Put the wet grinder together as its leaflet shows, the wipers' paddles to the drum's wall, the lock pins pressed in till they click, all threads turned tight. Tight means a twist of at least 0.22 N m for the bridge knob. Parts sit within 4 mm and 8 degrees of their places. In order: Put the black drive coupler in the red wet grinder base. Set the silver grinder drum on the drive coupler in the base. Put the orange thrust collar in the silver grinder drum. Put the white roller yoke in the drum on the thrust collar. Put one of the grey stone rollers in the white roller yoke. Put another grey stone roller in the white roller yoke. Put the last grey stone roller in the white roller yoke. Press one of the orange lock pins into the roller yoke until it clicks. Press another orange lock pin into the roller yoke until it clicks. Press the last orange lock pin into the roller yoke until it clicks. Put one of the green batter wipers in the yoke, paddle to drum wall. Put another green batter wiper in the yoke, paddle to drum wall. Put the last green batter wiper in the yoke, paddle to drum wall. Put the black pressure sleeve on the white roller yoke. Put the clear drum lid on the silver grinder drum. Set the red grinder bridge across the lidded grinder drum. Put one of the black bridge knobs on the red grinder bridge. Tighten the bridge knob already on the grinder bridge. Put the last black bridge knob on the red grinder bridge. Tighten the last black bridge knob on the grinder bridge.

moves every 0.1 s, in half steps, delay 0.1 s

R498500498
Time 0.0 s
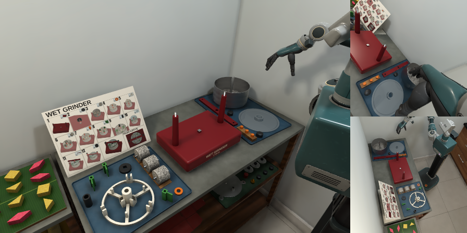C535 R629612503500600500418500557096t515488623i521606624m504606625r487607622l472604602e708575435

B500500505
B500500516
B499500533
B499500549
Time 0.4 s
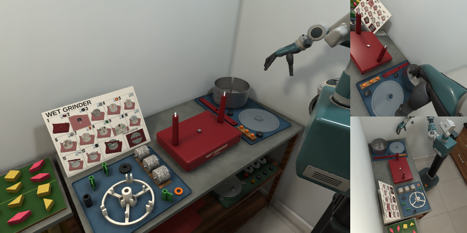C535 R625612503500600500416499554096t515488623i521606624m504606625r487607622l472604602e707576436

B499501563
B499501571
B499501575
B499500575
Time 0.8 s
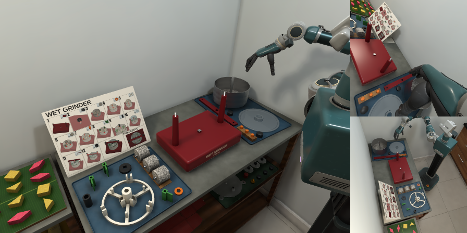C535 R600612501500600500408500539096t515488623i521606624m504606625r487607622l472604602e694576449

B499500570
B499500562
B499501549
B500501534
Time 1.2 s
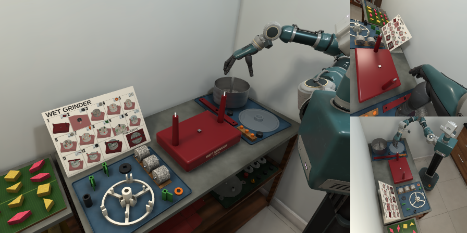C535 R575612495500600500402500521096t515488623i521606624m504606625r487607622l472604602e676575462

B500500516
hold
hold
hold
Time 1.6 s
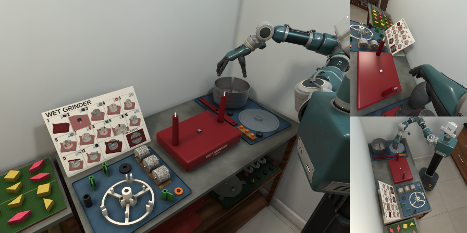C535 R569612493500600500401500516096t515488623i521606624m504606625r487607622l472604602e670575465

hold
hold
hold
hold
hold
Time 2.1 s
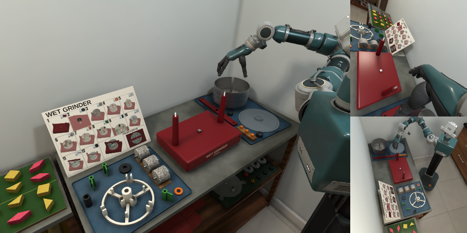C535 R569612493500600500401500517096t515488623i521606624m504606625r487607622l472604602e670575465

hold
Ri501500500m501500500r500484501l500495502
Ri502500500r500456492l502471507
Rm502500500r502437465l506442492
Ri502500500r503451448l507441464
Rr502477456l505465455
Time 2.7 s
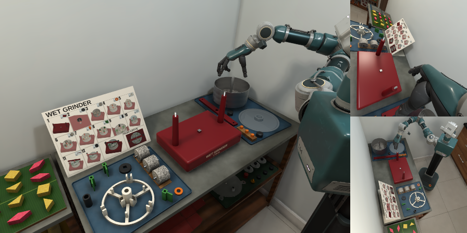C535 R569612493500600500401500517096t515488623i523605624m505606625r488550602l475559605e670575465

Rr501496479l501491465
Rl500500488
R498498498t500501500i500496501m500498500r500501496l501501494
R486490497500502500500t500507501i500490501m500493500
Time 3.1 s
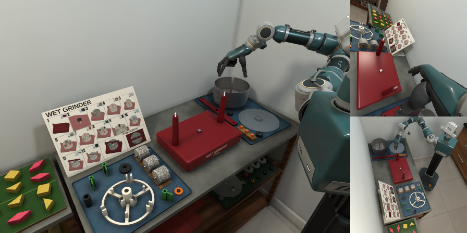C535 R569612493500600500401500517096t515488623i524605624m506606625r490539570l478538562e670575465

R468478498500504500500t500511501i500486501m500488500
R434484496500506500500t500515501i500488500m500488500r500500499
R399500492500510500500t500512500i500496500m500488500
R377522485500512500500t500505500i500496500m500495500
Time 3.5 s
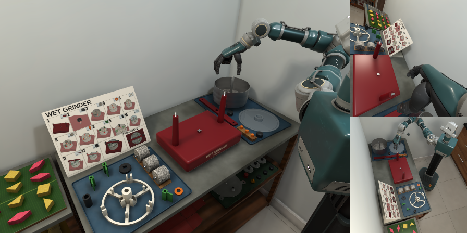C535 R560610492500600500402500520076t515501624i524590626m506594625r490540566l479539559e665574469

R371534477500514500500t500502500i500500499m501500500
R372544471502516500500t500501500i500498500m500498500
R376548465502516500500i500499500
R380552461502514502500m500497500
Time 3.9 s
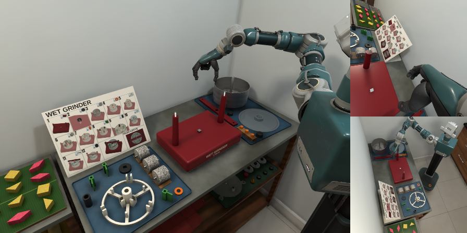C535 R535617488500600500404500529070t515505624i524589625m506590625r490540566l479539559e643577482

R383554456500514502500
R387556452500516502500
R389558446502516502500e366592502
R393560442502514502500
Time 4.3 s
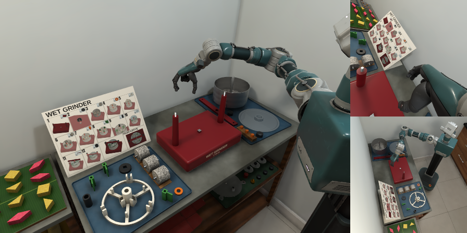C535 R511628480500600499408500539068t515506624i524588625m506588625r490540566l479539559e616595489

R394560440502514500500
R400564438502514500500
R402564433502514500500
R406566431502514502500
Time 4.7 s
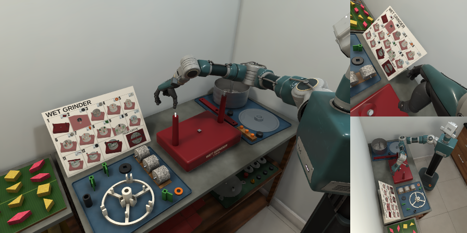C535 R490641468500600499412501548068t515506624i524588625m506588625r490540566l479539559e591610485

R408568429502514502500
R412570425502514502500
R416570423502514502500
R419572420502514502500
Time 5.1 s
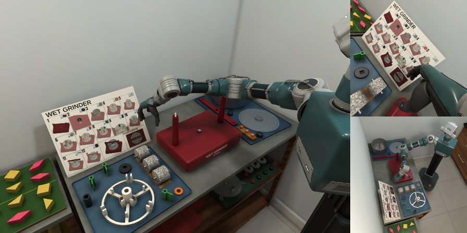C535 R471655454500600499418500557068t515506624i524588625m506588625r490540566l479539559e570621473

R423574418502512502500e419528416
R427576416500512502500e425524412
R431578416500512502500e430524404
R441582419500512500500e440522401
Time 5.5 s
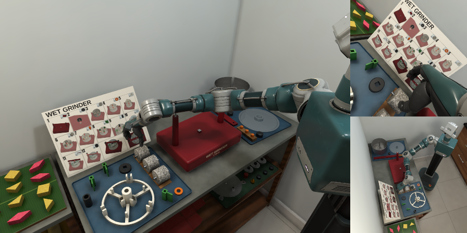C535 R456670438500600499423500564068t515506624i524588625m506588625r490540566l479539559e554627456

R452580427502510500500
R469568448502506502500
R482552471
R496528492
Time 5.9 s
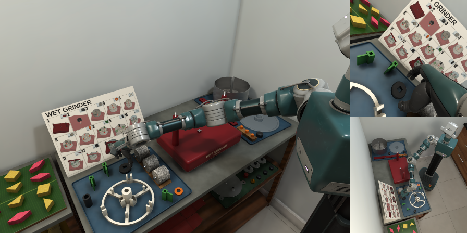C535 R447686424500600500427500568068t515506624i524588625m506588625r490540566l479539559e544631438

R500510498
R502500498
hold
hold
hold
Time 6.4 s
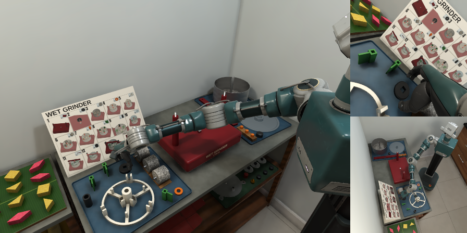C535 R446688424500600500427500568068t515506624i524588625m506588625r490540566l479539559e544632435

R502498500500502500500
R504498498
R504496498
hold
hold
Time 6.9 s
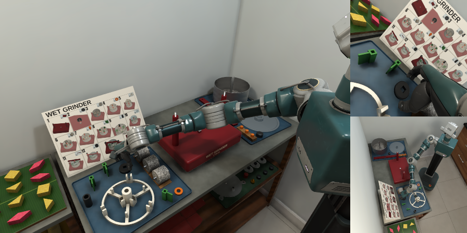C535 R446688424500600500427500569068t515506624i524588625m506588625r490540566l479539559e544633435

hold
R502510498
R504520500
R504530500
R502530500
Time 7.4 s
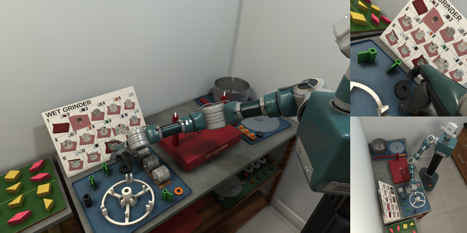C535 R447690424500600500427500569068t515506624i524588625m506588625r490540566l479539559e544633435

R502526498
R504518500
R502508500
hold
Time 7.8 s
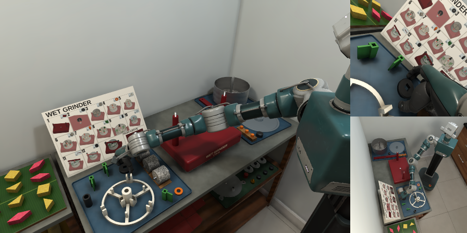C535 R447695424500600500427500569068t515506624i524588625m506588625r490540566l479539559e544635433

R502498498
hold
hold
Rt500505500i500495500m500495500
hold
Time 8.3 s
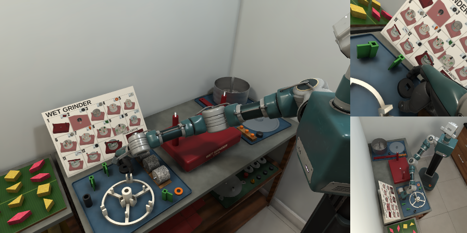C535 R447696424500600500427500569067t515506624i524588625m506588625r490540566l479539559e544635433

Rt500505500i500495500m500495500
Rt500505500i500495500m500495500
Rt500504500i500495500m500495500
Rt500504500i500495500m500495500
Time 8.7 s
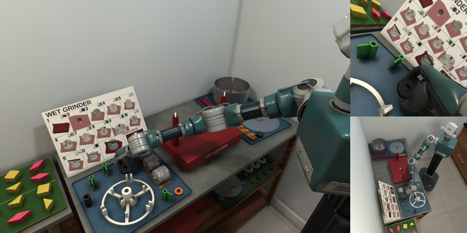C535 R447696425500600500427500569056t515511624i524582625m506582625r490540566l479539559e544635433

Rt500499500i500495500m500499500
Rt500505500i500498500m500498500
Rt501513499i499496500m500495499r500500497l500500498
Rt501522497i499493499m500491498
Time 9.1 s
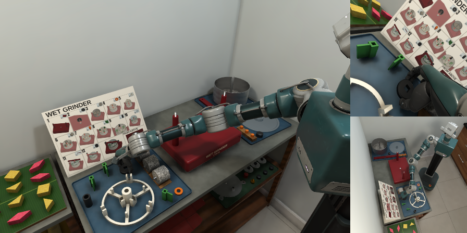C535 R447696425500600500427500569052t515512624i524578626m506579626r490540566l479539559e544635433

Ri499491499r500500497l500500497
R502494498t501521496i499488498m500488497r500500497
R502478498r500500497l501501498
R502454498r500500497l501501498
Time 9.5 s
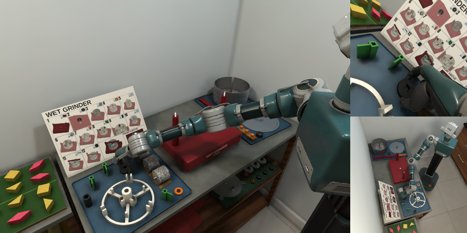C535 R447695424500600500427500569049t515514624i524578626m506579625r490540562l479540556e545635433

R504424502r500500497l500501498
R507396510500498500500e496462538
R516382531r500501497l500500498
R529388560500496500500
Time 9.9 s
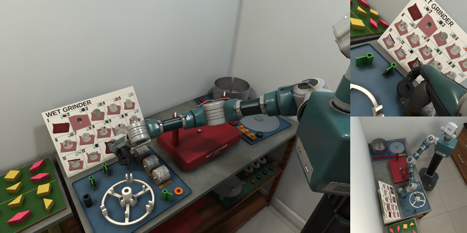C535 R447679426499600500427499568049t515514624i524578625m507578625r490540559l479541554e545631438

R547406584500494498500r500501498l500501498
R560422597500494498500
R574438600500494498500t502521496r500501499l500501498
R586452599500492500500e585480595
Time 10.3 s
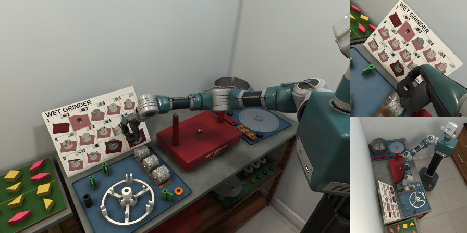C535 R457661443500600500425500566049t515514624i524578625m507578625r490541557l478542552e552625454

R597464593500492500500e597478593
R605472586500492500500t502521497r499501499
R614482576500490498500
R620490569500490498500
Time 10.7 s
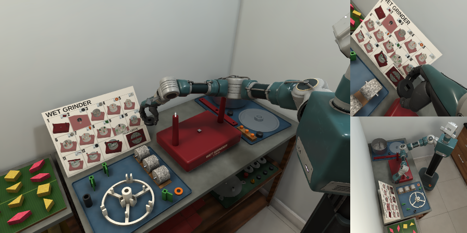C535 R476654462499600500421499561049t515514624i524578625m507578625r490542556l478542551e571621473

R627496557500492498500
R631504547500492500500
R634512535500492500500
R636522524498492498500
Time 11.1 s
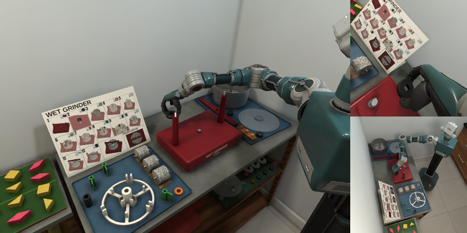C535 R502654473499600501417499556049t515514624i524578625m507578625r490542556l478542551e598613486

R631532511498494498500
R620544499500494498500
R594548493
R558546493498496500500
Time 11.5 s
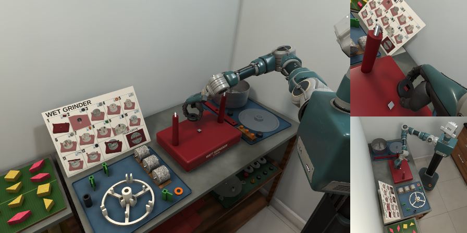C535 R527661476500600501415499552049t515514624i524578625m507578625r490542556l478542551e622592489

R526534497498498500500
R508518498
hold
hold
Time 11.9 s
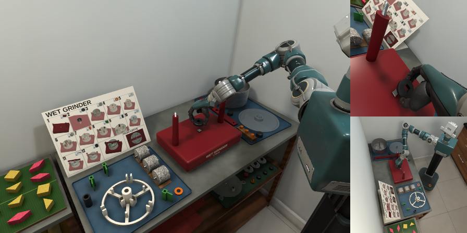C535 R532667475499600500414499551049t515514624i524578625m507578625r490542556l478542551e626586488

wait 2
R502500494
R503504490
R505506488
R505506488
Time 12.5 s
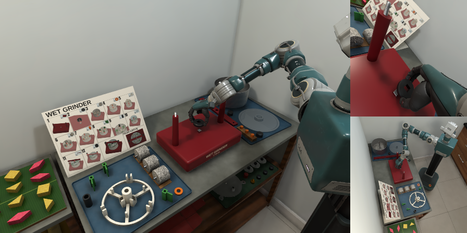C535 R532668474499600500414499551049t515514624i524578625m507578625r490542556l478542551e625587488

R503506488
R503506488
R503506488
R503506490
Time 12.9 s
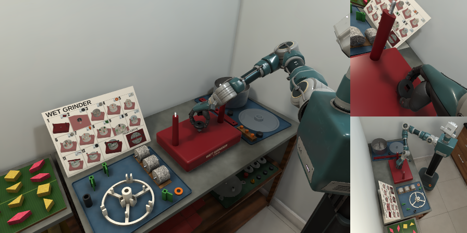C535 R532669472499600500414499551049t515514624i524578625m507578625r490542556l478542551e625588489

R503508490
R504510492
R504510494
R502510496
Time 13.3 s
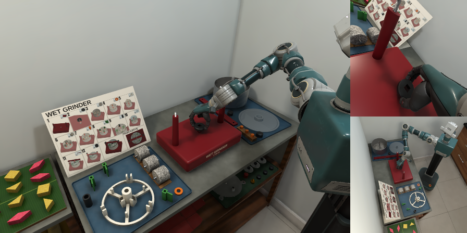C535 R533672471500600500414499551049t515514624i524578625m507578625r490542556l478542551e624589489

R502510498
R502512498
R502510498
R500510498
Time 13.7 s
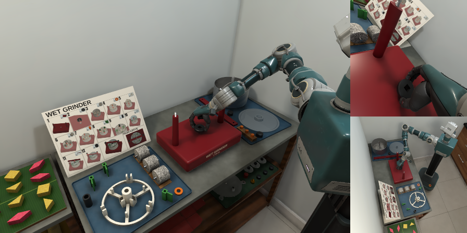C535 R533674471500600500414499551049t515514624i524578625m507578625r490542556l478542551e624590489

R500510498
R502512498
R502510498
R502510498
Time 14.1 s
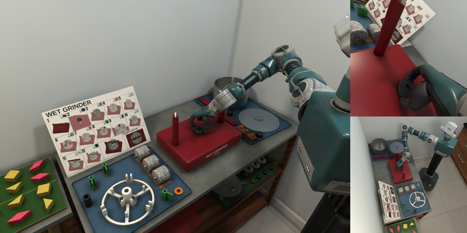C535 R533676471500600500414499551049t515514624i524578625m507578625r490542556l478542551e623592489

R502510498
hold
hold
Rt502518498i499492499m499492499r500501500
Rt501507500i500497500m500497500
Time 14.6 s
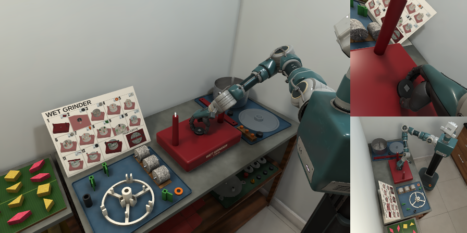C535 R533678471500600500414499551050t515514624i524578625m506578625r490543556l478542551e623593489

Rt500499500i500501500m500501500r500499500
Rt500499500i500501500r500499500
Rt500498500i500502500m500502500
Rt500498500i500502500m500502500
Rt500495500i500505500m500506500r500500501l500500501
Rt500495500i500506500m500508500r500500503l500498503
R500500498t500497500m500508500r500499504l501497504
Rm500506500r500499507l500499504
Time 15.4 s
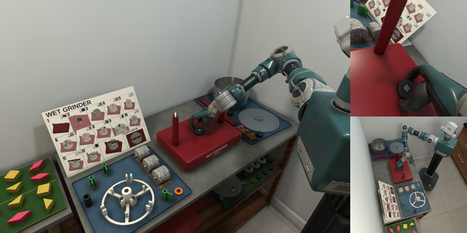C535 R533678471499600500414499551061t515508624i524584626m506584625r490542557l478541552e623593489

R500498498m500504500l501500503
R502482498500502498500m500503500r500499504l500500502
R502460500r500500502l500500502
R503434510500506500500m500498500r500500502l500500502
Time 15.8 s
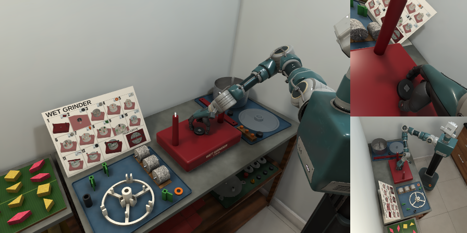C535 R533677471500600500414500552066t515507624i524586626m506589625r490541564l478540556e623593489

R505420522498512500500m500497500
R508426530498516500500m500497500l501500502e528462492
R508446532498518500500
R507478524498514500500
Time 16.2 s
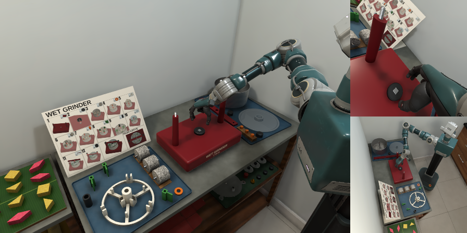C535 R534663475500600499418500557065t515507624i524586625m506587625r490541566l478540558e627585488

R505502516l500499501
R502512506500504500500
hold
hold
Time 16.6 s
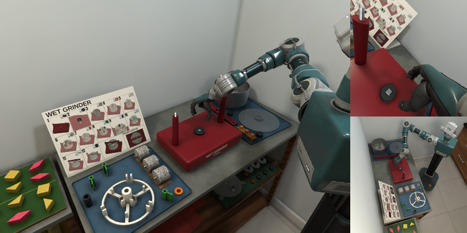C535 R534662479500600498422501563065t515507624i524586625m506587625r490540566l479539560e628584488

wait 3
Rt500499500i499503500r500500501
Rt500493501i499508501m500505501r500496509l500500502
Rt500486500i498512501m499512501r498509538l501500523
Rt500483498i498516498m498517500r495542554l498521545
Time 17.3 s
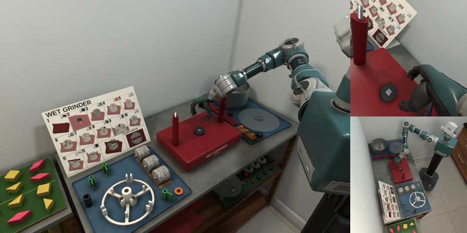C535 R534662479500600498423501563069t515505625i523589626m506588625r490539568l478539560e628584488

Ri498511498m498515499r497561545l492555543
Rr498554519l492560522
Rr502527502l494545499
Rr501514498l500517494
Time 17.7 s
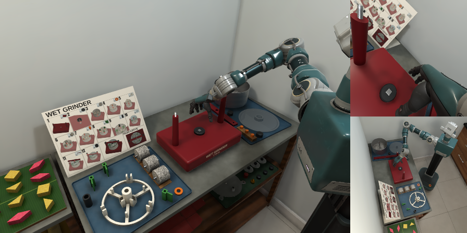C535 R534662479500600498423501563096t515489623i521605624m504606625r486592624l472584610e628584488

Rt500499500l501508496
Rr500506499l501504498
R502496500t500508501i500495501m500497500r500499499l500502499
R505480512500506500500t500514501i500489501m500491500r500492500l500495502
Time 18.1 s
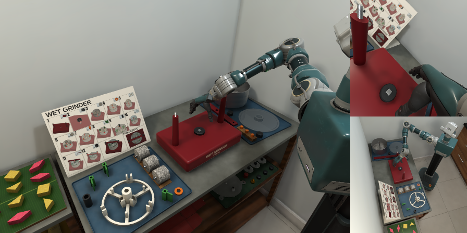C535 R534662479500600498423501563096t515487623i521606624m504607625r487606622l472604603e628584488

R508460530498516500500t500516501i500486501m500487500r500489500l500491505
R515450561496532500500t500514500i500488500m500487500r500488500l500490505
R525452589492548500500t500514500i500489500m500487500r500489500l500490503
R534460602492556502500t500513500i500489500m500488500r500489500l501489502
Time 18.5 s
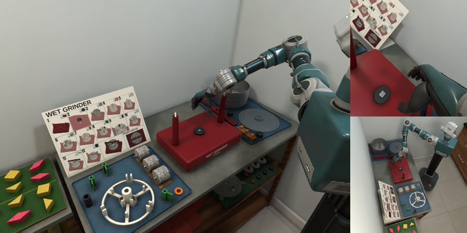C535 R536656485500600497430502571074t515504624i521591626m504594625r487595622l472595607e631580487

R540470604492558502500t500513500i500489500m500488500r500488500l500490501
R546476600492560502500t500511500i500488500m500488500r500488500l500488500
R549480595492560504500i500489500m500488500r500488500l500488500
R553484593494560504500t500501500i500495500m500495500r500493500l500495500
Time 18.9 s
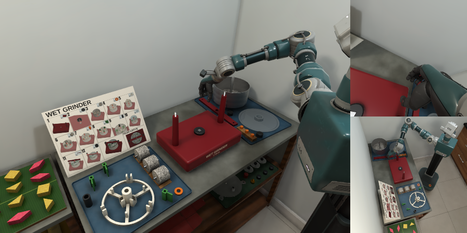C535 R543649506496600491463507593044t515519624i521577626m504579625r487581622l472581609e635575485

R557488591494560504500t500501500i500497500m500495500r500495500l500496500
R559490587494560506500i500498500m499500500r500496500
R563492583496560506500t500507499i500494499m500498500r500497500
R567494578496560506500t500501500i500499500m500498500
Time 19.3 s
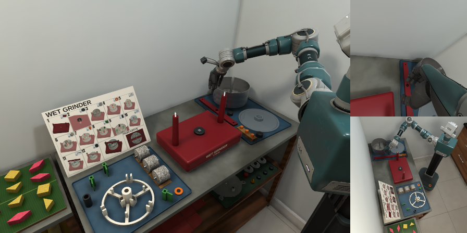C535 R554647525487599490504511599035t515522624i521571626m504572625r487572622l472574609e637573484

R570496576498560506500t500505499i500497499
R572498574498558508500t500498500i500503500m500499500
R574500572498558508500
R578500568498560508500t500497501
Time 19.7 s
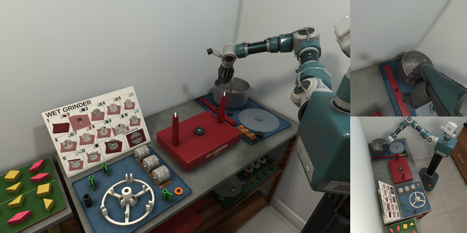C535 R567646541479598494543515589028t515526624i521568625m504570625r487571622l472573609e638572483

R580504564500560508500
R584506561502560508500
R585508557502560508500
R589510555502560508500
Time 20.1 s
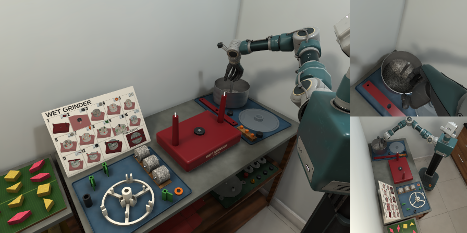C535 R583647555472596504574519564033t515523624i521570625m504570625r487571622l472573609e638572483

R591512553504558508500
R595518549504558508500
R599524545504560506500
R598532539506558506500
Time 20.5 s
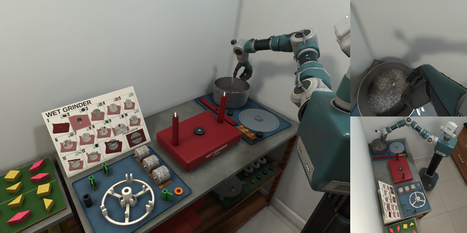C535 R601650567470594518593523530033t515523624i521570625m504570625r487571622l472573609e637574484

R594540531506552504500
R567542520504538504500
R541538510502522502500
R516524501502508500500
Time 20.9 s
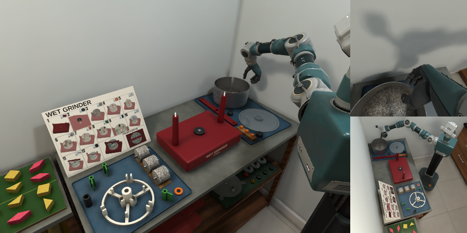C535 R619658575475592531596527496033t515523624i521570625m504570625r487571622l472573609e634580486

hold
hold
hold
hold
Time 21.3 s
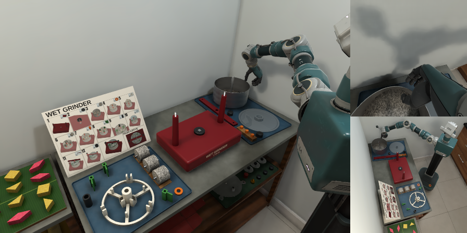C535 R621661575476592532596527493033t515523624i521570625m504570625r487571622l472573609e633581486

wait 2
R500498494
hold
R500498494
hold
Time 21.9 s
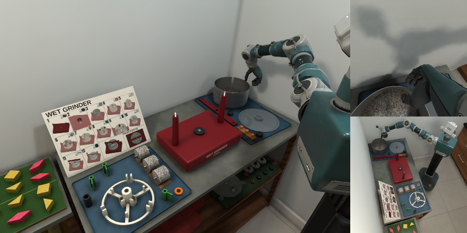C535 R621661575477592532596527493033t515523624i521570625m504570625r487571622l472573609e633581486

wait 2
R502514496500502500500
R502530496
R502546496
R504552496
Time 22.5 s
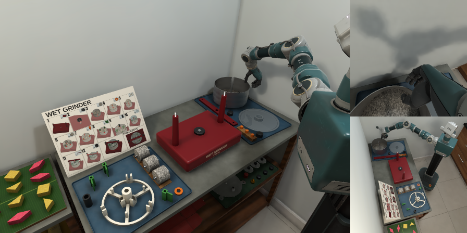C535 R621665575477592532596527492033t515523624i521570625m504570625r487571622l472573609e632583487

R502556496
R502554496
R502550496500500498500
R502544496
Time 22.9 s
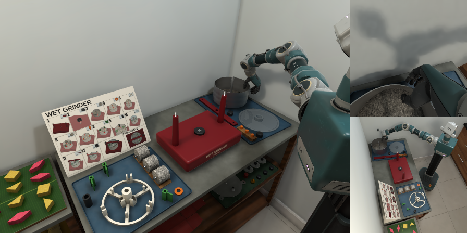C535 R622676575477592532596527492033t515523624i521570625m504570625r487571622l472573609e628588488

R500530496
R500520496
hold
hold
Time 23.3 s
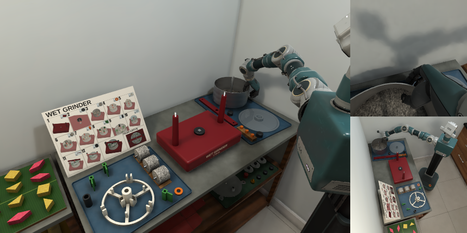C535 R622683575477592532596526492033t515523624i521570625m504570625r487571622l472573609e625593489

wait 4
R500496494
hold
hold
hold
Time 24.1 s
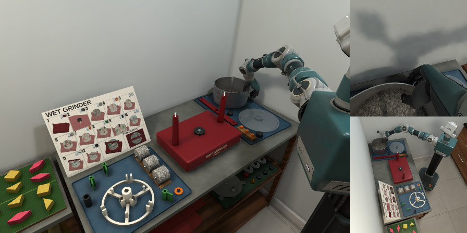C535 R622682575477592532596526492033t515523624i521570625m504570625r487571622l472573609e625593489

Rt500503500i500498500m500498500r500497500l500497500
Rt500506500i500496500m500495500r500494500l500495500
Rl500495500
Rt500505500i500496500m500495500r500494500l500495500
Rt500504500i500496500m500495500r500494500l500495500
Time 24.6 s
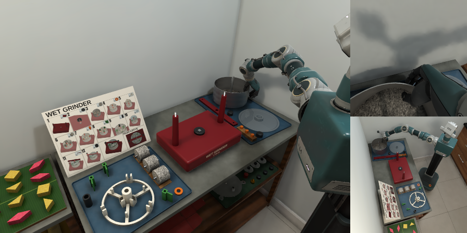C535 R622682575477592532596526492023t515528624i521567625m504566625r487565622l472568609e625593489

Rt500504500i500496500r500494500l500495500
Rt500504500i500496500m500495500r500494500l500495500
Rt500504500i500496500m500495500r500494500l500495500
Rt500505500i500496500m500495500r500494500l500495500
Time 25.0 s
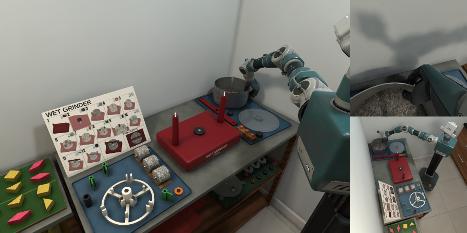C535 R622682575477592532596526492014t515533625i521562625m504560625r487558622l472562609e625593489

Rt500505500i500496500m500495500r500494500l500495500
Rt500505500i500496500m500495500l501495500
Rt500505500i500496500m500495500r500499499l501495500
Rt500500499i500496500m500500499
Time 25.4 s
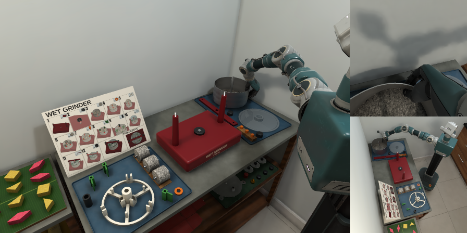C535 R622682575478592532596526492005t515537625i521557625m504556626r487553623l472556609e625593489

Rt500500499i500495500m500501499
Ri500495500
Rt500506498i500498499m500497499l500499500
Rt502518494i499494497m500494498r501498499
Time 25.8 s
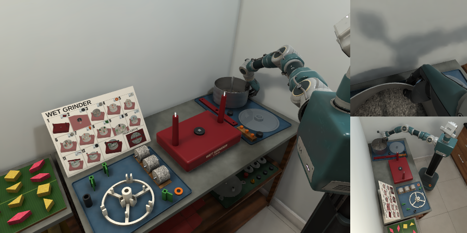C535 R622682575478592532596526492003t515537624i521552626m504557625r487554622l473553609e625593489

R500498496t503528488i499489494m500491497r501496499
R500498496500502502500t504530486i499487493m501491496r501496498l500499500
R500494496500502506500
R498492496501500512500i499488494m501490495r500495498
R498486496501500518500
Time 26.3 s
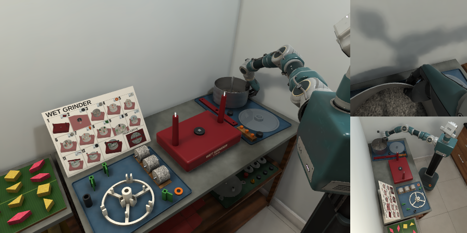C535 R621682575476592532596528492000t515541624i521551624m505556626r488554622l473552609e625593489

R496480496501502522500
R496472496501502522500
R496466494501500522500t505525488m501485493r502491496
R498460494501500520500i498485493m501482491r502489495l500498499
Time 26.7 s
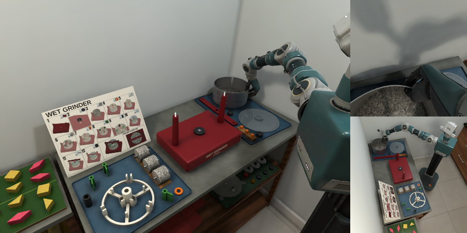C535 R620681575466589531592538492000t514543623i522554625m504561628r486558624l472552609e628589488

R500456494501502518500
R502456492
R505450490t507524490m499479490r503486494l502499500
R503456490501500516500t505526488m498483493r502490496l501499500
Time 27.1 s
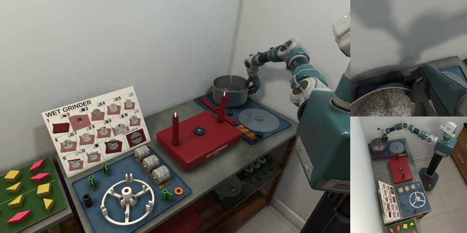C535 R620675575463587532591541492002t514543622i525555625m506563628r486560624l472551609e630585487

R504464492501500518500
R501478490
R502484492
hold
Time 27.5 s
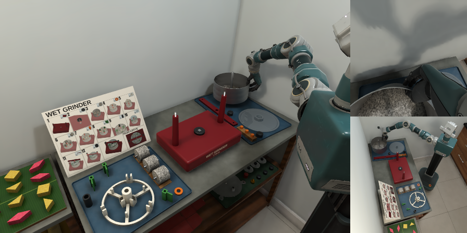C535 R620671575461587532590543492002t512543622i525555625m504564629r486560624l472552609e632582486

hold
hold
R501486490499500516500
R499486488499500518500
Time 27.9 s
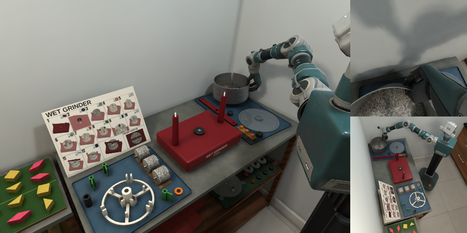C535 R620671575462587532590543492002t512543622i525555625m504564629r486560624l472552609e632582486

hold
hold
R501486490501502514500
R502486492
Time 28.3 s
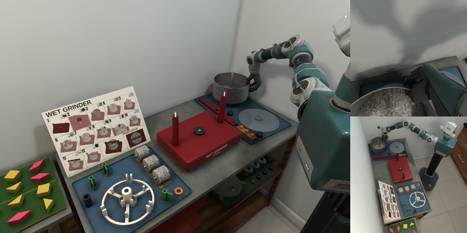C535 R620671575460586532589545492002t512543622i525555625m504564629r486560624l472552609e633581486

hold
R504478492499500514500
R501458490
R501428490
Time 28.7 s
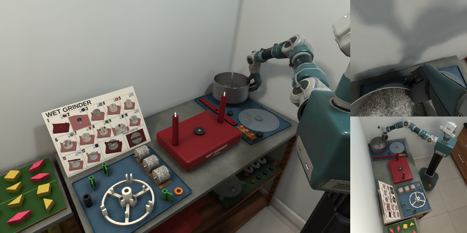C535 R620670575459586532589545492002t512543622i525555625m504564629r486560624l472552609e633581486

R501402490
R501386490
R499376488501498516500
R493374482501494516500
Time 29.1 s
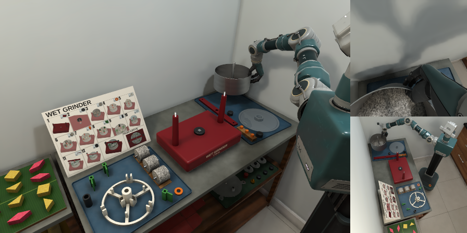C535 R619653574459586532589545492002t512543622i525555625m504564629r486561624l472552609e637573484

R476378471501484516500e527470482
R459388456501476514500e529470480
R443398445501466514500e531472480
R436408437501462514500m501482492r502491497e531470482
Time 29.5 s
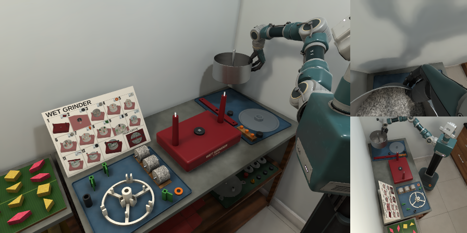C535 R613632569456586527589545503002t512543622i525555625m503564629r486560624l472552609e641563478

R432422436501460516500e525478487
R432434436501460516500e522486491
R430440438501460516500e518494495
R430446436499460514500e514500499
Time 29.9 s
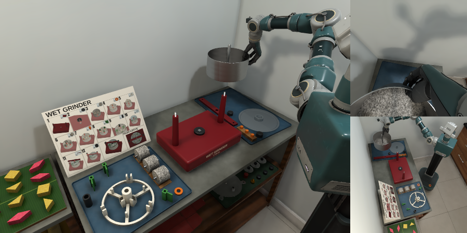C535 R598619556450585514585545528002t512543622i525555625m504564629r487561624l472552609e646554472

R430450434497460514500e508504506
R430454434497460514500e505508510
R430456436497460514500e499510514
R432460436495460514500e495516516
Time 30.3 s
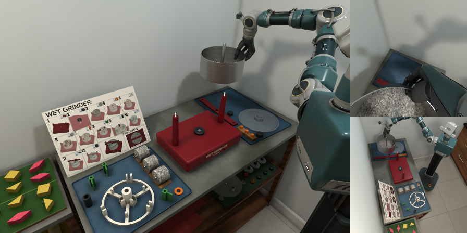C535 R583611544448585501574545550002t512543622i525555625m504564629r487561624l472552609e648550469

R432462436495460512500e489518521
R430466436493460512500e483520525
R428468436493460512500e478522529
R428472436493460510500e474526532
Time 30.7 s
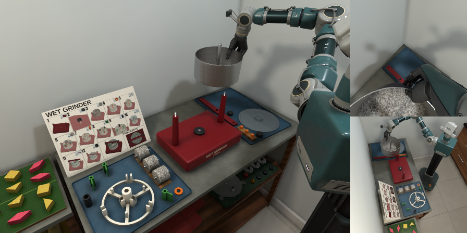C535 R568606531449585487557545569002t512543622i525555625m504565629r487561624l472552610e647550469

R430474436493460510500e468530536
R430478436490460509500e462530536
R430480436490460509500e456530537
R428484438490460509500e450528537
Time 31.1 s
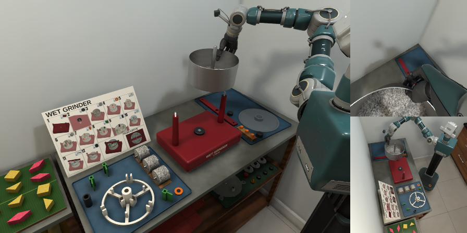C535 R553604518455585474536544583002t512543622i525555625m504565629r487561624l472552610e643552472

R428486438490460509500e444532539
R430492438490460507500e438534540
R432500438490462505500
R441510445488466505500
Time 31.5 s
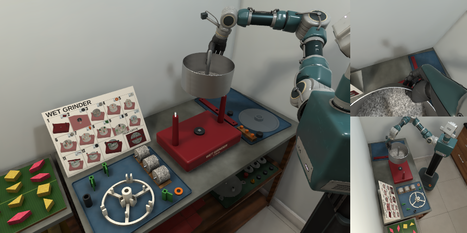C535 R538604506464586464511543590002t512543622i525555625m504565629r487561624l472552610e636555477

R451520455488472505500
R468534470488482503500
R487552483
R500572494488498501500
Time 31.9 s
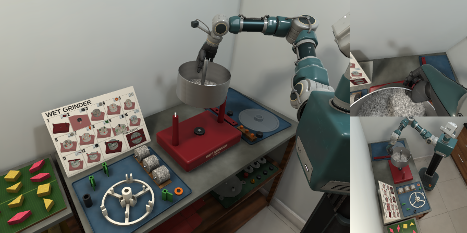C535 R529611498470586459495542591002t512543622i525555625m504565629r487561624l472552610e629560481

R504590498e471540520
R504604498e467544520
R506610498e467550520
R506604498e469562522
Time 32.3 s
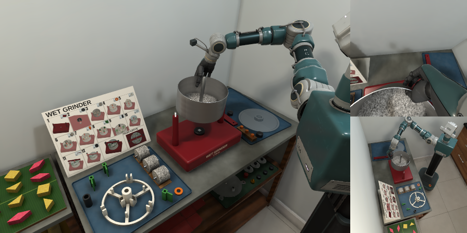C535 R528632498470586458494542590002t512543622i525555625m504565629r487561624l472552610e627565484

R508588498e469560520
R506568498e471558518
R506546498e473550514
R506524498e476538509
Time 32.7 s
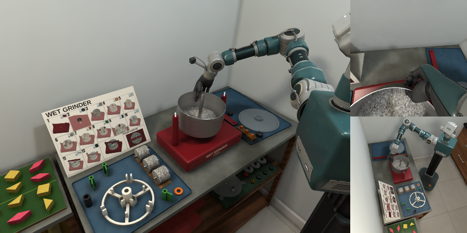C535 R528651498470586458494542591002t512543622i525555625m504565629r487561624l472553610e625573486

Re478526507
Re480520505
R506488498e480518505
Re480518507
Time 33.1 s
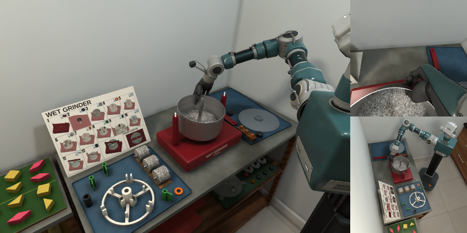C535 R528654498469586458494542591002t512543622i525555625m504565629r487561624l472553610e625576487

hold
hold
R508496496483500491500
R508500494479500485500
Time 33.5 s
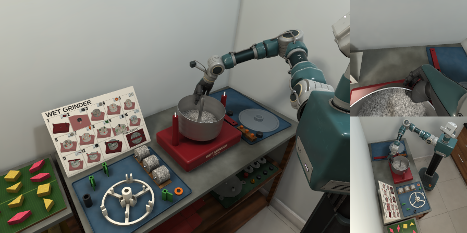C535 R529654498469585458494542591002t512543622i525555625m504565629r487561624l472553610e625575487

R508500494479500487500
R506494496
R506494498
R506500498
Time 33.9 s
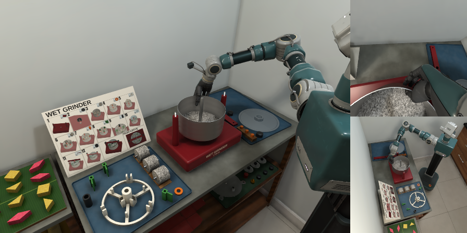C535 R529656497474585454497546589002t512543622i525555625m504565629r487561624l472552610e624580488

R506506498
R504508498484502493500
R504506498
R504504498
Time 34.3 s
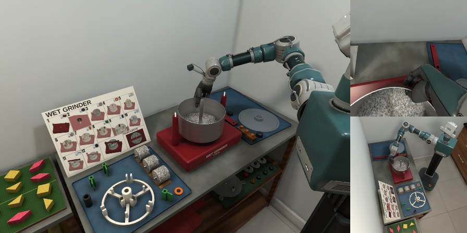C535 R530659497476585453498548588002t512543622i525555625m504565629r487561624l472552610e623582488

R506504498486500495500
R506506496
R506508494
R506508492
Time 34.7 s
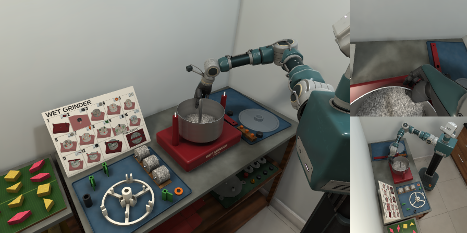C535 R530660498477585452499549587002t513544622i525556625m504564629r487561624l472552609e622585489

hold
hold
R506492494
hold
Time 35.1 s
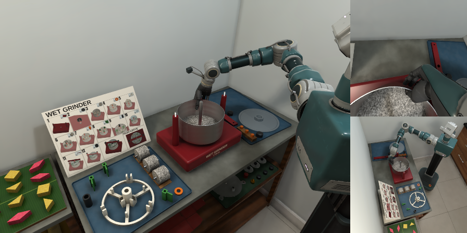C535 R530662497477585452499549587002t513544622i525556626m504565629r487561624l472552610e622586489

hold
R504502492493500490500t503513495i497491497m500490497r500495498l500499500
Rt500499500i500499500m500499500r500499500l500500501
Ri500501500m500501500r500501500l500501500
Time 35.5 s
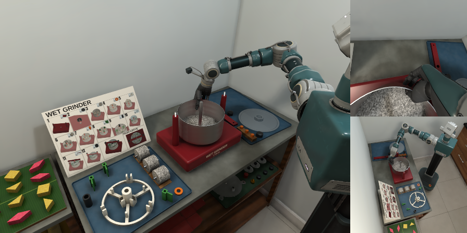C535 R530662497478586454499547588002t512544622i525556626m504565629r487562624l472553610e622587489

Rt501498500i501502500m500502500r501501500
Rt501499500m500502500r501502499l501500499
Rt501498500i500502499m500502499r500502499l500502499
Rt502489501i499508499m500505497r500508499l500512499
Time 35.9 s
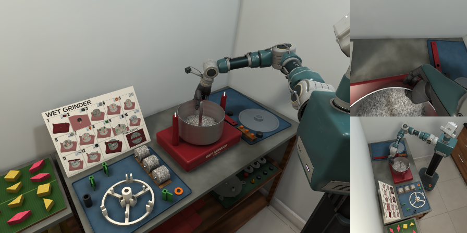C535 R530661497479585451500550587009t512541622i526560626m504569629r488565624l472555610e622590489

Rt503481501i497514499m500506496r500507498l500517499
Rt502484501i495513499m500505496l500513499
Rt501491501i497505500m500500499r500501498l501509500
Rt500498501i498499500m500497500r500499499l500503500
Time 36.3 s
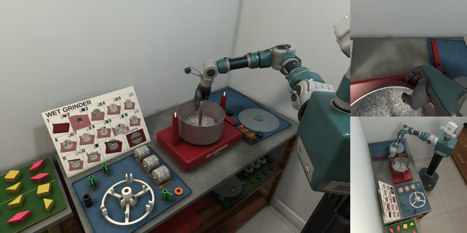C535 R530662496480584450500551586035t515524623i522573625m504574625r487572622l472570609e621591489

hold
hold
Rm500499500
R502484498
R500460500
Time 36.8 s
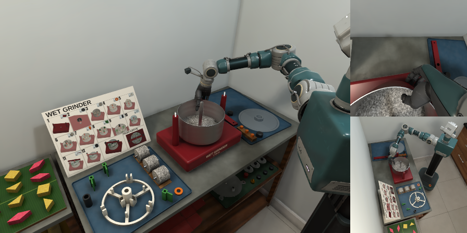C535 R530662496480584450501551586033t515523624i521571625m504571625r487571621l472573609e621591489

R496424502
R496392504
R494376498500494500500
R493380490500484500500
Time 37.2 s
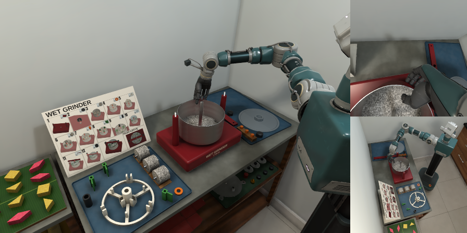C535 R529649497480584450501551586033t515523624i521571625m504571625r487571621l472573609e622588489

R491404474500470498500e462586504
R490430459502456496500e448588501
R489456445502444496500e446568497
R491472440504440498500
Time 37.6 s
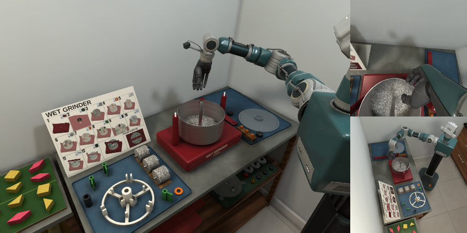C535 R528629493490585448486551585033t515523624i521571625m504571625r487571621l472573609e616600489

R493484440504440498500e466524496
R495490438504440500500e474510497
R495496438504440500500e480502499
R495500438504440500500e480500499
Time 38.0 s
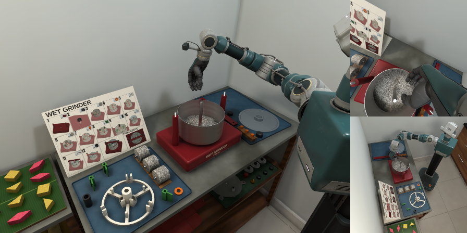C535 R527625482513586451453549574033t515523624i521571625m504571625r487571621l472573609e609605488

R495502438506440502500e482500499
R496506436506440504500
R498508436504440504500
R498510436504440504500
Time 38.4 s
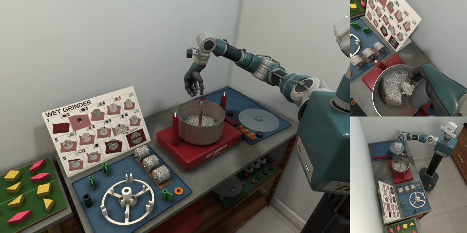C535 R527626470531588464427546550033t515523624i521571625m504571625r487571621l472573609e605606488

R496510436504440506500
R498512436504442506500
R500514436504442506500
R500516436504442508500
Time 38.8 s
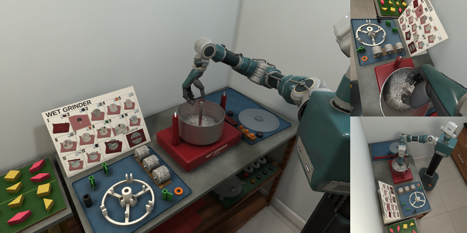C535 R526629459539590482411542517033t515523624i521571625m504571625r487571621l472573609e600610487

R500516436503440510500
R502518436503442510500
R504520436503442510500
R504522436501442510500
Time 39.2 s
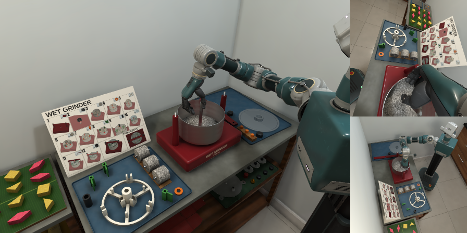C535 R526632447537593501409537480033t515523624i521571625m504571625r487571621l472573609e596614485

R502522436501442510500
R503522438499442510500
R504524438499442512500
R506526438497442512500
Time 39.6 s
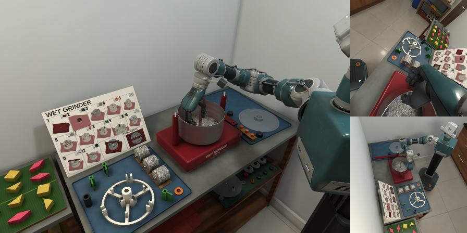C535 R526637435528595515422531445033t515523624i521571625m504571625r487571621l472573609e591619482

R506528438497442512500
R505528440497442512500
R505530440495442512500
R507532440495442512500
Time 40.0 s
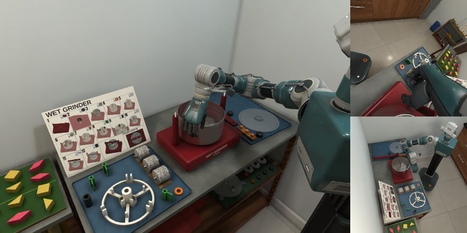C535 R526643423512597522448525418033t515523624i521571625m504571625r487571621l472573609e588624479

R507536440493442512500
R507536440493442512500
R505540440493442510500
R505544442491442511500
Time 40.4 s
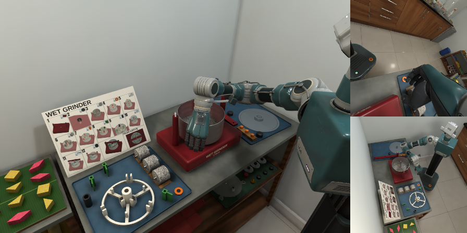C535 R526650412495598519483518403033t515523624i521571625m504571625r487571621l472573609e585631475

R505550444490444509500
R507556446490446509500
R505554454492456508500
R504548468494470506500
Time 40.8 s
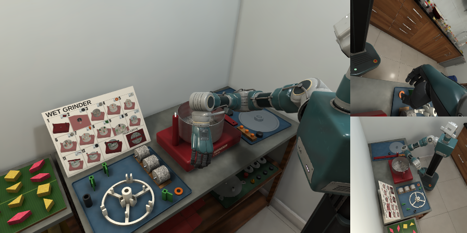C535 R527660400483598508521512403033t515523624i521571625m504571625r487571621l472573609e581638470

R503534484496486502500
R504516492
hold
R502500498
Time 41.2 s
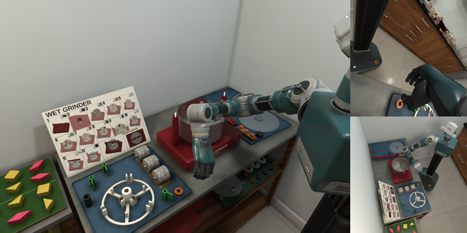C535 R527668396480598503534510407033t515523624i521571625m504571625r487571621l472573609e582641467

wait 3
R502500500
R504500504
R504500504
hold
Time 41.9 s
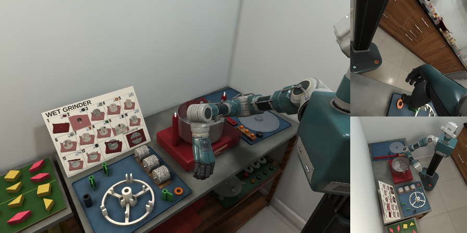C535 R527668396480598503534510406033t515523624i521571625m504571625r487571621l472573609e582641467

hold
hold
B501502497
B503508488
B507518476
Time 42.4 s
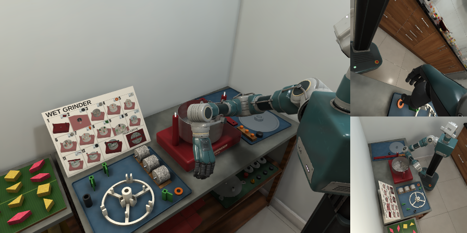C535 R527668397480598503534510406033t515523624i521571625m504571625r487571621l472573609e583641468

R500500496 B512527463
B516536452
B520543442
B523549434
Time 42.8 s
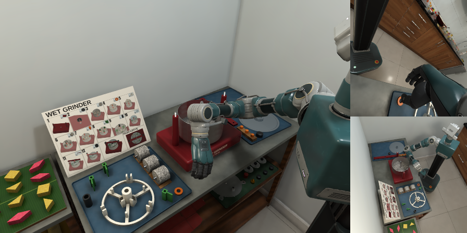C535 R525668396480598505525510404033t515523624i521571625m504571625r487571621l472573609e586641462

B526553427
B527557421
B529560417
B530561415
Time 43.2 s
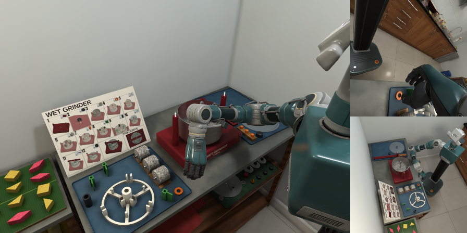C535 R521668396482598508509510401033t515523624i521571625m504571625r487571621l472573609e593641448

B530561416
B529559418
B528556422
B525552427
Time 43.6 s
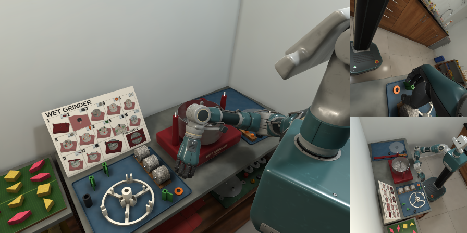C535 R515668397484598512482510402033t515523624i521571625m504571625r487571621l472573609e598641430

B522546435
B518540445
B515533455
B511525466
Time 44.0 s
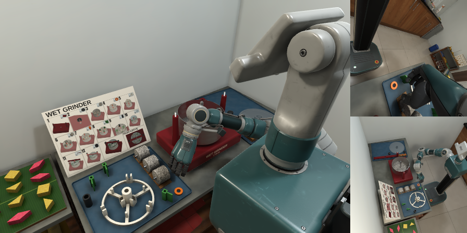C535 R511668399487598515464510407033t515523624i521571625m504571625r487571621l472573609e599641416

B507516478
hold
hold
hold
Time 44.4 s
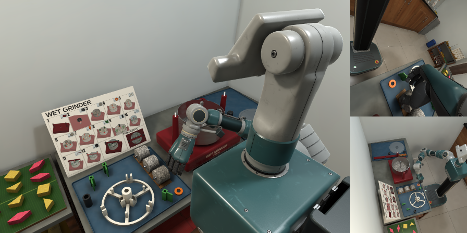C535 R509668400488598516458510410033t515523624i521571625m504571625r487571621l472573609e599641411

hold
hold
hold
hold
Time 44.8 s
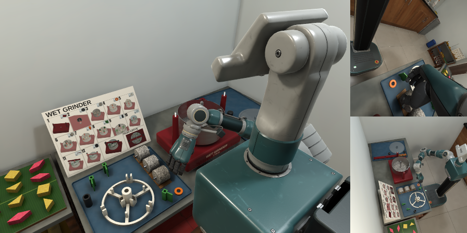C535 R509668400488598516458510410033t515523624i521571625m504571625r487571621l472573609e599641411

hold
Ri500500501
Rt500496501i499505502m500496498r500499500
Rt500486502i498516503m500483487r500488495l501494499
Rt501475501i496526500m501474469r502471475l505477490
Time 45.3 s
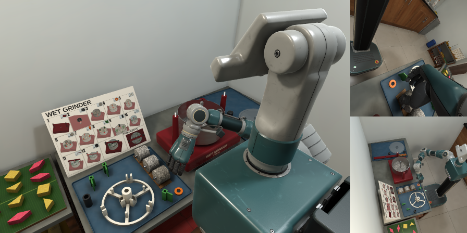C535 R509668400488598516458510410035t514521625i521574626m504568624r487571621l472573609e599641411

Rt501471498i495526497m502477459r503470455l507468472
Rt501477497i496519496m502490467r503482456l506473458
Rt500487497m501499480r501497470l502488464
Rm500500491l500499478
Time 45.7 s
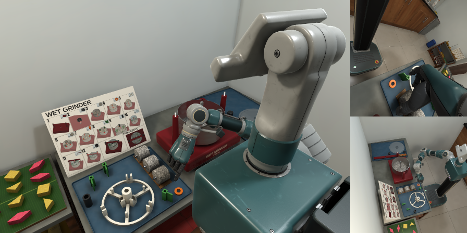C535 R509668400488598516458510410068t515491624i516604624m506543581r490539575l479538574e599641411

Rm500500495
Rt500507501i500498501r500500498l500501496
R500494500502500500500t500510501i500492501
R502494502504500500500t500509501i500488501
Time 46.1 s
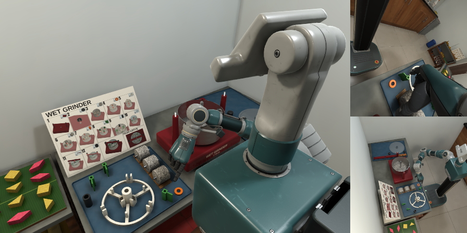C535 R509668400488598516458510410067t515492624i515604624m506543574r490540567l479539560e599641411

R504514508506500500500t500507500i500490500
R509542512508500500500t500504501i500499500
R509572514510500499500t500517500i500491501m500500498r500500498l500500498
R509584512510500501500t500502500i500499500m500500501r499500500l501500500
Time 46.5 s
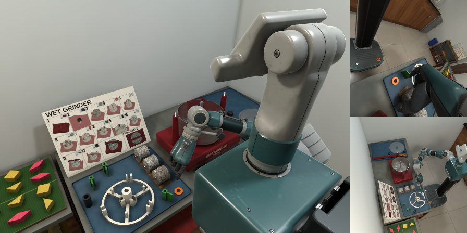C535 R510673402488597520458514410054t515501625i515594626m506544574r490540566l479539559e600641410

R504576508m500500501
R504554504504500500500m500500501r500500501l500500501
R500528500
hold
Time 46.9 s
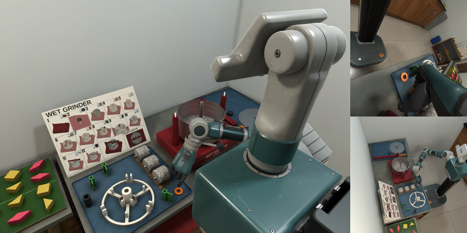C535 R512686404488596524458517411050t515503624i515592626m506544574r490540566l479539559e603644407

hold
hold
R500508498
R500518498
R498528496
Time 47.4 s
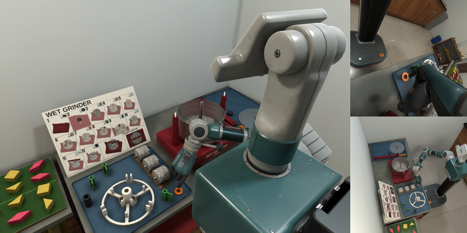C535 R512687404488596524458517411051t515502624i515592626m506544574r490540566l478539559e603644406

R498528498
R500524498
R500516498
R492508500
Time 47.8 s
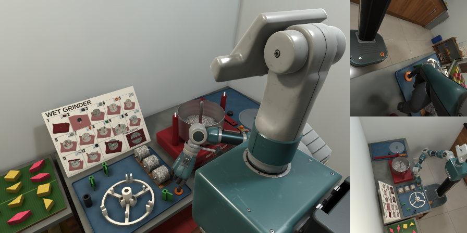C535 R512693404488596524458517411051t515502624i515592626m506544574r490540566l478539559e603646405

R484502503
R480498505
R480498503
R488494503
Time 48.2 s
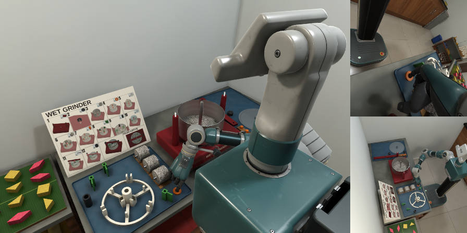C535 R509694405488596524458517411051t515502624i515592626m506544574r490540566l478539559e601647405

R496488498
R500480498
R500478496
R500484498
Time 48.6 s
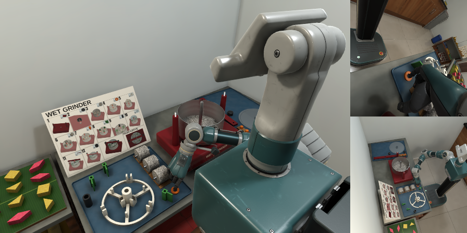C535 R508692405488596524458517411051t515502624i515592626m506544574r490540566l478539559e600647406

hold
hold
hold
R496484492498496500500t500503497i500496496
R493472486494488500500t500509490i500490487
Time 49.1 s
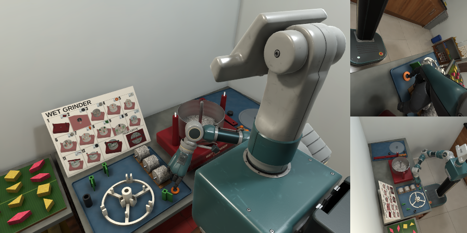C535 R508690406488596524458517411051t515502624i515592626m506544574r490540566l478539559e599646406

R487474479488476501500t500513483i500488482
R482490473482466499500i500492486
R480508469480462497500t499504499i500496498m500500499r500500499
R480524469482464495500t500500498i500499499m500500501r499500500
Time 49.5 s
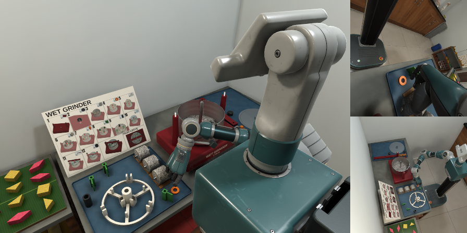C535 R505686402485598515472510405031t516515610i516578609m506544574r490540566l478539559e595646408

R487534475486474497500t500502499i500497499m500500499r500500499
R491536484492484496500t501509495i502492495m500500497r500501498l501500498
R498524492496492498500t501515496i502487495r500500497
Rt500498499i499503500m500500501r500500501l500500501
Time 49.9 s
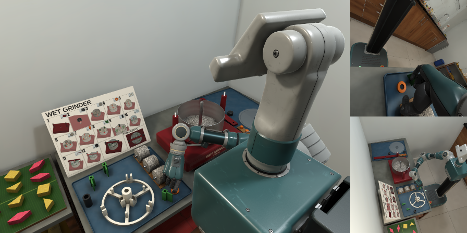C535 R503692397486599502491500400026t516518608i516575608m506544573r490540565l478539559e587649408

Ri499507502
hold
Rt500496500
R500504498i500501500
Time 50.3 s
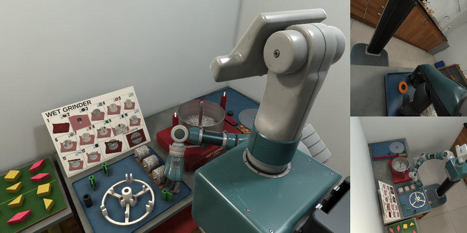C535 R502693396486599501492500400026t516518607i516576607m506544574r490540566l478539560e586649407

R500514498
R500526498
R500532498502500500500
R502530498
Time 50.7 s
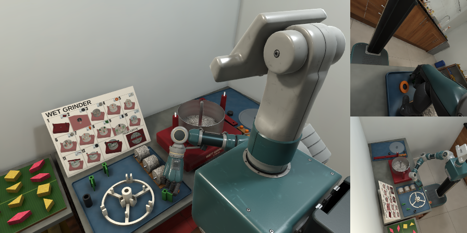C535 R502696397486599501492500400029t516516607i516577608m506544574r490540566l478539560e586650407

R500522498
R500512498
hold
R500502498
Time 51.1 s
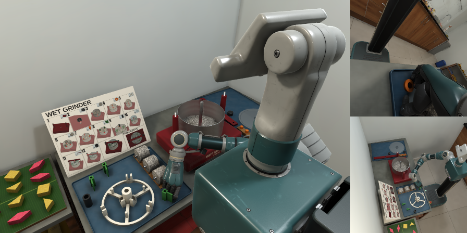C535 R503701397486599501492500400029t516516607i516577607m506544574r490540566l478539560e586651406

hold
hold
Rt501506500i501495501
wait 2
Ri500495500
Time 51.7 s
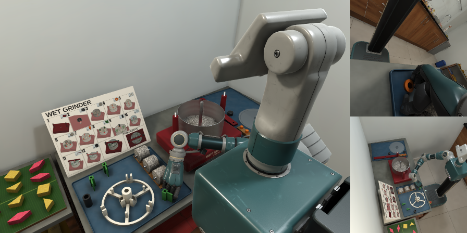C535 R503701397486599501492500400024t517520607i517574607m506544574r490540566l478539560e586651406

Rt500501499i500495500
hold
R500500498t499498499i500500501
Rt500501500i500499500m500500499r500500499l501500499
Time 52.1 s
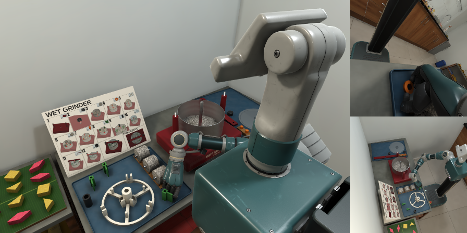C535 R503701397486599501492500400020t517522607i517570607m506544574r490540566l478539560e586651406

R500502498t500503499i500498499m500500497r500500497l501500497
Ri500497499
Rt500504499i500496499m500500497r500500497
Rm500500497r500500497l501500498
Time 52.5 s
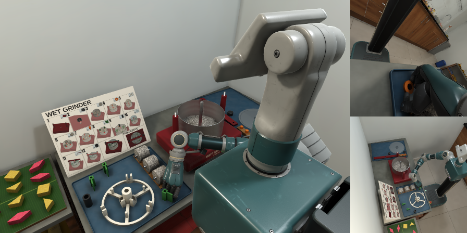C535 R503701397486599501492500400018t517523606i517569607m506544572r490540564l479539558e586651406

R500500498m500500497l501500498
Rm500500497r500500497l500500498
Rm500500497r500500497l500500498
hold
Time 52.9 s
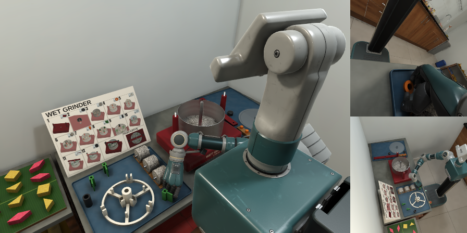C535 R503701397486599501492500400018t517524606i517569607m506544568r490540561l479539555e586651406

Rm500500497r500501498l500501498
hold
R500496498
R500492498
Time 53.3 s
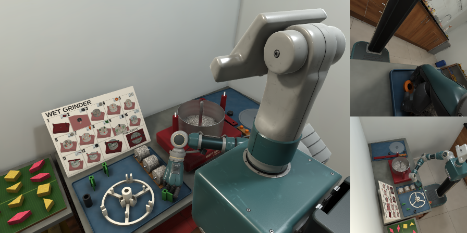C535 R503701397486599501492500400018t517524606i517569607m506544565r490541558l479540553e586651406

R500486498m500501500r500502499l500501499
R500478498
R500462502500504500500
R502444508500510500500
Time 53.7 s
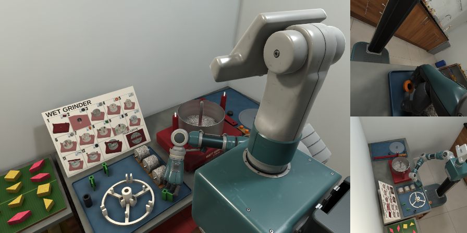C535 R503698397486599502492501400018t517524606i517569607m506545564r490542557l478541552e586651406

R512422527500524500500
R521408545500540500500
R527406559500552500500
R527414561500554500500
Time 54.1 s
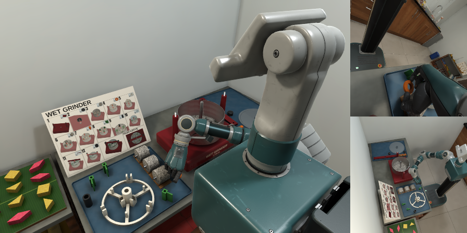C535 R505682404487599504472501404018t517524606i517569607m506545564r490543557l478541552e591646409

R526420563500556500500
R526426563500556500500
R528430563500556500500
R528434563500556500500
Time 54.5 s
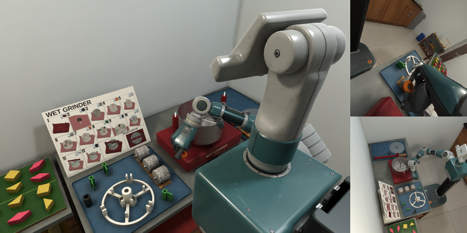C535 R511666417489599509438500422018t517524606i517569607m506545564r490543557l478541552e602638411

R526436563500556500500
R526440565500556500500
R526442565500556500500
R526442563500556500500
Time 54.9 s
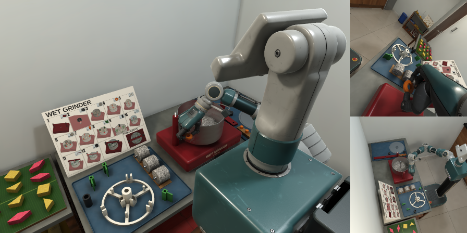C535 R517653431493599512412500452018t517524606i517569607m506545564r490543557l478541552e610631412

R526444563502556500500
R526448563502556500500
R526450563502556500500
R528454563500556500500
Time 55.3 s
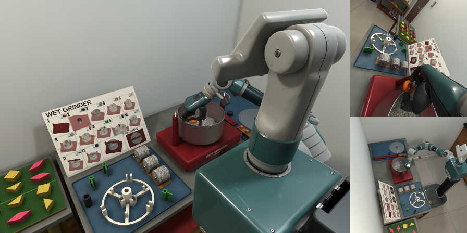C535 R522643444498599514401500489018t517524606i517569607m506545564r490543557l478541552e615625413

R528456565500556500500
R526458565500556500500
R526464563502556498500
R526470563502556498500
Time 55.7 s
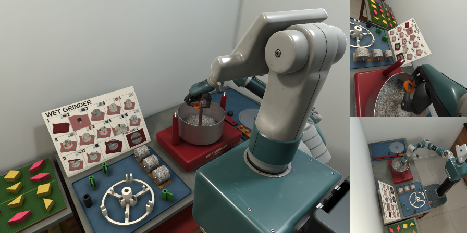C535 R528634457503599513404500528018t517524606i517569607m506545564r490543557l478541552e617620414

R523484559502550500500
R521496551500544500500
R514514533500532500500
R507520518502518500500
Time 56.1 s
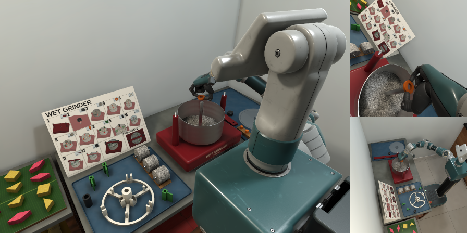C535 R533632469508599511419500558018t517524606i517569607m506545564r490543557l478541552e615619416

R502518504502508498500
hold
hold
hold
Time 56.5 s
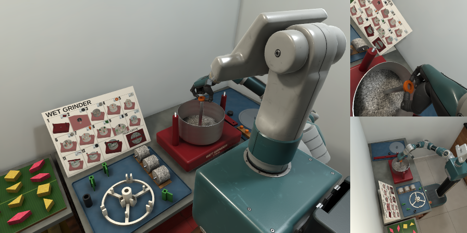C535 R534635471509599511422500563018t517524606i517569607m506545564r490543557l478541552e615619415

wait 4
R500504496502500504500
R502512496502500506500
R502518496
R502518498
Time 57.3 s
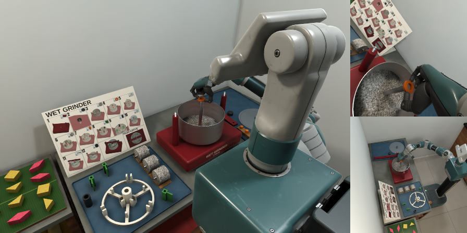C535 R534636471507599512422498563018t517524606i517569607m506545564r490543557l478541552e616620414

R498518498
R500518496
R500516496
R500514496498500502500
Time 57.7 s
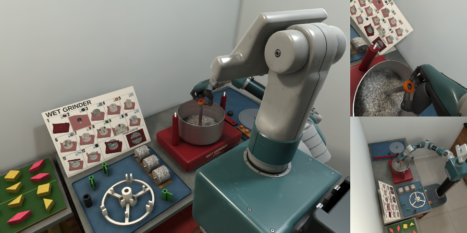C535 R534640471507599512422498563018t517524606i517569607m506545564r490543557l478541552e617621413

R498512498489498511500
R500510498479498517500
R502504498473500522500
R500502498471500524500
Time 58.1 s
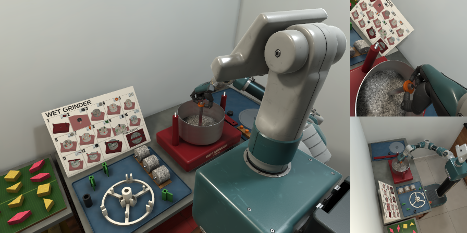C535 R534643471500600505422498562018t517524606i517569607m506545564r490543557l478541552e618622412

R500502498469500526500
R500502498469498524500
R500502498471498524500
R498504498473500522500
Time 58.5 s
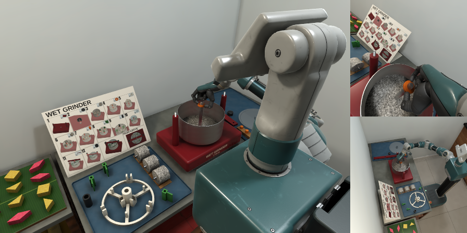C535 R533643470484597484422498562018t517524606i517569607m506545564r490543557l478541552e618624412

R498516496483500515500
R500528496
R500548496
R498558498
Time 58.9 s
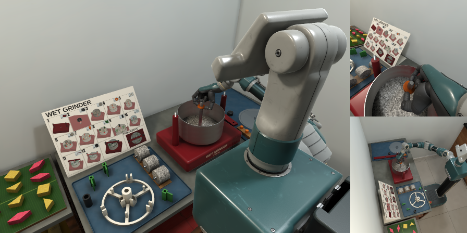C535 R533646470474592471422497562018t517524606i517569607m506545564r490543557l478541552e617627411

R498570496
R498572496
R500570496
R500566498
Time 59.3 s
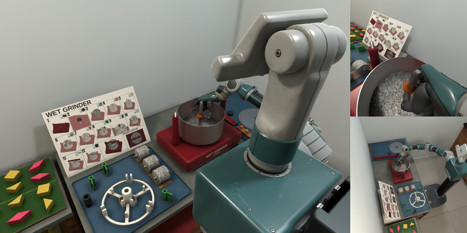C535 R533659470474592471422497562018t517524606i517569607m506545564r490543557l478541552e617631408

R500556498
R498544498
R498530496
R498518496
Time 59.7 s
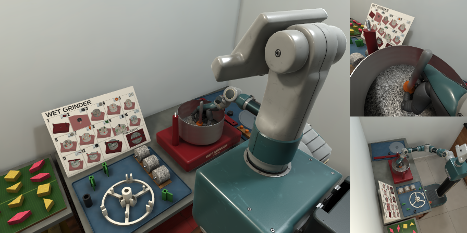C535 R533671470474592471422497562018t517524606i517569607m506545564r490543557l478541552e616636406

R500508498
hold
hold
hold
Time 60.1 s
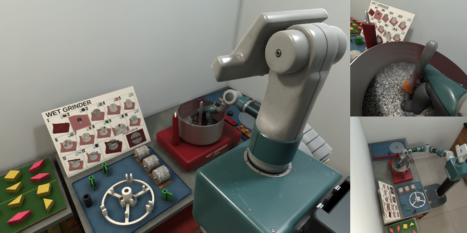C535 R533674470474592472422497562018t517524606i517569607m506545564r490543557l478541552e616637405

Rt499501500i500498500
Rt500499500i500499500
Ri500501500
Rt500498500i500502500
Rt500498500i500503500
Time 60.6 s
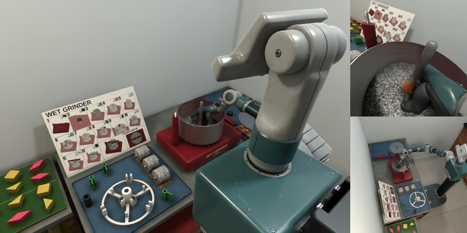C535 R533674470474592472422497562019t516523607i517569608m506545564r490543557l478541552e616637405

Rt500497500i500503499
Rt499495500i499505500m500499504r500499502l500499502
Rt499497500m500500506r500500504l500500503
Rt500498500m500499507r500499504l500500504
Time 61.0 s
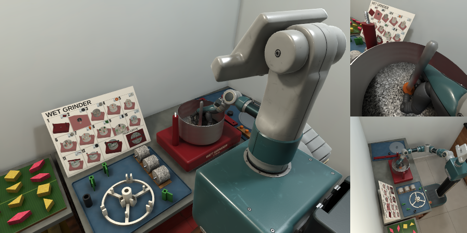C535 R533674470474592472422497562025t516520607i517573607m506544565r490542557l478541552e616637405

Rm500500506l500500503
R500488496r499500502
R500466496r499500502l500500502
R500434496m500500501
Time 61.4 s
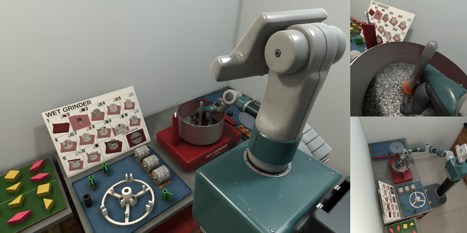C535 R533673470474592472422497562027t516518607i516576608m506544573r490542562l478541556e616636405

R500406498r500500502l500500501e509462520
R500386498r500500502
R500378498
R498378494r500499501l501499501
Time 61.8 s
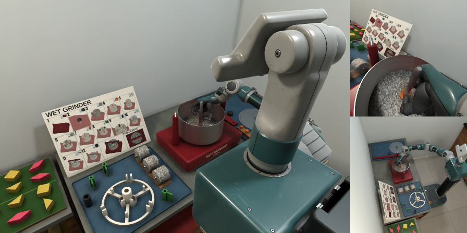C535 R533657470474592472422497562027t516518607i516576608m506544574r490542564l478541558e618630409

R493382490r500499501
R489400485
R487428481r500499501
R487464481l500499501
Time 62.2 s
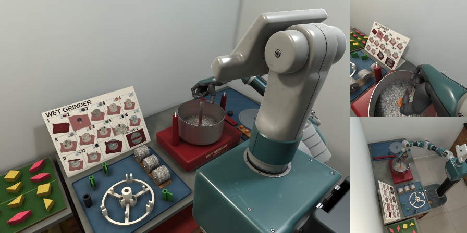C535 R532634468474592472422497563027t516518607i516576608m506544574r490541565l478540559e616623413

R489496485
R493514490498500500500
hold
Rl501500500
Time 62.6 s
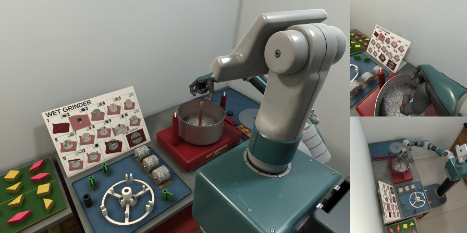C535 R530631466474592471422497562027t516518607i516576608m506544574r490540566l478539560e615622414

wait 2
Rt500500501i500501502m500500501
Rt501496508i500507510m499501512
Rt501486515i503518516m499509532
Rt498476515i503525513m499538546
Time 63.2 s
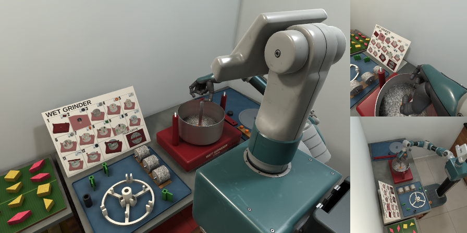C535 R530631466474592471422498562032t517516611i516581614m506543581r490540566l479539560e615622414

Rt498475509i505519507m501559538
Rt499484502i505508502m501545520
Rt500494500i505504500m501527503
Rt500497499m501512499
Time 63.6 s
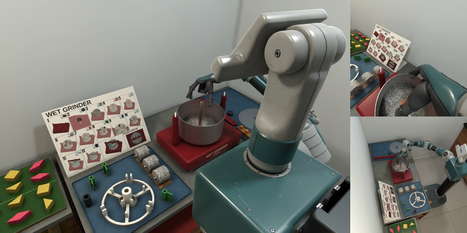C535 R530631466474592471422498562096t516490623i522604625m506597626r490540566l479539560e615622414

hold
hold
hold
R489480487t500506502i500498501m500497501
R476462469t500513502i500492501m500492501
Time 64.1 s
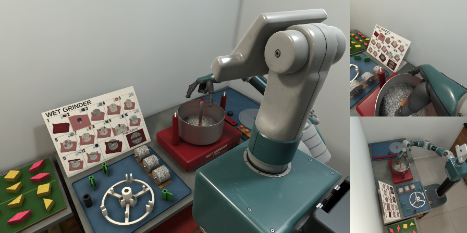C535 R530631466474592471422498562096t515488623i524605625m507606625r490540566l479539560e615622414

R451458441t500517501i500488500m500488500
R427474416i500489500m500489500
R412492399498500500500t500510500i500490500m500489500
R408506393t499507500i500488500m500488500
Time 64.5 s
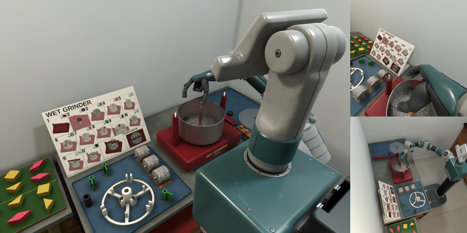C535 R521625456474592471422498563075t516504624i524593625m507595625r490540566l479539560e612622416

R410518393498500500500t500508500i500488500m500488500
R410524395498500500500i500491500m500490500
R410532395t500504500m500495500
R410536395t500503500m500497500
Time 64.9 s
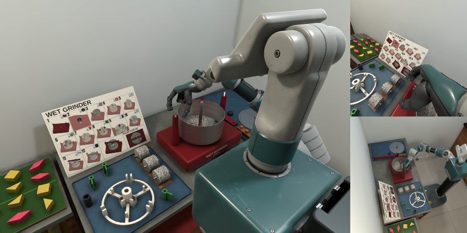C535 R503628435474592470422499563054t515512624i524580625m507581626r490540566l479539560e603627418

R412542397498500500500t500503500i500498500m500498499r500500499l500500499
R414548401t500501500i500499500m500499500r500501500l500500501
R416554403t500502500i500498500m500498500l500501500
R418560402498500502500t500501500i500501500m499500500l500500501
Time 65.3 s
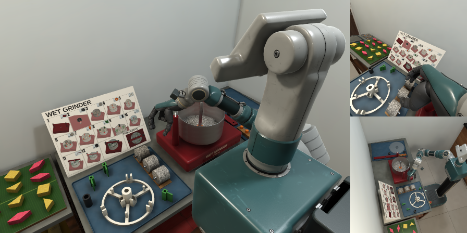C535 R485637415474592469422499563047t515515624i524577626m507578625r490540566l479539559e588635417

R420566404m499500500
R423576408m500501500
R429586416r500499500
R436594425
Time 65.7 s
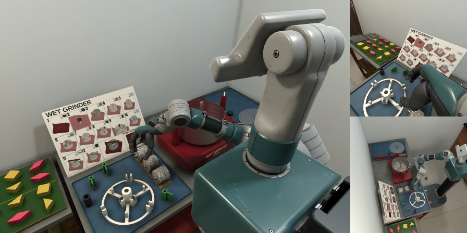C535 R469650397474591468422500563047t515516624i524578626m506578625r490541566l478539560e573646411

R451596443
R468594460
R485574479
R493548490e509512487
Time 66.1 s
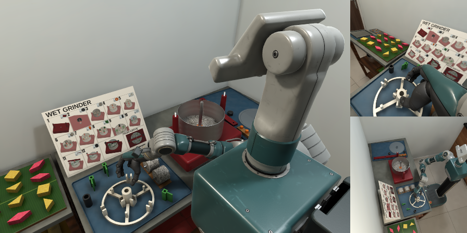C535 R458669385474591468422500563047t515516624i524578626m506578625r490540566l478539560e566655402

R498520498
hold
R500500498498500500500
hold
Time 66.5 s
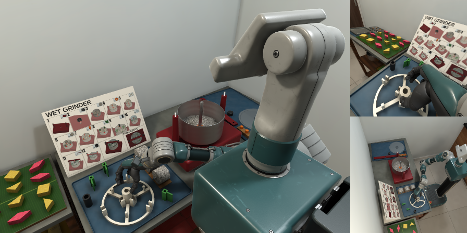C535 R458675384474591468422499563047t515516624i524578626m506578625r490540566l478539560e567657400

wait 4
R500500498
hold
hold
R500512498
R500524496502502500500
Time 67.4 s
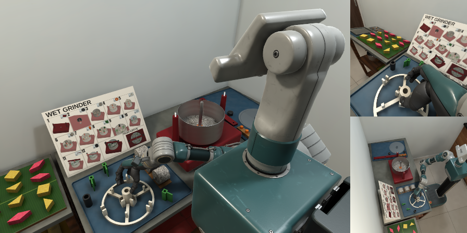C535 R458675384474591467422500563047t515516624i524578626m506578625r490540566l478539560e568657400

R500534496
R500534496
R500530498
R500522498
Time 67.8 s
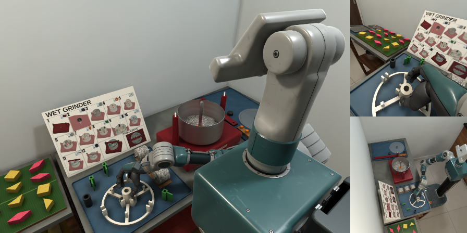C535 R458681384473591468423500563047t515516624i524578626m506578625r490540566l478539560e569659398

R500510498
hold
R500500498
hold
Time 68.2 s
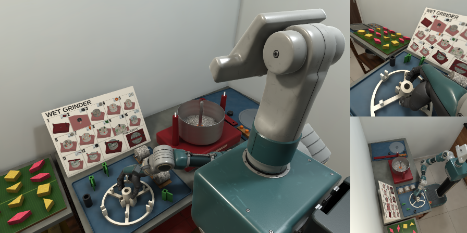C535 R458684384473591468423500563047t515516624i524578626m506578625r490540566l478539560e570660397

hold
Rt500505500i500494500m500495500
hold
Rm500495500
Rt500504500i500494500m500495500
Rt500504500i500494500m500495500
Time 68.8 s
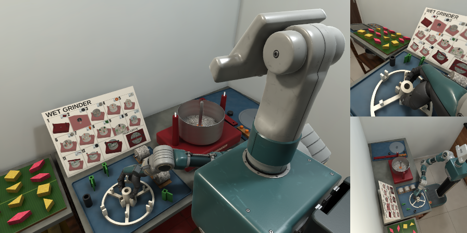C535 R458684384473591468423500563038t515521624i524572626m506573625r490540566l478539560e570660397

Ri500494500m500495500
Rt499501500i500499500m500495500
Ri500497500m500499500
Rt501512497i499492498m500495498r500501498l501500498
Rt502524493i498487496m500491496r500500497l501500497
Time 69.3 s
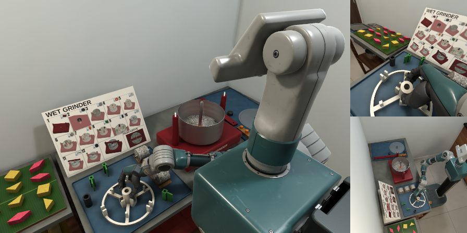C535 R458684384473591468423500563032t515522625i524569626m506568626r490540566l478539560e570660397

Rm500490496
Ri498487496m499490496r500500497l501500497
R500496498r500500497
R500494498l501500497
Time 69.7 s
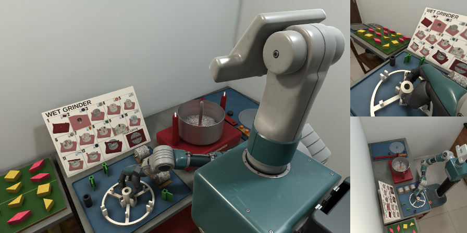C535 R458684384473591468423500563028t515524624i524567626m506567625r490540563l479539557e570660397

R500480498m500490497r500500497
R500456498
R500422498t503524493i498486496r500501497l500500498
R500392500t503527492i498485496m500488496e468466534
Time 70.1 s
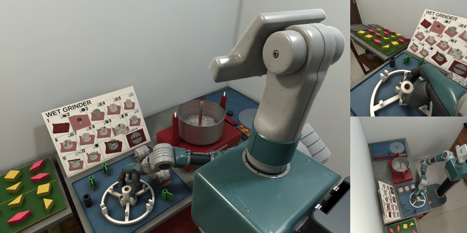C535 R458681384473591468423500563028t515524624i524567626m506567625r490540560l479539554e569659398

R506372506500502500500t503530490i498483495m500487495r500501498l500501498e464458542
R517366517500506500500t504531489m500486494r500501498e468452544
R532370530500512500500e480452543
R545376546500516500500r499501499l500501499
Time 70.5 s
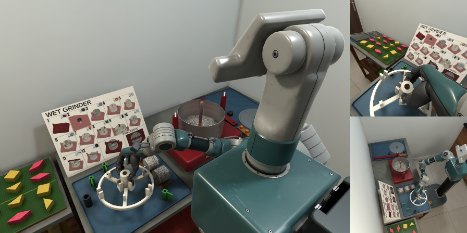C535 R459657385472591468424499565028t515525624i525567626m506567625r490541557l479540552e563652405

R555388557500520498500
R564398567500524498500
R570410574500528500500i497483494r500502499l500501499
R575420580500530500500
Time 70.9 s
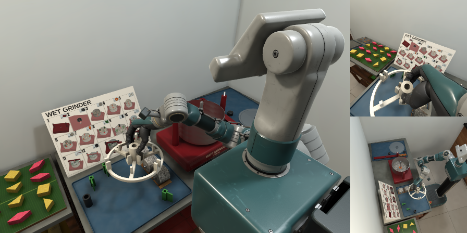C535 R469634397468591472433500575027t515525624i525567626m506567625r490541557l478541551e563642413

R579428586500530500500e558450535
R583436589500532498500e578436540
R585444593500534498500e592432535
R587452593500534500500e597434523
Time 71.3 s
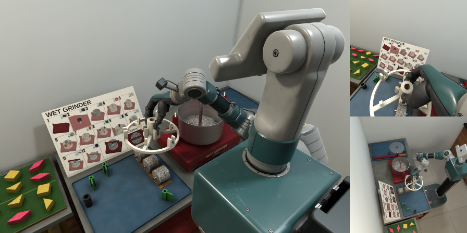C535 R483621412463591478448499585027t515525624i525567625m506567625r490543556l478542550e574632420

R587458593500534500500e593450509
R589464593500534500500e586462499
R589470595500536500500e578472492
R590478597502536500500
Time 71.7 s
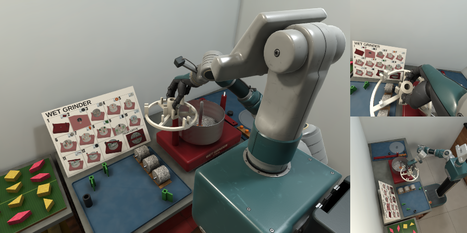C535 R500612431459590487470500595027t515525624i525567625m506567625r490543556l478542550e592621423

R590486597502536500500
R590496597500536498500t505531489
R587510593500534498500
R581524586502532500500
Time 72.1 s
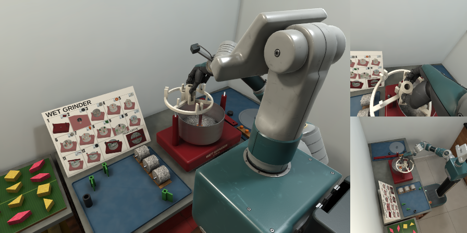C535 R521609455457590499497500600027t515525624i525567625m506567625r490543556l478542550e606617420

R562534565502524500500
R538536538502516500500
R515530515
hold
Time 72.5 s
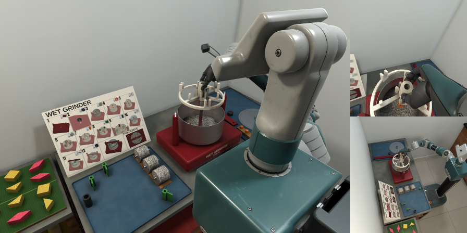C535 R534615469458591506514500599027t516525624i525567625m506567625r490543556l478542550e616617416

hold
hold
hold
hold
hold
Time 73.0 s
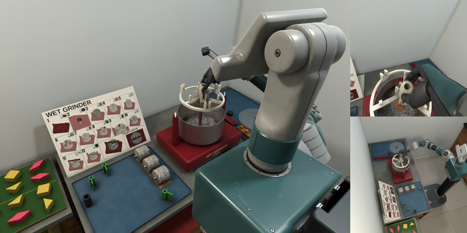C535 R534617470458591507515499599027t516525624i525567625m506567625r490543556l478542550e617618415

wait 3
R498504496498502496500
R496510498496502492500
R496516498
R498516498500500496500
R502518496
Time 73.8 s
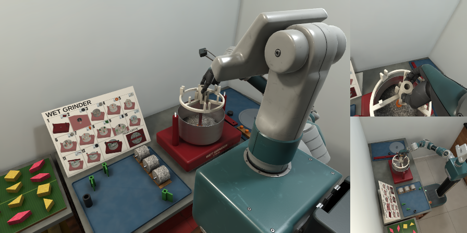C535 R534619470461592505516501599027t516525624i525567625m506567625r490543556l478542550e615618416

R500516496
R500518496
R500522496
R500530496
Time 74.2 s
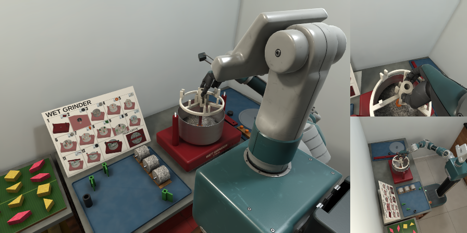C535 R534623470462592506516500599027t516525624i525567625m506567625r490543556l478542550e616619415

R500536496e515502489
R500546496
R500552496
R500558496
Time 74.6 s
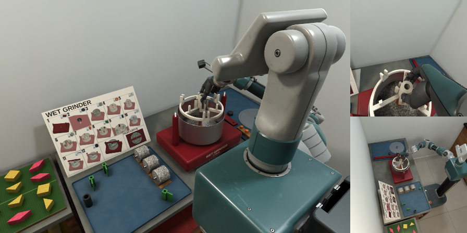C535 R534631470462592506516500599027t516525624i525567625m506567625r490543556l478542550e619620412

R498560496
R498560496
R500556496
R500550496t505531489i496482495
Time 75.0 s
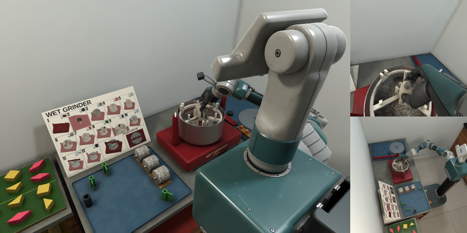C535 R534644470462592506516500599027t516525624i525567625m506567625r490543556l478542550e621624409

R500544496
R500536496
R498526496
R498518496
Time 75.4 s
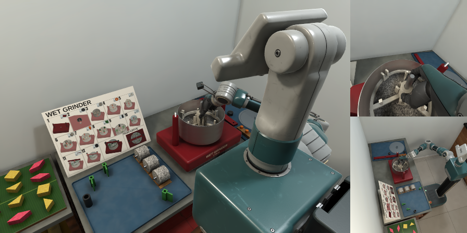C535 R534653470462592506516500599028t517525624i524567626m506567625r490543556l478542550e622627407

R498512496
R500506496
R500502496
hold
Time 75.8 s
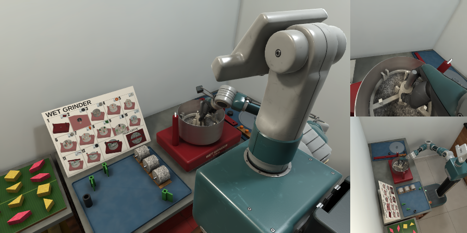C535 R534657470462592506516500599028t517525624i523567626m506567625r490543556l478542550e622628406

hold
Rt502516496i499491498m500493498
Rt500501500i500499500m500499500
R498500496t500499500i500501500m500501500
Rt500499500i500502500m500502500
Rt500498500i499502500m500502500
Rt500497500i499502500m500502500
Rt500493500i499509499m500509500r500498504l500499503
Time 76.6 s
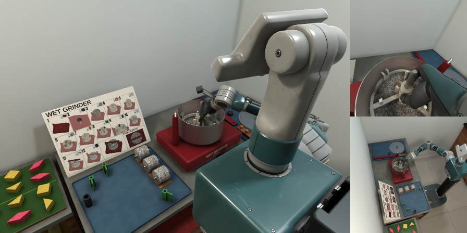C535 R534657470462592506516500599034t516522625i523571626m506570625r490543556l478542550e622628406

R500498498t499491500i500511499m500514500
Ri501508499m500512500r500498507l501498506
Rt499496500m500504500r500500504l500499503
Rm500499500r500500504
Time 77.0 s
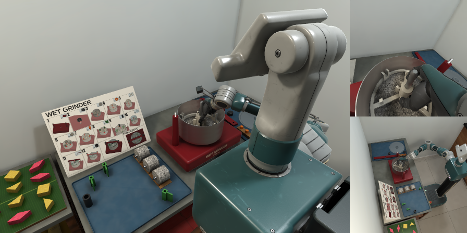C535 R534657470462592506516500599054t516513625i523580625m506583625r490541561l478540555e622628406

Rr500500502l501499503
R500486498r500500502
R500462498t500501500m500499500r500500502
R500428498l500500502
R498398496r500499501e491468523
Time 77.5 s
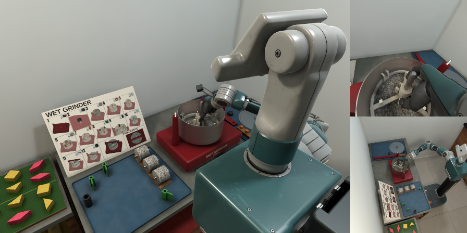C535 R534654470462592506516500599053t515513625i524580625m506581625r490541565l479539558e622627407

R498384494e485466527
R496390492500498498500e478470529
R483410477502492494500
R461434450505482486500
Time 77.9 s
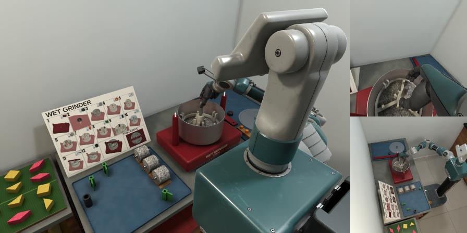C535 R534633470462593506516500599052t515513625i524580625m506580625r490540566l479539560e619621412

R439460421511472477500
R422484402515466473500
R416504395518462471500
R416520391520462471500
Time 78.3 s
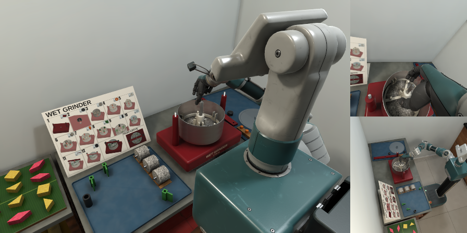C535 R524624456474596507499493600052t515513625i524580625m506580625r490540566l479539560e608621418

R420534392521462473500
R422544394523464477500e426522510
R424554398523464479500e428526504
R426564400523466481500e430532498
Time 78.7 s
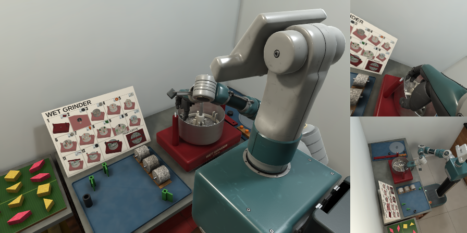C535 R508630436490598517471481594052t515513625i524580625m506580625r490540566l479539560e592625422

R431576406521468483500e435538490
R437586413521470485500e445542483
R448600425519474489500e461546478
R458612438516478491500e478548473
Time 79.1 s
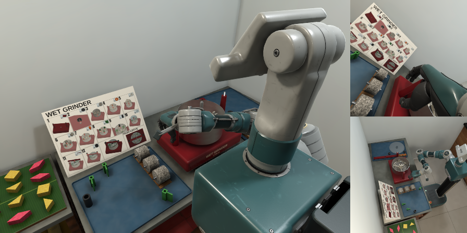C535 R494645418497595531448472581052t515513625i524580625m506580625r490540566l479539560e578632420

R471616456512484493500e496546472
R485616475e512540471
R493600490e521532477
R500572496e519520485
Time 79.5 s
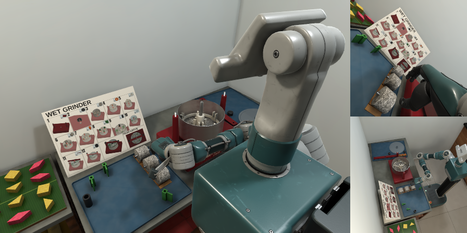C535 R488668409498592539438469572052t515513625i524580625m506580625r490540566l479539560e575641415

R500540498
hold
R498502498
hold
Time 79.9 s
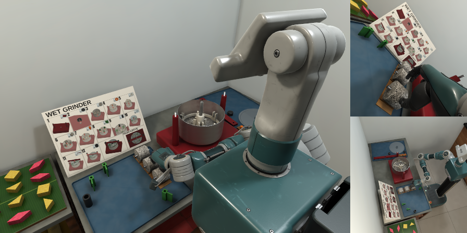C535 R488678409498592539438469572052t515513625i524580625m506580625r490540566l479539560e578644412

hold
R502510498t500497500i500503500m500503500
R502522498502498500500t500491500i500508500m500508500
R502534498i500508500m500509500
R500536498m500506500
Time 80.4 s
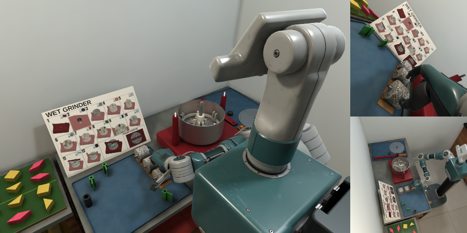C535 R488680409498592539438468571058t515511625i524583625m506583625r490540566l479539560e578645412

R500538498
R500534498
R500524498
R500516498
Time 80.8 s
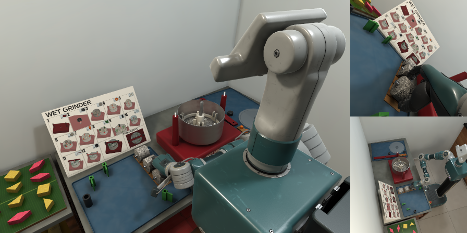C535 R488687409498592539437468571070t515505625i524589625m506589625r490540566l479539560e579647410

hold
R500502498
hold
R500500498
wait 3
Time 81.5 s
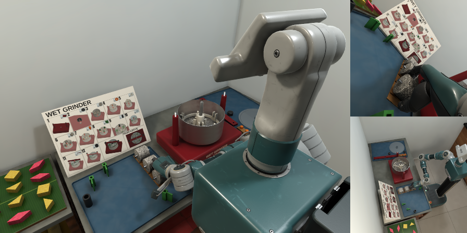C535 R488690409497592539437468571070t515504625i524589625m506589625r490540566l479539560e580648409

R500500498
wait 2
Rt500504500i500495500m500495500
hold
Rt500504500i500495500m500495500
Rt500504500i500499500m500495500
Rm500495500
Rt500505500i499497500m500498499
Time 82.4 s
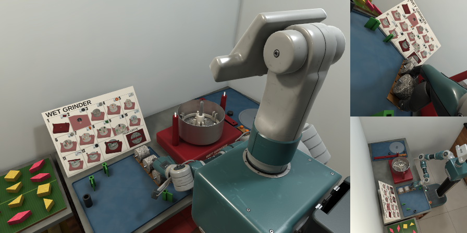C535 R488690409497592539437468571062t515508625i524585625m506584626r490540566l479539560e580648409

Rt500517499i499490500m500492499r500500498l500501498
Rt501529496i499484499m500487497r500500497l501500497
R500498498t502532494i499483498m500485496
R500494498t502532494i499482498m500483496r500500497l501501497
R500480498t502532493r500500497l501500497e499490510
R500456498e497484514
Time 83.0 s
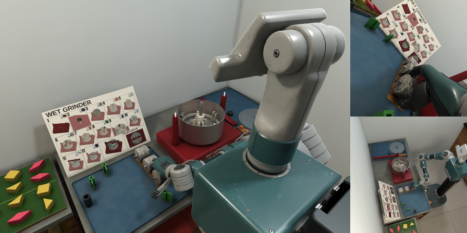C535 R488690409498592539437468571058t516510625i524583625m506583625r490540563l479539557e580648409

R500424500r500500497l500500498e493476520
R502392500500502500500e487468525
R504374506500504500500t502533494r500501497l500500498e480462529
R505366512500508500500e474458530
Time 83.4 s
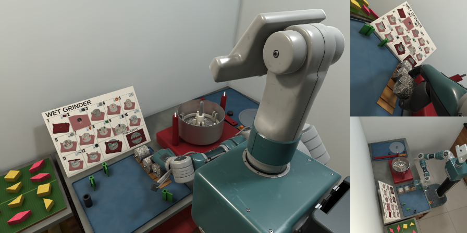C535 R489677410498592539438468571058t516509624i524583625m507582625r490540559l479540554e579644413

R509366522498512498500l500501498e470454530
R512364529496516496500e466448532
R516380535496518496500m499485497r499501499e470448530
R516402537496518496500e480414541
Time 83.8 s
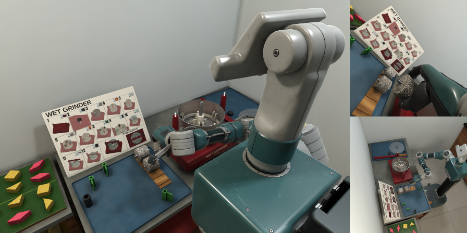C535 R491651414501593537443470576058t516509624i524582625m507582625r490541557l479540552e573635419

R518420539496520496500e499374552
R523422549496524496500r500502499l500501499e513354549
R532418568492534496500e526358535
R539420588488542497500e535372520
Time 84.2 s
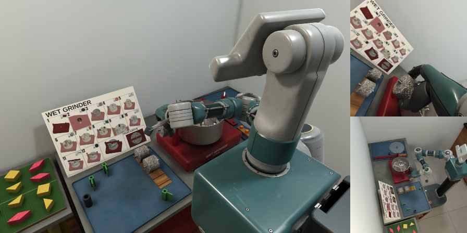C535 R495634423508594534453474584058t516509624i524582625m506582625r490542556l478541551e571613428

R546434606486550497500e541386510
R548458613484554497500
R553484619484556499500
R553512617484554499500
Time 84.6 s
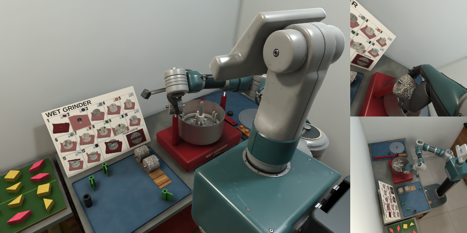C535 R504621443519596520483484597058t516509624i524582625m506582625r490543556l478542551e578592430

R552536613486552501500
R548558603488548503500
R541582590490542503500
R532594570494532502500
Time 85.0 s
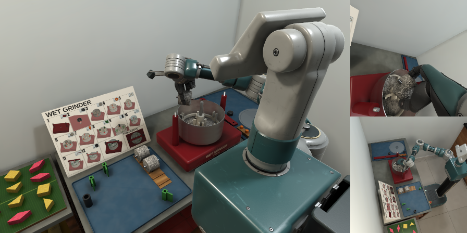C535 R515628466522598500519495598058t516509624i524582625m506582625r490543556l478542551e581595430

R521594545496522502500e498468502
R511580523500512502500e498442504
R509552510e496460502
R502536500500502500500e494500500
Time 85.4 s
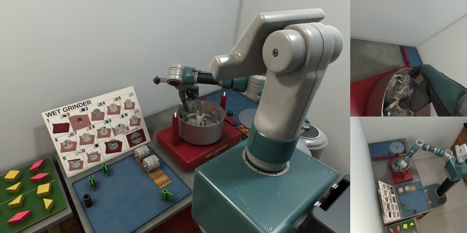C535 R519646477520598493536500593058t516509624i524583625m506582625r490543556l478542551e580593430

hold
hold
hold
R500496496
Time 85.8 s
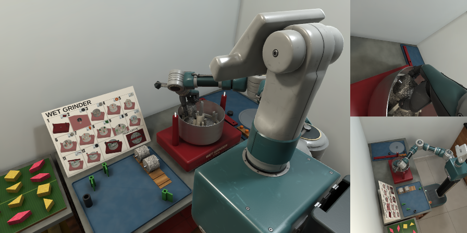C535 R520651477520598492537500593058t516509624i524582625m506582625r490543556l478542551e580593430

hold
R500500496
R500504496
R500506494
R500508496
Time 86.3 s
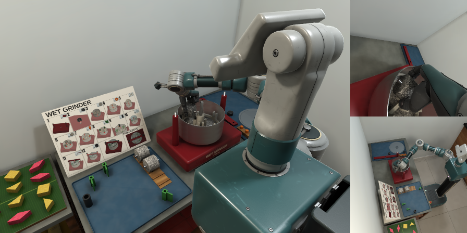C535 R520652477520598492537500593058t516509624i524582625m506582625r490543556l478542551e580593430

R498508496
R498508498
R500506496
R500506496
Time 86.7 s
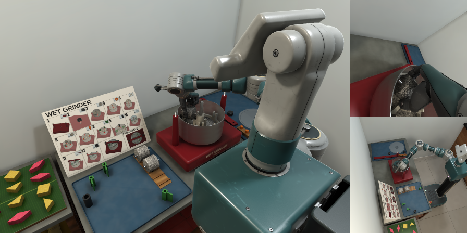C535 R520654477520598492537500593058t516509624i524582625m506582625r490543556l478542551e579595430

R500508496
R500508498
R500508498
R500508496
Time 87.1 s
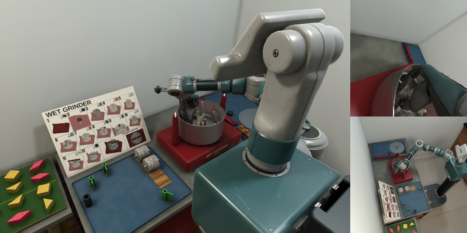C535 R520657477520598492537500593058t516509624i524582625m506582625r490543556l478542551e579596430

R500508496
R500508496
R500508498t501534494
R500508496
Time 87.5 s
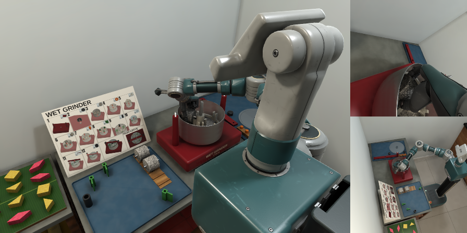C535 R520659477520598492537500593058t516509624i524582625m506582625r490543556l478542551e579597430

R498506496
R498506496500496500500
R498506496500494500500
R500508494500494500500
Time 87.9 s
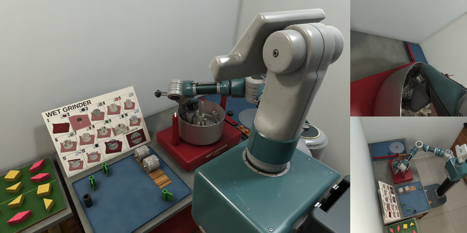C535 R520662477520598492536500593058t515509625i524583625m506582625r490543556l478542551e579598430

R500508494
R500508494500496500500
R498506496
R498506496
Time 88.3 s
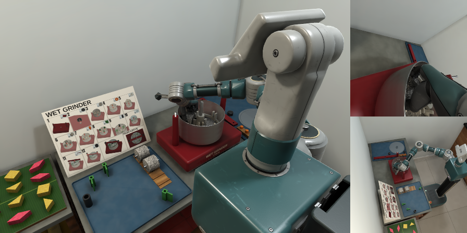C535 R520664476520598493533500594058t515510625i524583625m506582625r490543556l478542551e579599430

R498504496
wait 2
R500502498t501524497i499488499m500489498
Rt500507500i500497500m500497500
Rt500499500i500501500m500501500
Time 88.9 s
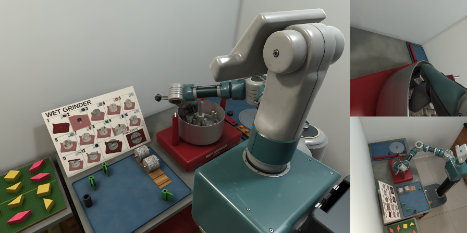C535 R519666476520598493533500595058t515509625i524583625m506582625r490543556l478542551e579600430

R500500496t500499500i500502500m500502500
Rt500499500i500502500m500502500
Rt500498500i500502500m500502500
Rt500494500i500506500m500506500r500499502l500499501
Rt500496500i500505500m500505500r500498504l500499503
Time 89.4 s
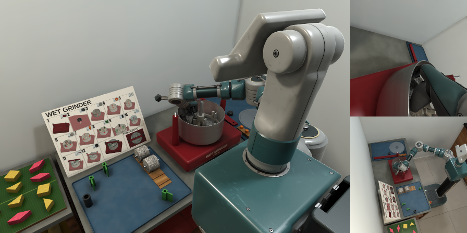C535 R519666476520598493533500595065t515506625i524586626m506585626r490543556l478542551e579600430

Rt500498500i500503500m500503500r500497505l501498506
Rt500501500i500499500r500499506
Rl500499502
Rt500502500r500501503l500500502
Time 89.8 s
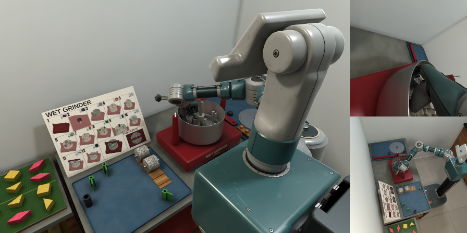C535 R519666476520598493533500595071t515503625i524589626m506589626r490540562l479539556e579600430

R500494498r500500502l501499502
R500472498r500500502
R500444496l500500502e504470502
R500416496r500499501l500500501
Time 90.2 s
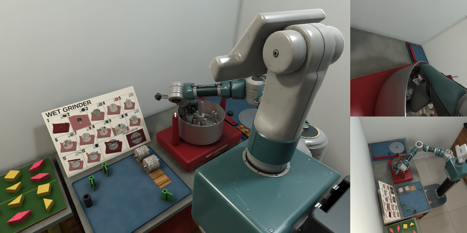C535 R519663476520598493533500595070t515505625i524589626m506589626r490541565l479538558e579599430

R496402496502500500500
R478408495502494500500l500500501
R454426493504486498500
R419448485508472498500
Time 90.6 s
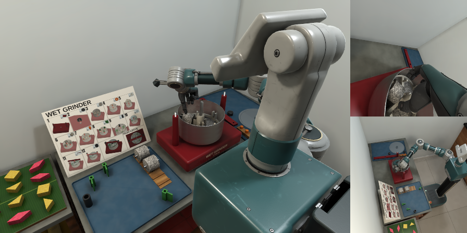C535 R517645476520598495530499595070t515505625i524589626m506589626r490540566l478539559e580591430

R392466472512462495500e436478498
R381484455516452497500
R386498438518448497500
R402516423516446501500
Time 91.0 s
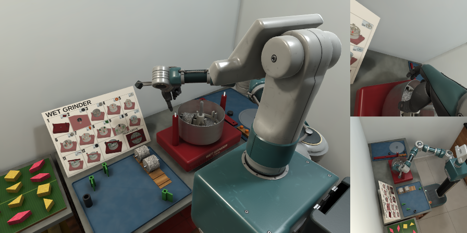C535 R496639470522597509503490599070t515505625i524589626m506589626r490540566l478539560e569587430

R415530411516446503500e474512499
R432544400516446503500e482516499
R448554391516448505500e490524501
R466570388514452505500
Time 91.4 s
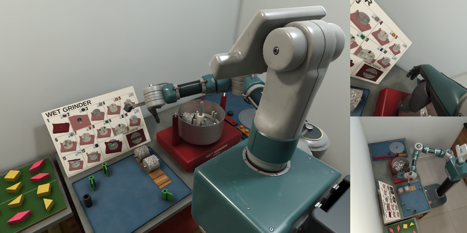C535 R479646453514595527467479592070t515505625i524589626m506589626r490540566l478539560e563589429

R480574391510458505500
R492588398508464506500e492548496
R501594410508470506500e490550495
R504594434506478504500
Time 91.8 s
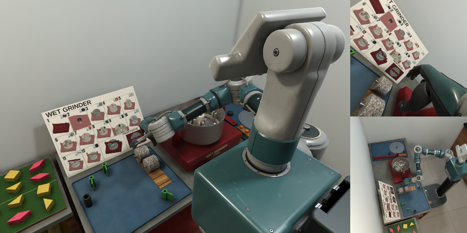C535 R475662433502593537443470577070t515505625i524589626m506589626r490540566l478539560e561597429

R506584456502486502500
R505562478
R503538488
R500516496
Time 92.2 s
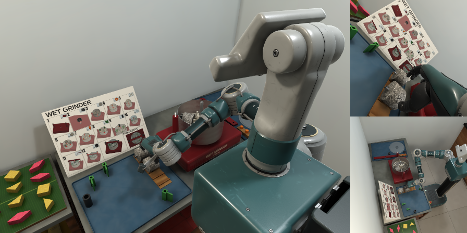C535 R476677425497592539438468571069t515505625i524589626m506589626r490540566l478539560e560608427

hold
hold
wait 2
R500508498
R500520498e496506498
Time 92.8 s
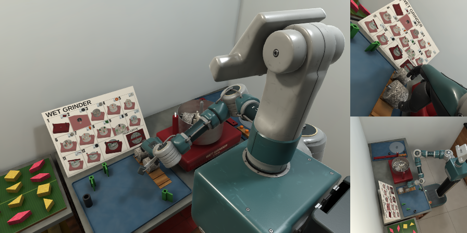C535 R476678425497592539438468571070t515505625i524589626m506589626r490540566l478539560e559609427

R498532498e494514496
R498536498e494520494
R500538498e496520494
R500532498
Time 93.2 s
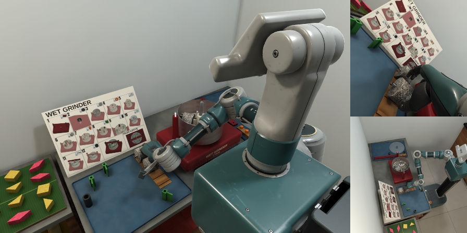C535 R476685425497592539438468571070t515505625i524589626m506589626r490540566l478539560e558612426

R498522498502498502500
R500516496
R500508498
R500502498
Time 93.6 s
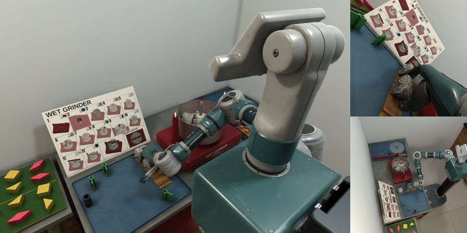C535 R476689425496592540437467570070t515505625i524589626m506589626r490540566l478539560e558615425

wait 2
Rt500504500i500496500m500495500
hold
Ri500496500m500495500
Rt500504500i500496500m500495500
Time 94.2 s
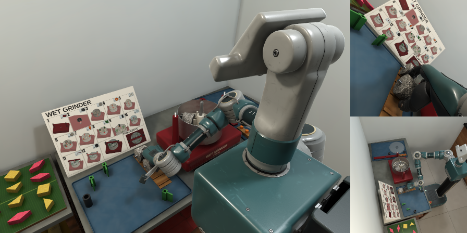C535 R476689425496592540437467570064t515507625i524586626m506586626r490540566l478539560e558615425

Rt500499500i499500500m500495500
Rt501500500m500499500
Rt501512500i499495500m500495499r500501499l501501499
Rt501526497i499488499m500489497r500500497l501500497
Rt502533494i499484498m500485496
Rm500485496r500500497l501500497
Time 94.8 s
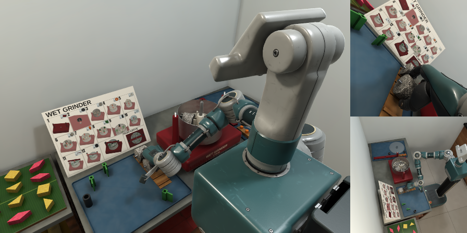C535 R476689425496592540437467571059t515509625i523584625m506583625r490540564l479539558e558615425

R500496498t502533493i499483498m499483496r500500497l501500497
R500494498r500500497
R500480498r500500497l500500498
R500456496500500500500t501533494r500500497l500500498
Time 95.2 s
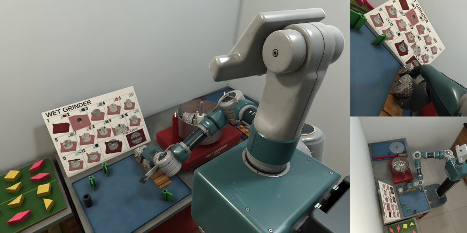C535 R476689425497592539437467571058t516510624i523583625m506582625r490540560l479539555e558615425

R506426496e513456513
R514398493m500484496r500501498l500501498e523440517
R530380496498500498500e539426518
R546374495496500496500e559424517
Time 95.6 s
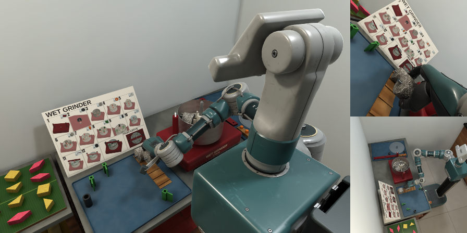C535 R478674425496592539437467571058t516510625i523583625m506582625r491540558l479540552e561608428

R562380501496500496500r499501499l500501499e577430512
R574386502496500496500e588432505
R583394509494502494500
R589400517494502494500r500501499l500501499
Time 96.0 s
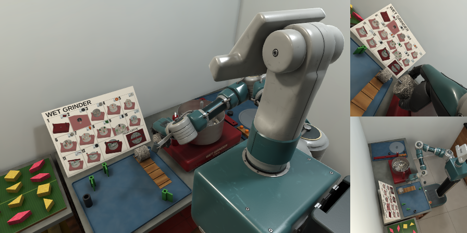C535 R491651426499593536437471572058t515509625i523583625m506582625r490541557l478541551e575594430

R596410527492500492500
R598416535492500492500e640460462
R599424545492500492500e639474450
R597432557490500493500e627490441
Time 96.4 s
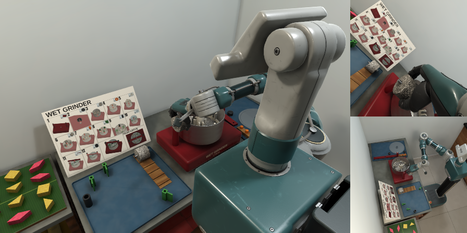C535 R510634432503595531436478573058t515509625i523583625m506582625r490542556l478542551e600584426

R594438571490500493500e613504440
R589448581490502493500e593512445
R583460591489502491500e570512454
R576472602489500491500e544512467
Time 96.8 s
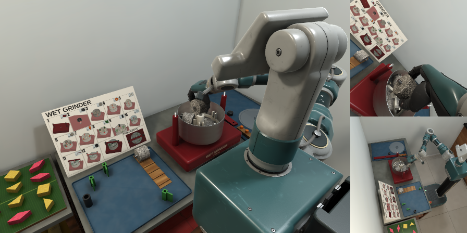C535 R530623446508597523435487575058t515509625i523583625m506582625r490542556l478542551e623583415

R564484611492500492500e523510483
R553498615492500492500t500533493r500501500e504502498
R538516604494500492500
R523530583496500494500
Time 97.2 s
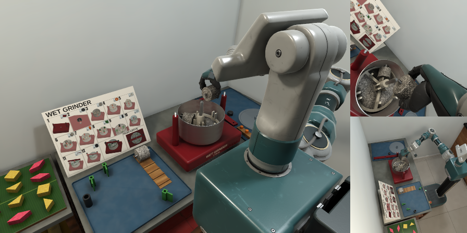C535 R543622469513598516435497576058t515510625i523583625m506582625r490542556l478542551e628585411

R511552551
R503572522
R500590502
R498596496
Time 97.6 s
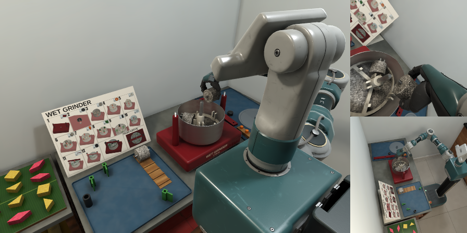C535 R545634479515598514435499576058t514510624i523583625m506582625r490543556l478542551e626586413

R498584496
R498560496
R498534494t503533494
hold
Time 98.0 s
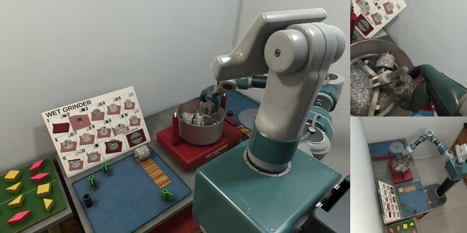C535 R545650479515598515435499576058t514510624i523583625m506582625r490543556l478542551e625590414

R498498496500500500500
hold
hold
hold
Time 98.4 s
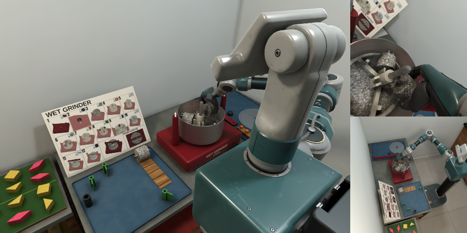C535 R545651479515598515435499576058t515510624i523583625m506582625r490543556l478542551e625590414

hold
R500494494
hold
R500494496
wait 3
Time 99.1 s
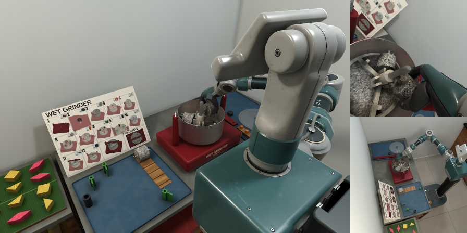C535 R545651479515598515435499576058t515510624i523583625m506582625r490543556l478542551e625590414

R498498496
R498502496498502500500
R500506494498504498500e492496504
R500508496e492492504
R500508496e498498502
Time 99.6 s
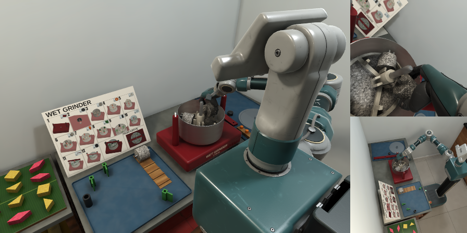C535 R545652479516598513436500577058t515510624i523583625m506582625r490543556l478542551e625590414

R500508496
R500508496
R500508496
R500508496
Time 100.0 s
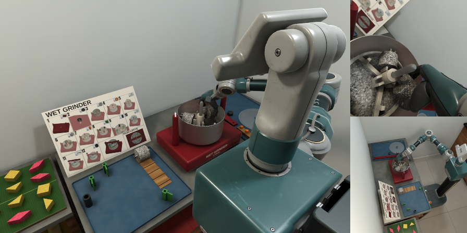C535 R545655479516598513436500577058t515510624i523583625m506582625r490543556l478542551e624590415

R500508496
R498508496
R498508496
R498508496
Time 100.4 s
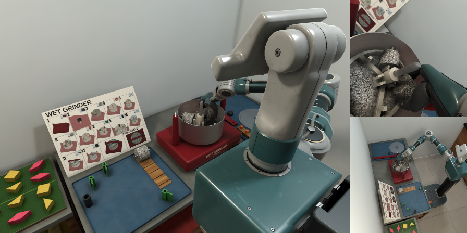C535 R545657479516598513436500577058t515510624i523583625m506582625r490543556l478542551e624591415

R500506498
R500508496
R500508496
R500508496
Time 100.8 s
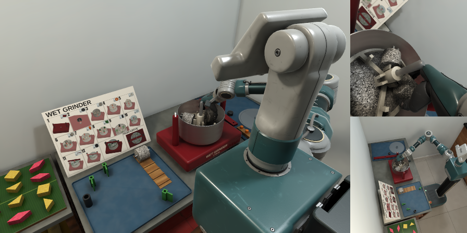C535 R545660479516598513436500577058t515510624i523583625m506582625r490543556l478542551e623591415

R498506498
R498506496
R498508496
R500508496
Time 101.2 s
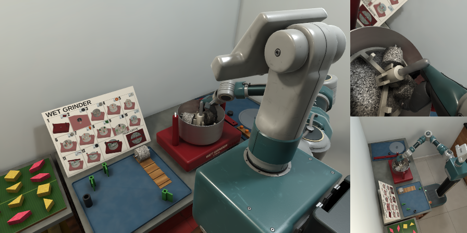C535 R545662479516598513436500577058t515510624i523583625m506582625r490543556l478542551e623592415

R500508498
R500506498t503533494m499484497
R500506496
R500504496
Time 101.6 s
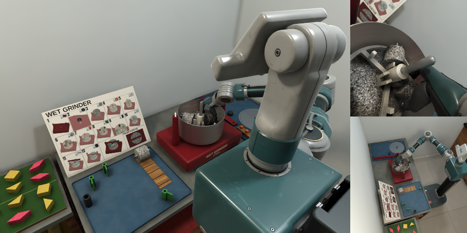C535 R545665479516598513436500577058t515510624i523583625m506582625r490543556l478542551e622593416

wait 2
R500502496t501520497i499490499m500490498
Rt500503500i500498500m500498500
Rt500499500i500501500m500501500
Rt500499500i500502500m500501500
Rt500499500i500502500m500502500
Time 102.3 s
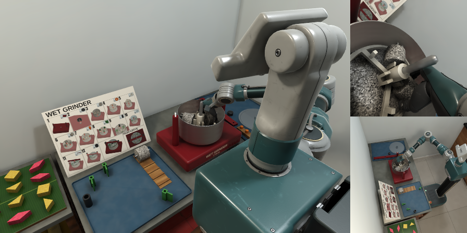C535 R545665479516598514436500577062t515507624i523584625m506583626r490543556l478542551e622593416

Rt500498500i500502500m500502500
Rt500494500i500506500m500506500r500499502l500499502
Rt500496500r500499504l500499503
Rt500499500i501502500m500503500l501498506
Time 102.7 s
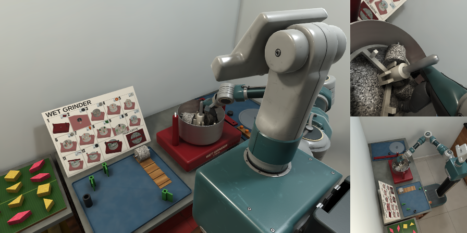C535 R545666479516598513436500577070t515504624i523589625m506587626r490542557l478541551e622593416

Rr500499506l500499504
R500488498r500500504
R500464498t500501500i500499500r500500503l500500502
R496434496r500500502
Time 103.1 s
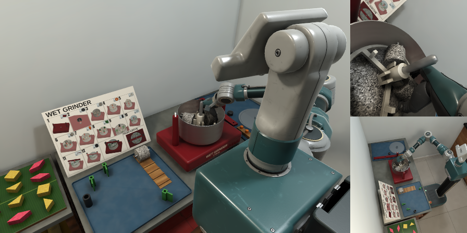C535 R545665479517598513436500577071t515504624i524589625m506589626r490541563l478540556e622593416

R492402494
R483382489r500500502l500500502e504472496
R467372482r500499501e490464505
R446380473r500499501
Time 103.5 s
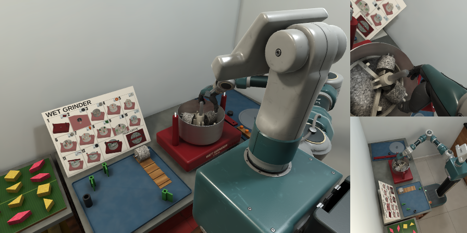C535 R543645478516598514436500577070t515504624i524589625m506589626r490541565l478540558e624589414

R424396464500502500500r500499501l501499501
R407416455
R393438448
R385462444500502498500e412460535
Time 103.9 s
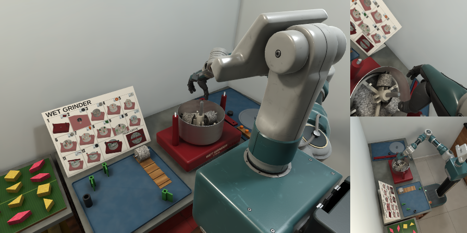C535 R527625471516598513437500577070t515504624i524589625m506589626r490540566l479539560e616582419

R381486443
R381506443502504500500
R382528441
R385542442500502500500e389498520
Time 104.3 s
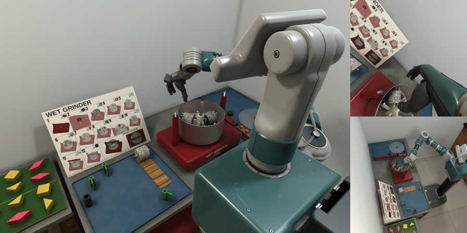C535 R503623460517598513438500579070t515504624i524589625m506589626r490540566l479539560e596576426

R391558446e389508514
R397570450502502500500e390518508
R405584453e398536504
R416594459e406546499
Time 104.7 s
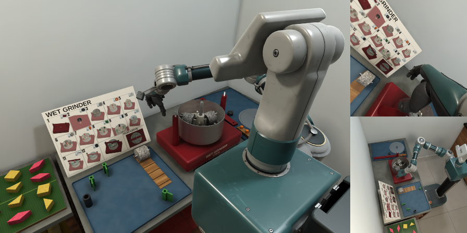C535 R482636450518598513439500579070t515504624i524589625m506589626r490540566l479539560e574577429

R426604464500502500500e416554495
R440614469e421558490
R452620475e437566490
R467614482e453566489
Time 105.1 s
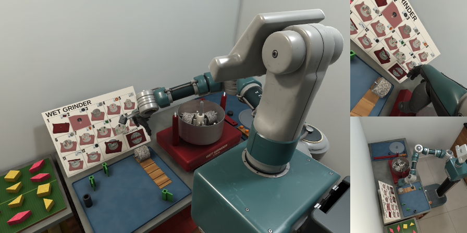C535 R467658443518597513440500580070t515504624i524589625m506589626r490540566l479539560e555587428

R481596487e469556490
R492570492
R498544496
R500528498
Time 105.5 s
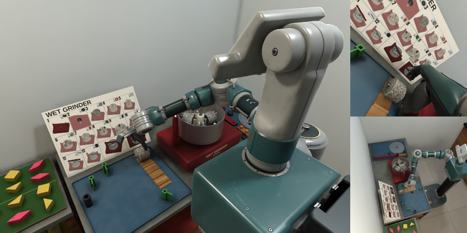C535 R464675441518597513440500580070t515504624i524589625m506589626r490540566l479539560e548597426

R500510498
hold
hold
hold
R500508498
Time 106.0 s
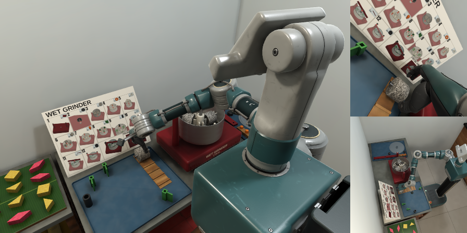C535 R464678441518597513440500580070t515504624i524589625m506589626r490540566l479539560e547600425

R500520498
R500532498
R502538498502500502500
R502538498
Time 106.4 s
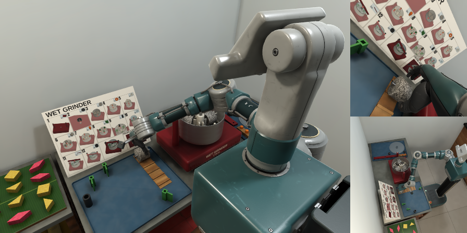C535 R464682441518597513440500580070t515504624i524589625m506589626r490540566l479539560e547602425

R500534496e490516495
R498522498500500500500
R498514498
hold
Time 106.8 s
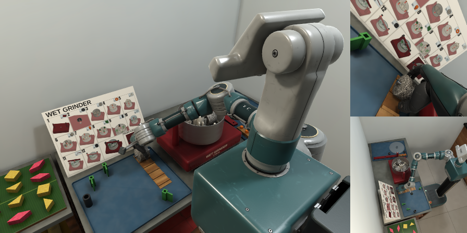C535 R464689442517598514440499580070t515504624i524589625m506589626r490540566l479539560e546606424

hold
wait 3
R502500498
hold
hold
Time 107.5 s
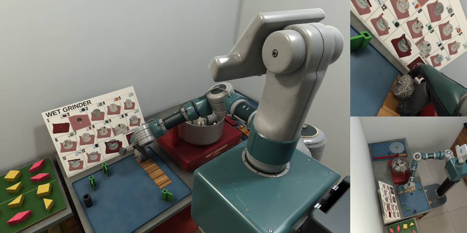C535 R464689442517598514440499580070t515504624i524589625m506589626r490540566l479539560e546606424

hold
Rt500505500i500495500m500495500
hold
Rt500505500i500495500m500495500
Rt500505500i500495500m500495500
Rt500506500i500497500m500497499
Rt501518499i499492500m500492499r500500498l500501498
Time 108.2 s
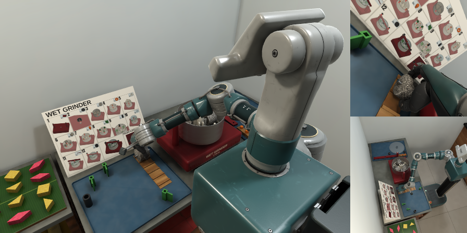C535 R464689442517598514440499580061t515508624i524584625m506584626r490540566l479539560e546606424

Rt502530496i499486499m500487497r500500497l501500497
Rt502532494i499484498m500485496
R500498498t502533493i499482498m500483496r500500497l501500497
R500494498r500500497
R500480498l500500497
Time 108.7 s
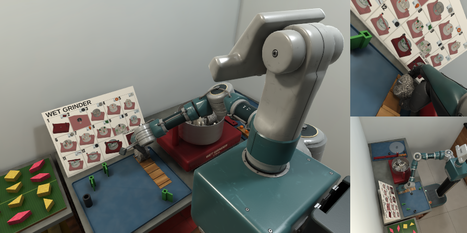C535 R464689442517598514440499580058t515511624i524583625m506584625r490540563l479539557e546606424

R500460498r500500497l500500498
R504428494
R509400489500496500500r500501497l500501498e525444515
R519382481500492500500e535434516
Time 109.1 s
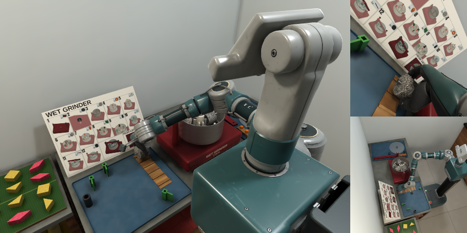C535 R464683441517598514440499580058t515511625i524583625m506583625r491540560l479539554e548603425

R535378474500488500500
R550382467500482500500r499501498l500501499e567428514
R564390464500476498500
R576396464500472498500
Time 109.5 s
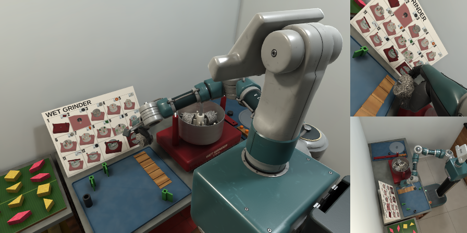C535 R471660437515598515434499575058t515511625i524583625m506583625r490541557l479540552e558589428

R586406465500468498500r500502499l500501499
R597416473500462500500
R607426482500458498500e653474481
R614436498500454498500e664490467
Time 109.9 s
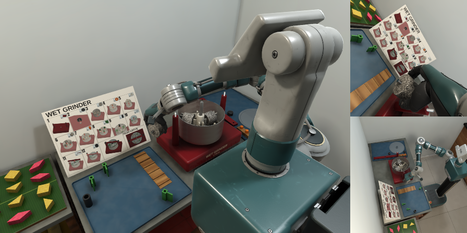C535 R487642431512597519419499559058t515511625i524583625m506583625r490543556l478542551e581580429

R617448513500452498500e667506451
R618464531498450500500e659528437
R615478548498448500500e642536430
R608494564500450500500
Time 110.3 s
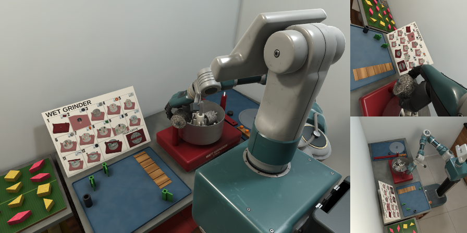C535 R511632434506597522404499530058t515511625i524583625m507583625r490543556l478542551e613580420

R597512579500454500500
R579528580500462500500
R558542569500470500500
R535556546500480500500
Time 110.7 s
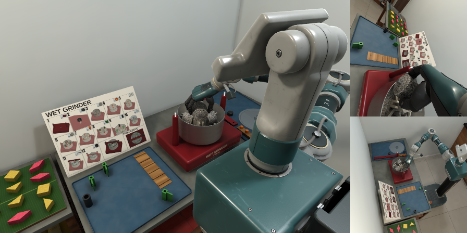C535 R530634448499597523400499498058t515511625i524583625m506583625r490543556l478542551e630587410

R517566521
R504564504
R500550496
R500530496502500500500
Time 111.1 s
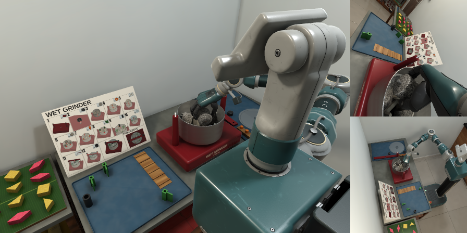C535 R535647455497598522401499490058t515511625i524583625m507583625r490543556l478542551e630590410

hold
R500500496
hold
hold
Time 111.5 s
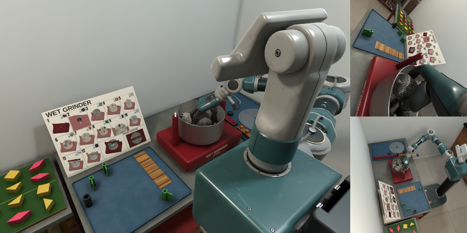C535 R535651455497597523401499489058t515511625i524583625m507583625r490543556l478542551e630591410

hold
hold
R498494496
hold
hold
Rt503533493i498483498m499484497
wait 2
R500498496
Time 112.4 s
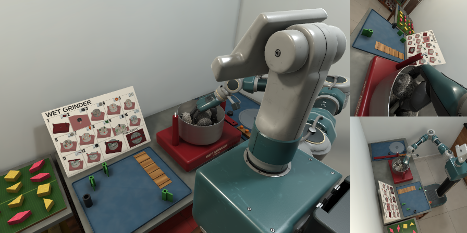C535 R535651455497597523401499489058t516511625i524583625m506583625r490543556l478542551e630591410

R500500496498500498500
R500504498
R500506498
R500508498
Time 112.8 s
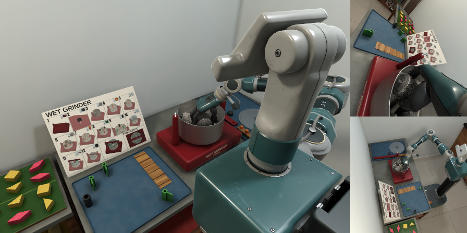C535 R535652455498598522401500489058t516511625i524583625m506583625r490543556l478542551e629591410

R500508496
R498508496
R498508496t501533493
R500508496e496496500
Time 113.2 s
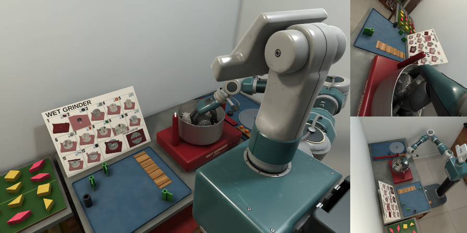C535 R535655455498598521401500489058t516511625i524583625m506583625r490543556l478542551e629591411

R500508496
R500508496
R500508496
R500508496
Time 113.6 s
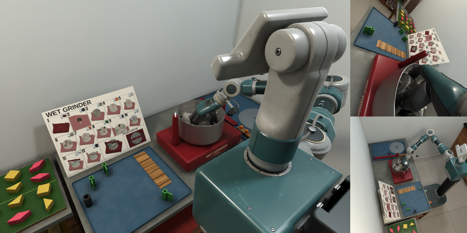C535 R535657455498598522401500489058t516511625i524583625m506583625r490543556l478542551e629591411

R500508496
R500508496t500533493m500484497
R500508496
R498508496
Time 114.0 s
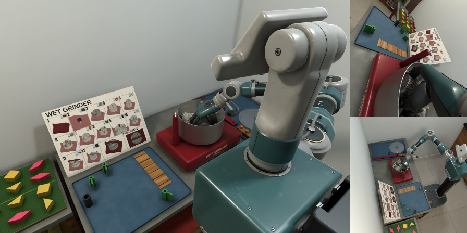C535 R535660455498598522401500489058t516511625i524583625m506583625r490543556l478542551e628591411

R500508496
R500508496
R500508496
R498508498
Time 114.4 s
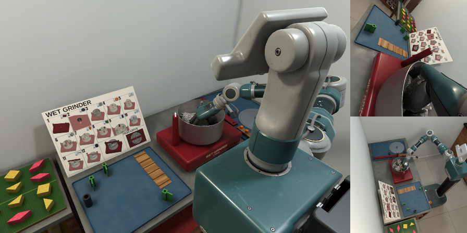C535 R535662455498598522401500489058t515511624i524583625m506584625r490543556l478542551e628592412

R498508498
R500506496
R500506496
R500504496
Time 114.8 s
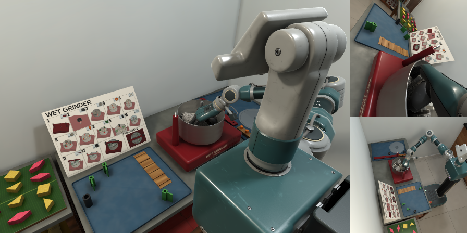C535 R535665455498598521401500490058t515511624i524583625m506584625r490543556l478542551e627592412

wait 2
R500500496t501517498i499491499m500492499
Rt501500500i500499500m500499500
Rt500499500i500501500m500501500
Rt500499500i500502500m500502500
Rt500499500i500502500m500502500
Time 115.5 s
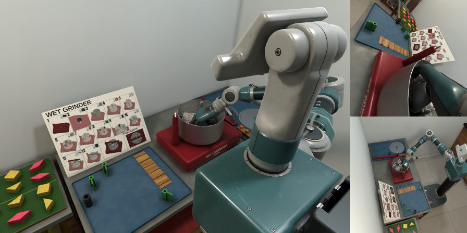C535 R535665455498598522401500489063t514508624i524585625m506586626r490543556l478542551e627592412

Rt500498500i500503500m500503500
Rt500494500i500505500m500505500r500499504l500499503
Rt500496500i500504500m500504500
Ri500501500m500501500r500498507l501498506
Rt501501500l500499503
R498486498r500500503l500500503
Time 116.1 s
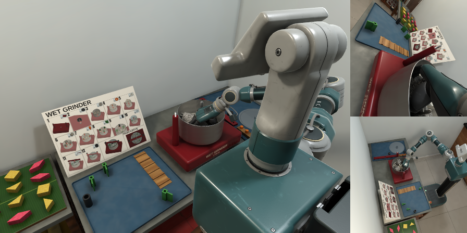C535 R535666455498598522401500489072t514504624i524590625m506590626r490542560l478540554e627593412

R498462496r500500502l500500502
R502428496500502500500r500500502
R510402491500506500500
R516396491498510500500r500500502l500500501
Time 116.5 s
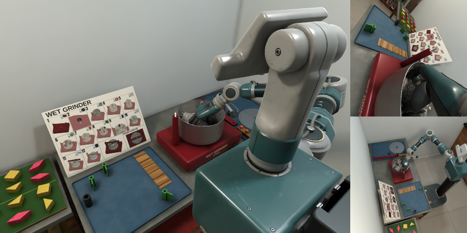C535 R535659455498598522401500490070t515505624i524589625m506589626r490541564l478540558e629592411

R519410489496514500500r500499501
R518444491496514498500
R512480493498510498500
R506504494l501499501
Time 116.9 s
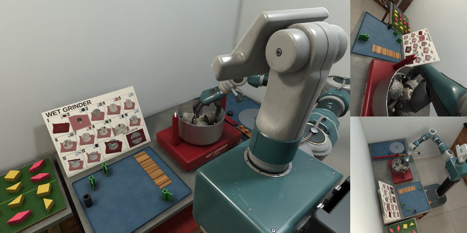C535 R539641454499598520400500498070t515505624i524589625m506589626r490540566l478540559e633590407

R502506496500502500500
hold
hold
hold
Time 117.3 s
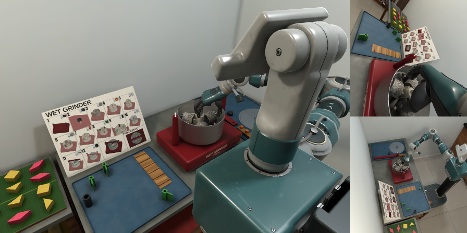C535 R539642453500598520400500501070t515505624i524589625m506589626r490540566l479539560e634590406

Rt500498500i499502500m500494499
Rt500493500i496508500m499477490
Rt500487500i494513500m499462473
Rt500486499i494513499m500462459
Rt500490498i498508498m499477462
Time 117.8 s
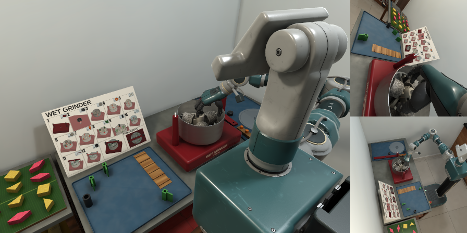C535 R539642453500598520400500501069t515498625i521597626m507566615r490540566l479539560e634590406

Ri498505498m500491475
Ri497502499m501499490
Rm501500496
hold
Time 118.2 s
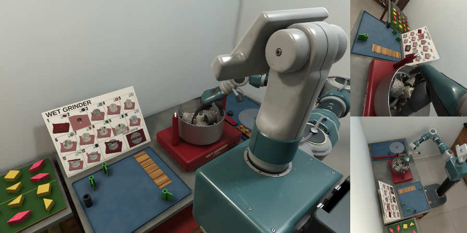C535 R539642453500598520400500501072t515488623i518605624m506544576r490540566l479539560e634590406

hold
R506480502498508500500t500504501i500495501m500500499
R514464507496518500500t500512502i500489502
R527460515492532500500t500517501i500484501
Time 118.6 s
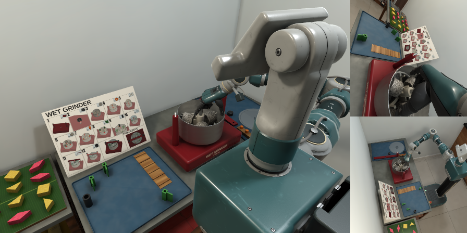C535 R540640454501598519400500504069t515490623i515602625m506544575r490540566l479539560e634590406

R537470520490544503500t500515501i500486501
R547484523488552503500t500511500i500489500
R549492525488556503500t500511500i500488500
R550500527488558505500t500514500i500489500
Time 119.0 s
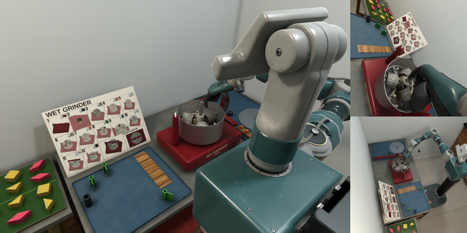C535 R548635458503599510406500534042t515507625i515585626m506544574r490540566l479539560e638591403

R550506527490558507500t500512500i500489500
R552510527490558507500t500510500i500489500
R553512525492556506500t500508500i500494500
R552516527492556508500t500502500i500495500e517512479
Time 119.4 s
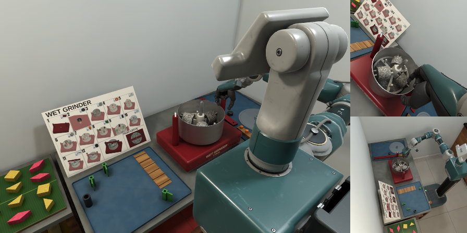C535 R559637464501600502427500568022t515521625i515571626m506544574r490540566l479539560e641592398

R551520525493556510500t500503500e515514477
R551524525493558510500t500503499i500494499
R553524525495558510500t500502500i500499500
R551528525497558510500
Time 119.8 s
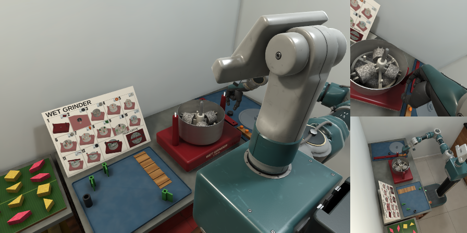C535 R569641470494600497459500591015t515525624i516567625m506544574r490540566l479539560e644594394

R551530525499558512500
R551534523499556512500
R553538523501556512500
R553542523501558512500
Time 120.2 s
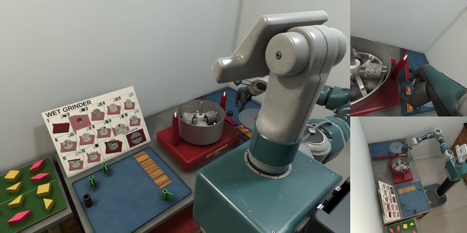C535 R580648475484599499497500600016t515525625i516568626m506544574r490540566l479539560e646595392

R551546523503558512500
R551552521505558512500
R551560521505556512500
R551574521507558512500
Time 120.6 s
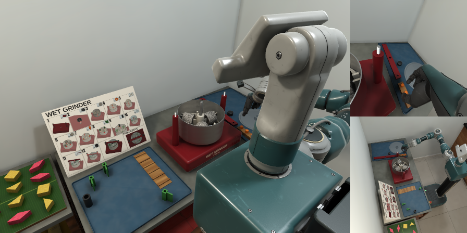C535 R590658481478597509537500593016t515525625i516568626m506544574r490540566l479539560e646594391

R549586521507556510500
R537594516506546508500
R527590511504532506500
R514570503504518504500e474502534
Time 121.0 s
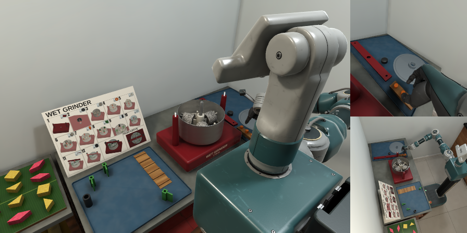C535 R599675486476595521566500575016t515525625i516568626m506544574r490540566l479539560e643595397

R506542500502508500500e481500525
R500518498e489498515
Re496502506
hold
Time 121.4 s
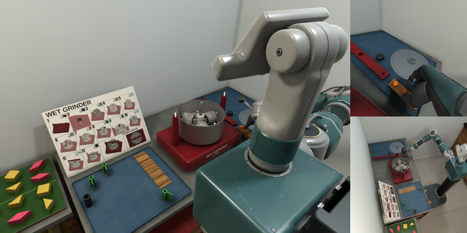C535 R600683486477595523570500571016t515525625i516568626m506544574r490540566l479539560e639595401

hold
hold
R500508496
R500518496
R500528496
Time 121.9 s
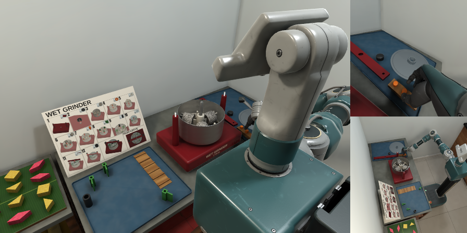C535 R600684486477595523570500571016t515525625i516568626m506544574r490540566l479539560e639595402

R500528498502500500500
R500522498
R500514498
R500506496
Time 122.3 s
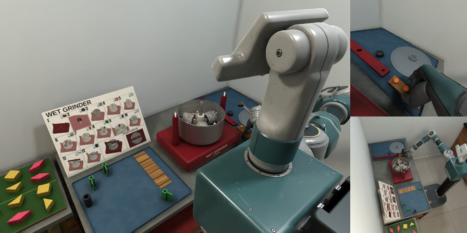C535 R600690486477594523570499572016t515525625i516568626m506544574r490540566l479539560e636596404

R500502496
hold
hold
Rt500505500i500494500
hold
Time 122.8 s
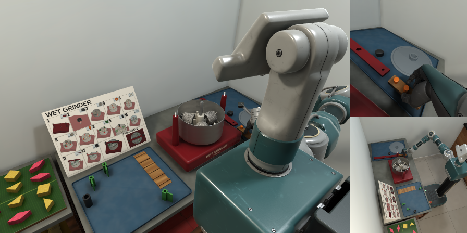C535 R600691486477594524570499571016t515525625i516568626m506544574r490540566l479539560e636597404

Rt500505500i500494500
Rt500505500i500493500
Rt500505500i501494500
Rt500505500i500497500
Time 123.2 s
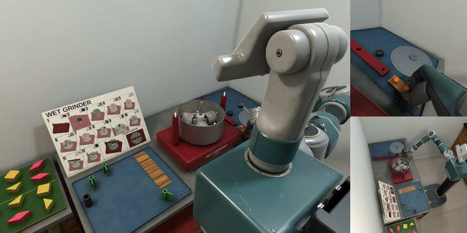C535 R600691486477594524570499571007t515531625i516561626m506544574r490540566l479539560e636597404

Rt501511496i502488495m500500499r500501499l500500499
Rt502522491i504477490m500500497r500500497l500500497
Rt503531486i506469484l501500497
Rm500500497r500500497
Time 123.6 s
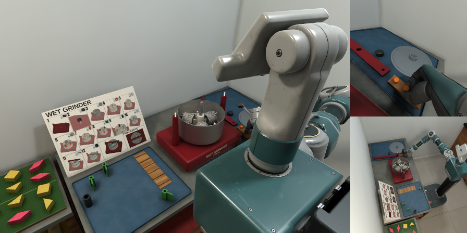C535 R600691486477594524570499571004t515533624i516559626m506544573r490540565l479539559e636597404

R500496496t504530487i504470485m500500497r500500497l501501497
R500494496t506530487m500500497r500500497
R500478498m500500497r500500497
R498456498m500500497r500500497l500500498
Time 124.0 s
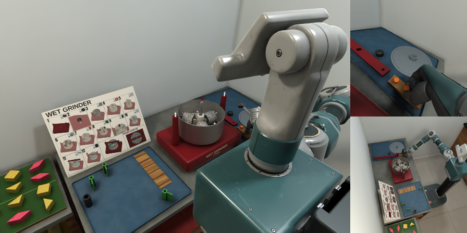C535 R600690486477594524570499572003t513534624i517558626m506544569r490540561l479540555e636597404

R494426494500492500500
R483400487500480500500i505470485m500500497r500501498l500500498
R471386480500466500500
R456390472500452500500t507530487m500500497r499501499l500501499
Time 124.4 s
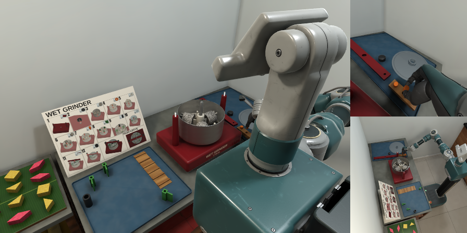C535 R599677485476594522566499575003t514534624i517558626m506544566r491540558l479540553e642595398

R450404471500444500500
R448416471500442502500m500501498r499501499l500501499
R448428469500442502500e516502469
R446436469500442500500e511506479
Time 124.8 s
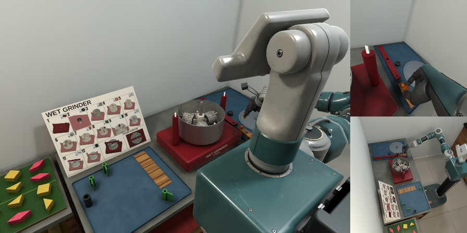C535 R590658480470595512536499593003t515534624i516558626m506544563r490541557l479541552e648593388

R446442469502440500500r500501499l500501499
R446448469500440500500
R446454469500440500500
R444458469500442500500
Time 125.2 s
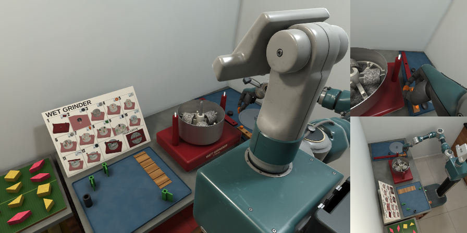C535 R579646473467595499496499600003t515534624i516558626m506545563r490542556l478542551e650594386

R444460469500442500500
R446464469500442500500
R446466469500440500500
R444472467500440500500
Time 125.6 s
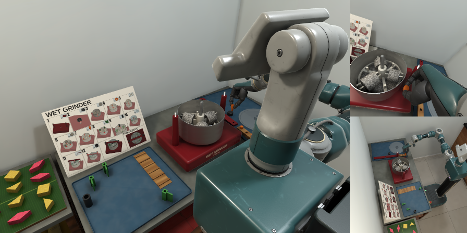C535 R568638467471595487457499590003t515534624i516558626m506545563r490542556l478542551e648593390

R444474467500442500500
R444478467500442500500
R444482467500442500500
R444486467500442500500
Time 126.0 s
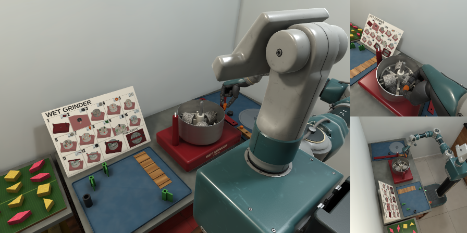C535 R557633461479595476425500566003t515534624i516558625m506545563r490542556l478542551e642592397

R444492467500442500500
R444500467500442500500
R444512467500442500500e445492549
R444524467500444500500e443494547
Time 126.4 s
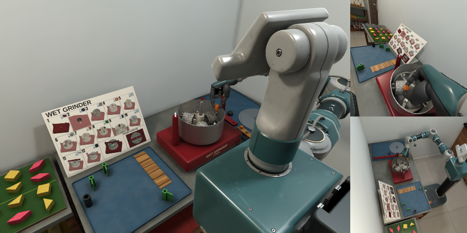C535 R547631455490595470405500531003t515534624i516558625m506545563r490542556l478542551e633591407

R450538469500450500500t507530486r500501500e444498543
R460558474500458500500e452508535
R475562481500472500500
R487550489500486500500
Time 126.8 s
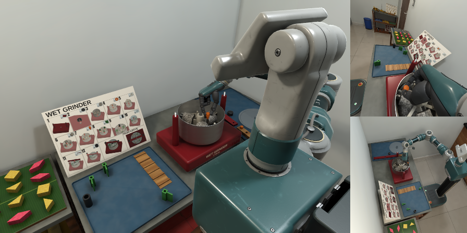C535 R537639449501595468400500496003t517534624i516558626m506545563r490543556l478542551e622590416

R496528494
R500512496t502529487
hold
Rt499528487
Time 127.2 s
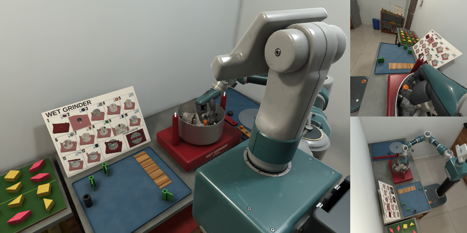C535 R535646448503595468401500489003t520534624i516559626m507545563r490543556l478542551e620592418

hold
Rt498521492i505476490m500500499r500501499
R500502496502500504500t497513496i503484494m500501498
R502506496502500508500t497512496i503485494m500500499
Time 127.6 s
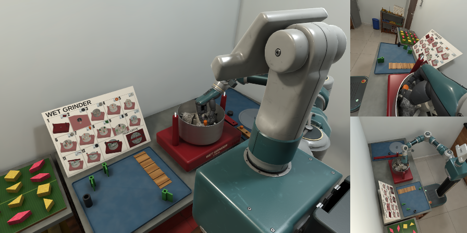C535 R536647448503595468401500489003t520534624i516559626m507545563r490543556l478542550e620592417

R502510494503500510500
R502510494503500510500m500500501
R500510494504500508500
R500510494504500508500t501516495i502485495m500500501
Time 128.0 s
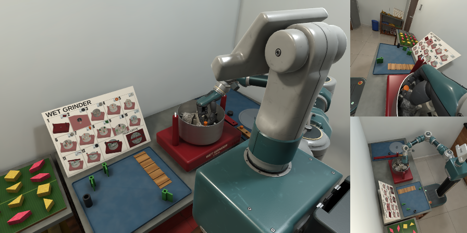C535 R536648448498595470401494489005t516533624i517558625m507545562r490544555l478542550e622593416

R500510494i502484495
R500510496t502517495i502483494
R500510498
R500512498t503518494i503482493
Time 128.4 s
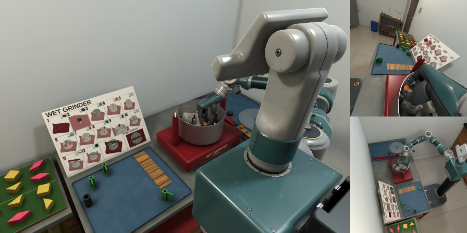C535 R536651447494596471401491489004t515533624i516559626m507545562r490544555l478542550e623594415

R500512496i503481493
R500512496t503519493i503481492
R500510496i503480492
R500510498t503520493
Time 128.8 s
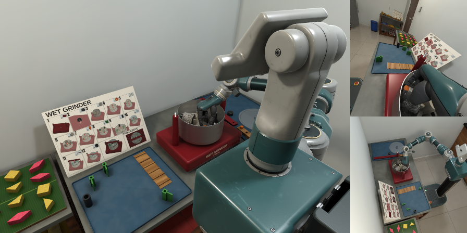C535 R536653447495596471401491489004t515533624i516558626m507545562r490544555l478542550e623595415

R500510496t503521492i504479491
R500512496
R500512496t503522492i504478491
R498510498i504478490
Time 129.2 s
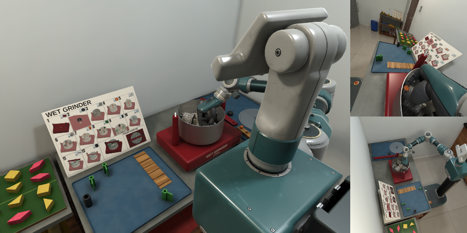C535 R536656447495596471401491489004t516533624i516558626m507545562r490544555l478542550e623596416

R498510498t503523492i503477490
R500512498t503524491
R500514498t503527489i505474488
R500518496500500500500t502529487i504471485
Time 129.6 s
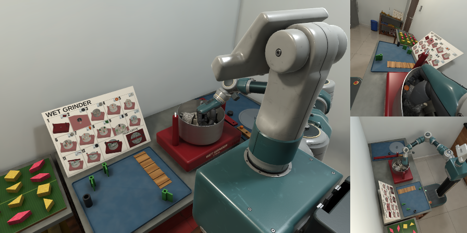C535 R536657447494596471401491489004t517533624i517558626m507545563r490544555l478542550e622596416

R502522496t502529487i504469484
R502526496
R502530498
R502532498
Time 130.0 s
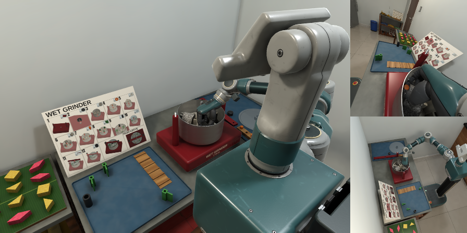C535 R535658447493596472401490489003t517534624i517559626m507545563r490544555l478542550e622596416

R500500498500500498500
hold
hold
hold
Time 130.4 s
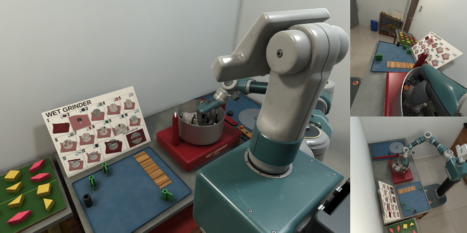C535 R535658448494596471401490489003t517534624i516558626m507545563r490544555l478542550e622597416

R502504496
hold
R502506496
R502510496
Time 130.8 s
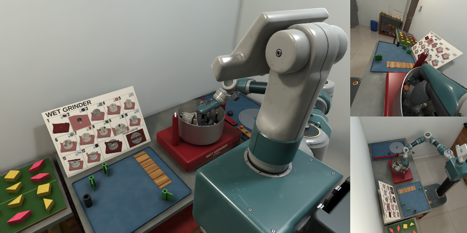C535 R535657448494596471401490489003t517534624i516559626m507545563r490544555l478542550e622596416

R502516496
R502520496
R502524496
R504528496
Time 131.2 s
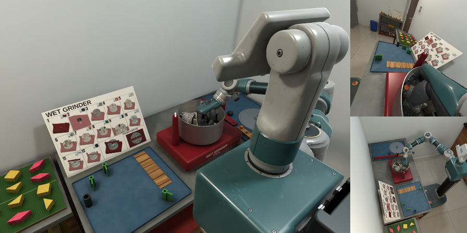C535 R535658448493596472401490489003t517534624i516559626m507545563r490544555l478542550e622597416

R504532496
R504536496
R502540496
R498502502500500500500
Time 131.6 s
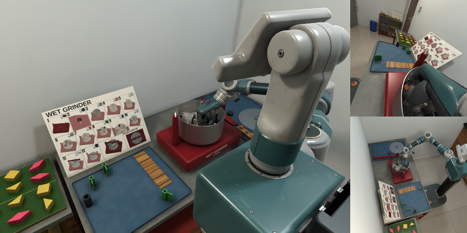C535 R535658448492596472401489490003t518534623i516559626m507545563r490544555l478542550e622597416

hold
hold
hold
R500504496
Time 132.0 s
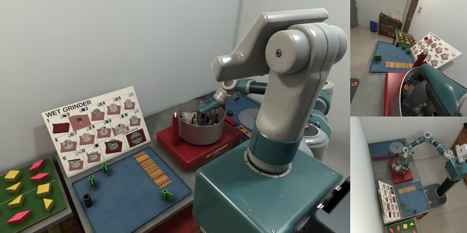C535 R535658448492596471401489490003t518534624i516559626m507545563r490544555l478542550e622597416

hold
R500502498
R500490498
R500476496
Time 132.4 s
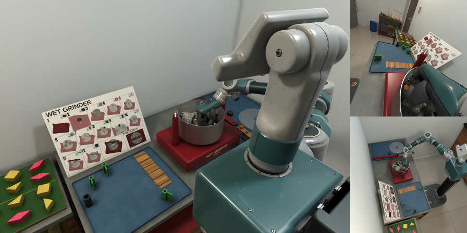C535 R535658448493596471401489490003t518534624i516559626m507545563r490544555l478542550e622597416

R500464496
R500460496
R500460496
R500466496
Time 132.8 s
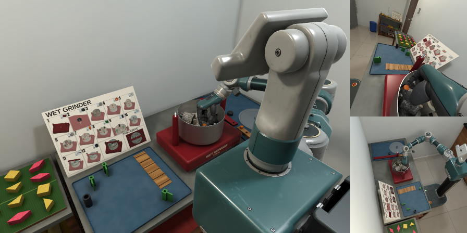C535 R535651448492596472401489490003t517534624i516559626m507545563r490544555l478542550e623596415

R500476498
hold
hold
hold
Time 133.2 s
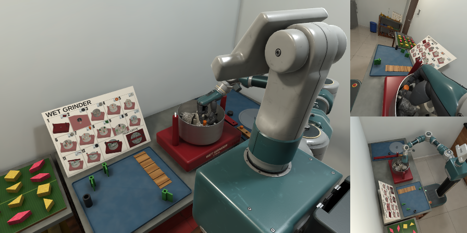C535 R535647448492596472401489490003t517534624i516559626m507545563r490544555l478542550e623595415

hold
hold
hold
R500500496
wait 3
R500500496
R500502496498500498500
R500504494498500496500
R500506494498500496500
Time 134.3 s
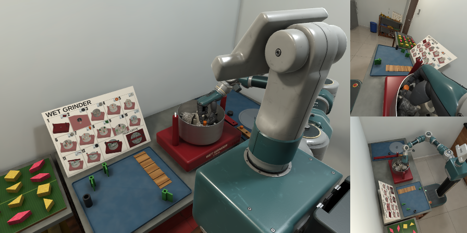C535 R535648448493595471401490490003t517534624i516559626m507545563r490544555l478542550e623595415

R500508492498500496500
R500510492498500496500
R500510494498500496500t503529487i505470485
R500510496
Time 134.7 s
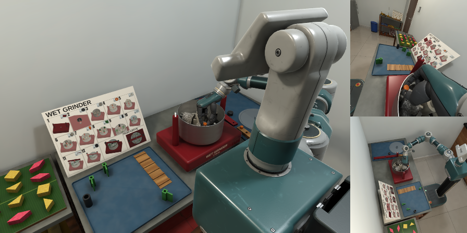C535 R535650447496595469401492490003t517534624i516559626m507545563r490544555l478542550e623595416

R500512496
R500512496
R500510496
R500510498
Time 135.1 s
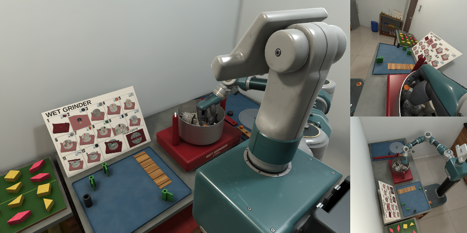C535 R535652447496595469401493490003t517534624i517559626m507545563r490544555l478542550e622596416

R500512498
R498512496
R498510496
R500510496
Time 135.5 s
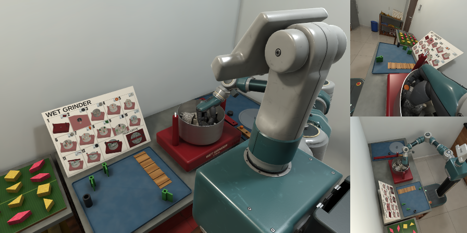C535 R535655447496595469401493490003t517534624i517559626m507545563r490544555l478542550e622597416

R500514498e494498504
R500516498
R500516498
R502518496
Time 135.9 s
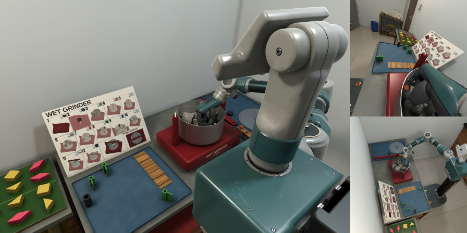C535 R535656447496595469401493490003t517534624i517559626m507545563r490544555l478542550e621596416

R502520496
R502522498
R500524498
R500524496
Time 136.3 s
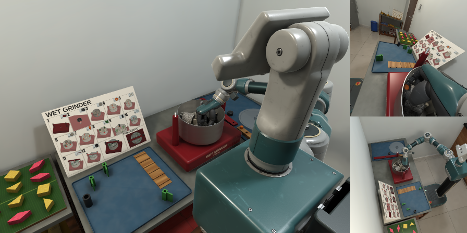C535 R535658447496595469401492490003t518534624i517559626m507545563r490544555l478542550e621597417

R502528496
R502530496
R500500500500500498500
R500500498
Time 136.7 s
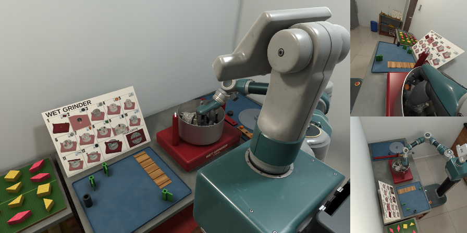C535 R535658447495595469401492490003t519534623i517559626m507545563r490544555l478542550e621597417

hold
hold
hold
hold
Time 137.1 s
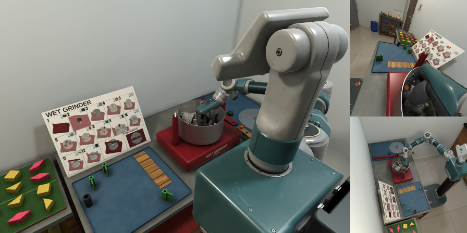C535 R535658447496595469401492490003t518534624i517559626m507545563r490544555l478542550e621597417

R500498498
hold
hold
hold
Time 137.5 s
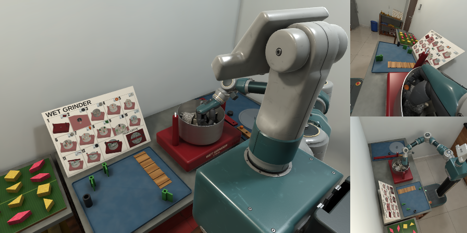C535 R535658447496595469401493490003t518534624i517559626m507545563r490544555l478542550e621597416

R500498496
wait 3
Rt501525490i504473487
Rt500511497i501488496
Rt500499500i500501500
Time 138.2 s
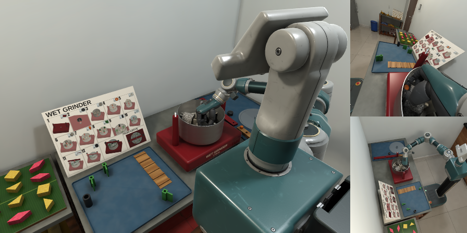C535 R535657447496595469401493490003t518534624i517559626m507545563r490544555l478542550e621597416

hold
Rt500499500i500502500
Rt500499500i500502500
Rt500496500i500504500r500500501
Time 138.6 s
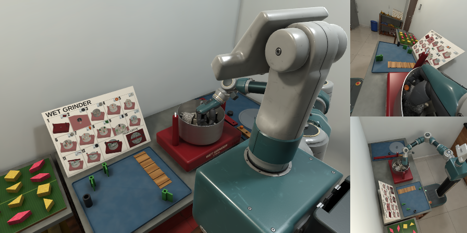C535 R535657447496595469401493490007t518532624i516561626m507545563r490544555l478542550e621597416

Rt499493500i499506500m500500502r500499502l500499501
Rt498494500i499505499m500499507r500499505l501498505
Rt498498500m500499506r500497507l501497505
Rr500499503l501498506
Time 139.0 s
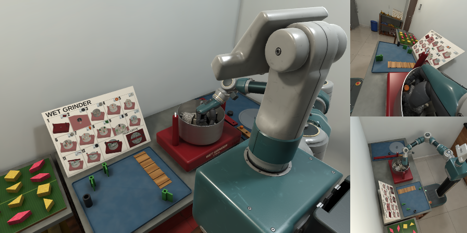C535 R535657447496595469401493490015t517526624i516566626m507545565r490543558l478541552e621597416

R500482498i499500500m500499504r500498504
R502460498m500499504r500499503l500500503
R512428503504506500500
R525408513510514499500i500499500m500500502r500500502l500500502
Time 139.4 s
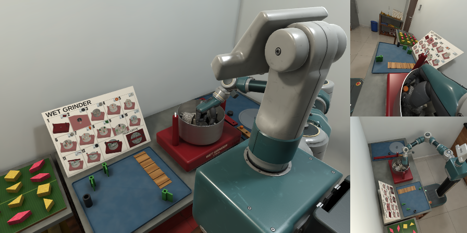C535 R535654447496595469401493490015t515526624i515568625m507543571r490540563l479539558e622596416

R546412529518524499500m500500502r500500502
R563432545524536497500
R575462554530542494500m499501501
R579484558532546492500
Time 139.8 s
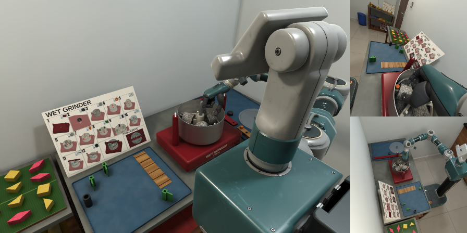C535 R544638453493598480400494505014t515526624i515567625m507543574r490540566l479539560e631592409

R579506558531546490500
R579518560531546488500
R579532560529546484500
R577542560529546482500
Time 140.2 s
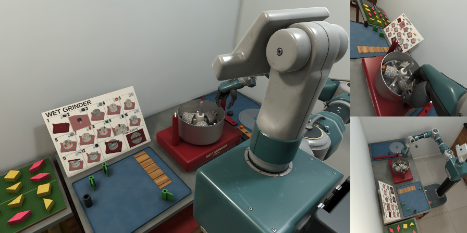C535 R558638465495600501405495532014t515526624i515567625m506544574r490540566l479539560e641592399

R577554560527546480500
R575564560525546479500
R575576560523546477500
R569586558521544477500
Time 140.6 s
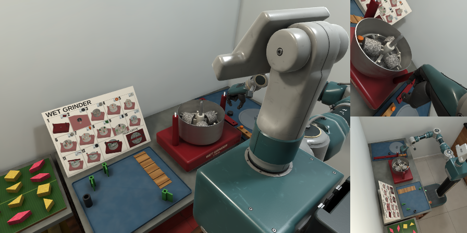C535 R577648480513597520422498563014t515526624i515567625m506544574r490540566l479539560e644592395

R563598553519540477500
R555608545515534479500
R540608532511526483500
R527598521507516488500e462520542
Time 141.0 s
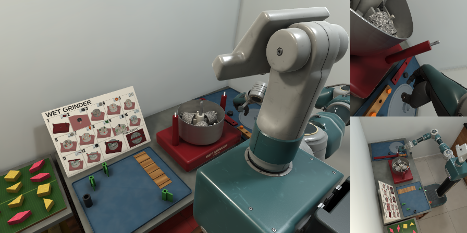C535 R590667492534591525442499582014t515526624i515567625m506544574r490540566l479539560e639594401

R513574509504508492500
R506546502502504496500
R502524496
R500508496
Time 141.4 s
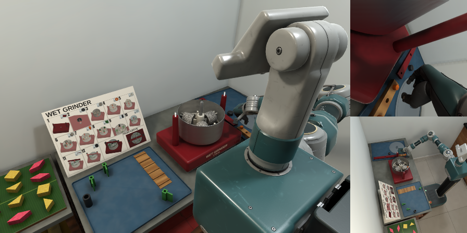C535 R594682495541588524449500586014t515526624i515567625m506544574r490540566l479539560e633597407

hold
hold
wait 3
R500496498
hold
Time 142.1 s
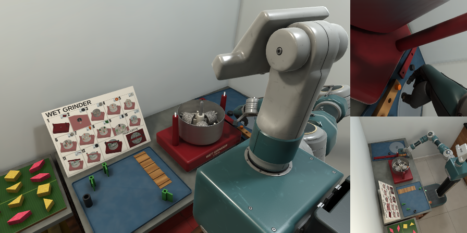C535 R595683495541588524449500586014t515526624i515567625m506544574r490540566l479539560e633598407

hold
R500498498
hold
Rt500499500i500501500
R498506496
R498516494
R498526494
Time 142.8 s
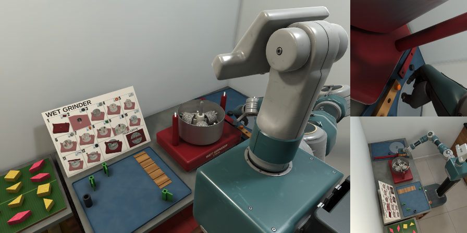C535 R594684495541588524449500586015t515526624i515568625m506544574r490540566l479539560e633598407

R498530496502500502500
R496528496
R498518496
R500508496
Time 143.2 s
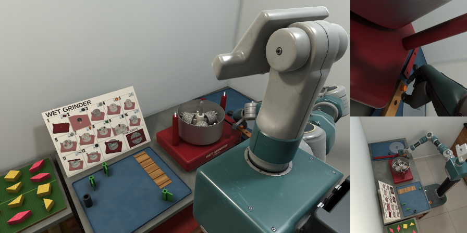C535 R594689495540588525449499586016t515525624i515568625m506544574r490540566l479539560e631600409

hold
hold
Rt500501500i500498500
Rt500504500i500495500
hold
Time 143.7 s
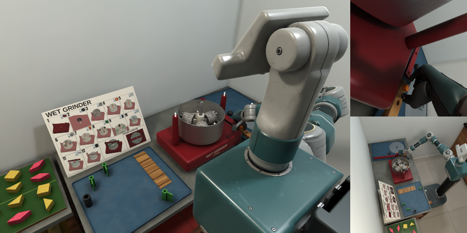C535 R594691495540588525449499586015t515526624i515567625m506544574r490540566l479539560e631600409

Rt500504500i500495500
Rt500504500i500495500
Ri500495500
Rt500503500i501494500
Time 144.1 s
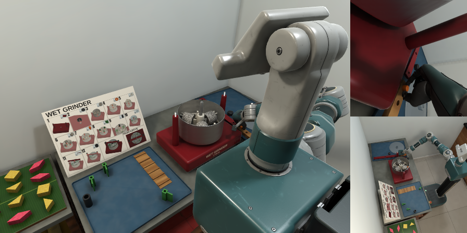C535 R594691495540588525449499586007t515531624i516561626m506544574r490540566l479539560e631600409

Rt500501500i500499500
Rt501509498i502490497r500500499l500500499
Rt502520493i504480491m500500497r500500497l501500497
Rt503530487i505470485
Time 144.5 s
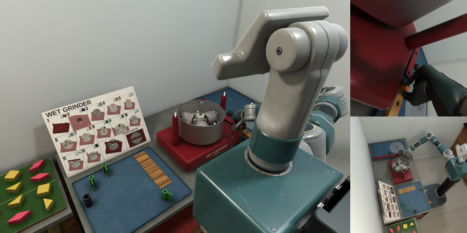C535 R594691495540588525449499586006t515531624i516559626m506544574r490540566l479539560e631600409

R500496498i504472485r500500497
R500494498t504529487i503471485m501500497r500500497l501501497
R500474498m501500497
R498450496i505472486m500500497r500500497
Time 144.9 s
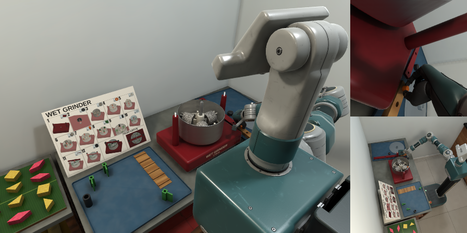C535 R594690495540588525449499586003t513533624i516558625m506544570r490540562l479539556e631600409

R497420484t507529487m500500497r500500497l500500498
R492400468
R485390451m500500497r500501497l500500498
R474392437498498500500
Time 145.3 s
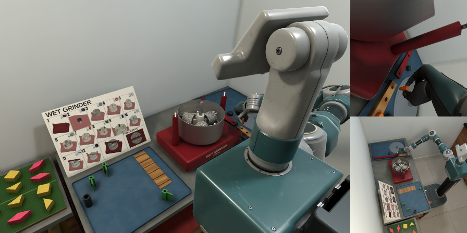C535 R593674491540588525449498586003t515533624i516558625m507544567r491540559l479540553e636596404

R462398428498496500500m500500497l500501499
R452402427
R438408433500496498500t504529487m500501498r499501499l500501499
R425412444500496498500
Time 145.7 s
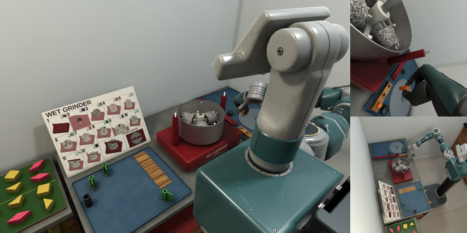C535 R585653478539588526447499585003t516533624i516558625m507544564r491541557l479541552e643592396

R406420467498496500500
R395430494498496500500
R391446524498494500500r500502499l500501499
R396464544
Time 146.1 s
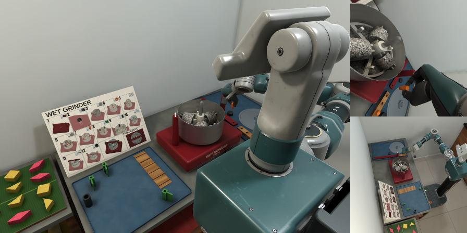C535 R567638473538588527444499583003t516533624i516558625m507545563r490542556l479541551e638592402

R417484549500496500500
R442502541
R471524524
R488544509e489492511
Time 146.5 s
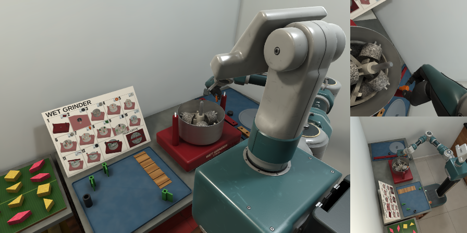C535 R552636483538588527443500582003t516533624i516558625m507545563r490543556l478542550e624594415

R498552498
R500542498
R500528496
R500512498
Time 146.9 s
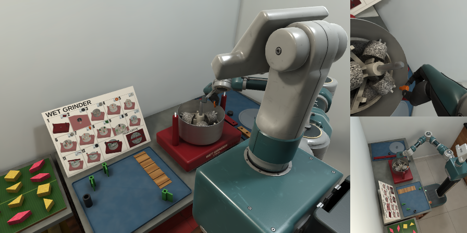C535 R551646483538588527442499582003t516533624i516558625m507545563r490543556l478542550e622593416

hold
hold
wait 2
R502502498
R504506500498500500500
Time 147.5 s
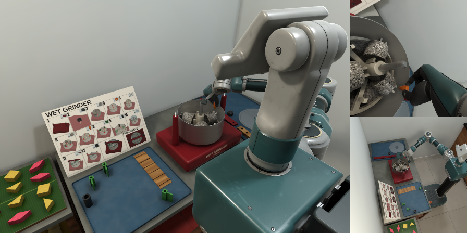C535 R551647483538588527442499582003t516533624i516558625m507545563r490543556l478542550e622594416

R506510502
R504510502
R504510500
R502510498
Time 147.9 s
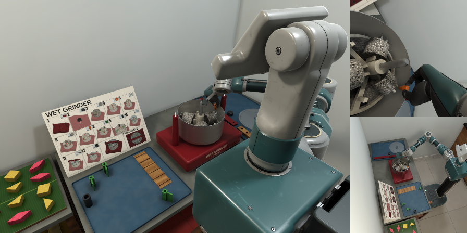C535 R552649484538589527442500582003t516533624i516558625m507545563r490543556l478542550e622594416

R502510498
R500510498
R500510498
R500510498
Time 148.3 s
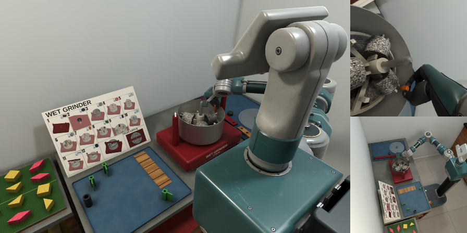C535 R552651484538589526442500582003t516533624i516558625m507545563r490543556l478542550e622595416

R500510498500500502500
R500510496
R500510496
R500512496
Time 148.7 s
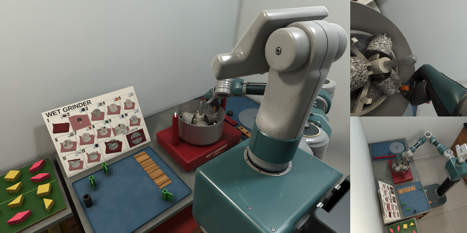C535 R553654484537589526442500582003t516533624i516558625m507545563r490543556l478542550e622596416

R498512498
R500512498
R500514498
R502516498
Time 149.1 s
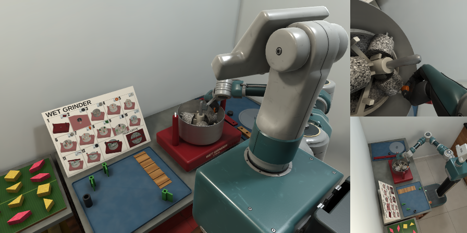C535 R552656484537589527442500582003t516533624i516558625m507545563r490543556l478542550e622596416

R500516498
R502518498
R502522498498500498500
R502524496
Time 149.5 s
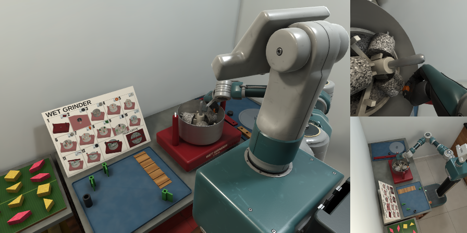C535 R552657484537589527442499582003t514534624i516558625m507545563r490543556l478542550e622597416

R502526496
R502524496
R504528496t505528488i506471486
R504530498
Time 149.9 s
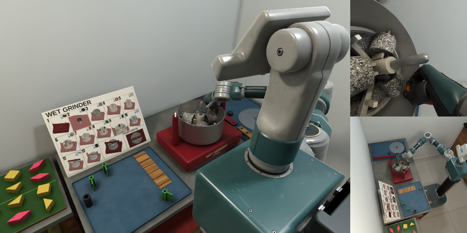C535 R552658484537589527442499582003t514534623i516558625m507545563r490543556l478542550e621597416

R498500500500500500500
hold
hold
R500504498
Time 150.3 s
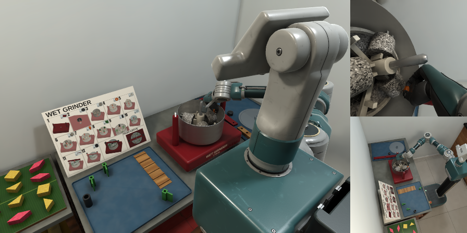C535 R552658485537589527442498582004t514533624i516557625m507545563r490543556l478542550e621597416

hold
hold
R500498498500500500500
hold
Rt504529488
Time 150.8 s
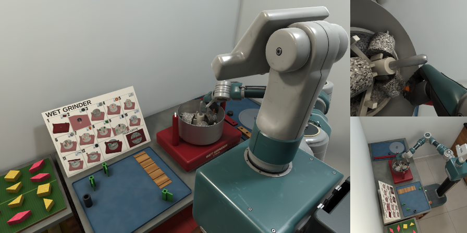C535 R552657485537589527442499582004t514533624i516557625m507545563r490543556l478542550e621597416

hold
R500498496
hold
hold
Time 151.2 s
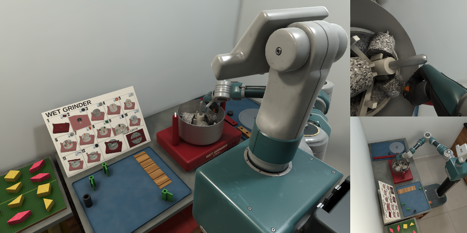C535 R552657485537589527442499582004t514533624i516557625m507545563r490543556l478542550e621597416

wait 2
Rt502516495i503485494
Rt500499500i500499500
Ri500501500
Rt500499500i499502500
Rt500499500i499502500
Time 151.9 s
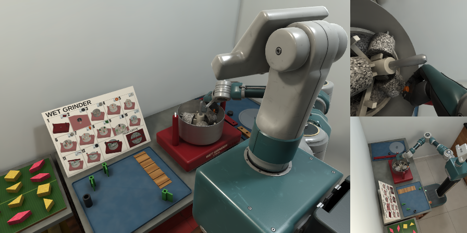C535 R552657485537589527442499582007t514530624i516558626m507545563r490543556l478542550e622597416

Rt500498500i499503500
Rt501495500i500507500m500498503r500498504l500499503
Rt501495500m500498505
Rt501498500m500499508r500498507l501498506
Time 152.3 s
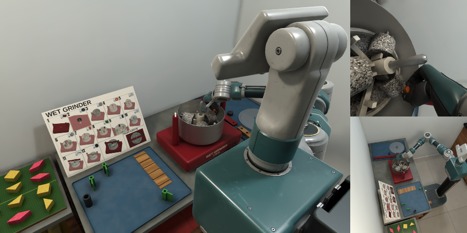C535 R552657485537589527442499582011t514528624i515562626m507545563r490543556l478542551e622597416

Rr500500504l500499503
R500486498t500502500i499500500m500500504r500500504
R500466498t500501500m500500502r500500502l501499503
R503440490498506502500m500500502r500500502
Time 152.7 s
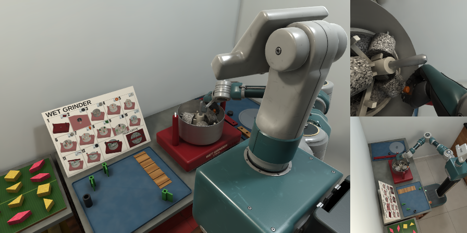C535 R552657485537589527442499582014t515526624i515567626m507543571r490541563l478540556e622597416

R513420473496514504500m500500502r500500502
R524420459495526510500m499500502l500500502
R537442446491538517500r500499501
R547468441489546521500r500499501
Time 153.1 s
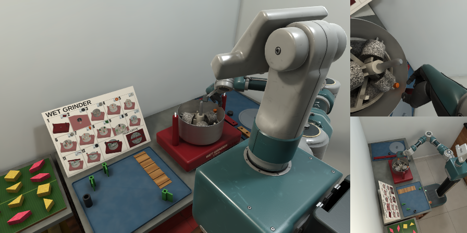C535 R554643481536591522450498586014t515527624i515567626m507543573r490541565l479539559e625594414

R553490445491550523500m500501501
R553504453493552522500
R556516459493552522500
R556524467495552524500
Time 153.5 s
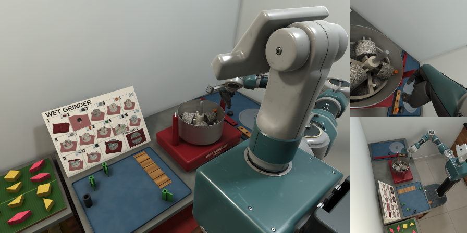C535 R564640470526596507481498598014t515527624i515567626m506543574r490540566l479539560e632593408

R559530475499552524500
R561536481501552524500
R561538489505550524500
R560544495507550524500
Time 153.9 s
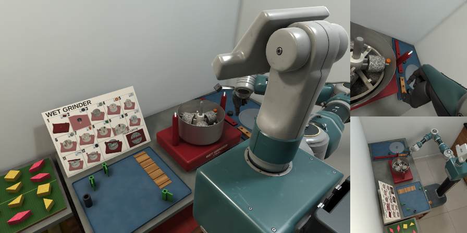C535 R575646465509600499517499598014t515527624i515567626m506544574r490540566l479539560e640592401

R562548501509552524500
R563554508511552523500
R565560514513552521500
R563566522515550519500
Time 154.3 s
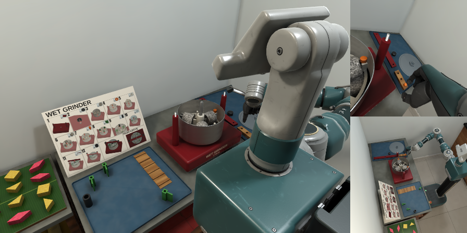C535 R587656465493600505551499586014t515527624i515567626m506544574r490540566l479539560e645591394

R564572530517550519500
R560580537517548517500
R554586539517542513500
R540576532512532507500
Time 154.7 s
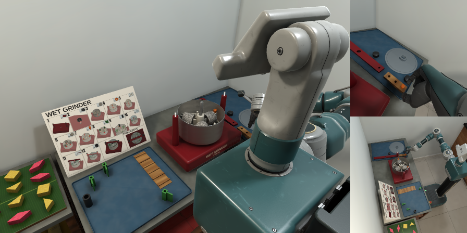C535 R600670472484597520577500564014t515527624i515567626m506544574r490540566l479539560e644592395

R523558519508518504500
R508534508504508502500
R502514500
hold
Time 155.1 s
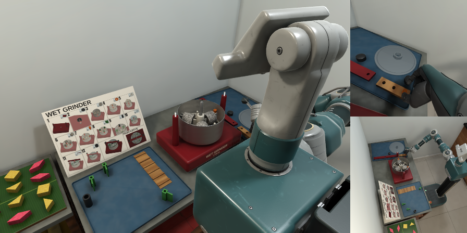C535 R605683478484595528586500551014t515527624i515567626m506544574r490540566l479539560e640595399

hold
R500508496t500499500i500502500
R500518494
R502526494502502500500i500501500
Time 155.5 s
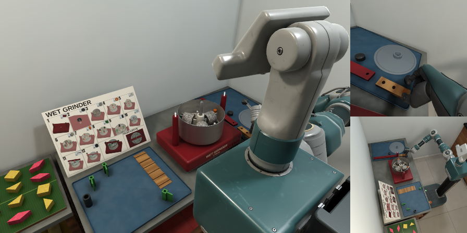C535 R606685477484595528586500551015t515526624i515568626m506544574r490540566l479539560e640595400

R500526496
R500522496
R500514496
R500506496
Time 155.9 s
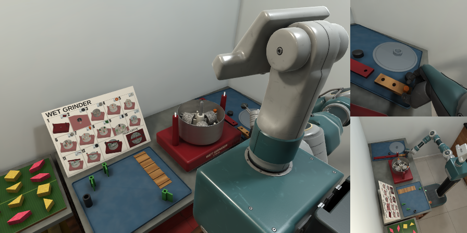C535 R606690477484594529586499550016t515526624i515568626m506544575r490540566l479539560e638597402

hold
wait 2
Rt500505500i500494500
hold
Ri500494500
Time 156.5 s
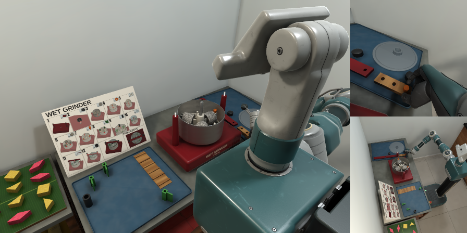C535 R606691477484594529586499550015t515526624i515567626m506544574r490540566l479539560e638597402

Rt500504500i501494500
Rt500503500i501494500
Rt500504500i501494500
Rt501505499i501493498
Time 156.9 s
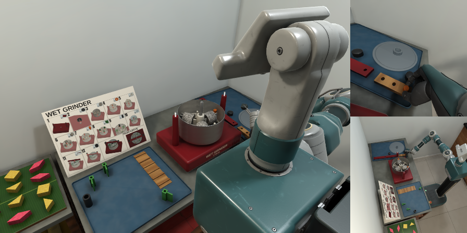C535 R606690477484594529586499550006t515531624i516560626m506544574r490540566l479539560e638597402

Rt502517494i503482492m500500497r500500497l500500498
Rt503528488i505473486l501500497
Rt503530486i505472485m500500497r500500497
R500496498t504531487i506471486m500500497r500500497l501501497
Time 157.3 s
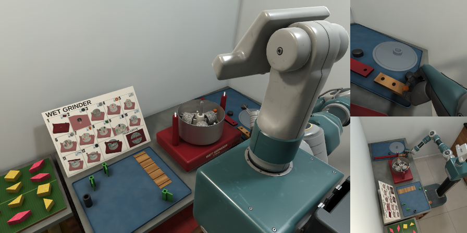C535 R606690477484594529586499550004t515532624i516558625m506544573r490540565l479539559e638597402

R500494498t504530487m500500497r500500497
R500480498m500500497r500500497l500500498
R500458498m500500497r500500497l500500498
R498428498
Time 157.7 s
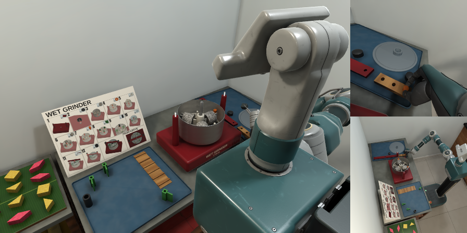C535 R606689477484594529586499551003t515533624i516558625m506544569r490540561l479540555e639597401

R496400496500498500500i506471485m500500497r500501497l500501498
R486384497500496500500
R466378498500494500500m500500497l500501498
R442384501500490500500
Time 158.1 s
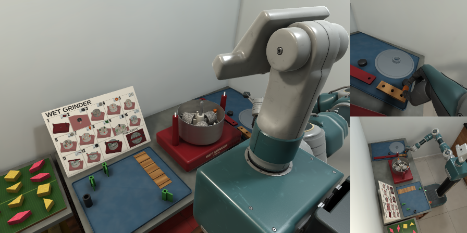C535 R605671477484594529586499551003t515533624i516558625m506544566r490541558l479540553e644592396

R422394500500484500500m500500497r499501499l500501499
R408406501500482500500
R398416502500480500500
R392426502500480500500m500501500r500502499
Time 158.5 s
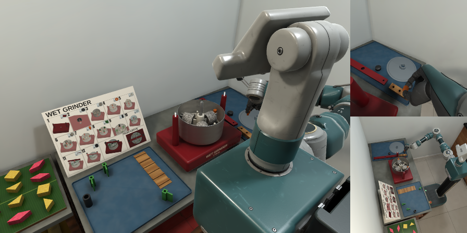C535 R591650477481594527581499559003t515533624i516558625m506544563r490542557l478541551e643592397

R388434502500478500500
R382442501500476500500
R378450501500476500500e439500560
R376458501500476500500e429498558
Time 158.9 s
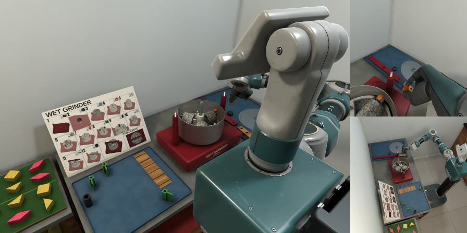C535 R568636478477595524571499571004t515533624i516558625m506545563r490543556l478542551e633594407

R374466501500476500500
R372480501500474502500
R370490501500474502500
R372508501502476500500
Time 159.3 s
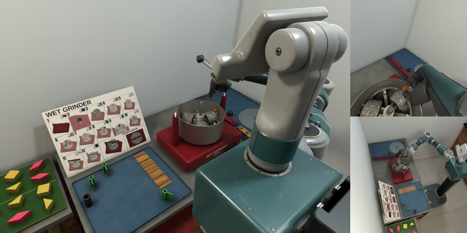C535 R542630479474595519558500582004t515533624i516558625m506545563r490543556l478542551e618594419

R378532501502478500500
R400554500500480500500e433520524
R432570500500486502500e457524512
R462566498502492502500e476522505
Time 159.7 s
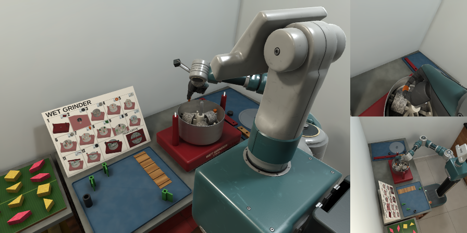C535 R518635479471595514544500590004t515533624i516558625m506545563r490543556l478542551e601597426

R486552497
R496528498
R500512498500500500500
hold
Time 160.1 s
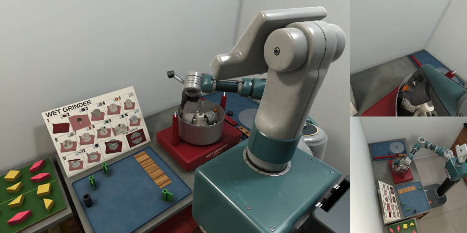C535 R513646479470594514541499591004t515533624i516558625m506545563r490543556l478542551e597601427

hold
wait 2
R498502498500500502500
R496504498
R496508498502500502500
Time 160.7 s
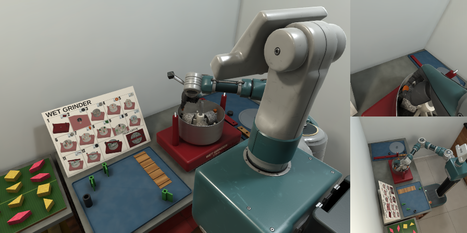C535 R513647480470594514541500591004t515533624i516558625m506545563r490543556l478542551e597601427

R496508498502500502500
R498510498502500502500
R498508498
R498510498
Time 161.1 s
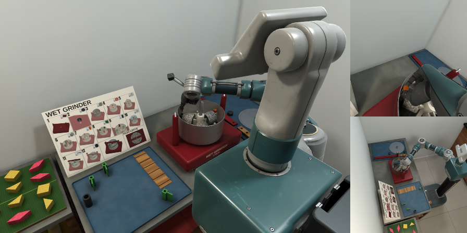C535 R512649480469594515541499591004t515533624i516558625m506545563r490543556l478542551e597602427

R498512498
R500512496
R500510496t506530487
R500510496
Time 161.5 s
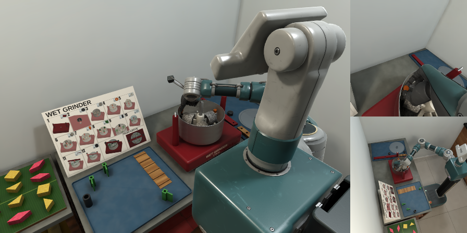C535 R512652480469594515541499591004t515533624i516558625m506545563r490543556l478542551e597603427

R500510498
R500512498
R500510496
R500512496
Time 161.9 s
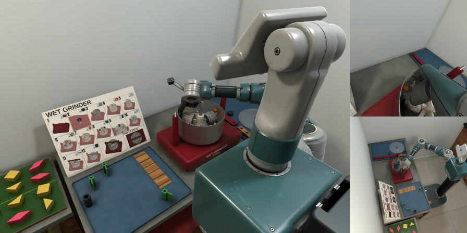C535 R512654480468594515541499591004t516533624i516557625m506545563r490543556l478542551e597604426

R498512496
R498514498
R498516498
R500518498t503530487
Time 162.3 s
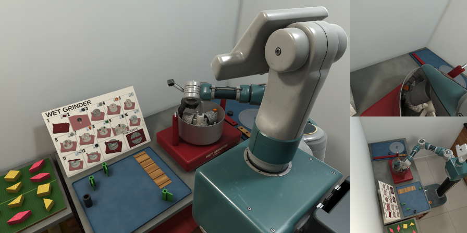C535 R512656480468594515541499591004t517533624i516557625m506545563r490543556l478542551e597605426

R500518496
R500520496500500500500
R500524496
R500528496t502529487
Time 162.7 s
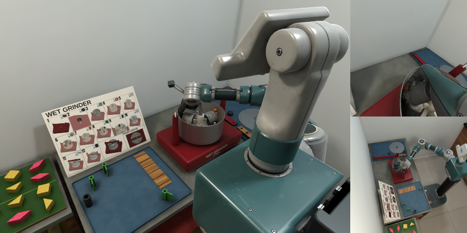C535 R512657480468593516541499591004t517533624i516557625m506545563r490543556l478542551e597606426

R498526498
R498528496
R498530496
hold
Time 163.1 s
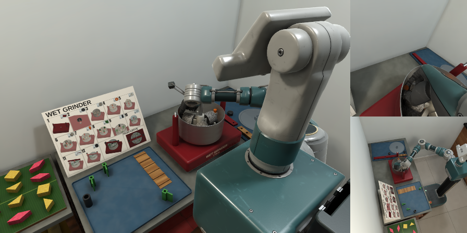C535 R512658480467593516541498591004t517533624i516557625m506545563r490543556l478542551e597607426

hold
R498522498t500517494i503483493
R498512498t500502500i500498500e502496500
R498496498t500499500i500501500e500488502
R498470494498498498500t500499500i500501500
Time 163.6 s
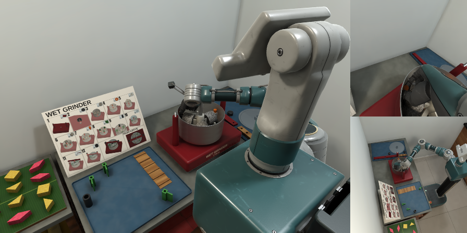C535 R512658480468593516541499591006t517532624i516558626m506545563r490543556l478542551e597606426

R497426486498490498500t500499499i500502499
R495388476500480498500t501498500i500502500
R494384458500464496500t499495500i499507500m500500502r500499502l500499502
R491402446500452492500t499496500m500497505r500498506l500499503
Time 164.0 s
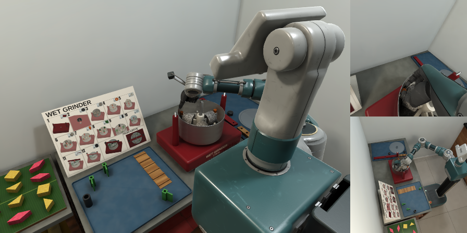C535 R511643477468594512532499595009t517530624i516561625m506545563r490543556l478542551e599601426

R489428441500444492500t498498501m500499504r500499504l500499503e535468490
R485452439500440492500i500502500m500499507r500498506l501499505e530472490
R486470437502440492500r500499505l501499504
R484480437502440492500m500500505l501499504
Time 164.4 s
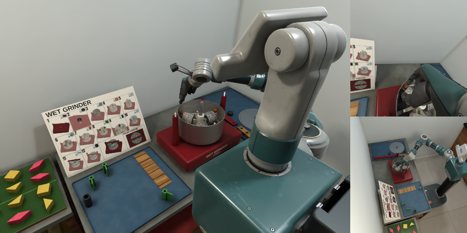C535 R509630465471596499493499600014t515527625i515567625m507544569r490541562l478540556e605595425

R486486437502442492500l500500502
R484492437502442494500m500500502r500500501
R484498437504442494500l500500501
R484504435506440494500
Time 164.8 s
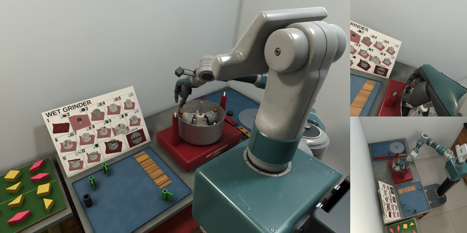C535 R506627453478597491454498589014t515527625i515567625m507543573r490540565l478540559e609593423

R486508435506442494500
R486510435506442496500
R486512437506442496500
R484516435506440496500e496502502
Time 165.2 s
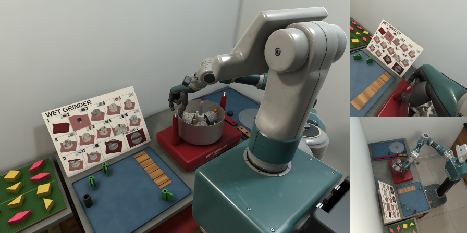C535 R504629440487598488423497564014t515527625i515567625m507543574r490540566l479539560e611594422

R484522435508440496500e496502502
R484524435508442498500
R486526435508442500500
R486530433508442500500
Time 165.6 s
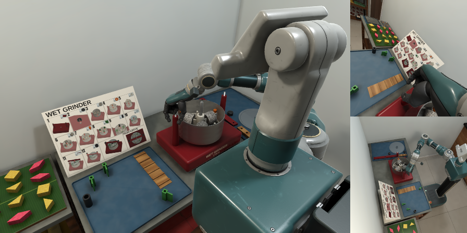C535 R501634428494599490404497527014t515527625i515567625m507543574r490540566l479539560e609595423

R486532433508442500500
R486536435508442500500
R486538435508440502500
R488542435508440504500
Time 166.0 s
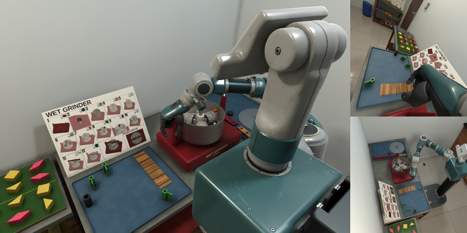C535 R499641415498600494401497487014t515527625i515567625m507543574r490540566l479539560e605599424

R488546433506442504500e468522508
R488550433506442504500
R486556435506442504500
R486564435506442506500
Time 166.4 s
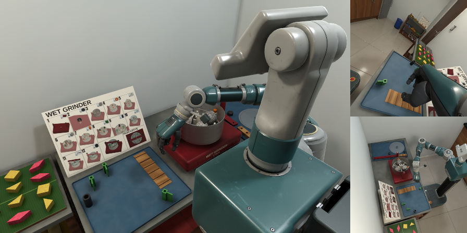C535 R496650402497600498415497448014t515527625i515567625m507543574r490540566l479539560e599603426

R488576435506442506500
R490588436506444506500
R491594446504452506500e456548494
R492590460502464504500e468542494
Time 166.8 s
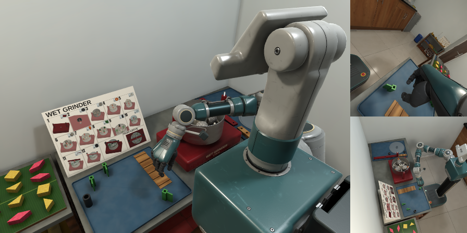C535 R494666390494600501441497419014t515527625i515567625m507543574r490540566l479539560e589612426

R497570478502480502500
R499546488
R500520496500498502500
hold
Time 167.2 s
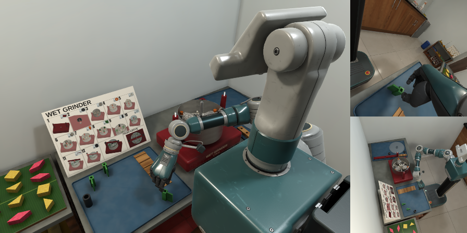C535 R493679386492600501452497412014t515527625i515567625m507543574r490540566l479539560e584619425

hold
hold
R500510498t500498500i500502500
R500522498
R498534498
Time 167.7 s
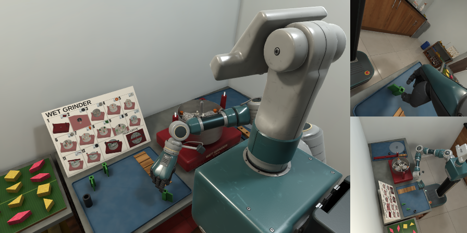C535 R493680387492600500453496412014t515527625i515567625m507543574r490540566l479539560e584620425

R498534498
R500530498502500498500
R500520498
hold
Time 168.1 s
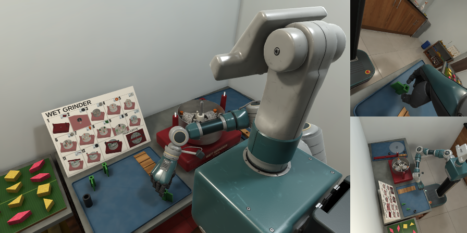C535 R493687387492600500453497412017t515525625i515569625m507544574r490540566l479539560e583623424

hold
R500500496
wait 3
Rt500505500i500497500
Rt500507500i500495500
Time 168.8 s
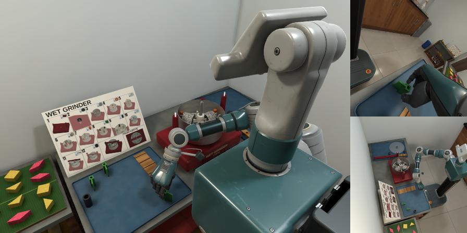C535 R493688387493600501453497412017t515525625i515569625m507544574r490540566l479539560e583624424

hold
Rt500506500i500495500
Rt500506500i500495500
Rt500506500i500495500
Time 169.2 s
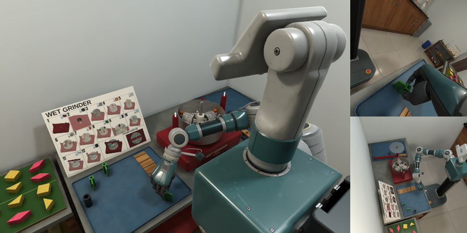C535 R493688387493600501453497412007t515532625i515564626m507544574r490540566l479539560e583624424

Rt500507498i501494498
Rt502518493i503483493m500500498r500500498l500500498
Rt503528487i505473487m500500497r500500497l501500497
Rt503530485i505471486
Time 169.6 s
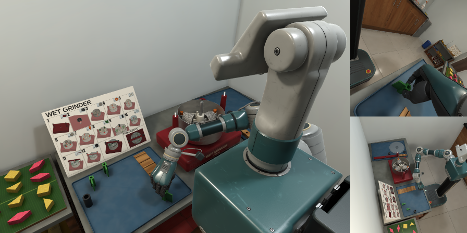C535 R493688387493600501453497412004t515534625i516562625m507544573r490540565l479539559e583624424

R500498498t503531486i505471487m500500497r500500497l501501497
R500496498m500500497r500500497
R500490498t504529487m500500497l500500498
R500470498t505530486m500500497r500500497l500500498
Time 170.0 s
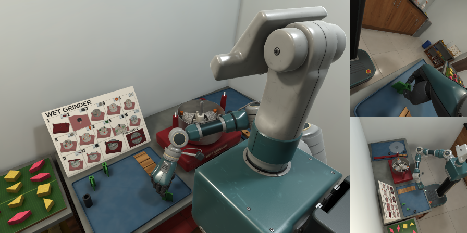C535 R493688387493600501453497412003t514535624i516561625m507544569r490540561l479540555e583624424

R504444504
R513416517m500500497r500501497l500501498e523456513
R524398533e535444514
R537394550500498500500m500500497l500501498e547442509
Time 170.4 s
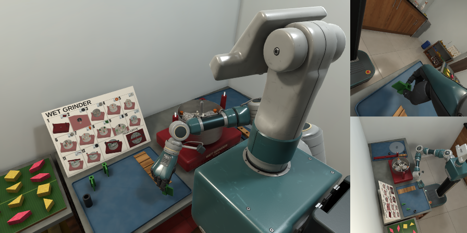C535 R494678388492600501453497412003t514535624i516562625m507544566r490540559l479540553e585619425

R548400561m500501498r500501498e554448503
R554410573e558454497
R557416579500498500500t506529487m500501499r499501499l500501499e558460493
R561424585500496498500e552462491
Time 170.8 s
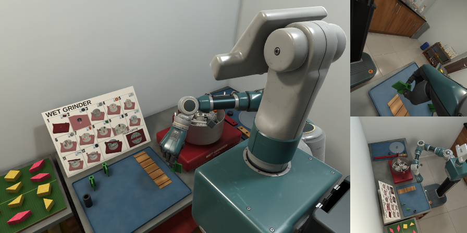C535 R503658400492600501453497412003t514535624i516562625m507545563r490542556l478541551e596608426

R563430587500496498500e547468489
R565438590e539470490
R567442592500498498500
R569448594500496498500
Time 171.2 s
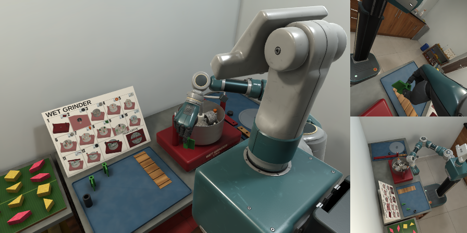C535 R516643418492600501455497411004t516535624i516561625m507545563r490542556l478542551e606601424

R570454596
R572460600500496498500
R572466600e502484500
R574478602502496498500e496482502
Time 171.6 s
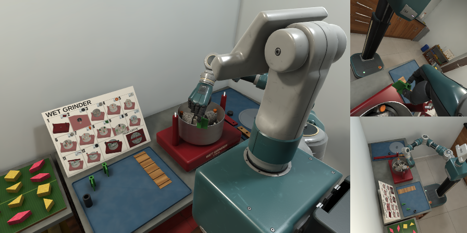C535 R530633438492600500457496410004t516535624i516561625m507545563r490542556l478542551e610598423

R572490600
R563510587502498498500
R548530567
R528556538502498498500
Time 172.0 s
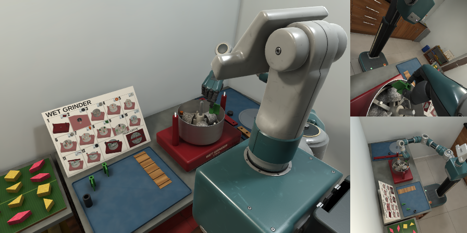C535 R544631458491600500459496409004t516535624i516561625m507545563r490542556l478542551e608596423

R513570515
R502566500
R500548496
R500524496
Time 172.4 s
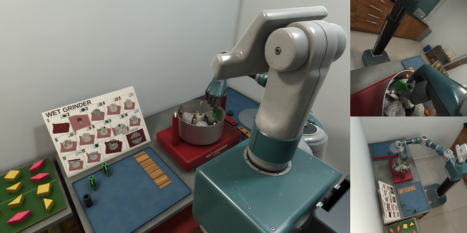C535 R548643463492600500459497409004t516535624i516561625m507545563r490542556l478542551e607599424

R500508498
hold
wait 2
R500500496498500500500
R502504496
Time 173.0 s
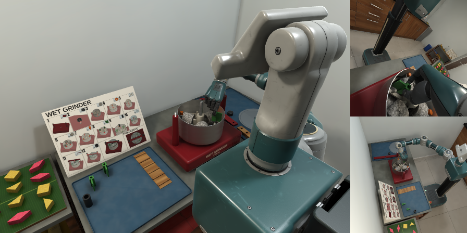C535 R548646463492600500460497409004t516535624i516561625m507545563r490542556l478542551e607601423

R504508498496500500500
R506510498496500500500
R506508498496500500500
R504508498
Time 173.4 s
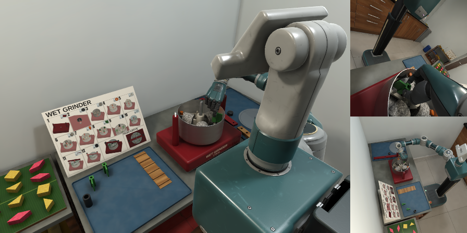C535 R549648463492600498460495409004t516535624i516561625m507545563r490542556l478542551e606601424

R502506496
R500508496500500498500
R500508496
R500510498
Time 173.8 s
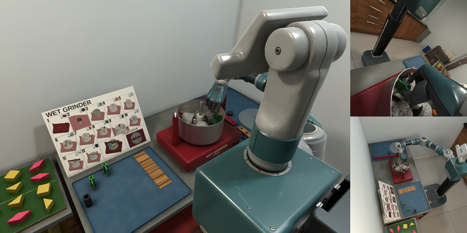C535 R550650463492600497460494409004t516535624i516561625m507545563r490542556l478542551e606602424

R500510498
R500510496
R500510496
R500510496
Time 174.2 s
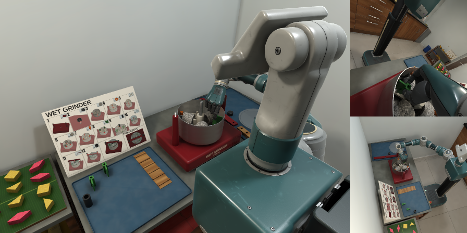C535 R550652463493600497460494409004t516535624i516561625m507545563r490542556l478542551e606603424

R500510498
R500510496e496498502
R500510496
R500510496
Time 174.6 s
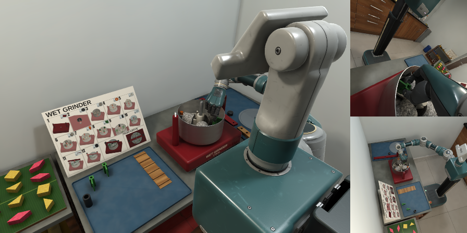C535 R550655463493600497459494409004t516535624i516561625m507545563r490542556l478542551e606603424

R498512496
R498512496
R500510496
R500506498
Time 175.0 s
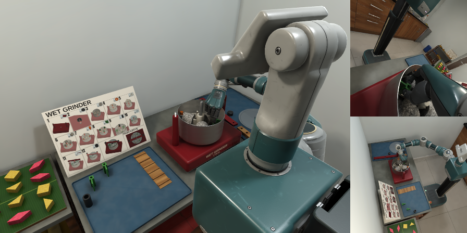C535 R550657463493600497460494409004t516535624i516561625m507545563r490542556l478542551e605604424

R500502498t504529487i506470486r500501500
hold
hold
hold
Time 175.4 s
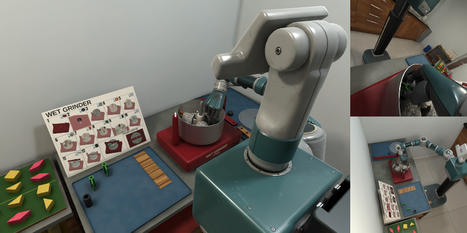C535 R550658463493600497460494409004t516535624i515561625m507545563r490543556l478542551e605604424

Rt503525490i505474489
Rt501511497i502489497
Rt500499500i500501500
Rt500499500
Rt500499500i500502500
Rt500498500i500502500
R500500496t500495500i500504500m500500501
Rt500491500i500507500m500501504r500498504l500500503
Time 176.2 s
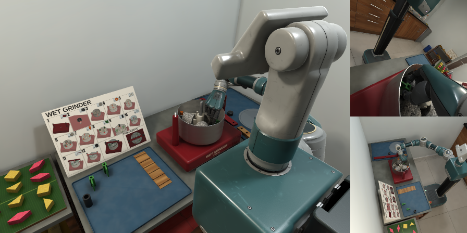C535 R550658464493600497460494409008t516532624i515565626m507545563r490543556l478542551e605604424

Ri500505500m500500506r500499504l501498505
Rt500496500i500502500m499500506r500498507l501497506
R500496496m499499505l500499503
R500478496m500500502r500499505l500500502
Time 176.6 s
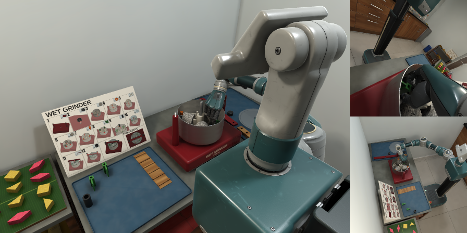C535 R550658463493600497460494409019t516524624i515570626m506545569r490541562l479540556e605604424

R498454496t499500500m500500502r500500502l500500502
R485428489500504502500m500500502r500500502
R471414476500508502500
R447414457502512504500m500500502r500500501l501500501
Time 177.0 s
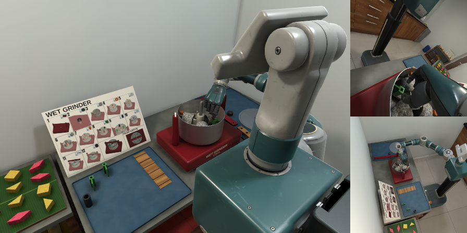C535 R548648462492600497458494409018t515524624i515570626m506544572r490540565l478540558e606602424

R425424442504516504500e508478500
R408440431504520506500m500500501e506480500
R402452427504524506500m500499501l500499501
R400468424504526506500
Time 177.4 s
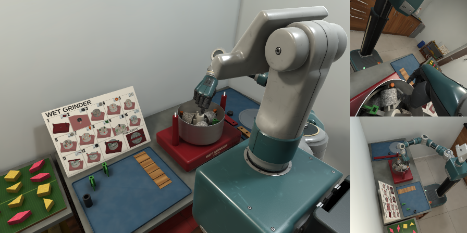C535 R533634451489599501448495415018t515524624i515570626m506544573r490540566l479540559e608597423

R395482422504526506500
R393500422504524506500
R395518422504524508500e474506509
R402542427504522506500
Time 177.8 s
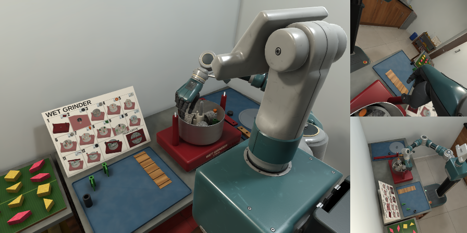C535 R512632437487599506434496425018t515524624i515570626m506543574r490540566l479539560e606598424

R414566435504520506500
R437582451504516504500
R460586470504510504500
R481570485
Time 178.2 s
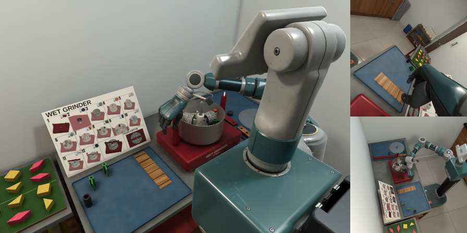C535 R496644426486598511425496434018t515524624i515570626m506543574r490540566l479539560e599601426

R492548492500502502500
R498524496
hold
hold
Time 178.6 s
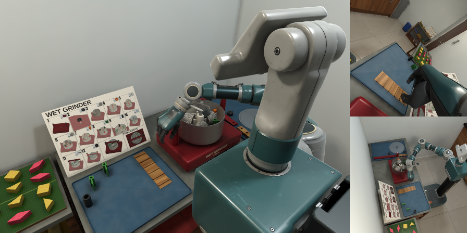C535 R495653425485598511424496435018t515524624i515570626m506543574r490540566l479539560e598606426

hold
B501502500
B504512500
B509526500
B515542500
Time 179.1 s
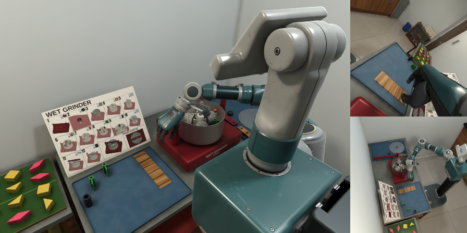C535 R494653425485598511424495435018t515524624i515570626m506543574r490540566l479539560e597606425

B519552500
B521558500
B521557500
B518550500
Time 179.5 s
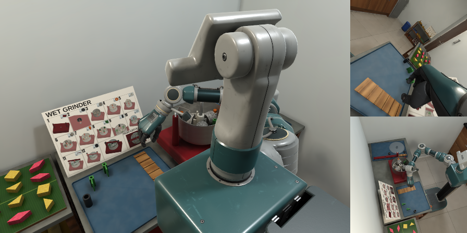C535 R473653419485598511424496435018t515524624i515570626m506543574r490540566l479539560e577606420

B514538500
B508523500
hold
hold
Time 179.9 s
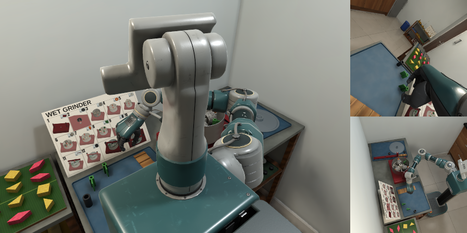C535 R456653414485598511424496435018t515524624i515570626m506543574r490540566l479539560e561606415

hold
hold
hold
hold
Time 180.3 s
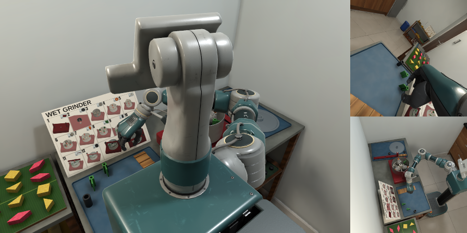C535 R458653414485598511424495435018t515524624i515570626m506543574r490540566l479539560e561606415

hold
hold
R488496501500502500500
R470496504502504500500
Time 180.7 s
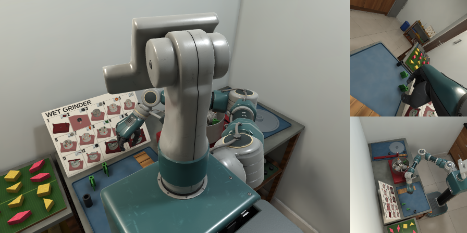C535 R457653414485598511424496435018t515524624i515570626m506543574r490540566l479539560e561606415

R442514507502508502500
R424540510504510502500
R411564515504512502500
R407576517504512502500
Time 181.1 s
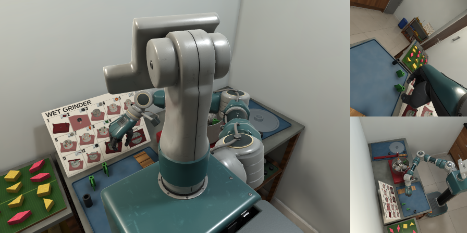C535 R447656416485598513422496438018t515524624i515570626m506543574r490540566l479539560e552608416

R413584515504512502500e418536497
R425582512504512502500
R446568509
R468554504504504502500
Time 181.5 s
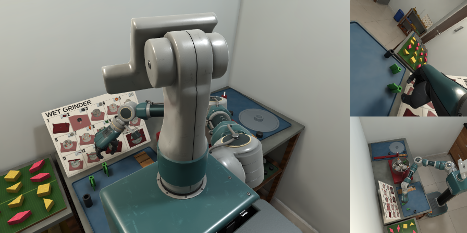C535 R430672420486598516417497445018t515524624i515570626m506543574r490540566l479539560e535615416

R486530501
R496510498502502502500
hold
hold
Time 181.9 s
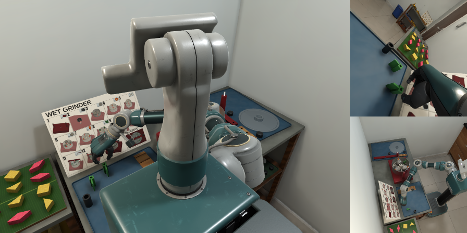C535 R426680421485597518416497446018t515524624i515570626m506543574r490540566l479539560e531619414

hold
R500512498
R500524498500498500500
R500534496
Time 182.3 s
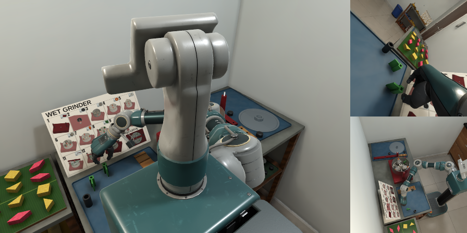C535 R426681421485597518416497446018t515524624i515570626m506543574r490540566l479539560e531619414

R500532496
R500528496
R500518498500500500500
R500510498
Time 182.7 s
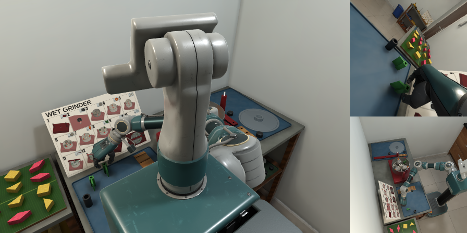C535 R426687421485597517416497446018t515524624i515570626m506543574r490540566l479539560e530623413

hold
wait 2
Rt500505500i499495500
hold
Rt500505500i500494500
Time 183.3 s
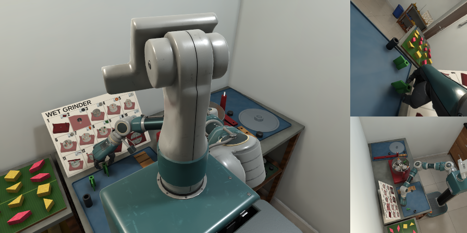C535 R426688421485597517416497446017t515525625i515569626m506543574r490540566l479539560e530624413

Rt500505500i501494500
Rt500504500i501494500
Rt500505500i500494500
Rt500501499i500497499
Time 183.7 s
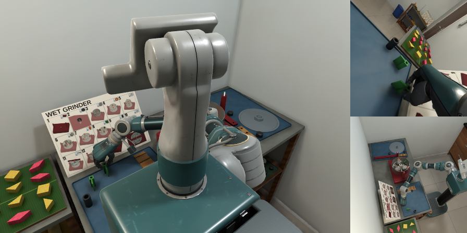C535 R426688421485597517416497446008t515531625i515563626m506543574r490540566l479539560e530624413

Rt501512496i502487495m500500499r500500499l500501499
Rt502524491i504477490m500500497r500500497l501500497
Rt504532486i506471486
R500498496t504531487m500500497r500500497l501501497
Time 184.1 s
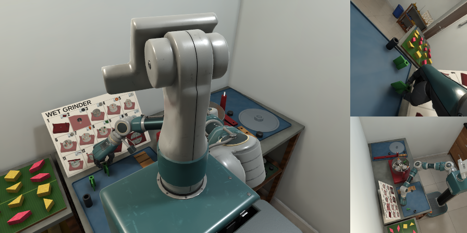C535 R426688421485597517416497446005t515532624i516559625m506544573r490540565l478539559e530624413

R500494496m500500497r500500497l501501497
R500480496m500500497
R500458498m500500497r500500497l500500498
R502426498e507460516
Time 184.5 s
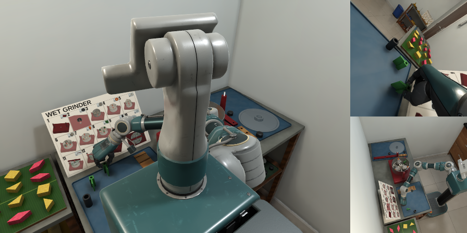C535 R426687421485597517416497446004t515533624i516559625m506544569r490540561l479540555e530623413

R506398500500504500500m500500497r500501497l500500498
R520380507500510500500
R543380516500520498500
R563386524500530500500m500500497r500501498l500501498
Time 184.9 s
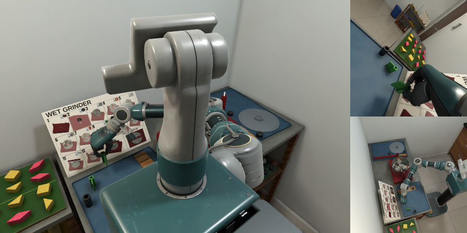C535 R427669421485597518415496448004t515533624i516559625m507544566r490541558l479540553e534614416

R578398530500536500500e584442505
R588408533500540500500e592446497
R594416537500544498500m500501499r499501499l500501499e594452489
R598424539498548498500e591458483
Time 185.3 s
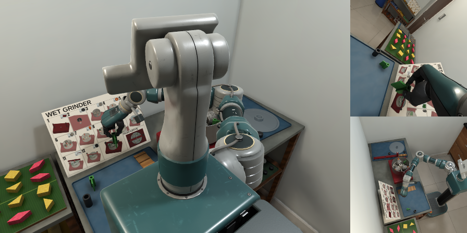C535 R443647428489597521405496470004t515533624i516559625m507544563r490542557l478541551e551602418

R603430542498550500500
R607436544500550500500
R609438544500550498500
R609444544500552498500
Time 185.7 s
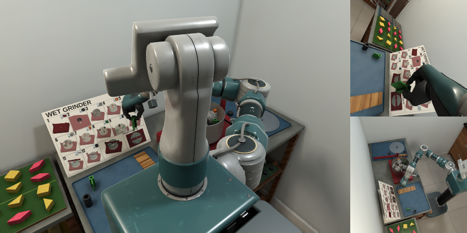C535 R464633437496597523400495503005t515533624i516559625m507545563r490542556l478542551e569595413

R611450546500554498500
R615456548500554498500e570484458
R617462548500554498500e564484456
R617470549500554498500
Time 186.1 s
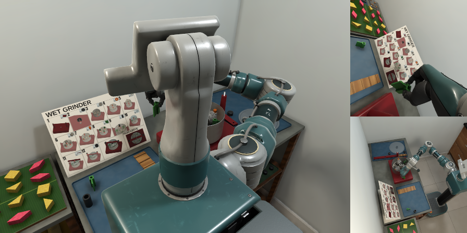C535 R487623447505597522408496539005t515533624i516559625m507545563r490542556l478542551e584592405

R619480549500556498500
R611496546500552498500
R594516539502544498500
R564542526502532498500
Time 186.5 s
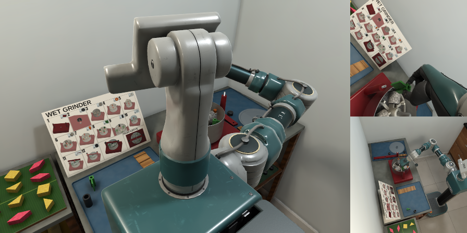C535 R511619457513598518429496570005t515533624i516559625m507545563r490542556l478542551e595590397

R533568512
R510590501500506500500
R500602498
R500594496
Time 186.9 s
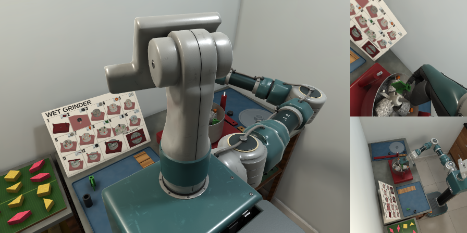C535 R520631461516597516440497580005t515533624i516559625m507545563r490542556l478542551e599592393

R500570494
R500538496
R498514496
hold
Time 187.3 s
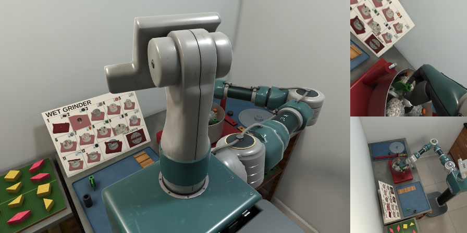C535 R520646461516597516440496580005t515533624i516559625m507545563r490542556l478542551e599593393

hold
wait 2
R498502496500502500500
R496506494498504502500
R494508492498504502500
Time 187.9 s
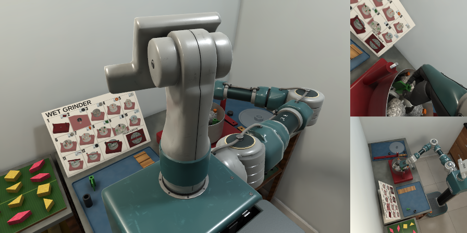C535 R520647461516597516441496580005t515533624i516559625m507545563r490542556l478542551e599593393

R494508492498504502500
R496508494
R498506496500502502500
R500506496
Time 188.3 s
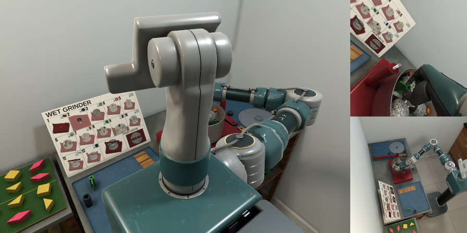C535 R519649460515598514443497582005t515533624i516559625m507545563r490542556l478542551e598594393

R500508496
R500510496
R500510498
R500510498
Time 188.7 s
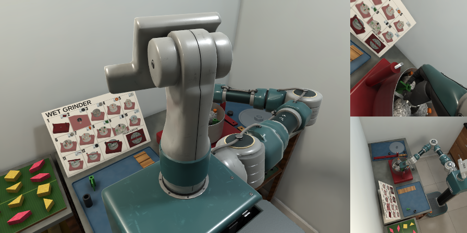C535 R519651460514598514443496582005t515533624i516559625m507545563r490542556l478542551e598594393

R500510498
R500512496
R500512496
R498512496t505530487r500501500
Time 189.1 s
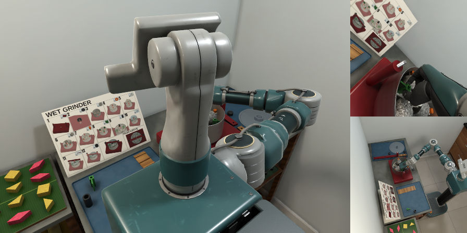C535 R519653460514598514443496582005t515533624i516559625m507545563r490542556l478542551e598594394

R498510498
R500510498
R500510498
R500510496
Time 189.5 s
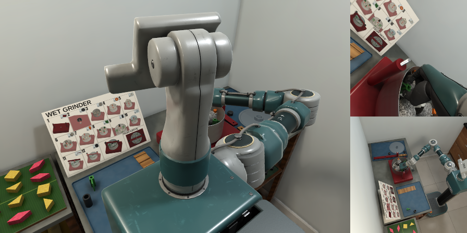C535 R519656460514598514443496582005t515533624i516559625m507545563r490543556l478542551e598595394

R498510496
R500506496
R500502498
hold
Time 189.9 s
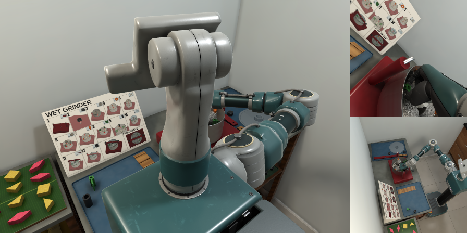C535 R519658460514598514443496582005t515533624i516559625m507545563r490543556l478542551e598595394

R500500498
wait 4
R500502496
hold
hold
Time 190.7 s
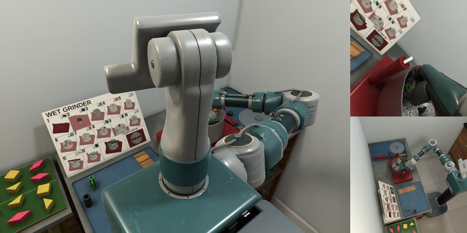C535 R519658460514598514443496582005t515533624i516559625m507545563r490543556l478542551e598595394

hold
Rt503519493i503483493
Rt500503499i500497499
Rt500499500i500501500
Rt500498500i500501500
Rt500498500i500501500
Rt500498500i500502500
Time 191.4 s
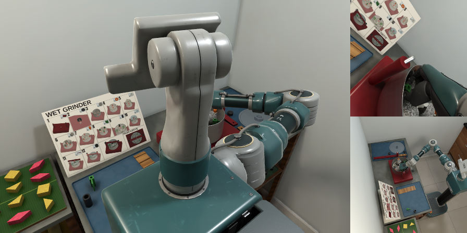C535 R519658460514598514443496582008t515531624i515562625m507545563r490543556l478542551e598595394

Rt500493500i499507500m500499503r500499502l500499502
Rt500494500i499507500m500500504r500497504l500499503
Rm500499508r500498506l501498506
Rt500499500i500502500r500499504l501499504
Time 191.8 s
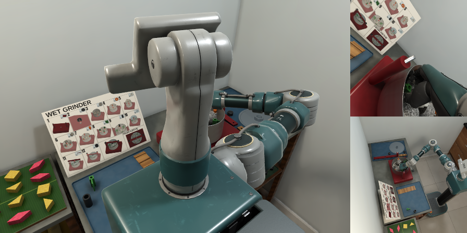C535 R519658460514598514443496582014t515527624i515566625m507544564r490542557l478541551e598595394

R500488498m499501504r500500502l500500502
R500466498m499500502r500500502l500500502
R500436498m500500502
R498406496m500499503r500500502
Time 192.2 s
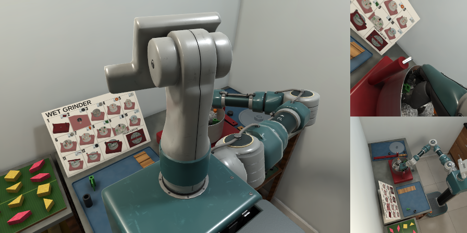C535 R519656460514598514443496582018t515524624i515570625m506544571r490541562l478540556e598595394

R489390491500496500500m500500502r500500502l501500502
R473392481500488500500m500500502r500500502
R448410469498480500500r500500502
R419434452498468502500l500499501
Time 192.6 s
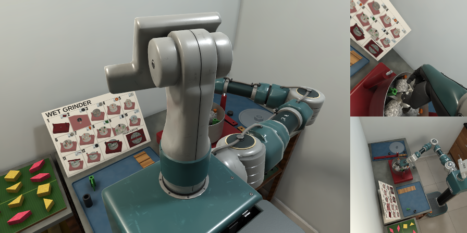C535 R517636458514598515441496580018t515524624i515570625m506543573r490540565l479540559e598593393

R398458440496460502500
R388482432496456502500
R386498432496456502500
R386512432496456502500
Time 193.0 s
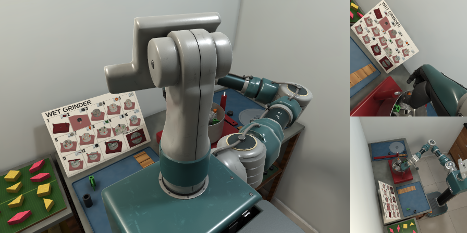C535 R498627448509598516423497563017t515524624i515570625m506543574r490540566l478539560e590593401

R388520434496456502500
R390528434496456502500e436486540
R390532434496456502500
R392536436496458502500
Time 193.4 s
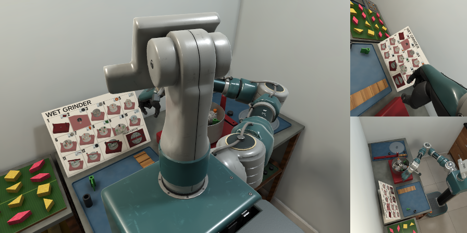C535 R475631435503599515407497537017t515524624i515570625m506543574r490540566l478539560e577595409

R392546436496458502500
R394550440496458502500
R398554440496458502500
R400560440496460502500e409532515
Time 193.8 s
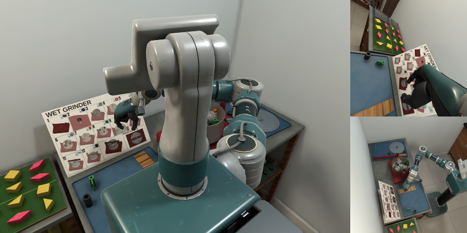C535 R453639423498599512400497508017t515524624i515570625m506543574r490540566l478539560e560597416

R403566441496462502500e402534510
R405572443496464500500e404538503
R411582447498466500500e404548495
R419590452498468500500e413550489
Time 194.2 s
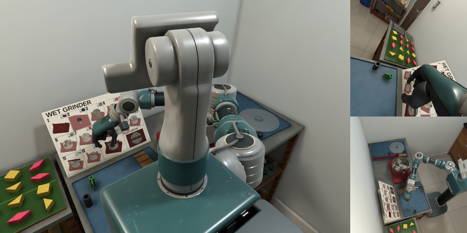C535 R433653411495600508402497481017t515524624i515570625m506543574r490540566l478539560e540604418

R432596460498472500500
R450594471498480500500
R469580480500488502500
R485556489500494502500
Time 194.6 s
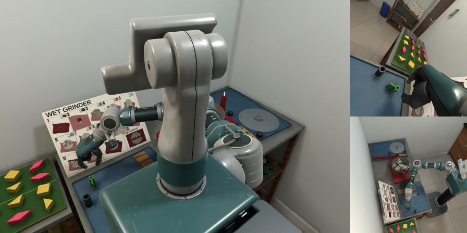C535 R419672403495600505408497462017t515524624i515570625m506543574r490540566l478539560e524614415

R496532494
R498514496
hold
hold
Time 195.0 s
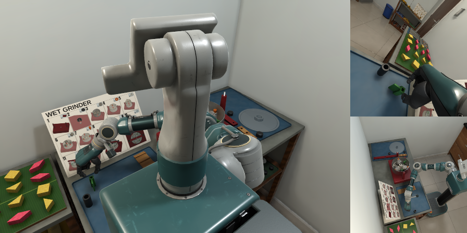C535 R417680402494600505409497459017t515524624i515570625m506543574r490540566l478539560e521619413

hold
R500508500
R500520500
R500530500
R500532498
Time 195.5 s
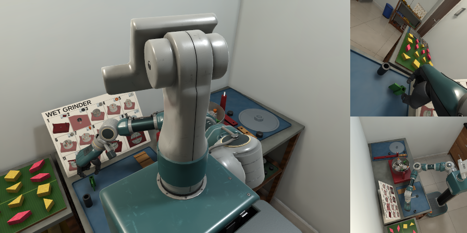C535 R417682403494600505409497460017t515524624i515570625m506543574r490540566l478539560e521620413

R500526498
R500518498
R500508498
hold
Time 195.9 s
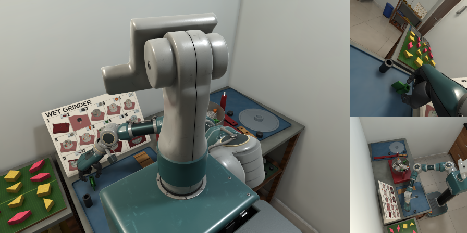C535 R417687403494600505409497460017t515524624i515570625m506543574r490540566l478539560e521623412

hold
Rt500502500i500497500
Rt500504500i500495500
Rt500504500i500495500
Rt500504500i500495500
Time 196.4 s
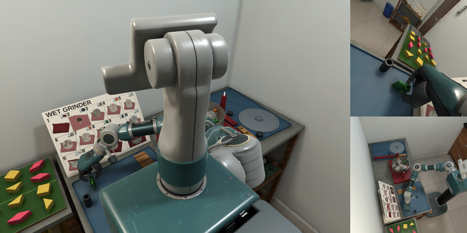C535 R417688403494600505409497460014t515527624i515566626m506543574r490540566l478539560e521623411

Rt500504500i500495500
Ri500495500
Rt500503500i501494500
Rt500499500i500498500
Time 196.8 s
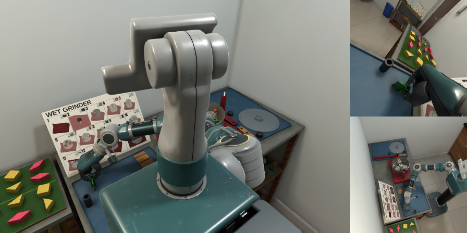C535 R417688403494600505409497460007t515530624i515562626m506543574r490540566l478539560e521623411

Rt501511497i502488496m500500499r500500499l501501499
Rt503522492i504478490m500500497r500500497l501500497
Rt504531487i506472486
R500498496m500500497r500500497l501500497
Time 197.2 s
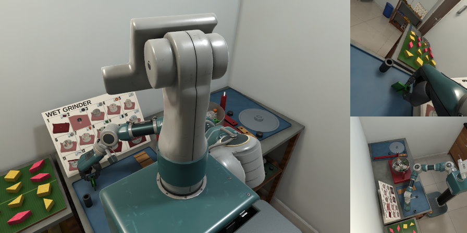C535 R417688403494600505409497460005t515531624i516558625m506544573r490540564l479539558e521623411

R500490498502502500500t503531487i505473487m500500497r500500497l501500497
R502468500502504500500m500500497e505476510
R508442504500508500500t504530487m500500497r500500497l500500498
R527416517500522500500i505472486m500500497r500501497l500500498
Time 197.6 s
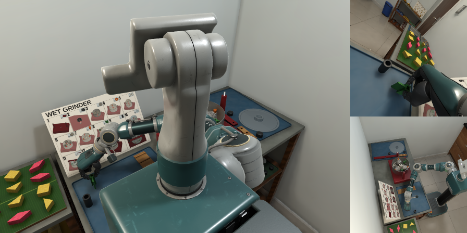C535 R417684403494600506408497461004t514532624i517558625m507544569r490540561l479539555e521622412

R546406529500538500500
R560408541500552500500m500500497r500501497l500501498
R564424542500558500500
R565436544500558500500m500500497r500501498
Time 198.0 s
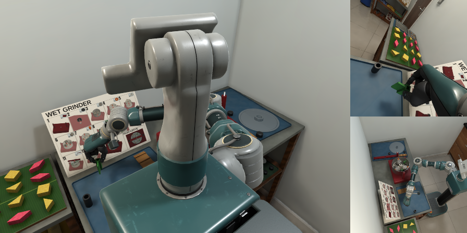C535 R427666410495600507401496488004t514532624i516558625m507544566r490541558l479540552e532612417

R565444546500558500500
R567450546500558500500m500501498r500501499l500501499
R567456546500560498500
R567458544500560500500e546474497
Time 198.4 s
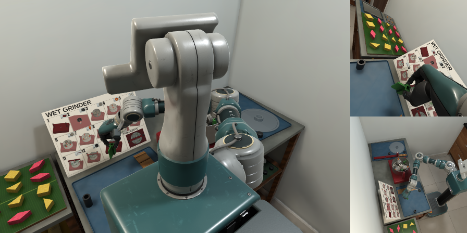C535 R441655420498600508404496528005t514532624i516558625m507544563r490542556l478541551e546607417

R565460546500560500500e540478496
R567462546500558500500e538484494
R567468546500558498500e530488494
R567470546500558498500e528484496
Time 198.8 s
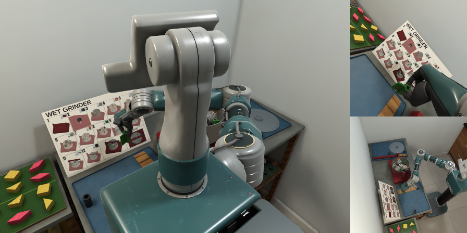C535 R454647430501600508424495564005t514532624i516558625m507545563r490542556l478541551e555603417

R565468546500558498500
R565470546500558498500t506530487r499501500l500501500
R565472546500558500500
R567474546500560500500
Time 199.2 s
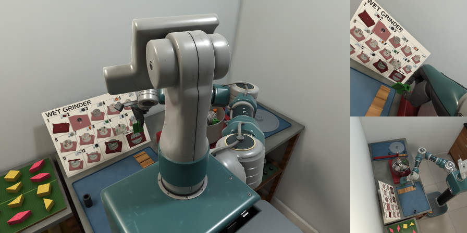C535 R468642440504600507455496589005t515532624i516558625m507545563r490543556l478542551e560600416

R567474546500560498500
R567476546500558498500e508488498
R565478546500558498500e504484500
R567480546500558498500
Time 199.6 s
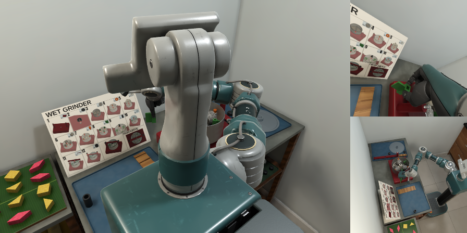C535 R480637448506600505490496599005t515532624i516558625m507545563r490543556l478542551e562598415

R567480546500558498500
R567480548500558500500
R567482546500558500500
R567484546500558498500
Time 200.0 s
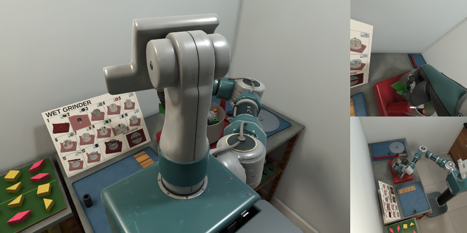C535 R495633460507600501535497594005t515532624i516558625m507545563r490543556l478542551e563596415

R567484546502558498500
R567488546502560500500e492494502
R567490546502560500500e490478505
R567492546500558498500e488466505
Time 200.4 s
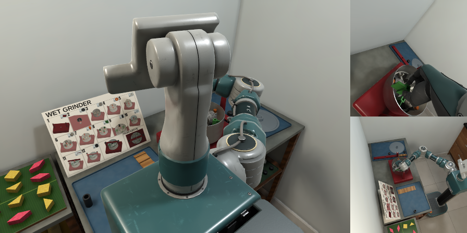C535 R509631469507600498570497572005t515532624i516558625m507545563r490543556l478542551e562596415

R567494548500558498500
R567498546500558500500
R567506544502558500500e472474506
R562514541502552500500e467482510
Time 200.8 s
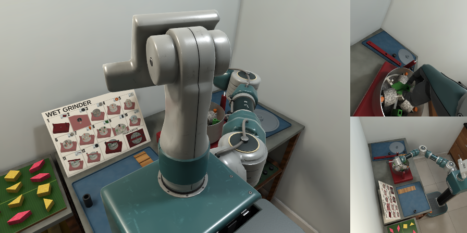C535 R522631479505600495592497538005t515532624i516558625m507545563r490543556l478542551e559590416

R552524535502544500500
R533546522500528500500
R517564509502514498500
R504562500
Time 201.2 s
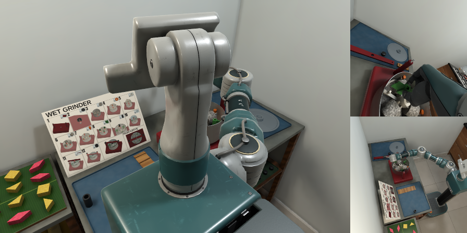C535 R532638486504600493599497512005t515532624i516558625m507545563r490543556l478542551e553589418

R500548496
R500524496500500500500
R500508496
hold
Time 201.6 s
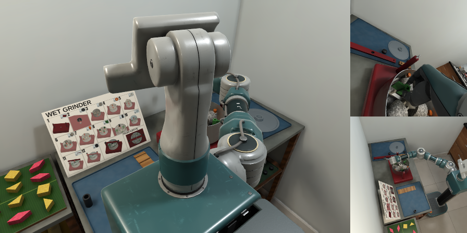C535 R532646486505600494599496511005t515532624i516558625m507545563r490543556l478542551e553594418

R500498496
hold
hold
hold
R500496496
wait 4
R500502498502502502500
R500506500502504504500
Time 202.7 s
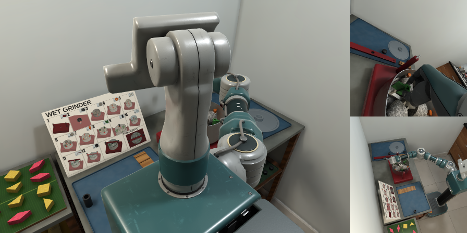C535 R532646486505600494599496511005t515532624i516558625m507545563r490543556l478542551e552594418

R500510500502504504500t505530487i505473487
R498508500502502502500
R498508500502502502500
R500506500502502502500
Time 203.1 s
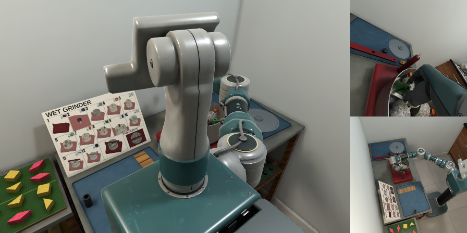C535 R532648487502600495600498509005t516532624i516559625m507545563r490543556l478542551e552595418

R500506498
R500506496
R500508496
R500510496
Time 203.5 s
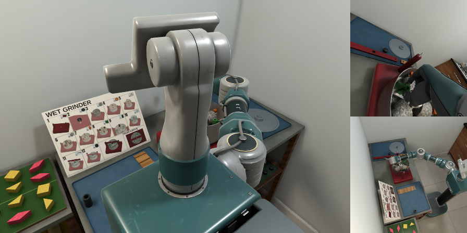C535 R532650488502600496600499508005t516532624i517559625m507545563r490543556l478542551e552596418

R500510496
R500510496
R500510496
R500510496
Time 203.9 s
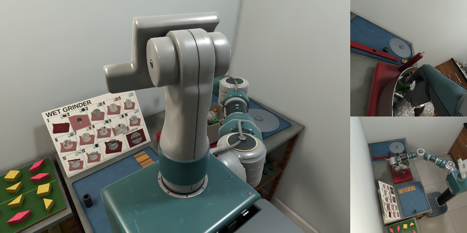C535 R532652488502600496600499508005t516532624i517559625m507545563r490543556l478542551e552597418

R500510496
R500510496
R500510496
R500510496
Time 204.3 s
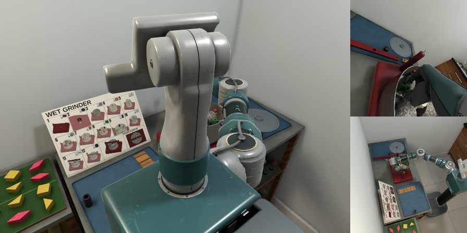C535 R532655487502600496600499508005t516532624i517559625m507545563r490543556l478542551e552598418

R500510496
R498510496
R498508496
R500506496
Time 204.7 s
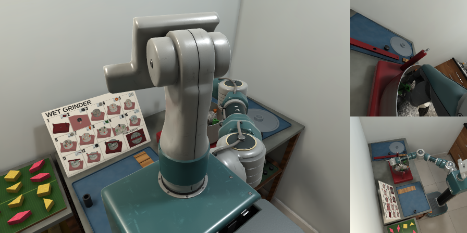C535 R532657487502600496600499508005t516532624i517559625m507545563r490543556l478542551e551599418

hold
hold
hold
Rt503520493i502481493
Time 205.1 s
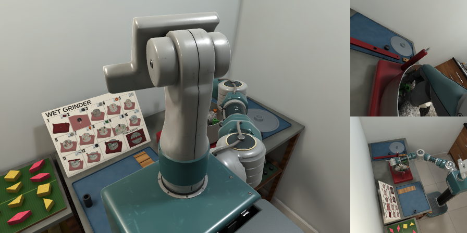C535 R532658487502600496600499508005t516532624i517559625m507545563r490543556l478542551e551599418

Rt501505499i501495499
Rt500499500i501501500
Rt500498500i501501500
Rt500498500i500502500
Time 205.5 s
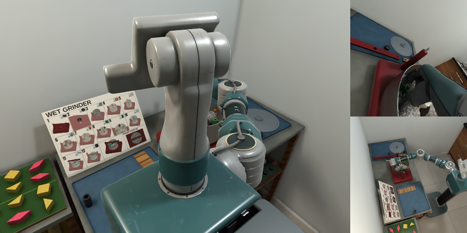C535 R532658487502600496600499508008t516530624i516560626m507545563r490543556l478542551e551599418

Rt500498500i500502500
Rt500494500i500507500m500500502r500499502l500499501
Ri499507500m500497504r500500504l501498505
Rt499496500m500499506r500499504l500499503
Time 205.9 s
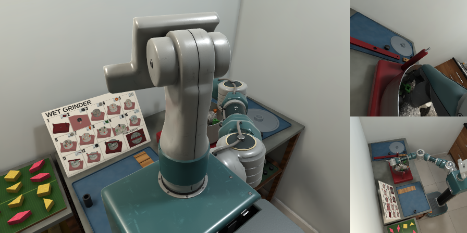C535 R532658487502600496600499508014t516526624i516565626m507545564r490542557l478541552e551600418

Rt499499500m500500506r501497504l501498506
R500490498m500500506r500498504
R500468498m499500505r500498504e496484502
R498444496r500500502l500500502e502472500
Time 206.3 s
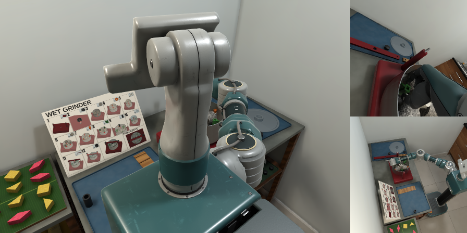C535 R532657488502600496600499508017t515524624i515569626m507543571r490540563l479539558e551599418

R500420494r500500502e500464504
R500416494m500500501
R500430496r500500502
R500460496
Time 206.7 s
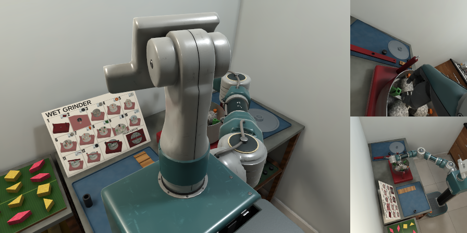C535 R532642487501600496600499508017t515524624i515569626m506543574r490540565l478539559e553593418

R500490498
R500510496
hold
R500504496
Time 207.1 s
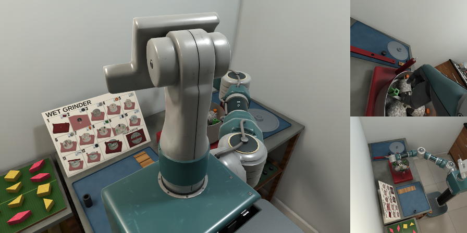C535 R532641487501600496600499508017t515524624i515569626m506543574r490540566l478539559e552591418

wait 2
Ri500501500
Rt500495501i500508501m500501506
Rt500483503i502520502m499505525
Rt500475501i505529500m498528545
Rt501473498i506524498m497551543
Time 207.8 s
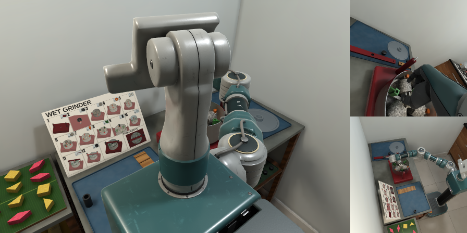C535 R532641488501600496600499508027t515518626i516578627m506543582r490540566l478539559e552592418

Rt500478496i506517496m501558526
Rm502532507
Rm503518500
Ri501506498
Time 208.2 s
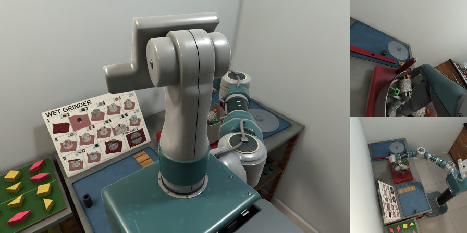C535 R532641487501600496600499508096t515490623i522600626m505600626r490540566l478539559e552592418

hold
Rm500502500
R498496494t500507502i501499500m500497500
R489480485502492500500t500513501i501493500m500491500
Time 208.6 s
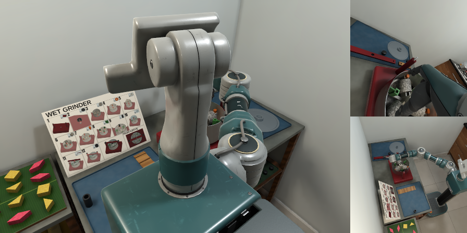C535 R532641487501600496600499508096t515487623i523603625m507606625r490540566l478539559e552592418

R474464471502484500500t500516501i500490500m500488500
R447458445502468500500t500512500m500488500e533480490
R422466422502454500500t500511500i500491499m500488500e533466490
R407480405502444500500t500512500i500489500m500488500e529450488
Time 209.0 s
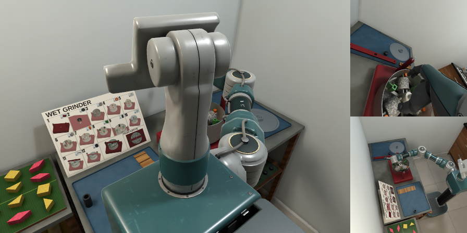C535 R527636483502600497598499519076t515503624i523593626m506594625r490540566l478539559e557589417

R402492401502440502500t500512500i500488500m500488500e520458491
R400502401500440502500t500511500i500488500m500488500e506478496
R400506401500440502500t500501500i500499500m500499500l501500500e496492500
R400510401500440502500t501511499i500495500m500495499r500501498l501500499e488496503
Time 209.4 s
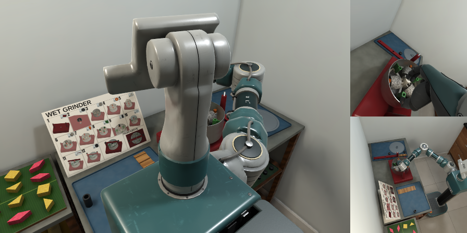C535 R508633464502600501583498556049t515516624i523580625m506580625r490540566l478539559e561582415

R400512401500438504500t500501500m500496500r500501500l501500500
R400516401500440504500t500504499m500496499
R402520403500440504500t501514497i499490498m500490498r500500498l500500498
R402522403500440504500t500501500i500499500m500499500r500500501l500500501e459504510
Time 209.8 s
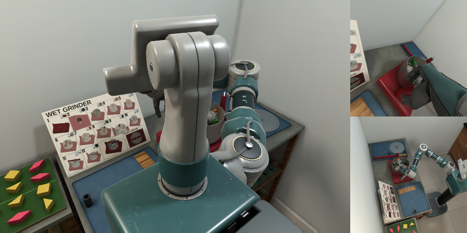C535 R488636445500600502553498585039t515521624i523575625m506575625r490541566l479539559e556582416

R402526403498440504500t500496501r500500501l500500501e450500509
R402528403498440502500i501504501e444504509
R402532403500440502500e438510507
R402532403500440504500e436512506
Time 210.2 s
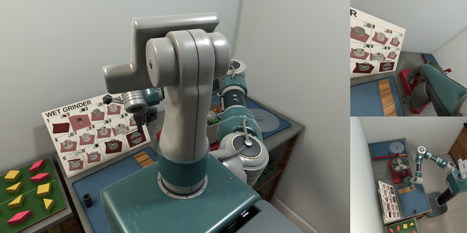C535 R468641426498600501514499599037t515522624i523574625m506573625r490540566l479539560e546582418

R404538403498440504500e436528504
R405542407498442504500
R407548407498442504500
R407552409498442504500
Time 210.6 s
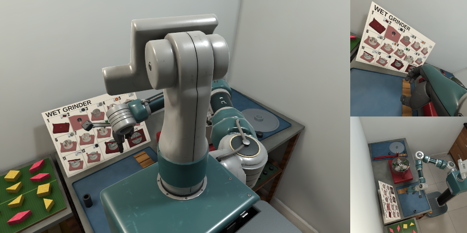C535 R448649407496600500472499596039t515520624i524574625m506574625r490540566l479539560e531587419

R409558411496444504500
R413568417496448504500e433538486
R420578422496450504500e433542480
R434586438498460502500e443548479
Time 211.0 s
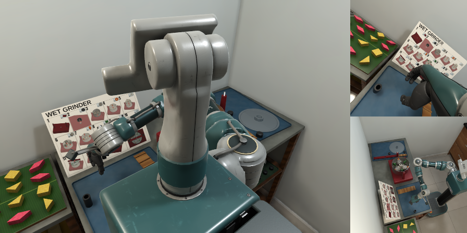C535 R430660389495600496438500578039t515520624i524574625m506574625r490540566l479539560e516595417

R451588455498470502500e461554482
R473570476500484502500e475544485
R489548489500492502500e489532491
R498526498
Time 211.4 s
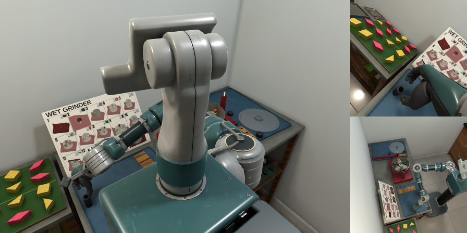C535 R420677379495600494422500562039t515520624i524574625m506574625r490540566l479539560e507604413

hold
hold
hold
hold
hold
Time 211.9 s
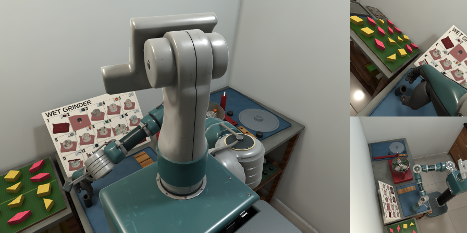C535 R419680379495600493421500562039t515520624i524574625m506574625r490540566l479539560e507606412

hold
R500500498
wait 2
R498510498
R498522498
R498532498
R498532498
R498528498500502500500
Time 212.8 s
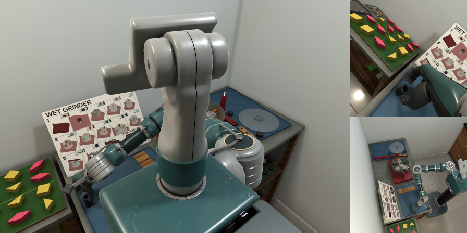C535 R419684380495600494421500562039t515520624i524574625m506574625r490540566l479539560e507609412

R500518498
R500508498
hold
R500500498
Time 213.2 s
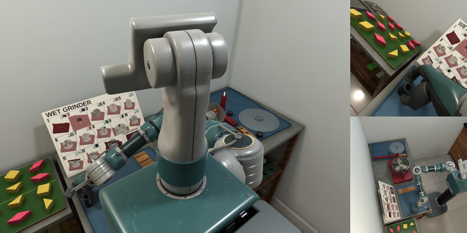C535 R419688380495600493422500562039t515520624i524574625m506574625r490540566l479539560e506612411

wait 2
Rt500506500i500495500m500496500
hold
Ri500495500m500496500
Rt500505500i500495500m500496500
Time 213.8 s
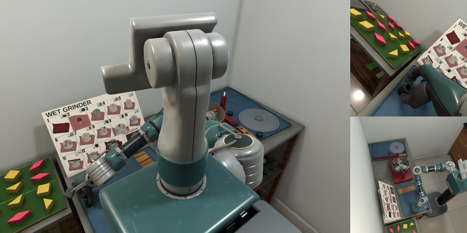C535 R419688380495600493422500562031t515525624i524570625m506570625r490540566l479539560e506612411

Rt500504500i500495500m500496500
Rt500504500i500495500m500496500
Rt500499500i500499500m500496501
Rm500496501
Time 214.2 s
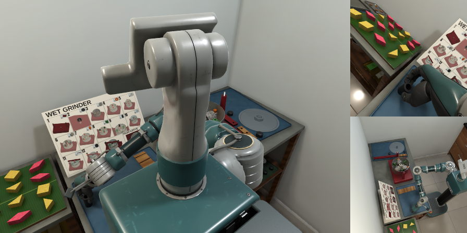C535 R419688380495600493422500562024t515527625i524566626m506567625r490540566l479539560e506612411

Rt500506498i499497499m500499499r500500499
Rt501514497i499493499m500497498r500500497l500500498
Rt501515496i499493498
Rt501513497m500495498r500500497l501500497
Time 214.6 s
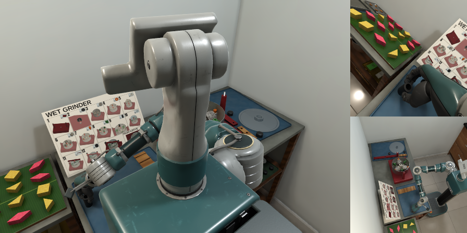C535 R419688380495600493422500562022t515529624i524565626m506566625r490540565l479539559e506612411

Ri499492498r500500497
R500496498m499494498r500500497l501501497
R504480498r500500497e502482506
R514458499e511468511
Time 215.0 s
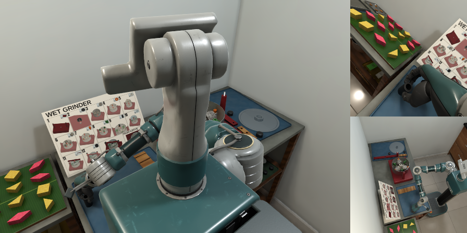C535 R419688380495600493422500562021t514529624i524564626m506565625r490540561l479540556e506612411

R536438504t502513497m500495498r500500497l500500498e535456522
R565424512e566448530
R591420521e592442533
R604420526t503514496i499492497m500494497r500501498l500501498e610442528
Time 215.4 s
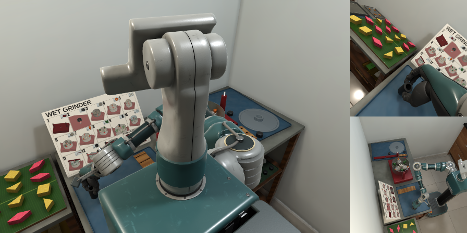C535 R428675382494600494422499562021t514529624i524564626m506565625r491540558l479540553e513604415

R608426532t503516495i498491497m500493497e625444521
R606430538t503517495e635448510
R609434542i498491497r499501499l500501499
R607434548
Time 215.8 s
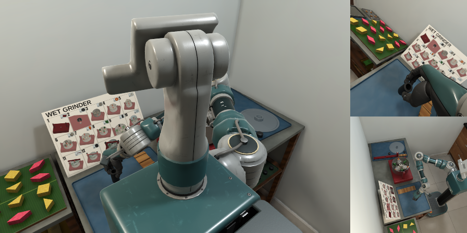C535 R450660389494600494422499562021t515529624i524564625m506565624r491541557l479541552e537593419

R607436552r499501499e660460465
R605438556
R602438560
R600442564
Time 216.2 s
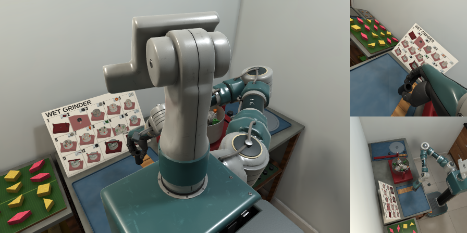C535 R472648400494600494422499562021t515529624i524564625m506565624r490542556l478542551e568585413

R598442569
R596444573
R594446577
R591448581
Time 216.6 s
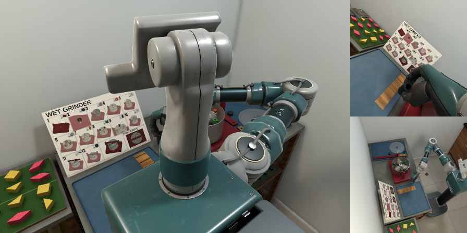C535 R492636415494600493422499563021t515529624i524564625m506565624r490542556l478542551e594587398

R589450585
R587452589
R585456593
R582458598
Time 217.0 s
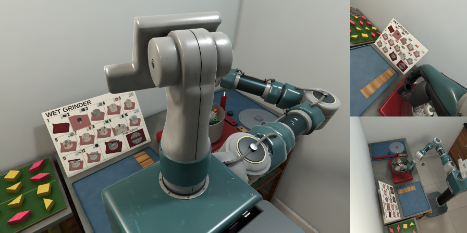C535 R510626433494600493422500562021t515529624i524564625m506565624r490542556l478542551e604591387

R576462602
R572466604
R566476604
R558488603
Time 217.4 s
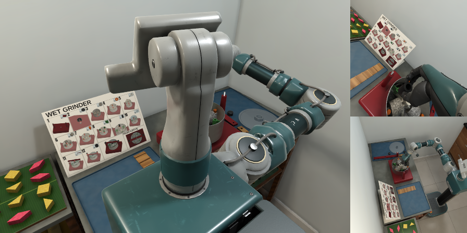C535 R525619454494600493422500562021t515529624i524564625m506565624r490542556l478542551e604591387

R545502584
R527516555502502500500
R513520525
hold
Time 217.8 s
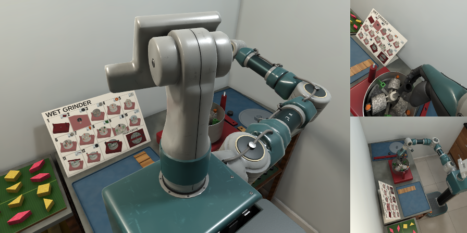C535 R533621469494600493422500563021t515529624i524564625m506565624r490542556l478542551e600589392

hold
R498498496
hold
hold
hold
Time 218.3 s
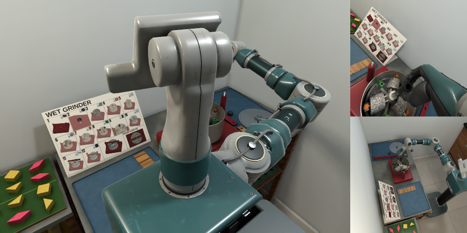C535 R534622470494600494422500563021t515529624i524564625m506565624r490542556l478542551e600589392

R498498496
R498498494
hold
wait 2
R500504498498500500500
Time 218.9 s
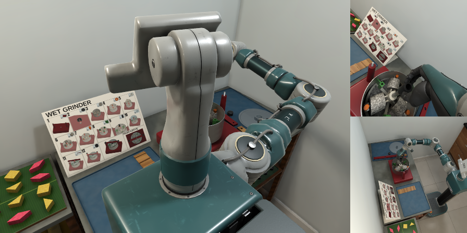C535 R533622470494600494422500563021t515529624i524564625m506565624r490542556l478542551e600589392

R502510498496500502500
R502516498496500502500
R502518498
R500518496
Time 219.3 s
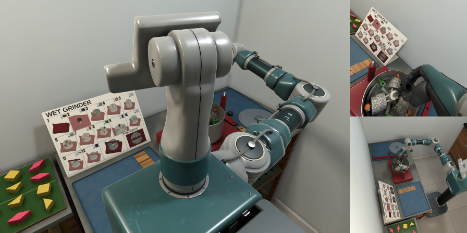C535 R534624470493599491422500563021t515529624i524564625m506565624r490542556l478542551e600589392

R500518496
R500522496
R500526496
R500530496
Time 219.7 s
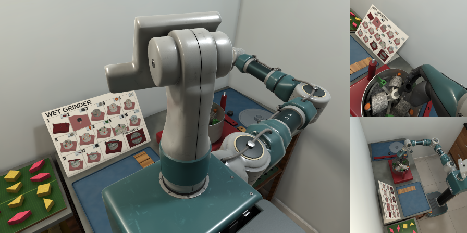C535 R534629470493599491422500563021t515529624i524564625m506565624r490542556l478542551e600590392

R500536498
R500540498
R500540496
R500536496
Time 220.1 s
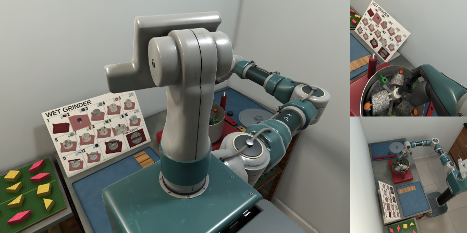C535 R534636470493599491422500563021t515529624i524564625m506565624r490542556l478542551e600590391

R500532496
R500524496
R498516496
R498508496
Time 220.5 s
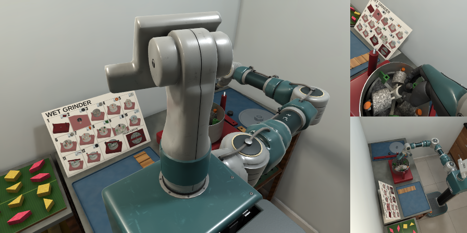C535 R534643470493599491422500563021t515529624i524564625m506565624r490542556l478542551e600591391

R498504496
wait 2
Rt501509498i499495499m500497499
R500500498t500499500i500499500m500499500
Ri500501500m500501500
Rt500499500i500502500m500502500
Rt500499500i500503500m500503500
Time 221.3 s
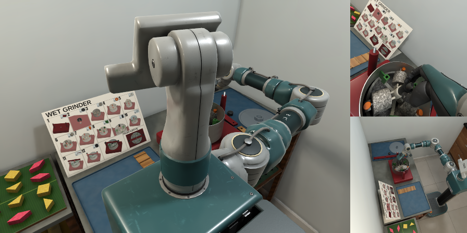C535 R534644470493599491422500563023t515527624i524565626m506565625r490542556l478542551e600591391

R500500496t500498500i500503500m500503500
Rt500491500i500508500m500508500r500500503l500498502
Ri500508500r500499503l501498503
Rr500498507l501498506
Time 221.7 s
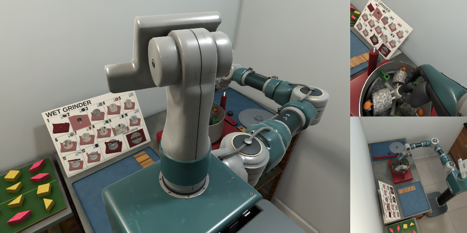C535 R534644470493599491422500563030t515525624i524569626m506570625r490542556l478542551e600591391

hold
hold
Rm500501501r500500502l500500502
R500486496r500500502l500500502
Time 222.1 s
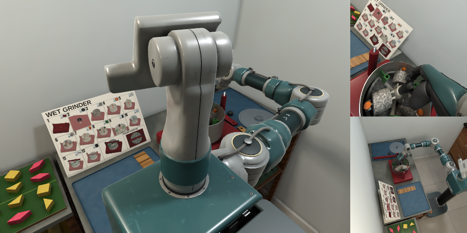C535 R534644470493599491422500563042t515518624i524575626m506575625r490540563l479539557e600591391

R500464496r500500502
R500438496r500500502
R498416496l500500501
R502416494500498500500
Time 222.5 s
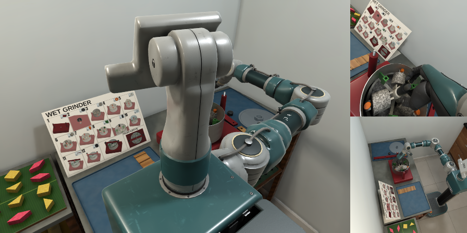C535 R534638470493599492422500563043t515518624i524575626m506576626r490540565l479539559e601591391

R510430491500494500500
R531450480500482498500
R556466465502468498500
R577478452504456498500
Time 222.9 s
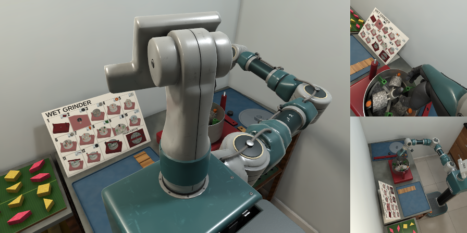C535 R536624468494599491419500559043t515518624i524576626m506576626r490540566l478539560e601590391

R591490443504450498500
R593502443504448498500
R589514445504450498500
R574522454502456500500
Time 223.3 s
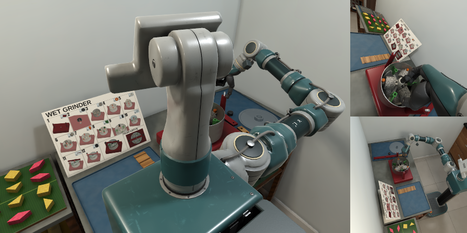C535 R554622459498600493405500530043t515518624i524576626m506576626r490540566l478539560e607591384

R552530465502470500500
R527528480500484498500
R509514489500494498500
hold
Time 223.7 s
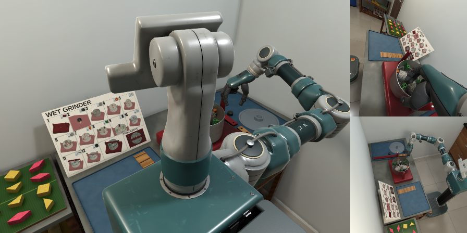C535 R565627452500600495400500508043t515518624i524576626m506576626r490540566l478539560e610593379

hold
hold
B499497501
B498494504
B496489507
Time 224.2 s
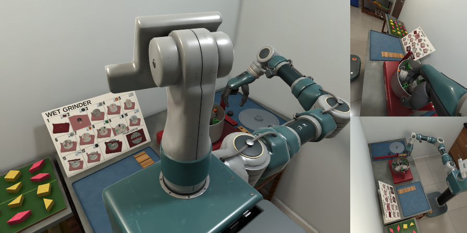C535 R565627452500600495400500507043t515518624i524576626m506576626r490540566l478539560e610592379

B494485510
B493480513
B492476516
B490472518
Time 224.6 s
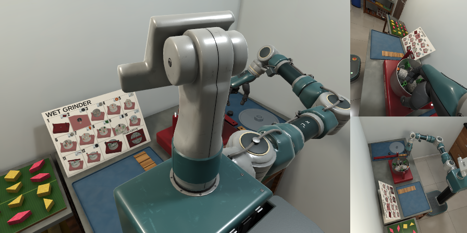C535 R567627455500600495400500505043t515518624i524576626m506576626r490540566l478539560e613592383

B488468520
B487464522
B487461525
B486458527
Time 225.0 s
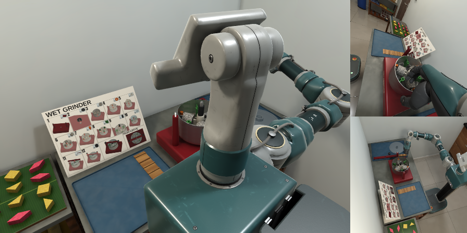C535 R571627461501600495400501499043t515518624i524576626m506576626r490540566l478539560e621592392

B485456529
B484454530
B484452531
B483450532
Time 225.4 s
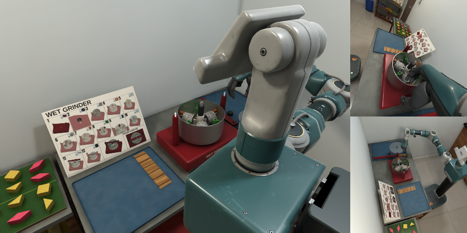C535 R576627471501600495400500492043t515518624i524576626m506576626r490540566l478539560e631592406

B483448533
B483448534
B483447534
B482448534
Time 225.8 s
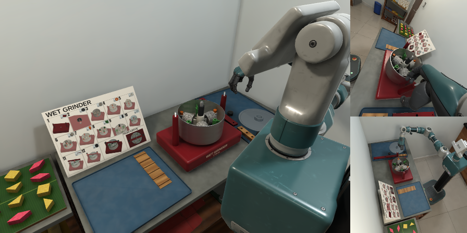C535 R580627483501600495402500482043t515518624i524576626m506576626r490540566l478539560e641592423

B482448533
B483449532
B483450532
B484452531
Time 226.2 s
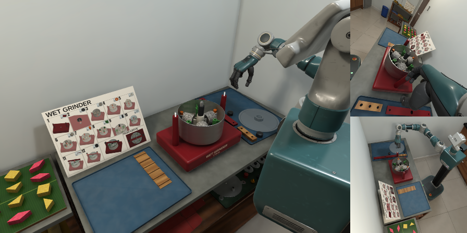C535 R583627495502600495404500473043t515518624i524576626m506576626r490540566l478539560e650592442

B484454530
B485457528
B486460526
B487463524
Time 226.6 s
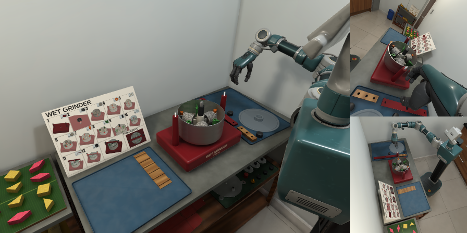C535 R585627507502600495406500465043t515518624i524576626m506576626r490540566l478539560e656592459

B488466522
B489469520
B491473517
B492477514
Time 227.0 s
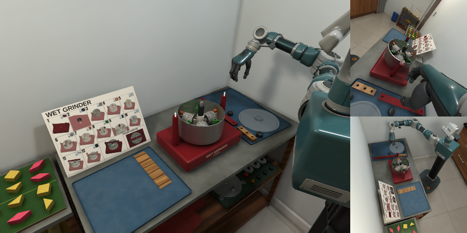C535 R586627515503600495409500459043t515518624i524576626m506576626r490540566l478539560e660592472

B494482512
B495487509
B497491506
hold
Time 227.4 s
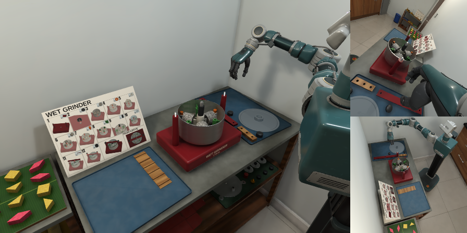C535 R586627520503600495410500456043t515518624i524576626m506576626r490540566l478539560e661592480

hold
hold
hold
hold
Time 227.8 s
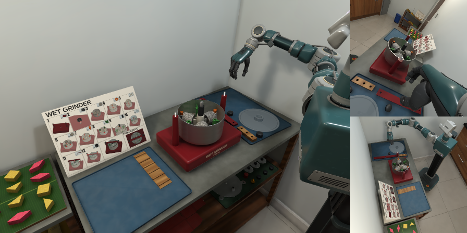C535 R586627521503600495410501456043t515518624i524576626m506576626r490540566l478539560e661592481

R512502497500496500500t500499500i500501500
R526510497500490500500t500494500i500506500m500506500
R546534495502482502500t500491500i500509500m500509500
R560562495502474502500
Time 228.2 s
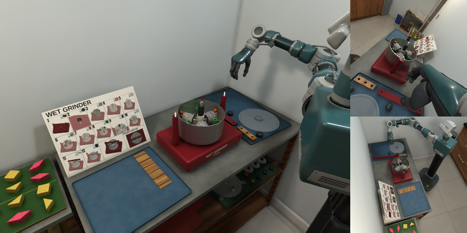C535 R588628521503600495412500453046t515517624i524577626m506577626r490540566l478539560e662593480

R572586494502470502500
R578600496502468502500
R580606495502466502500
R578608496502466502500
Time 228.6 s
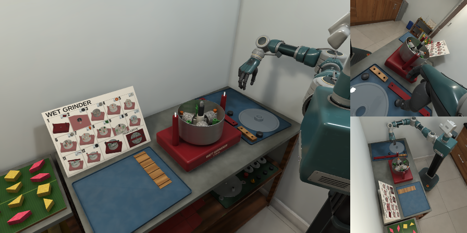C535 R602644521502600498422500437061t514509624i524584626m506585626r490540566l478539560e668593477

R574610496502468502500e496506500
R572610496502470502500e488508505
R568608496502472502500
R560600497502474502500
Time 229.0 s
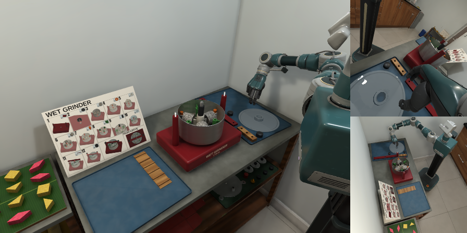C535 R617666520501600499438500421061t515509624i524584626m506585626r490540566l478539560e668594477

R544582496502480502500
R526558497502488502500
R510528497
R504508498
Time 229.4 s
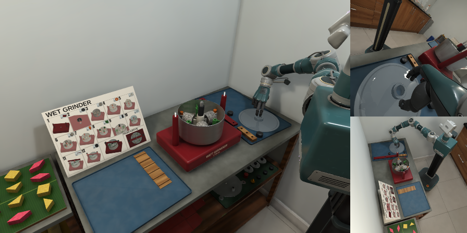C535 R626684520500600500450500413061t515509624i524584626m506585626r490540566l478539560e663594480

R500498496
hold
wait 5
R498508494500498500500
R498520494
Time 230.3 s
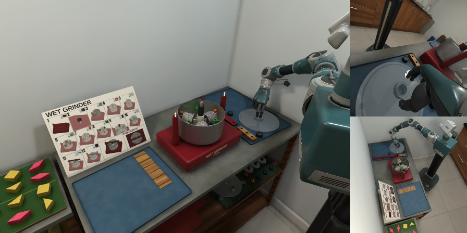C535 R626685520500600500450500413061t515509624i524584626m506585626r490540566l478539560e662594480

R500530496
R500530496
R500524496
R500516496
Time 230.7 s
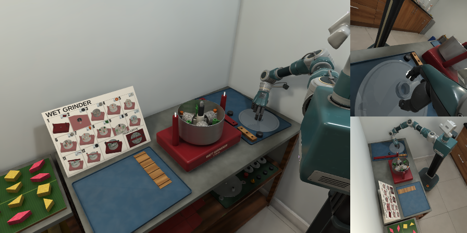C535 R626690520500600500451500413061t515509624i524584626m506585626r490540566l478539560e658595482

R500508496
hold
hold
hold
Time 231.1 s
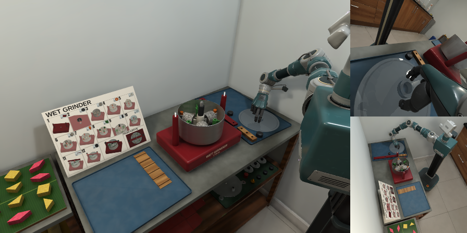C535 R626693520500600500451500413061t515509624i524584626m506585626r490540566l478539560e656595483

hold
Rt500504500i500498500m500497500
Rt500506500i500495500m500495500
Rm500495500
Rt500504500i500495500m500494500
Rt500504500i500495500m500494500
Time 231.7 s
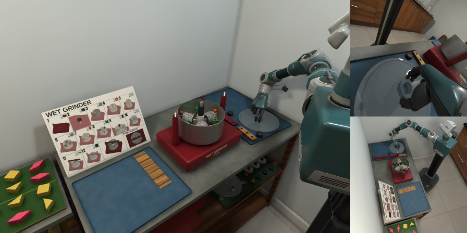C535 R626693520500600500451500413051t515514624i524580626m506580626r490540566l478539560e656595483

Ri500495500m500494500
Rt500499500i500495500m500494500
Rt500501500i500499500m500499500
Rt501513498i499495499m500494498r500500499l501500499
Rt502527494i499490498m500490496r500500497l501500497
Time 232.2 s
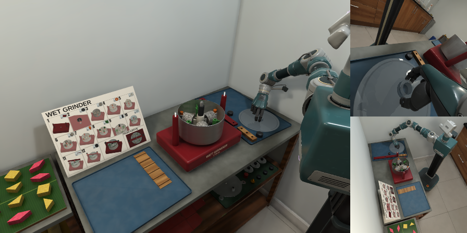C535 R626693520500600500451500413046t515514625i524575626m506574626r490540566l478539560e656595483

Rt503534491i498485497m500486495
R500494496t503531492m500486495r500500497
R500486496t503532491i498483496m500483494r500500497l501500498
R500466496l501500498
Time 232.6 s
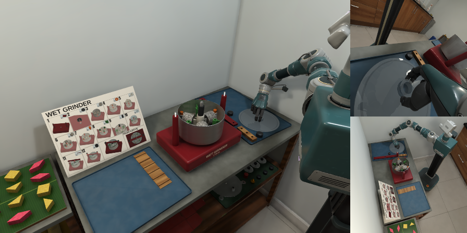C535 R626693520500600500451500413042t515518624i524575625m506574625r490540563l479539557e656595483

R500442494r500500497l500500498
R494410492m499484495r500500497l500500498
R489388491
R481372487500502500500r500501497l500501498
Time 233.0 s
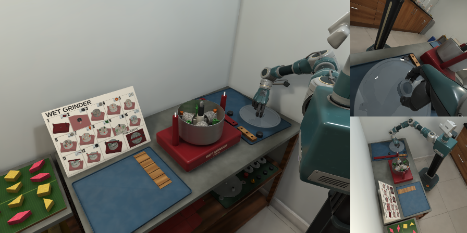C535 R626683520500600500451500413042t515518624i524575625m506574625r490540560l479539554e664594479

R473368481
R461370476
R450374471498502500500r500501499l500501498
R438380465498504500500
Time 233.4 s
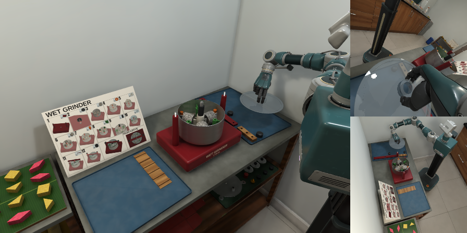C535 R621657517500600501450500413042t515518624i524575625m506574625r490541557l478540552e673593474

R428388460
R417398455500504498500r500502499
R409408449500504500500
R401420445500506500500
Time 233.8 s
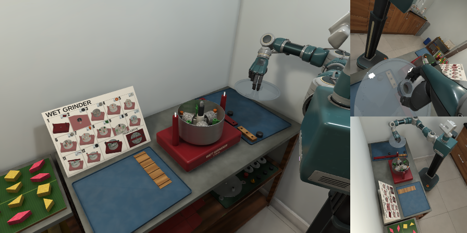C535 R607635509500600500448500414042t515518624i524575625m506574625r490542556l478541551e672592474

R397430442
R390442438498506500500
R386452436498506500500
R384462434500506502500
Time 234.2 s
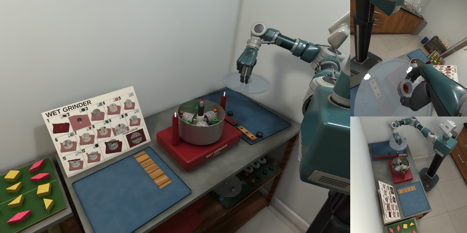C535 R586620498500600500445500416042t515518624i524575625m506574625r490543556l478541551e663591480

R382472433500506502500
R382484433500506502500
R382496433500506500500
R382510433500506500500
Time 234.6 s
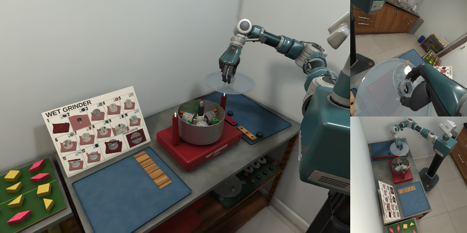C535 R562615486500600500442500419042t515518624i524575625m506574625r490543556l478541551e647590487

R386522434500506502500e413494515
R403536443500506502500e428496510
R423544456
R454546471
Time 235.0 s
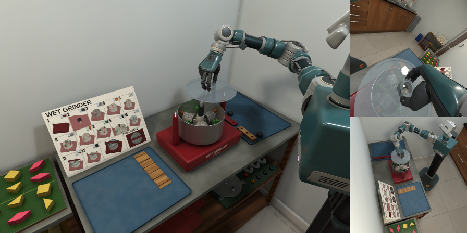C535 R539619473501600500439500421042t515518624i524575625m506574625r490543556l478541551e630589490

R477540485500502502500
R496524494
Rt501532491
hold
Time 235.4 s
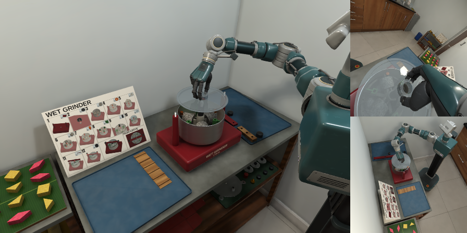C535 R533627469501600499438500422042t515518624i524575625m506574625r490543556l478541551e625590490

R500498498
hold
R500502500
R502506502
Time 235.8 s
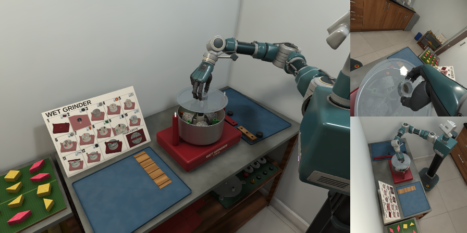C535 R533627469500600500438500422042t513518624i524574625m506574625r490543556l478541551e625590490

R502514504
R502518502
R502522498
R502524496
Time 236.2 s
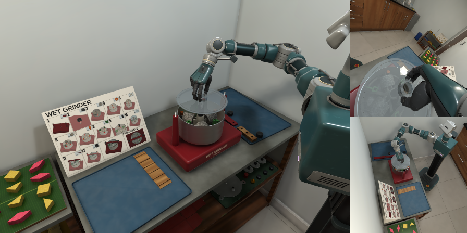C535 R533630470500600500438500422042t513518624i524574625m506574625r490543556l478541551e625591490

R502524496t504532491
R500526498
R502526498
R502526498
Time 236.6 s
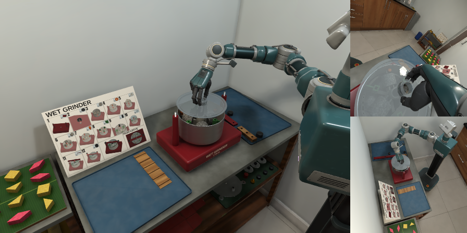C535 R533635470500600500438500422042t514518624i524574625m506574625r490543556l478541551e626592490

R502526496
R502528496
R500526496
R500522498
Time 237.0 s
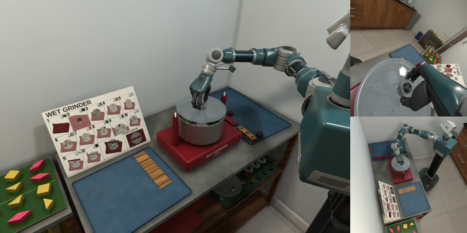C535 R533641470500600500438500422042t514518624i524575625m506574625r490543556l478541551e626594490

R500516498
R502514498
R502508496
hold
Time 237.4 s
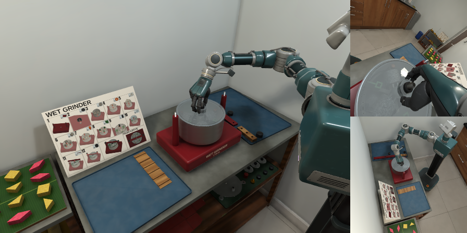C535 R532645471500600500438500422042t514518624i524574625m506574625r490543556l478541551e626595490

hold
R502506498
R502508498
R502510498
R502512498
hold
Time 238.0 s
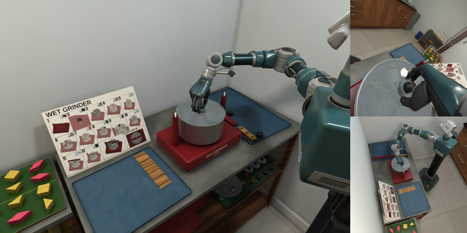C535 R532645470499600500438500422042t514518624i524574625m506574625r490543556l478541551e626595490

hold
R502494498
R502476498
R502460496e502484502
R502448496
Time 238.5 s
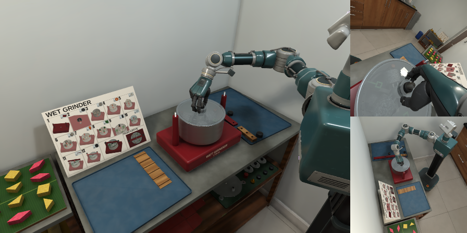C535 R532644471500600500438500422042t514518624i524574625m506574625r490543556l478541551e626595490

R504448496
R502450496
R502452496
R500456496
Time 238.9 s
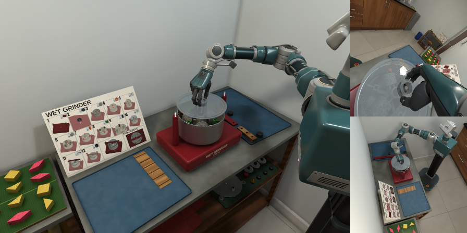C535 R533634470500600500438500422042t515518624i524574625m506574625r490543556l478541551e626592490

R502470496
hold
R502498498
hold
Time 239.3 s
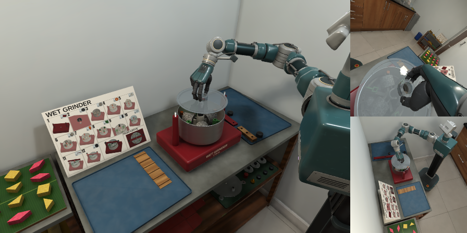C535 R533629470500600500438500422042t515518624i524574625m506574625r490543556l478541551e625591490

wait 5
R502498496
R504498496
R504506496
R502516496
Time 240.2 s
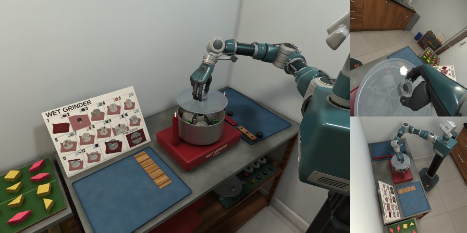C535 R533629470500600500438500422042t515518624i524574625m506574625r490543556l478541551e625591490

R502524496502498498500
R502526498
R502524498500500500500
R502524498
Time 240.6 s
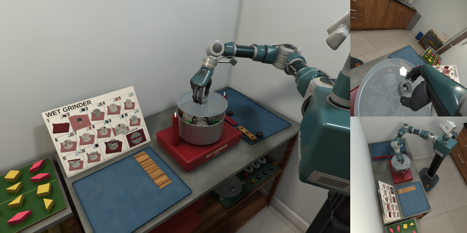C535 R533633470501600500438501421042t515518624i524574625m506574625r490543556l478541551e625592490

R502526496
R500528496
R500528496
R502526498
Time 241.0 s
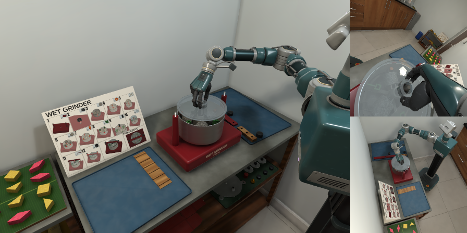C535 R533638470501600500438500422042t515518624i524574625m506574625r490543556l478541551e626593490

R502522498
R502520498
R502516496
R500512496
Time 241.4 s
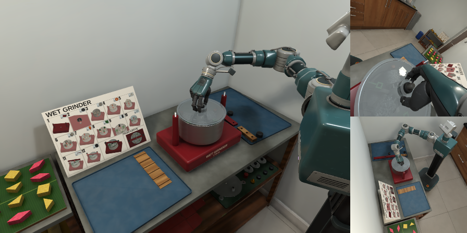C535 R533644470501600500438500422042t515518624i524574625m506574625r490543556l478541551e626595490

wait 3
R502502498t501517497i498491499m501492498
Rt499500500i500499500m500499500
Rt500499500i500501500m500501500
Rt500499500i500501500m499502500
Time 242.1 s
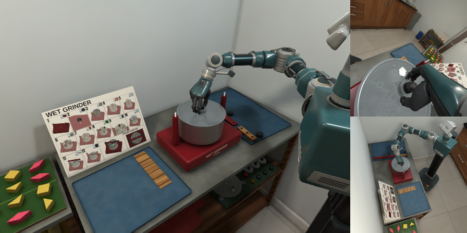C535 R533646470500600500438500422044t514516624i524575625m506575625r490543556l478541551e626595490

Rt500499500i500502500m500502500
R502500498t500498500i500503500m500503500
Rt500492500i500509500m500509500r500500503l500500502
Ri500510500m501512500r500499504l500499503
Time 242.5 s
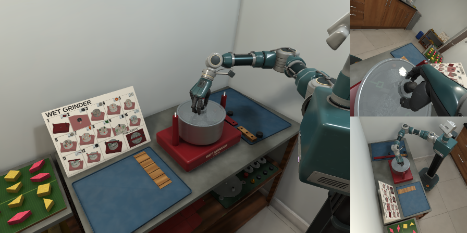C535 R533646470501600500438500422049t514514624i524578625m505577625r490543556l478541551e626595490

Rt501495500i500506500m501512500r500498507l501498506
Rm501508500l500499504
R502484496r499500503
R502460496r500500502l500500502
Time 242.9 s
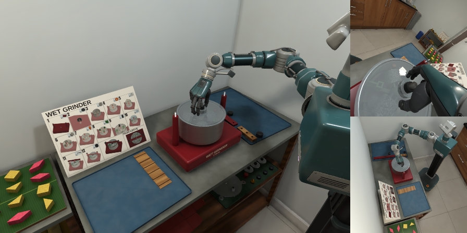C535 R533646470501600500438500422066t515508624i524586625m506590625r490541563l478540556e626595490

R498440502500504500500m500497500r500500502e500478502
R497436510500512500500m500495500e502478500
R493446524502526500500r500500502l501500502
R490464539500540500500t500501500m500497500r500499501
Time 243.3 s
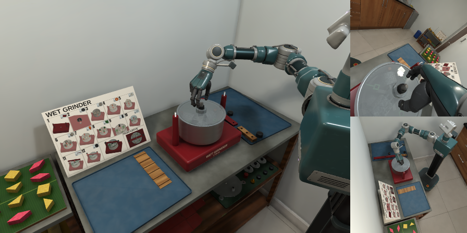C535 R532635472501600500434500425064t515508624i524586625m506587625r490541565l478539558e626592490

R489480549500550500500r500499501
R491490553500556500500
R495496552502560500500
R499500552502560502500
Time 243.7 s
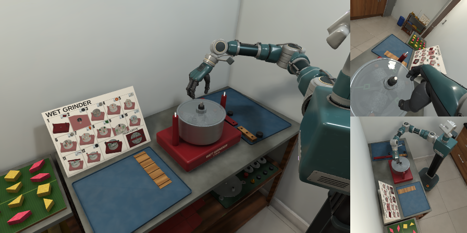C535 R530631482501600499412500453063t515508624i524586625m506585625r490540566l479540559e630591490

R501506550502560502500
R503508548502560500500
R505510546500560500500
R507512546500558500500
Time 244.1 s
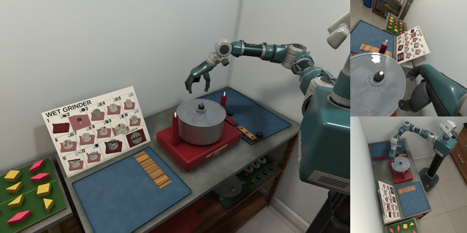C535 R530633493500600500400500493063t515508624i524586625m506585625r490540566l479540559e635591490

R509514546502558500500
R510516543502560500500
R512516543502560502500
R514518541500560502500
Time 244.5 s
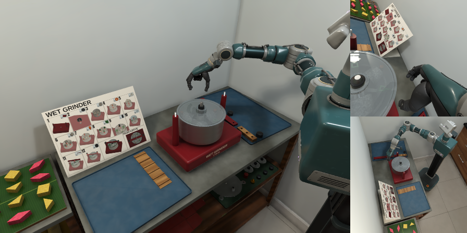C535 R532636503500600500406500533063t515508624i524586625m506585625r490540566l479540559e637591489

R516518541500560500500
R518520539502560500500
R520522539502560500500e490498503
R522524537502560500500e488498505
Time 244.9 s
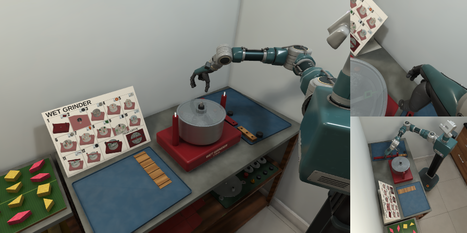C535 R535640512499600500427499569063t515508624i524586625m506585625r490540566l479540559e637592489

R524524537500560500500e484500503
R526526535500558500500e482504505
R528526534500558500500
R530528534502560498500
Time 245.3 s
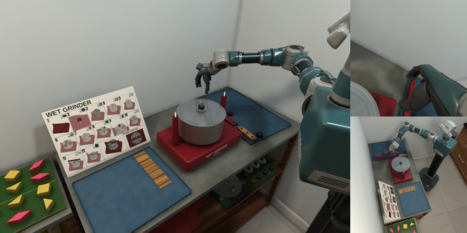C535 R540646520499600500461500592063t515508624i524586625m506585625r490540566l479540559e634592490

R534530532502560498500
R534532532500560500500
R538534532500560500500
R538538530500558500500
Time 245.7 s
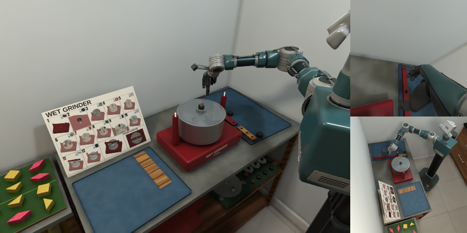C535 R547652527499600500502500600063t515508624i524586625m506585625r490540566l479540559e630593490

R540540528502558498500
R542542528502560500500
R546546525500560500500
R549550525500558500500e476514499
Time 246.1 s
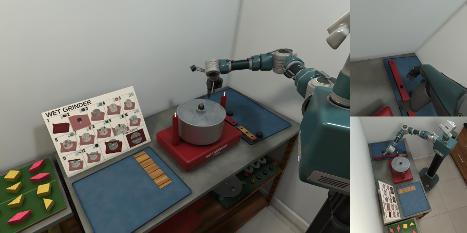C535 R555660533499600501542500591063t515508624i524586625m506585625r490540566l479540559e625596490

R551558523500558498500e470514500
R553568521500560498500
R549578517500554500500
R545586513500544500500
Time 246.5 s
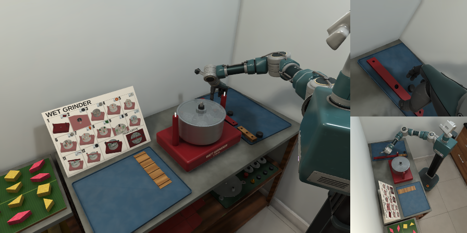C535 R565673538500600500575500566063t515508624i524586625m506585625r490540566l479540559e620599490

R535576508502530500500
R518554501502516500500
R506528498
R502510498
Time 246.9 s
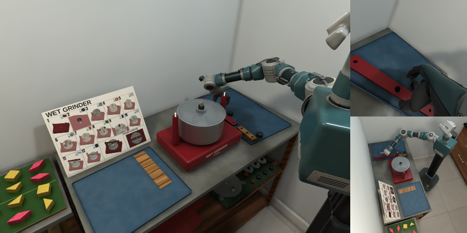C535 R570687540500600501586499551063t515508624i524586625m506585625r490540566l479540559e616606489

R502502498500500500500
hold
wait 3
R500496498
hold
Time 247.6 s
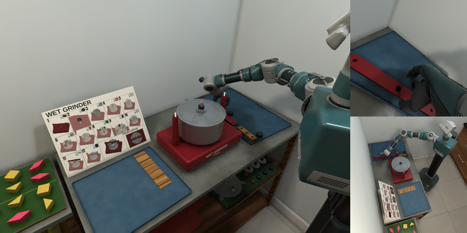C535 R570688540500600501586499551063t515508624i524586625m506585625r490540566l479540559e615606489

hold
hold
R502508496t500505500i499495500m500495500
R502518496
R502528494i500495500m500495500
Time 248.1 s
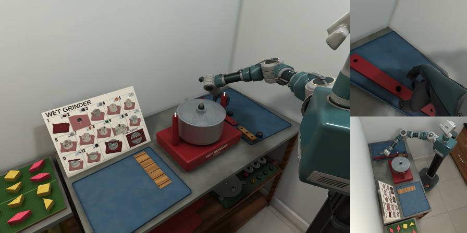C535 R570689540500600501586500551061t515509624i524585625m506585625r490540566l479540559e615607489

R500528496t500504500i500495500m500495500
R500524496t500504500
R502516498t500504500i500498500m500498500
Rt500513498i500494499m500494498r500500498l500500498
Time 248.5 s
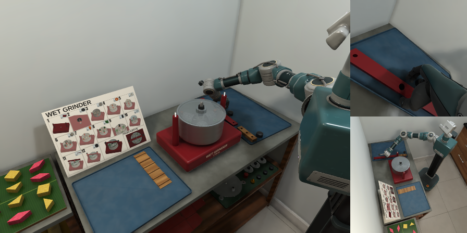C535 R570694540500600501586499551049t515515624i524578626m506578625r490540566l479540559e613609488

R502502496500500502500t500501500i500498500m500499500r499500500l500499500
Ri500499500r500500501
Ri500502500m500503501r500500501l500500501
hold
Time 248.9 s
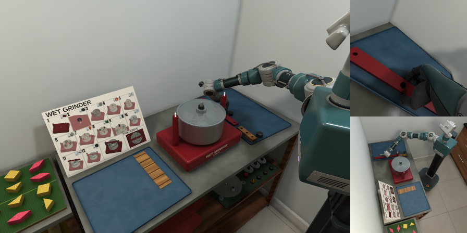C535 R570696540500600501586500551041t515519624i524575625m506575625r490540566l479539559e613610488

Rt500505500i500495500m500495500
Ri500496500m500495500
Ri500496500m500495500
Rt500505500i500496500m500495500
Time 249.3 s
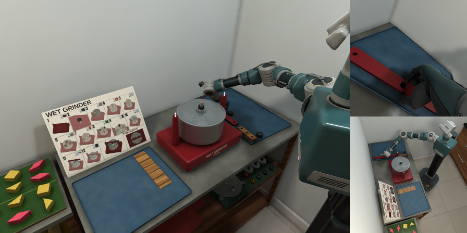C535 R570696540500600501586500551036t515522624i524572625m506572625r490540566l479539559e613610488

Ri500496500m500495500
Rt499499500i500499500m500500499
Rt500511497i499496499m500495498r500500499l500500499
Rt502523493i499491497m499490496r500500497l500500497
Rt503532489i498486496m499485495l501500497
Rt503530490r500500497
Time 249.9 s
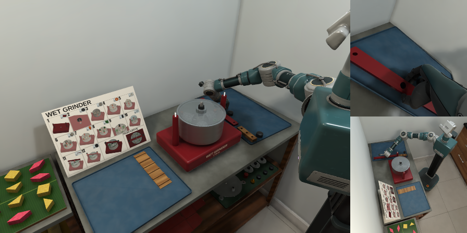C535 R570696540499600500586500551032t515524624i523570625m506571625r490540565l478539558e613610488

R502494498i499485496m500485495r500500497l501501498
R502492498l501501498
R500478498r500500497l500500498
R500456496r500500497l500500498
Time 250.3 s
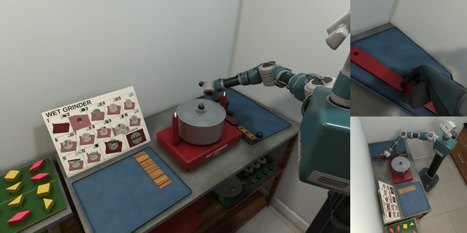C535 R570695540500600501586500551031t515525624i524570625m506570625r490540561l479540555e613610488

R500426492500496500500e519466509
R497398486500492500500r500501497l500501498e529454510
R491380476500486500500
R484372465500478500500
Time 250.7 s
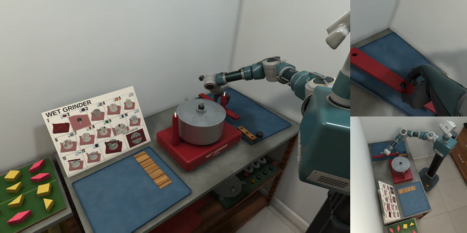C535 R570683539500600500585500553031t515525624i524570625m507570625r490540558l479540553e618603490

R477374453500468500500r499501499l500501499
R473378443500460500500
R470388434500456500500
R468398430500452500500r500502499
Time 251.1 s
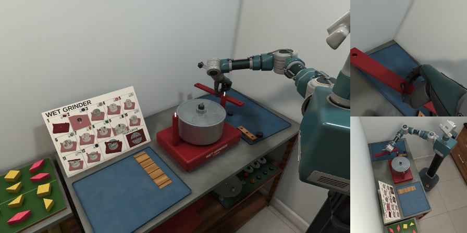C535 R566658531499600500572500569030t515525624i524570625m507570625r490541557l478542552e627596490

R466412428500452500500
R464424430500450500500
R464434430500450498500e506484500
R466440430500450500500
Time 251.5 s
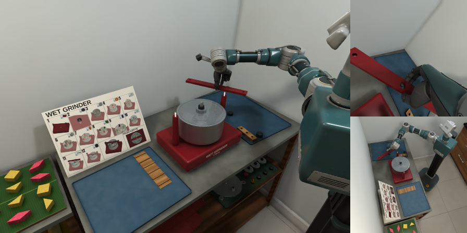C535 R559640517499600501545500589030t515525624i524570625m507570625r490543556l478542551e631592490

R466446428500452500500
R466454428500452500500
R466460428498450500500
R466464428498450500500
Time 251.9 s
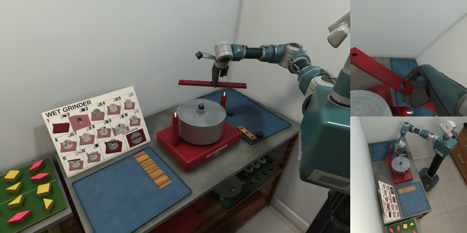C535 R552629503500600501512499599030t515525624i524570625m507570625r490543556l478542551e630590490

R466468428500450500500e494486498
R464474428500450500500
R466482430500452502500
R466490430498452502500
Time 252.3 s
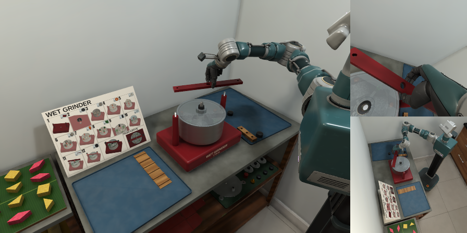C535 R544623489500600501477499597030t515525624i524570625m507570625r490543556l478542551e628587490

R470502434500454500500
R473514441500460500500
R479526455500470500500t504530489
R488532473498482500500
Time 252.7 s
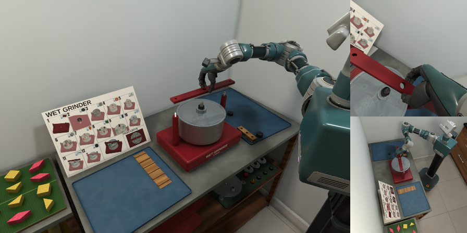C535 R538623476500600501448499586031t515525624i524570625m507570625r490543556l478542551e625587490

R495526484498490500500
hold
hold
R502498498
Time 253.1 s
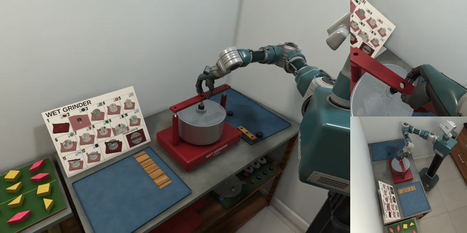C535 R536629473500600500441500580030t516525624i524570625m507570625r490543556l478542551e625589490

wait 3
R500500496500500502500
R502504496500500506500
R502508496
R504510498
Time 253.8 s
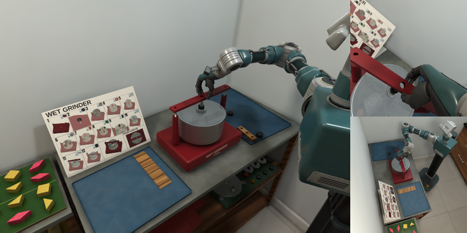C535 R536629473498600500441499580030t516525624i524570625m507570625r490543556l478542551e626589490

R502510496
R500510496
R500510496
R502510498
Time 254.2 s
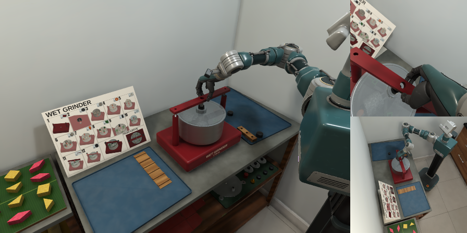C535 R536632473497600500441499581030t516525624i524570625m507570625r490543556l478542551e626590490

R502510498
R502510498
R500510496
R500510496
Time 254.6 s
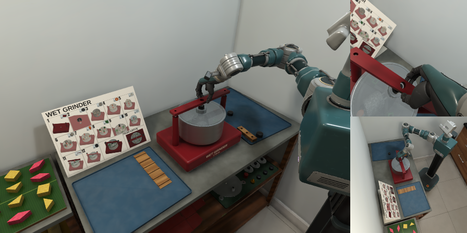C535 R536634473497600500441499581030t516525624i524570625m507570625r490543556l478542551e626591490

R500510496
R502510498
R502510498
R502510498
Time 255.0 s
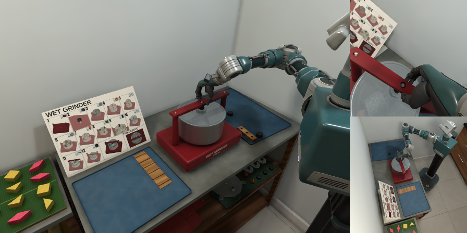C535 R536637473497600500441499580030t516525624i524570625m507570625r490543556l478542551e626591490

R502508498
hold
hold
R500502498t501515496i499492498m499492498
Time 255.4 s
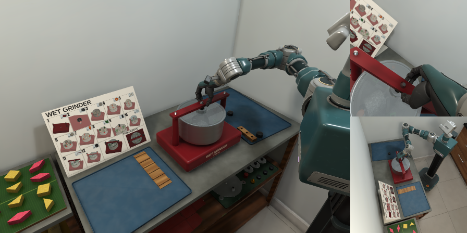C535 R536638473497600500441499581031t516525624i524570625m507570625r490543556l478542551e627592490

Rt500499500i500499500m500499500
Ri500501500m500501500
R502502496t500499500i500502500m500502500
Rt500499500i500503500m500503500
Rt500498500i500503500m500503500
Rt500492500i500507500m500507500r500499504l500498502
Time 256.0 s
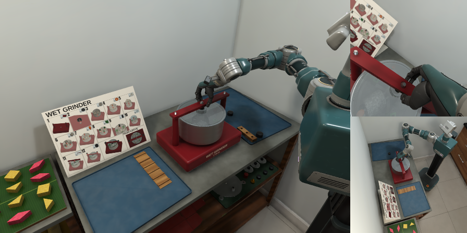C535 R536639473497600500441499581036t516522624i524573625m507573625r490543556l478542551e627592490

Rt499494500i500505500m500504500l501498503
Ri499503500m500503500r500498507l501498506
hold
R500488498r500501503
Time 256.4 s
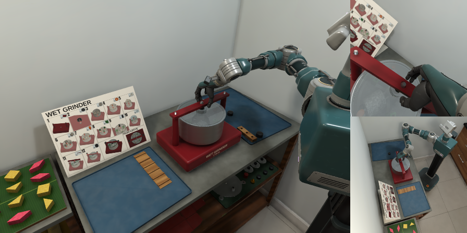C535 R536639473497600500441499581047t516516624i524578625m507578625r490541562l479539556e627592490

R500470498r500500502l500500502
R500450502r500500502l500500502
R501436510500502500500r500499502e508478500
R501440520500504500500
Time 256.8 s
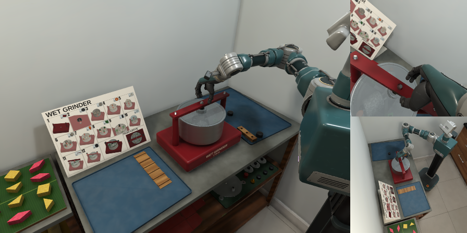C535 R536632473497600500441499581048t515516624i523578625m507578625r490541565l479539559e627591490

R500458528500506500500r500499501
R499488526
R499512518500504500500
R500522508
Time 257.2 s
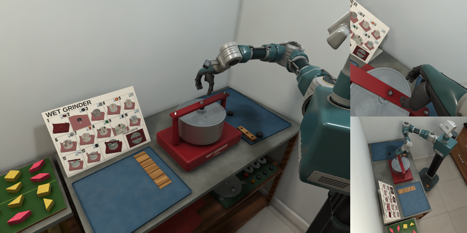C535 R536626479497600499443499582048t515516624i523578625m507578625r490540566l479539559e628588490

hold
hold
R502498496
hold
hold
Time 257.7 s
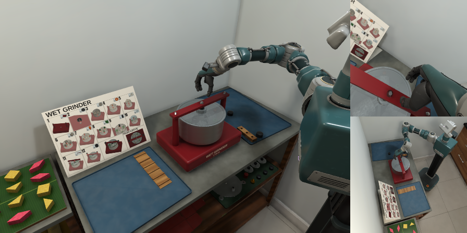C535 R536628480497600500444499583048t515516624i523578625m507578625r490540566l479539559e628589490

Rt500497501i500504501m499496498
Rt499489502i497513502m498480488
Rt500480501i495519501m499468468
Rt500478499i494522498m500472458
Rt500483497i494515497m501485466
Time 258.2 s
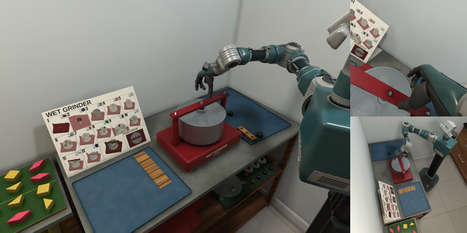C535 R536628480497600500444499583057t515501626i520594627m505551604r490540566l479539559e628589490

Rm501496480
hold
Rm500500496
hold
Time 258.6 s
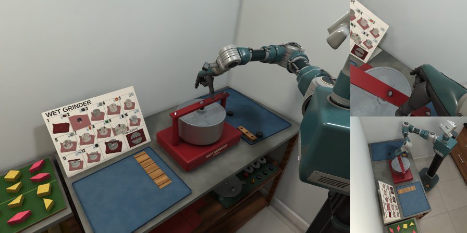C535 R536628480497600500444499583070t515488623i515604624m506543575r490540566l479539559e628589490

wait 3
R508478504500502500500t501509501i500495501
R519460515500506500500t501515501i500489501
R540456540500514500500t500515501i500488501
R562470563500520498500t500512500
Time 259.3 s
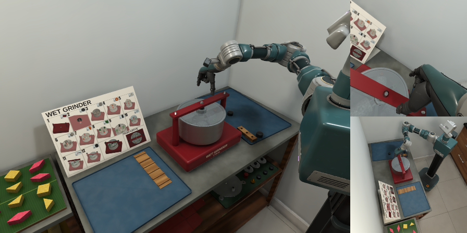C535 R538623482497600499446499584055t516499625i515595626m506543575r490540566l479539559e629588490

R579492582500526498500t500512500i500492499
R585510587500528498500t500512500i500490500
R585530587502528498500t500505500i500490500
R583544583502526498500t500503500i500495500
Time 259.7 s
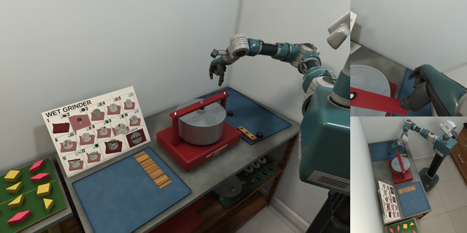C535 R554623499498600499462500593035t515513625i515584626m506543575r490540566l479539559e643589488

R579556580502526498500t500502500i500496500
R576564578500526500500i500497500
R572574574500524500500i500495500m500500499
R568582568502522500500t501510498i501487498m500500497r500500498l500500498e541504482
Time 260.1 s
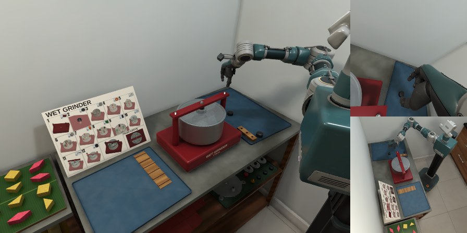C535 R569635516499600500479500598031t515516625i515578626m506543575r490540566l479539559e657591483

R562592561502520498500t500501500i500500499m501500500r500501500l500500501e527506486
R555600553500518500500m500500501r500500501l500500501
R547606547500516500500i499507501r500500501
R540612540502512500500
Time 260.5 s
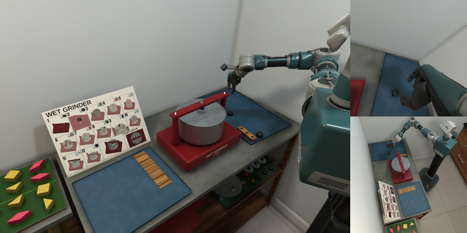C535 R581654528499600500493500600027t515518624i515576625m506543574r490540566l478539560e663591480

R530616528502510500500
R521614519500508500500
R513596509
R506572504502502500500
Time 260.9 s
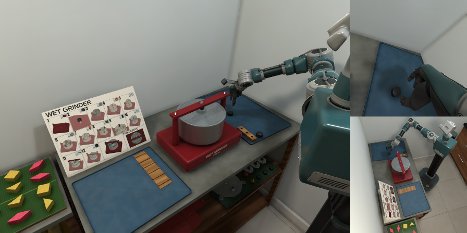C535 R587677535500600500499500600029t515517625i515578626m506543574r490540566l478539560e659592482

R504546500
R502528498
hold
hold
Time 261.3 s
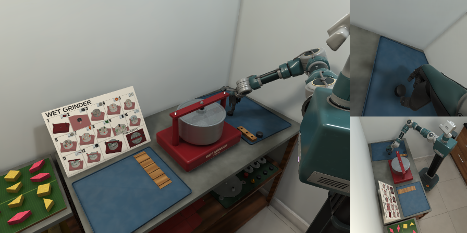C535 R587686535500600501500499600029t515517625i515578626m506543574r490540566l478539560e654594484

hold
R500512496
R500524496
R500534496
R498534498
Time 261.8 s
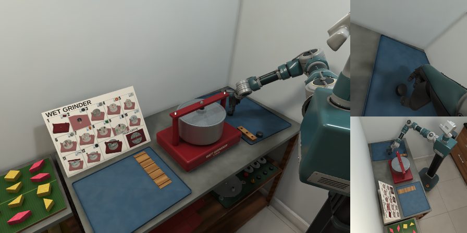C535 R587689535500600501500499600029t515517625i515578626m506543574r490540566l478539560e653595485

R500528498
R500520498
hold
R502502496
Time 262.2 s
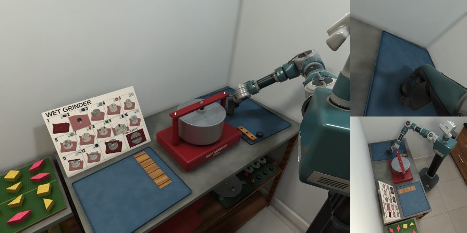C535 R587695535500600501500499600029t515517625i515578626m506543574r490540566l478539560e650596486

hold
hold
hold
Rt500507500i500495500
hold
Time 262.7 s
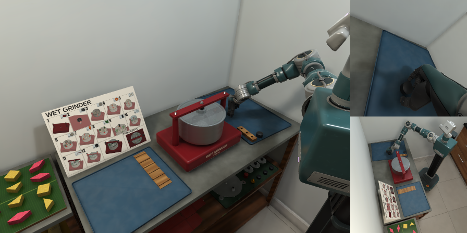C535 R587695535500600501500499600029t515517625i515578626m506543574r490540566l478539560e650596486

Ri500495500
Rt500505500i500494500
Rt500504500i500494500
Rt500500499i500498500
Rt500511497i501488497m500500498r500500499l501500499
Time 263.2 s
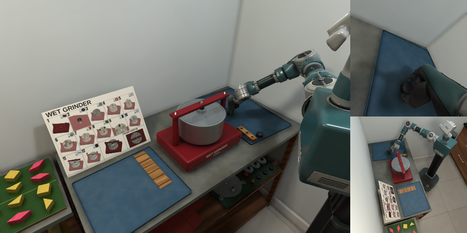C535 R587695535500600501500499600019t515524625i515572626m506543574r490540566l478539560e650596486

Rt502523493i503477493m500500497r500500497l501500497
Rt503531489i504470489
Rm500500497r500500497
Rt503527491i504473491m500500497r500500497l501500497
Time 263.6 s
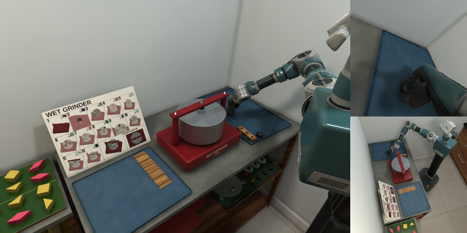C535 R587695535500600501500499600017t515525624i515570625m506543572r490540564l479539558e650596486

R500494498t501518495i503481495m500500497
R500480498t501513497i503486497m500500497r500500497
R502458498m500500497r500500497l500500498
R502428498m500500497l500500498
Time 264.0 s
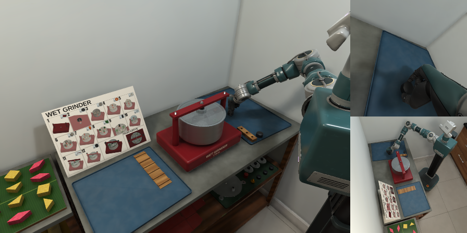C535 R587694535500600501500499600017t515525624i515570625m506543568r490540561l480539555e650596486

R502398498m500500497r500501497l500500498
R500378496498498500500t501516496i501484496m500500497l500501498
R498370494498496500500t502519495i502481495m500501498
R491370484500486500500t502522494i502478494r499501499
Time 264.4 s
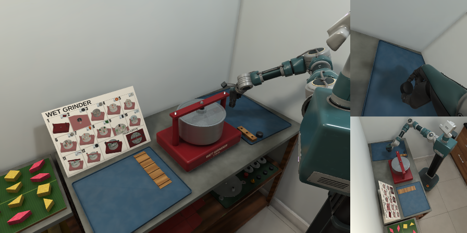C535 R587676535500600501499499600017t515525624i516570625m506543565r491540558l479540552e658592482

R484372471500474500500t502525492i503476492m500502499l500501499e543496478
R477382455500460500500t503527491i504473491r499501499e537498476
R471398446500450500500t503530489i505470489r500502499
R469416442500444500500l500501500
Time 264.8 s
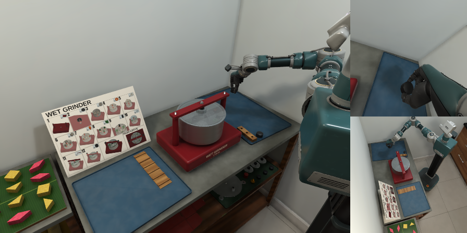C535 R584650530500600500483500599017t515526624i515570625m506545563r490541557l478541551e667590477

R467430440500444500500
R467442440500444500500
R464452438498442500500
R467460440498442500500
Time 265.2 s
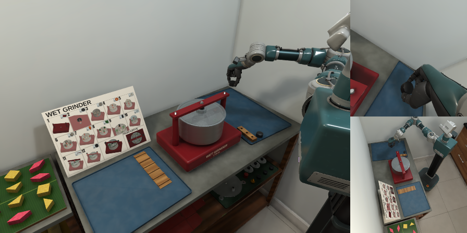C535 R578636518500600501447499585017t515526624i514570625m506545563r490543556l478542551e671589475

R467466440500442500500
R467472440500442500500
R464476438498442500500e490510509
R467482440498444502500
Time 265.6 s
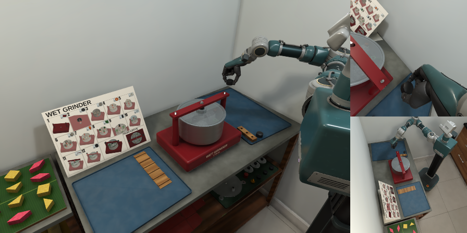C535 R571629507500600501418500557017t515526624i514570625m506545563r490543556l478542551e671589475

R469490444500446502500
R473500451500454500500
R480510461500466500500t502526491i505473490
R489512477498480500500t501518495i504481495m500500499l500500499
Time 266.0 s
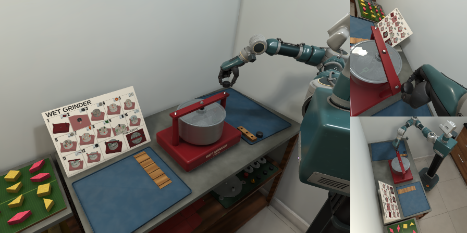C535 R564627496500600501403500524017t515526624i514570625m506545563r490543556l478542551e668590477

Rt500513497i502486497
hold
Rt501513497
Rt502514497m500500501
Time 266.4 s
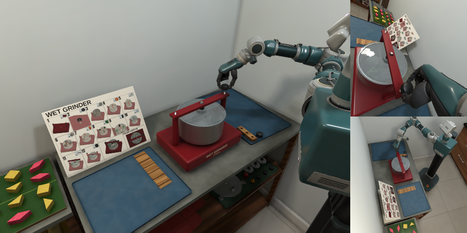C535 R563628493500600500401500515018t514525624i515570625m506545562r490543556l478542550e667590477

R502500496
R502504494
R504508492500500502500
R504510494
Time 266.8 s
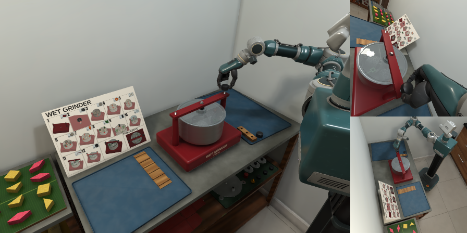C535 R563629493500600500401500515018t515525624i515570625m506545563r490543556l478542550e667590477

R504510494500500502500
R502510496
R500508498
R500508498
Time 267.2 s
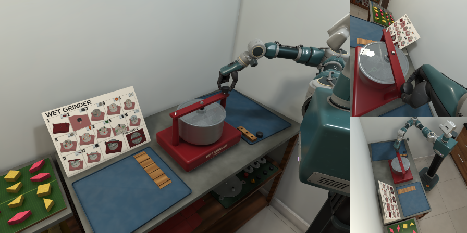C535 R564631492499600499401499515018t515525624i515570625m506545563r490543556l478542550e669590476

R500508498
R502510496
R502508498
R502506498
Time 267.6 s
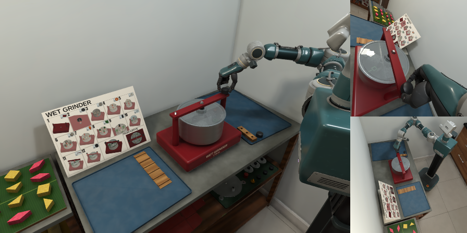C535 R563633492499600499401499515018t515525624i515570625m506545563r490543556l478542550e669590476

R500498496t501517495i503482495l501500501
Rt501520494i503480494
hold
hold
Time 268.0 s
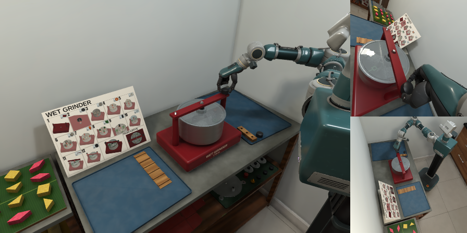C535 R563633493499600499401499515018t515525624i515570625m506545563r490543556l478542551e669590476

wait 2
R500500498500520500500t502518495i503482495
R500502498500542500500t501514497i502486497
R500502496500566500500
R500502496500580500500t502516496i502485496
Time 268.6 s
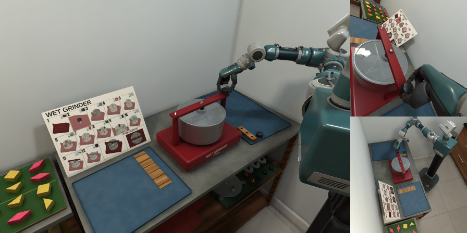C535 R563633493499600499404499528018t514525624i515570625m506545563r490543556l478542551e669590476

R500502498500594500500t503518495i503481495
R500502498500604498500t503521494i503478494
R498502498500610498500t504526492i504474491
R498500498500614498500t504528490i504471489
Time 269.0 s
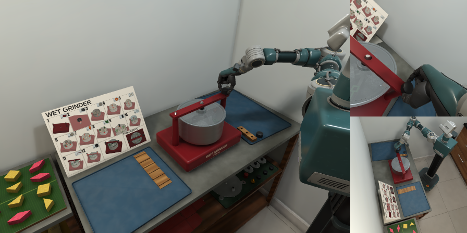C535 R563633492498600500438499578017t514526624i516570625m506545563r490543556l478542551e663590480

R498500498500612498500t504530489i503470488
R498500498500604498500t505530489i502471489
R502500498502576498500e421508520
R504500496502540498500
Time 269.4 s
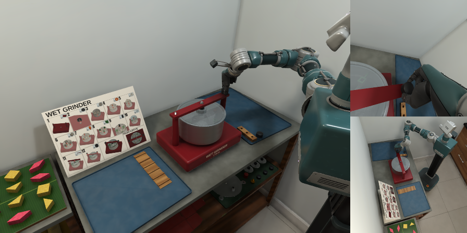C535 R562634493498600500508500600017t514526624i514569625m506545563r490543556l478542551e641594488

hold
R500500498
Rt507530489i500471489
Rt505523493i499476492
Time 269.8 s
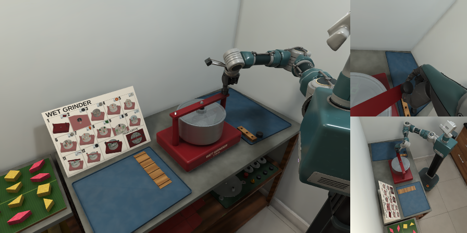C535 R563634493498600501526499597016t514526624i520569625m506545563r490543556l478542551e636594489

Rt502508498i499492498
Rt500499500i501500500
Rt500499500i501501500
Rt500499500i501502500
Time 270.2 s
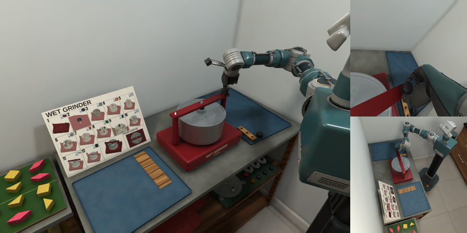C535 R563634493499600501526499597018t513525624i519570625m506545563r490543556l478542551e636594489

Rt500499500i501502500
Rt501494500i501506500m500499502r500499501l500499501
Rt501485500i498512500m500499505r500500503
Ri496512500m500500506r500499504l501498505
Rt501491500i496507500m500500506r500497505l500499503
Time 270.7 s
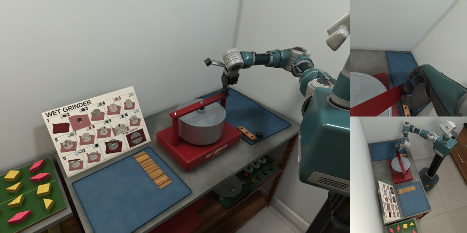C535 R563634493499600501526499597028t514518624i520577626m506544565r490542557l478541552e636594489

Rm500500506r500498506l500500504
Ri499500500m500499505l500499504
R500498494i499500500r500501503l501499504
R497498478498500500500r500500502
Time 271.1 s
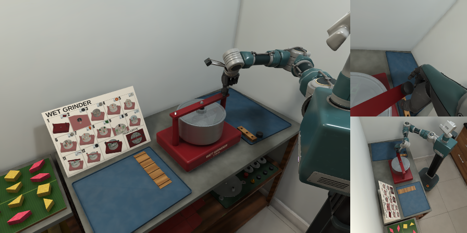C535 R563634493499600501526499597041t515509624i516584626m506544572r490540564l478540556e636594489

R498496460498498498500m500500501
R510496459498490498500l500500501
R522496467500482500500
R528498468500476500500i500493500
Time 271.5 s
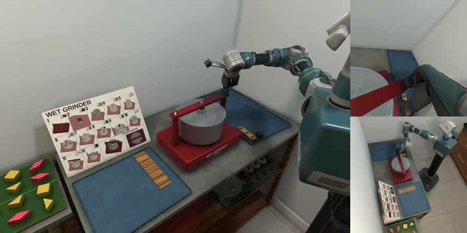C535 R562633488499600500523500597043t515509624i515590625m506544574r490540566l479539559e634592490

R520498463500474500500i500490500
R504498464500474500500i500488500
R490498467500474500500i501487500
R479498477500472500500i503488501
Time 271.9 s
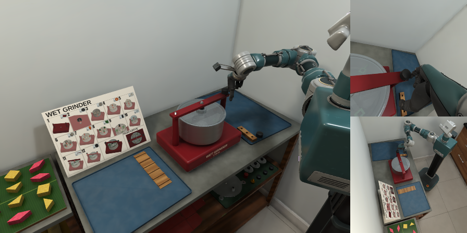C535 R567634482500600500508500600043t515509624i512590624m506544574r490540566l479539560e641592488

R469498488500470500500i504491501
R468500504500472500500
R479502517500472500500i502503500
R493502526498474500500i501506500
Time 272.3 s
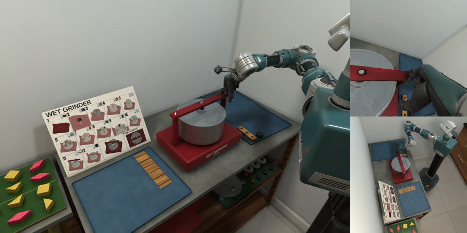C535 R562633479500600501489499599036t515509624i516575625m506544574r490540566l479539560e640592488

R506500530500474502500i500508500
R518500531500476502500i499511501
R528500530500476500500i498512500e569504476
R540500526500478500500i498512500
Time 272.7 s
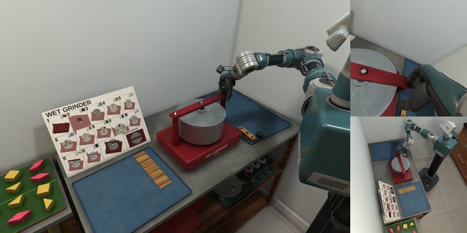C535 R561633484499600500471500596036t515509624i519576625m506544574r490540566l479539560e648592486

R547500515502478500500i496506499
R546498497502476500500
R535498484500476500500i497495500
R525498475500476500500i497492501
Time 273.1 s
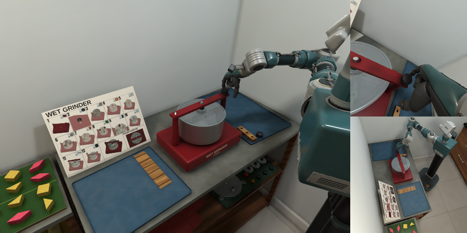C535 R569634488499600500456499590045t515509624i516593625m506544574r490540566l479539560e663592480

R514498469500474500500i498490501
R502498468500472500500i501487501
R488498469500472500500i503486501
R472498474500470500500i503487501
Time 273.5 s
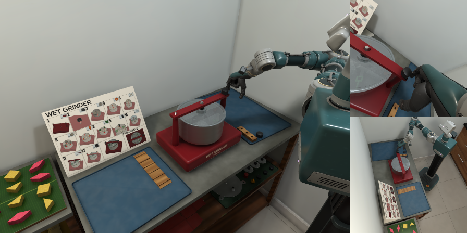C535 R574634486500600500443500582044t515509624i512591624m506544574r490540566l479539560e670591475

R463500488500470500500
R469502510500472500500i502502501
R479504525500474500500i501505500
R490502535500474500500i500508500
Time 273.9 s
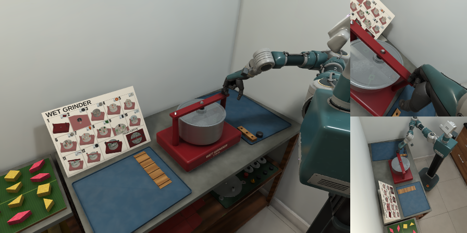C535 R568633482500600500428499569035t515509624i515574625m506544574r490540566l479539560e669591476

R500500540500474500500i499511500
R512500543500476500500i498513500
R524500543502478500500i496511500
R536500532502478500500
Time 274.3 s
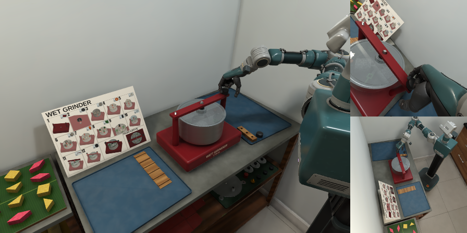C535 R566633488499600500416500554041t515509624i518586626m506544574r490540566l479539560e671591475

R539498514500476500500i497498500
R536498498500476500500i498494500
R529498488500476500500i499491501
R523498479500474500500i501488501
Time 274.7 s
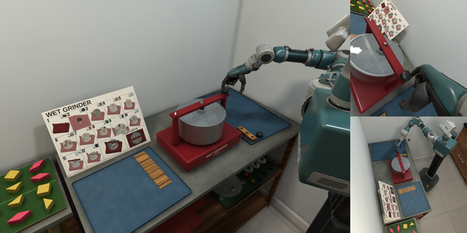C535 R574634493499600500408500540046t515509624i512595624m506544574r490540566l479539560e677591470

R512498469500472500500i503486501
R498500460500472500500i504485501
R482500461500470500500i504492500
R471502482500470498500i503500501
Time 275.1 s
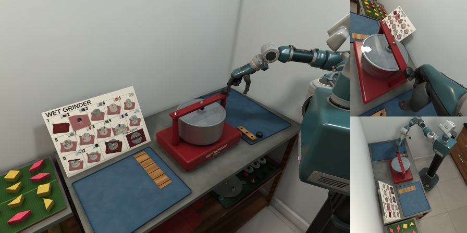C535 R577633490499600500403499526037t515509624i513578625m506544574r490540566l479539560e681590467

R468504502500472498500i501504501
R471504518500474500500i500506501
R476502527500476500500i499510500
R480500537500476500500i498512500
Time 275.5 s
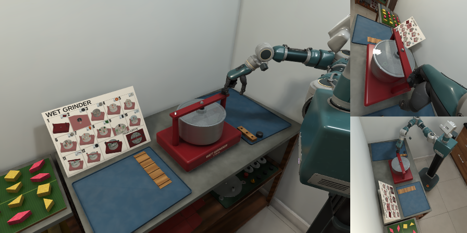C535 R571634488499600500400499506035t515509624i518574626m506544574r490540566l479539560e675591471

R489500547502476500500i496512500
R501500548502478500500i495506499
R516500539500478500500
R527498522500484500500i497495500
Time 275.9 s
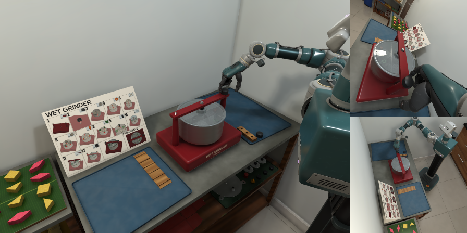C535 R569634495500600500401499488044t515509624i516592625m506544574r490540566l479539560e670592475

R532498506502490500500i499493500
R534498492i500490501
R531498480i503487501
R524498465i504485501
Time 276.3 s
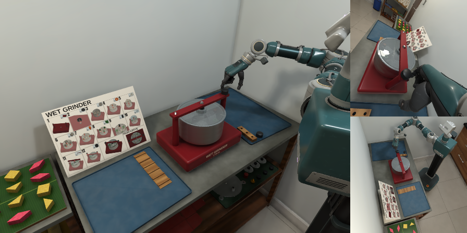C535 R573634500499600501402499481046t515509624i511595624m506544574r490540566l479539560e672592474

R515498451i504486501
R497500450i503495501
R482502467i502501501
R471502486i501503501
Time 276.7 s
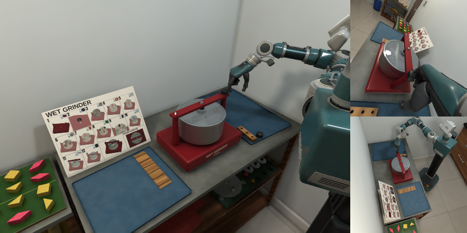C535 R577634493499600501402499481037t515509624i515577625m506544574r490540566l479539560e676591471

R472502494i500506500
R478500499i499511500
Ri498514500
Ri498515500
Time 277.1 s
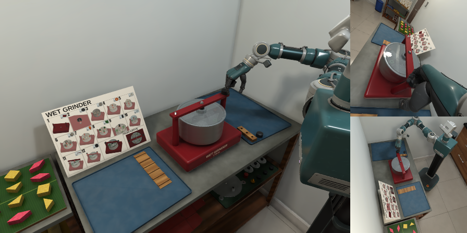C535 R573634490500600500402500480035t515509624i518574625m506544574r490540566l479539560e673591473

Ri497512500
Ri497509499
hold
Ri496502499
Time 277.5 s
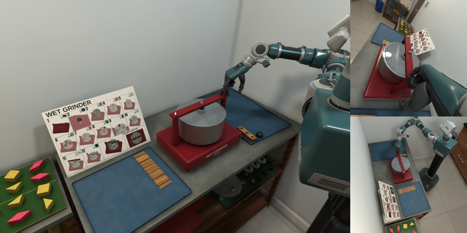C535 R572634490500600500402500480042t515509624i517588626m506544574r490540566l479539560e672591474

Ri496499500
Ri497497500
Ri497496500
R498498504i498495500
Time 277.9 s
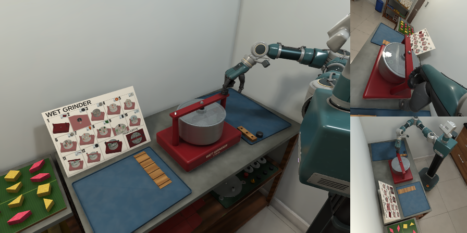C535 R571634490500600500402500480044t515509624i515591625m506544574r490540566l479539560e672591474

R491500511i498494500
R483500521i498493500
R486500529i498493500
R496500534i498492500
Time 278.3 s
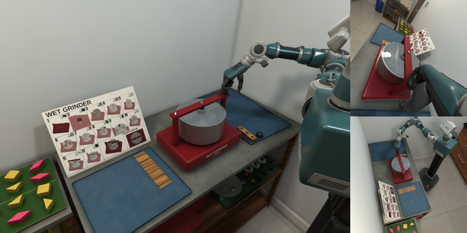C535 R569634491500600500402500479043t515509624i515589625m506544574r490540566l479539560e670591475

R510498531
R523498525i500491500
R533498514i501490500
R535498508i502489500
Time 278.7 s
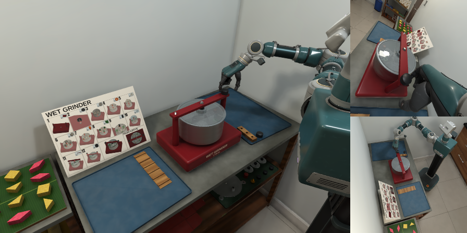C535 R569634498499600500402499480043t515509624i512589625m506544574r490540566l479539560e669591476

R527498511i503487500
R511498511
R474498503i503494501
R447500487i501504501
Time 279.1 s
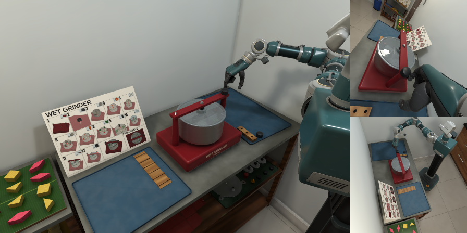C535 R574634501499600500402499481037t515509624i514578625m506544574r490540566l479539560e671591475

R446500459i500507501
R465500444i499508500
R484498457
R493498480i500501500
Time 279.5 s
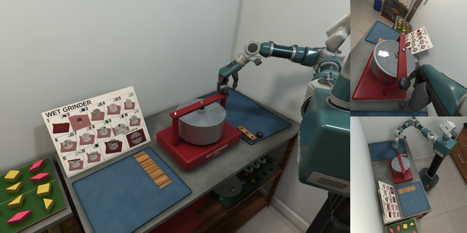C535 R565634497500600500402500480039t515509624i515582626m506544574r490540566l479539560e666591478

hold
hold
hold
hold
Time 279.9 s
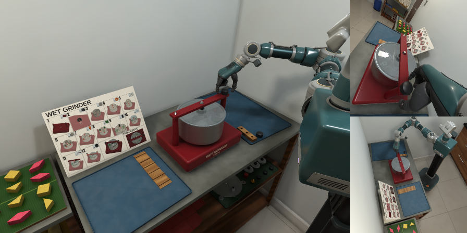C535 R564634493500600500402500480040t515509624i515584626m506544574r490540566l479539560e665591479

Rt500504500i500497500
Rt500505500i500496500
hold
Rt500504500i500496500
Rt500503500i500495500
Rt500503500i500495500
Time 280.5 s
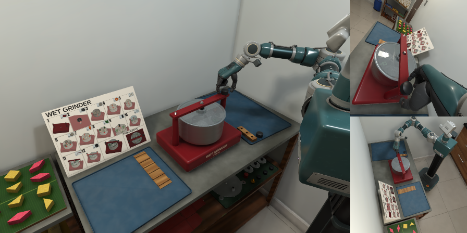C535 R564634493500600500402500480034t515514624i515580626m506544574r490540566l479539560e665591479

Rt500504500i500494500
Rt500504500i500494500
Rt500504500i500494500
Rt500504500i500493500
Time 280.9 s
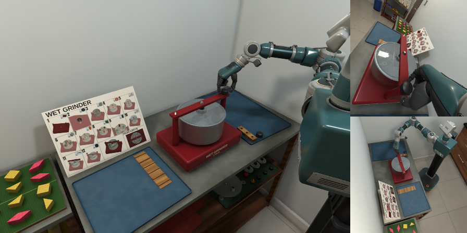C535 R564634493500600500402500480026t515518624i515574626m506544574r490540566l479539560e665591479

Rt500504500i500496500
Rt500504500i500499499
Rt500504500
Rt500504500
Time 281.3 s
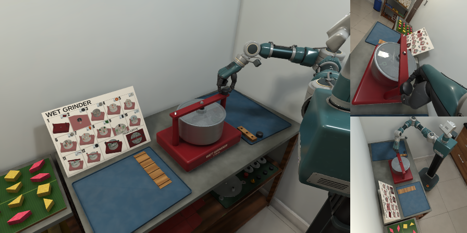C535 R563634493500600500402500480020t515522624i515571626m506544574r490540566l479539560e665591479

Rt500501500i500497500
Rt501512497i502484497m500500498r500500499l500500499
Rt502523493i504473492m500500497r500500497l501500497
Rt503529489i505468488m500500497
R502498496500504500500m500500497r500500497
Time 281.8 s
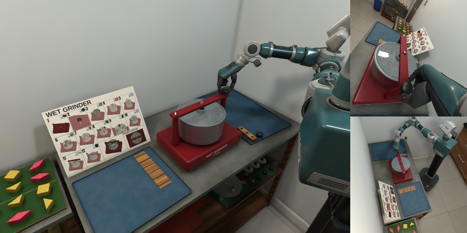C535 R563634493500600500402500480017t515525624i516569626m506544573r490540565l479539559e665591479

R502496496500520500500t503530489i502469487m500500497r500500497l501500497
R502496494500534500500t506529490i498469487m500500497
R502496494500540500500t509529490m500500497r500500497
R502496496500540500500t510530489m500500497r500500497l500500498
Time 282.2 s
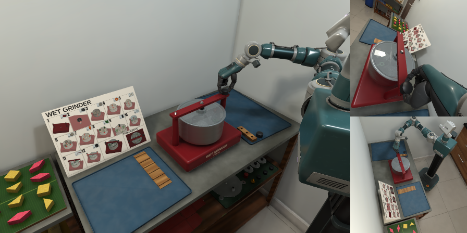C535 R563634493499600500400499492015t511526624i520568625m506544569r490540561l479539555e667591478

R502496498500542500500i506470489m500500497l500500498e512500493
R502496496500542500500
R502496496500542500500t503530489m500500497r500501498l500501499
R502496492500540500500
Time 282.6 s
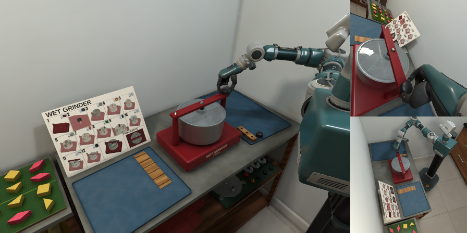C535 R564634494499600500402499521016t516526624i519569626m506544565r491540558l479539553e669590476

R502496492500540500500t505530489i499468487m500501498l500501499
R500496494500542500500t508529489r499501499l500501499
R500496494500542498500
R502496496502542498500
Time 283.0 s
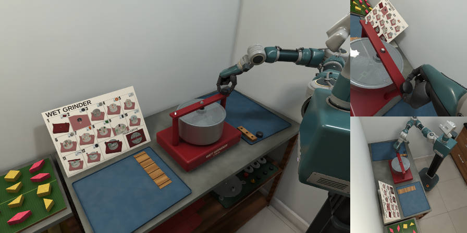C535 R564634493499600500412499547016t513526624i519569626m506545563r490541557l479540552e668590477

R500496494500540500500t508530489i502469488r500502499l500501499
R500496494500542500500
R500496494500542498500
R500496494500542498500
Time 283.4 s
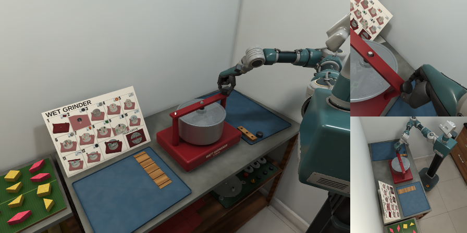C535 R564634493499600500429499570016t519526624i514569625m506545563r490543556l478542551e665590479

R500496494500540500500t502529489
R500496494500540500500
R500496494500542500500
R500496494500542498500t501529489
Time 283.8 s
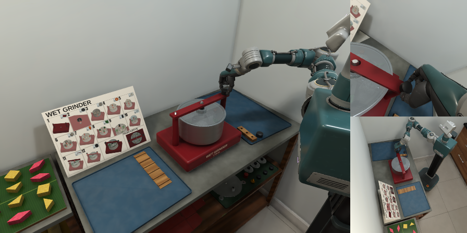C535 R564634493499600500448499586016t520526624i515569625m506545563r490543556l478542550e659591482

R500496494500542498500
R500496494500536500500
R500496494500522500500
hold
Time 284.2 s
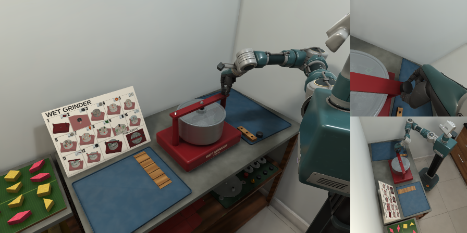C535 R564635493499600500477500597016t518526624i515569625m506545563r490543556l478542550e651592485

R500496496t501529489
hold
Rt501526491i505472490
Rt500512497i502487497
Rt501500500i499500500
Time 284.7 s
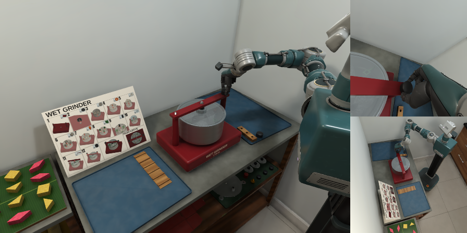C535 R563634493499600500481500598016t518526624i515569625m506545563r490543556l478542550e650593486

R500496496500500500500t500499500i498501500
Rt501498500i500501500
Rt501498500i501501500
Rt501497500i501503500
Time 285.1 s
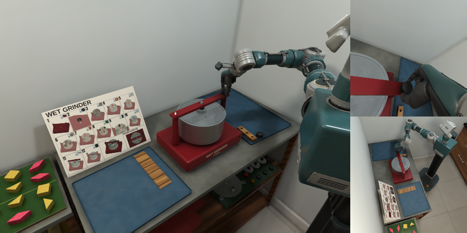C535 R563634493499600500481500598020t518524624i515572626m506545563r490543556l478542550e649593486

Rt499491500i500509499m500499505r500498504l500499504
Rt498491500m500498507r500499504l500499503
Ri500504500m500499509r500498507l501498506
Rt498497500m500500506l500499502
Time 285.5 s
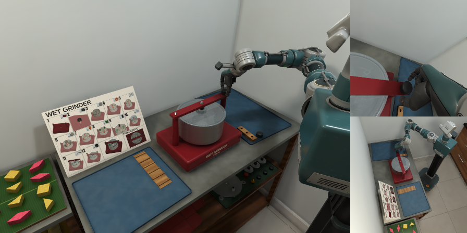C535 R563634493499600500481500598030t517517624i515579625m506544567r490542559l478541553e649593486

R500500496500492500500m500501504r500500504l500500502
R500500496500480500500t499500500i500499500m500500502r500500502l500500502
R502498496500456500500r500500502
R502498498500432500500m500500501
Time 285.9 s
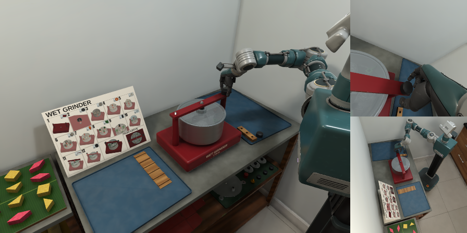C535 R563634493500600500472500596033t515514624i515579626m506543573r490541564l478540557e651592485

R504498498500418502500r500500502l500500502e578490464
R502498498500412502500
R500496498500410502500
R500498498500410502500r500499500l501499501
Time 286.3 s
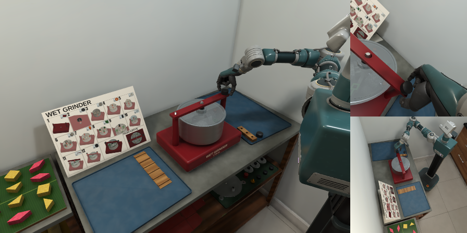C535 R564634493500600500425500566033t515514624i515579626m506544574r490541566l478540559e664590479

R500498500500410502500e521502487
R500498500500410502500
R500498500500420502500
R500498498500436502500
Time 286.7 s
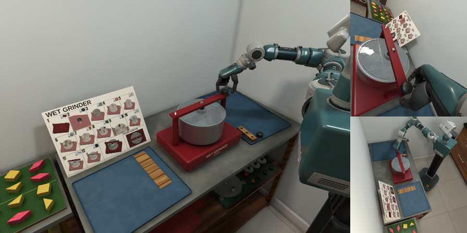C535 R564634493500600500401500510033t515514624i515579626m506544574r490540566l479539560e668590477

R500498496500456502500
R500498496500472500500
R502500496500484500500
hold
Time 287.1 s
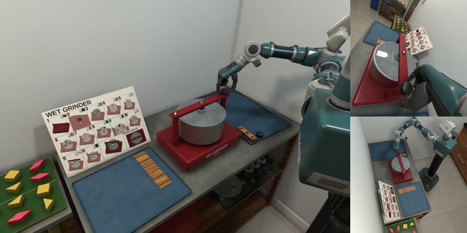C535 R564634493500600500402500482033t515514624i515579626m506544574r490540566l479539560e666591478

hold
R500498498
hold
Rt500504500i500496500
Rt500505500i500495500
Ri500495500
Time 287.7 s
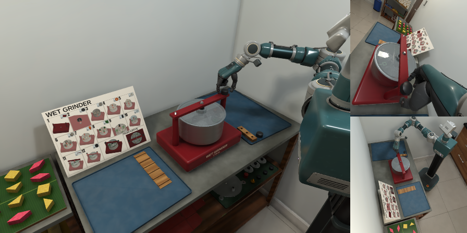C535 R563634493499600500402499481032t515515624i515579626m506544574r490540566l479539560e665591479

Rt500504500i500494500
Rt500504500i500495500
Ri500494500
Rt500504500i500497500
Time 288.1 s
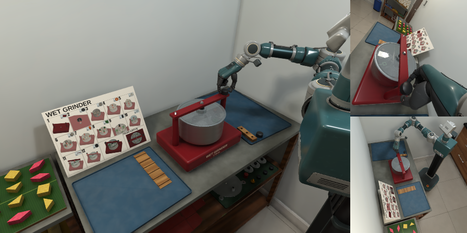C535 R563634493499600500402499481023t515520624i515572626m506544574r490540566l479539560e665591479

Rt500504500i500499500
Rt500504500
Rt499502500i500495499
Rt501513497i502482496m500500498r500501498l500501498
Rt502524492i504472490m500500497r500500497l501500497
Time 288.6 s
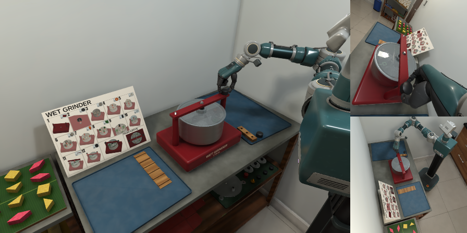C535 R563634493499600500402499481019t515524625i515571626m506544574r490540566l479539560e665591479

R502498496500506500500t503530489i505468487m500500497
R502498496500520500500i505469488m500500497r500500497l501500497
R502498496500532500500t502530489i504469488m500500497r500500497
R502496496500540500500t504530489m500500497l500500498
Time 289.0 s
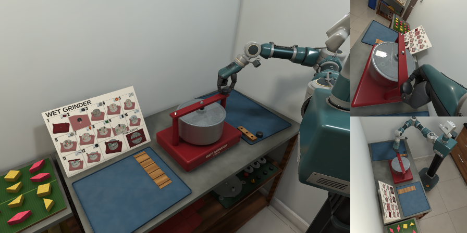C535 R563634493499600500401499489016t515525624i515568625m506544570r490540562l479539556e666591478

R502496496500542500500m500500497r500500497l500500498
R502498494500542500500
R502498494502540500500i500468487m500500497r500500497l500501498e506500496
R502496494502540498500t509530489m500500497r500501498l500501498
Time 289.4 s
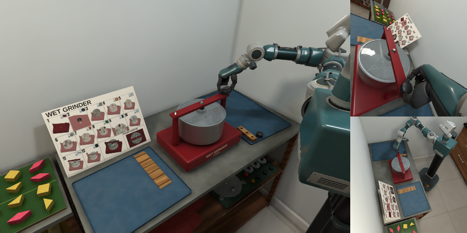C535 R563634493499600500402499517015t511526624i521568626m506544567r491540559l479539554e668590476

R502496496500542498500
R502498498500542500500t509530489i504469488m500501498r499501499l500501499
R502496496500542500500
R502496496500542500500t506530489m500501499r499501499l500501499
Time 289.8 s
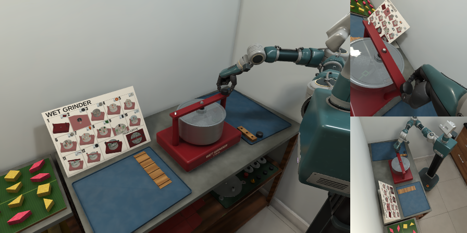C535 R563634493499600500410499544016t516525624i515568625m506544564r490541557l479541552e668590476

R500498496500542498500
R500496494500542498500
R500496494500542500500r500501499
R502496496502542500500
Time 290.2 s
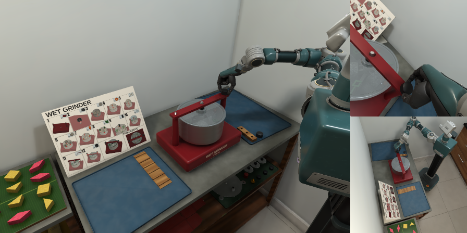C535 R563634493499600500426499568017t514525624i515569625m506545563r490542557l478541551e665590478

R502496496502542500500
R502498496500542498500
R502496498500540498500
R502496498500530498500t512530489r500501500
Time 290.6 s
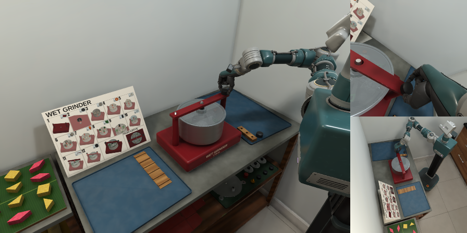C535 R563634493499600501448499585016t511526624i517569626m506545563r490542556l478541551e660591481

R502496498500520500500
R504496496500516500500
R502498496500496500500t514530489
hold
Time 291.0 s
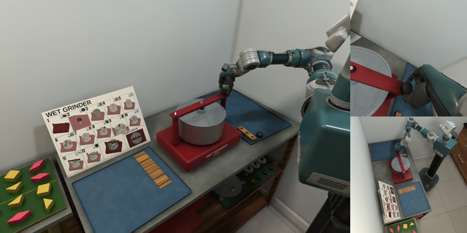C535 R563634493499600501459499591016t510526624i517568626m506545563r490543556l478541551e656591483

Rt515531489
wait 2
Rt510521494i501479493
Rt503505499i500495499
Rt500499500i500501500
Rt501499500i501501500
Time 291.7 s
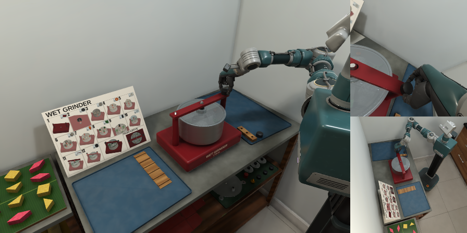C535 R563634493499600501454499589017t511525624i516569626m506545563r490543556l478541551e657591483

Rt500498500i500501500
Rt500498500i500501500
Rt501492500i499506500m500499503r500499502l500499501
Rt503492500i499509499m500499506r500498504l501497503
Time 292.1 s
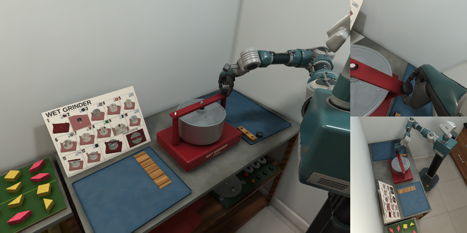C535 R563634493499600501455499589022t511522624i517572626m506545563r490543556l478541551e657591483

Rt503494500i498507499r500499503l500498505
Rt503498500i499501499m500500506r500499506l500499503
R500492498i499498500m500500505l500500502
R502470498t501501500m500500505r500499505l501500502
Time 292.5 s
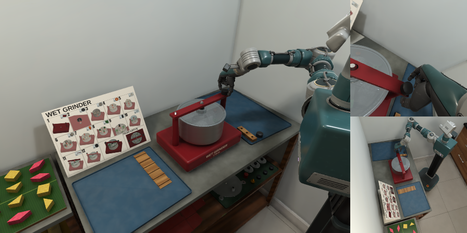C535 R563634493499600501455499589031t514516624i515579625m506544570r490541562l478539555e657591483

R504448498500498500500r500500502
R512442495502488500500r500500502
R522454493500476500500l500500502
R536472492500462500500
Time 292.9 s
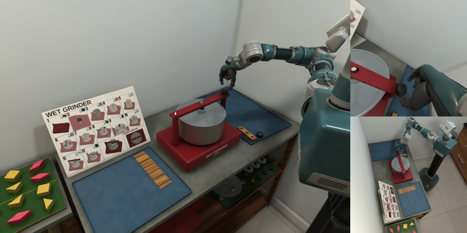C535 R564625493499600501450498587029t515516624i515577625m506544574r490541565l479539557e658591483

R546490491500452500500l500500502
R551506489500446500500
R551516489500444500500e581498437
R549522489500444500500
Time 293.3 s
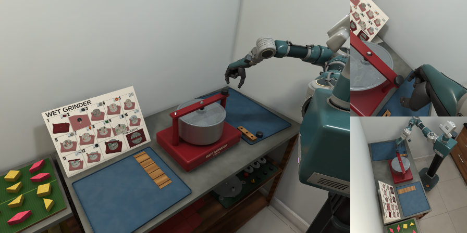C535 R573624491499600501425499566029t515516624i515577625m506544574r490541566l479539559e672588474

R550526491498442500500
R550532491498442500500
R550536491500444500500
R549538489500444500500e532520464
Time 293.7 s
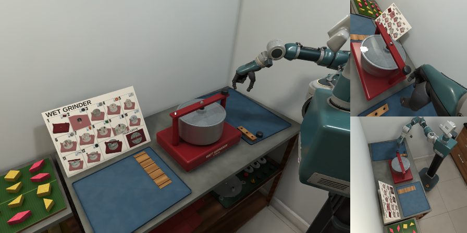C535 R583630490499600500405500532029t515516624i515577625m506544574r490541566l479539559e685589463

R549542489500442500500
R550546491500442500500
R550550491500442500500
R550552491500442500500
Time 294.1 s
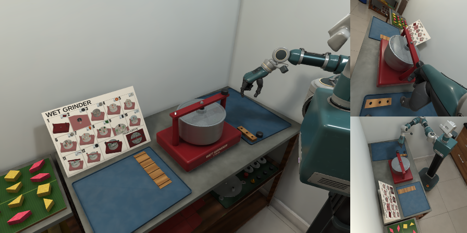C535 R594639488499600500400499493029t515516624i515577625m506544574r490541566l479539559e690592456

R549556489502442500500
R550562491502442498500e498520502
R550568491500442498500e494516508
R548576491500442498500e489514515
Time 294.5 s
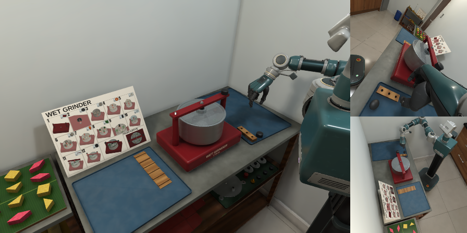C535 R603649487500600500409500459029t515516624i515577625m506544574r490541566l479539559e691596455

R548586491500444498500e485510519
R546598491500446500500e481510523
R544606492500450500500e478510527
R532602492502462500500
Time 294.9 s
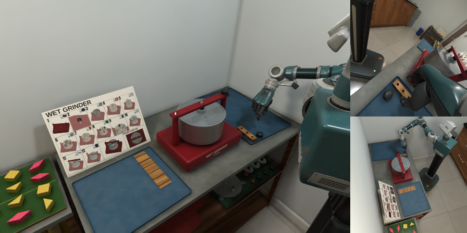C535 R614669485500600499434500425029t515516624i515577625m506544574r490541566l479539559e688598458

R520588495502476500500
R510562497
R504536498502496500500
R500514498
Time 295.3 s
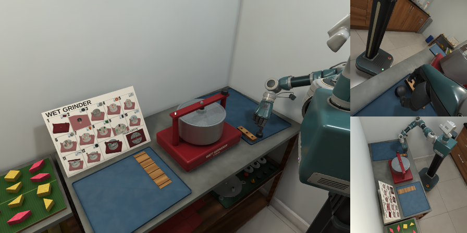C535 R618685484500600500446500416029t515516624i515577625m506544574r490541566l479539559e684599463

hold
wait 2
R500500498
R500504498
R498514500498498500500
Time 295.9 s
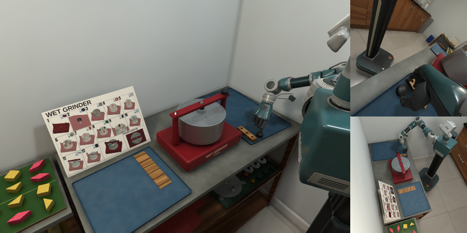C535 R618686484500600501447501415029t515516624i515577625m506544574r490541566l479539559e684599463

R496526502498496500500
R496534504500496500500
R496536502
R498528500
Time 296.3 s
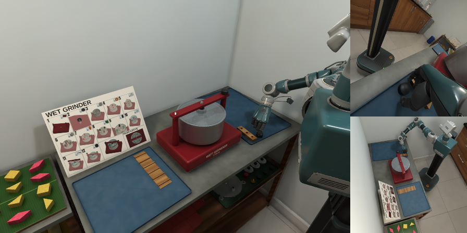C535 R617692485500600500448500414029t515516624i515577625m506544574r490541566l479539559e681600466

R500518498
R500508498
R500502498
hold
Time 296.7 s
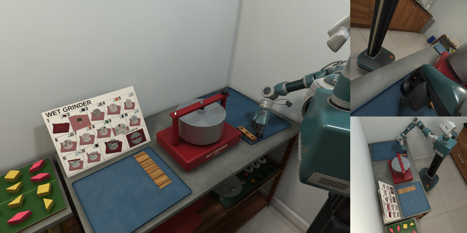C535 R617696485500600500448500414029t515516624i515577625m506544574r490541566l479539559e679600468

hold
hold
hold
R498500498
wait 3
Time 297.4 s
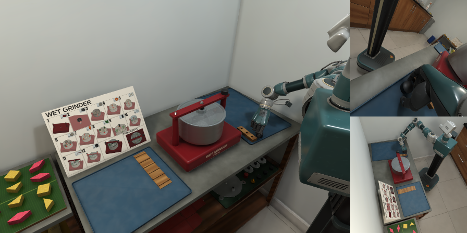C535 R617696485500600500448500414029t515516624i515577625m506544574r490541566l479539559e678600468

Rt500503500i500497500
Rt500504500i500496500
Rt500504500i500496500
Rt500504500i500496500
Ri500496500
Rt500503500i500496500
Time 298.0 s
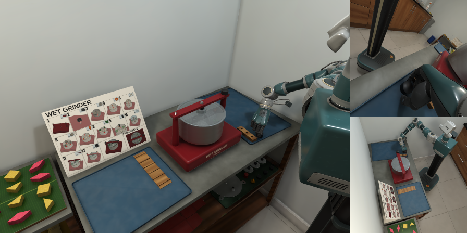C535 R617696485500600500448500414023t515520624i515573625m506544574r490541566l479539559e678600468

Rt500503500i500496500
Rt500500501i500501500
Rt500507499i501492499m500500499r500500499
Rt501519495i502481494m500500497r500500497l500501498
Rt502530490i504470489l501500497
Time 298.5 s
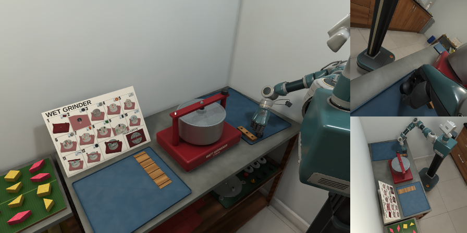C535 R617696485500600500448500414020t515522625i515571625m506544574r490541566l479539559e678600468

Rt503529490m500500497r500500497l501501497
Rt503531489i505471489m500500497r500500497l501501498
R498496498t503529490i505471490m500500497l501500498
R498486498t502521494i503479494m500500497r500500497l500500498
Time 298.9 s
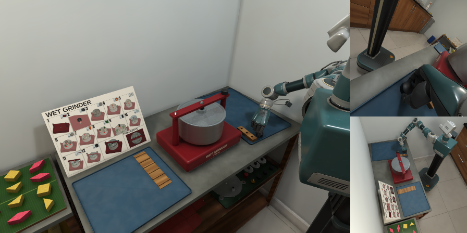C535 R617696485500600500448500414017t515525624i514568625m507544570r490541562l479540556e678600468

R500464498t501513497i502486497m500500497l500500498
R498438496m500500497r500501497l500500498e525498477
R494408494m500500497l500501498e528494472
R482388493500498500500t502516496i503483496m500500497r500501497l500501498e521492479
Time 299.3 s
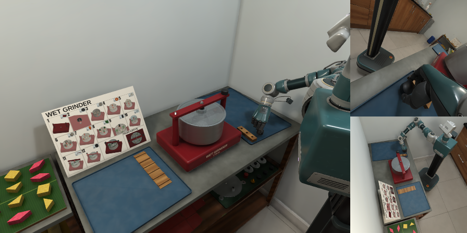C535 R617689485500600500448500414018t515524624i514569625m507544566r490541559l479540554e681600466

R459382486500494498500t502519495i503480494e506488496
R435388478500492498500t503522494i504477493m500501498r499501498l500501499e487494515
R414400471498492498500t503526492i504475491l500501499
R402410469498492500500t503529491i505472490r499502499
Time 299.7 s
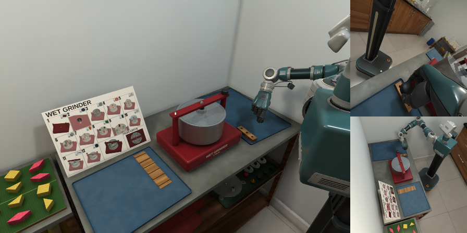C535 R610667483500600501451501413018t515524624i515569625m507544563r490542556l478541552e684598464

R396420468498490500500t503530489i505470488
R392424464500490500500t503526492i504475492
R390430462500490500500t503522493i503479493
R388436460500488500500t502513497i502487497m500500499
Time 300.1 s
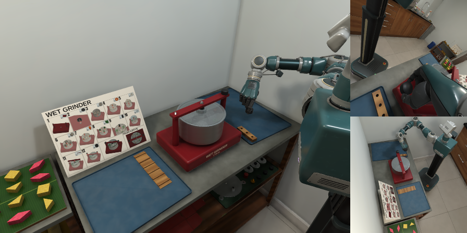C535 R590650477501600500457500410017t515524624i515568625m507545563r489543556l478542551e672596474

R386442460500488502500t502514497i501486496
R384444460500488502500t502513497
R382448461500490502500t502515496
R381452459500490500500t502515497i501487497m500500501
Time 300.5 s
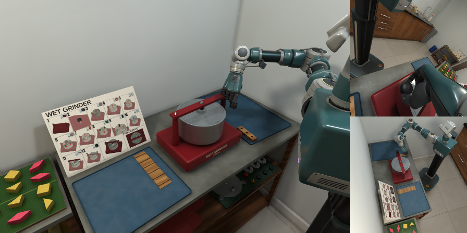C535 R566638469500600500464500407019t515523624i516568625m507545562r489543556l478542551e651593485

R381456459500488500500t502517496i501485496e375470523
R379460459500488502500t502515497i501486497e368464511
R377464457500488502500t502518495i502483495
R377468457500488502500t503521494i504479494
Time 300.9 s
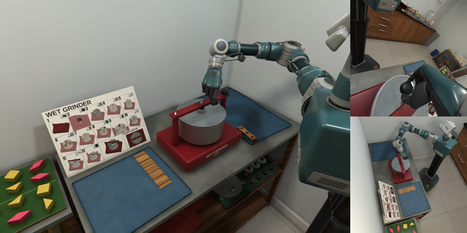C535 R542629461501600500472500404018t515524624i515569625m507545563r489543556l478542551e625587490

R377474457500488502500t503524493i504476492
R379486457500488502500t503527491i504473490
R387502458500490502500t503530490i504471489e378492463
R404514465500490502500e400498462
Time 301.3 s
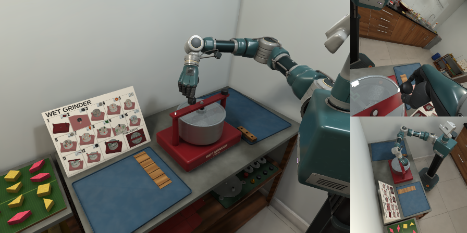C535 R517624453501600499480499402018t515524624i514568625m507545563r489543556l478542551e598582486

R437526478i505471489
R469530490
R494520496
Rt503521494i504479494m500500499
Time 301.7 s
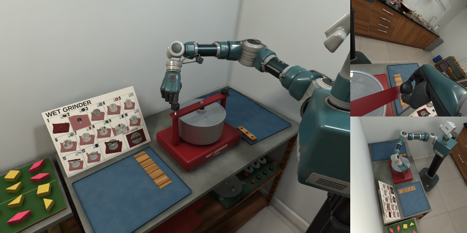C535 R502628448501600499485499401018t515524624i514568625m507545563r489543556l478542551e583583480

Rt501513497i502487497
hold
hold
R502502498
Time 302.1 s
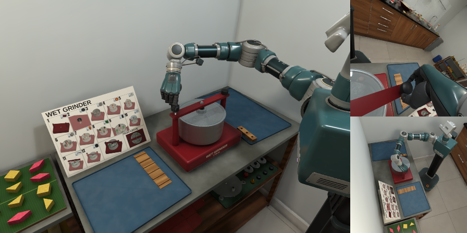C535 R502629448500600499484499401018t515524624i515569625m507545562r489543556l478542551e583584481

R504504498
R504508498500498498500
R502510498
R500510496
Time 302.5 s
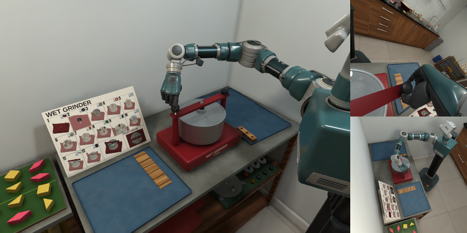C535 R502630448500600499485499401018t515524624i515569625m507545562r489543556l478542551e583584481

R502510496
R502508496
R502508498
R502508498
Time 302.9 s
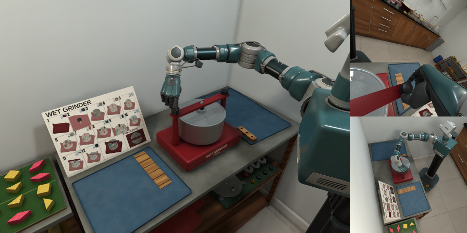C535 R502632448501600499485499401018t515524624i515569625m507545562r489543556l478542551e582585481

R502510498
hold
R500498498t501517495i503483495m500500501
Rt501519495i503481495
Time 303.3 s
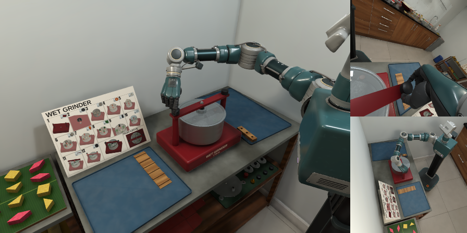C535 R503634448501600499485499401018t516524624i515569625m507545562r489543556l478542551e582586481

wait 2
Rt500518495
hold
R500500498500502500500t500521494i503478493
R500500498500518500500t501524493i504475492
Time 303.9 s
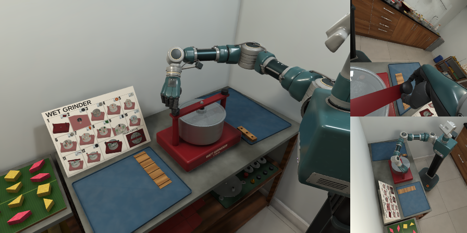C535 R502634448501600499485499401018t516524624i515569625m507545563r489543556l478542551e582586481

R500502498500540500500t501527491i504473490
R500502500502570500500t502530489i505471488
R500502500502592500500e576482528
R500500500500600502500i505471489e573466522
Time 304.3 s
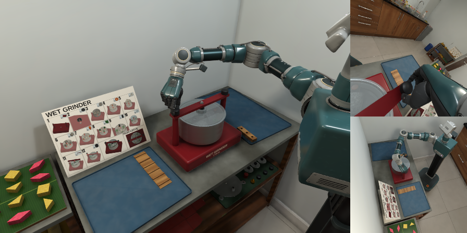C535 R502634448501600499453500412017t515525624i515568625m507545563r489543556l478542551e588585483

R502500500500596502500
R502500500500590502500e546454505
R500500500500586500500
R502500500500582500500
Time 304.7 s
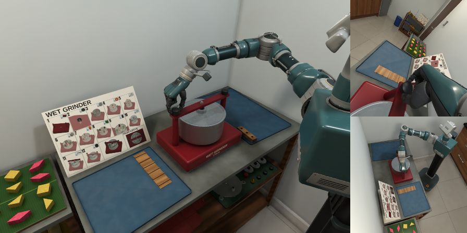C535 R502634448499600499409499458017t515525624i515568625m507545563r489543556l478542551e600578486

R502502498500582500500e498486496
R502502498500586500500
R500500500500574502500t502527491i504474490
R500500500502544502500t503530490i505471489
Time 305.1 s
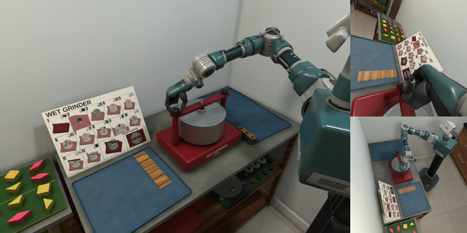C535 R503634448499600498401499514017t514524624i515568625m507545563r489543556l478542551e600573485

hold
hold
Rt508530490
Rt510523493
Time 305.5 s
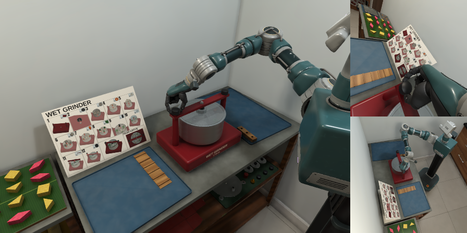C535 R503634449498600499403498526013t507527623i531564625m507545563r489543556l478542551e599572485

Rt506508499i493487496
Rt502499500i499501500
Rt502498500i500502500
Rt502498500i501503500
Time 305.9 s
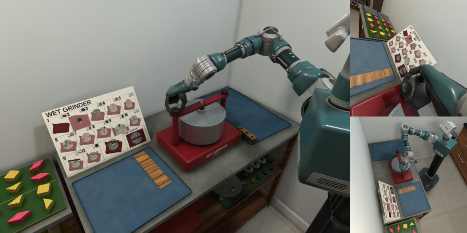C535 R502634449498600499403498525015t506525623i530565625m507545563r489543556l478542551e598572485

Rt502498500i501503500
Rt504493501i499508501m500499503r500499502l500499501
Rt506485501i494516501m500499507r501496504l501498505
Rt506486501i491517501m500498507r500499505l500499503
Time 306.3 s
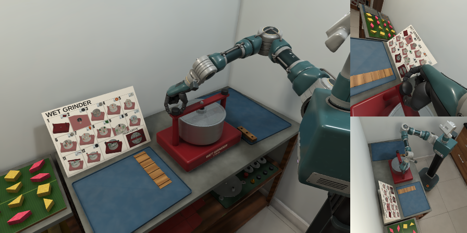C535 R502634449498600499403498525023t509520623i530571626m507544564r490543557l478541551e598572485

Rt504491500i490511500m500499507r500499503l501498506
Ri491504499m500500505r500501505
Rt501500500
R504498496i496500500l500500502
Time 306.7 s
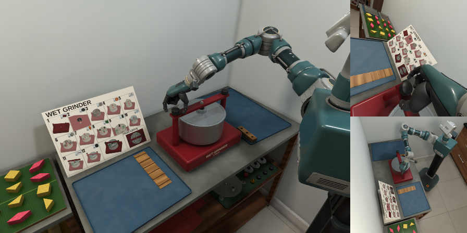C535 R502634449498600499403498525040t514509624i518584626m507543573r490541562l479539558e598572484

R520498491500500498500i498500500r500500502
R539496486502498498500
R542496498502492498500
R533496514500482500500r500499501
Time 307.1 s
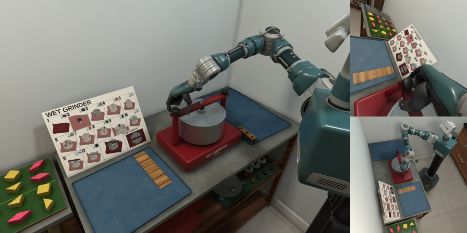C535 R507634448499600500403499524042t515509624i515587625m507543574r490541565l478539559e601572485

R529498520500476500500
R533498516500474500500i499491500
R534498502500474500500i500489500
R531498488500474500500i501487500
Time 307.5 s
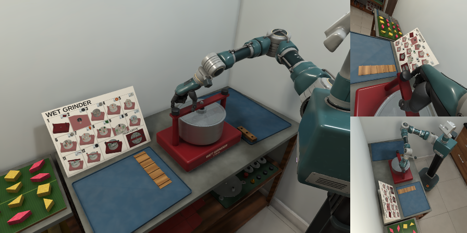C535 R512634452499600500401499511044t515509624i514592625m507543574r490540566l478539559e610575488

R521498475500474500500i503487501
R510500465500472500500i503491501
R494502468500472500500i503498501
R483504475500472498500i502504501
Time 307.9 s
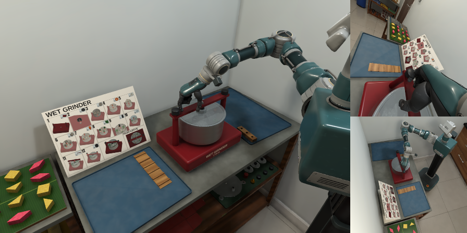C535 R517633450499600500400499495036t515509624i514575625m507543574r490540566l478539559e614576489

R471502488500472500500i501507501
R468502498500474500500i500511500
R465502512500476500500i499514500
R465500526500476500500i499516500
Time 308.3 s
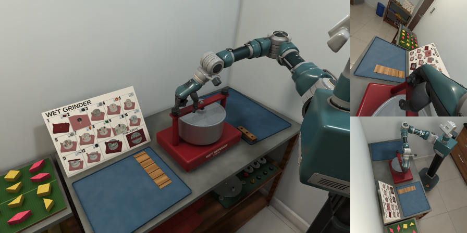C535 R512633446499600499403499474035t515509624i518574625m507543574r490540566l478539559e610577488

R474500538502476500500i498515500
R485500545502476502500
R502500540500476502500i498501500
R514498531500476500500i497497500
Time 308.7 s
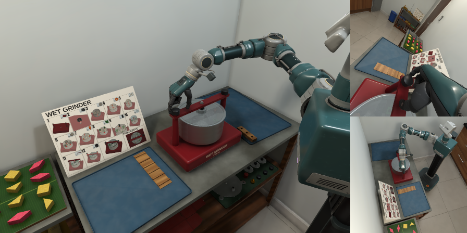C535 R507634453499600500410499457044t515509624i517593625m507543574r490540566l478539559e607579488

R521498521500476500500i497494500e512508503
R527500513500476500500i498489500
R530500500500474500500i501486501
R529500486500472498500i503485501
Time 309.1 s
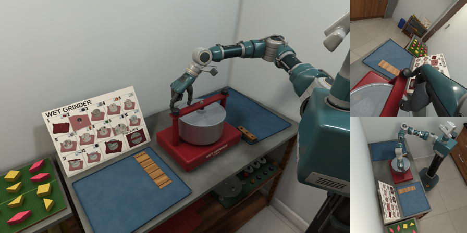C535 R510634459499600500417499444045t515509624i511595624m507543574r490540566l478539559e609581489

R522500467500470498500i503486501
R508502460502470500500i503495501
R488502467502472500500i502501501
R477504475500474498500i501506501
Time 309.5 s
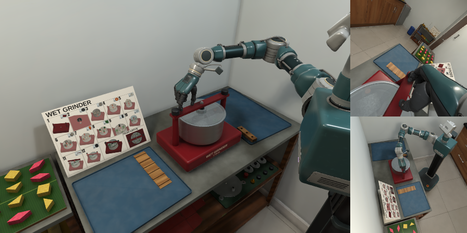C535 R514633455499600500429499430035t515509624i515574625m507543574r490540566l478539559e610582489

R467502484500474498500i500510501
R460504492500474500500i499516501
R454502505500476500500i498519500
R451502519502478502500i497521500e449502485
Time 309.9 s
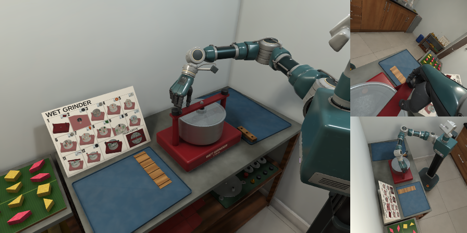C535 R510633452500600499444499417035t515509624i520575626m507543574r490540566l478539559e601583487

R458502532502478502500i495512498e459502486
R478502535502478500500i496502499e465504488
R500498532500476500500i496499500e475506491
R513496525500476500500i497496500
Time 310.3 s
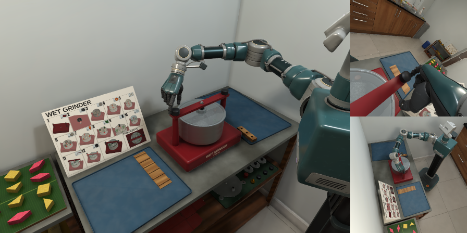C535 R502634458500600500458499409045t515509624i515594624m507543574r490540566l478539559e591584485

R519498517502476500500i499491501
R527498509502474500500i503487502
R534498496500472498500i503483502
R541500484500470498500i504481502
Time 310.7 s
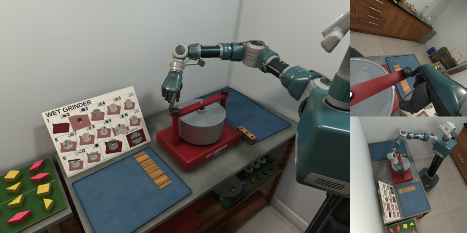C535 R502634462498600500471500404047t515509624i511597623m507543574r490540566l478539559e589585484

R540502468500466496500i504484501
R522502457502466500500i503498500
R484502459502468500500i502502501
R466506470500472498500i500506500
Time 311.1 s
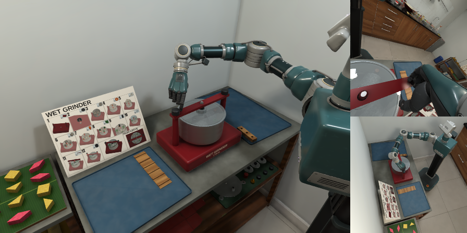C535 R509633458499600500489500401036t515509624i516577625m507543574r490540566l478539559e589585484

R461504480500474498500i498510500e438498467
R455502487500476502500i496516500
R448502493502476504500i494518500
R442502499502480504500i491519500
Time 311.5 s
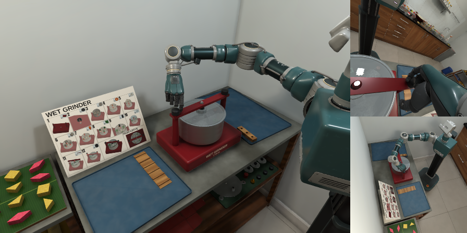C535 R506634456501600499510499400035t515509624i523575625m507543574r490540566l478539559e578585478

R448502509502488502500i488511499
R476502527502494500500i491495500
R508500534i499493500
R526494529i503492501
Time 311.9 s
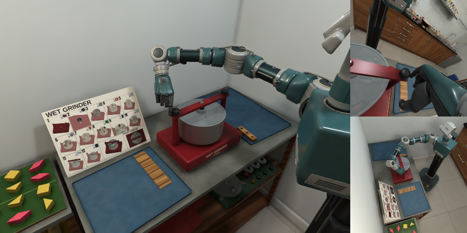C535 R495635457501600500521500402045t515509624i512593624m507543574r490540566l478539559e567586470

R531494516i503491501
R543498510i504490501
R550500497i504494500
R545500483e527500517
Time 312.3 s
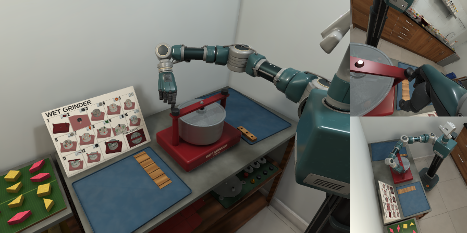C535 R500634462499600500518500402037t515509624i514577625m507543574r490540566l478539559e572586474

R520502469i502505501e510496505
R504502464i501505501
R499502474i499504500
Ri498507500
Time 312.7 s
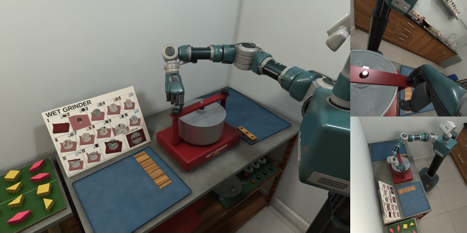C535 R506634458500600500520500402037t515509624i518578626m507543574r490540566l478539559e577585477

Ri498508500
R496498492i497508500
Ri497508499
Ri497508499
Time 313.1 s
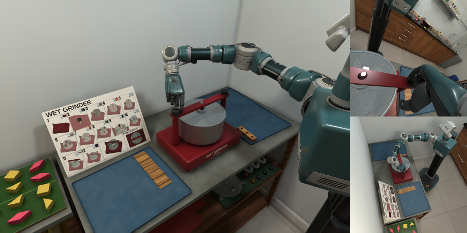C535 R506634457500600500520500402039t515509624i518583626m507543574r490540566l478539559e577585477

hold
Ri496503499
Ri496499499
Ri495497500
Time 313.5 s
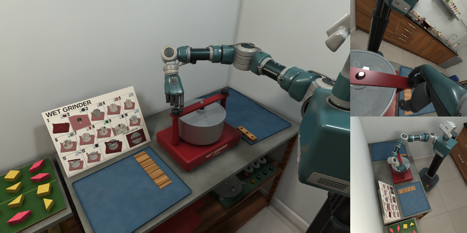C535 R505634456500600500521500402043t515509624i517591625m507543574r490540566l478539559e576586477

Ri495495500
R494496492i496494500
R485498483i496493500
R475498479i497492500
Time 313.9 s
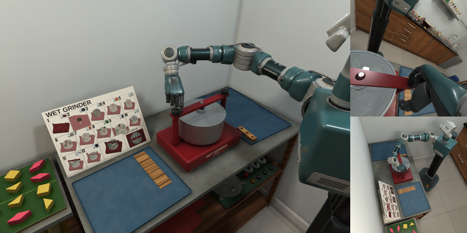C535 R505634456500600500521500402043t515509624i515590625m507543574r490540566l478539559e576586477

R469496486i497491500
R468498500i498489500
R473498512i500489500
R481498521i501489501
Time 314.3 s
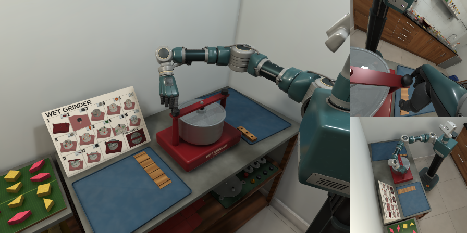C535 R499634453500600500520500402042t515509624i512589625m507543574r490540566l478539559e571586474

R490498529i501488501
R502498532i502488501
R516500531
R529500524i502492500
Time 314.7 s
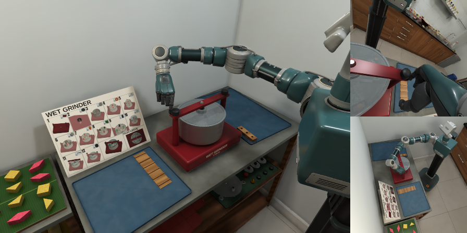C535 R496634458500600500519500402038t515509624i513581626m507543574r490540566l478539559e568586471

R537500514i502498500e525494517
R536500498i502503500m499500501
R529500484i501506500
R521500475i501508500
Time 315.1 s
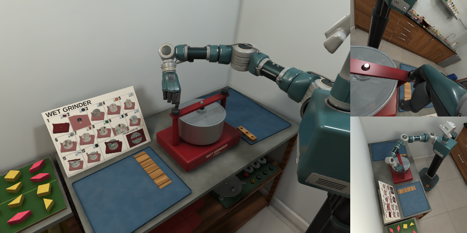C535 R503634462500600500519500402035t515509624i515574625m506543574r490540566l478539559e573585475

R512500469i500511500
R502500466i499513500
R488500463i498515500
R476498467i498515499
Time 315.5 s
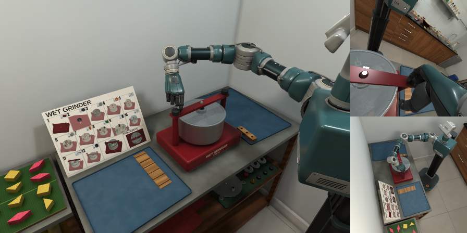C535 R506634458500600500520500402036t515509624i518576625m506543574r490540566l478539559e577585477

R465500476i495514499
R467500484
R481498481i496499500
R503496476i500494500
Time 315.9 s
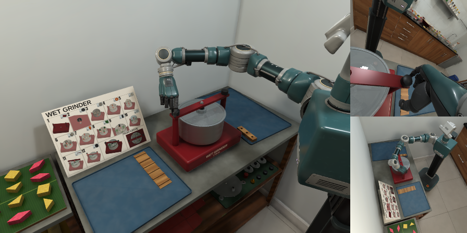C535 R499635452500600500520500402044t515509624i514592624m506543574r490540566l478539559e571586474

R523496475i501493501
R527498480
R517500489
Ri500498500e504498502
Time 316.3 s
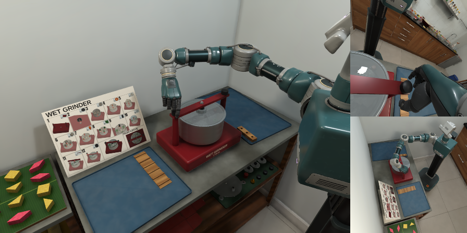C535 R503634449500600500520500402041t515509624i515586625m506543574r490540566l478539559e574586476

R500500496i500499500
hold
hold
hold
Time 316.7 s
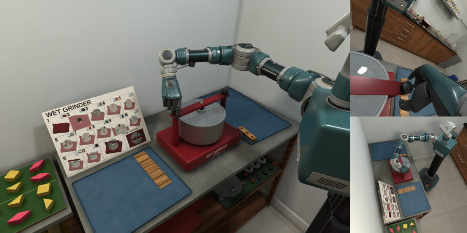C535 R503635449500600500520500402040t515509624i515585625m506543574r490540566l478539559e574585476

R504498498
hold
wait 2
Rt500505500i500495500
hold
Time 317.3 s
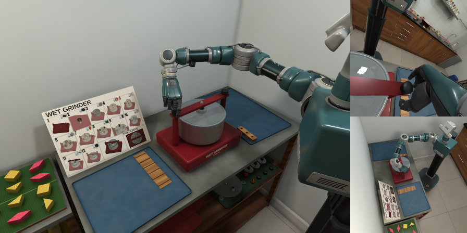C535 R503634449500600500520500402040t515509624i515584625m506543574r490540566l478539559e575585476

Ri500495500
Rt500504500i500495500
Ri500495500
Rt500503500i500495500
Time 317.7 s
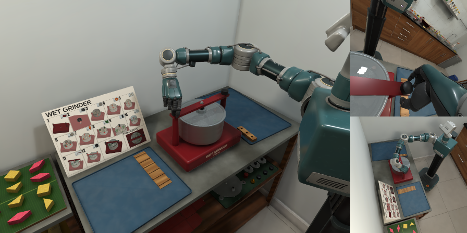C535 R503634449500600500520500402031t515515624i515578625m506543574r490540566l478539559e575585476

Rt500504500i500495500
Rt500504500i500495500
Rt500504500i500495500
Rt500504500i500495500
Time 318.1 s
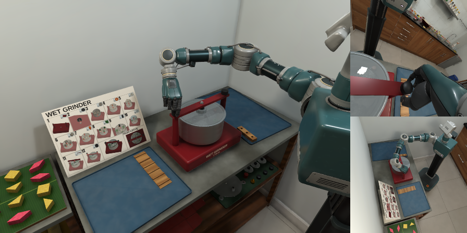C535 R503634449500600500520500402024t515519624i515573626m506543574r490540566l478539559e575585476

Rt500504500i500499500
Rt500504500
R502500498t500504500
Rt500504500
Rt500504500
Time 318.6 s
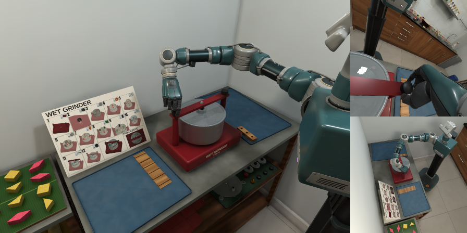C535 R503634449500600500520500402019t515525624i515573626m506543574r490540566l478539559e575585476

Rt500504499i500493499
Rt501515496i502481495m500500497r500500498l501500499
Rt503526491i504471490r500500497l501500497
R502498498500508500500t503529489i505469488m501500497
R502498498500524500500t503529489m501500497r500500497
R504498498500536500500i503470489m500500497r500500497l501501498
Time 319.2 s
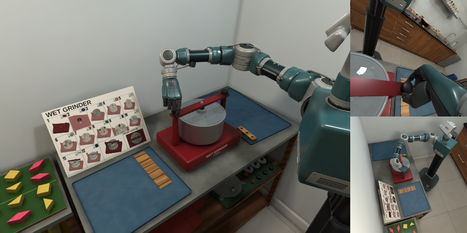C535 R503635449500600500516500401015t515527624i518570625m506543571r490540563l479539556e575586476

R506498498500540500500m500500497l501501498e537496520
R504498496500542502500t507529490m500500497r500500497l500501498
R500496498500542502500
R500498498500542500500t506529489m500500497r500501497l500500498
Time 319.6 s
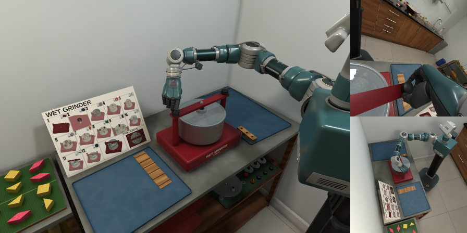C535 R503635449500600500488500401015t514527624i514570625m507543567r490540560l479540554e582585480

R502498498500542500500
R502498498500542500500m500500497r500501498l500501498e535492514
R502498498500542500500
R502498498500540500500m500501498r499501499
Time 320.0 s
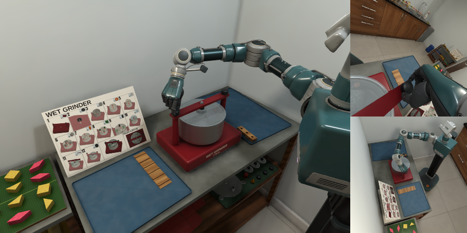C535 R503635449500600500460500408015t516527624i514570625m507543564r490541557l479541552e589584484

R502498498500540502500
R502498496500542502500e529488508
R502498496500542500500t502528489m500501500r500501499l500501499
R502496498500542500500
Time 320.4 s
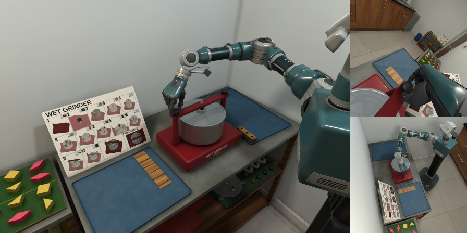C535 R503635448500600499436499423016t516527624i514570625m507544563r490542557l478541552e595582486

R502498498500540500500
R502496498502540500500
R502496498502542500500e516472499
R502496498500542500500
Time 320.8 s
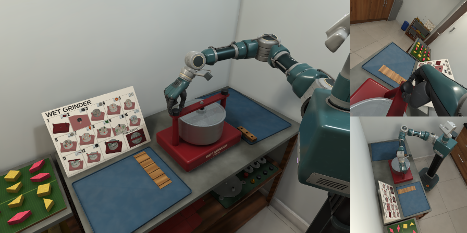C535 R503635448500600500417500444016t515527624i514570625m507545563r490542556l478542551e600579487

R502496498500542500500
R502498498500540500500
R502496498502540500500
R502496498502542500500
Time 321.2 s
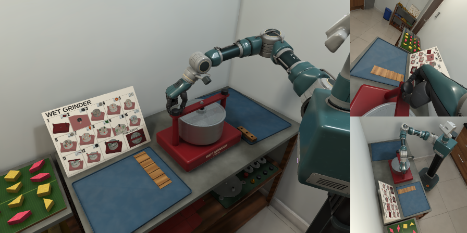C535 R503635448499600499405499469016t515527624i514570625m507545563r490542556l478542551e602574486

R500498498502542500500
R502496498500542500500
R502496498500542498500e487480491
R502498498500542498500
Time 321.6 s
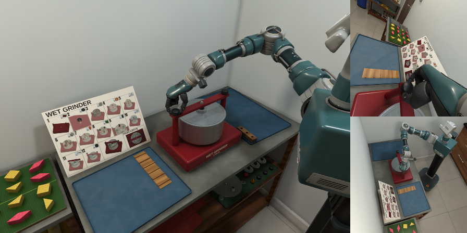C535 R503635448499600499400499497016t514527624i515570625m507545563r490542556l478542551e601571485

R502496500502542500500
R502496500502534500500
R502496500502520500500
Rt507529490r500501500
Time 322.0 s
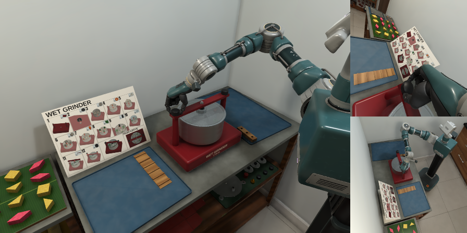C535 R503635447499600499402499521016t511527623i516570625m507545563r490542556l478542551e599568484

hold
hold
R502496500500510498500t509529489
R502498500500520498500
R502498500500526498500
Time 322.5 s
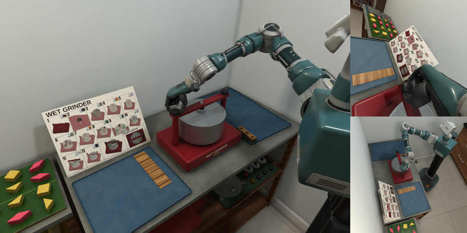C535 R503634448499600499403499524016t511527624i516570625m507545563r490543556l478542551e598568483

R502496500502528498500
R502498500502528498500e479486489
R502498500502528500500t510529489
R504496500500528500500
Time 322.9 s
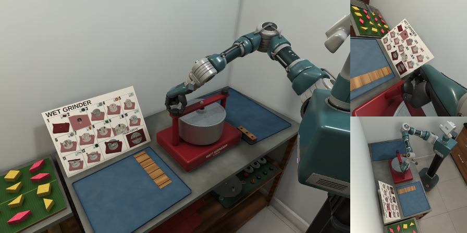C535 R503635447499600499409500541016t511527624i516570625m507545563r490543556l478542551e595566482

R504498500500526498500
R504498500500520498500t512530489
R502498498500494500500
Rt514530489
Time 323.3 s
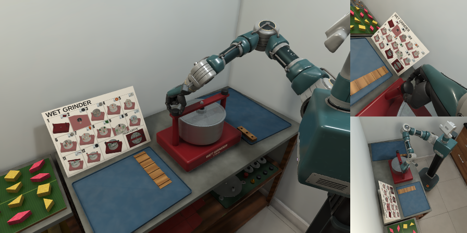C535 R503634447499600499416500554016t510527623i517570625m507545563r490543556l478542551e592565480

hold
hold
hold
Rt508519495i501482495
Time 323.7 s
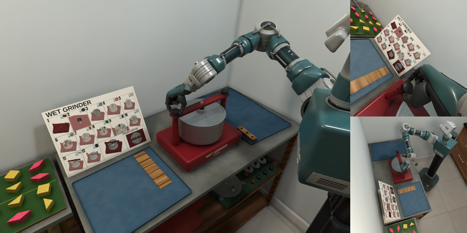C535 R503634448498600499413499549016t512527624i517570625m507545563r490543556l478542551e593566481

Rt502503499i500497499
Rt500499500i500501500
Rt500499500i500501500
Rt501498500i500502500
Rt501498500i500502500
Rt502490500i500507500m500499503r500498502l500499502
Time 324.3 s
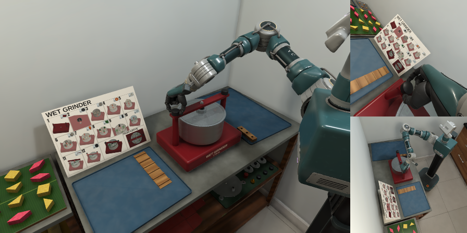C535 R503634448499600499413500549021t511524624i517573625m507545563r490543556l478542551e593566481

Rt503492500i499508500m500499506r500497504
Ri498505500r500498507l501498505
Rt502499500i499500500m500500506l501497504
R502490496i499497500m500500505r500500504l501498505
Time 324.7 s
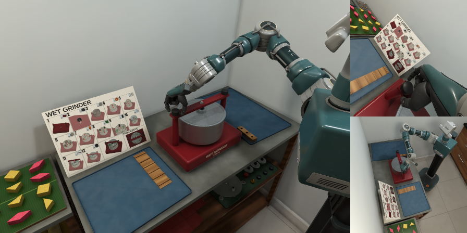C535 R503634448499600499413500550031t514516624i516580625m507544568r490540561l478540554e593566481

R502464496m500500505r500500502l500499504
R508434492r500500502e516472495
R519404483r500500502e528458492
R532394472e534456492
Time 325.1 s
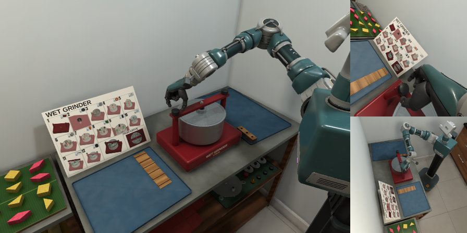C535 R504626447499600499413500550030t515516624i515577625m507544574r490540565l478539559e594563480

R542402466502500500500e534462492
R542430466e528472494
R532470472
R519498483
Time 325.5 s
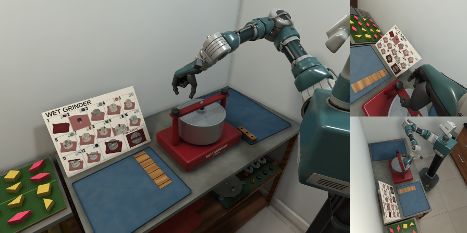C535 R511609441498600499413499550030t515516624i515577625m507544574r490540566l478539559e600555479

hold
hold
hold
hold
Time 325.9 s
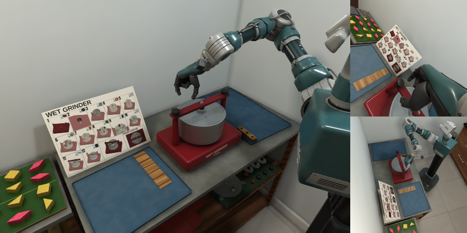C535 R513609440499600499413499550030t515516624i515577625m507544574r490540566l478539559e601555479

R502498496
hold
hold
hold
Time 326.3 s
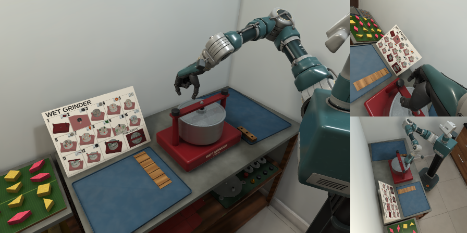C535 R513609440499600499413499550030t515516624i515577625m507544574r490540566l478539559e601555479

hold
hold
hold
hold
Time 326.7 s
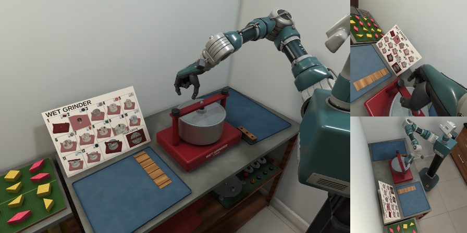C535 R513609440499600499413499549030t515516624i515577625m507544574r490540566l478539559e601555479

done
